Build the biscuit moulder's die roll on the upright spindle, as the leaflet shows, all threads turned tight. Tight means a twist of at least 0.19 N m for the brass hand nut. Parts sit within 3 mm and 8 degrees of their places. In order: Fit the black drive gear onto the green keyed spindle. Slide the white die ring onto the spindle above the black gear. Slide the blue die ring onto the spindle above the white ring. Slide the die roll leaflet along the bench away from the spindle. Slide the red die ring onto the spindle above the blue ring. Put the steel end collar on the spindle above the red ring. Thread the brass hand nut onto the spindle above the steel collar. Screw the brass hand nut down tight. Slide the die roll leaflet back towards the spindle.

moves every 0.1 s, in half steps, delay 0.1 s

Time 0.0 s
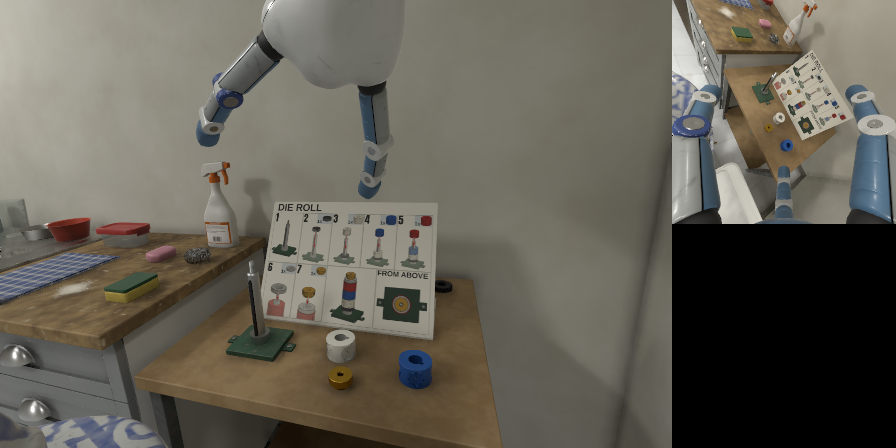C515 R495500325468553579591495540142t500418647i571541647m429541647e440472244

hold
B503501497
B512503491
B523505483
B532507475
B538508469
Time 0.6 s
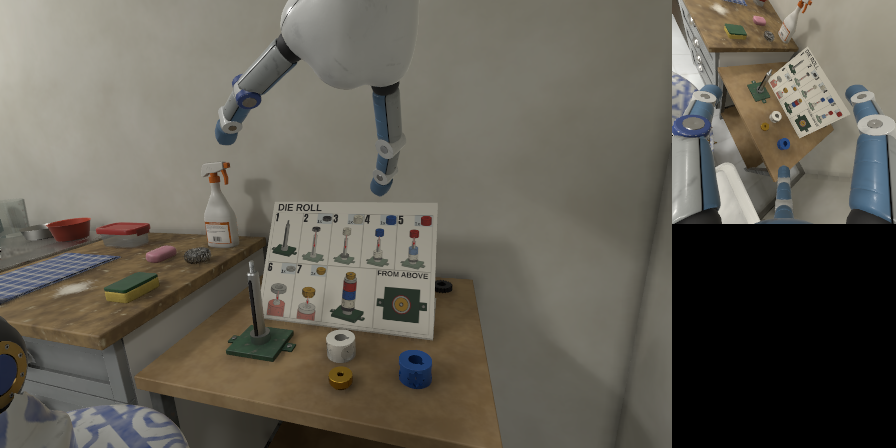C515 R500500328471553580593494537142t500418647i571541647m429541647e441472248

B542509467
B541509468
B538508470
B530506477
B520505484
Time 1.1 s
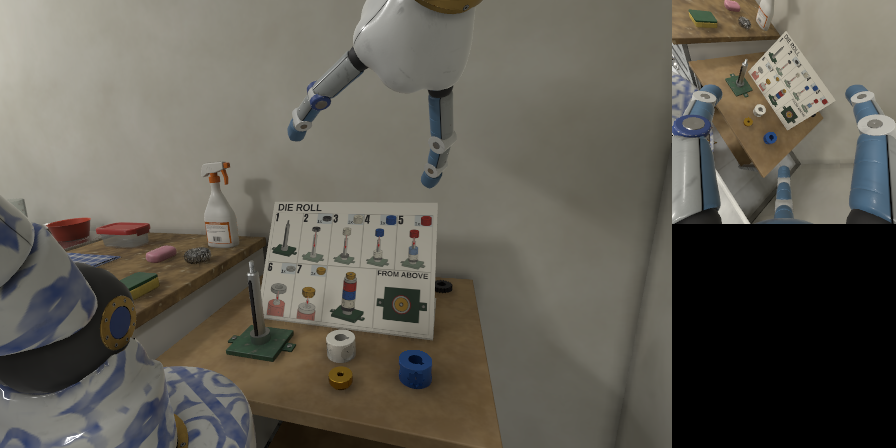C515 R514500338481553583596495526142t500418647i571541647m429541647e446472265

B509503493
hold
hold
hold
hold
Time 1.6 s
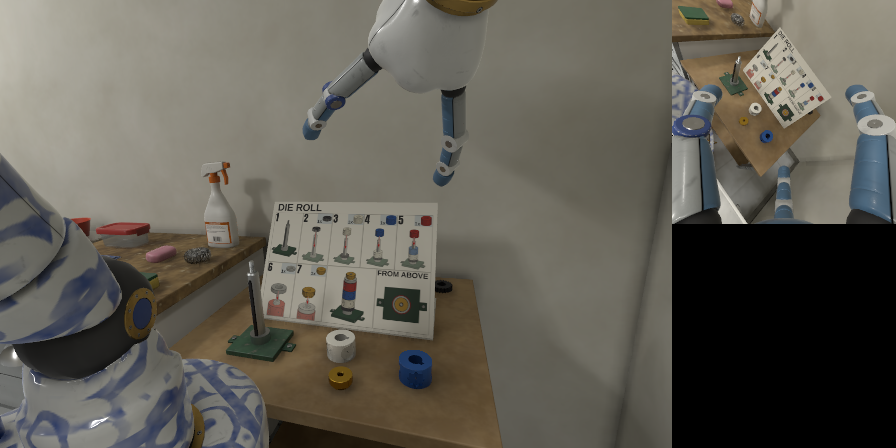C515 R516500339482553583597495524142t500418647i571541647m429541647e448472269

hold
hold
R504504505499502502500t500505500i495497500m505497500
R508508511500502504500t500511500i491495500m509495500
R514512516499504506500t500512500i490494500m510494500
R516514517498506508500t500510499i491495499m509495499
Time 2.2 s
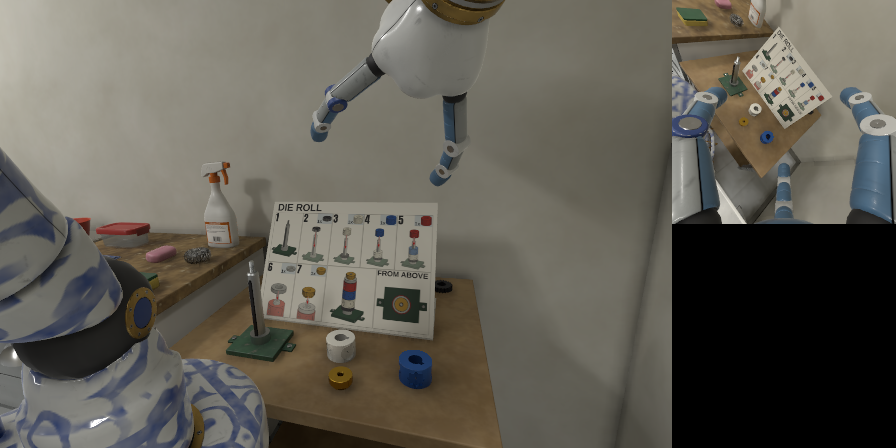C515 R517501341482553583597497523132t500426647i564537647m436537647e449472270

R512512515499506506500t500507500i491495500m509495500
R510510512498504504500t500505500i490495500m510495500
R505506507t500505500i490494500m510494500
Rt500506500i490494500m510494500
Rt500507500i490494500m510494500
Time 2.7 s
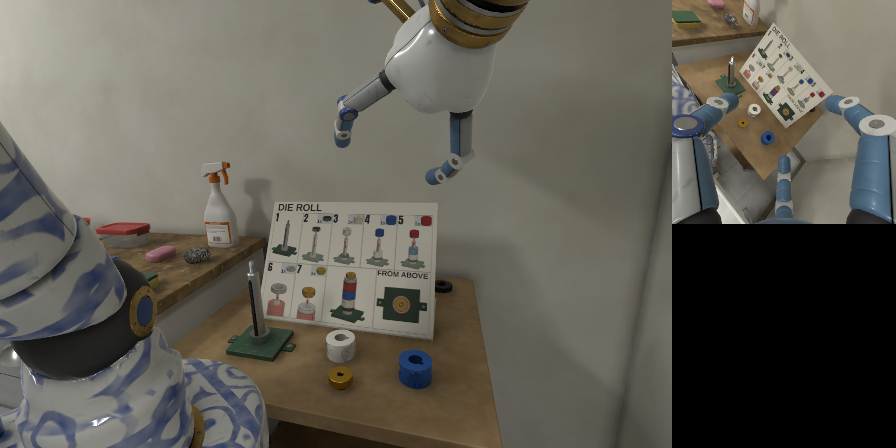C515 R520504344482553583598501520103t500437647i550529647m450529647e452471272

Rt500508500i496498500m504498500
Rt500508500i496498500m504498500
Rt500509500i497498500m503498500
Rt500504500i500499500m500499500
Rt500501500i494496499m506496499
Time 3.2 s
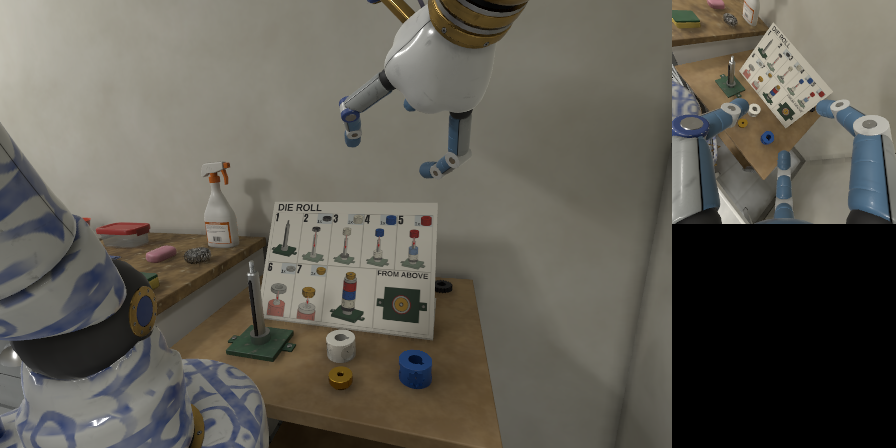C515 R520504344483553583598501520083t500449647i542524647m458524647e452471272

Rt500502500i498499500m502499500
R500498500i497499500m503499500
R501492503500502500500t500509499i492496499m508496499
R499482511496506498500t500503500i501501500m499501500
R499468520494510495500i502501500m498501500e475474536
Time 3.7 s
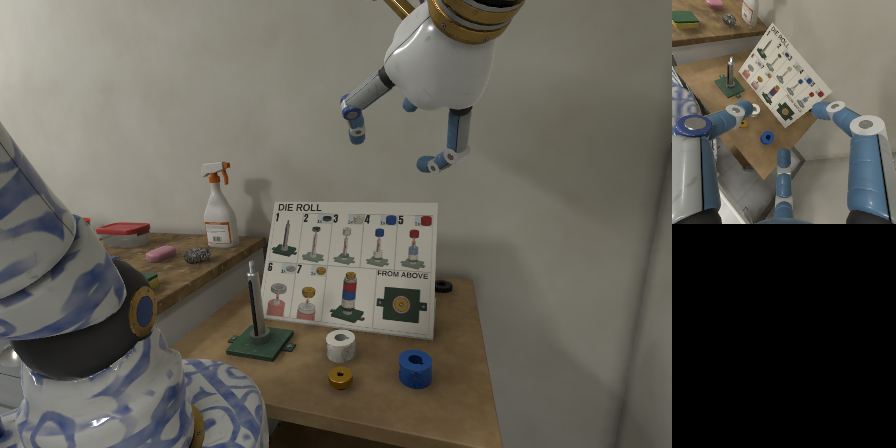C515 R520503344483553583598501519074t500453647i538522646m462522646e452471272

R499458533492512494500e469464556
R502454548489514495500e469460574
R507458564488516496500e473460592
R513470581487518498500e482462605
R523490595485518503500e498468618
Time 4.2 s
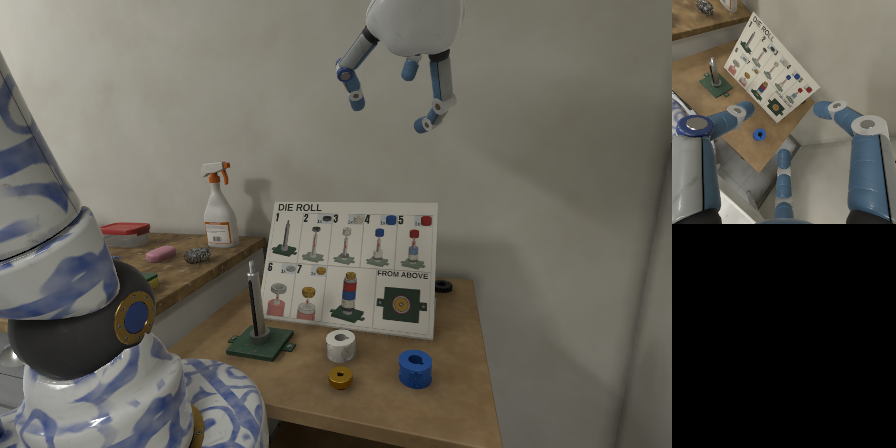C515 R522492357497562578600497506076t500454647i540523646m460523646e444461289

R536516606486518511500e519478629
R551546611489518517500e542492629
R564574607493520523500e566504621
R575600595496520529500e585518606
R577618578500520536500e600532585
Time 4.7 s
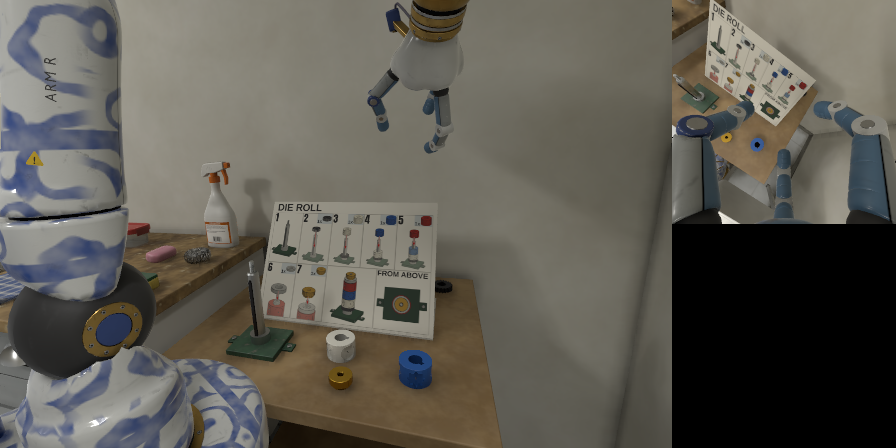C515 R535504384499571570599513488076t500454647i540523646m460523646e452457323

R577626560505522539500e610544561
R575628543510524541500e610550539
R568618526514526539500e603552519
R561606513516524535500e593554503
R548586507516522531500e576550492
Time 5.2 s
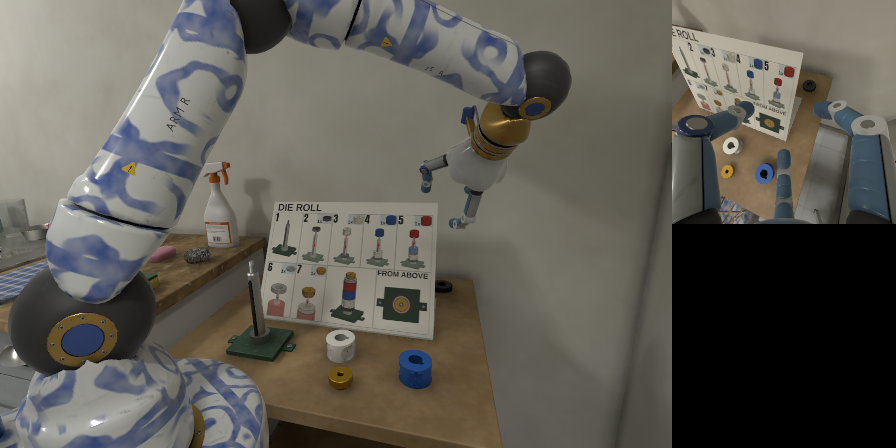C515 R554537397488564576583549472076t500454647i540523646m460523646e482469339

R538568501514518525500e561542486
R526548498511514519500e543530486
R517528498508510511500
hold
R500502500502502501500
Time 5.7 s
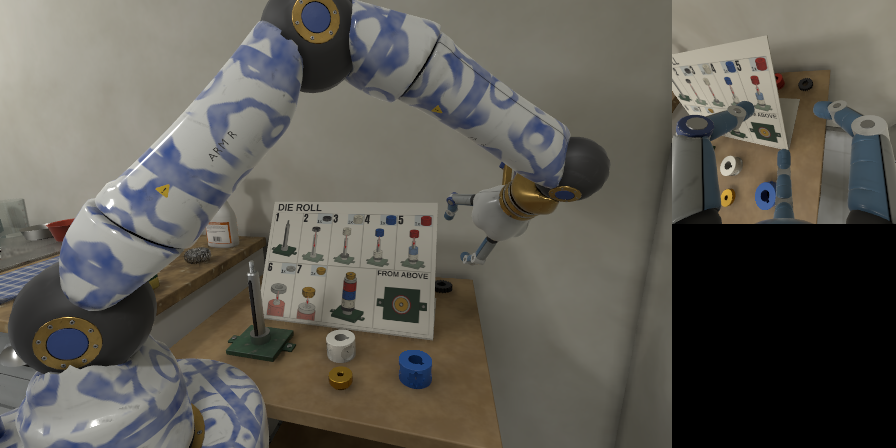C515 R562551398487553584568566468076t500454647i540523646m460523646e497480336

hold
hold
R503504508499502502500
R508512520499504506500
R514526539498510513500
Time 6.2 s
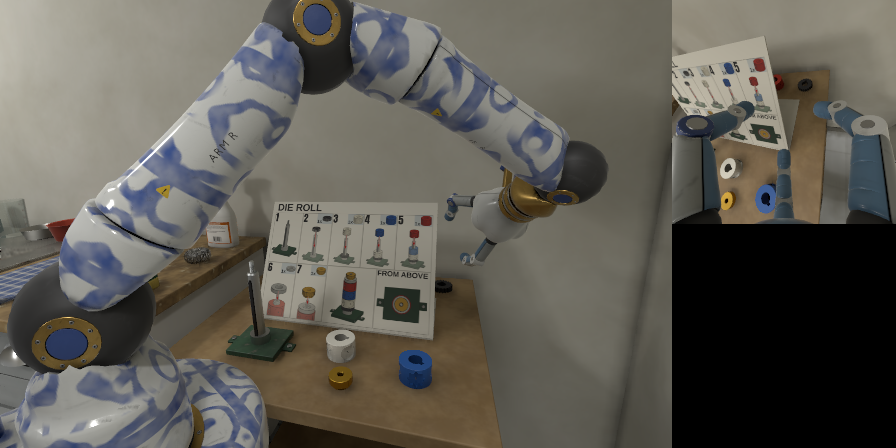C515 R562551399488553584566567467076t500454647i540523646m460523646e498480336

R521540556497514519500
R526552572494518524500
R530562583495520527500
R528568591495524527500
R522568592495524527500
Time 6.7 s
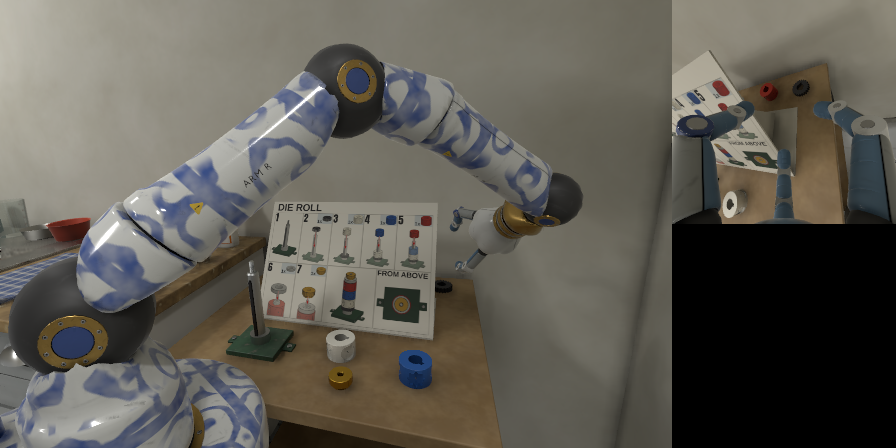C515 R568563414488554583549576458076t500454647i540523646m460523646e505492345

R513568597496524525500
R507566596497524523500
R497562589495522522500
R491556583496522521500
R489544569498520517500
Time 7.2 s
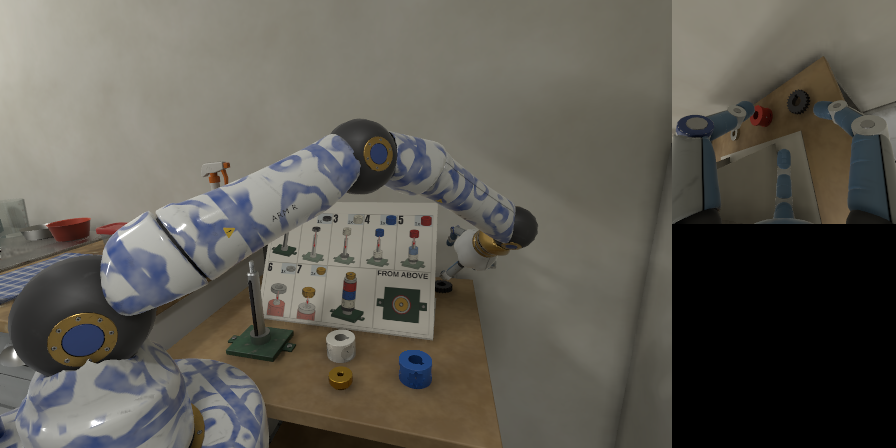C515 R571581439492556583519582447076t500454647i540523646m460523646e509510358

R491534552498516513500
R494526533498510508500
R495518518500506504500
R499508506
R499502502
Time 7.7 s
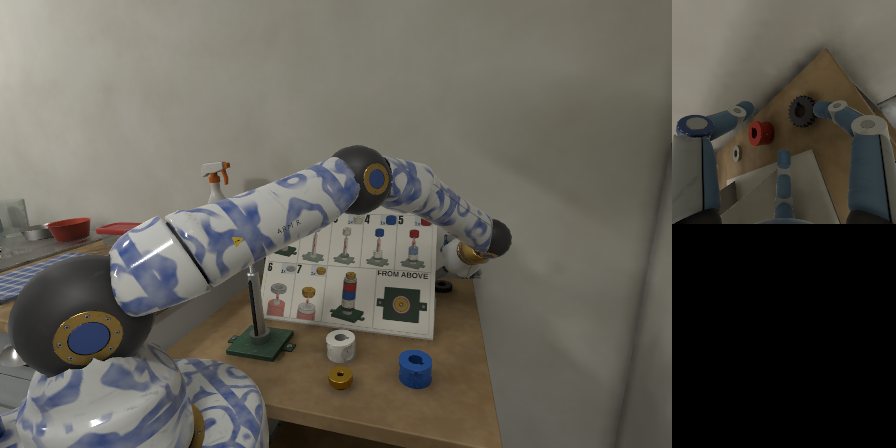C515 R569590452495556583503583444076t500454647i540523646m460523646e508518365

hold
hold
R500504509
R499510520
R500522536
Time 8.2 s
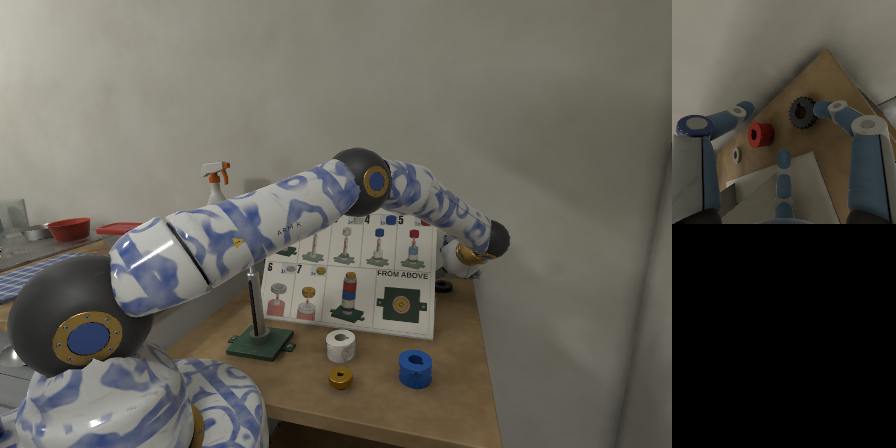C515 R569591453495556583504583444076t500454647i540523646m460523646e508519365

R500530547502502501500
R500536547
R499536538500502500500
R499530520
R501520507
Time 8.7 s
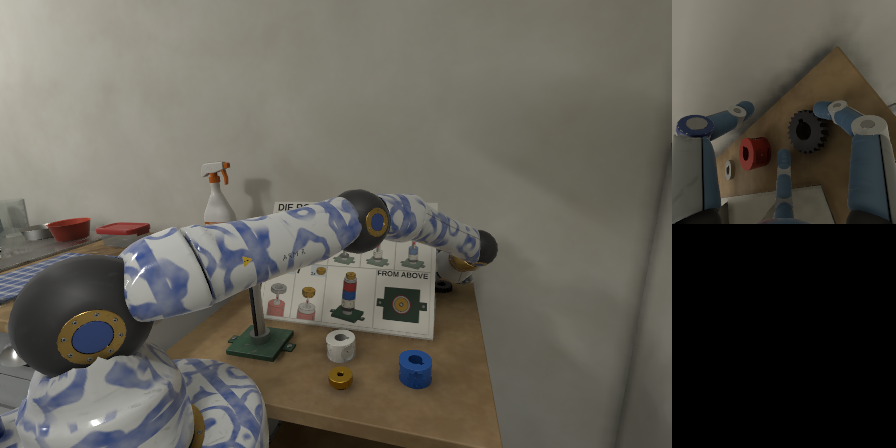C515 R569600464495557582503582444076t500454647i540523646m460523646e508534370

R500510500
R500502500
hold
hold
R500506500
R500510500t500503500i498499500m502499500
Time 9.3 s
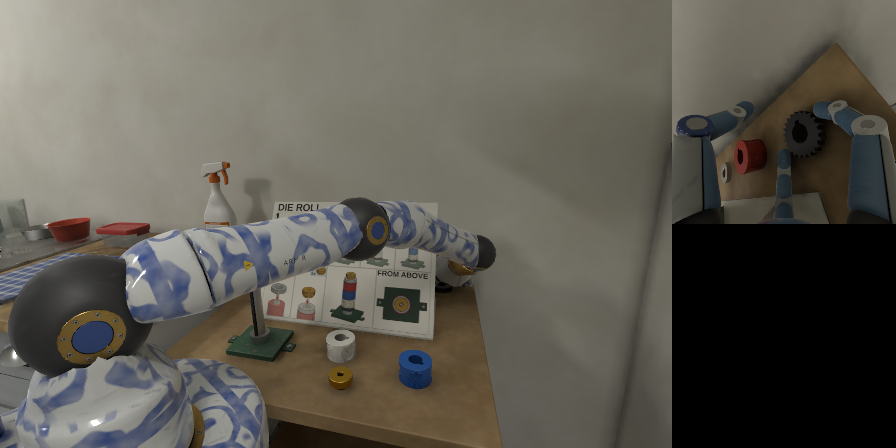C515 R569602464496556583503583444076t500454647i540523646m460523646e508537370

R500510500t500509500i493496500m507496500
Rt500512500i490494500m510494500
R501502498t500512500i490494500m510494500
R501502498i496498500m504498500
Rt500501499i496499499m504499499
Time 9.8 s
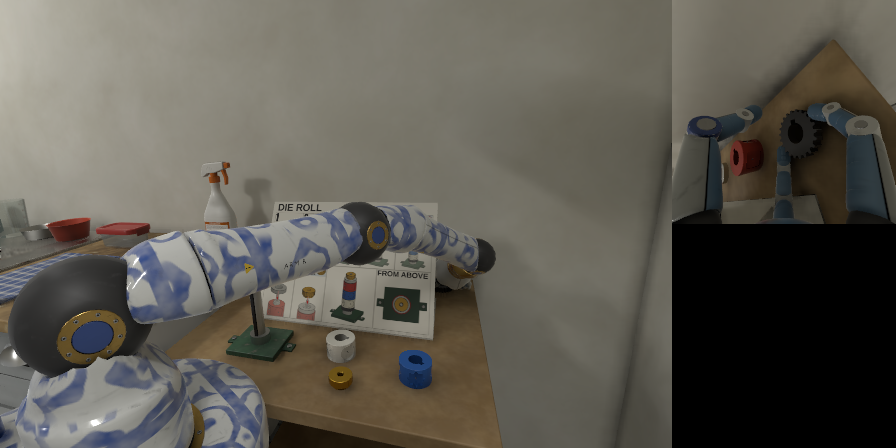C515 R569604464496556583503583444059t500465647i534519647m466519647e508539370

Rt500503498i490496497m510496497
Rt500507497i484492495m516492495
hold
hold
hold
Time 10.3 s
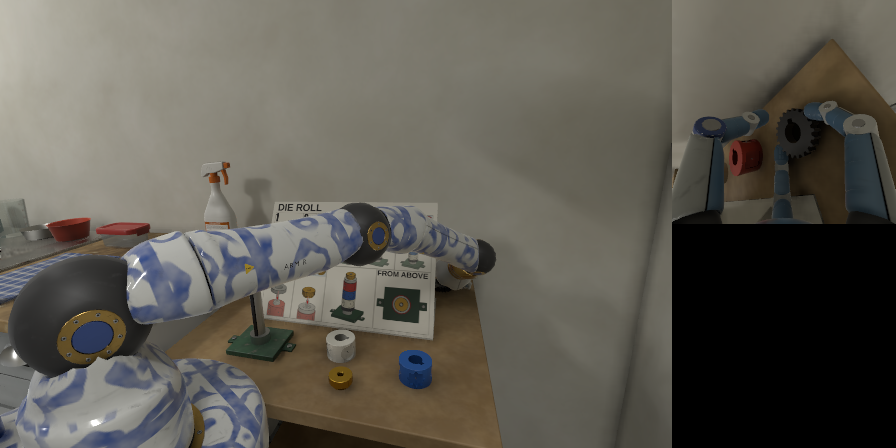C515 R569604464496556583503583444050t500474644i533514646m467514646e508539370

Ri485497496m515497496
hold
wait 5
R500488496
R502476483500498500500
R506474454501494498500
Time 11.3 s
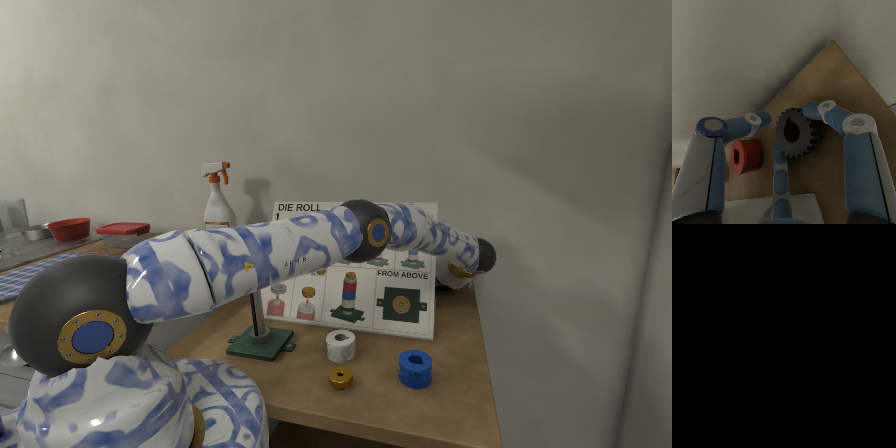C515 R569603464496556583503583444048t500475644i533513646m467513646e508538370

R511478422500490496500
R509482395500488496500e514432460
R507484378500488496500
R500488372499488497500
R495492369498486499500
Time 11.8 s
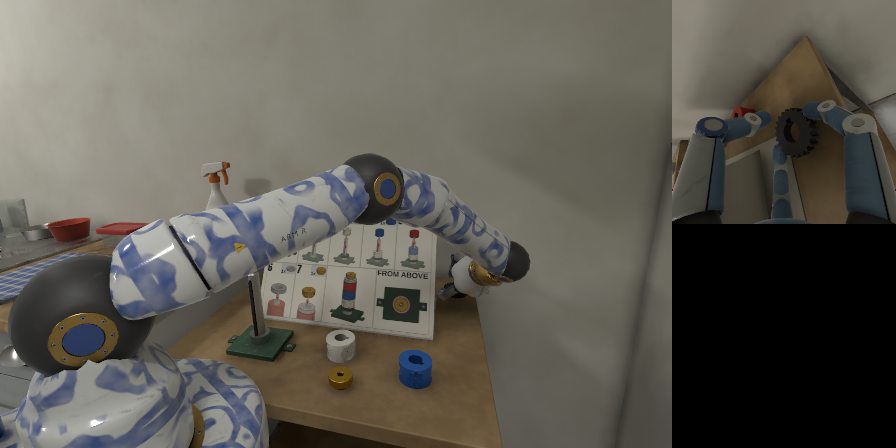C515 R571597438492555583511583445048t500475644i533513646m467513646e512521360

R484496370497486501500
R471498373499488502500
R460502381498490504500
R455506391497490505500
R457506413499492506500
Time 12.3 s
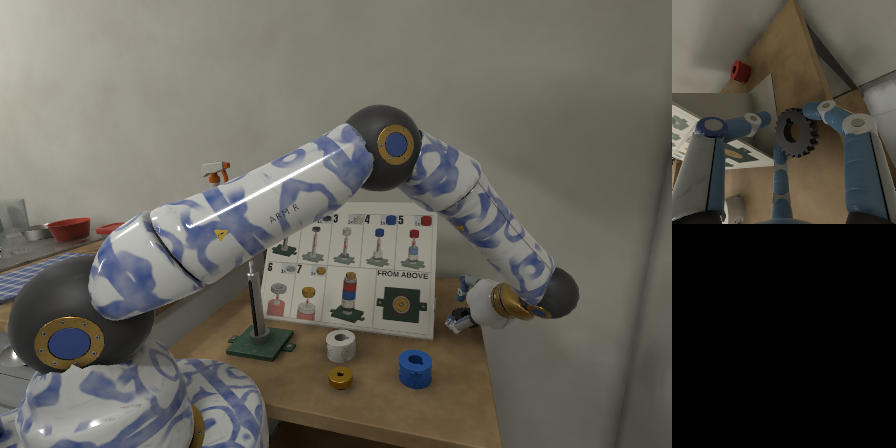C515 R564596405484556581515583446048t500475644i533513646m467513646e514507345

R463508432499492506500e499486479
R474510455
R486510475498496504500
R492506489
R497502496
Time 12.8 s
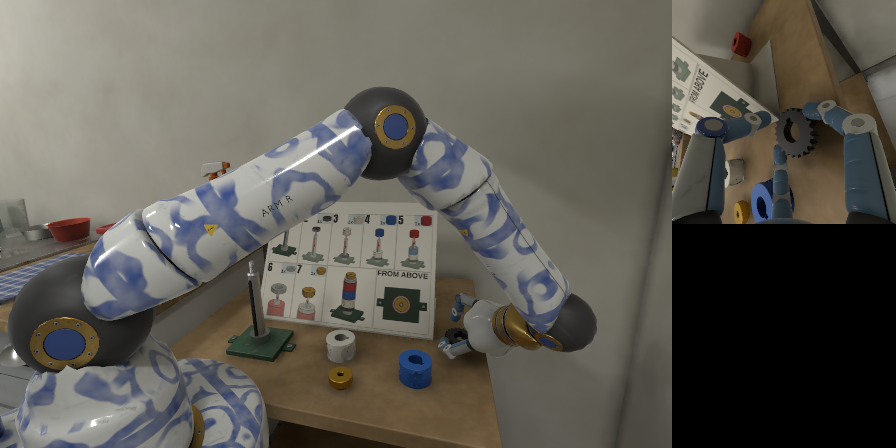C515 R556599391479556580514583446048t500475644i533513646m467513646e514503339

hold
hold
hold
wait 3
R500506500
R500512500
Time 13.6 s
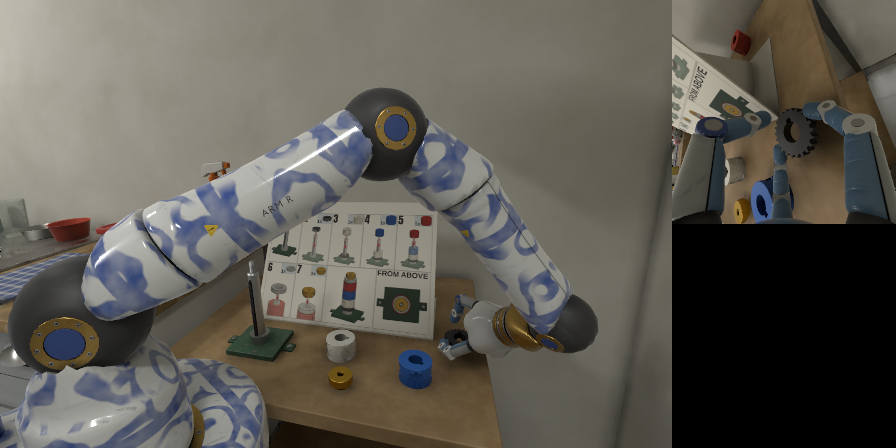C515 R556599391479556580514583446048t500475644i533513646m467513646e514503339

R500522500
R500528500
R500524500
R500514500t500499500i486496496m514496496
Rt500495501i491499498m509499498
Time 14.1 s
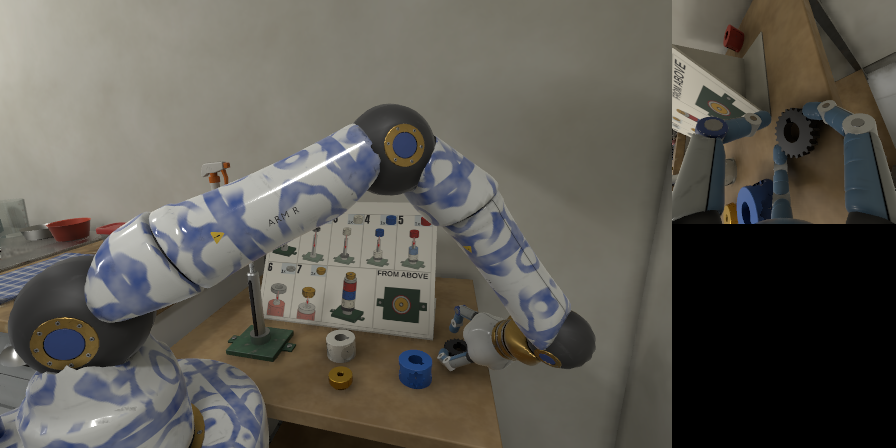C515 R556605391478556580514583446048t500475644i533513646m467513646e516507339

R501500498t500486502i501504500m499504500
R500496500t500481503i506510501m492508501
R500494500t500484502i509509501m492509501
R500492500i508509501m492509501
R501490498i507509501m494509501
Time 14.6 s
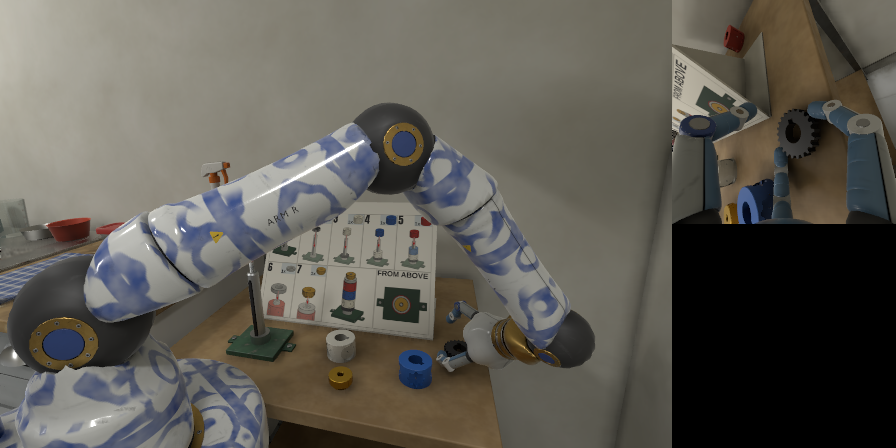C515 R556604391479556580514583446070t500456647i538518646m461518646e516507339

Ri504508500m496509500
Ri502506500m498507500
Ri501505500m499505500
R500502500m500505500
Rt500499500i501505500m499505500
R498498499496496494500
R498494499493492487500t500499500
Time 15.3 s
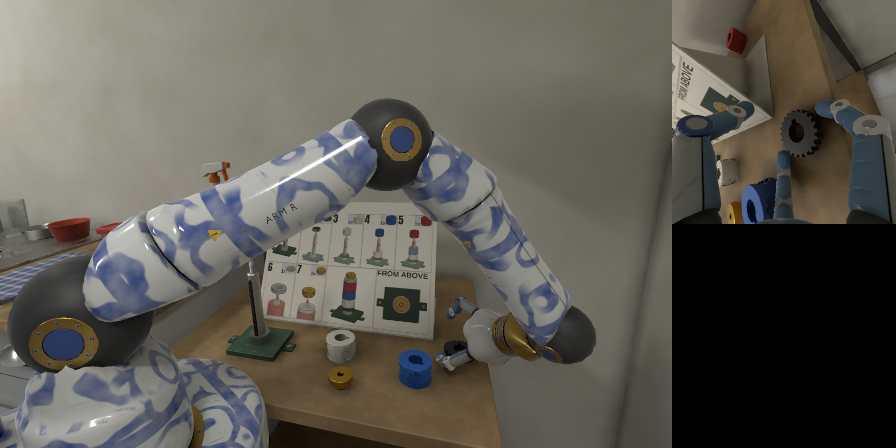C515 R556602391478556580514583446079t500454647i542524647m458524647e516506339

R496488500486484475500t500499500
R494484504481474463500i499498500m500504500
R492480503472464454500i499496500
R492478503467456450500m501499500
R494478504465450450500i499497500m501496500
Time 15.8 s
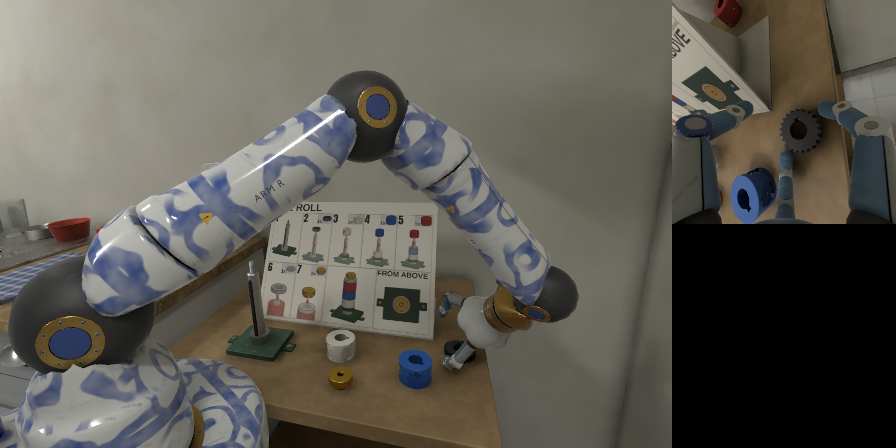C515 R555600391481572567546566441083t500453647i542527647m458528646e509497345

R493480505461446453500
R493480505459444457500m501497500
R491480504458440463500
R492480503459442470500e449492555
R494482504463446476500e453498552
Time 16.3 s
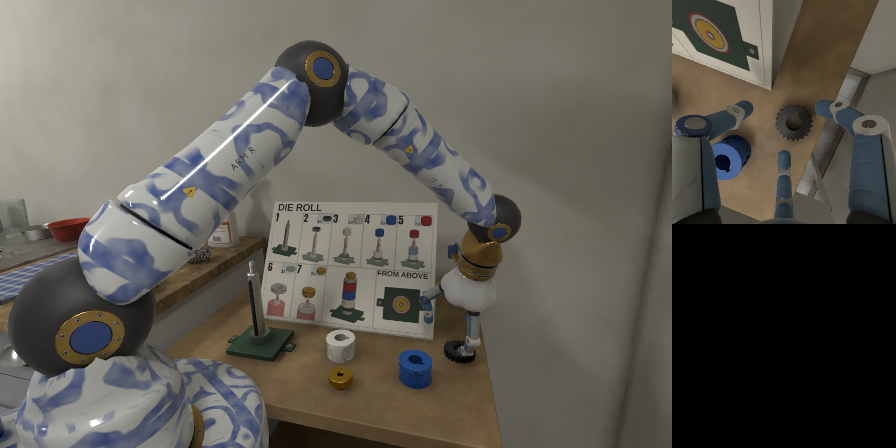C515 R553595390492595530591520463079t500452647i542524647m459524647e494487357

R493482505468454484500
R494486504474466489500
R495490502481476493500
R497492501487486495500
R498496499494494499500
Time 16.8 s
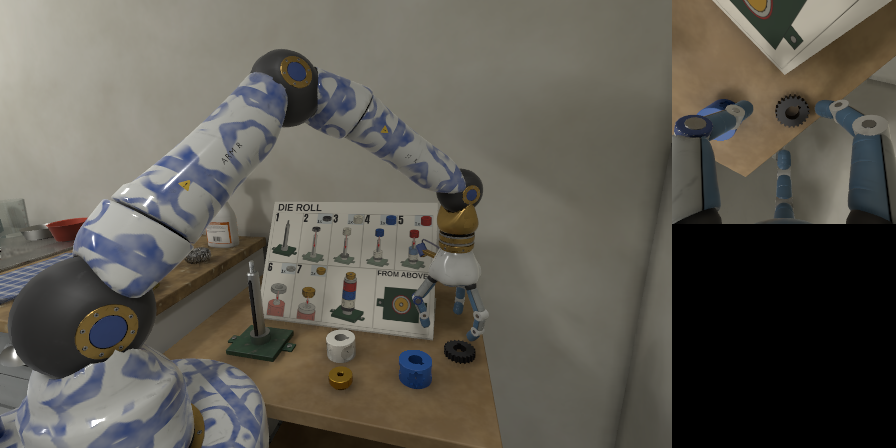C515 R552591390500600503600501497079t500452647i542524647m459524647e485487366

R498500499
hold
hold
R500508500
R500520500
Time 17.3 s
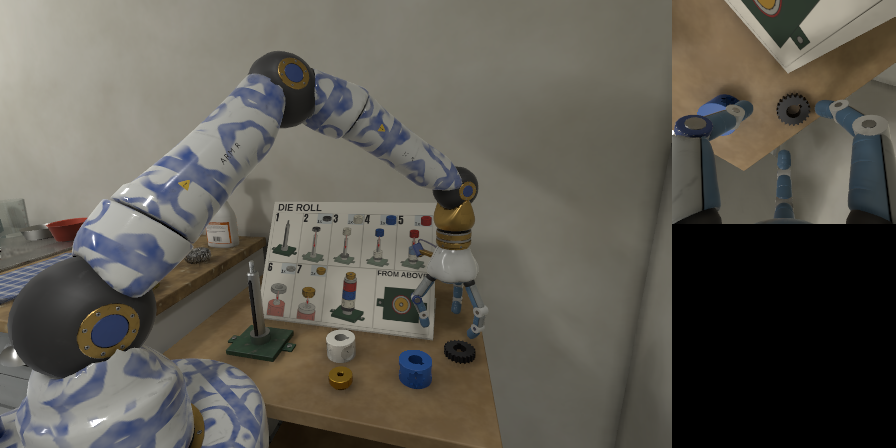C515 R552591390500600500600500500079t500452647i542524647m459524647e485487367

R498538499
R496550498
R498550499
R501546498t500503500i497499500m502498500
R500532500t500508500i493496500m507496500
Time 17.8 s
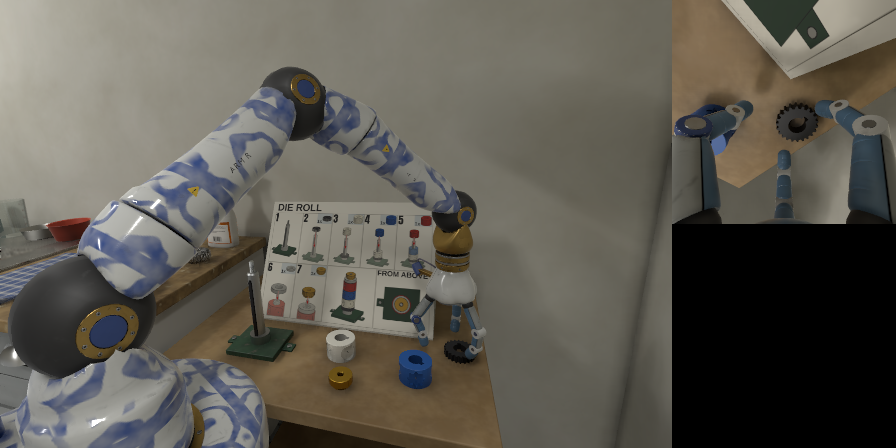C515 R551602390500600500600500500079t500453647i542524647m459524647e488492369

R500520500t500512500i490494500m510494500
R498508499t500512500i490494500m510494500
Rt500503499i496498499m504498499
R500500500t500504498i492496498m507496498
Rt500506497i487494496m512494496
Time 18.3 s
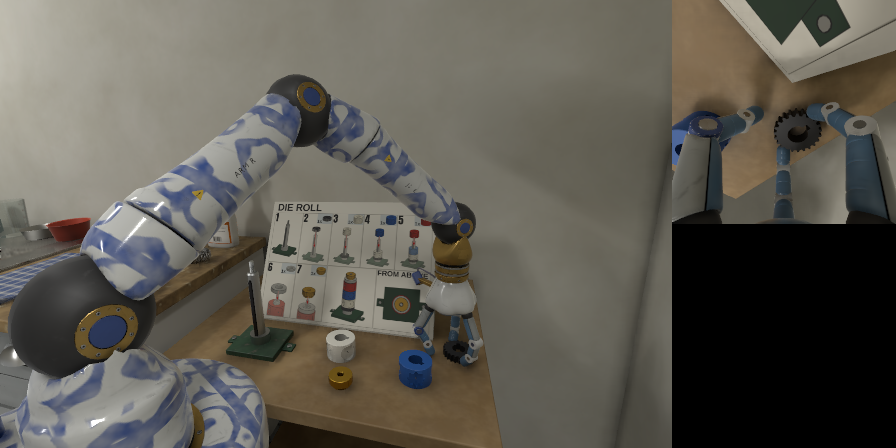C515 R551606390500600500600500500059t500465646i534519647m466518647e489494370

Rt500508498i486493496m514493496
hold
hold
hold
R500488500500496500500
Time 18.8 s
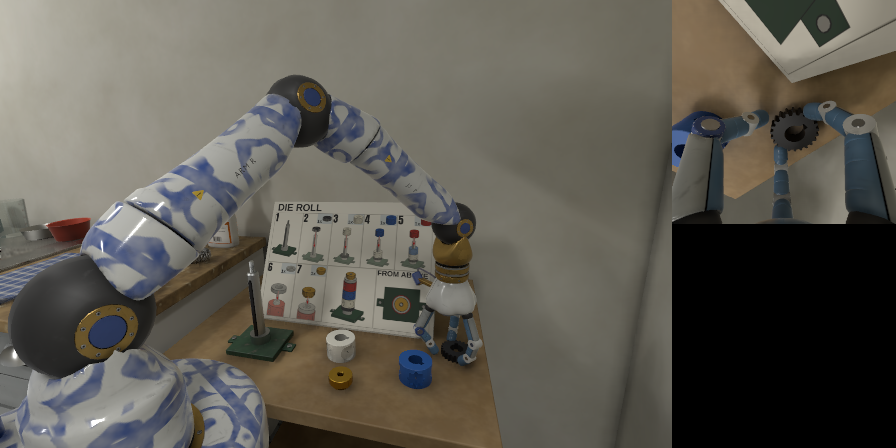C515 R551606390500600500600500500050t500472644i533514646m467514646e489494370

R500474500500490500500
R496454500500478500500
R486436502500466500500
R469424504498452499500
R451420508498440499500
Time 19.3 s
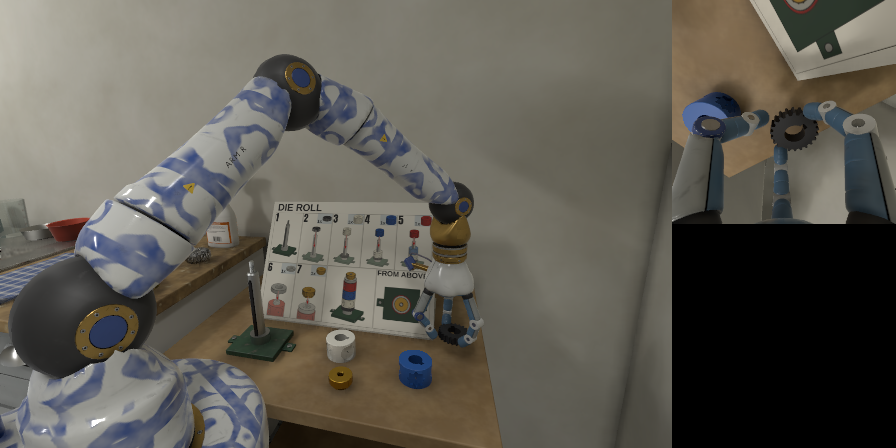C515 R550597390500600500599500515050t500472644i533514646m467514646e486488367

R436430510500432500500
R429440511499428502500
R424450513497424501500
R420456515498422499500
R420462515500422500500
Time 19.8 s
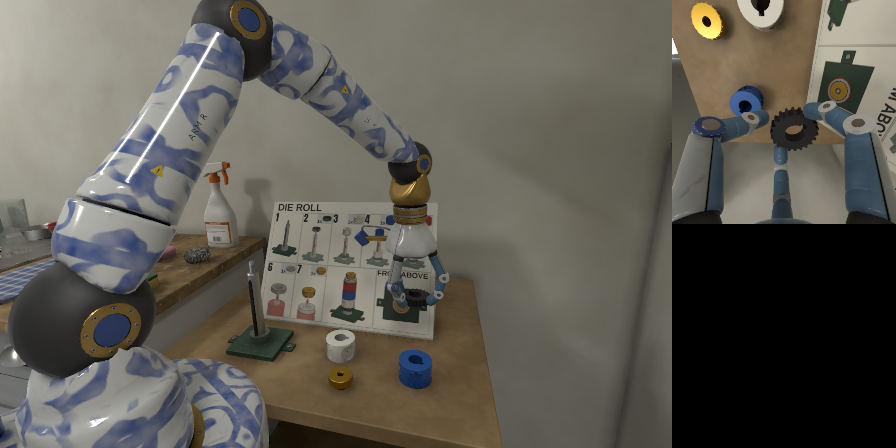C515 R531578393501600500565499576050t500472644i533514646m467514646e473473357

R421466513499420502500
R419468513497418501500
R421468513497420501500
R423468514499420502500
R421468513499420502500
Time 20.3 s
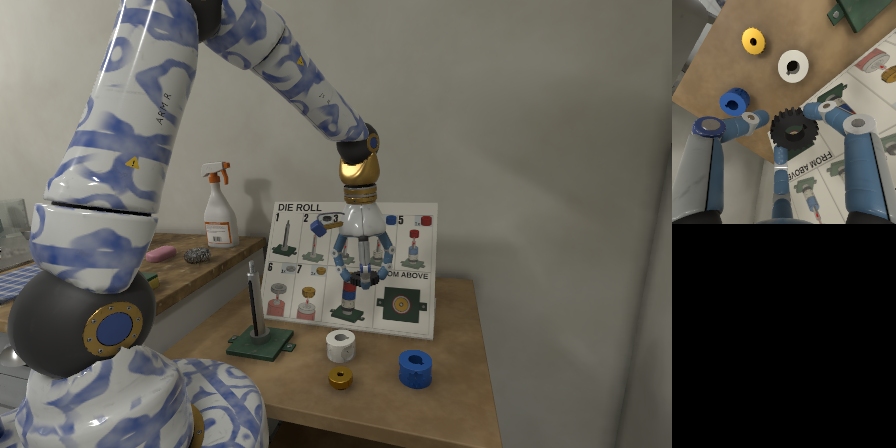C515 R510569397501600500495500600050t500472644i533514646m467514646e462464347

R422468512499422502500
R419466513500420500500
R419466513500422500500
R417466513497424501500
R417466513499428502500
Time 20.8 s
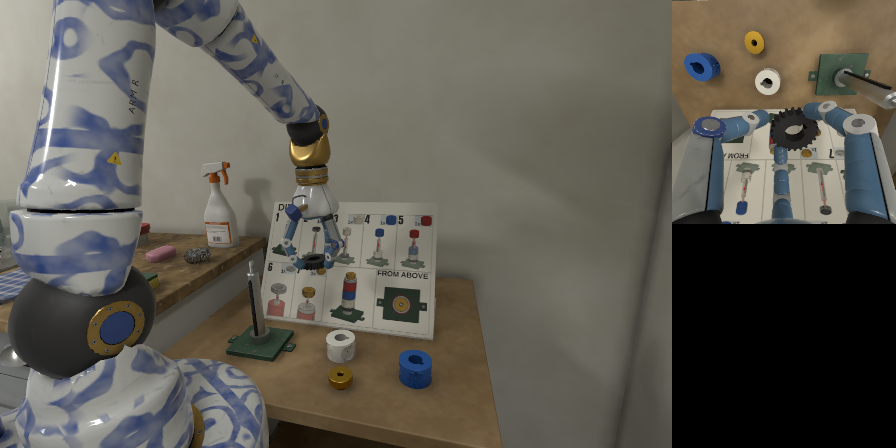C515 R489560401501600501428500570050t500472644i533514646m467514646e453459338

R414466514499428502500
R417466513500436500500
R421470513500446500500
R432476510499460502500
R445480510499472502500
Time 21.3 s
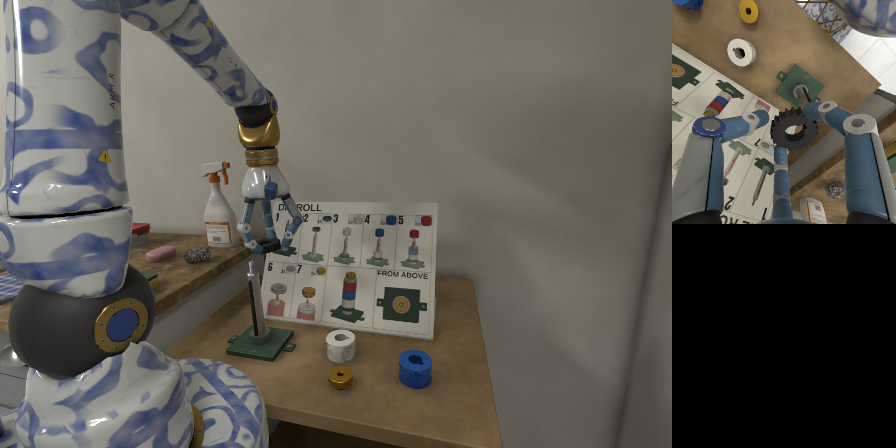C515 R466551405501600500402501518050t500472644i533514646m467513646e446457332

R462488508499482502500
R476496503499488502500
R488500501
R497500501
R500500500502500501500
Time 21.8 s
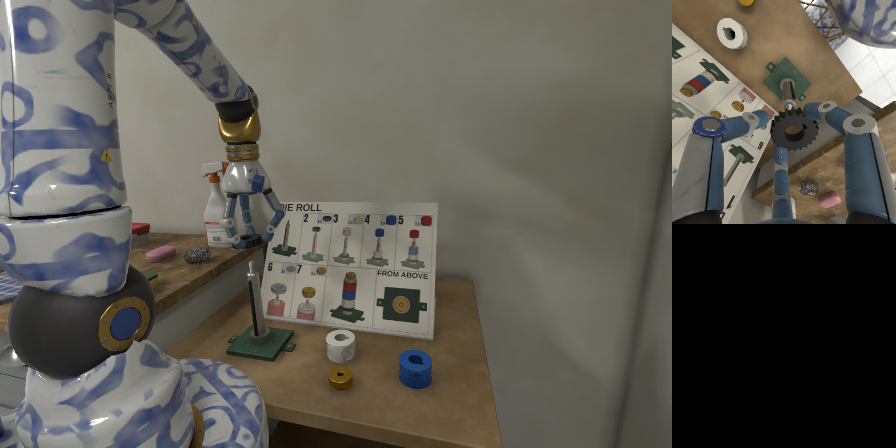C515 R459549406500600500400500505050t500472644i533514646m467513646e445457331

hold
hold
hold
R502508501
R502518501499500502500
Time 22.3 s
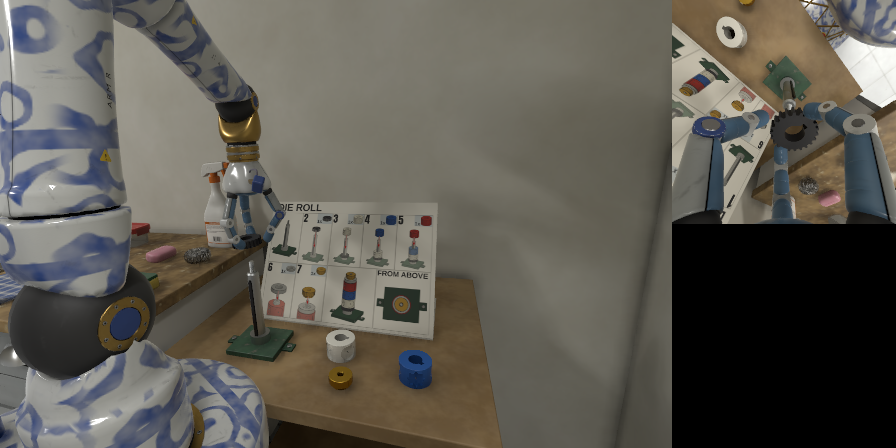C515 R459549406500600500400500505050t500472644i533514646m467513646e444457331

R504532502497498505500
R506544501498496508500
R506550501499498506500
R504546500500498504500
R502536501
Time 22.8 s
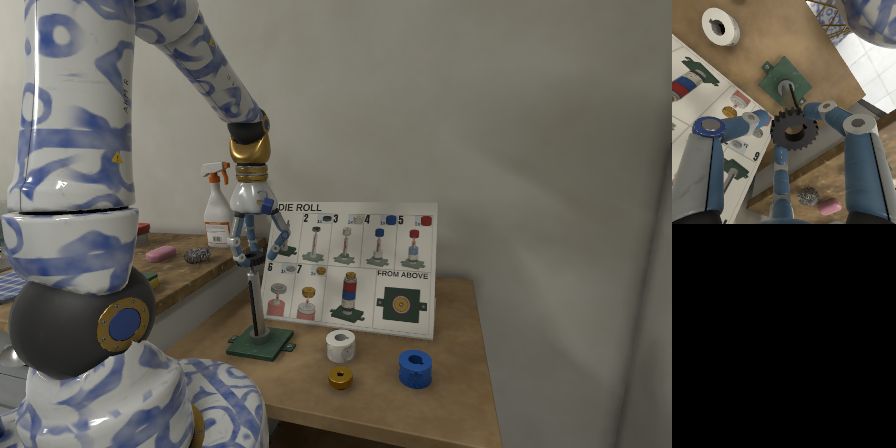C515 R460559406495600499400495503050t500472644i533514646m467513646e447458336

R500528500
R500524500
R500522500
R500520500
R500522500
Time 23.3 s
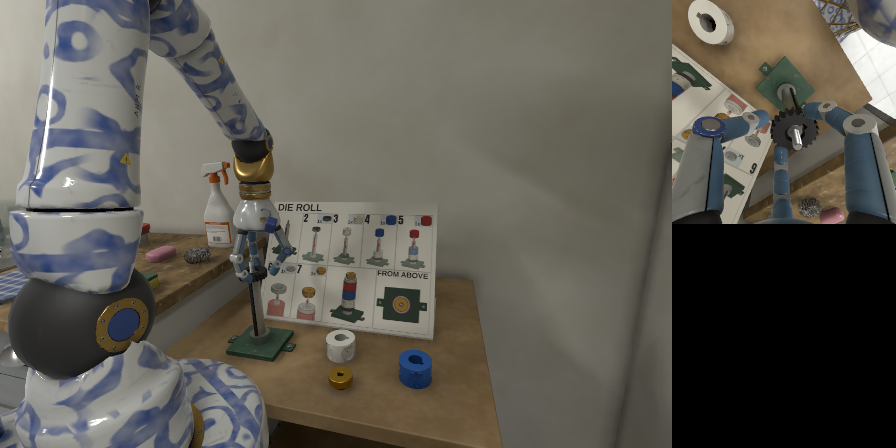C515 R460568406494600499400494502050t500472644i533514646m468513645e449460340

R502524501501500507500
R504526500502500514500
R504528500501500525500e521512524
R504532500501502532500
R506534501501500537500
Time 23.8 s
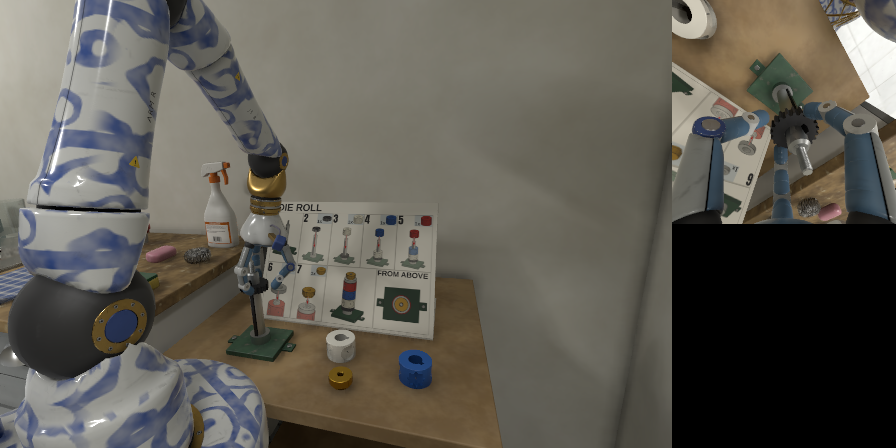C515 R460575406480598499402480502049t500472644i533514646m468513645e453461345

R506534501502500539500
R506540501503500538500
R506550501501502532500
R504560502501500521500
R502568501
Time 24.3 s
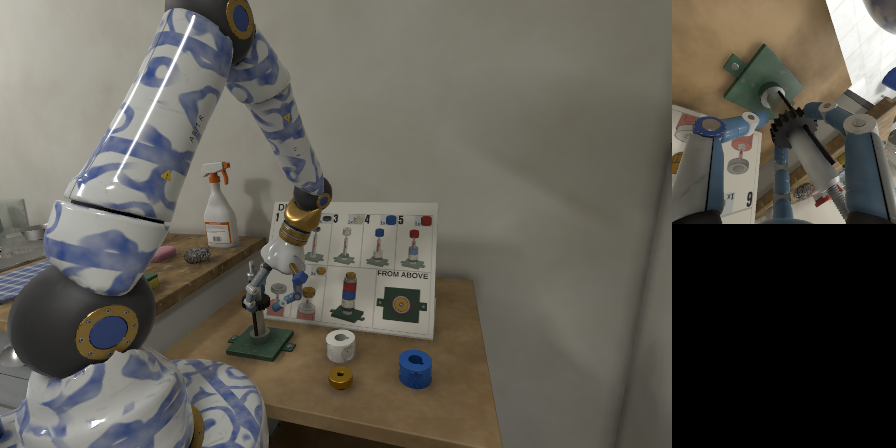C515 R460586406450587501413450503050t500472644i534514646m468514645e468469355

R500562500
R500548500i487496497
R500532500t500497501i490498498m508499499
R502518501t500491502i497502500m501503500
R502510501t500487503i502505501m496506501
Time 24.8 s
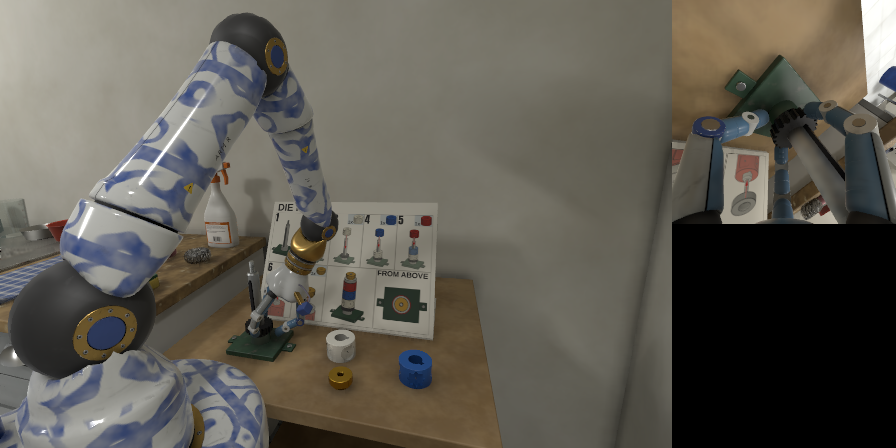C515 R460599406449586501414449502051t500471644i534514646m468514646e476477362

Ri502505501m496506501
R500498500t500491502i501506501m496506501
R500496500t500490501i500505500m498503500
R500496500t500490501i500502500m500501500
Rt500490501
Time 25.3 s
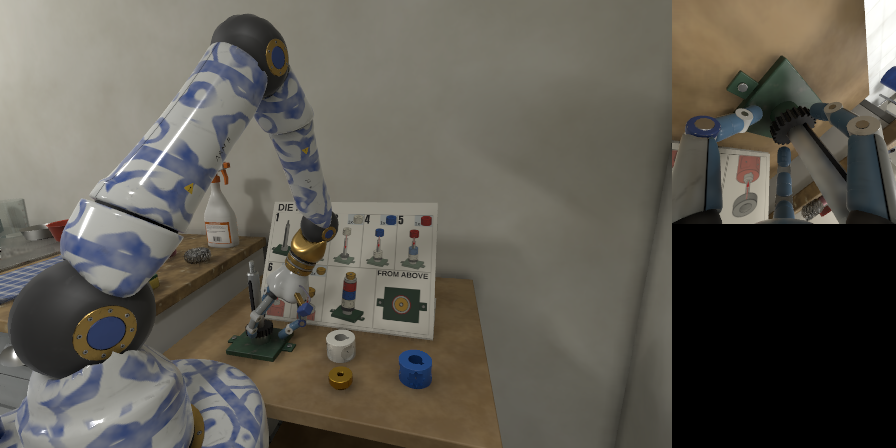C515 R460599406449586501414449502064t500464646i536521647m464521647e476478362

Ri500499500
Rt500492501
R500500500t500489501i502501500m498501500
R503492499498504499500t500483501i506503500m494503500
R505482498496506495500t500482501
R517468493493514492500t500486500
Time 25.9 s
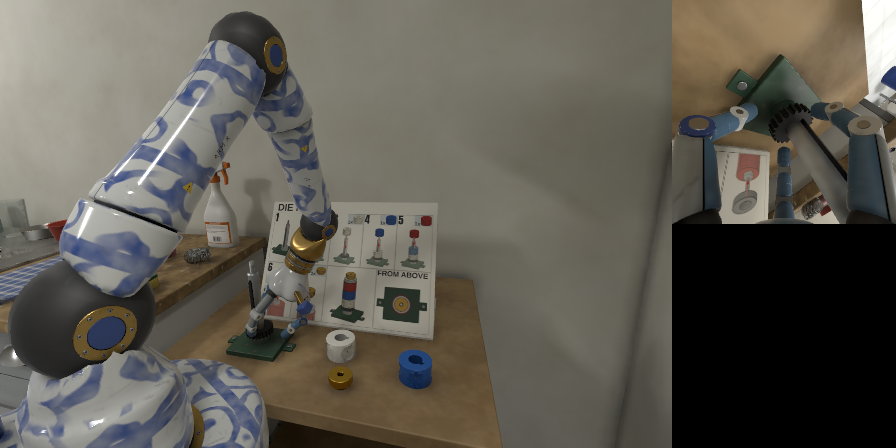C515 R460598406450587501413450503072t500455646i538522647m463522647e476477362

R533456488489522487500t500499500
R550454481484532483500t500507500
R564460477481540477500t500509500
R571468471481546472500
R572474469483548471500
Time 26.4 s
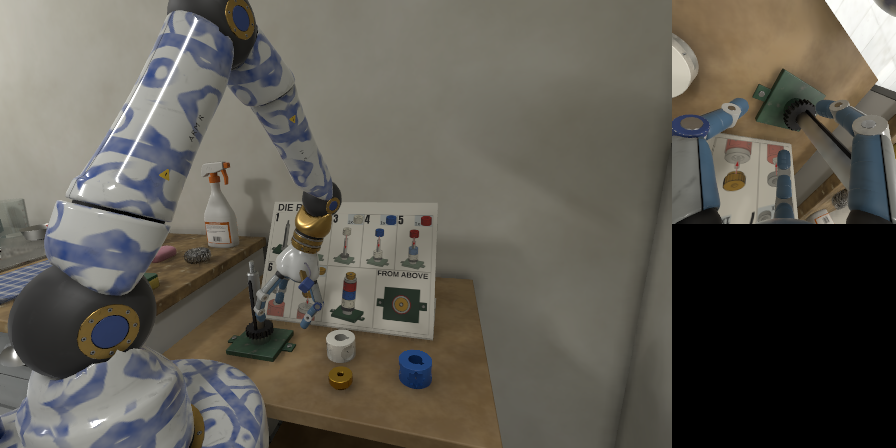C515 R469589403461592502411462526083t500447647i542524647m459524647e467469354

R572478469486550470500
R574480470488550471500
R571484471491546473500
R568490472494540477500
R559500476496532482500
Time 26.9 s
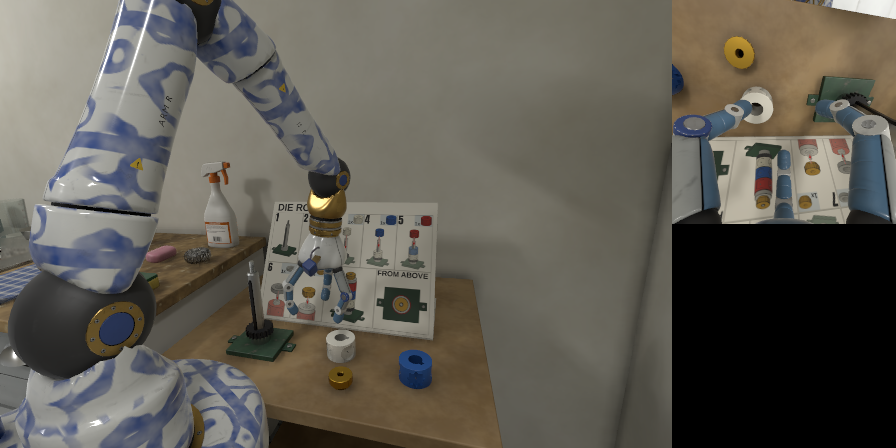C515 R491582394488599501429491570080t500451647i542524647m459524647e461464348

R548506482498522486500
R528512490498514490500
R510514494498508495500
R503510499
hold
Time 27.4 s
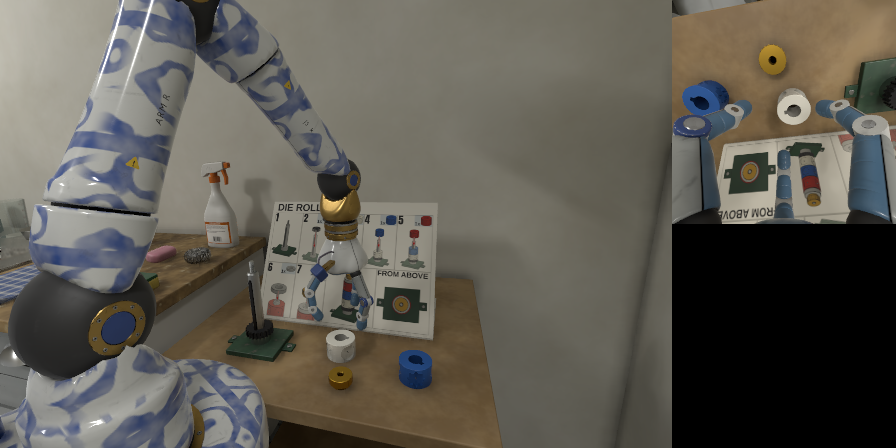C515 R502584390499600500443500582080t500451647i542524647m459524647e461465349

hold
R500506500
R500514500
R500528500e505508521
R500540500
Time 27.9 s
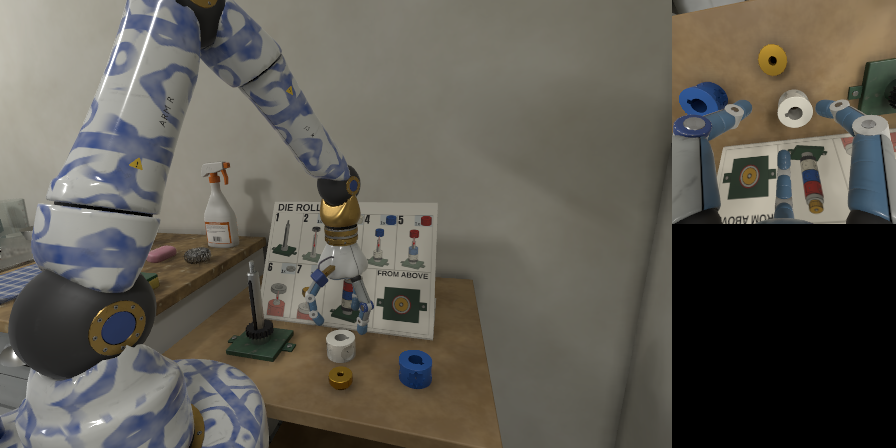C515 R502586390500600500443500582080t500451647i542524647m459524647e462465350

R500548500
R501552498501498498500
R500544500
R500536500t500503500i498499500m502499500
R500524500t500508500i493496500m507496500
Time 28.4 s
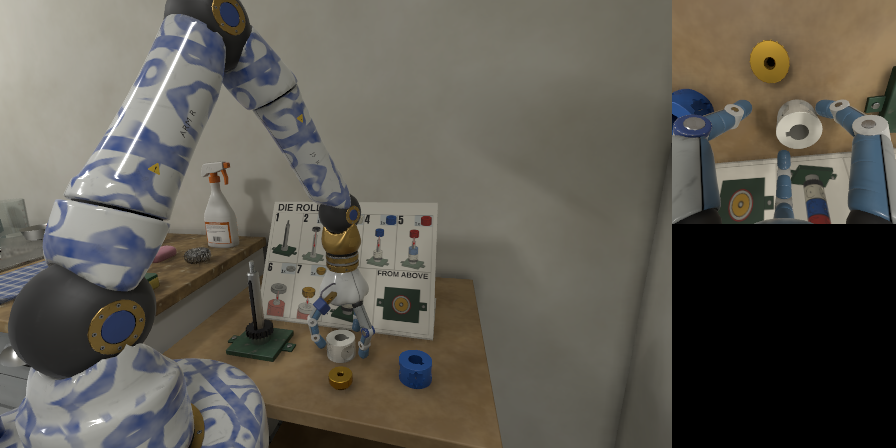C515 R502599390500600500442500582080t500451647i542524647m459524647e466470357

R500514500t500512500i490494500m510494500
Rt500512500i490494500m510494500
Rt500503499i496498499m504498499
R500500500t500503499i493496498m507497498
Rt500505498i487494496m512494496
Rt500508498i486493496m514493496
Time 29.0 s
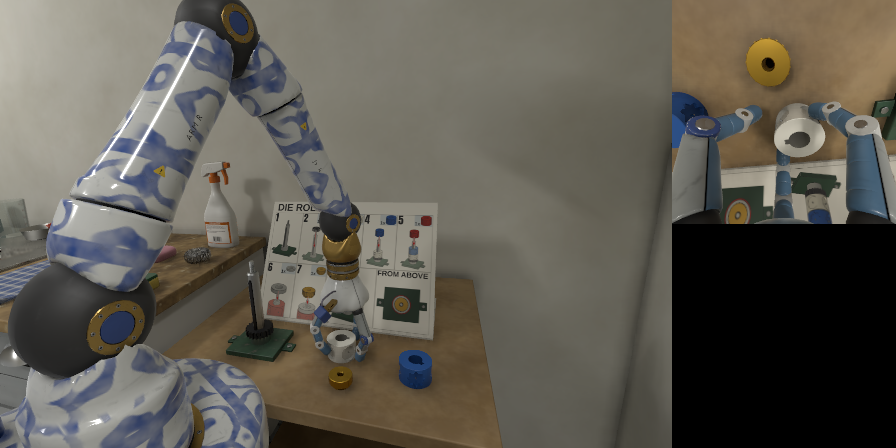C515 R502602390500600500442500582061t500463646i535519647m466518646e468472359

hold
Rt500503499
hold
R500498500500502500500m513498497
R500488500500504500500
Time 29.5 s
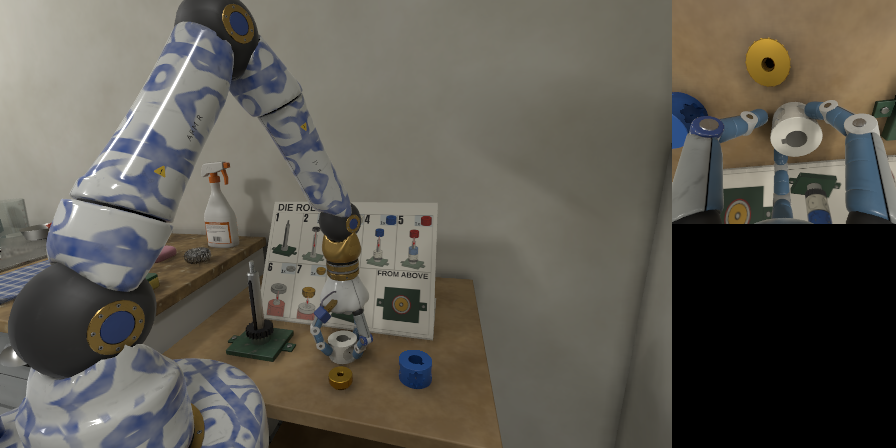C515 R502602390500600500443500582052t500471644i534515646m467514646e468472359

R497474501500508500500
R490452502500518500500
R480436503500528500500
R464422509499540502500
R451416513499552502500
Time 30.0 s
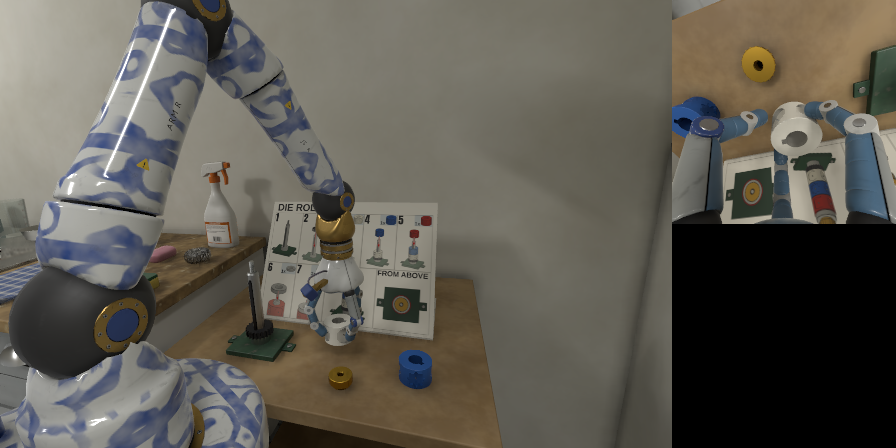C515 R499591391501600500457500590052t500471644i534514646m467514646e462467354

R442416517499560502500
R437422517501564503500
R435426518501566503500
R435428516499568502500
R435428518499568502500
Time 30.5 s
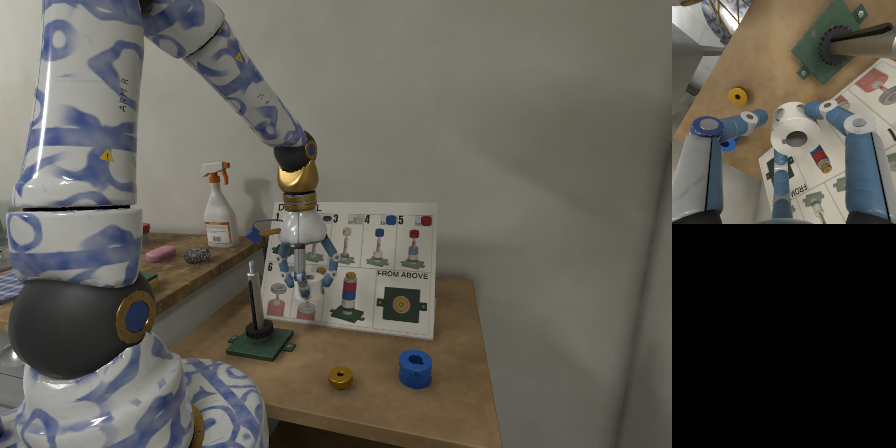C515 R483569396501600501514499599052t500471644i534514646m467514646e448459340

R432428519499568502500
R432428519499566502500
R432430519501562503500
R429434520501556503500
R432444519498548504500
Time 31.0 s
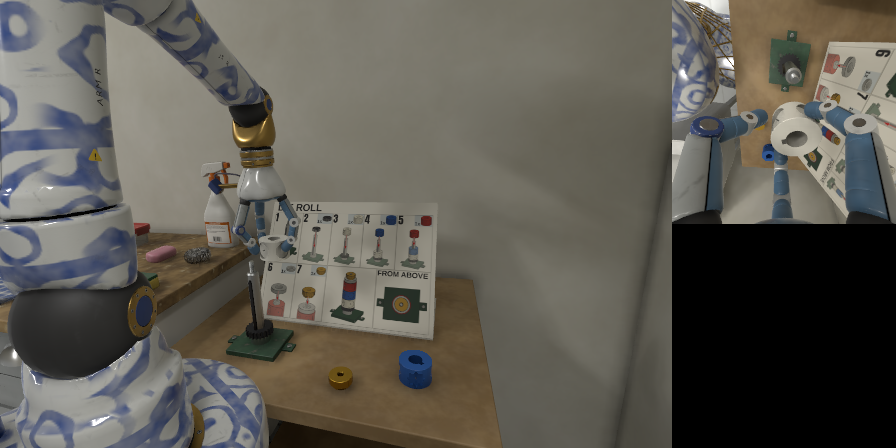C515 R465550401501600501568499573052t500471644i534514646m467514646e444457328

R440468516499536502500
R452496514499526502500
R474510507501516503500
R492516503502508501500
R500510500
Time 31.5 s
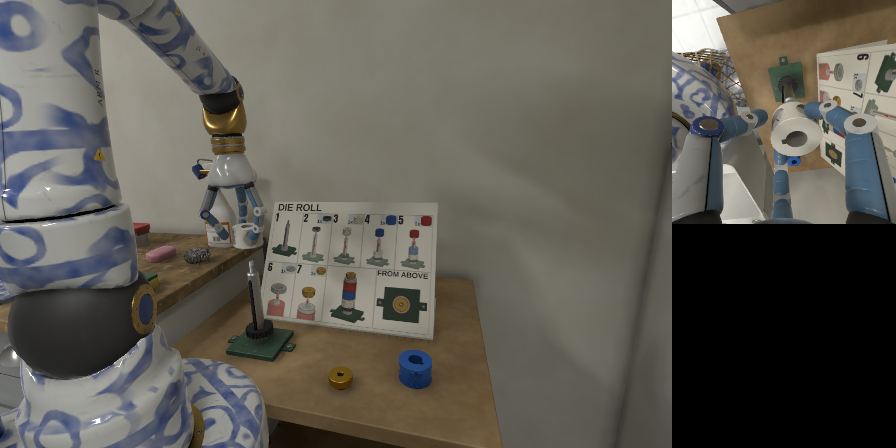C515 R453546404500600500585500553052t500471644i534514646m467514646e442457328

hold
hold
hold
hold
R500508500
R500520500499500497500
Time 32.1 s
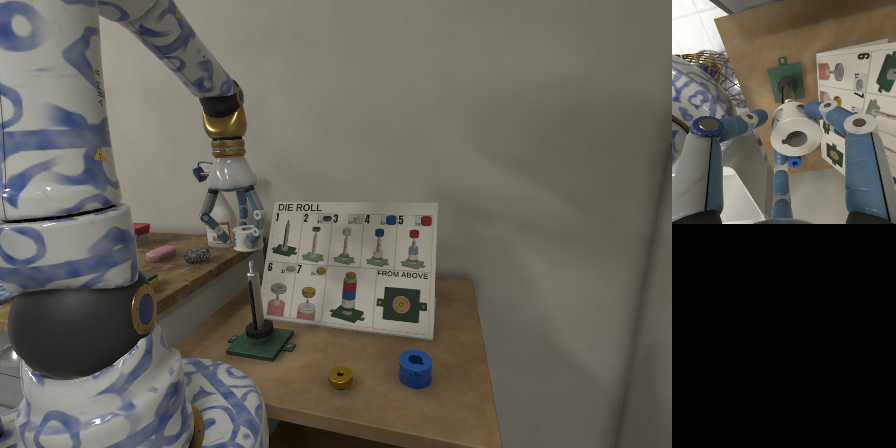C515 R453547404500600501585500552052t500471644i534514646m467514646e442457328

R498534499501500494500
R498544499502502492500
R499546497501502494500
R500542500
R500534500
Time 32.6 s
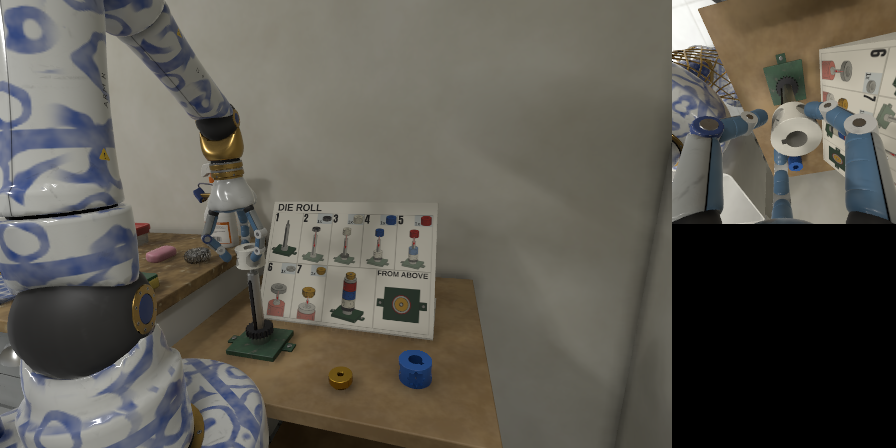C515 R453558404505600501586495551052t500471644i534514646m467514646e442457331

R501526498
R501522498
R500522500
R500522500501500498500
R500524500502500496500
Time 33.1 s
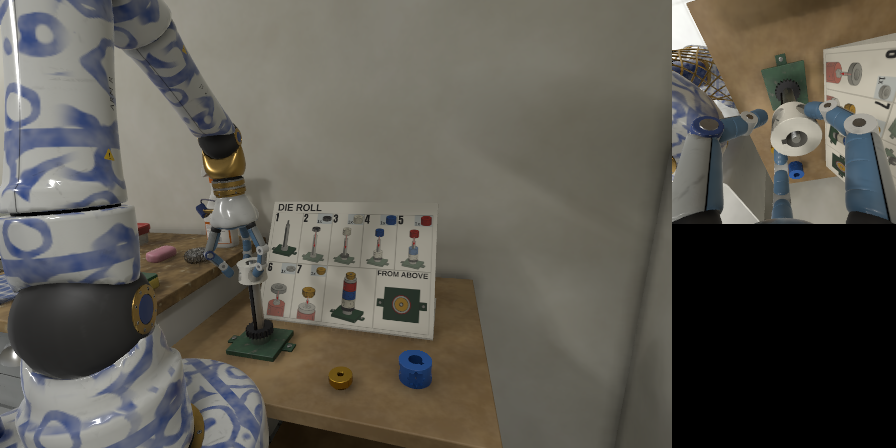C515 R453565404505600501586495551052t500471644i534514646m467514646e441458335

R498528499507500490500
R498532499512500481500
R497536496517500475500
R497540496520500470500
R497542496521498468500
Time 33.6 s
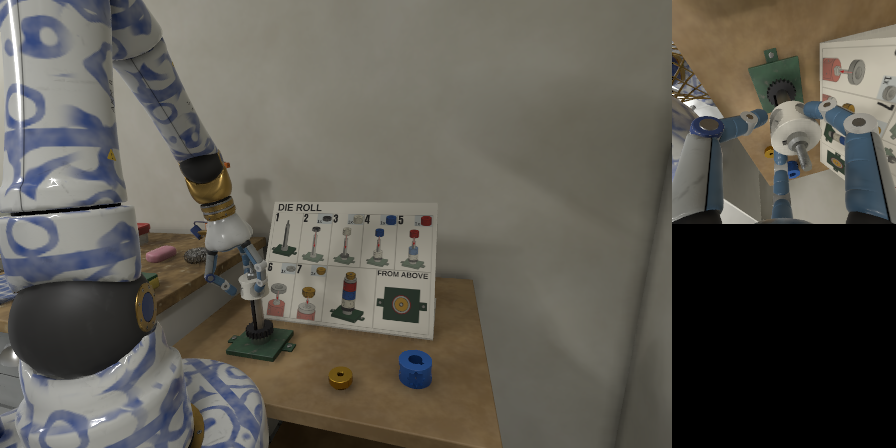C515 R453574404521597510584477550052t500471644i534513646m467514646e440458337

R495544497521498468500e459510524
R495550497518500473500
R496552498515500480500
R498552499510500489500
R498546499t500499500i488497497m512497497
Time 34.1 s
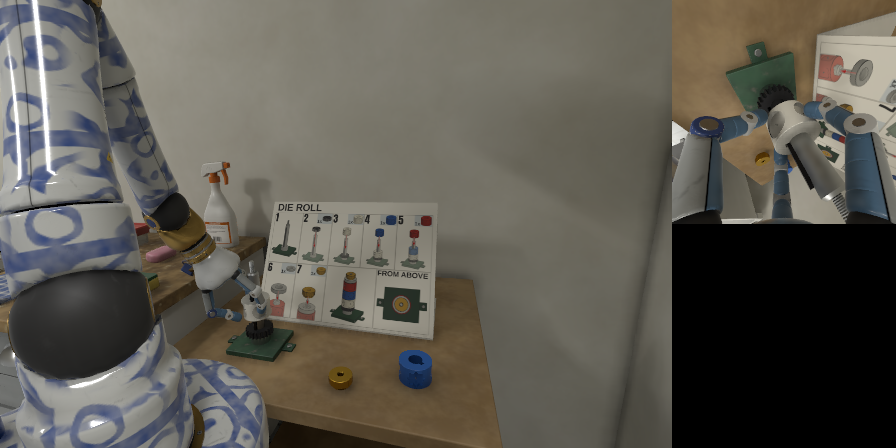C515 R453587404542587525575451545052t500471644i534514646m467514646e429462345

R499532497501500498500t500496501i492499498m508499498
R500518500t500489502i500504500m500504500
R500510500t500486502i505507501m495507501
Rt500488502i505507501m494507501
R502498501i504507501m495506501
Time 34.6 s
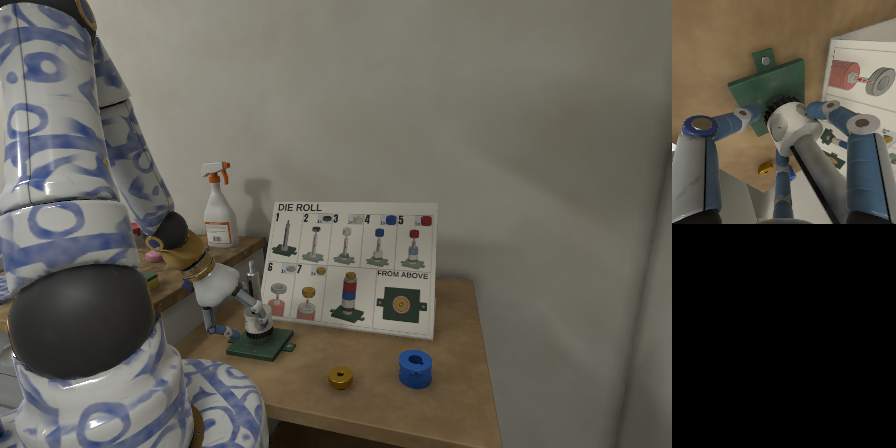C515 R453594404543586526574450545066t500459646i537519646m464519646e422466352

R500492500i502503500m497503500
Ri500501500m499501500
hold
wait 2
R502498501
hold
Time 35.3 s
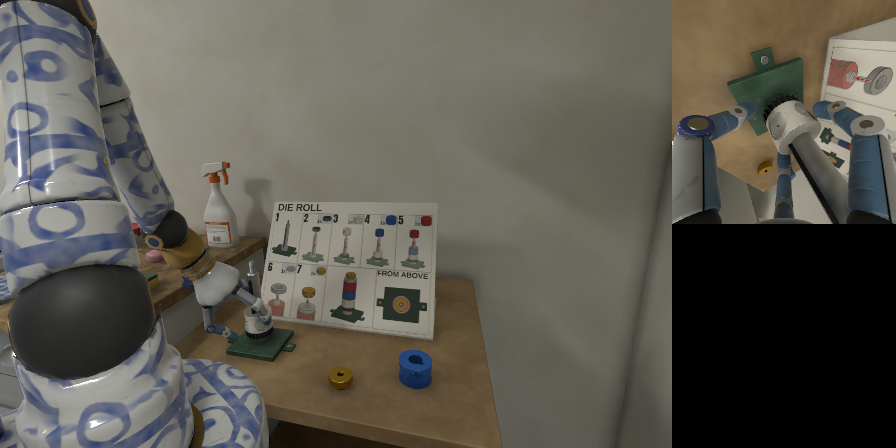C515 R453593404543586526574450545075t500455647i539523647m460523647e422466352

hold
hold
R500488500t500499500i501500500
R500472500499500502500
R504450502495498504500
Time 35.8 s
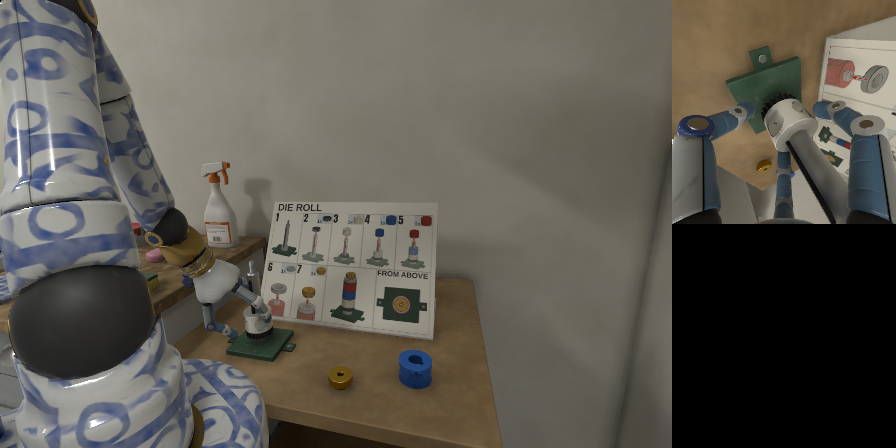C515 R453591404543586526574450545075t500454647i539523647m460523647e423465351

R507428504492498507500
R512406506488498510500
R519392507485496512500t500501500i499500500m501499500
R525390508483496516500
R535394507482496518500
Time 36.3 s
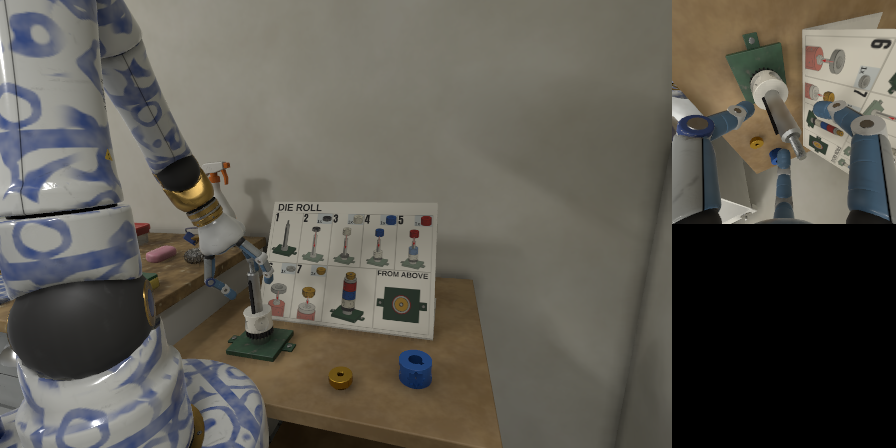C515 R456568405534592518577461551075t500454647i540523647m461523647e438458334

R554404505483496516500
R574416500483496516500
R594444488486498515500
R608476474491500513500
R612508461495504511500
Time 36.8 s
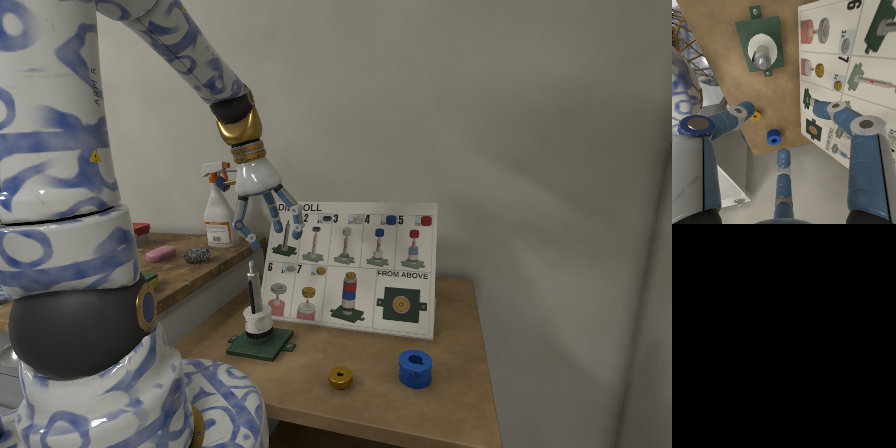C515 R474548404518598506580481557074t500455647i539523647m461522647e443457326

R606532451498506508500
R600548450501506507500
R597556451501508507500
R594564452498510508500
R594570454498510508500
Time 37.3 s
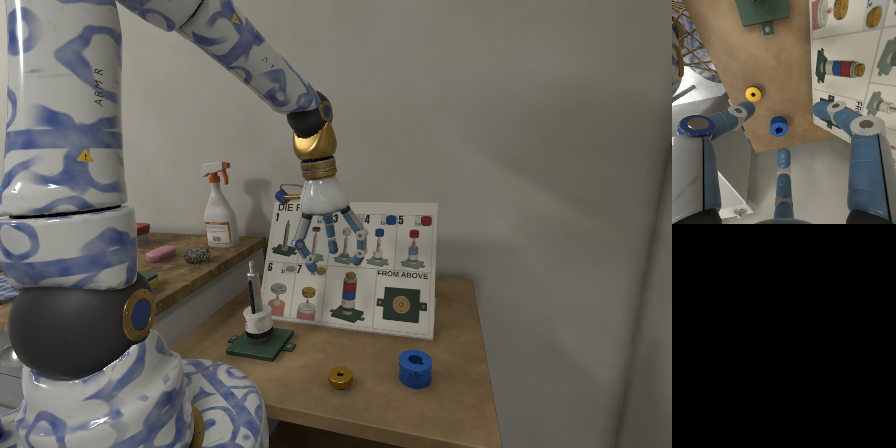C515 R501558391509600505584490553074t500455647i539523647m461522647e447458332

R590574456497510505500
R586574459497510505500e550532577
R581572461497508505500
R572566465495508504500
R558556471496508503500
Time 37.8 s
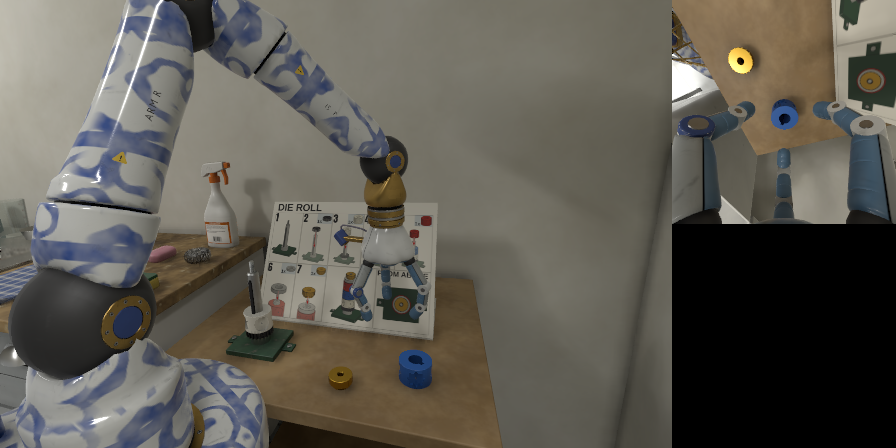C515 R523578379502600501589498546074t500455647i539523647m461522647e460465352

R544544480499506502500
R529530488
R515520492500502500500
hold
R502502501
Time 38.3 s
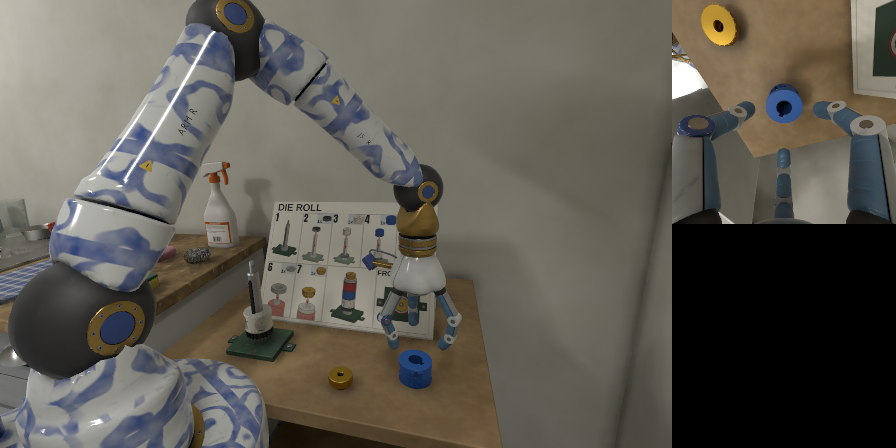C515 R532587375499600500591501542074t500455647i539523647m461522647e471473358

hold
hold
R498506499
R498516499
R499532502
R498544504t500503500i498498500m503499500
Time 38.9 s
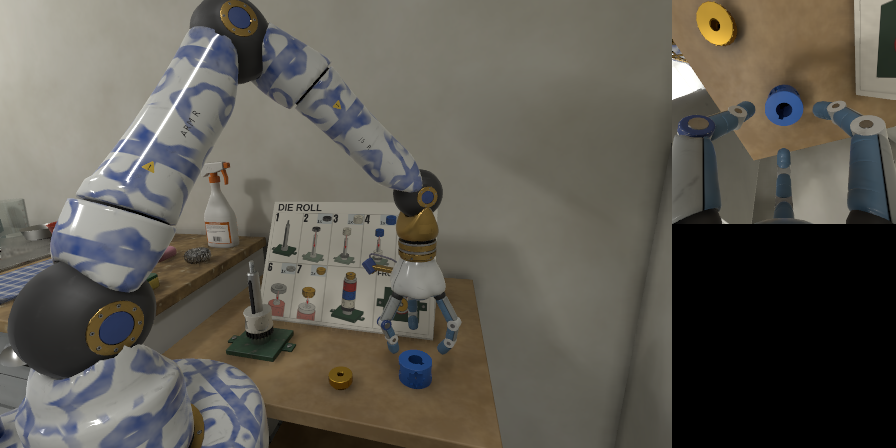C515 R532589375500600500591500542074t500455647i539523647m461522647e472473359

R497544501t500509500i493496500m507496500
R498540499t500506500i496498500m504498500
R500528500t500505499i493496499m506496499
R500516500t500503500i498499500m502499500
R500508500t500505500i496497500m504498500
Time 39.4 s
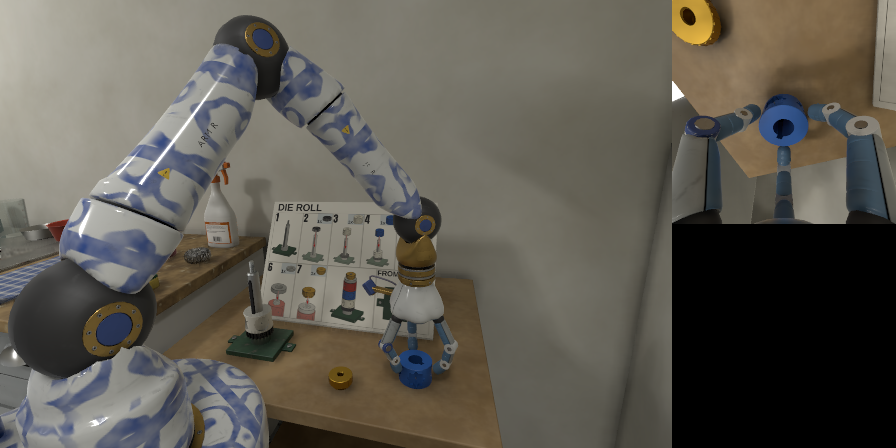C515 R532600375500600500591500542060t500462647i533519646m467519646e477478362

Ri496498500m504498500
Rt500505498i493496498m507496498
Rt500509497i487493496m512493496
Rt500513496i483490494m517490494
Rt500513496
R500496500
R498486499
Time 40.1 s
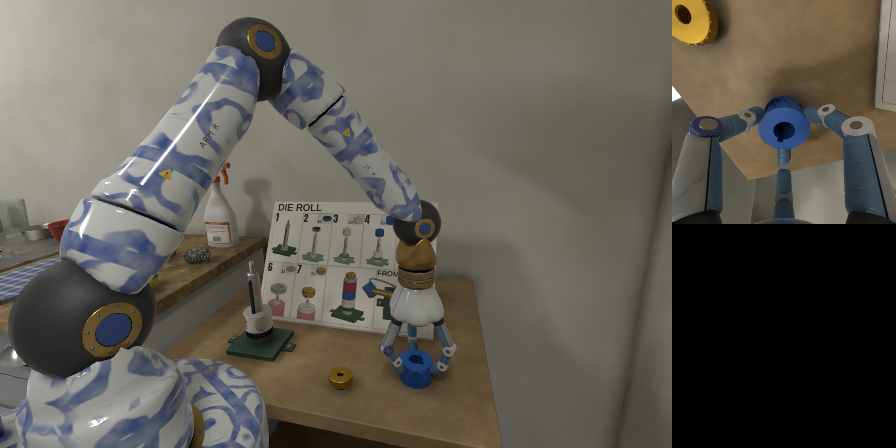C515 R532601375500600500591500542051t500466646i529517646m471517646e477479363

R495470502498504499500t500512496
R483448507498510499500
R465428516500516500500
R438418524500522500500
R418420532500528500500
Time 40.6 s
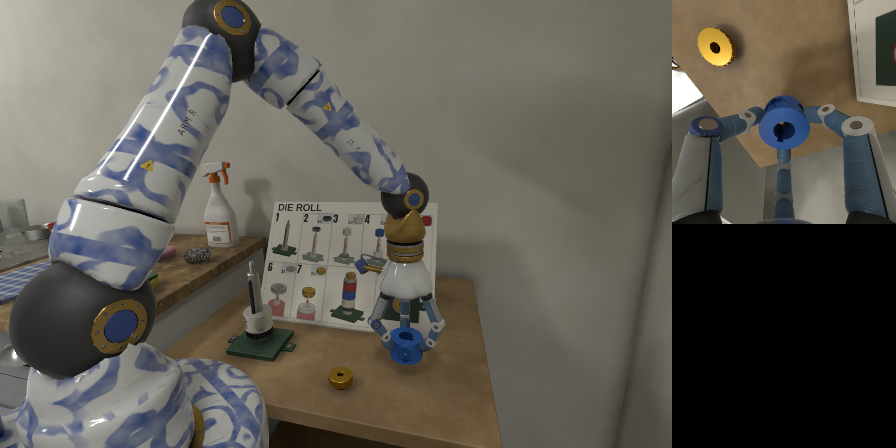C515 R526588377500600500594500533051t500467646i529517646m471517646e469473360

R407424537499532502500
R401430539499536502500e424466456
R400436541499538502500
R398438542499538502500
R398438540499538502500
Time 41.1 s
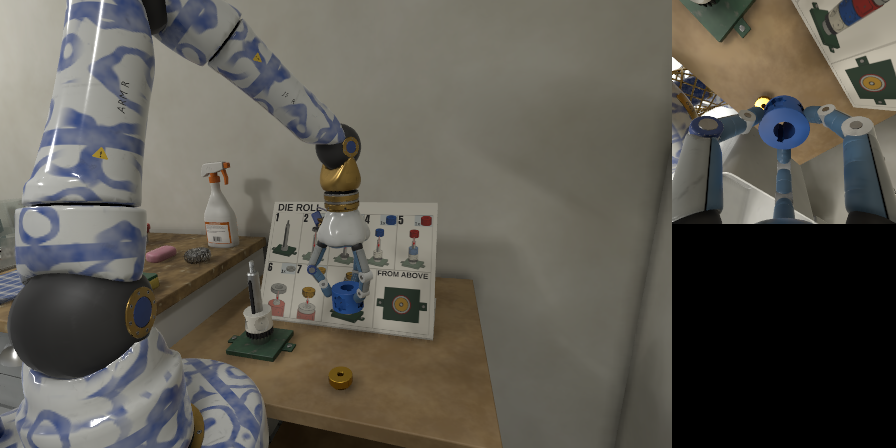C515 R501569388501600500600499502051t500467646i529517646m471517646e448462347

R398436542499540502500
R398436542501538503500
R398438542501536503500
R398440540499532502500
R407448537499526502500
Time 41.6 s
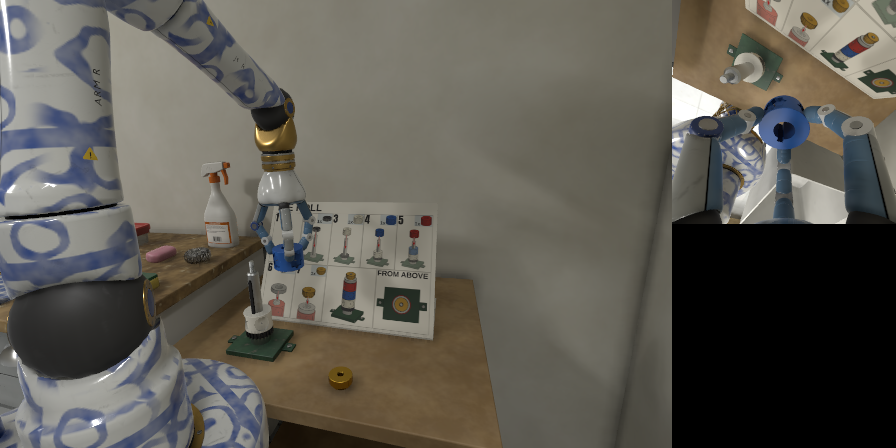C515 R474552399501600500595499468051t500467646i529517646m471517646e443457331

R418460532499520502500
R435476525499514502500
R460494517501508503500
R479506510501504503500
R492508503
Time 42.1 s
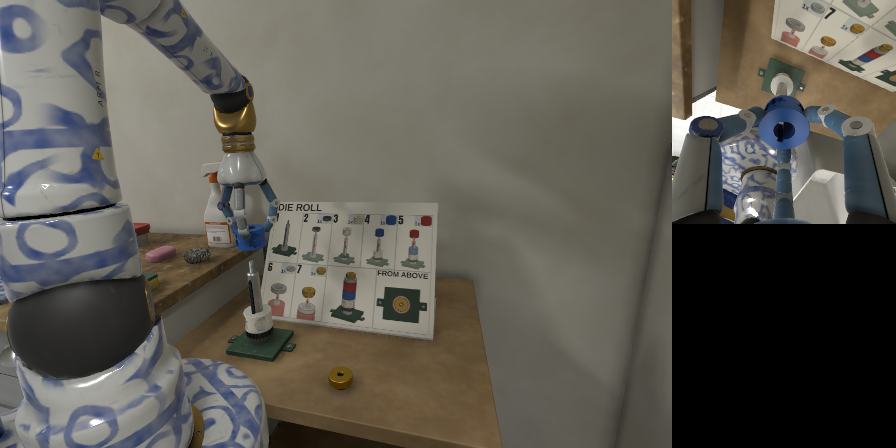C515 R457545406501600499589499455051t500467646i529517646m471517646e441457330

hold
Rm515490494
hold
R503500499
R501508498
R500518500
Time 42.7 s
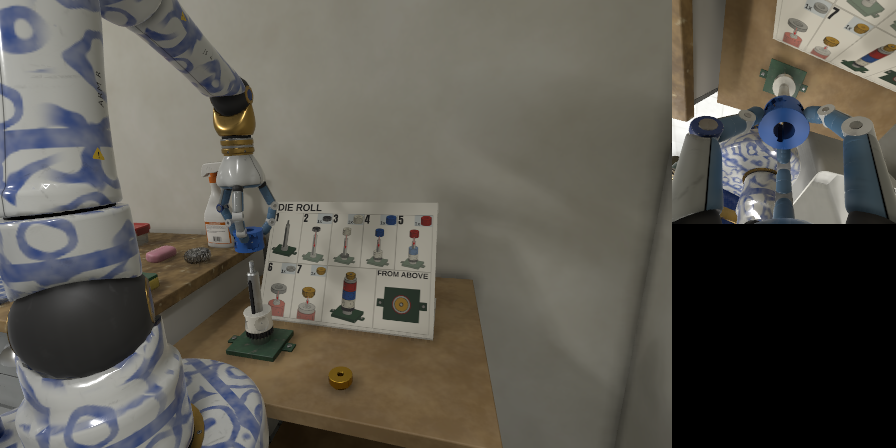C515 R456546407500600499589500454051t500467646i529517646m471516646e441457331

R500534500498502499500
R501546498
R499546497499502497500
R498538499
R500528500
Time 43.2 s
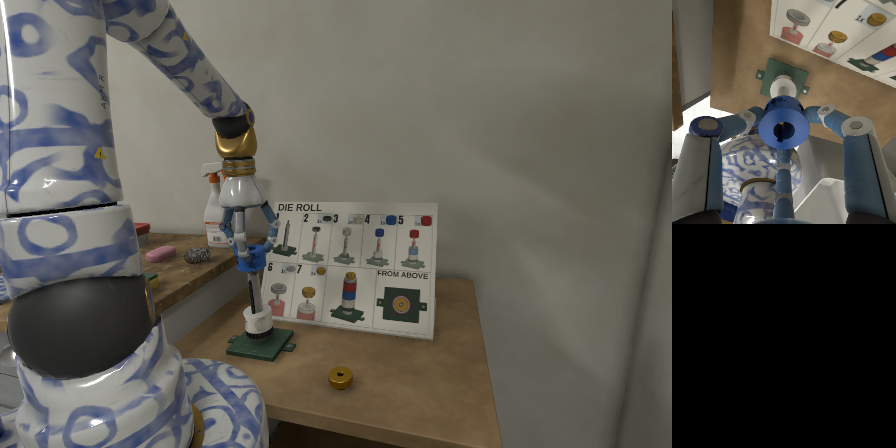C515 R456557406501600498588498453051t500467646i529517646m471516646e439458335

R500524500i485490494
R500522500
R500522500
R500524500
R501530498
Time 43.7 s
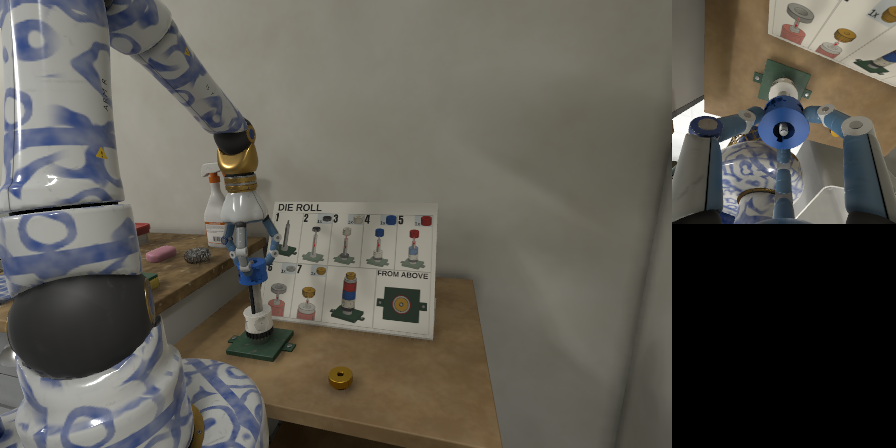C515 R456564406501600498588498453051t500466646i529516646m471516646e437459339

R500544500e484510528
R500556500
R500556500
R502548501t500510497i488493496m511493496
R500532500t500503499i496497499m504497499
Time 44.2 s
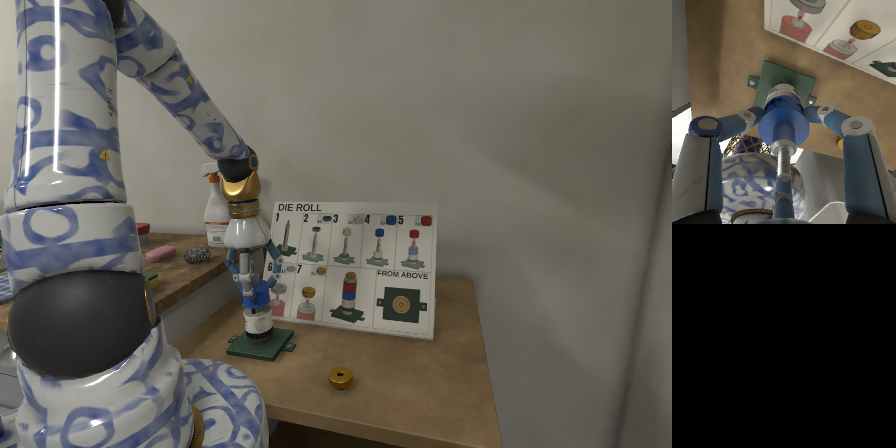C515 R456577406501600498588498453051t500466646i529516646m471516646e434462348

R500520500t500499500i501500500m500501500
Rt500499500i501500500m499501500
R500500500t500498500i502501500m499501500
Rt500498500i502501500m498501500
Rt500494500i506503500m495503500
Rt500492500i507505500m493505500
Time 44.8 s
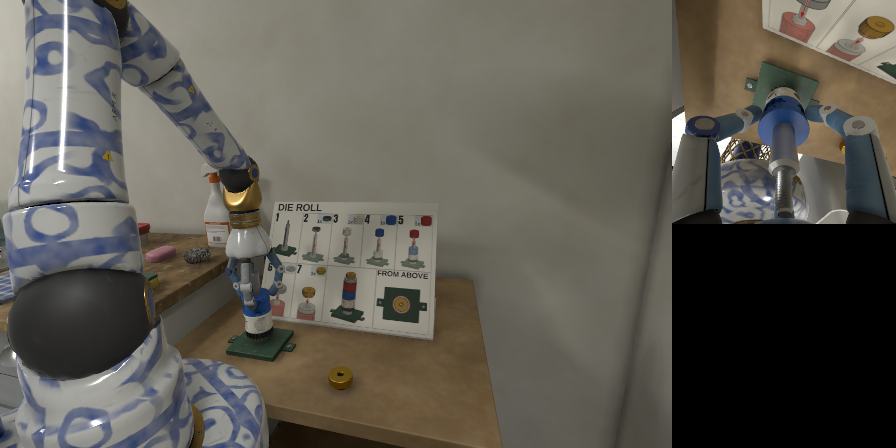C515 R456581406501600498588498453057t500463646i532517646m468518646e433463351

hold
hold
R501490498498502499500t500498501i503502501m498501501
R500478500496504495500t500498501m498501501
R497460501492510489500
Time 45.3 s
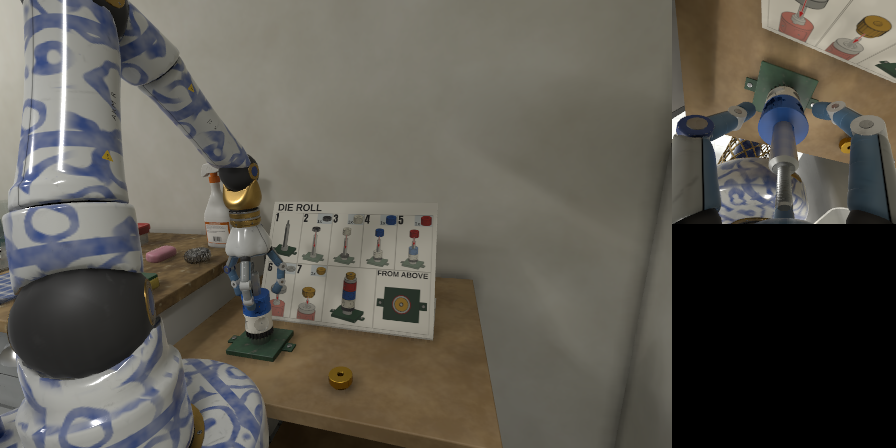C515 R456580406502600498588498453073t500455646i538522646m462522646e433463350

R494446504489514481500t500499500
R487434511488520476500
R481426524486526470500t500503500i497498500m503498500
R476434542488530467500t500505500i495497500m504497500
R472446560491532461500t500505500m504497500
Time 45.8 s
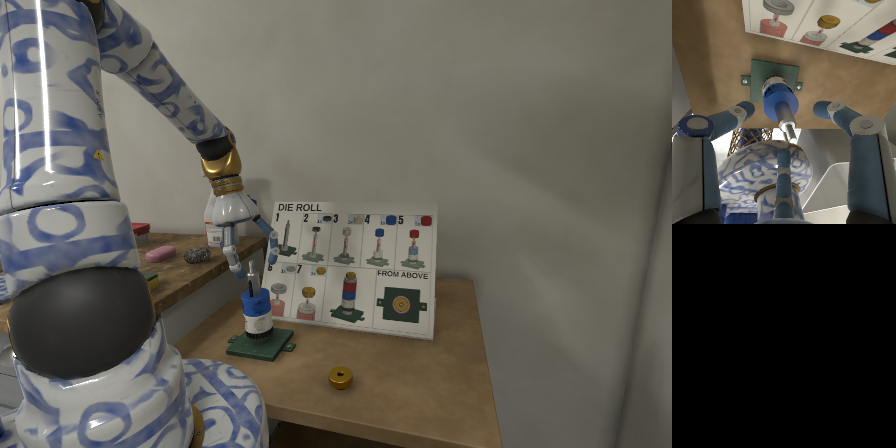C515 R454562410521597486575475439073t500455647i539522647m461522647e428463347

R473464574495534461500t500506500i495497500m505497500e421558570
R477480585501534462500t500504499i496498499m504498499
R482494592508532463500t500508498i490494497m510495497
R488504597513532462500t500501500i499500500m501500500
R493514597519532463500
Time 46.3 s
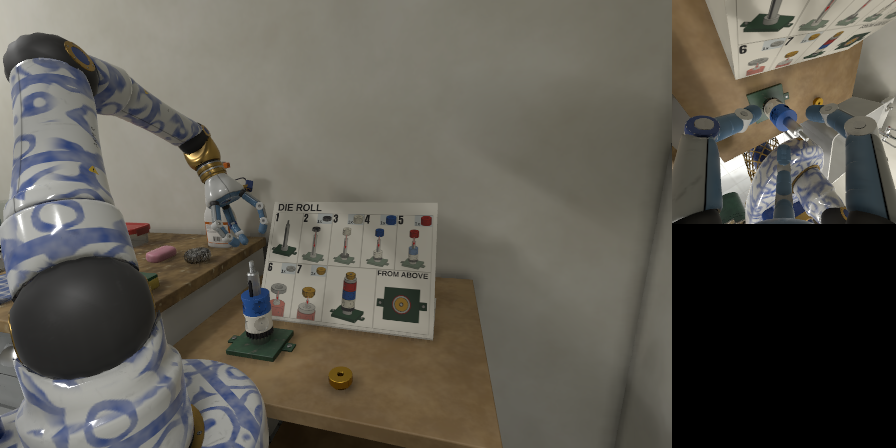C515 R449555429544587476544456422058t500463646i532518646m468518646e410478366

R496520595522530466500
R501522590524528467500
R503522582524526472500
R505520565521520477500
R506520550516514481500
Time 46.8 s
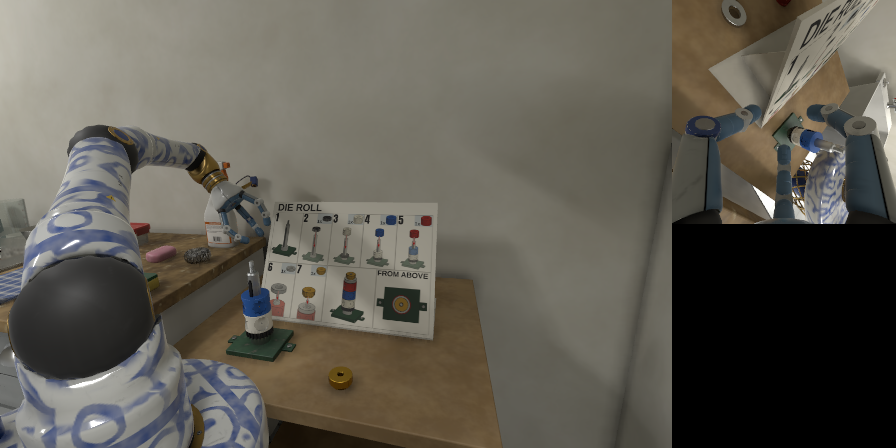C515 R449559455564573476504466406060t500462647i533519647m467519647e407505387

R503516533511508488500
R502512519507504495500
R501506507504502497500
hold
hold
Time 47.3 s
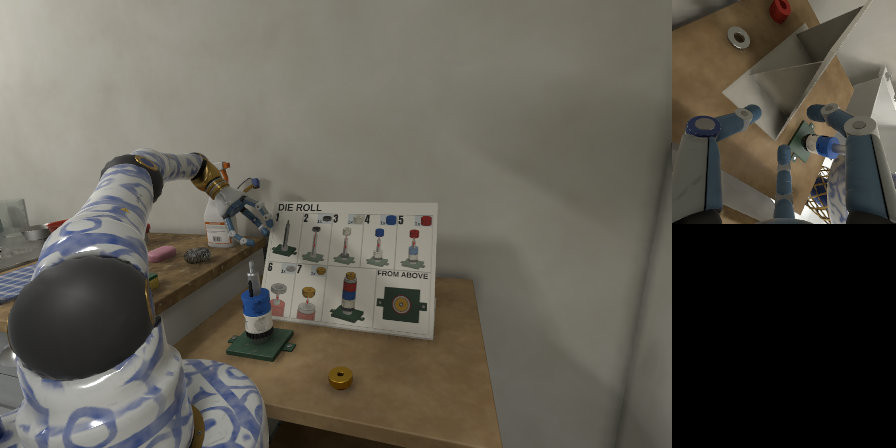C515 R449562461568569477496473404060t500462647i533519647m467519647e412518394

hold
R506506496
R514514491
R523522481
R531530471t500503500i497498500m503498500e466476478
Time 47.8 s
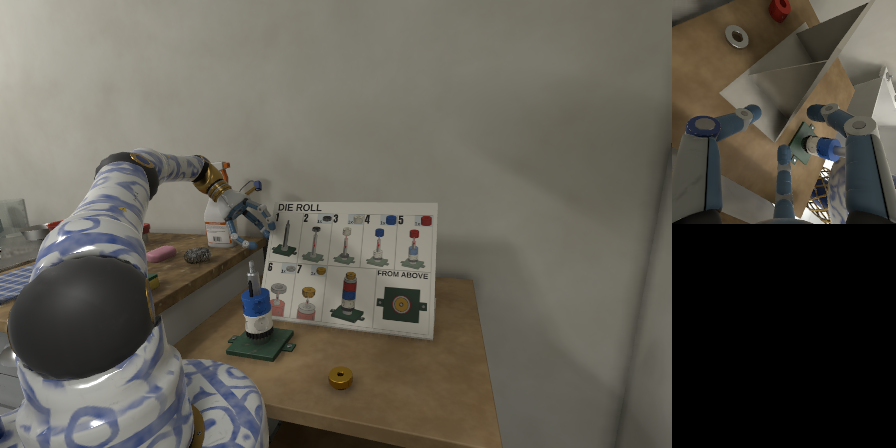C515 R451564460568569477496473404060t500462647i533519647m467519647e410517393

R531530471t500509500i492495500m507495500e468482479
R529528474t500512500i489494500m511494500e475490483
R521520481t500512500i489494500m511494500e481498488
R513510489t500513500i489493500m511494500e488500494
Rt500512500i489493500m511494500e492502498
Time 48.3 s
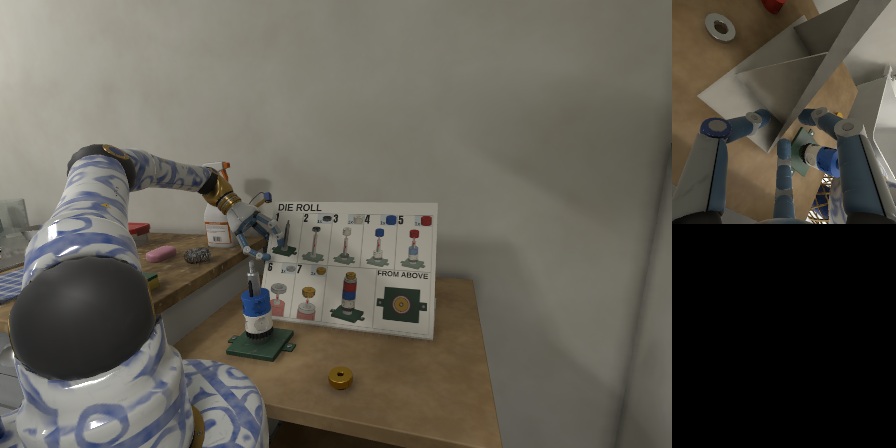C515 R459571453568570477496473404035t500475647i522513647m478513647e403513388

Rt500511500i490494500m511494500
Rt500504498i494496497m506496497
Rt500508496i488493494m511493494
Rt500512494i484491491m515491491
Rt500513495i485491492m514491492
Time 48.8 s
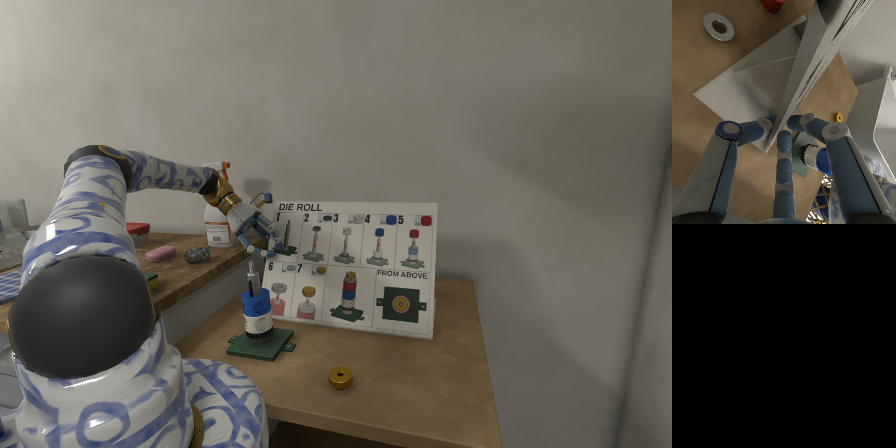C515 R459571453568569477496473404006t500488645i509506644m491506644e402513388

hold
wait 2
R506502496t500511494
R513502496e495502497
R527502491e494504499
R538502488e496498498
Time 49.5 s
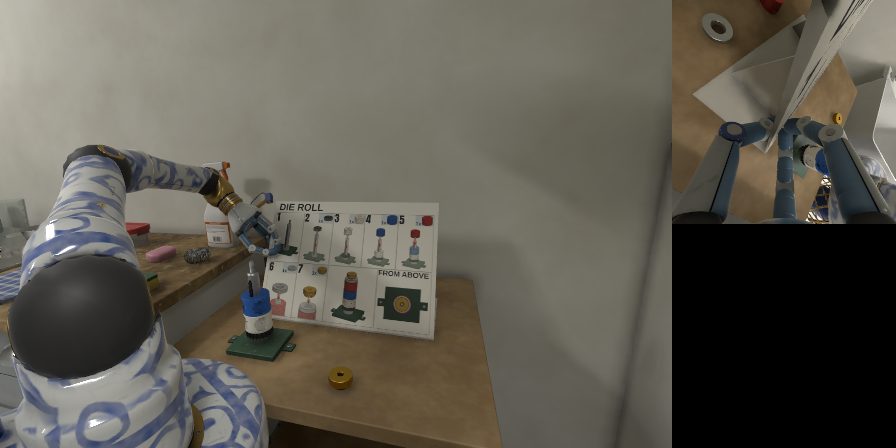C515 R460571453568569477496473404002t500489646i506506644m494506643e402513388

R548502484e502490496
R557502482e505486498
R559502481
R559502481
R557502480
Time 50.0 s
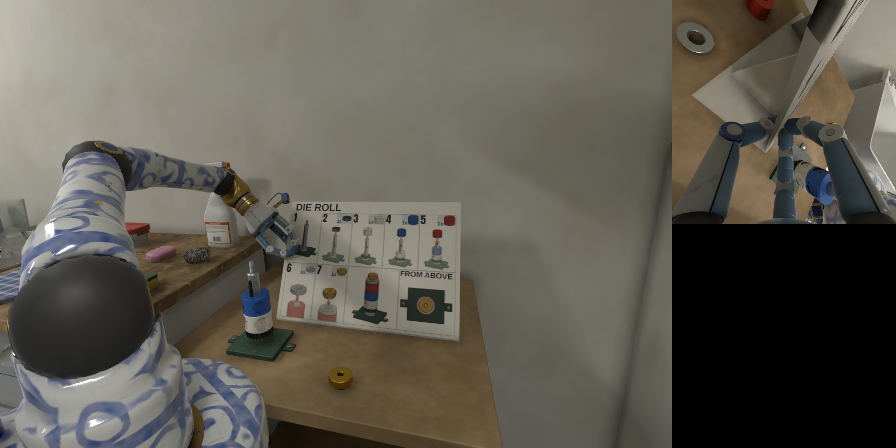C515 R471571449568569477496473404002t500489646i506506644m494506643e403511388

R559502481
R559502481
R559502481
R559500481
R559500481
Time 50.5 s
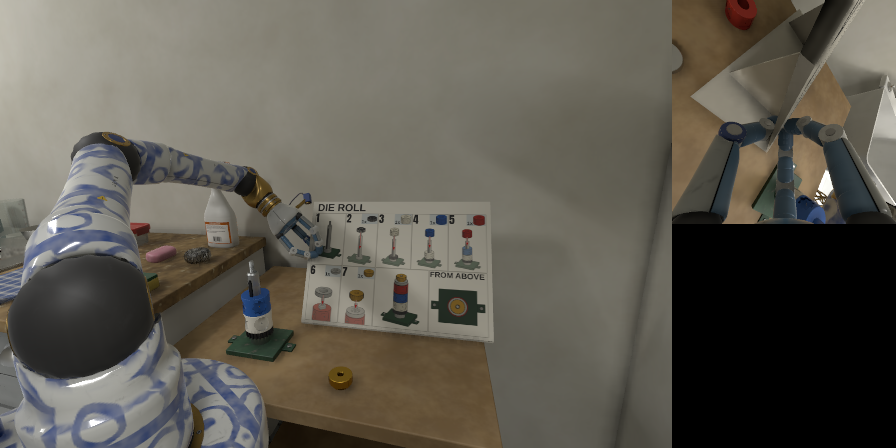C515 R488571443568569477496472404002t500489645i506506644m494506643e407508388

R559502481
R557502480
R554500483
R551500484
R542502488
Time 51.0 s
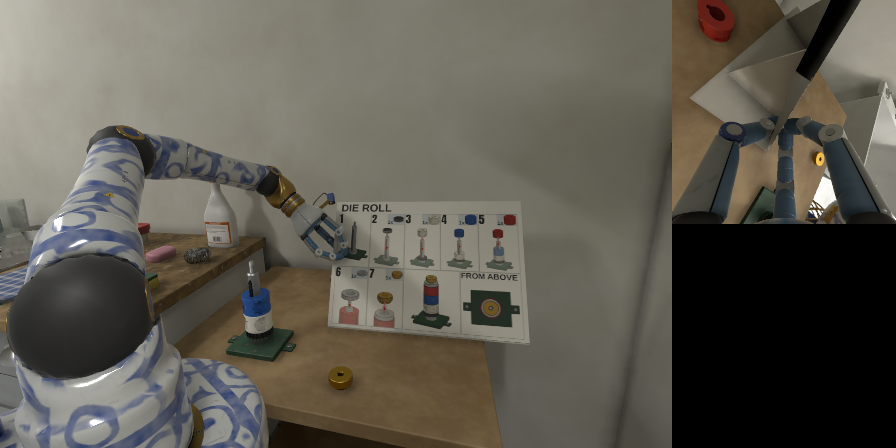C515 R502571438568570477496472404002t500490645i506505644m494506643e413506390

R532502490
R522500491
R514500494t500508496i492494495m507494496
R508502497t500503499i497498499m503498499
Rt500499500i501500500m499500500
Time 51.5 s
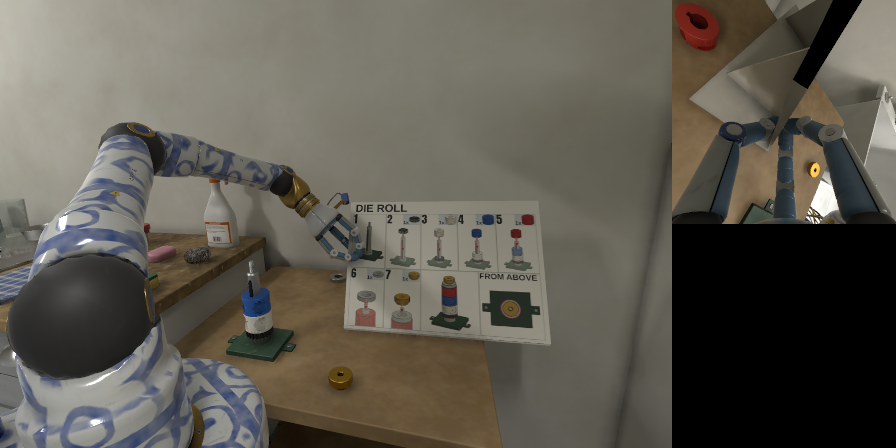C515 R511571435568570477496472404002t500490645i506505644m494506643e417505391

Rt500499500i501501500m499501500
Rt500498500i502501500m498501500
R500500500t500497500m498501500
Rt500494500i506503500m494503500
Rt500488501i512506501m487506502
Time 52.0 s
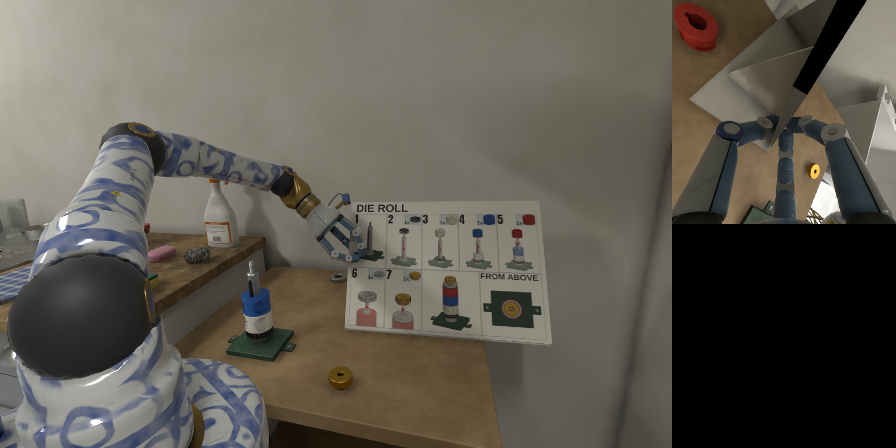C515 R511571435568570477496473404007t500486646i508507645m492507644e417505391

Rt500487500i514507501m486506502
Rt500490500m489504502
Rt500495500i507503501m493502501
hold
hold
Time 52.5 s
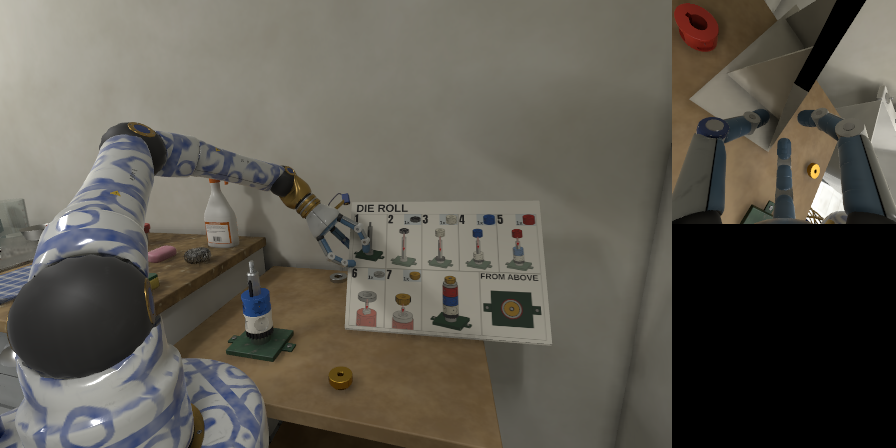C515 R511571435568570477496473404038t500472646i523514646m477513646e417505391

hold
R492492507t500494500i506503500m494504500
R480482517t500488500i511506500m489506500
R468472526t500486500i513507500m487507500
R464466531
R469472525m495503500
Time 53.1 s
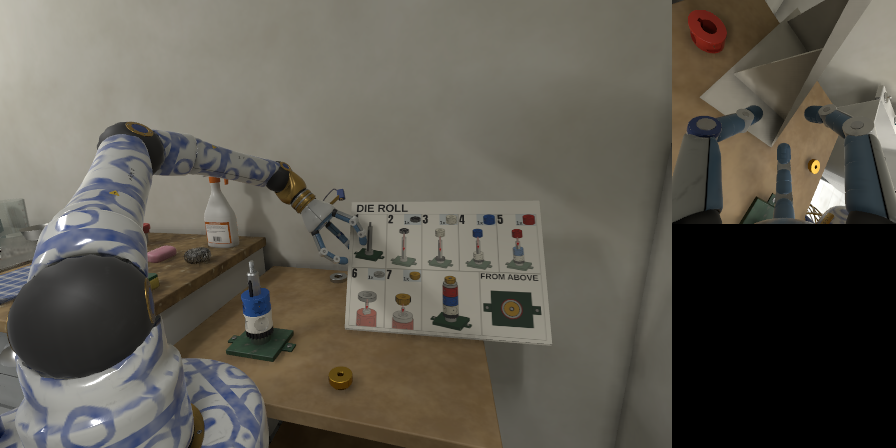C515 R507568439568570477496473404059t500462646i532519646m468518646e416505390

R480482517
R492492507
R499498502
hold
hold
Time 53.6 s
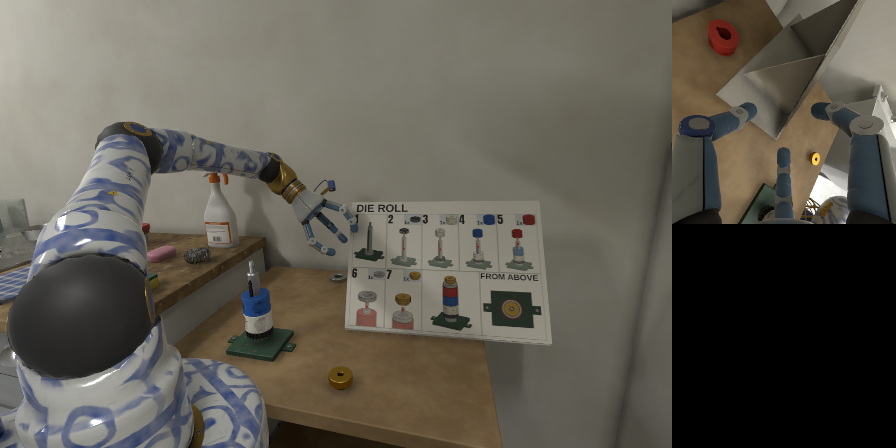C515 R502564443568570477496473404070t500457646i537521646m463521646e415505390

R494494504501500498500t500497500i503502500m497502500
R483488511503498495500t500495500i504502500m496503500
R470484527504494488500
R464484544503490486500
R481500562498482486500
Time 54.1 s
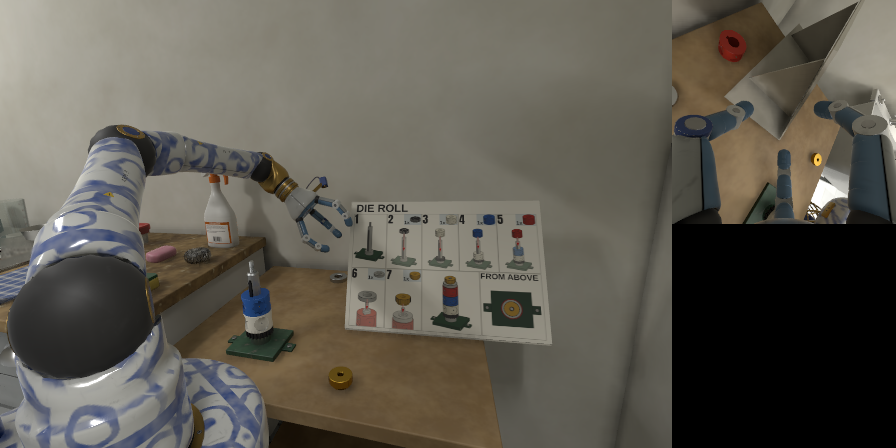C515 R499561446572567480497474403077t500453646i540523646m460523646e413506390

R510522577493474487500
R547542571489472490500
R574554558489472495500
R590560544490474497500
R596558536491476495500
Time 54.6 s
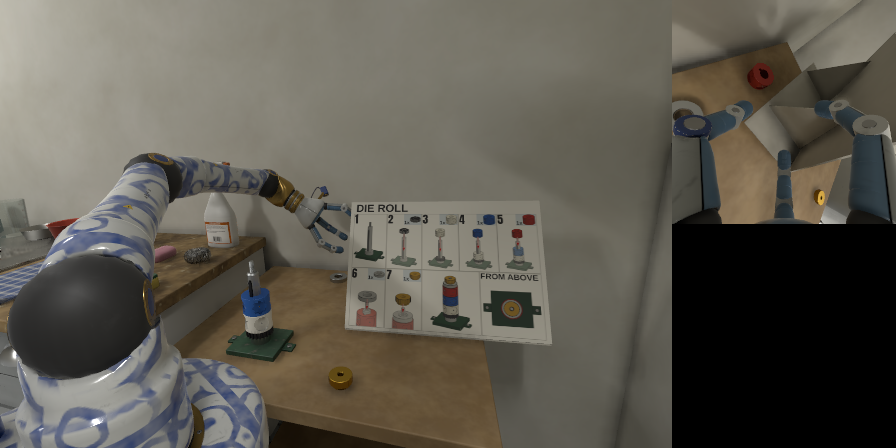C515 R505568464581559491514467406079t500452646i541523646m459524646e419518397

R593556530493478496500
R587550524495480497500
R574542518496484498500
R558534514496488498500
R538526508498492499500
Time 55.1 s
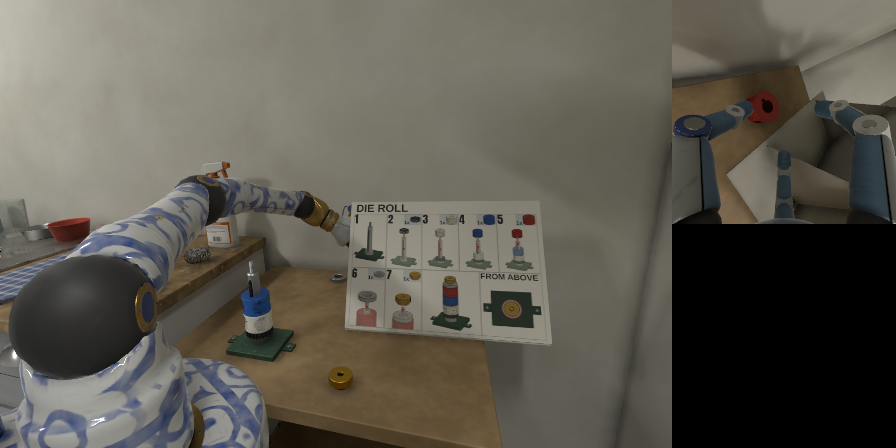C515 R530583472583556502529459413079t500452646i541523646m459524646e436529402

R521518504500494500500
R509508500
hold
R502500501500500500500
hold
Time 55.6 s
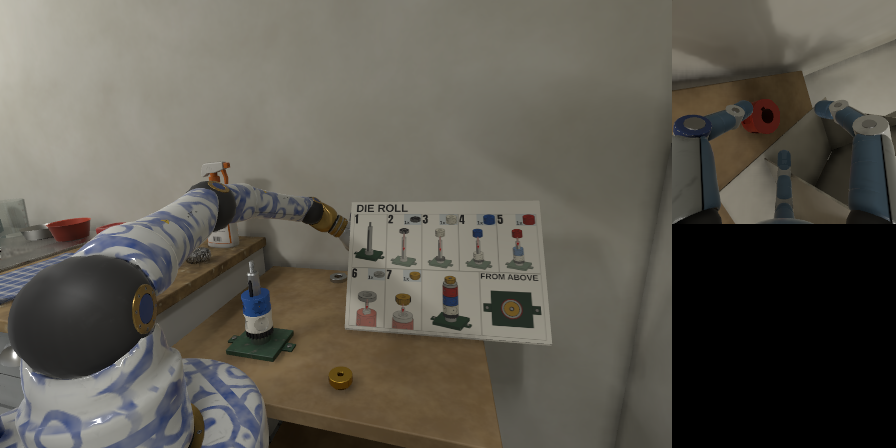C515 R534586473583556504532459415079t500452646i541523646m459524646e441532402

hold
R507504499
R515510501
R528522503
R537534503
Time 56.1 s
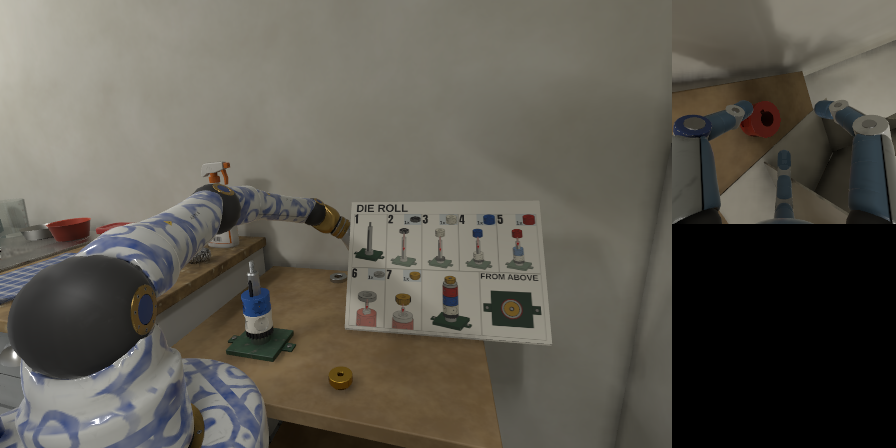C515 R536588473583556504532459415079t500452646i541523646m459524646e443533403

R535538502
R526538502t500503500i498499500m502498500
R513528500t500508500i493496500m507496500
R506518501t500512500i490494500m510494500
R500510500t500512500i490494500m510494500
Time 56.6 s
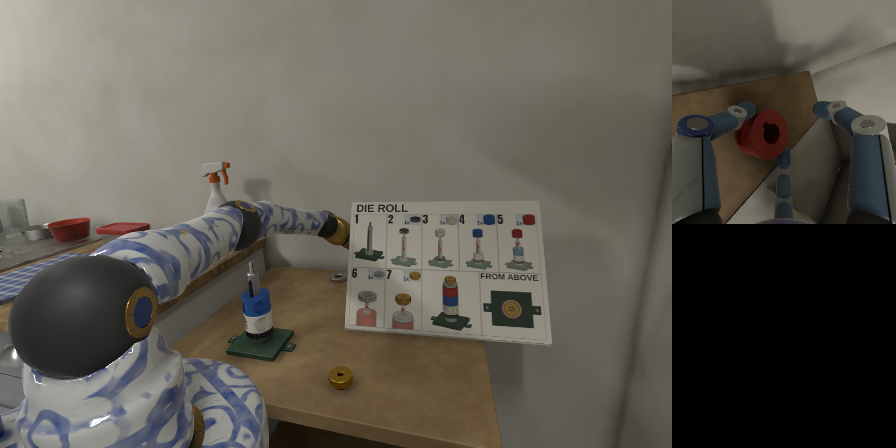C515 R543597473583556504532458415074t500455646i539522646m461523646e452542402

Rt500501500i490494500m503498500
R500502500t500503499i497499499m504495499
R502504501t500507498i494497498m510490497
Rt500513497i491495496m515488495
R500502500t500512497m514487495
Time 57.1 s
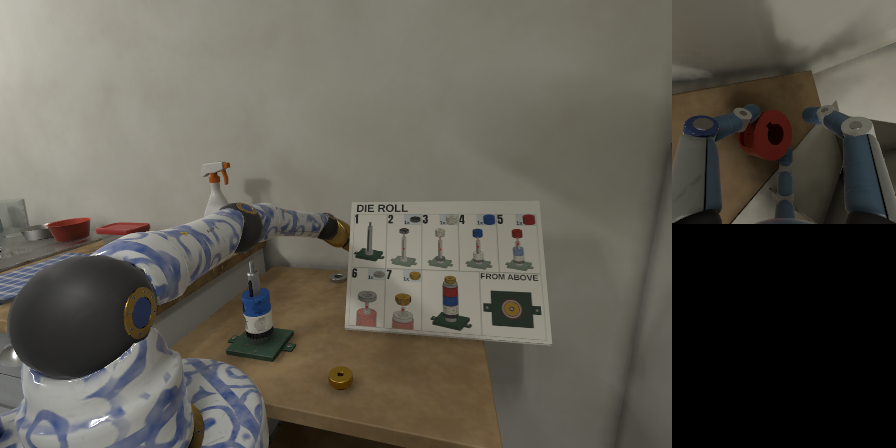C515 R543598474583556504532459415057t500462646i527515645m467522646e452543402

Rt500514497i492495497m515485495
Rm514484495
hold
hold
R496490498497498501500
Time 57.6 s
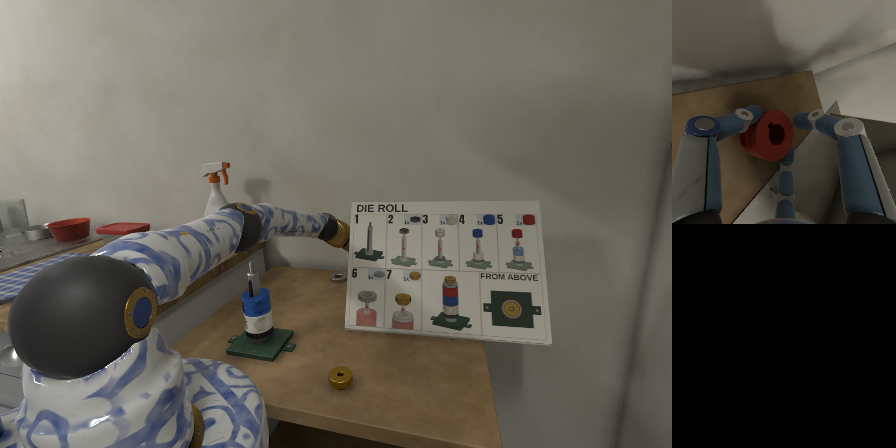C515 R543598474583556504532459415048t500463646i518510642m469523646e452543402

R488478496495496504500i500500501m513483496
R468470492488492510500
R447466489482486518500m512482495
R429464486476478524500
R417466482473474527500
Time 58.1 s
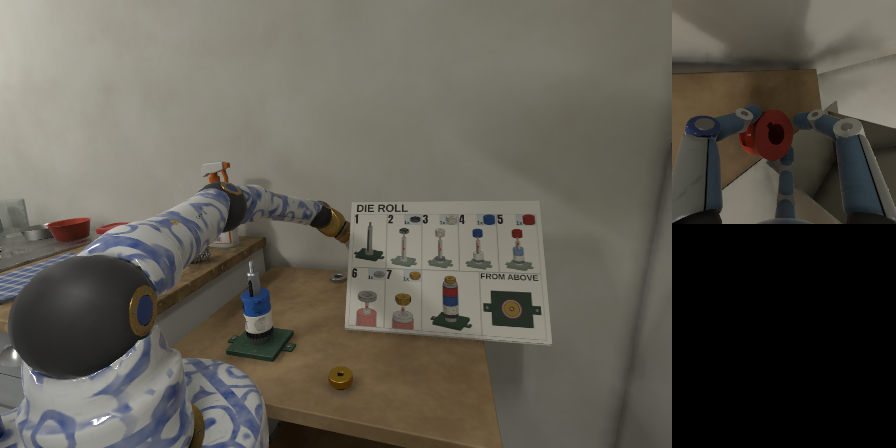C515 R534592472576564505544454422048t500462647i518510643m468522647e446532402

R413464480471470530500
R415464477472466533500
R420462472475462532500
R425462471476460530500
R428462470477458531500
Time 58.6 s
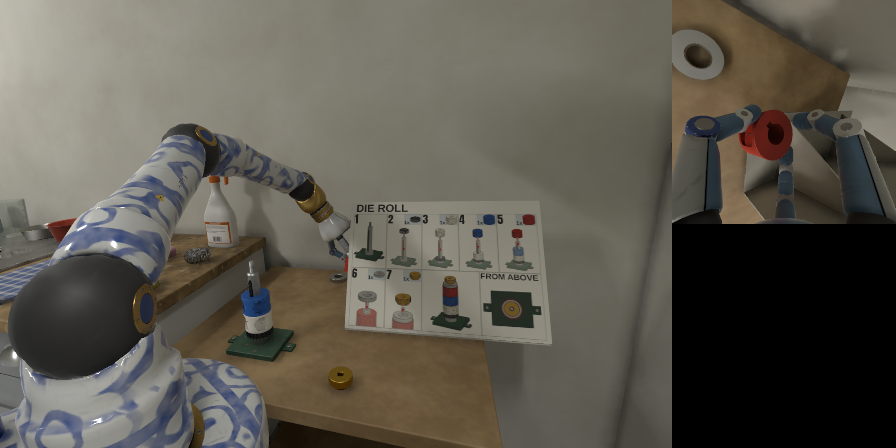C515 R511584466554584508576455453048t500462647i518510643m468522647e439506395

R431462467479456532500m512482494
R434460462483452534500
R439460457485448533500
R446458456488446532500
R449458456491446531500
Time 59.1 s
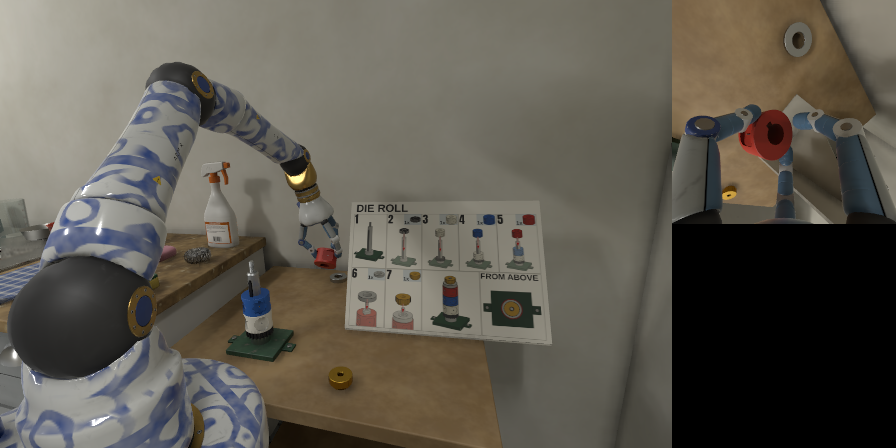C515 R492575456524596511597476499048t500462647i518510643m468522646e444485382

R453458451495444531500m511481495
R459460449500442531500
R461460449504442531500
R462460447507442530500
R465462446512442529500
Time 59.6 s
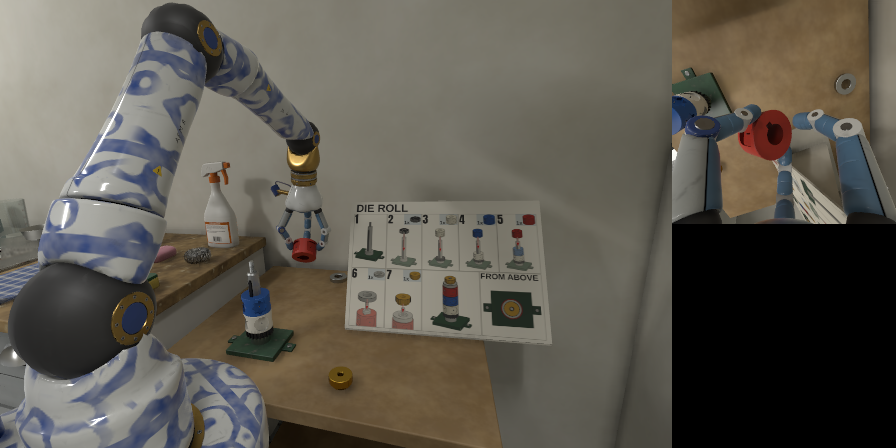C515 R479564444490598515587501550049t500462647i518510643m467521647e454472366

R468462445517442529500
R468464445521442529500
R468464445524444528500
R468466443527446527500
R469468442531446527500
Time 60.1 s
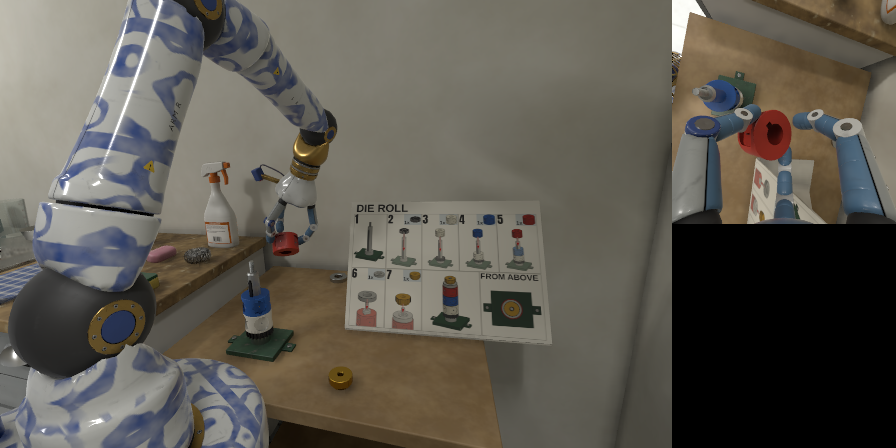C515 R468554429458588520548504588049t500462647i518510643m467521647e460465352

R469470442535448527500
R469472442538450526500
R470474444539456525500
R473478448537462524500
R478482455535470520500
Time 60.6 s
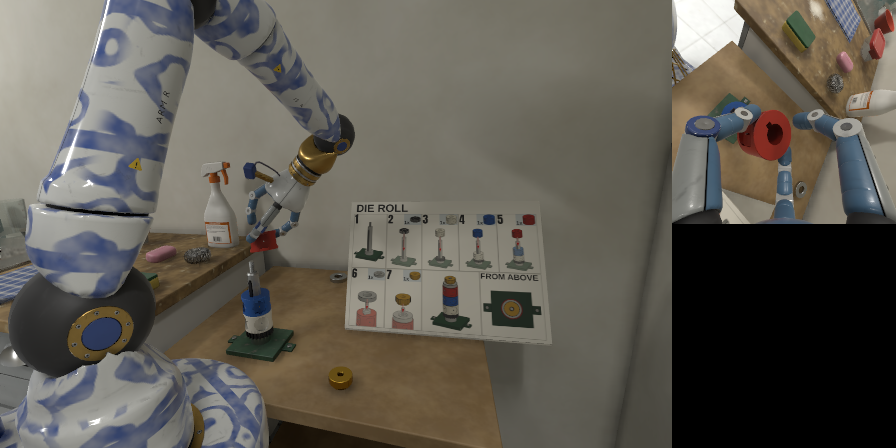C515 R458547414430568522508477597049t500462647i518510643m466521647e462462342

R483488467528476516500
R490494477520484510500
R496500487511490505500
R496500494
R499500497501498503500
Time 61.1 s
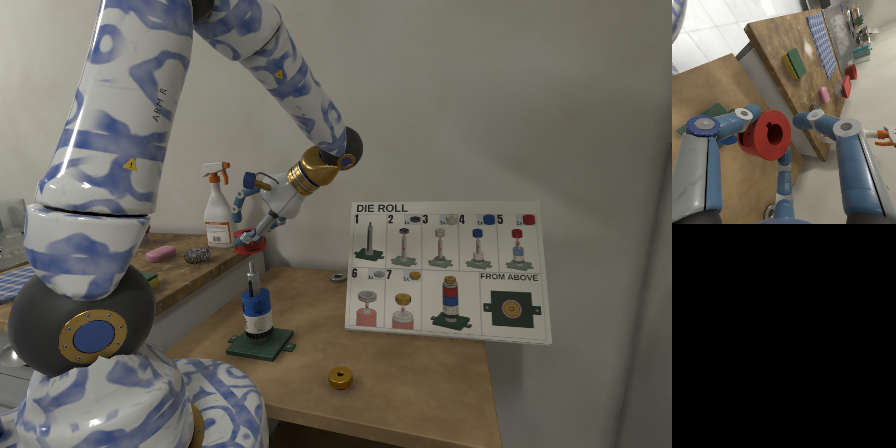C515 R455544407421556522496458591049t500462647i518510643m466521647e464462339

hold
hold
R500508500
R500518500
R501530498
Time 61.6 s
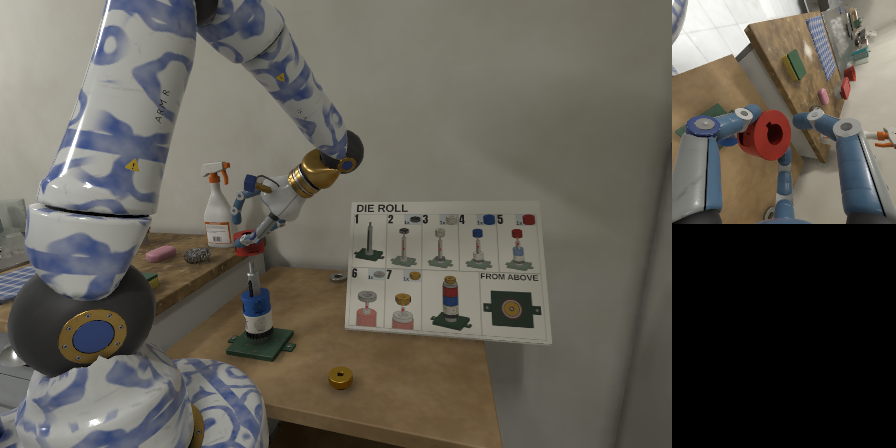C515 R454546407420556522496458591049t500462647i518510643m466521647e465462340

R502540496500498500500
R501542498
R500536500
R500528500
R501522498
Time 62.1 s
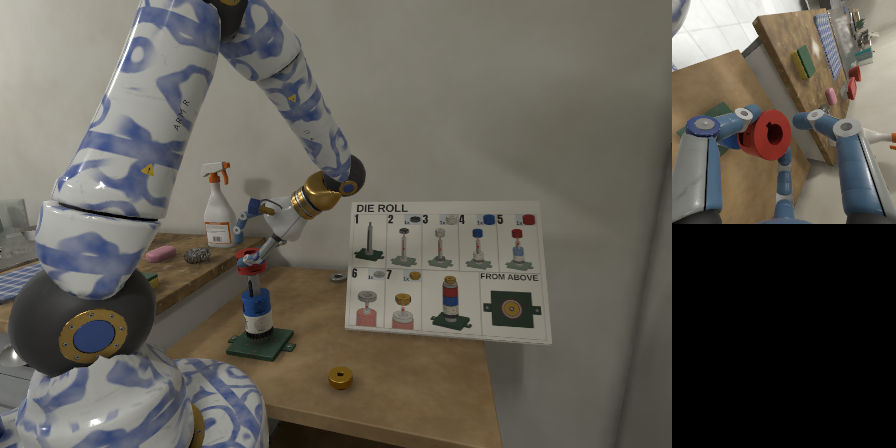C515 R454556407419555521495458591049t500462647i518510643m466521647e469465344

R501520498e503508513
R500520500
R500522500498500499500
R500520500499500497500
R499518502497500489500
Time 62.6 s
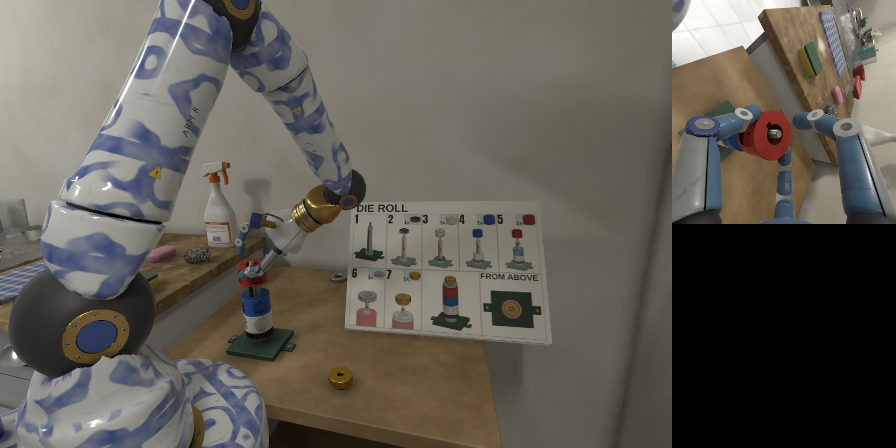C515 R455562406420556521495458591049t500462647i518510643m466521647e472467347

R497516501494500481500
R496514500493502474500
R495512502494500472500
R495512502495500475500
R497512501494500481500t500511498m511490497
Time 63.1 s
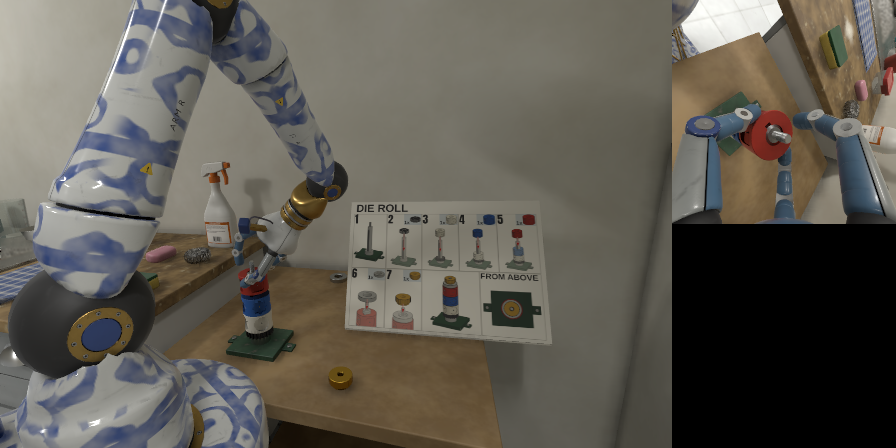C515 R453566407432571518488465593049t500462647i518510643m466521647e466465346

R497510501496500487500t500504499m503495499
R500508500t500499500m499500500
R500506500t500499500i501501500m498500500
Rt500498500i502501500m498500500
R500498500t500498500i503502500m497500500
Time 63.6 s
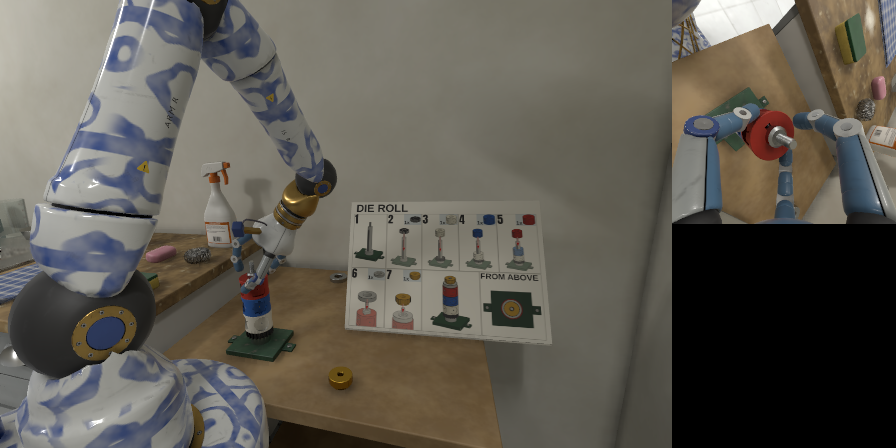C515 R453569407438576516485468594052t500460647i518510643m466523647e463464346

R500494500t500494500i508505501m494501500
R500494500t500492500i516510503m492502500
Rt500495500i517510504m495502500
Rt500500499m499500500
Rt500502500i507504501m502499500
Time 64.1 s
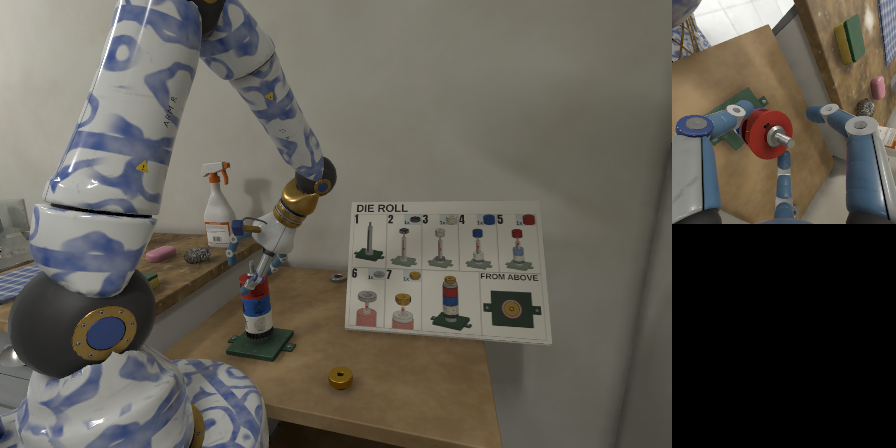C515 R453568407438577516485468594074t500453647i534520646m458524647e463464345

R500498500501500498500t500501500i504502500m502499500
R500488500502498496500
R500474500504496493500i502501500
R500452500509492487500
R500430504513486480500
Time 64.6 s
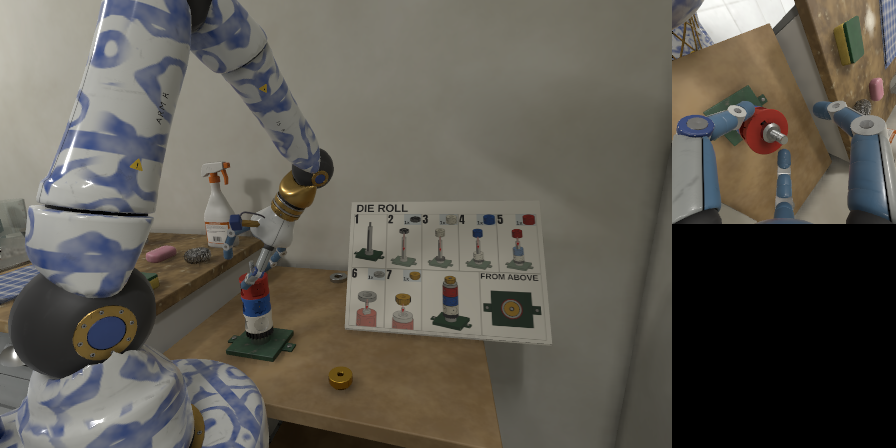C515 R454564407441579517482467593075t500454647i539523646m460523647e461463343

R504418518517480471500
R513420536519476463500
R524446555519472458500
R531480572520468456500
R534512578518468455500
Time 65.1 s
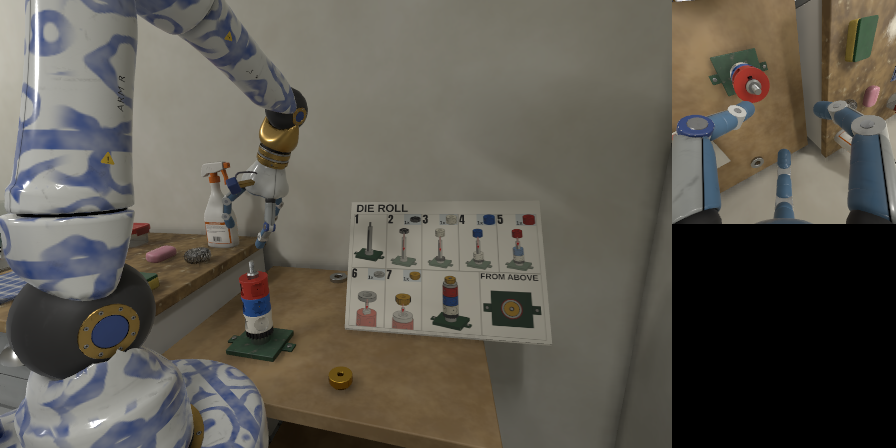C515 R458547416464591520451463579076t500454647i540523646m460523647e450458334

R531530575516466452500
R528538568514464451500
R528544568513464448500
R527546566509466448500
R526544563505464446500
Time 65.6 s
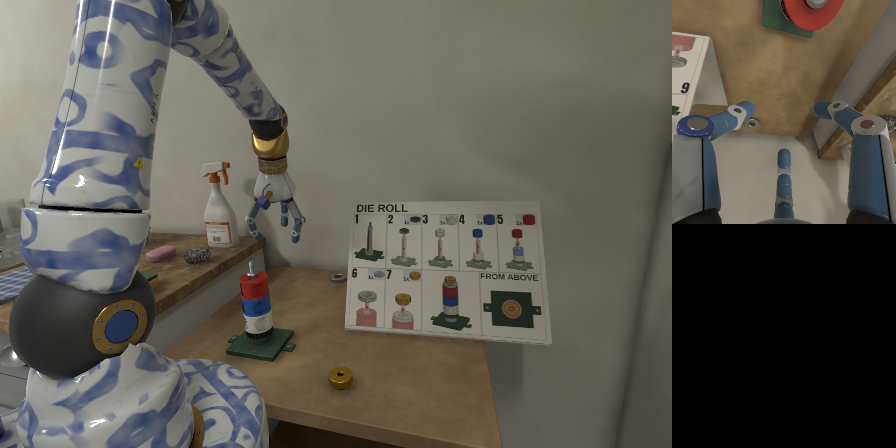C515 R467555434495597525419482556076t500454647i540523646m460523647e453462345

R525546565503464445500
R525546565501464446500
R527548566496466446500
R527548566494468445500
R529552567490468445500
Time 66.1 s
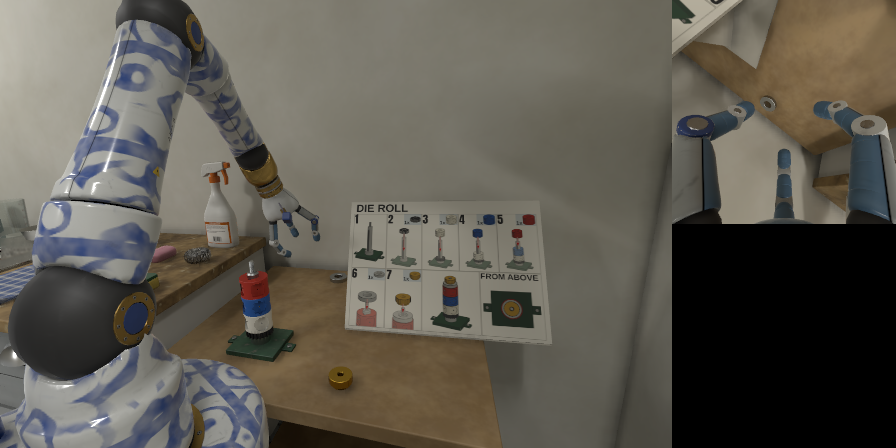C515 R475566451532590529406525525076t500454647i540523646m460523647e449469363

R529554567487470446500
R531554570486472448500e447574581
R531556570485474450500e450586580
R531558567485480454500e463594573
R531558563485482459500
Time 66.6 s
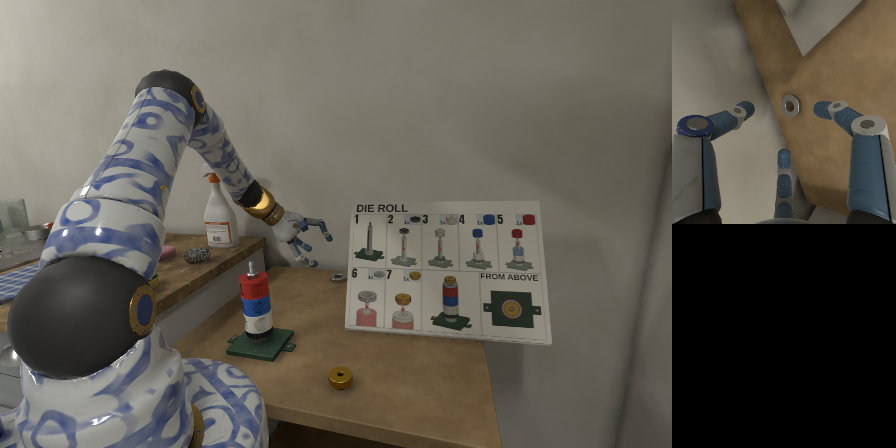C515 R485581472564570531428569492076t500454647i540523646m460523647e439487384

R525554551488486467500
R519548537492490476500
R512538520497494485500
R508528506498496490500
R504514500498498495500
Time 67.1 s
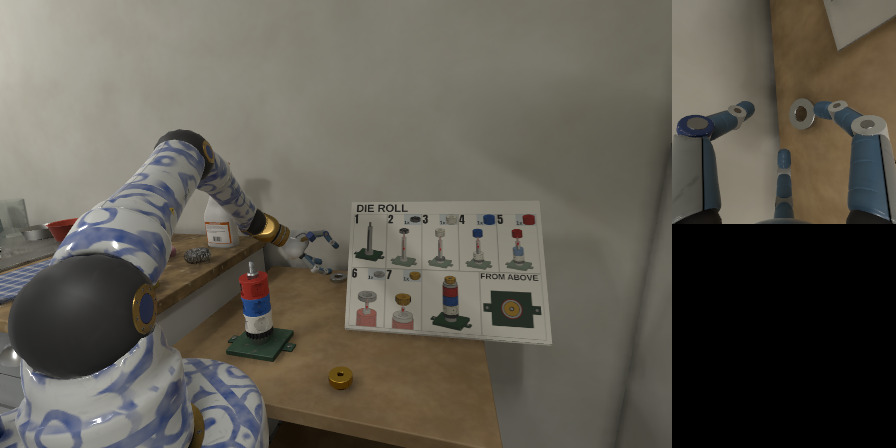C515 R491592483576557532447582479076t500454647i540523646m460523647e435508396

hold
hold
hold
R507504504
R515508506
R529516510
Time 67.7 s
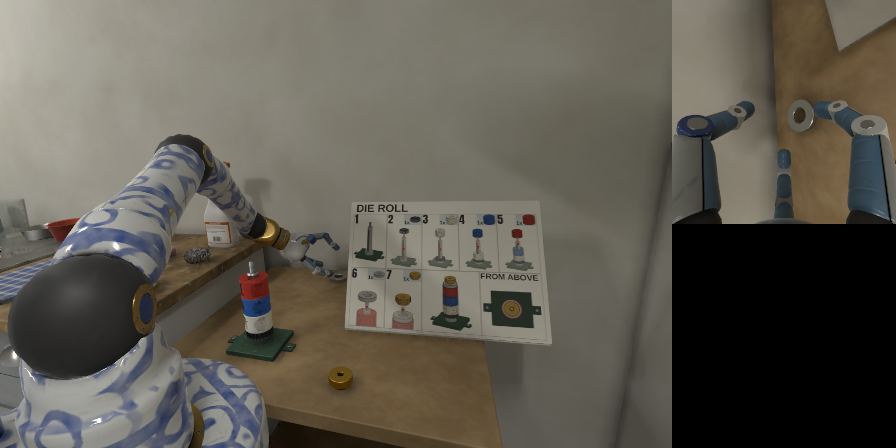C515 R491593483576556532449583478076t500454647i540523646m460523647e435511397

R536522514
R534528513
R527530509
R513522505
R505514503
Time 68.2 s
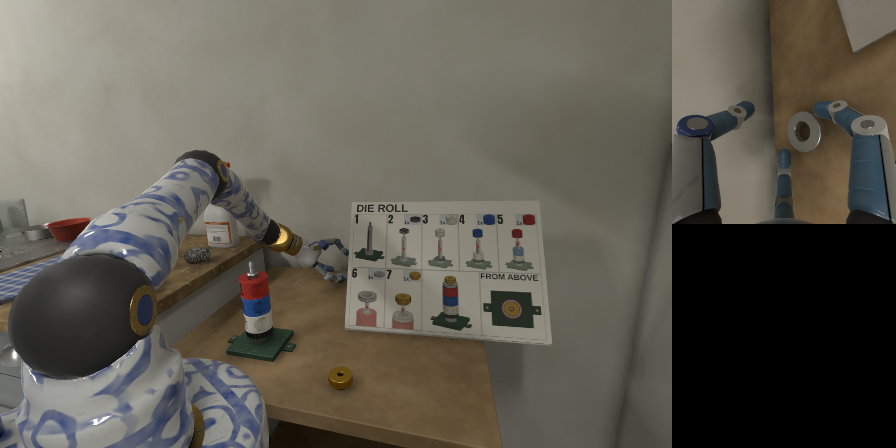C515 R499600486576556532448583478076t500454647i540523646m460523647e440518400

R502508501
hold
hold
R498498499
hold
hold
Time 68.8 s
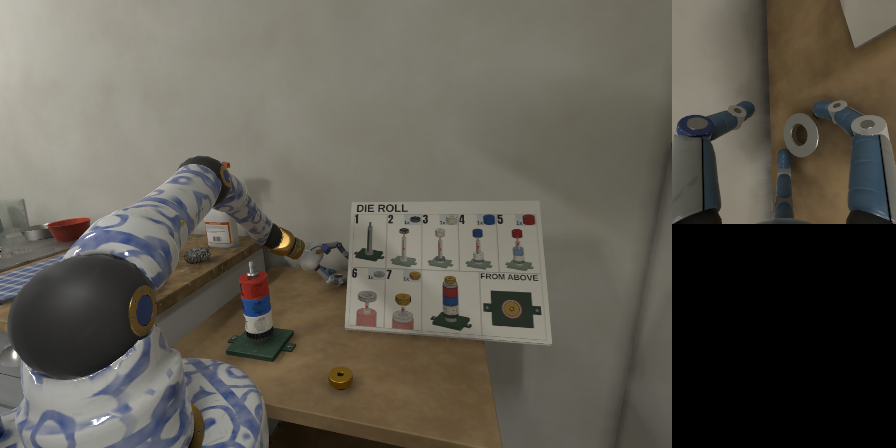C515 R500602487576556532448583478076t500454647i540523646m460523647e440520400

R498502499
R497504501t500503500i498499500m502498500
R497504501t500509500i493496500m507495500
Rt500512500i490494500m510494500
R500502500t500512500i490494500m511494500
R500502500t500511500i490494500m511494500
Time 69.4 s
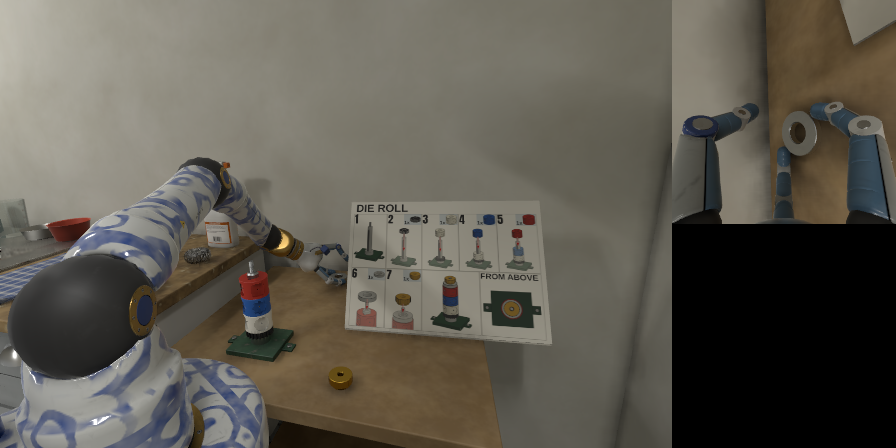C515 R499603487576556532449583478063t500462647i535520647m465520647e440521400

R500502500t500501499i496498499m504498499
Rt500502498i491496497m509496496
Rt500505497i485494495m515494494
Rt500508497i484493494m516493494
Rt500506498i484494495
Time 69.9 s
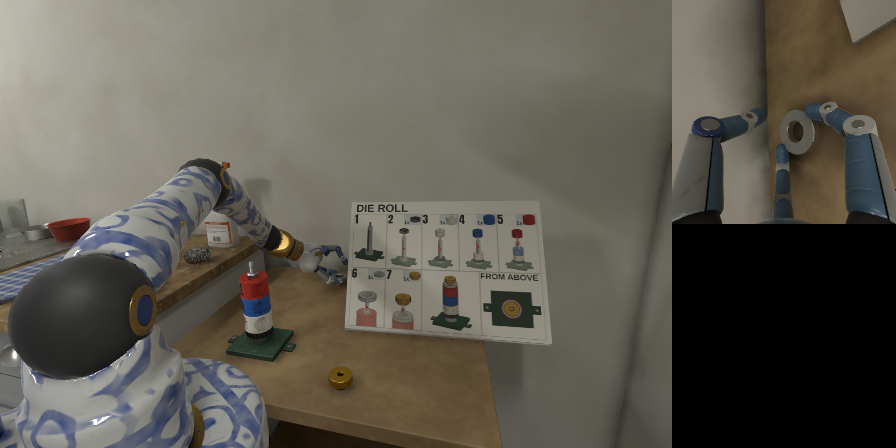C515 R499603487576556532448583478052t500471645i533516647m468516646e440521401

Rt500502499
Ri485496496
hold
hold
R501486498500502500500
R500470496
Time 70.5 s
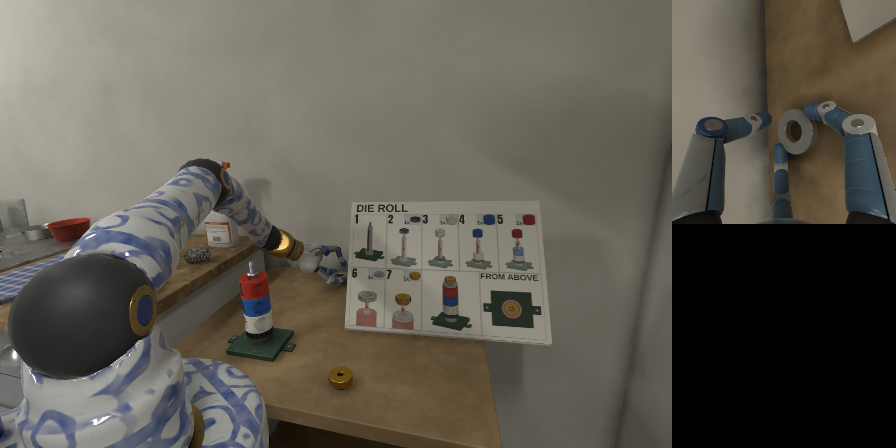C515 R499603487576556532448583478047t500476643i532514646m468513646e440521401

R492448485500502500500
R482432469500504500500
R470422444499508502500
R460422425499510502500
R454424411499510502500
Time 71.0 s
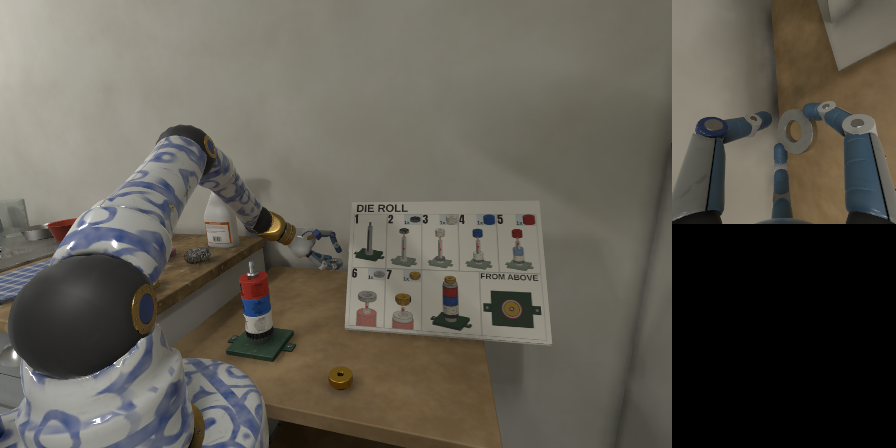C515 R495587478577556529447583481047t500476643i532514646m468513646e436507396

R450430405497512501500
R450438405498514499500
R450440405498514499500
R450438400497516501500
R450438400497516501500
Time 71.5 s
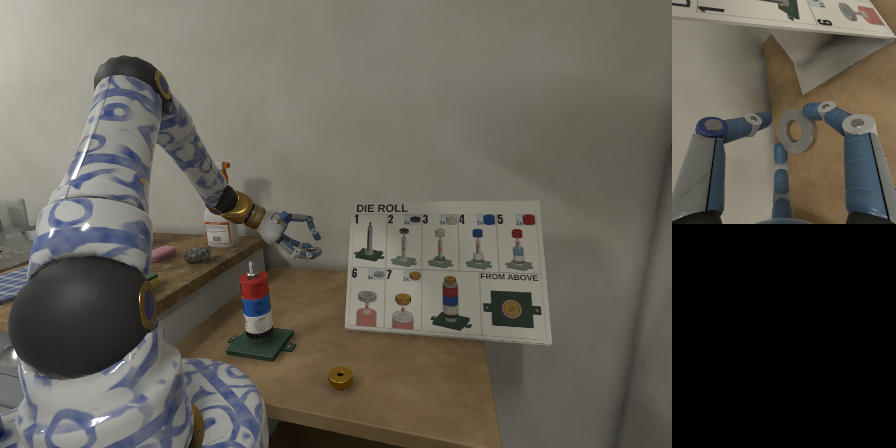C515 R481569453579557522445582486046t500476643i532514646m468513646e428483379

R449440402498514499500
R449440402498514499500
R449440402498514499500
R449442402498514499500
R452450406498512499500
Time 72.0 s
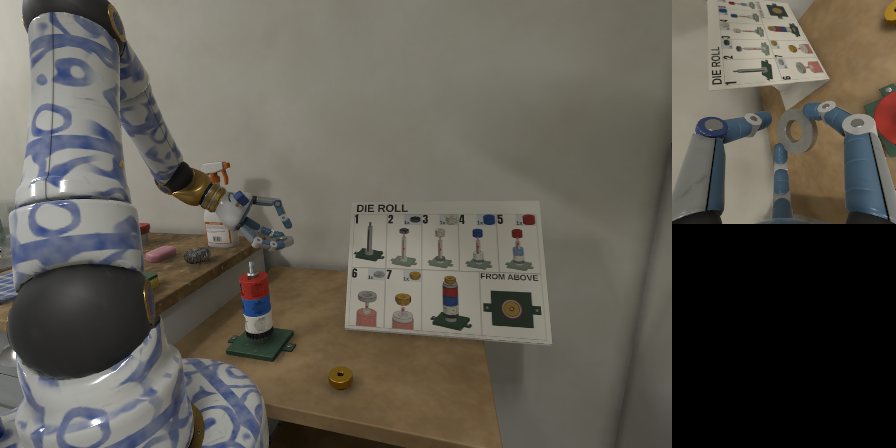C515 R468553426581557513444582492046t500476643i532514646m468513646e427467358

R456462410498510499500
R463486427498508499500
R472508445498508499500
R483520471
R494520490498504499500
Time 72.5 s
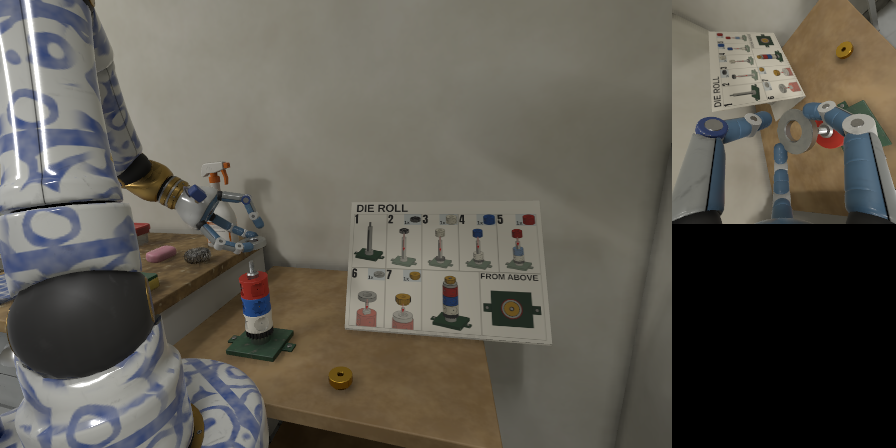C515 R458549407582556508444583496046t500476643i532514646m468513646e429461343

R499512497
R500504500
hold
hold
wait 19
R500504500
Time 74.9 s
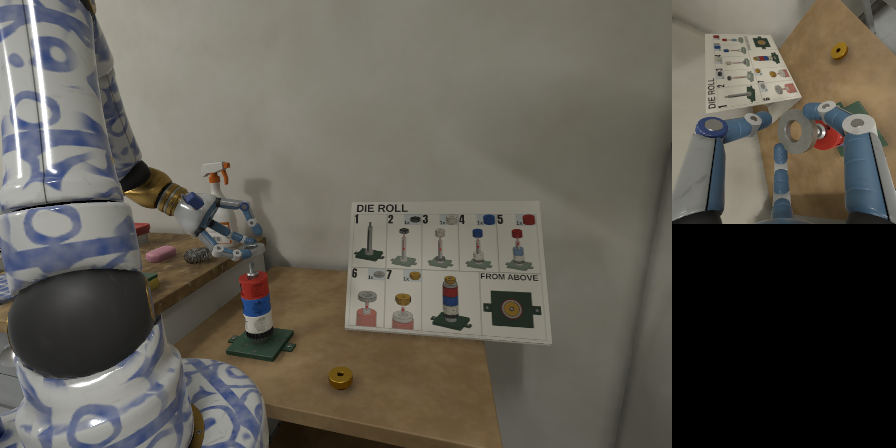C515 R457551407583556507444583496046t500476643i532514646m468513646e427462345

R500512500499500502500
R498524499499500506500
R496534498498500508500
R498536499499500506500
R500532500
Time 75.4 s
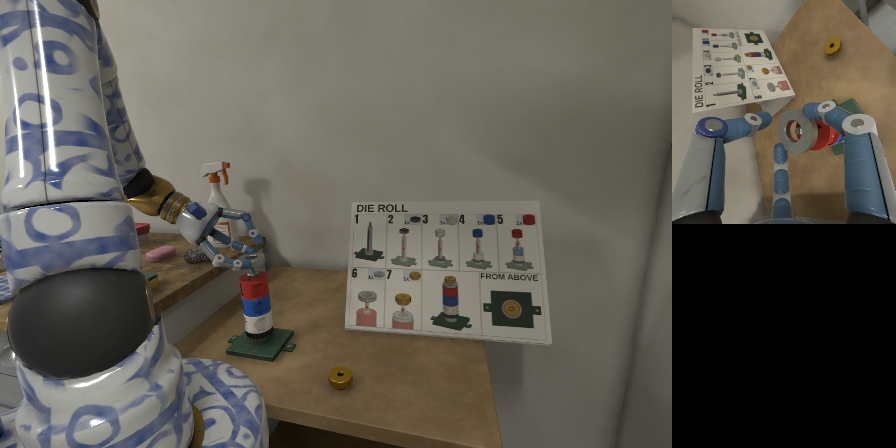C515 R457557406580559506441581495046t500476643i532514646m468513646e426463348

R501526498
R499522497i486496496m514496496
R498516499t500495502i491498498m509499498
R500510500t500486503i500504500m500504500
R500506500t500481503i506508501m493508501
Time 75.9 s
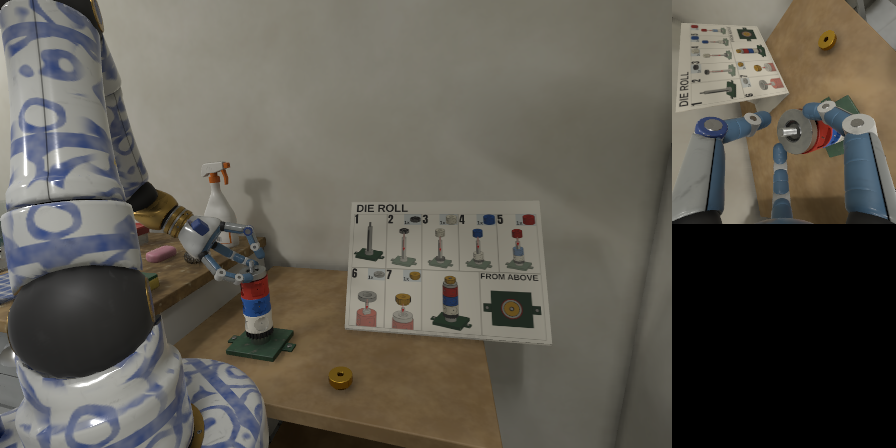C515 R457564406580560506441580495047t500475643i532513646m468512646e424465352

Rt500484502i507508501m492508501
R500498500i507508501m493509501
R500494500i503503500m497504500
Rm500502500
hold
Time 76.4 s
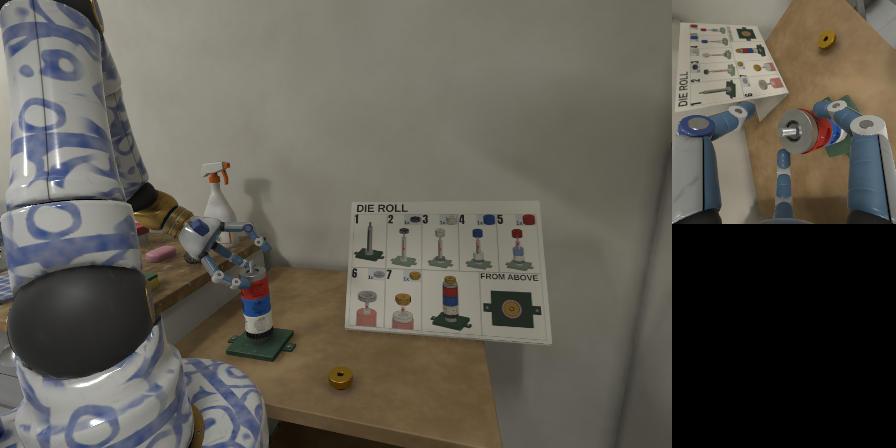C515 R457564406580560506440580495075t500455647i540523647m460523647e424465352

hold
R505488498499500502500t500499500m499500500
R513480497502500505500
R531486496503504515500
R551498493502506526500
R569512484502508535500
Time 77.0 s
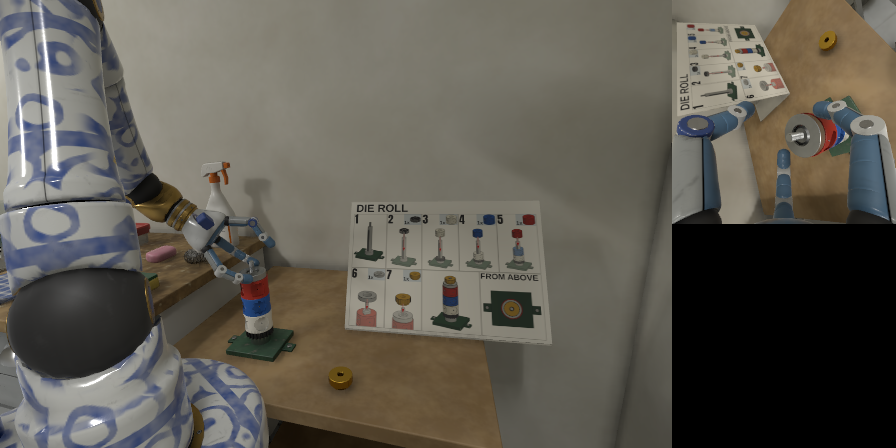C515 R460561406577564506436577497075t500454647i539523647m460523647e428462348

R577520477502508539500t500503500i497499500m503499500
R577530468501506541500t500505500i496498500m505498500
R573536459499502542500t500505500i496497500
R566542451498500539500t500505500i496497500m504497500
R562548444496498538500t500505500i496497500m504497500
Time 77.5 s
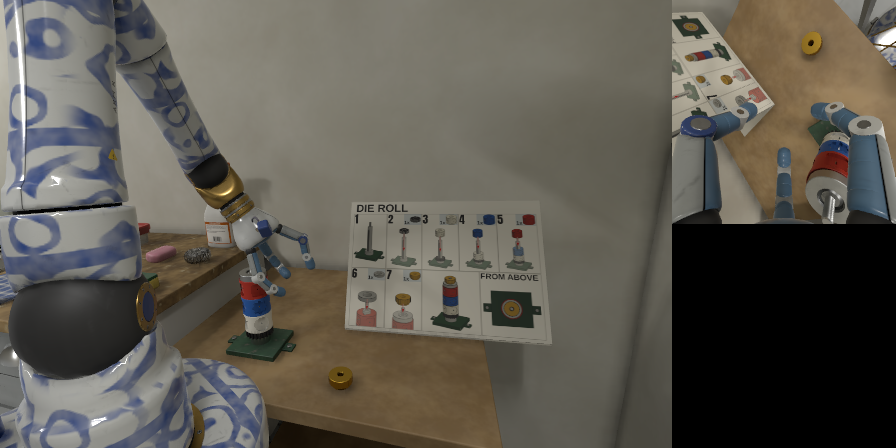C515 R479569398549587502413549501068t500458647i536521647m463521647e440458338

R557550442497494537500t500503499i497498499m503498499
R556552439497492537500t500508498i490495498m510495498
R553550437496490534500t500502500i498499500m502499500
R544546444496490529500t500499501i501501501
R535540453498492526500t500497501
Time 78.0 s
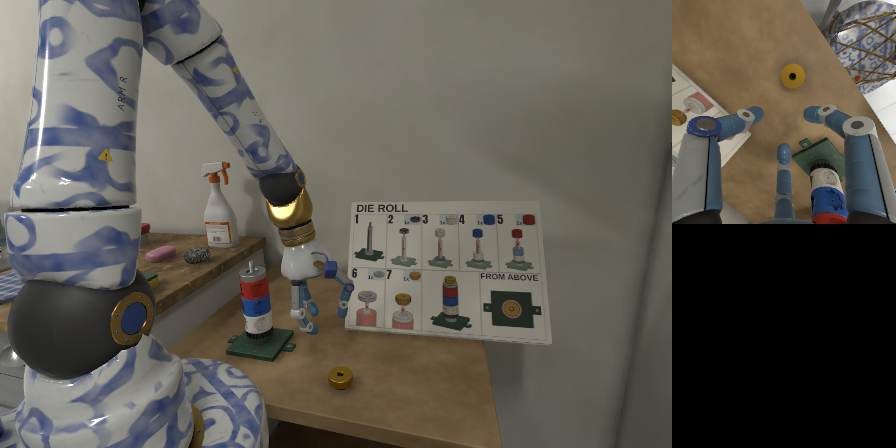C515 R493583382517599501401517496051t500466646i528516646m471517646e450459339

R527532465499494520500
R517524475498496513500
R509518487499498506500e515510514
hold
R501502498
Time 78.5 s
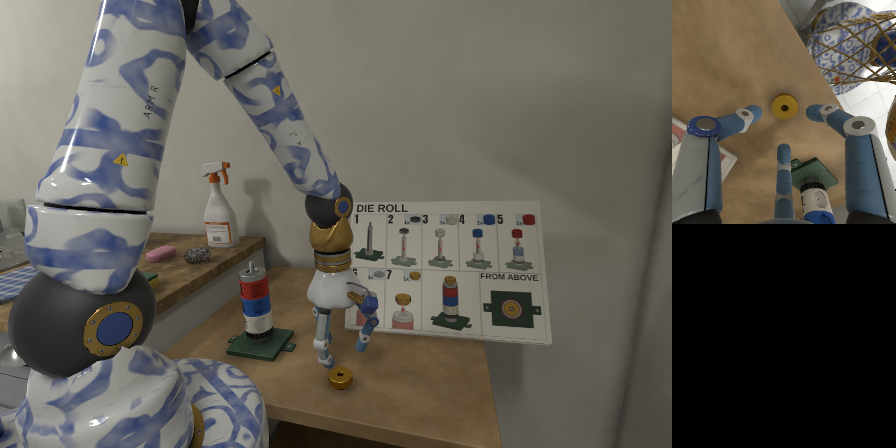C515 R499592373500600500400500492057t500463647i532518647m469518647e461463344

hold
hold
R500506500
R500516500
R497532501499500502500
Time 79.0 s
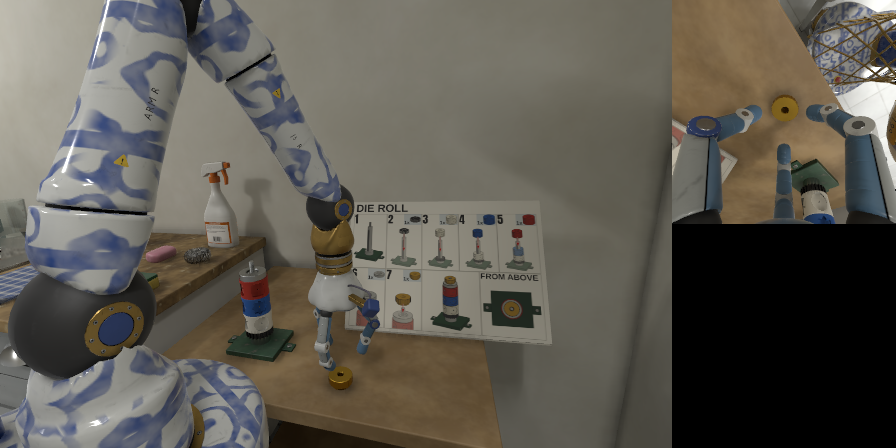C515 R499592373500600500400500492057t500463647i532519647m469518647e461463345

R496544500t500503500i497498500m502499500
R498544499t500509500i492496500m507496500
R498538499t500504500i497499500m502499500
R500528500t500505499i493496498m507496498
R500516500t500502500i498498500m502499500
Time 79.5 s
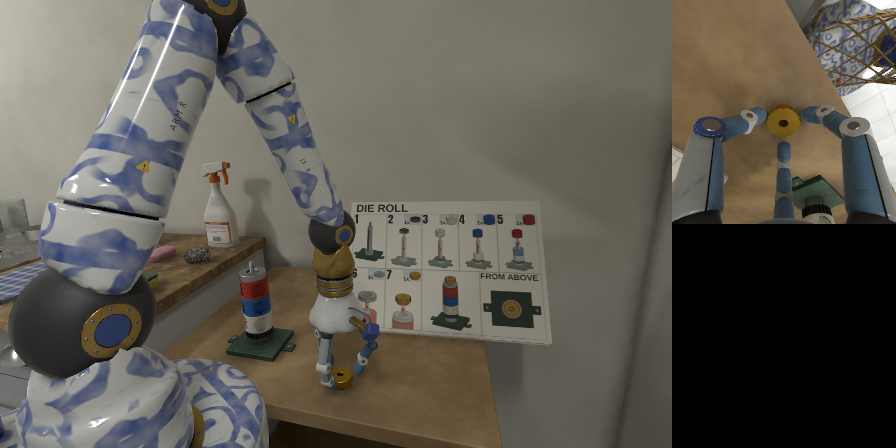C515 R498602373499600500400499492048t500468647i528516647m472516647e467468352

R500508500t500505500i496497500m504498500
Ri497498501
Rt500501500m503498500
Rt500505498i494497497m506497498
Rt500510496i487493494m512493495
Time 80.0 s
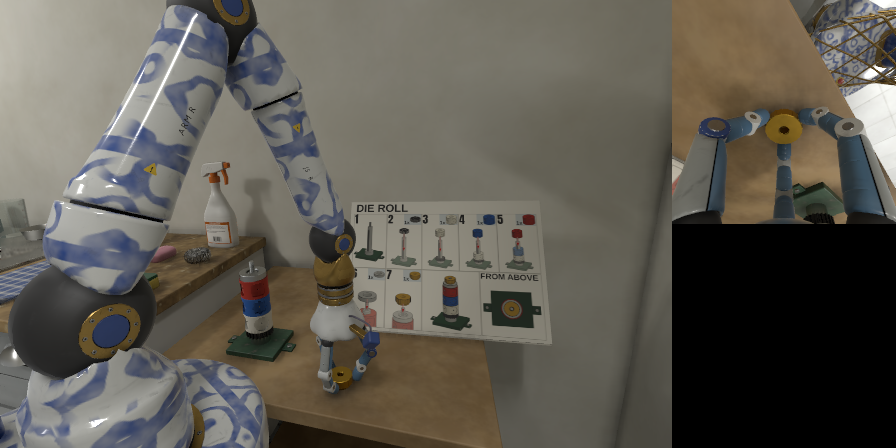C515 R498605373500600500400500492039t500472647i524513647m476514646e469469353

Rt500514494i483490491m517490492
R500496500
R500484500
R500468500i485491493
R497448501
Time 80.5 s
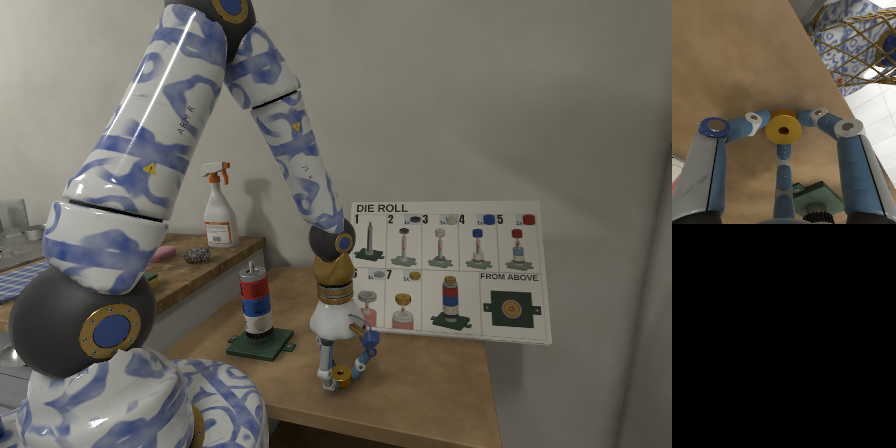C515 R498605373499600500400499492036t500474646i522513646m477513646e468468352

R495434502
R495444502
R496466503
R498484504
hold
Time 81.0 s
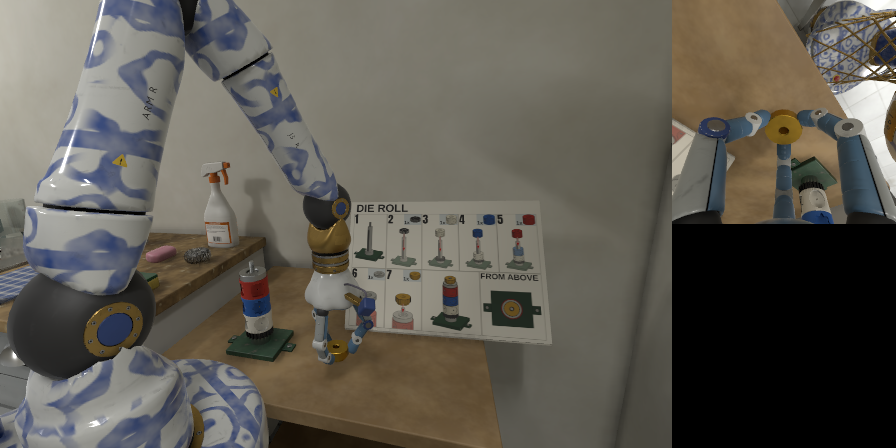C515 R497591374500600500400500492036t500474646i522513646m477513646e460462343

hold
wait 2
R497498501
R493498501499500502500
R490496502498500504500i486490493e512500490
R490494502499500506500e520498479
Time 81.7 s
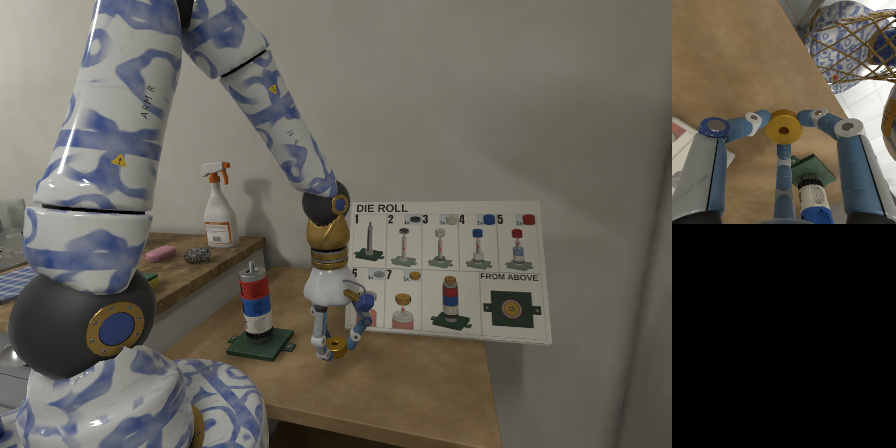C515 R496590374499600500400499492036t500474646i522513646m477513646e459462343

R490490502e520498474
R491486504501500503500e517496471
R493482505e516498468
R497480505e512498468
R501478503501500498500e507498470
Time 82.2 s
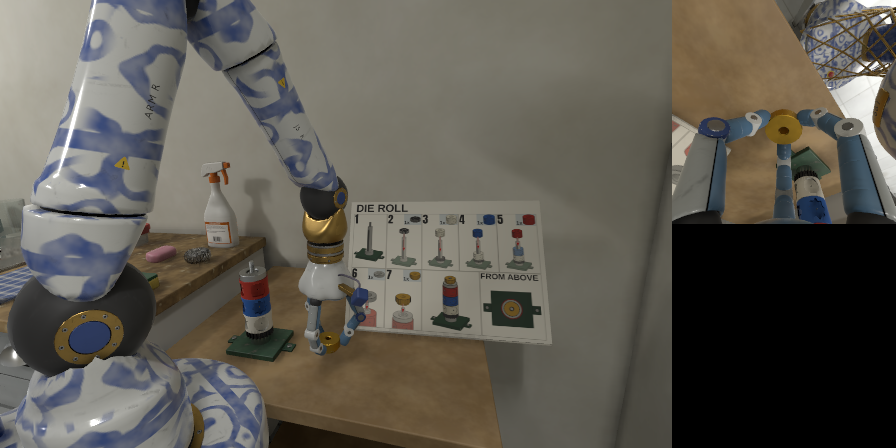C515 R494588375496600499400496492036t500474646i522513646m477513646e464461336

R503480504500500496500e505496473
R505482503500500496500e502498479
R505486503e501498485
R502492501501500498500e500498491
R500496500
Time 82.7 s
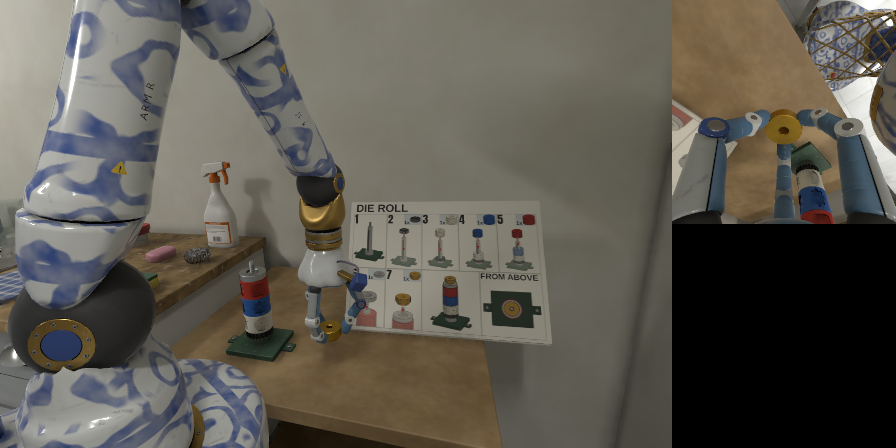C515 R495583376499600499400499492036t500474646i522513646m477513646e465461330

hold
hold
R495488504
R488476510500498500500
R475458519500490500500
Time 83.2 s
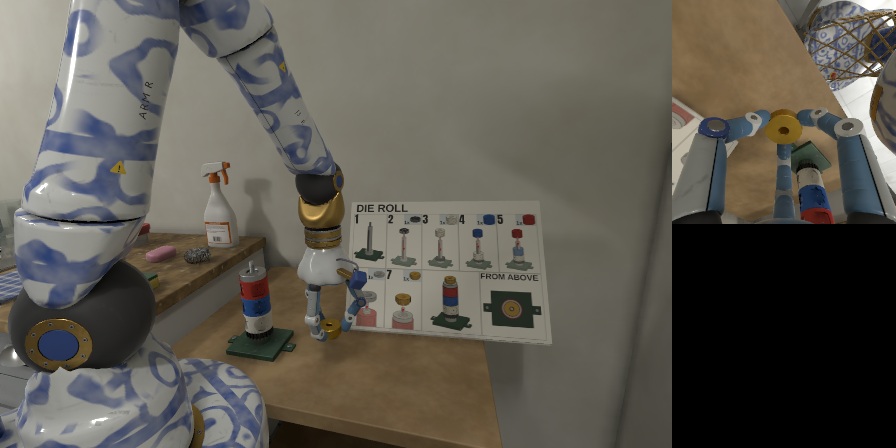C515 R495582376500600500400500492036t500474646i522513646m477513646e464460329

R463444528500480500500
R449438539500462500500
R440438546500446500500
R436442550499434502500
R434448549499428502500
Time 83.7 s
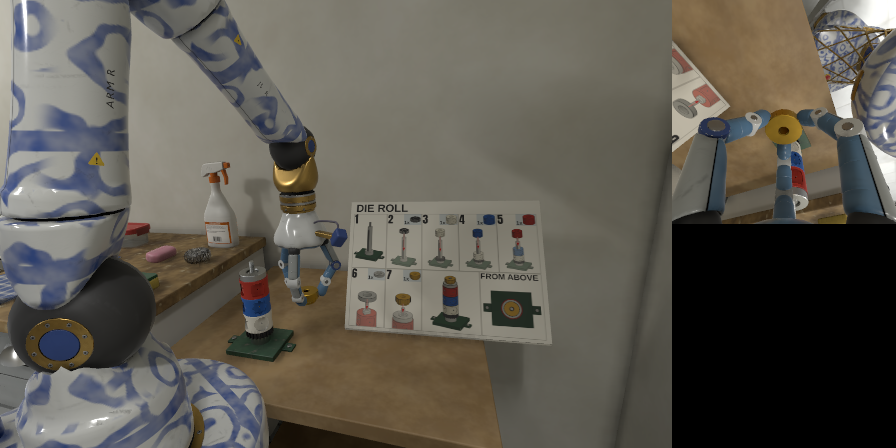C515 R485569384500600500404500471036t500474646i522512646m477513646e451457327

R435452552501426503500
R435454552502426501500
R436458550500432500500
R438464547500442500500
R445472541501456503500
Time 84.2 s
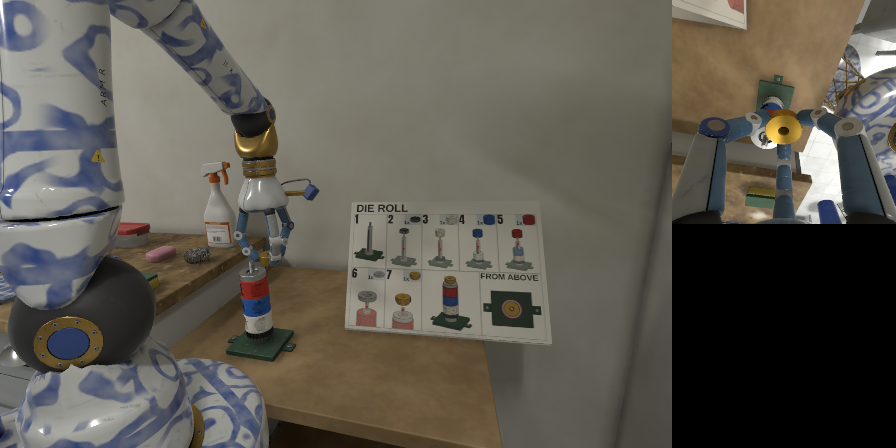C515 R466555399501600500448500415036t500474646i522512646m477513646e446457328

R457484532501468503500
R473498522500480500500
R487508511500490500500t500512496m516490492
R495506504
hold
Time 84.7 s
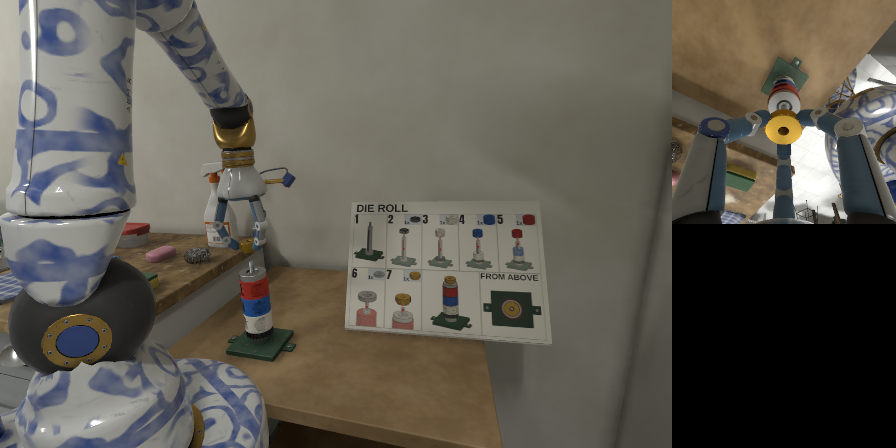C515 R456552407501600500473500404036t500474646i522512646m477513646e451458332

hold
R501508498t500517493i480487490m521487489
R499518497t500518492i479487489m522487488
R499524497502500501500
R501524498i480487489
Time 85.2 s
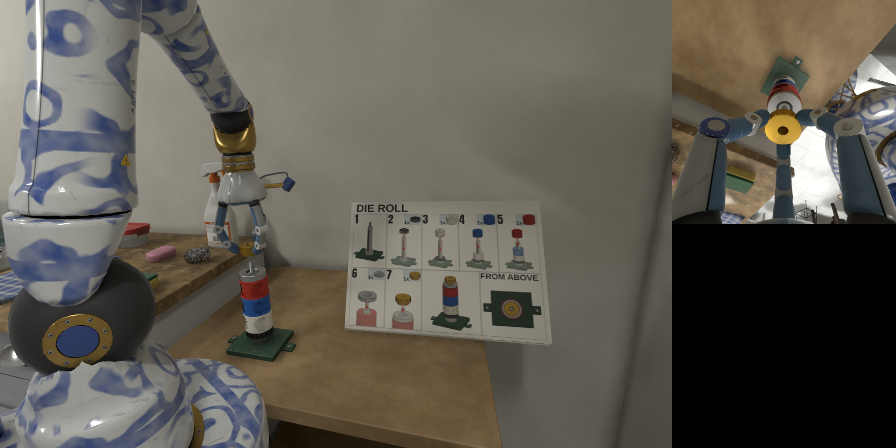C515 R456554406500600500473500404035t500474646i522512646m478512645e452458332

R501524498
R500522500
R500518500
R500512500
R500506500
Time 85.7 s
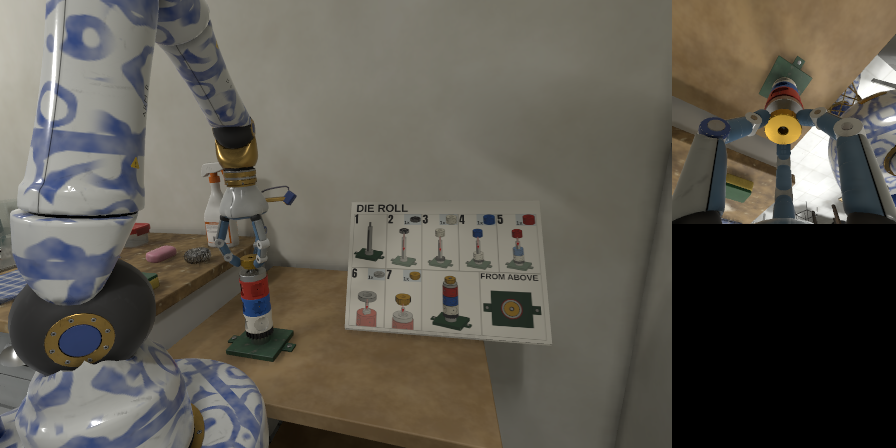C515 R456561406500600500473500404035t500474646i522512646m478512645e455459334

hold
Rt500518492i479487488m522486487
Rt500519492
R500502500499508502500i478486488m523486487
R500502500499548502500m523485486
R500502500500592500500t500520491
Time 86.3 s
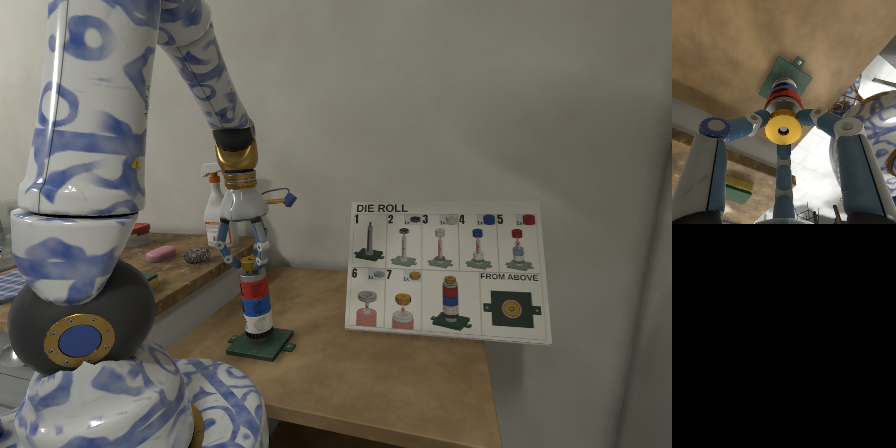C515 R456561406500600501471500404035t500474646i522512646m478513645e455459335

R500502500500614500500
R500502500499618502500
R500502500499620502500
R500502500499618502500
R500502500502618501500
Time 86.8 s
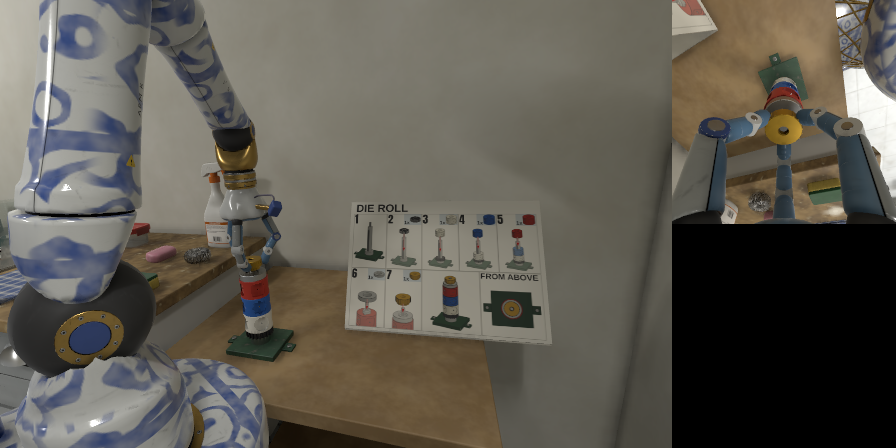C515 R456562406500600500408500461035t500474646i522511646m478513645e452459335

R500502500502620501500
R500502500499616502500
R501502498499618502500
R501502498501620503500
R501502498501620503500
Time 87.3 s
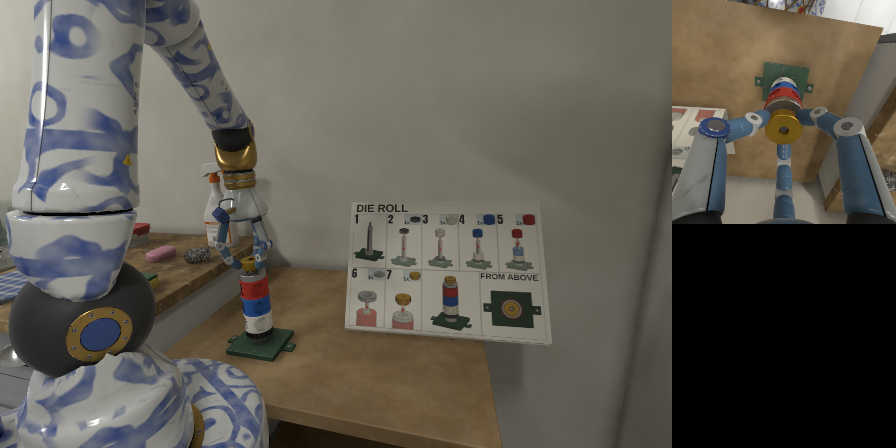C515 R456562406501600500430501572035t500474646i522512646m478513645e450458335

R501502498499620502500
R500502500499618502500
R500502500502618501500i477486487m522484486
R501502498502620501500
R501502498500620500500
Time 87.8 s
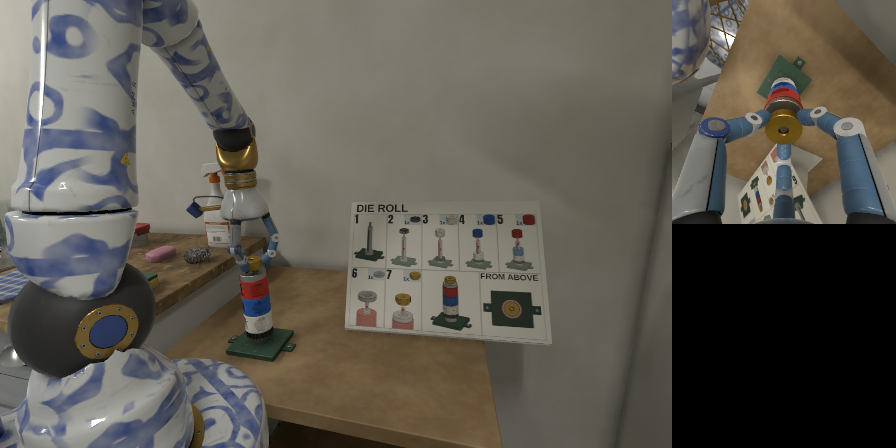C515 R456562406500600500521500598035t500474646i522512646m478513645e449458336

R501502498499620502500
R500502500499618502500
R498502499500618500500
R498502499500618500500
R499502497502618501500
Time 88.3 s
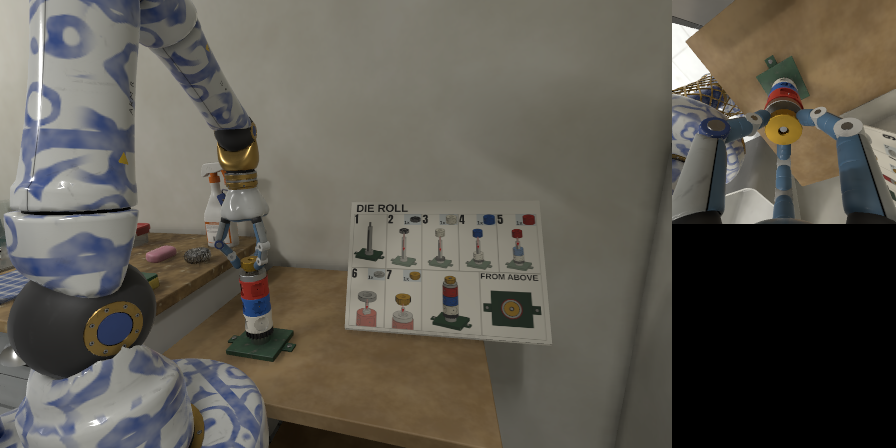C515 R456562406500600499597501525035t500474646i522512646m478512645e448458336

R500502500502618501500
R500502500499618502500
R500502500499618502500
R498502499500616500500t500515494i482490491m517488491
R498502499500600500500t500505499i494496498m506496498
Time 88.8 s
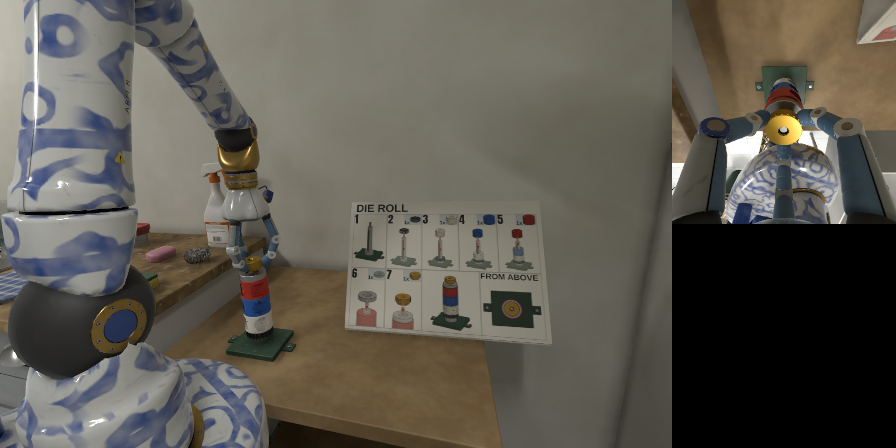C515 R456562406499600500558501419035t500474646i522512646m478512645e447458336

R500502500499580502500t500499500i501500500m499500500
R500502500499548502500t500499500m499500500
Rt500499500i501501500m499500500
Rt500498500i501501500m498501500
Rt500497500i502502500m497501500
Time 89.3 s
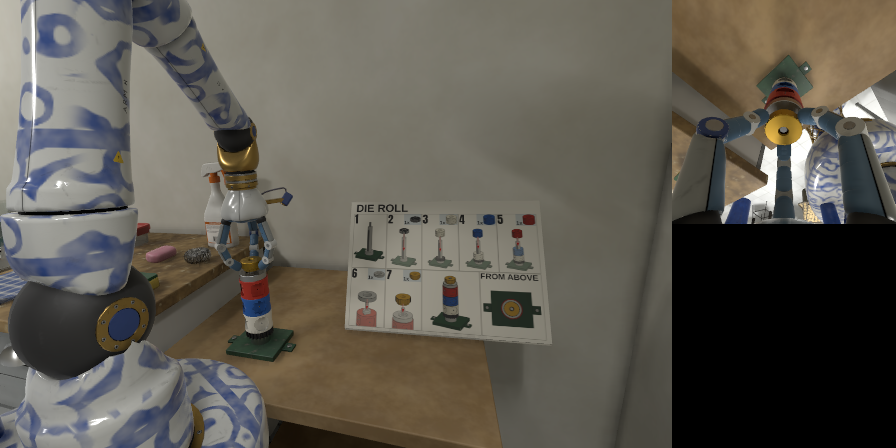C515 R456562406499600500503500400039t500472646i524512646m476514645e447458336

Rt500496500i503502500m497501500
Rt500498500i503502500m498501500
R500500500500494500500t500498500i502502500
R500500500501472498500i502502500m498501501
R500500500501442498500m498501501
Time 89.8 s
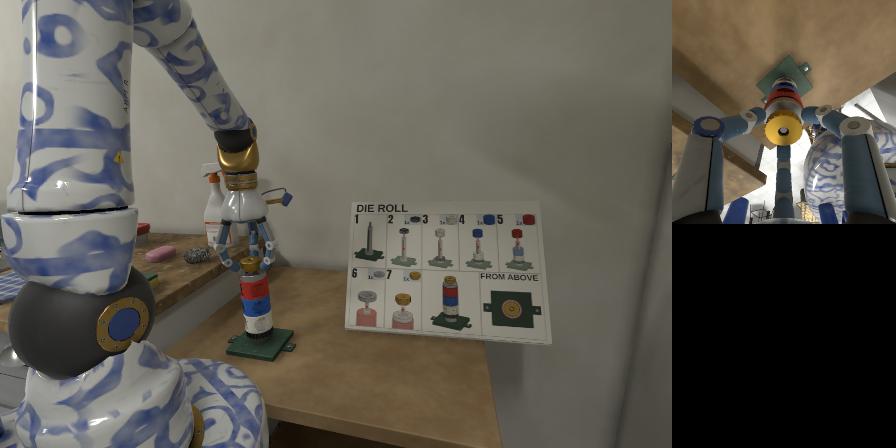C515 R456562406499600500508500400047t500468646i528515646m473515645e447458336

R500500500500414500500t500499500
R500500500498394499500
R500498500499388497500m499501500
R500498500501384498500
R500500500500384500500
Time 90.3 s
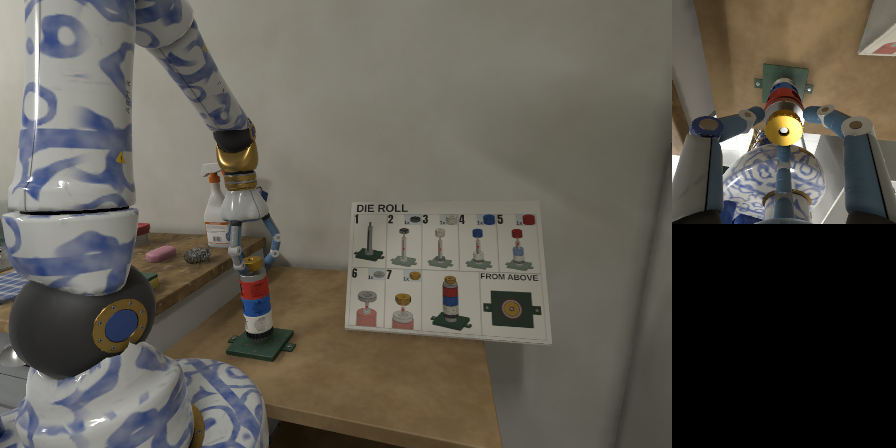C515 R456562406500600500582500443050t500467646i529516646m471516646e447458336

R500500500500386500500
R500500500500384500500
R500500500500384500500
R500500500498384499500
R500500500499384497500
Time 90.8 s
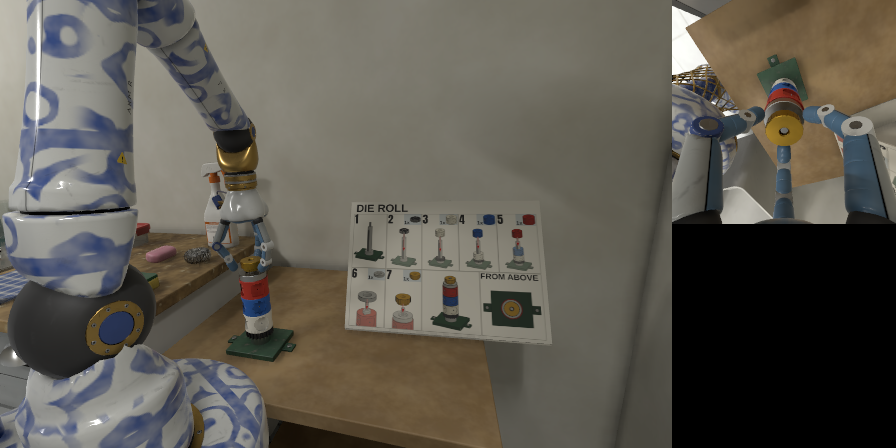C515 R456562406500600500589500546051t500467646i529516646m471517646e448458336

R500500500501384498500e511502497
R500500500500384500500
R503500499498386499500
R500500500498386499500
R498500499500386500500
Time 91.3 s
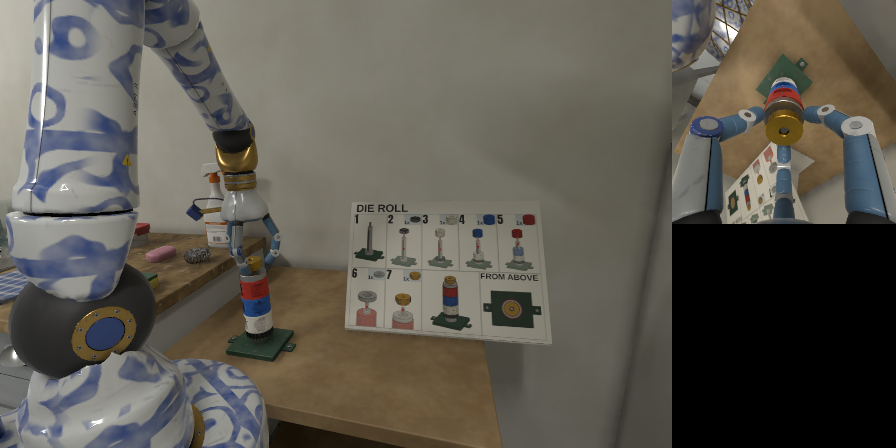C515 R456562406501600500511500599051t500467646i529516646m471517646e450459336

R500500500500384500500
R500498500501384498500
R500498500501386498500
R501500498498384499500
R501500498498386499500
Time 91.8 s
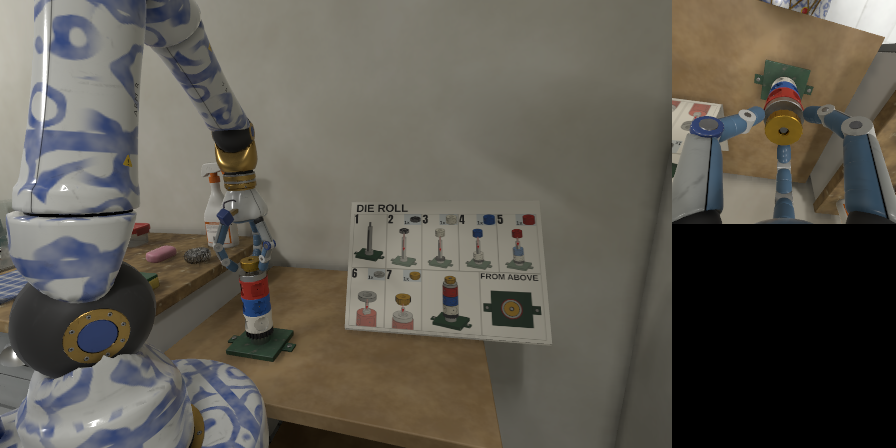C515 R456562406500600501412500547051t500467646i529516646m471517646e451459335

R500500500500388500500
R500500500501384498500
R500500500501384498500
R500500500500386500500
R500500500500384500500
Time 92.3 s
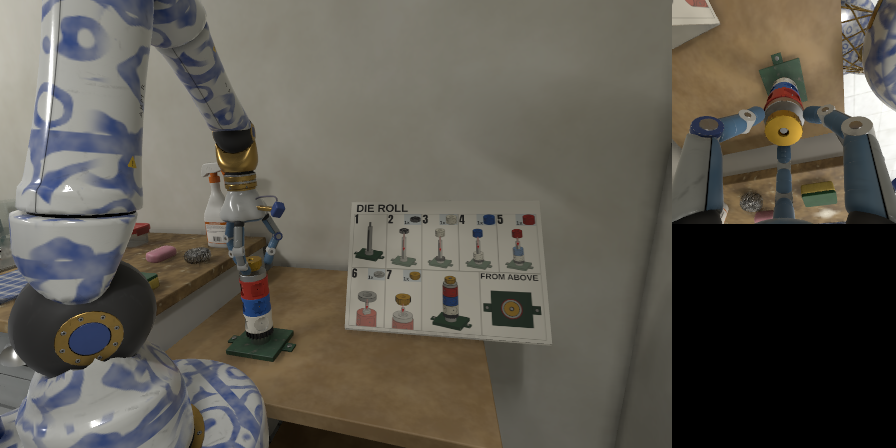C515 R456562406500600501416500446051t500467646i529516646m471517646e453459335

R500500500501390498500t500503500i498499500m502499500e519502498
R500500500501412498500t500508500i493496500m507496500
R501498498500438500500t500502500i497499500m503498500
R500498500500468500500t500509497i488494496m512493496
R500500500t500500501i498499500m502499500
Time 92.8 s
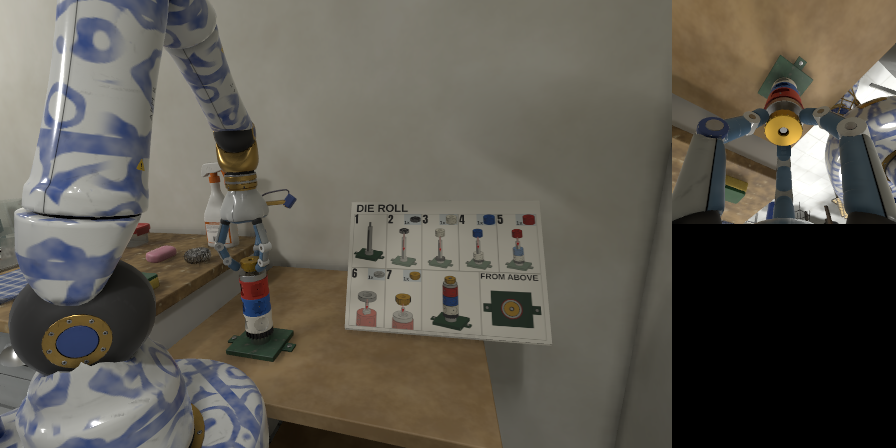C515 R456562406499600500481500402041t500471646i525514646m475514646e457459335

Rt500499501i500500501m500500501
Rt500506498i492495497m508496497
R500500500500512500500t500515494i482489491m519489491
R500500500500554500500t500521490i475485485m526485485
R500500500500596500500t500519491i476486486m524486486
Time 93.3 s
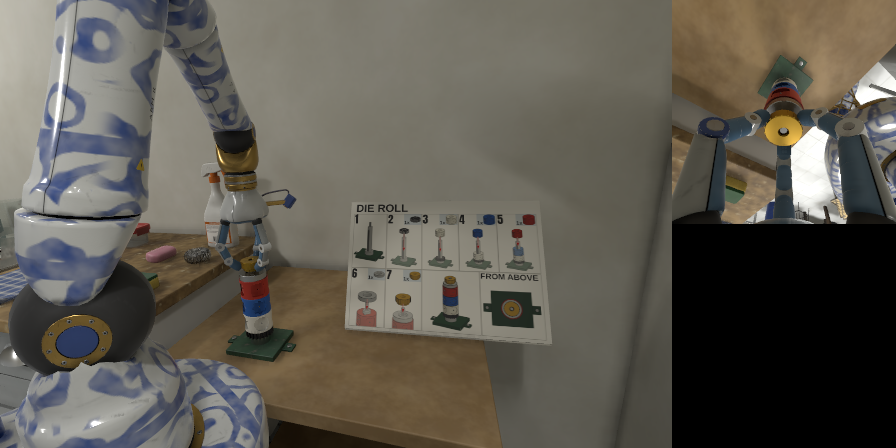C515 R456562406500600500474500403035t500474646i522512645m478513645e457459335

R500498500500616500500i476487487m523486487
R500498500499620502500t500518492
R501498498501620503500m522485487
R501498498500620500500i476488487
R501498498500620500500
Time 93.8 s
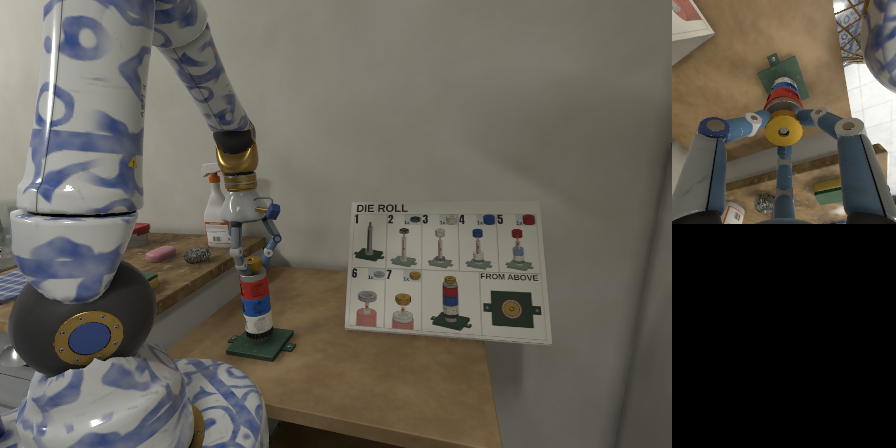C515 R456563406500600501403500477034t500474645i522512645m479513645e453459335

R500498500500618500500
R501498498500618500500
R501498498501618503500
R501498498501620503500
R501498498499618502500
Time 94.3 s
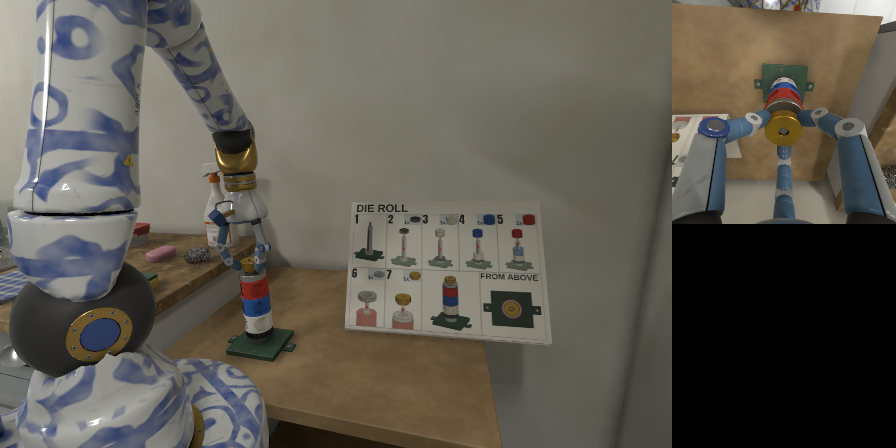C515 R456563406501600500428500570035t500474645i522513645m478513645e451459336

R500498500500618500500
R501498498500620500500
R501498498502620501500
R501498498502618501500
R498498499501618503500
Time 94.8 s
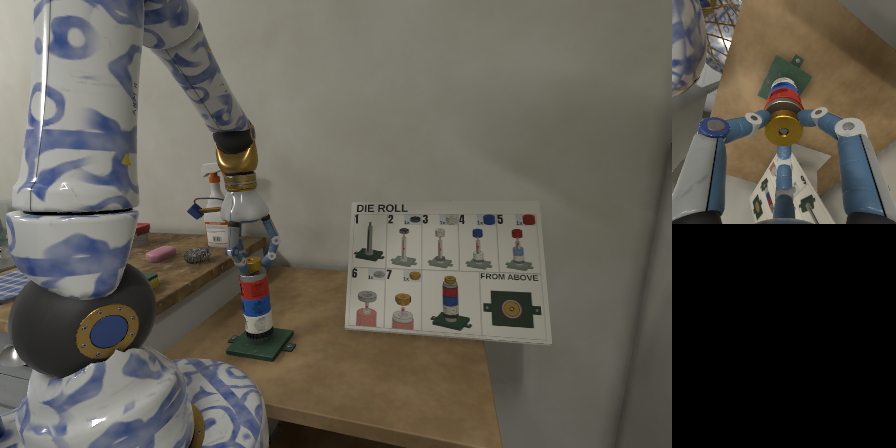C515 R456563406501600500541500591035t500474645i522513645m479513645e450459336

R498498499501618503500
R500498500500618500500
R500498500500620500500
R500498500502620501500
R498498499502618501500
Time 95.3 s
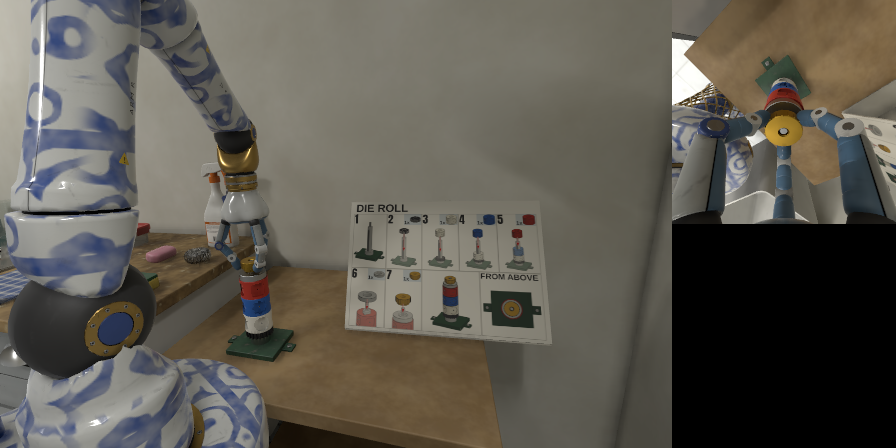C515 R456563406500600499600500504035t500474645i522513645m479513645e449459337

R500498500500620500500i475488487
R500498500499620502500
R500498500502618501500
R500498500500616500500t500513495i482491492m517489492
R500498500500600500500t500504499i495497498m505497498
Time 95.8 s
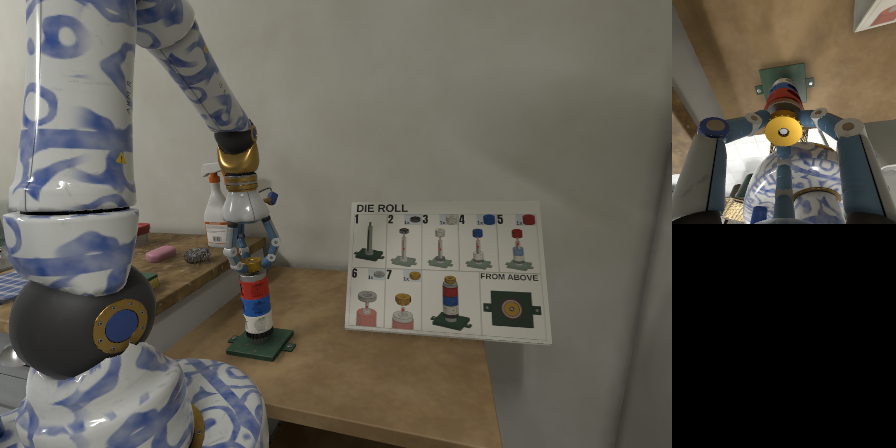C515 R456563406499600500557500418034t500474645i522513645m478513645e447458336

R500498500500576500500t500499500i501500500m500501500
R500498500500540500500t500499500i501501500m499500500
Rt500498500i501501500m499500500
Rt500498500i501501500m498500500
Rt500497500i502502500m497501500
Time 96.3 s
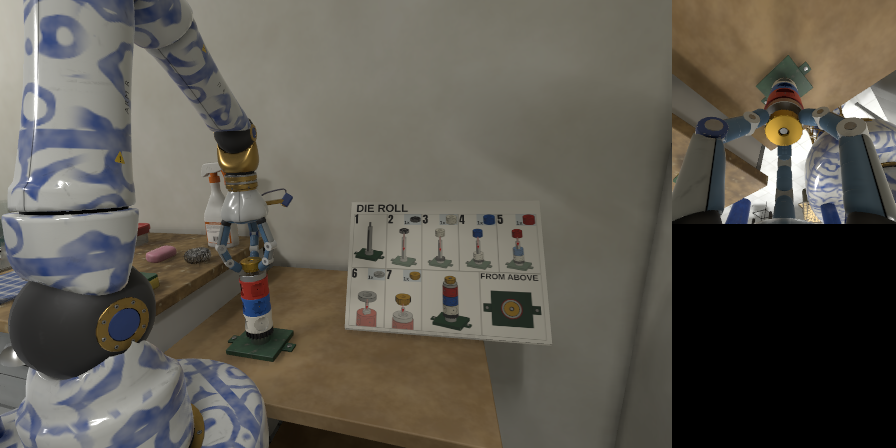C515 R456563406500600500503500400041t500471646i524514646m476514646e447458337

Rt500498500
Ri502502500m497502500
R500500500500492500500t500498500i503501500m497501500
R500500500500468500500m498501500
R500500500500440500500t500498501i502501501
R500500500500412500500m499501501
R500498500501394498500
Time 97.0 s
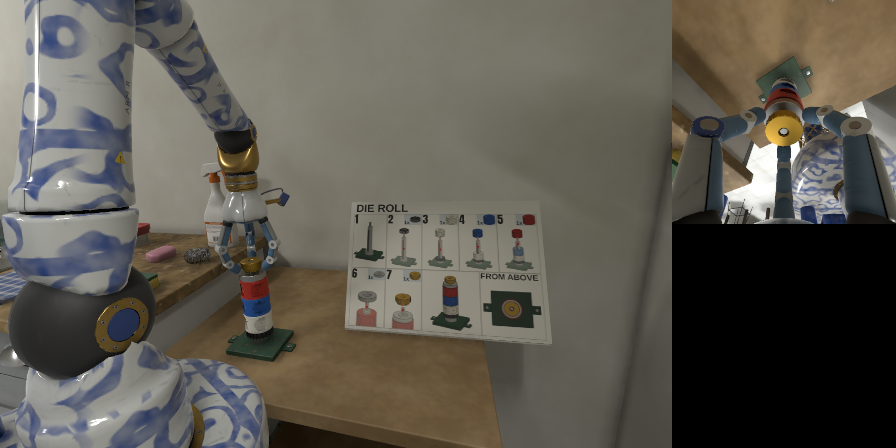C515 R456563406499600500527500404048t500468646i528516646m472516646e447458337

R500498500501384498500t500499500
R500500500500384500500
R500500500500384500500
R501500498500384500500
R501500498500384500500
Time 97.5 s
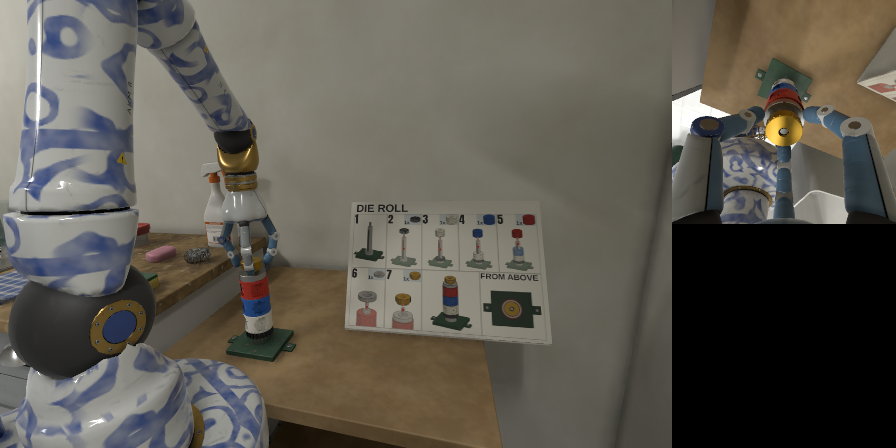C515 R456563406500600500594500465051t500466647i529517647m471517647e448458336

R500500500501386498500
R500500500501384498500
R500498500498384499500
R500500500498384499500
R500500500500384500500
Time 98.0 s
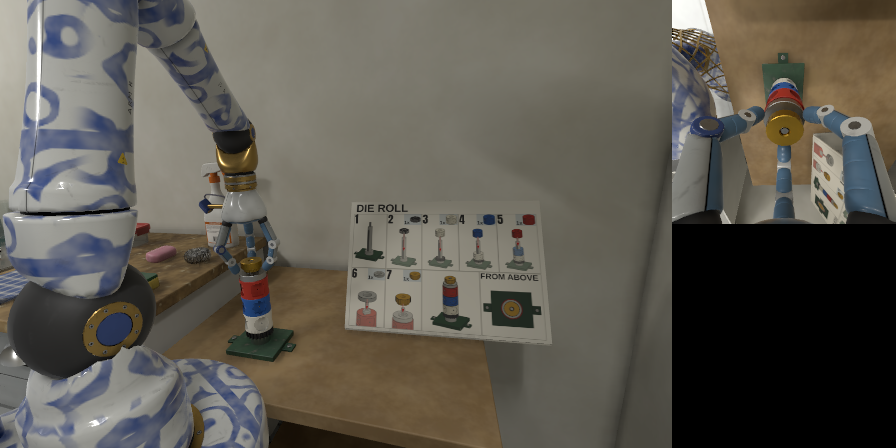C515 R456563406500600500567500574051t500466647i529517647m471517647e448458336

R500500500501386498500e511500497
R500500500501384498500
R500500500498384499500
R500500500498384499500
R500500500500386500500
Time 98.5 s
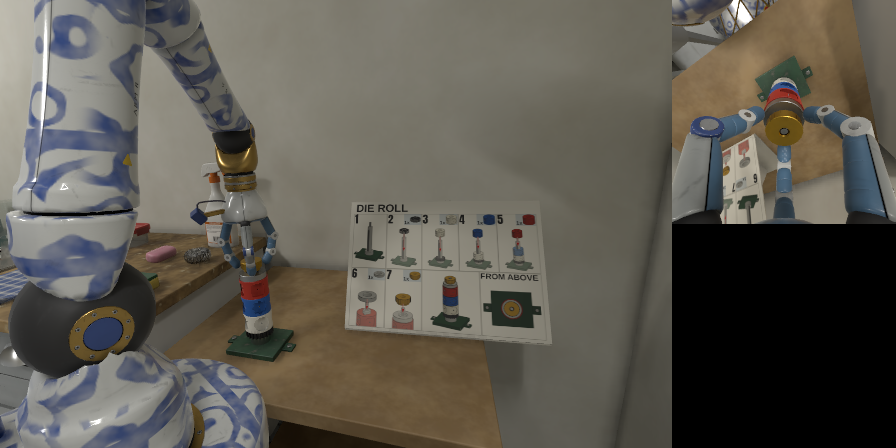C515 R456563406500600500465500594051t500466647i529517647m471517647e451459336

R500500500500384500500
R500498500501384498500
R500498500501384498500
R501500498501384498500
R501500498498384499500
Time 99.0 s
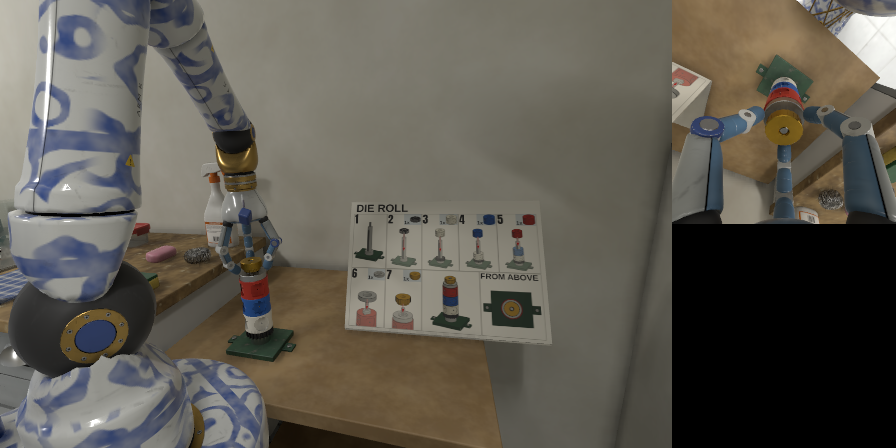C515 R456563406500600501401500513051t500466647i529517647m471517647e452459335

R500500500498384499500
R500500500501384498500
R500500500501384498500
R500500500500392500500t500504500i496498500m504497500
R500500500500412500500t500510500i496497500m505497500e519504498
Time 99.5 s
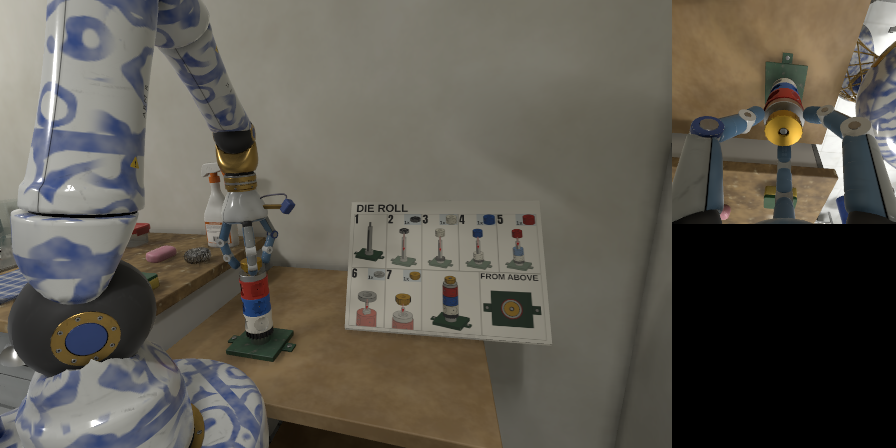C515 R456563406500600500442500418051t500466647i529517647m471517647e454459335

R500498500500440500500t500510500i495497500m505497500
R501498498500472500500t500505500i495497500m505497500
Rt500500499i495497500m505497500
Rt500507497i494496497m507496497
Rt500516494i484491493m517491492
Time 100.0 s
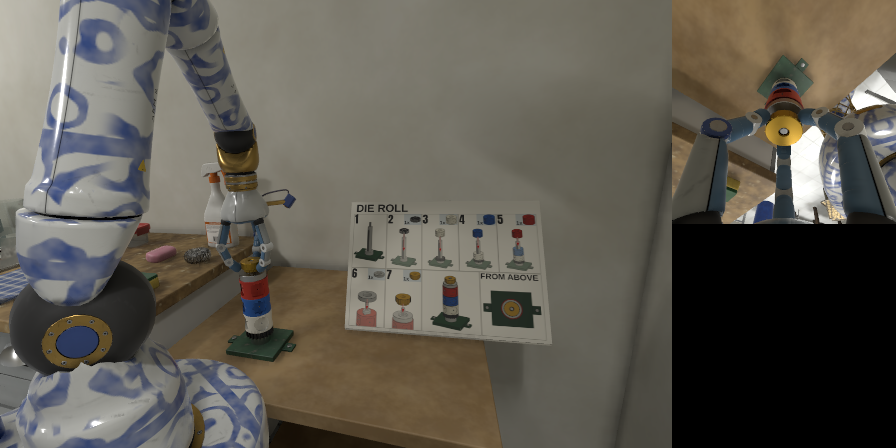C515 R456563406499600500486500401039t500473647i524514647m476514647e457460335

R500500500500516500500t500519493i482490491m519489490
R500500500500560500500i482490491
R501500498500600500500t500518492i480489489m520487489
R501500498500618500500t500520491i477487487m523486487
R498498499500620500500t500522490i475486486m525484485
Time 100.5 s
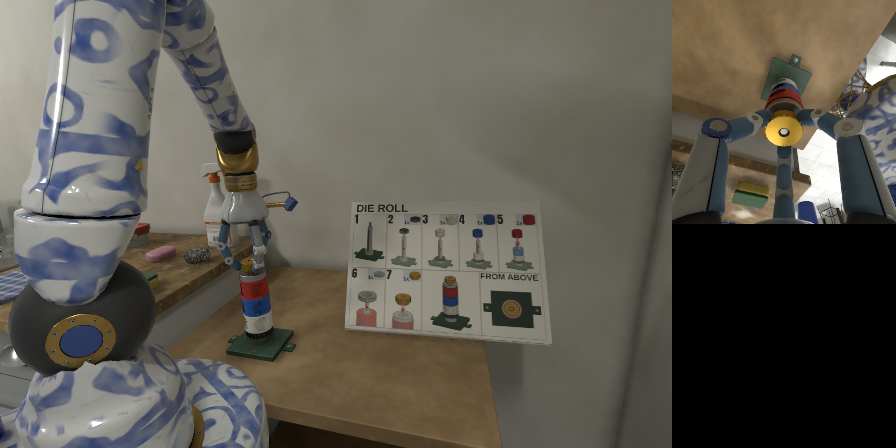C515 R456563406500600500448500415035t500475646i522513646m478513647e455459335

R498498499499618502500t500523490i476485486m526484485
R500498500501620503500
R500498500502620501500
R500498500500620500500
R500498500499618502500
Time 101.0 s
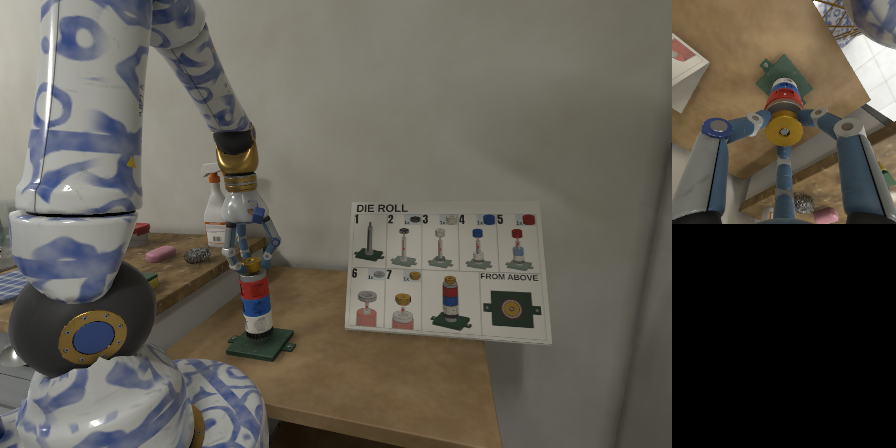C515 R456563406500600501401500511035t500475646i522513646m478513646e452459335

R500498500499618502500
R500498500502622501500
R500498500502622501500
R500498500501620503500
R500498500501620503500t500521490m525484485
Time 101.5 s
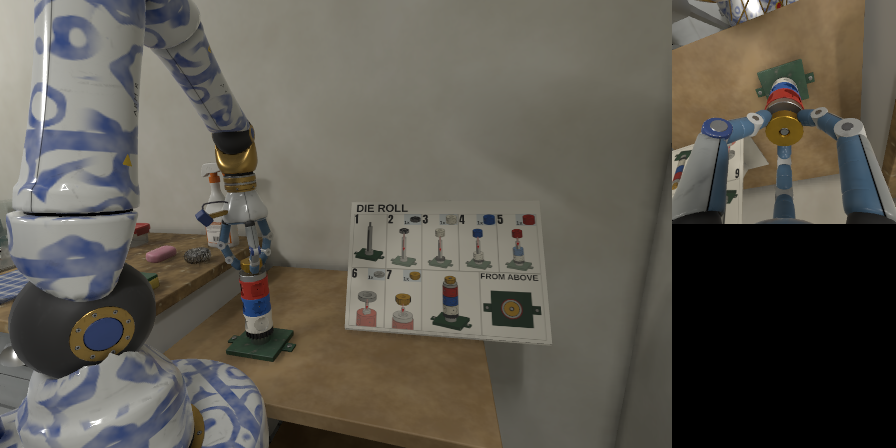C515 R456563406501600500455500589035t500475646i522513646m478513646e450459336

R500498500500620500500
R500498500500620500500
R500498500502620501500
R500498500502618501500
R500498500502620501500
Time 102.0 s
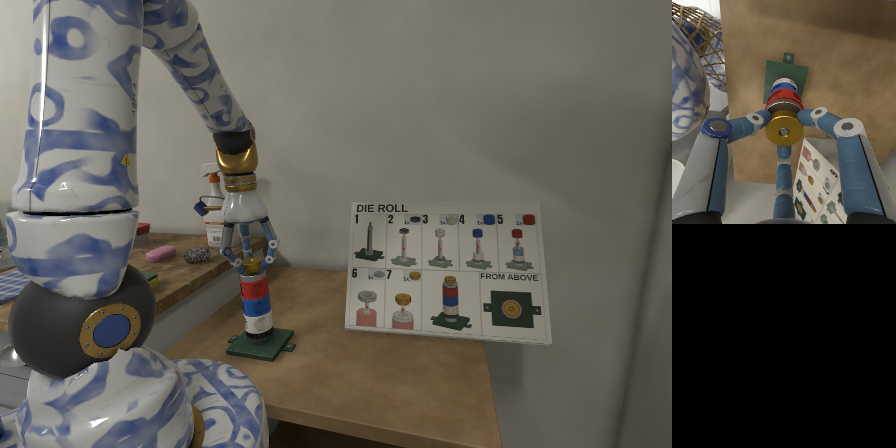C515 R456563406500600499570500571035t500475646i522513646m478513646e449459337

R500498500502620501500
R500498500502620501500t500522490m525483485
R500498500500620500500
R501498498500618500500
R501498498502620501500
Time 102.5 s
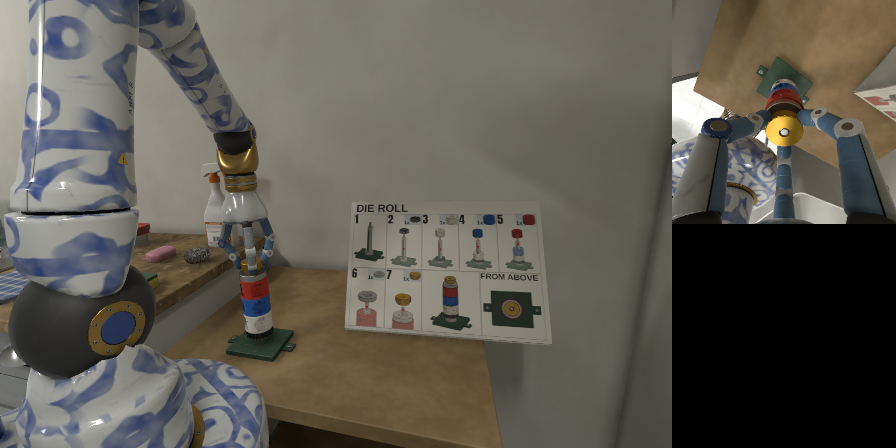C515 R456563406500600499595500468035t500475646i522513646m478513646e448459337

R501498498502620501500
R501498498499616502500t500514494i483490492m517488491
R500498500499596502500t500504499i496498499m504497499
R500498500500572500500t500499500i501500500m500501500
R498498499500538500500t500499500i501501500m499501500
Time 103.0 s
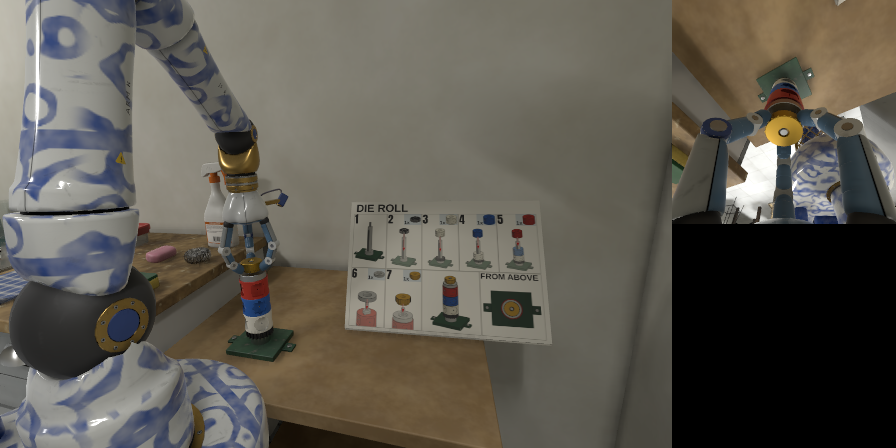C515 R456563406499600500519500402036t500474647i522513646m477513647e447459337

Rt500499500i501501500m499501500
Rt500498499i501501499m498500499
Rt500494499i504503499m495502499
Rt500493500i505504500m495502500
Rt500496500i504503500
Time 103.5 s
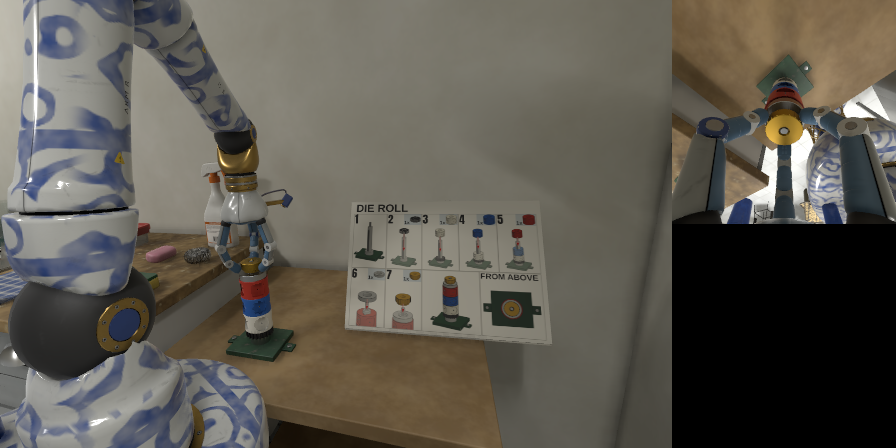C515 R456563406499600500502500400043t500470646i526514646m475515646e447458336

R502500501500490500500i501501500
R502500501501466498500
R500500500501436498500
R499500497500408500500
R501500498498392499500
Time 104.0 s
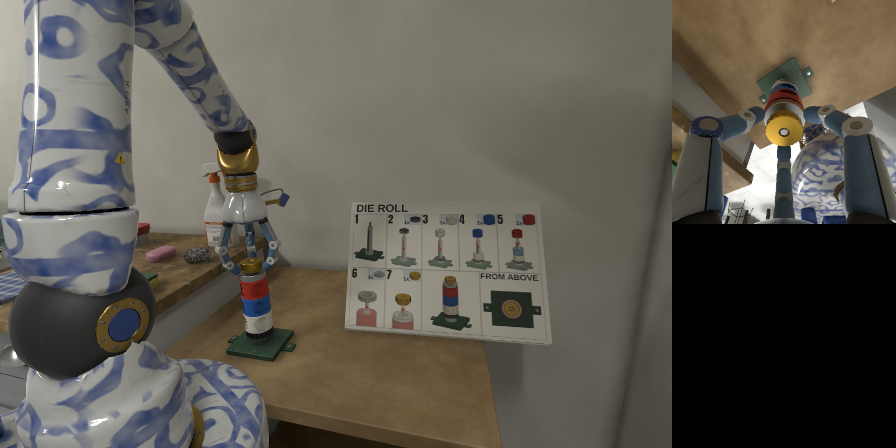C515 R456563406500600500520500402051t500466646i529517646m471517647e447458336

R500500500501386498500i500500501
R499498502501384498500
R500498500500382500500
R500500500498384499500
R500500500500384500500
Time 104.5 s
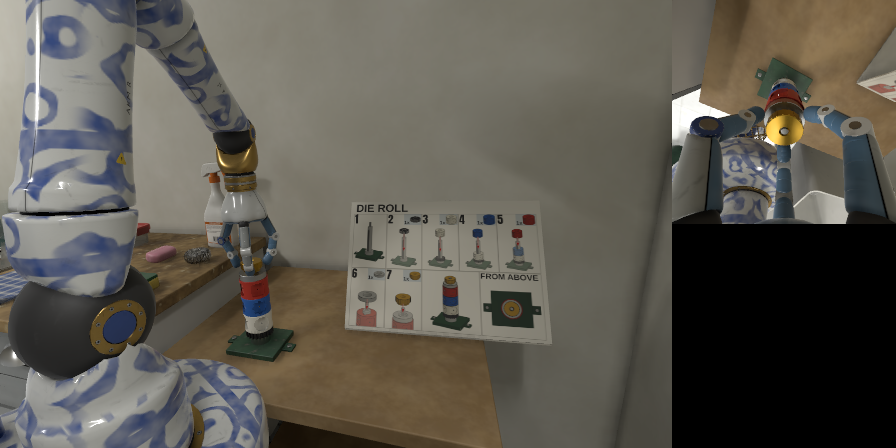C515 R456563406500600500597500476051t500466646i529517647m471517647e448459337

R500500500500386500500
R501500498501384498500
R500500500501384498500
R500498500498384499500
R502500501498384499500
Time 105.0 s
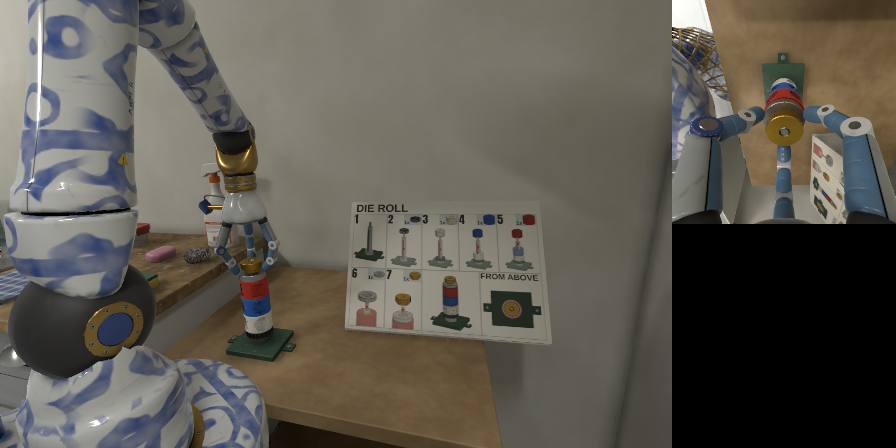C515 R456563406500600500566500575051t500466646i529517647m471517647e448459336

R500500500500384500500e512500499
R500500500500382500500
R500500500501384498500
R500500500501384498500
R501500498498384499500
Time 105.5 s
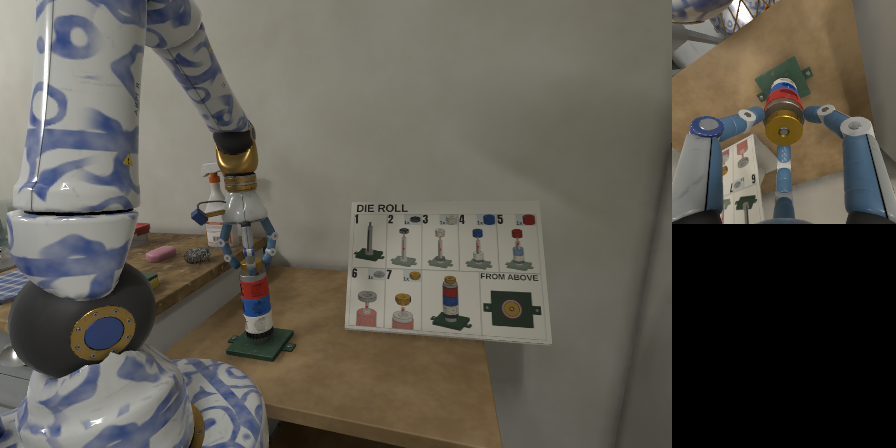C515 R456563406500600500464500593051t500466646i529517647m471517647e450459336

R501500498498386499500
R500500500501384498500
R500498500501386498500
R500498500498386499500
R500500500498384499500
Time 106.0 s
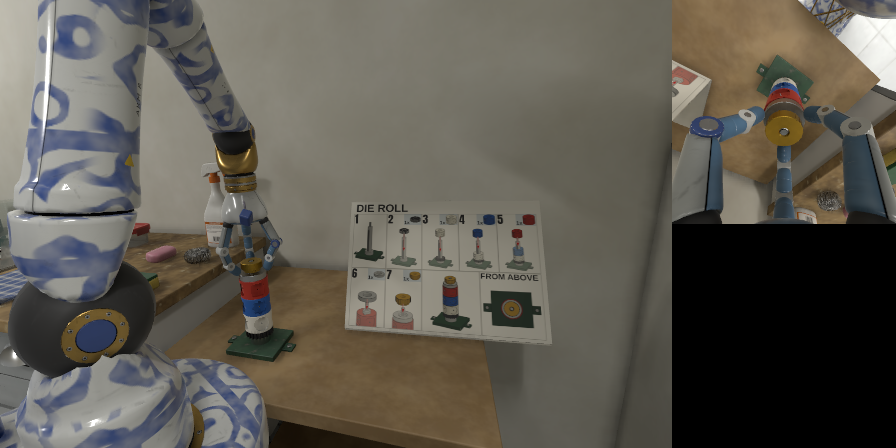C515 R456563406500600501401500511051t500466646i529517647m471517647e452459336

R500500500501382498500
R500500500501384498500e515502497
R500500500500384500500
R500500500500392500500t500504500i495497500m504498500
R500500500500418500500t500510500
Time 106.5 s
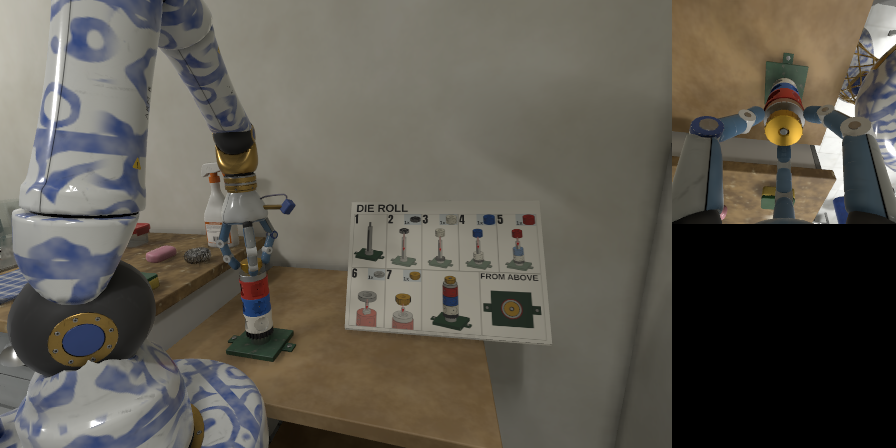C515 R456563406500600500444500417051t500466646i529517647m471517647e455459335

R501500498500444500500t500510500i495497500m505497500
R501500498500474500500t500504500i495497500m505497500
Rt500499500i495497500m505497500
Rt500504498i496497498m504498498
R500500500t500514495i486492493m513493494
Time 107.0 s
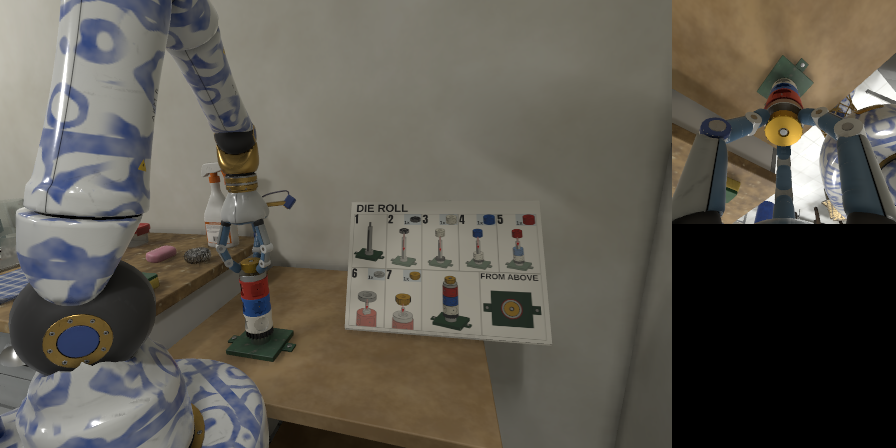C515 R456563406500600500486500401039t500472647i523513647m476513647e457459335

R500500500500520500500t500522491i477487487m522488488
R500498500500564500500t500524489i474485485m526486485
R500498500500602500500m525485485
R500498500500616500500m524484486
R499498497500620500500t500522490
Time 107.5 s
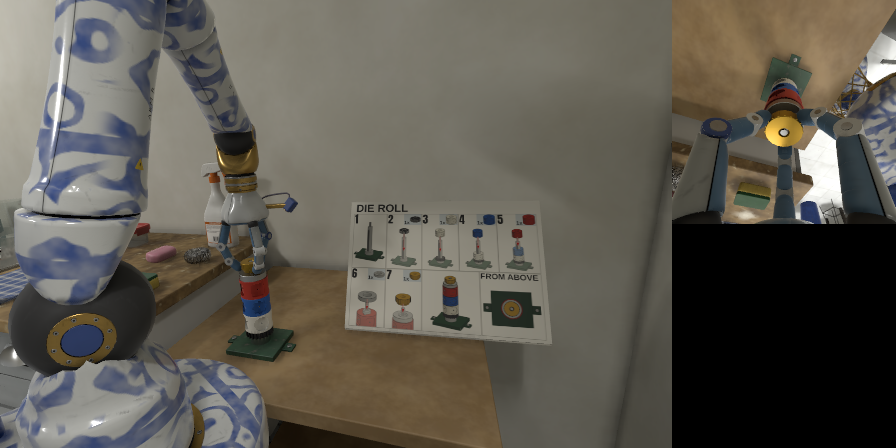C515 R456563406500600500455500410035t500475646i523512646m478514646e455459336

R501498498501618503500
R500498500501620503500
R498498499500620500500
R498498499500618500500
R500498500501620503500
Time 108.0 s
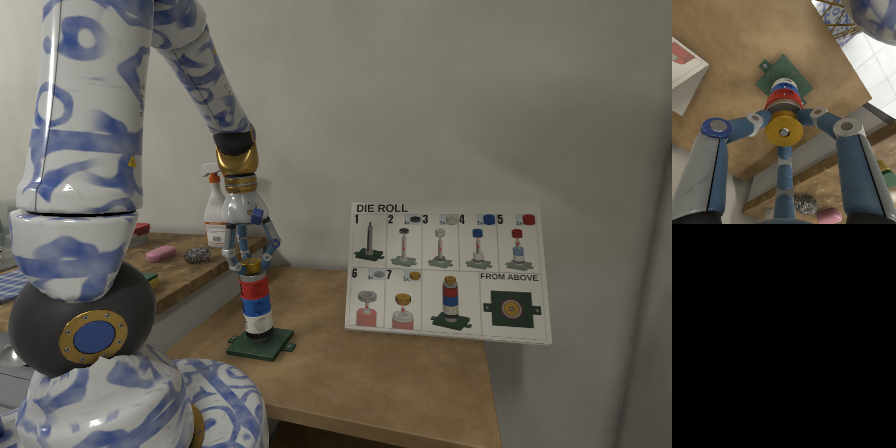C515 R456563406500600500401500513035t500475646i522512646m478514646e452459336

R500498500501620503500
R500498500500620500500i474486485m523483486
R500498500500620500500
R500498500502620501500
R500498500502620501500
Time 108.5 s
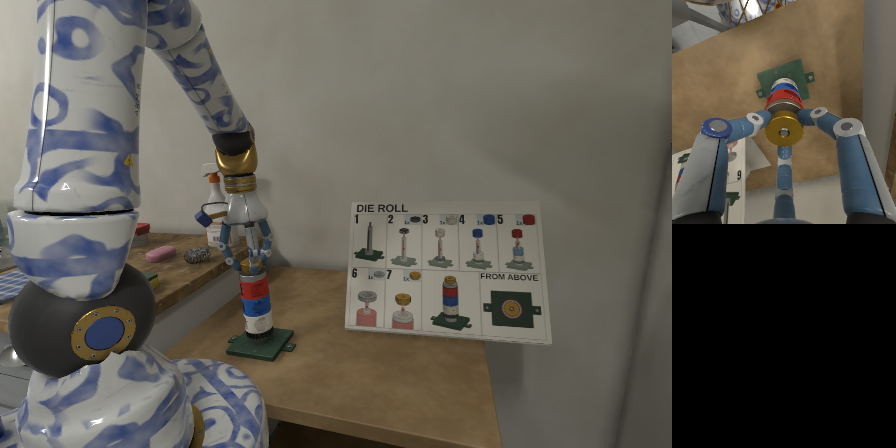C515 R456563406501600500458501591035t500475646i522512646m478514646e450459336

R500498500501622503500
R500498500501618503500
R500498500500620500500
R500498500500620500500
R500498500502618501500
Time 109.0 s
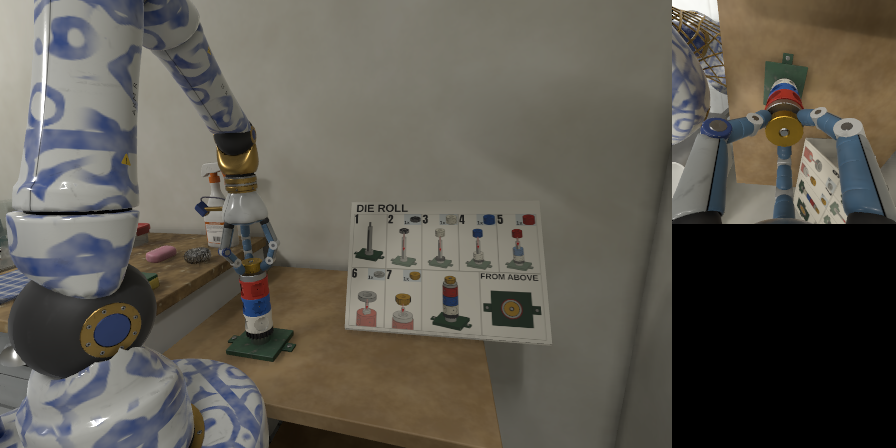C515 R456563406500600499563501577035t500475646i522512646m478513646e449459337

R501498498502618501500m523482486
R500498500500620500500
R500498500500620500500
R501498498500620500500
R501498498500620500500
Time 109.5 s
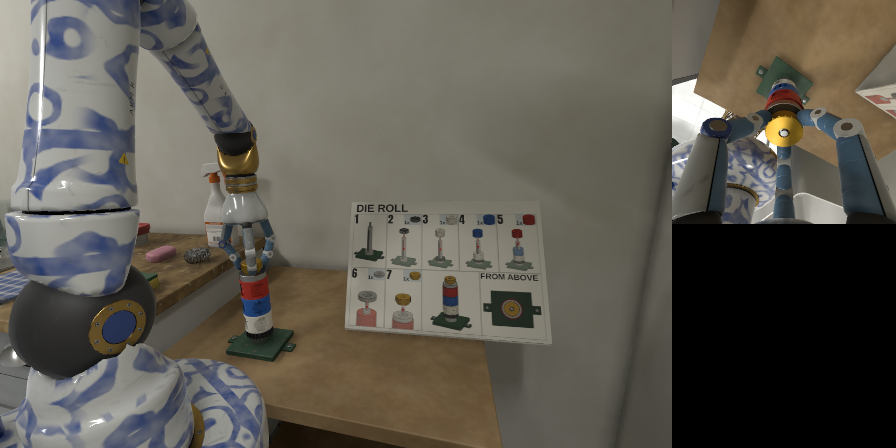C515 R456564406500600499594500466035t500475646i522513646m478513646e448459337

R501498498500620500500
R501496498502614501500t500513495i484491493m514489493
R500498500502596501500t500502499i497498499m503498499
R498498499500570500500t500499500i501500500m500501500
R500498500500534500500t500499500i501501500m499501500
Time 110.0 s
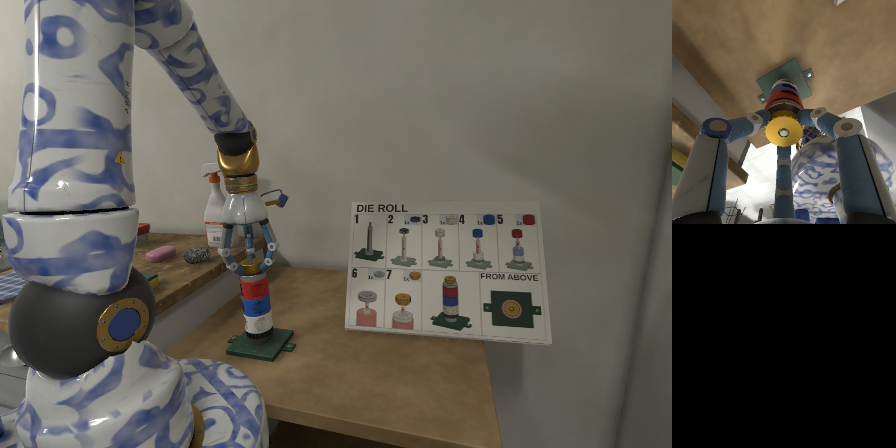C515 R456564406500600501518501402036t500474646i523513647m477513646e447458337

R500498500t500499500i501501500m498500500
Rt500498500i501502500m498500500
R500500500499500502500t500494500i505503500m495502500
R500500500i504503500
hold
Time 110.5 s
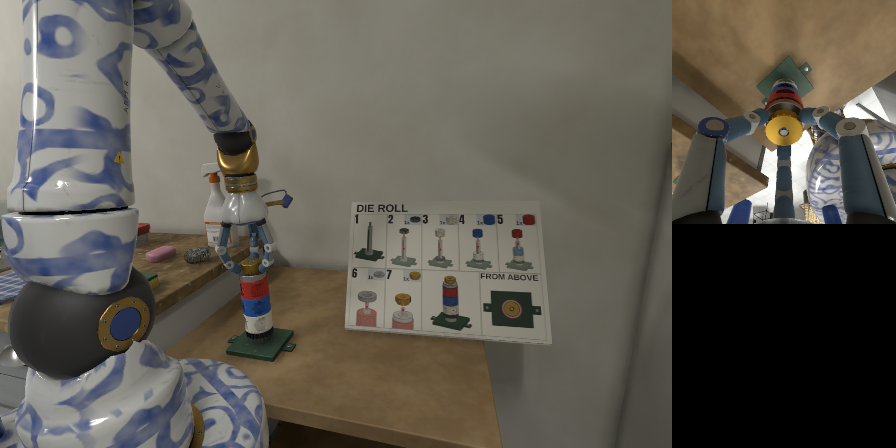C515 R456563406499600500503500400043t500471647i526514647m475515646e447458337

hold
R500500500501472498500
R500500500499442497500
R500498500498414499500
R500498500500394500500
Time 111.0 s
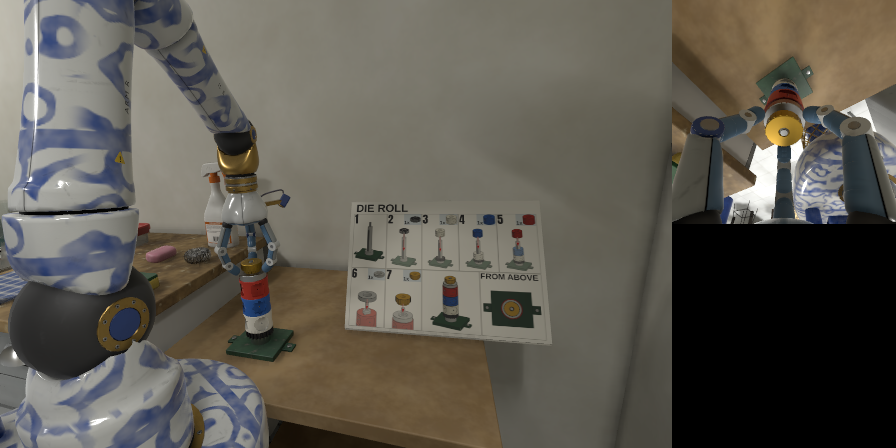C515 R456563406500600500517500401050t500467647i529516647m471517647e447458337

R501500498500388500500
R501500498501386498500
R500500500501386498500
R500500500500384500500
R500500500500384500500
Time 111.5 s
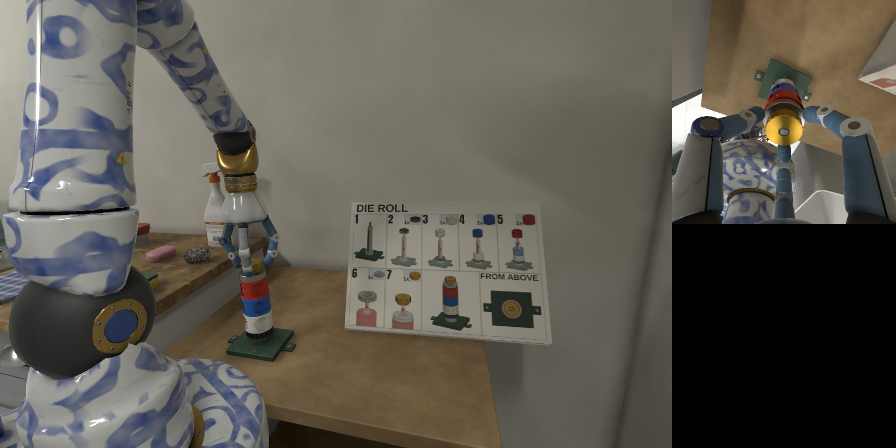C515 R456563406500600500596500471050t500467647i529517647m471517647e447458337

R500500500500386500500
R500500500498386499500
R500500500499384497500
R500500500501384498500
R500498500500384500500e513500497
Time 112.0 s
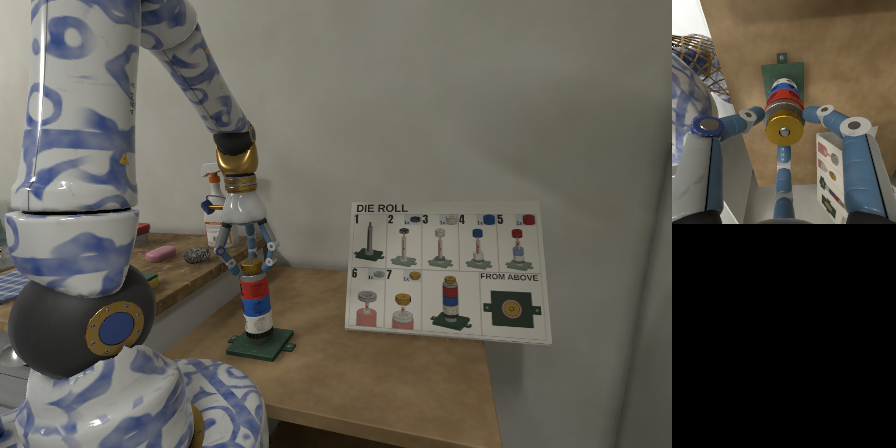C515 R456563406500600499578500563050t500467647i529517647m471517647e448459337

R500498500498386499500
R502500501498384499500
R500500500500384500500
R500500500500384500500
R500500500501384498500
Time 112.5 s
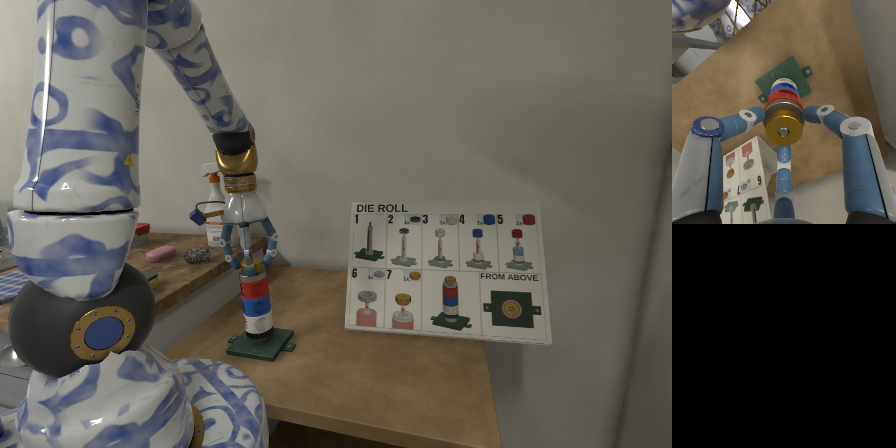C515 R456563406500600500470500595051t500467647i529517647m471517647e451459336

R500500500501384498500
R501500498498386499500
R501500498498384499500
R500500500500384500500
R500498500501386498500
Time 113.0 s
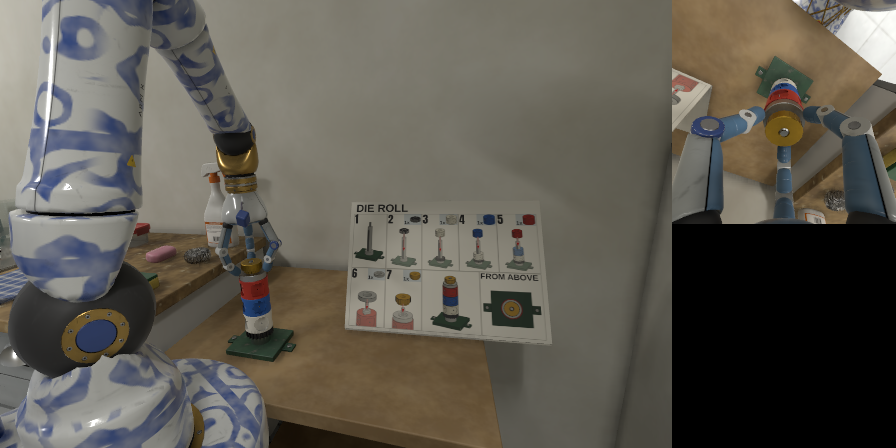C515 R456563406500600500402500517051t500467647i529517647m471517647e452459336

R500498500501384498500
R500500500500384500500
R500500500500384500500
R500500500501388498500t500503500i497498500m502499500
R500500500501408498500t500509500i495497500m507496500e517504498
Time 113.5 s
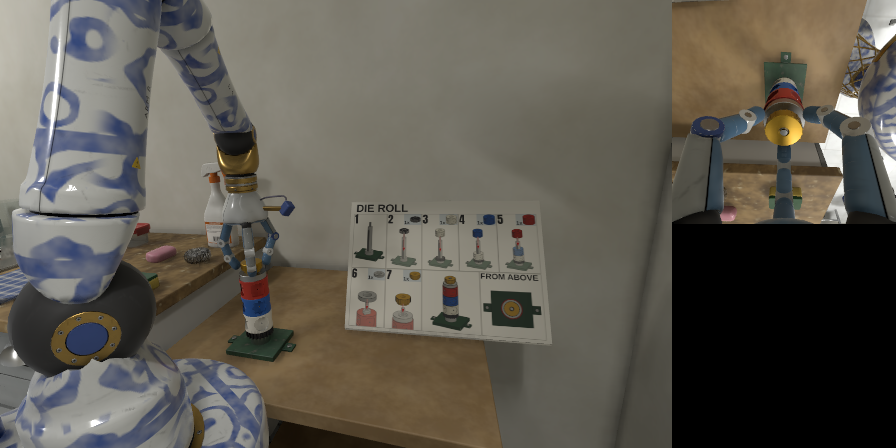C515 R456563406499600500438500422051t500467647i529517647m471517647e455459336

R500500500500436500500t500505500m509495500
R501500498500466500500t500505500i495497500m504497500
Rt500500499i495497500m500500499
Rt500508497i491495496m509495496
R500500500t500514495i485491493m516491493
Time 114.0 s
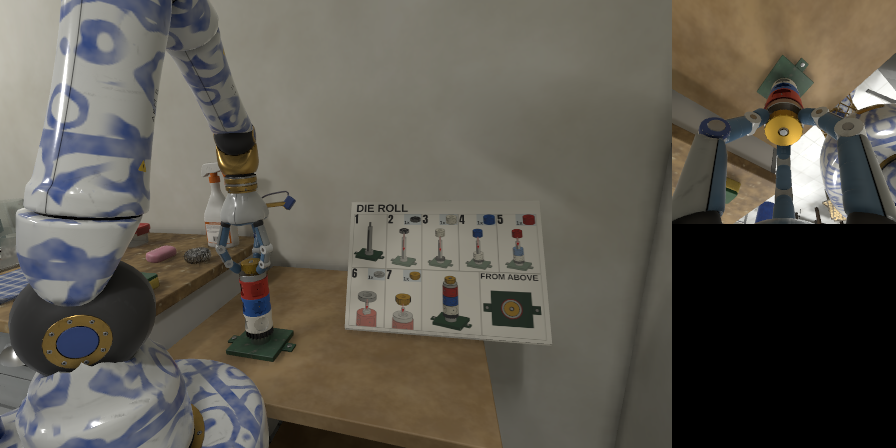C515 R456563406500600500485500401039t500472647i524513647m476513647e457460335

R500500500500508500500t500517493i482490490m520489491
R500498500500550500500
R500498500500596500500t500516494m518489492
R500498500500616500500t500517493i481490490m519488490
R500498500499620502500t500519492i478488488m521486489
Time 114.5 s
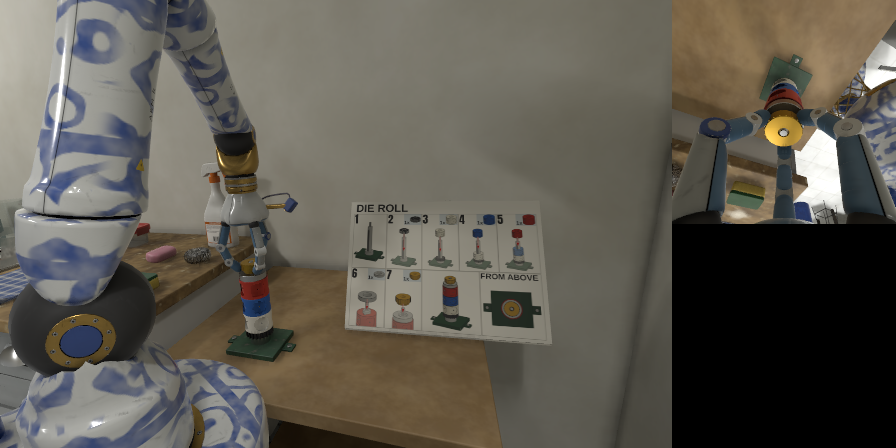C515 R456564406500600500451500413035t500474646i522512646m478513646e456459336

R500498500501618503500t500520491i476486487m524485487
R500498500500618500500t500521490i475486485m525484485
R500498500500618500500i475485485
R500498500500618500500
R500498500500620500500
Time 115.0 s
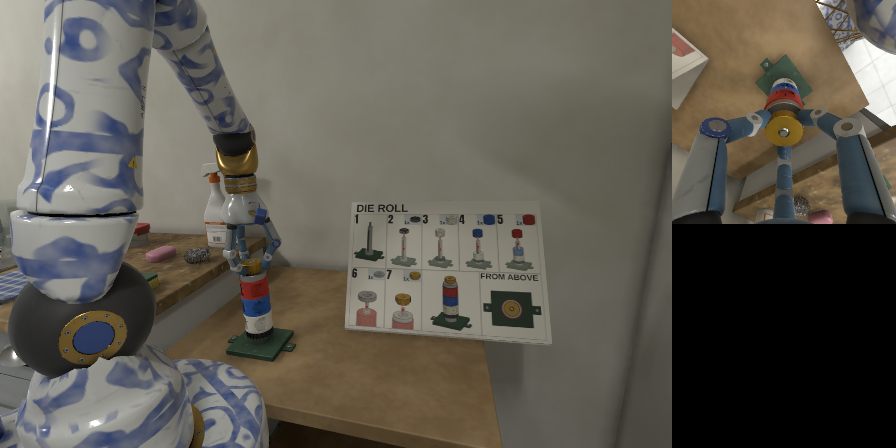C515 R456564406500600500400500506035t500475646i522513646m478513646e452459336

R500498500499622502500
R500498500501622503500
R500498500502618501500
R500498500500618500500
R500498500499620502500
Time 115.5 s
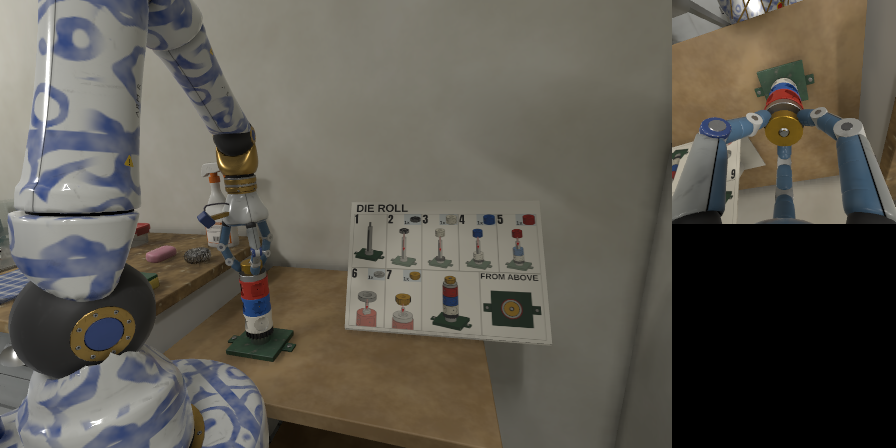C515 R456564406501600500462500592035t500475646i522512646m478513646e450459336

R500498500502620501500
R500498500502620501500
R500498500502618501500m524483486
R500498500499618502500
R500498500501620503500
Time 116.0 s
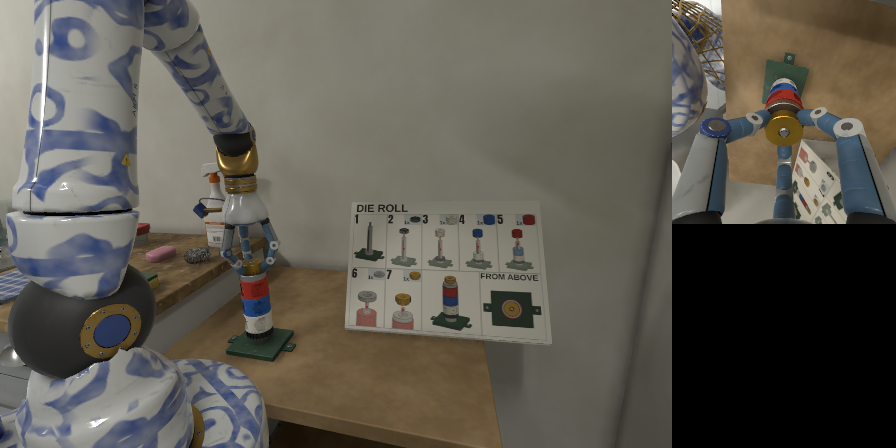C515 R456564406500600500567500574035t500475646i522512646m478513646e449459337

R500498500502620501500
R500498500500620500500
R500498500500618500500
R500498500500620500500t500518492i477488488m521484488
R500498500502620501500t500515494i482491491m516486491
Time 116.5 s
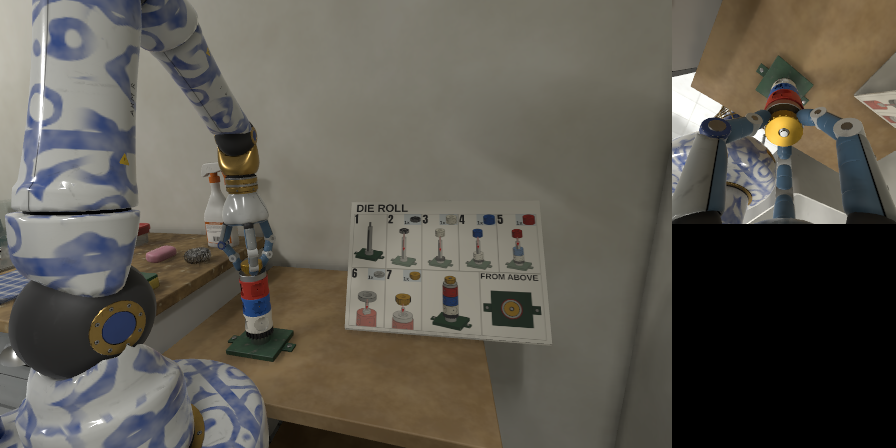C515 R456564406500600499599500483035t500475646i522512646m478513646e448459337

R500498500502622501500t500517493i478490489m517484490
R500498500500614500500t500519492i475489487m519482488
R500500500500500500500t500521490i470490484m520478486
Ri470496486m517473486
hold
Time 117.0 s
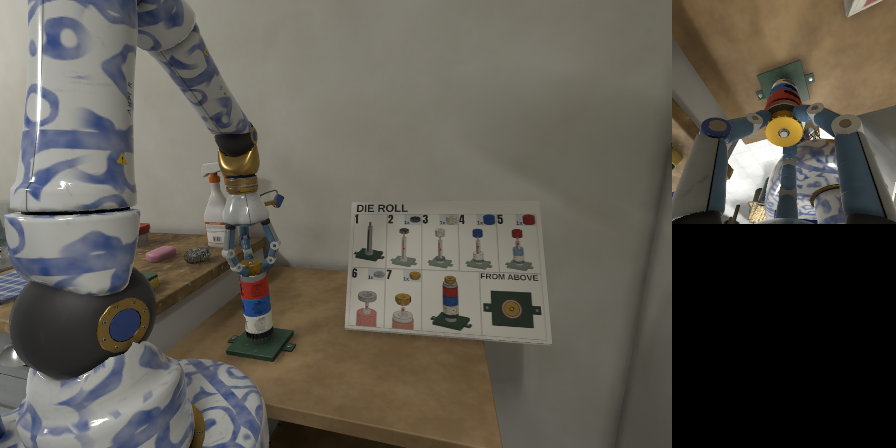C515 R456564406499600500551500414035t500475646i524507646m481518646e447459337

Ri474494487
hold
hold
R495500497500508500500i474494487m521474485
R494500495500522500500
R492500494500530500500
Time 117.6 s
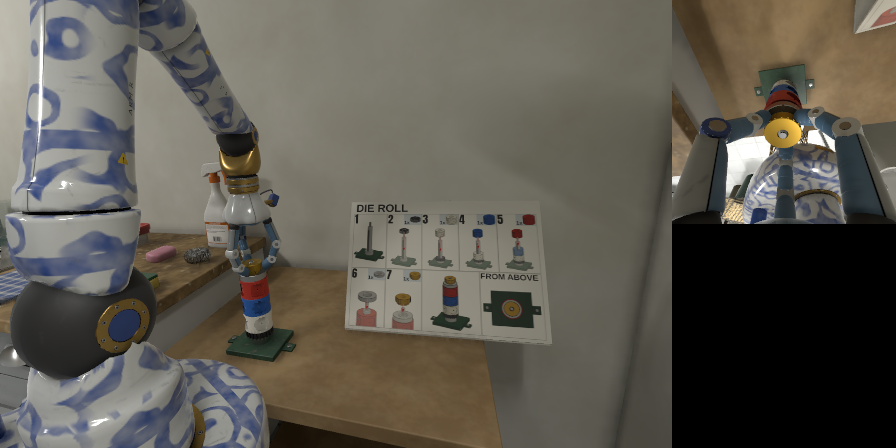C515 R457564406499600500555500416034t500475646i522509646m478516646e447459337

R492500494500532500500i473497487m520472485
R492500494500526500500i471499487m518471485
Ri470501487m517469485
hold
Ri467501486m521477484
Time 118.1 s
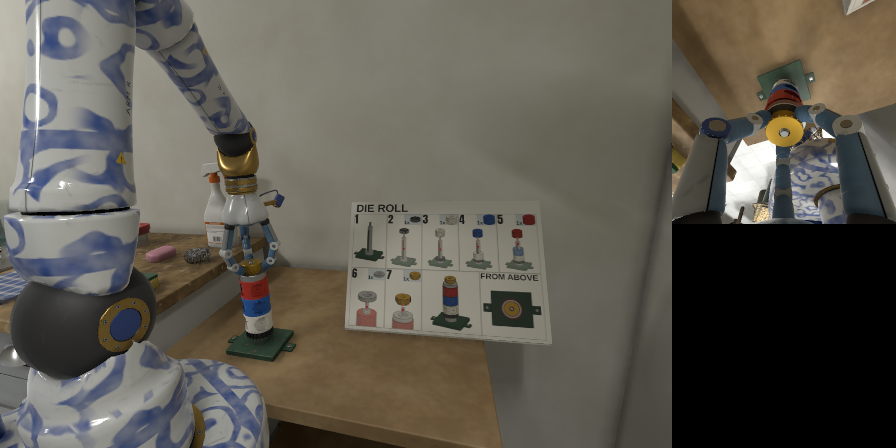C515 R456564406500600501538501408035t500475646i525508646m477509646e447459337

R498498499500500500500
Rt500520491i466501485m523480484
R499500497m523481485
hold
Ri469496485m524481484
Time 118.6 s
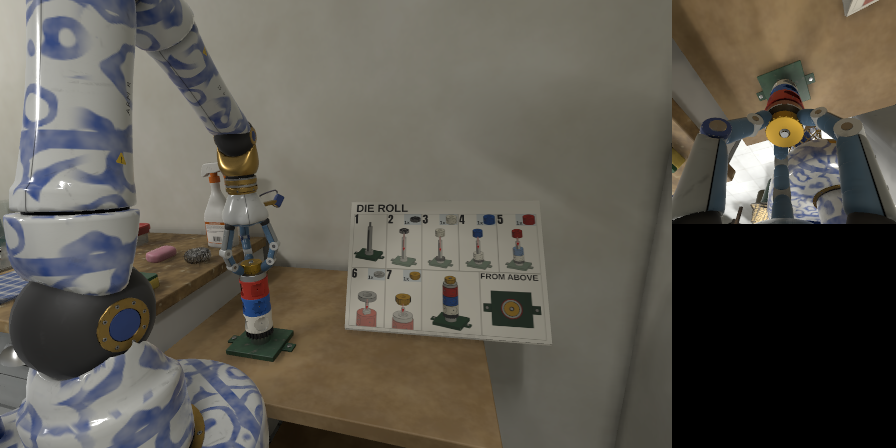C515 R456564406500600501539501408034t500476646i521515646m476509646e447459337

Ri472491485m524481485
R500500500500500500500
Ri472490485m524482485
hold
Ri473489485m525484485
Rt500515494i479491490m519487490
Rt500505498i492497497m507495497
Rt500499500i500501500m499500500
Rt500499500i501501500m499500500
Rt500498500i501501500m498500500
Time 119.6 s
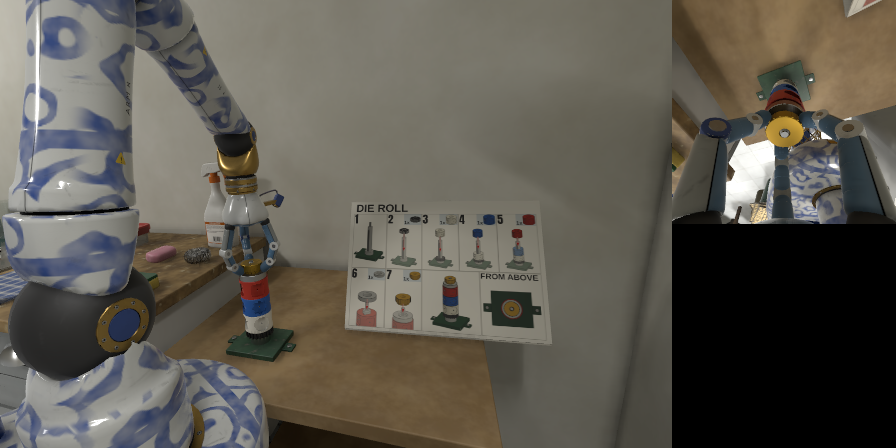C515 R456564406500600501540501408036t500475646i521516646m475510646e447459337

Rt500498500i501501500m498500500
Rt500494500i505503500m495503500
Rt500494500i506502500m496505500
Ri505500500m498505500
Ri503499500
R500496500t500496500i504500500m498503500
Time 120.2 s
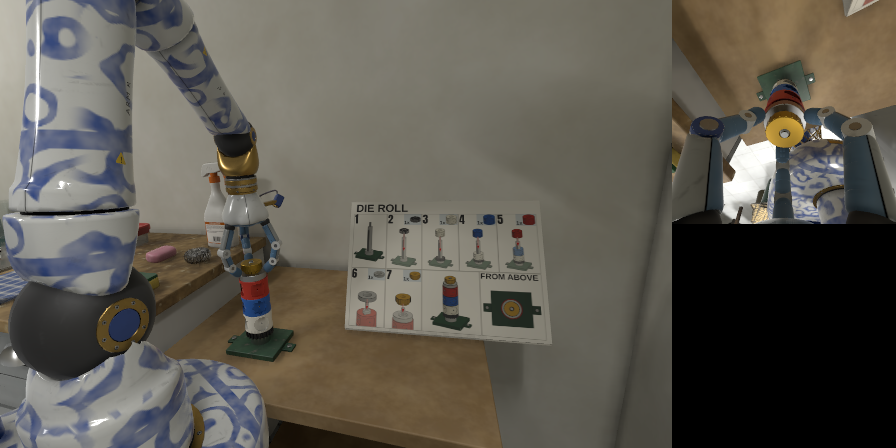C515 R456564406500600501539501408050t500467646i528518646m470515646e447459337

R497488496499498497500t500495500i505501500m497503500
R497476496496492494500i504501500
R506464505495478488500
R519458519491462482500
R535468533486448475500
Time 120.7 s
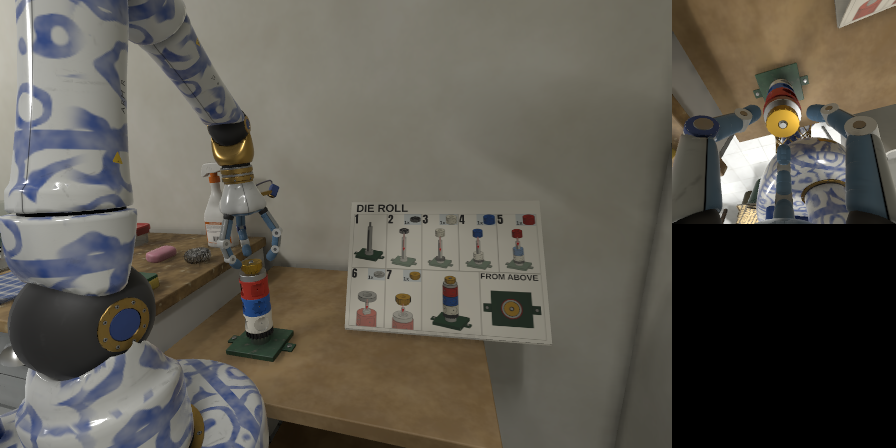C515 R457558407506600498550495413059t500462646i533519647m468519646e446458335

R548482547482440470500
R553496550478434468500
R550506546474432468500
R549512545467432467500
R546516546463434467500
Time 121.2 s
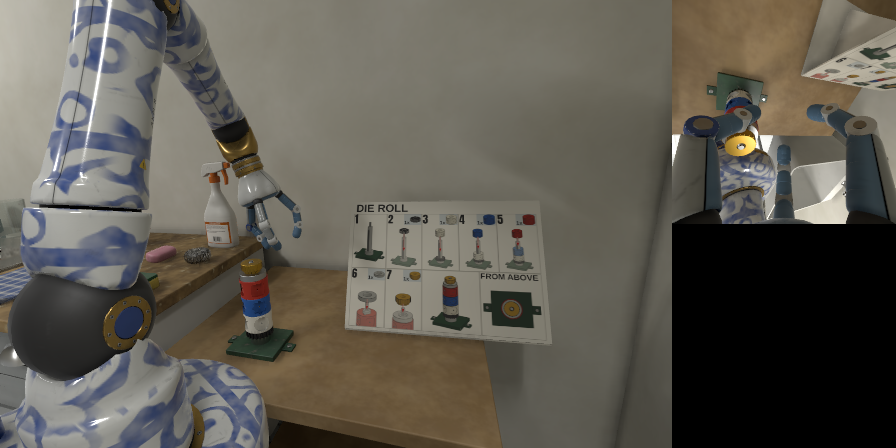C515 R471555418536593490583464459060t500462646i533519647m467519646e449462348

R547518544459436470500
R548518543454438472500
R549520545451442473500
R550522546448446474500
R550522546449452476500
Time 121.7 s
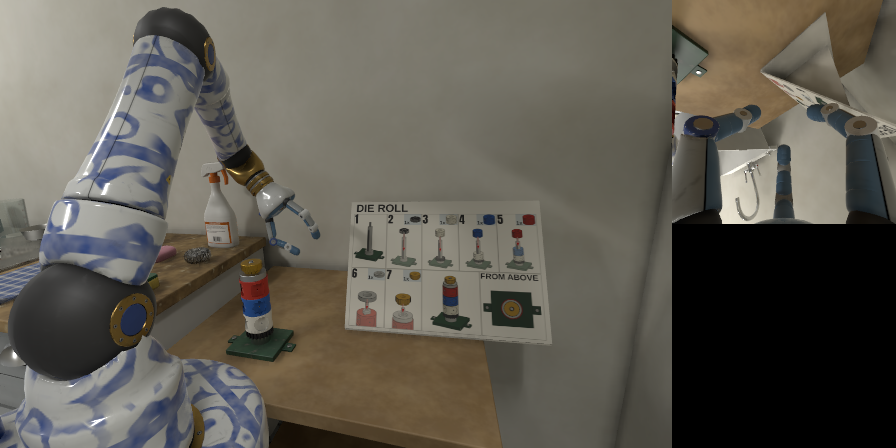C515 R485559431565574483576441528060t500462646i533519647m467519646e451473367

R550520546453458478500
R546518542460468482500
R539516534469478486500
R528512524480486492500
R518508514489490495500
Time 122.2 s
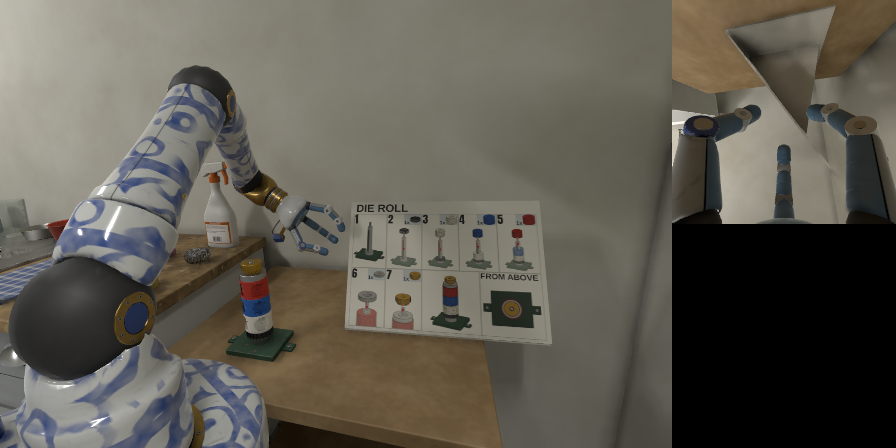C515 R497563441580556479553450569060t500462646i533519647m467519646e452487382

R509504505495494497500
hold
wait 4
R498500499
hold
hold
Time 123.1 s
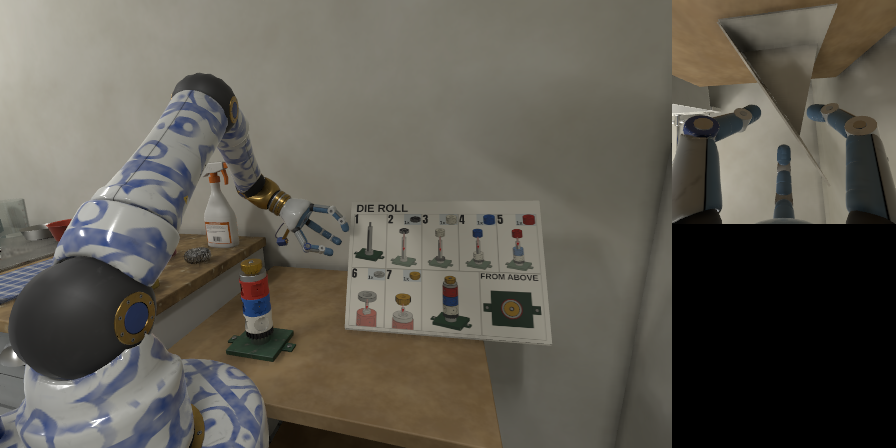C515 R499564442582554480550452572060t500462646i533519647m467519646e452489384

hold
R508504497
R518508491
R535516484
R547522479t500502500i498499500m502499500
R548524477t500507500i493496500m507496500e528500494
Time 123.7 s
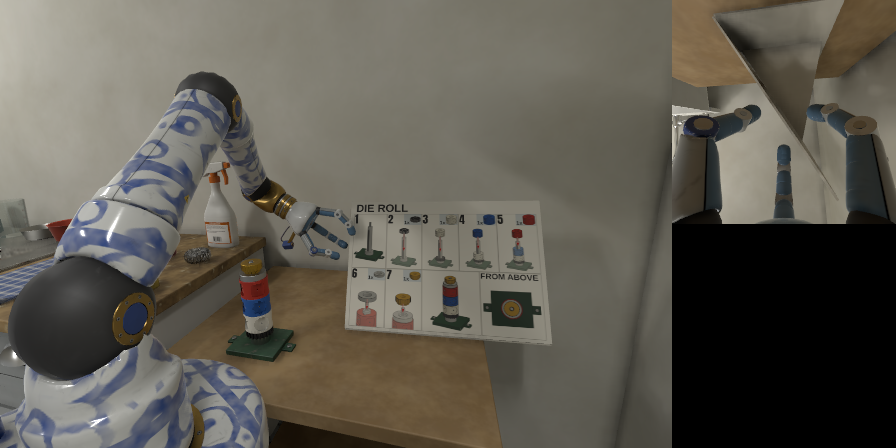C515 R504567440582554480550452572060t500462646i533519647m467519646e454489384

R542522479t500511500i490494500m510494500
R530516486t500511501i490494500m510494500
R518508491t500511501i489494500m510494500
R507504495t500511500i489494500m510494500
Rt500513500i489494500m510494500
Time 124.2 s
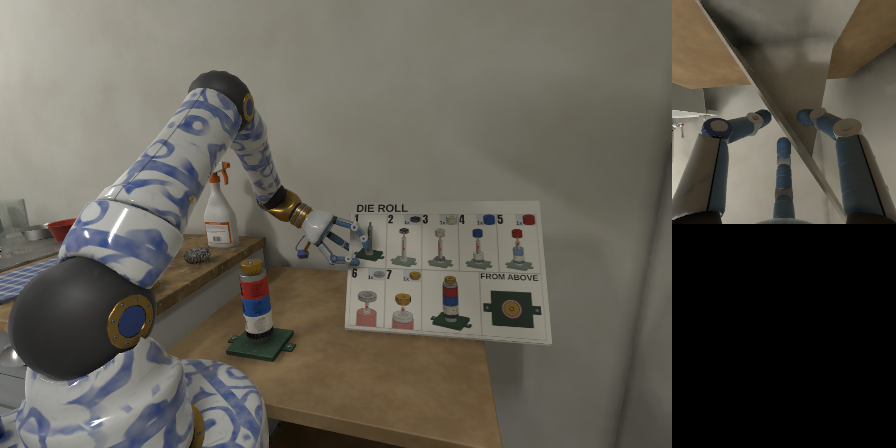C515 R512571436582554480550452572031t500476647i520512647m480512647e459489383

Rt500502499i498499499m502499499
Rt500506498i493496497m507496497
Rt500504500i496498500m504498500
Rt500504501i497498501m503499501
Rt500503501i498499501m502499501
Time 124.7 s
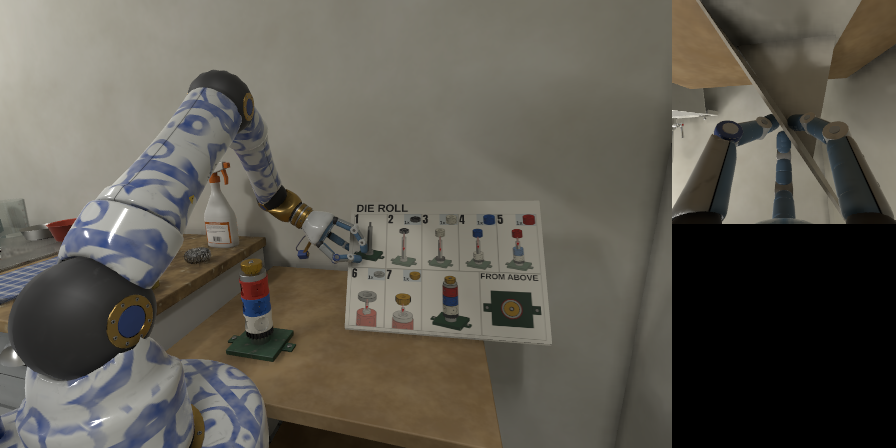C515 R512571436581554480550452572011t500486646i511507645m488507645e459489382

Rt500505500i496498500m504498500
Rt500506500i495497500
Rt500506499i500500499m504498500
Rt500506499i500500499m504498500
Rm504497500
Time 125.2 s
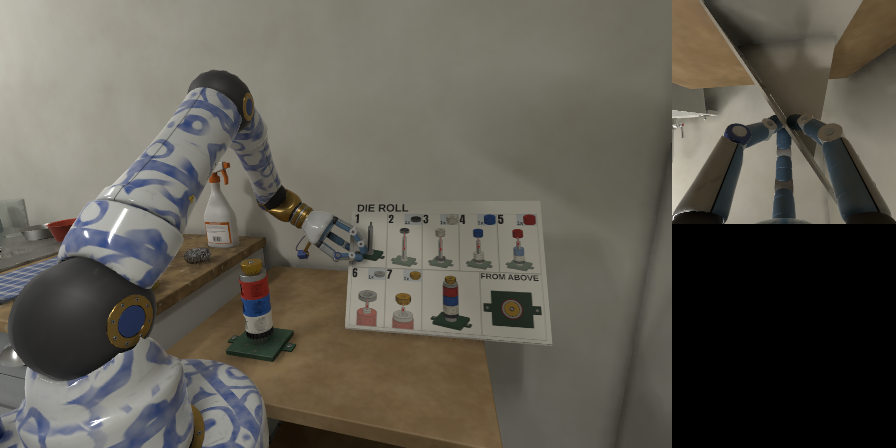C515 R512571436581554480550452572005t500491648i510506648m491505647e459489382

Rt500502499i497497499m502499499
Rt500506496i490493495m507496495
Rt500511493i484490490m513492490
Rt500512493i484490490m513492491
Rt500509495i487492492m511494493
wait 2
R493498501
R485498503
R473500509500502500500
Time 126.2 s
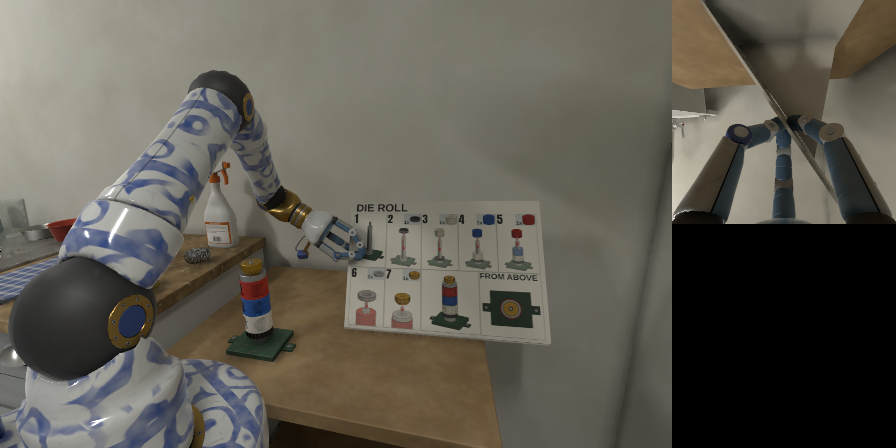C515 R512571436581554480550452572001t500494646i510506647m494503646e459489383

R461500511
R450500515500502500500
R439498518
R436498519502502501500
R435500518
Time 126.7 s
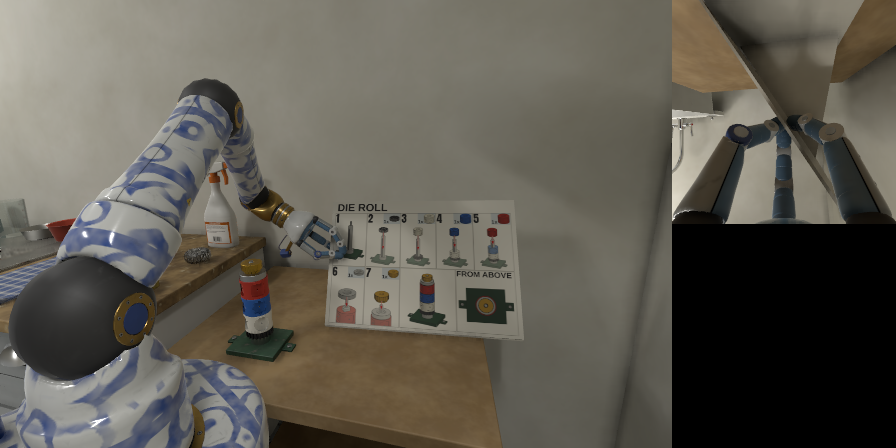C515 R499571440581554479551452572001t500494646i510506647m494503646e453491385

R435500518500504500500
R434500520
R434500520
R435498518500502500500t500509495i487492492
R435500518500504500500
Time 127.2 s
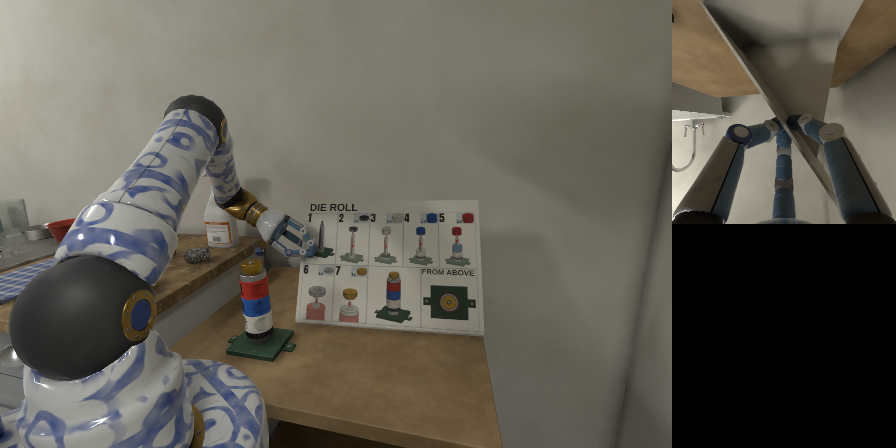C515 R483571445581554477553452570001t500494646i510506647m494503646e445496390

R436500519
R442500517500502500500e475528514
R445500515500502500500e477528513
R456500511
R466498509
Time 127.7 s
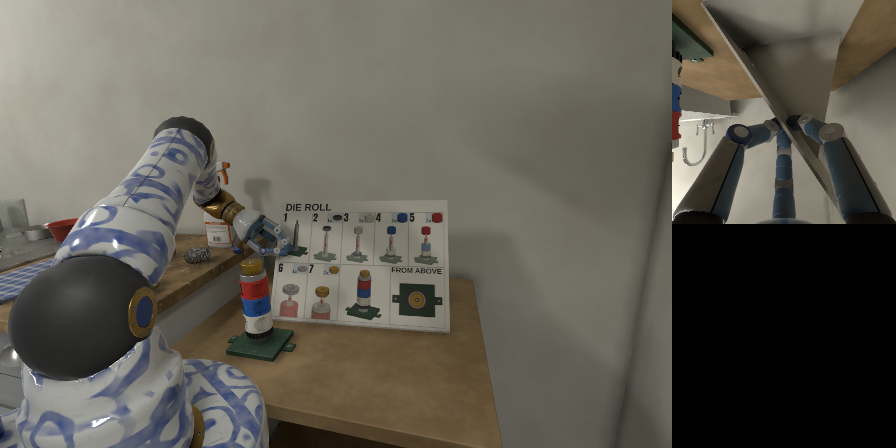C515 R465571450580554475554452569001t500494646i510506647m494504646e437503394

R478500507500502500500
R487500504t500508496i488492493m510494494
Rt500501498i494496496m503498497
Rt500488500i505503499m491505500
Rt500483500i513507500m483510501
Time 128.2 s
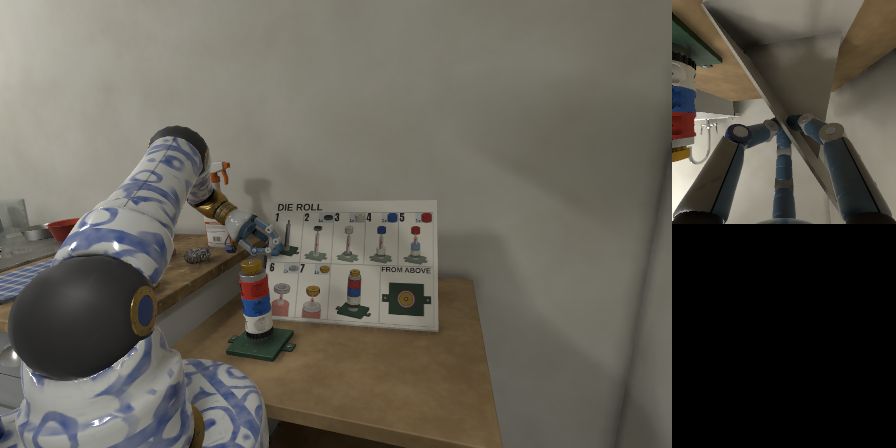C515 R461571451580554474555452568002t500493646i510506647m494504645e434507395

Rt500479501i515508500m483510502
hold
R500498500t500494500i505503500
hold
hold
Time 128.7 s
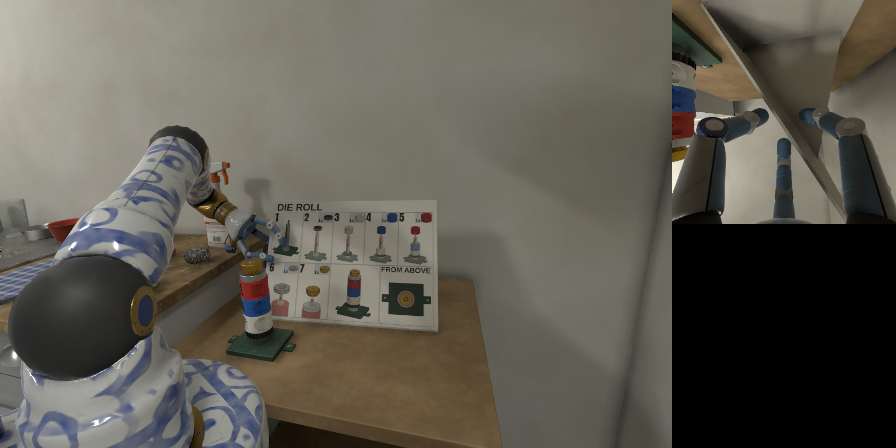C515 R460571451580554474555452568040t500471646i524514647m476514647e434507395

hold
R493496505t500495500i505503500m495503499
R483490511t500490500i509505500m491505499
R468480519
R453468521i505503500
R445452499
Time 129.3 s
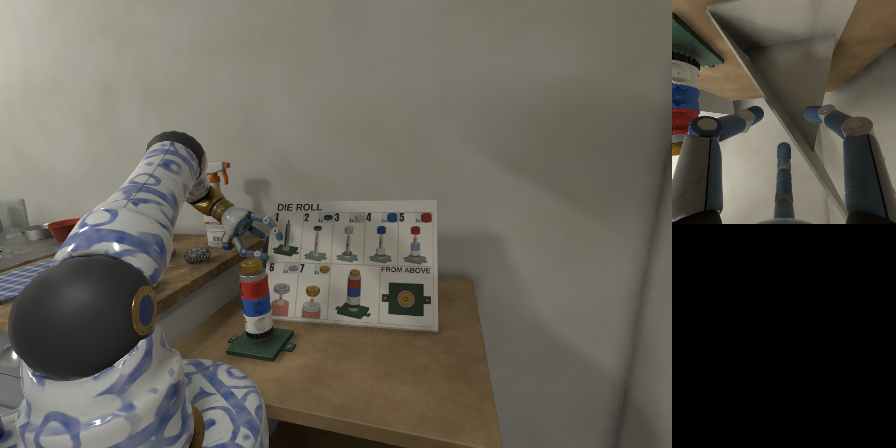C515 R458570453580555474555452568052t500465646i530517647m471517646e431510396

R442438473
R454436449e471428460
R466444440e473420452
R476454445
R483464458
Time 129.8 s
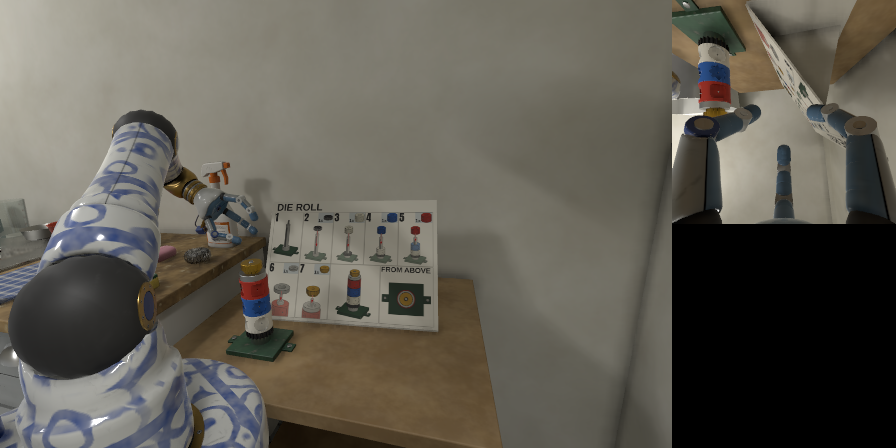C515 R443554446580554475555452569060t500462646i533519647m467519646e423498389

R488476471
R492486480
R497492492
R499498497
hold
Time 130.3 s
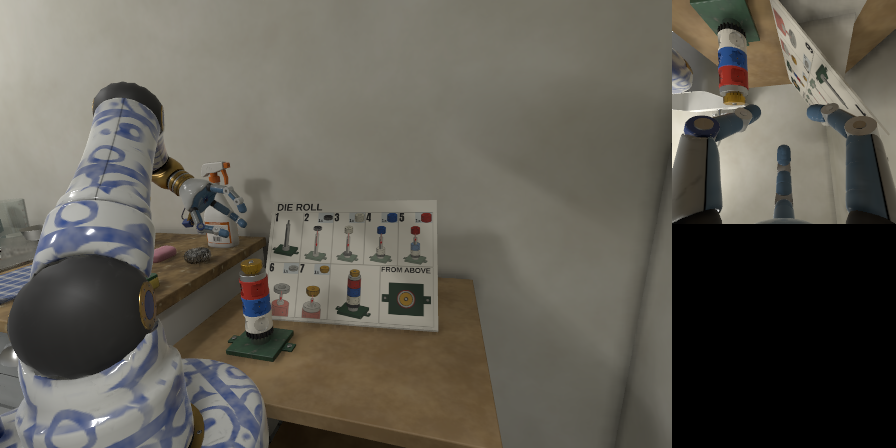C515 R440548439580554474555452568060t500462646i533519647m467519646e422491384

hold
hold
hold
hold
hold
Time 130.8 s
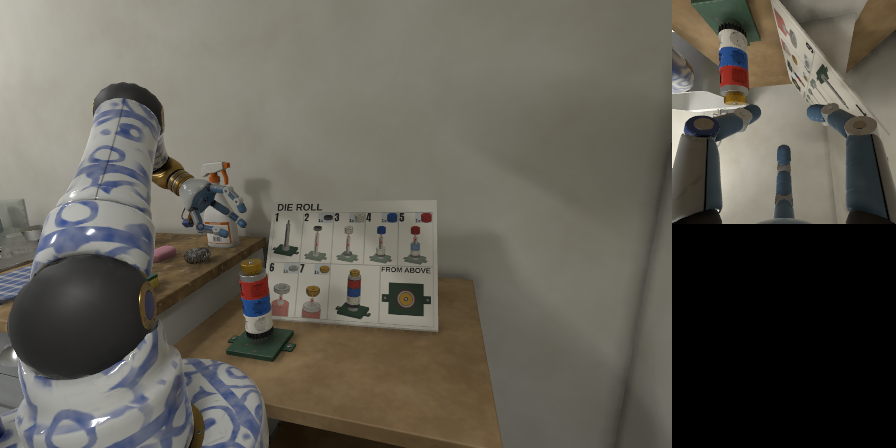C515 R440548439580554474555452568060t500462646i533519647m467519646e422491384

hold
hold
hold
hold
hold
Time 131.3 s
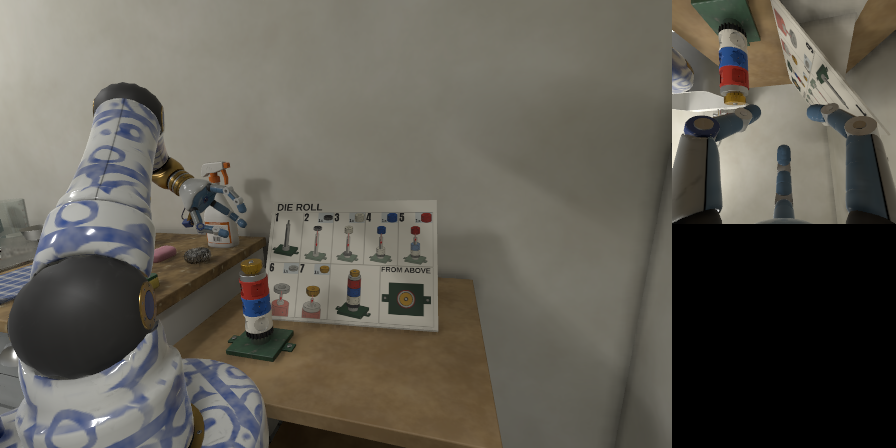C515 R440549439580554474555452568060t500462646i533519647m467519646e422491384

done
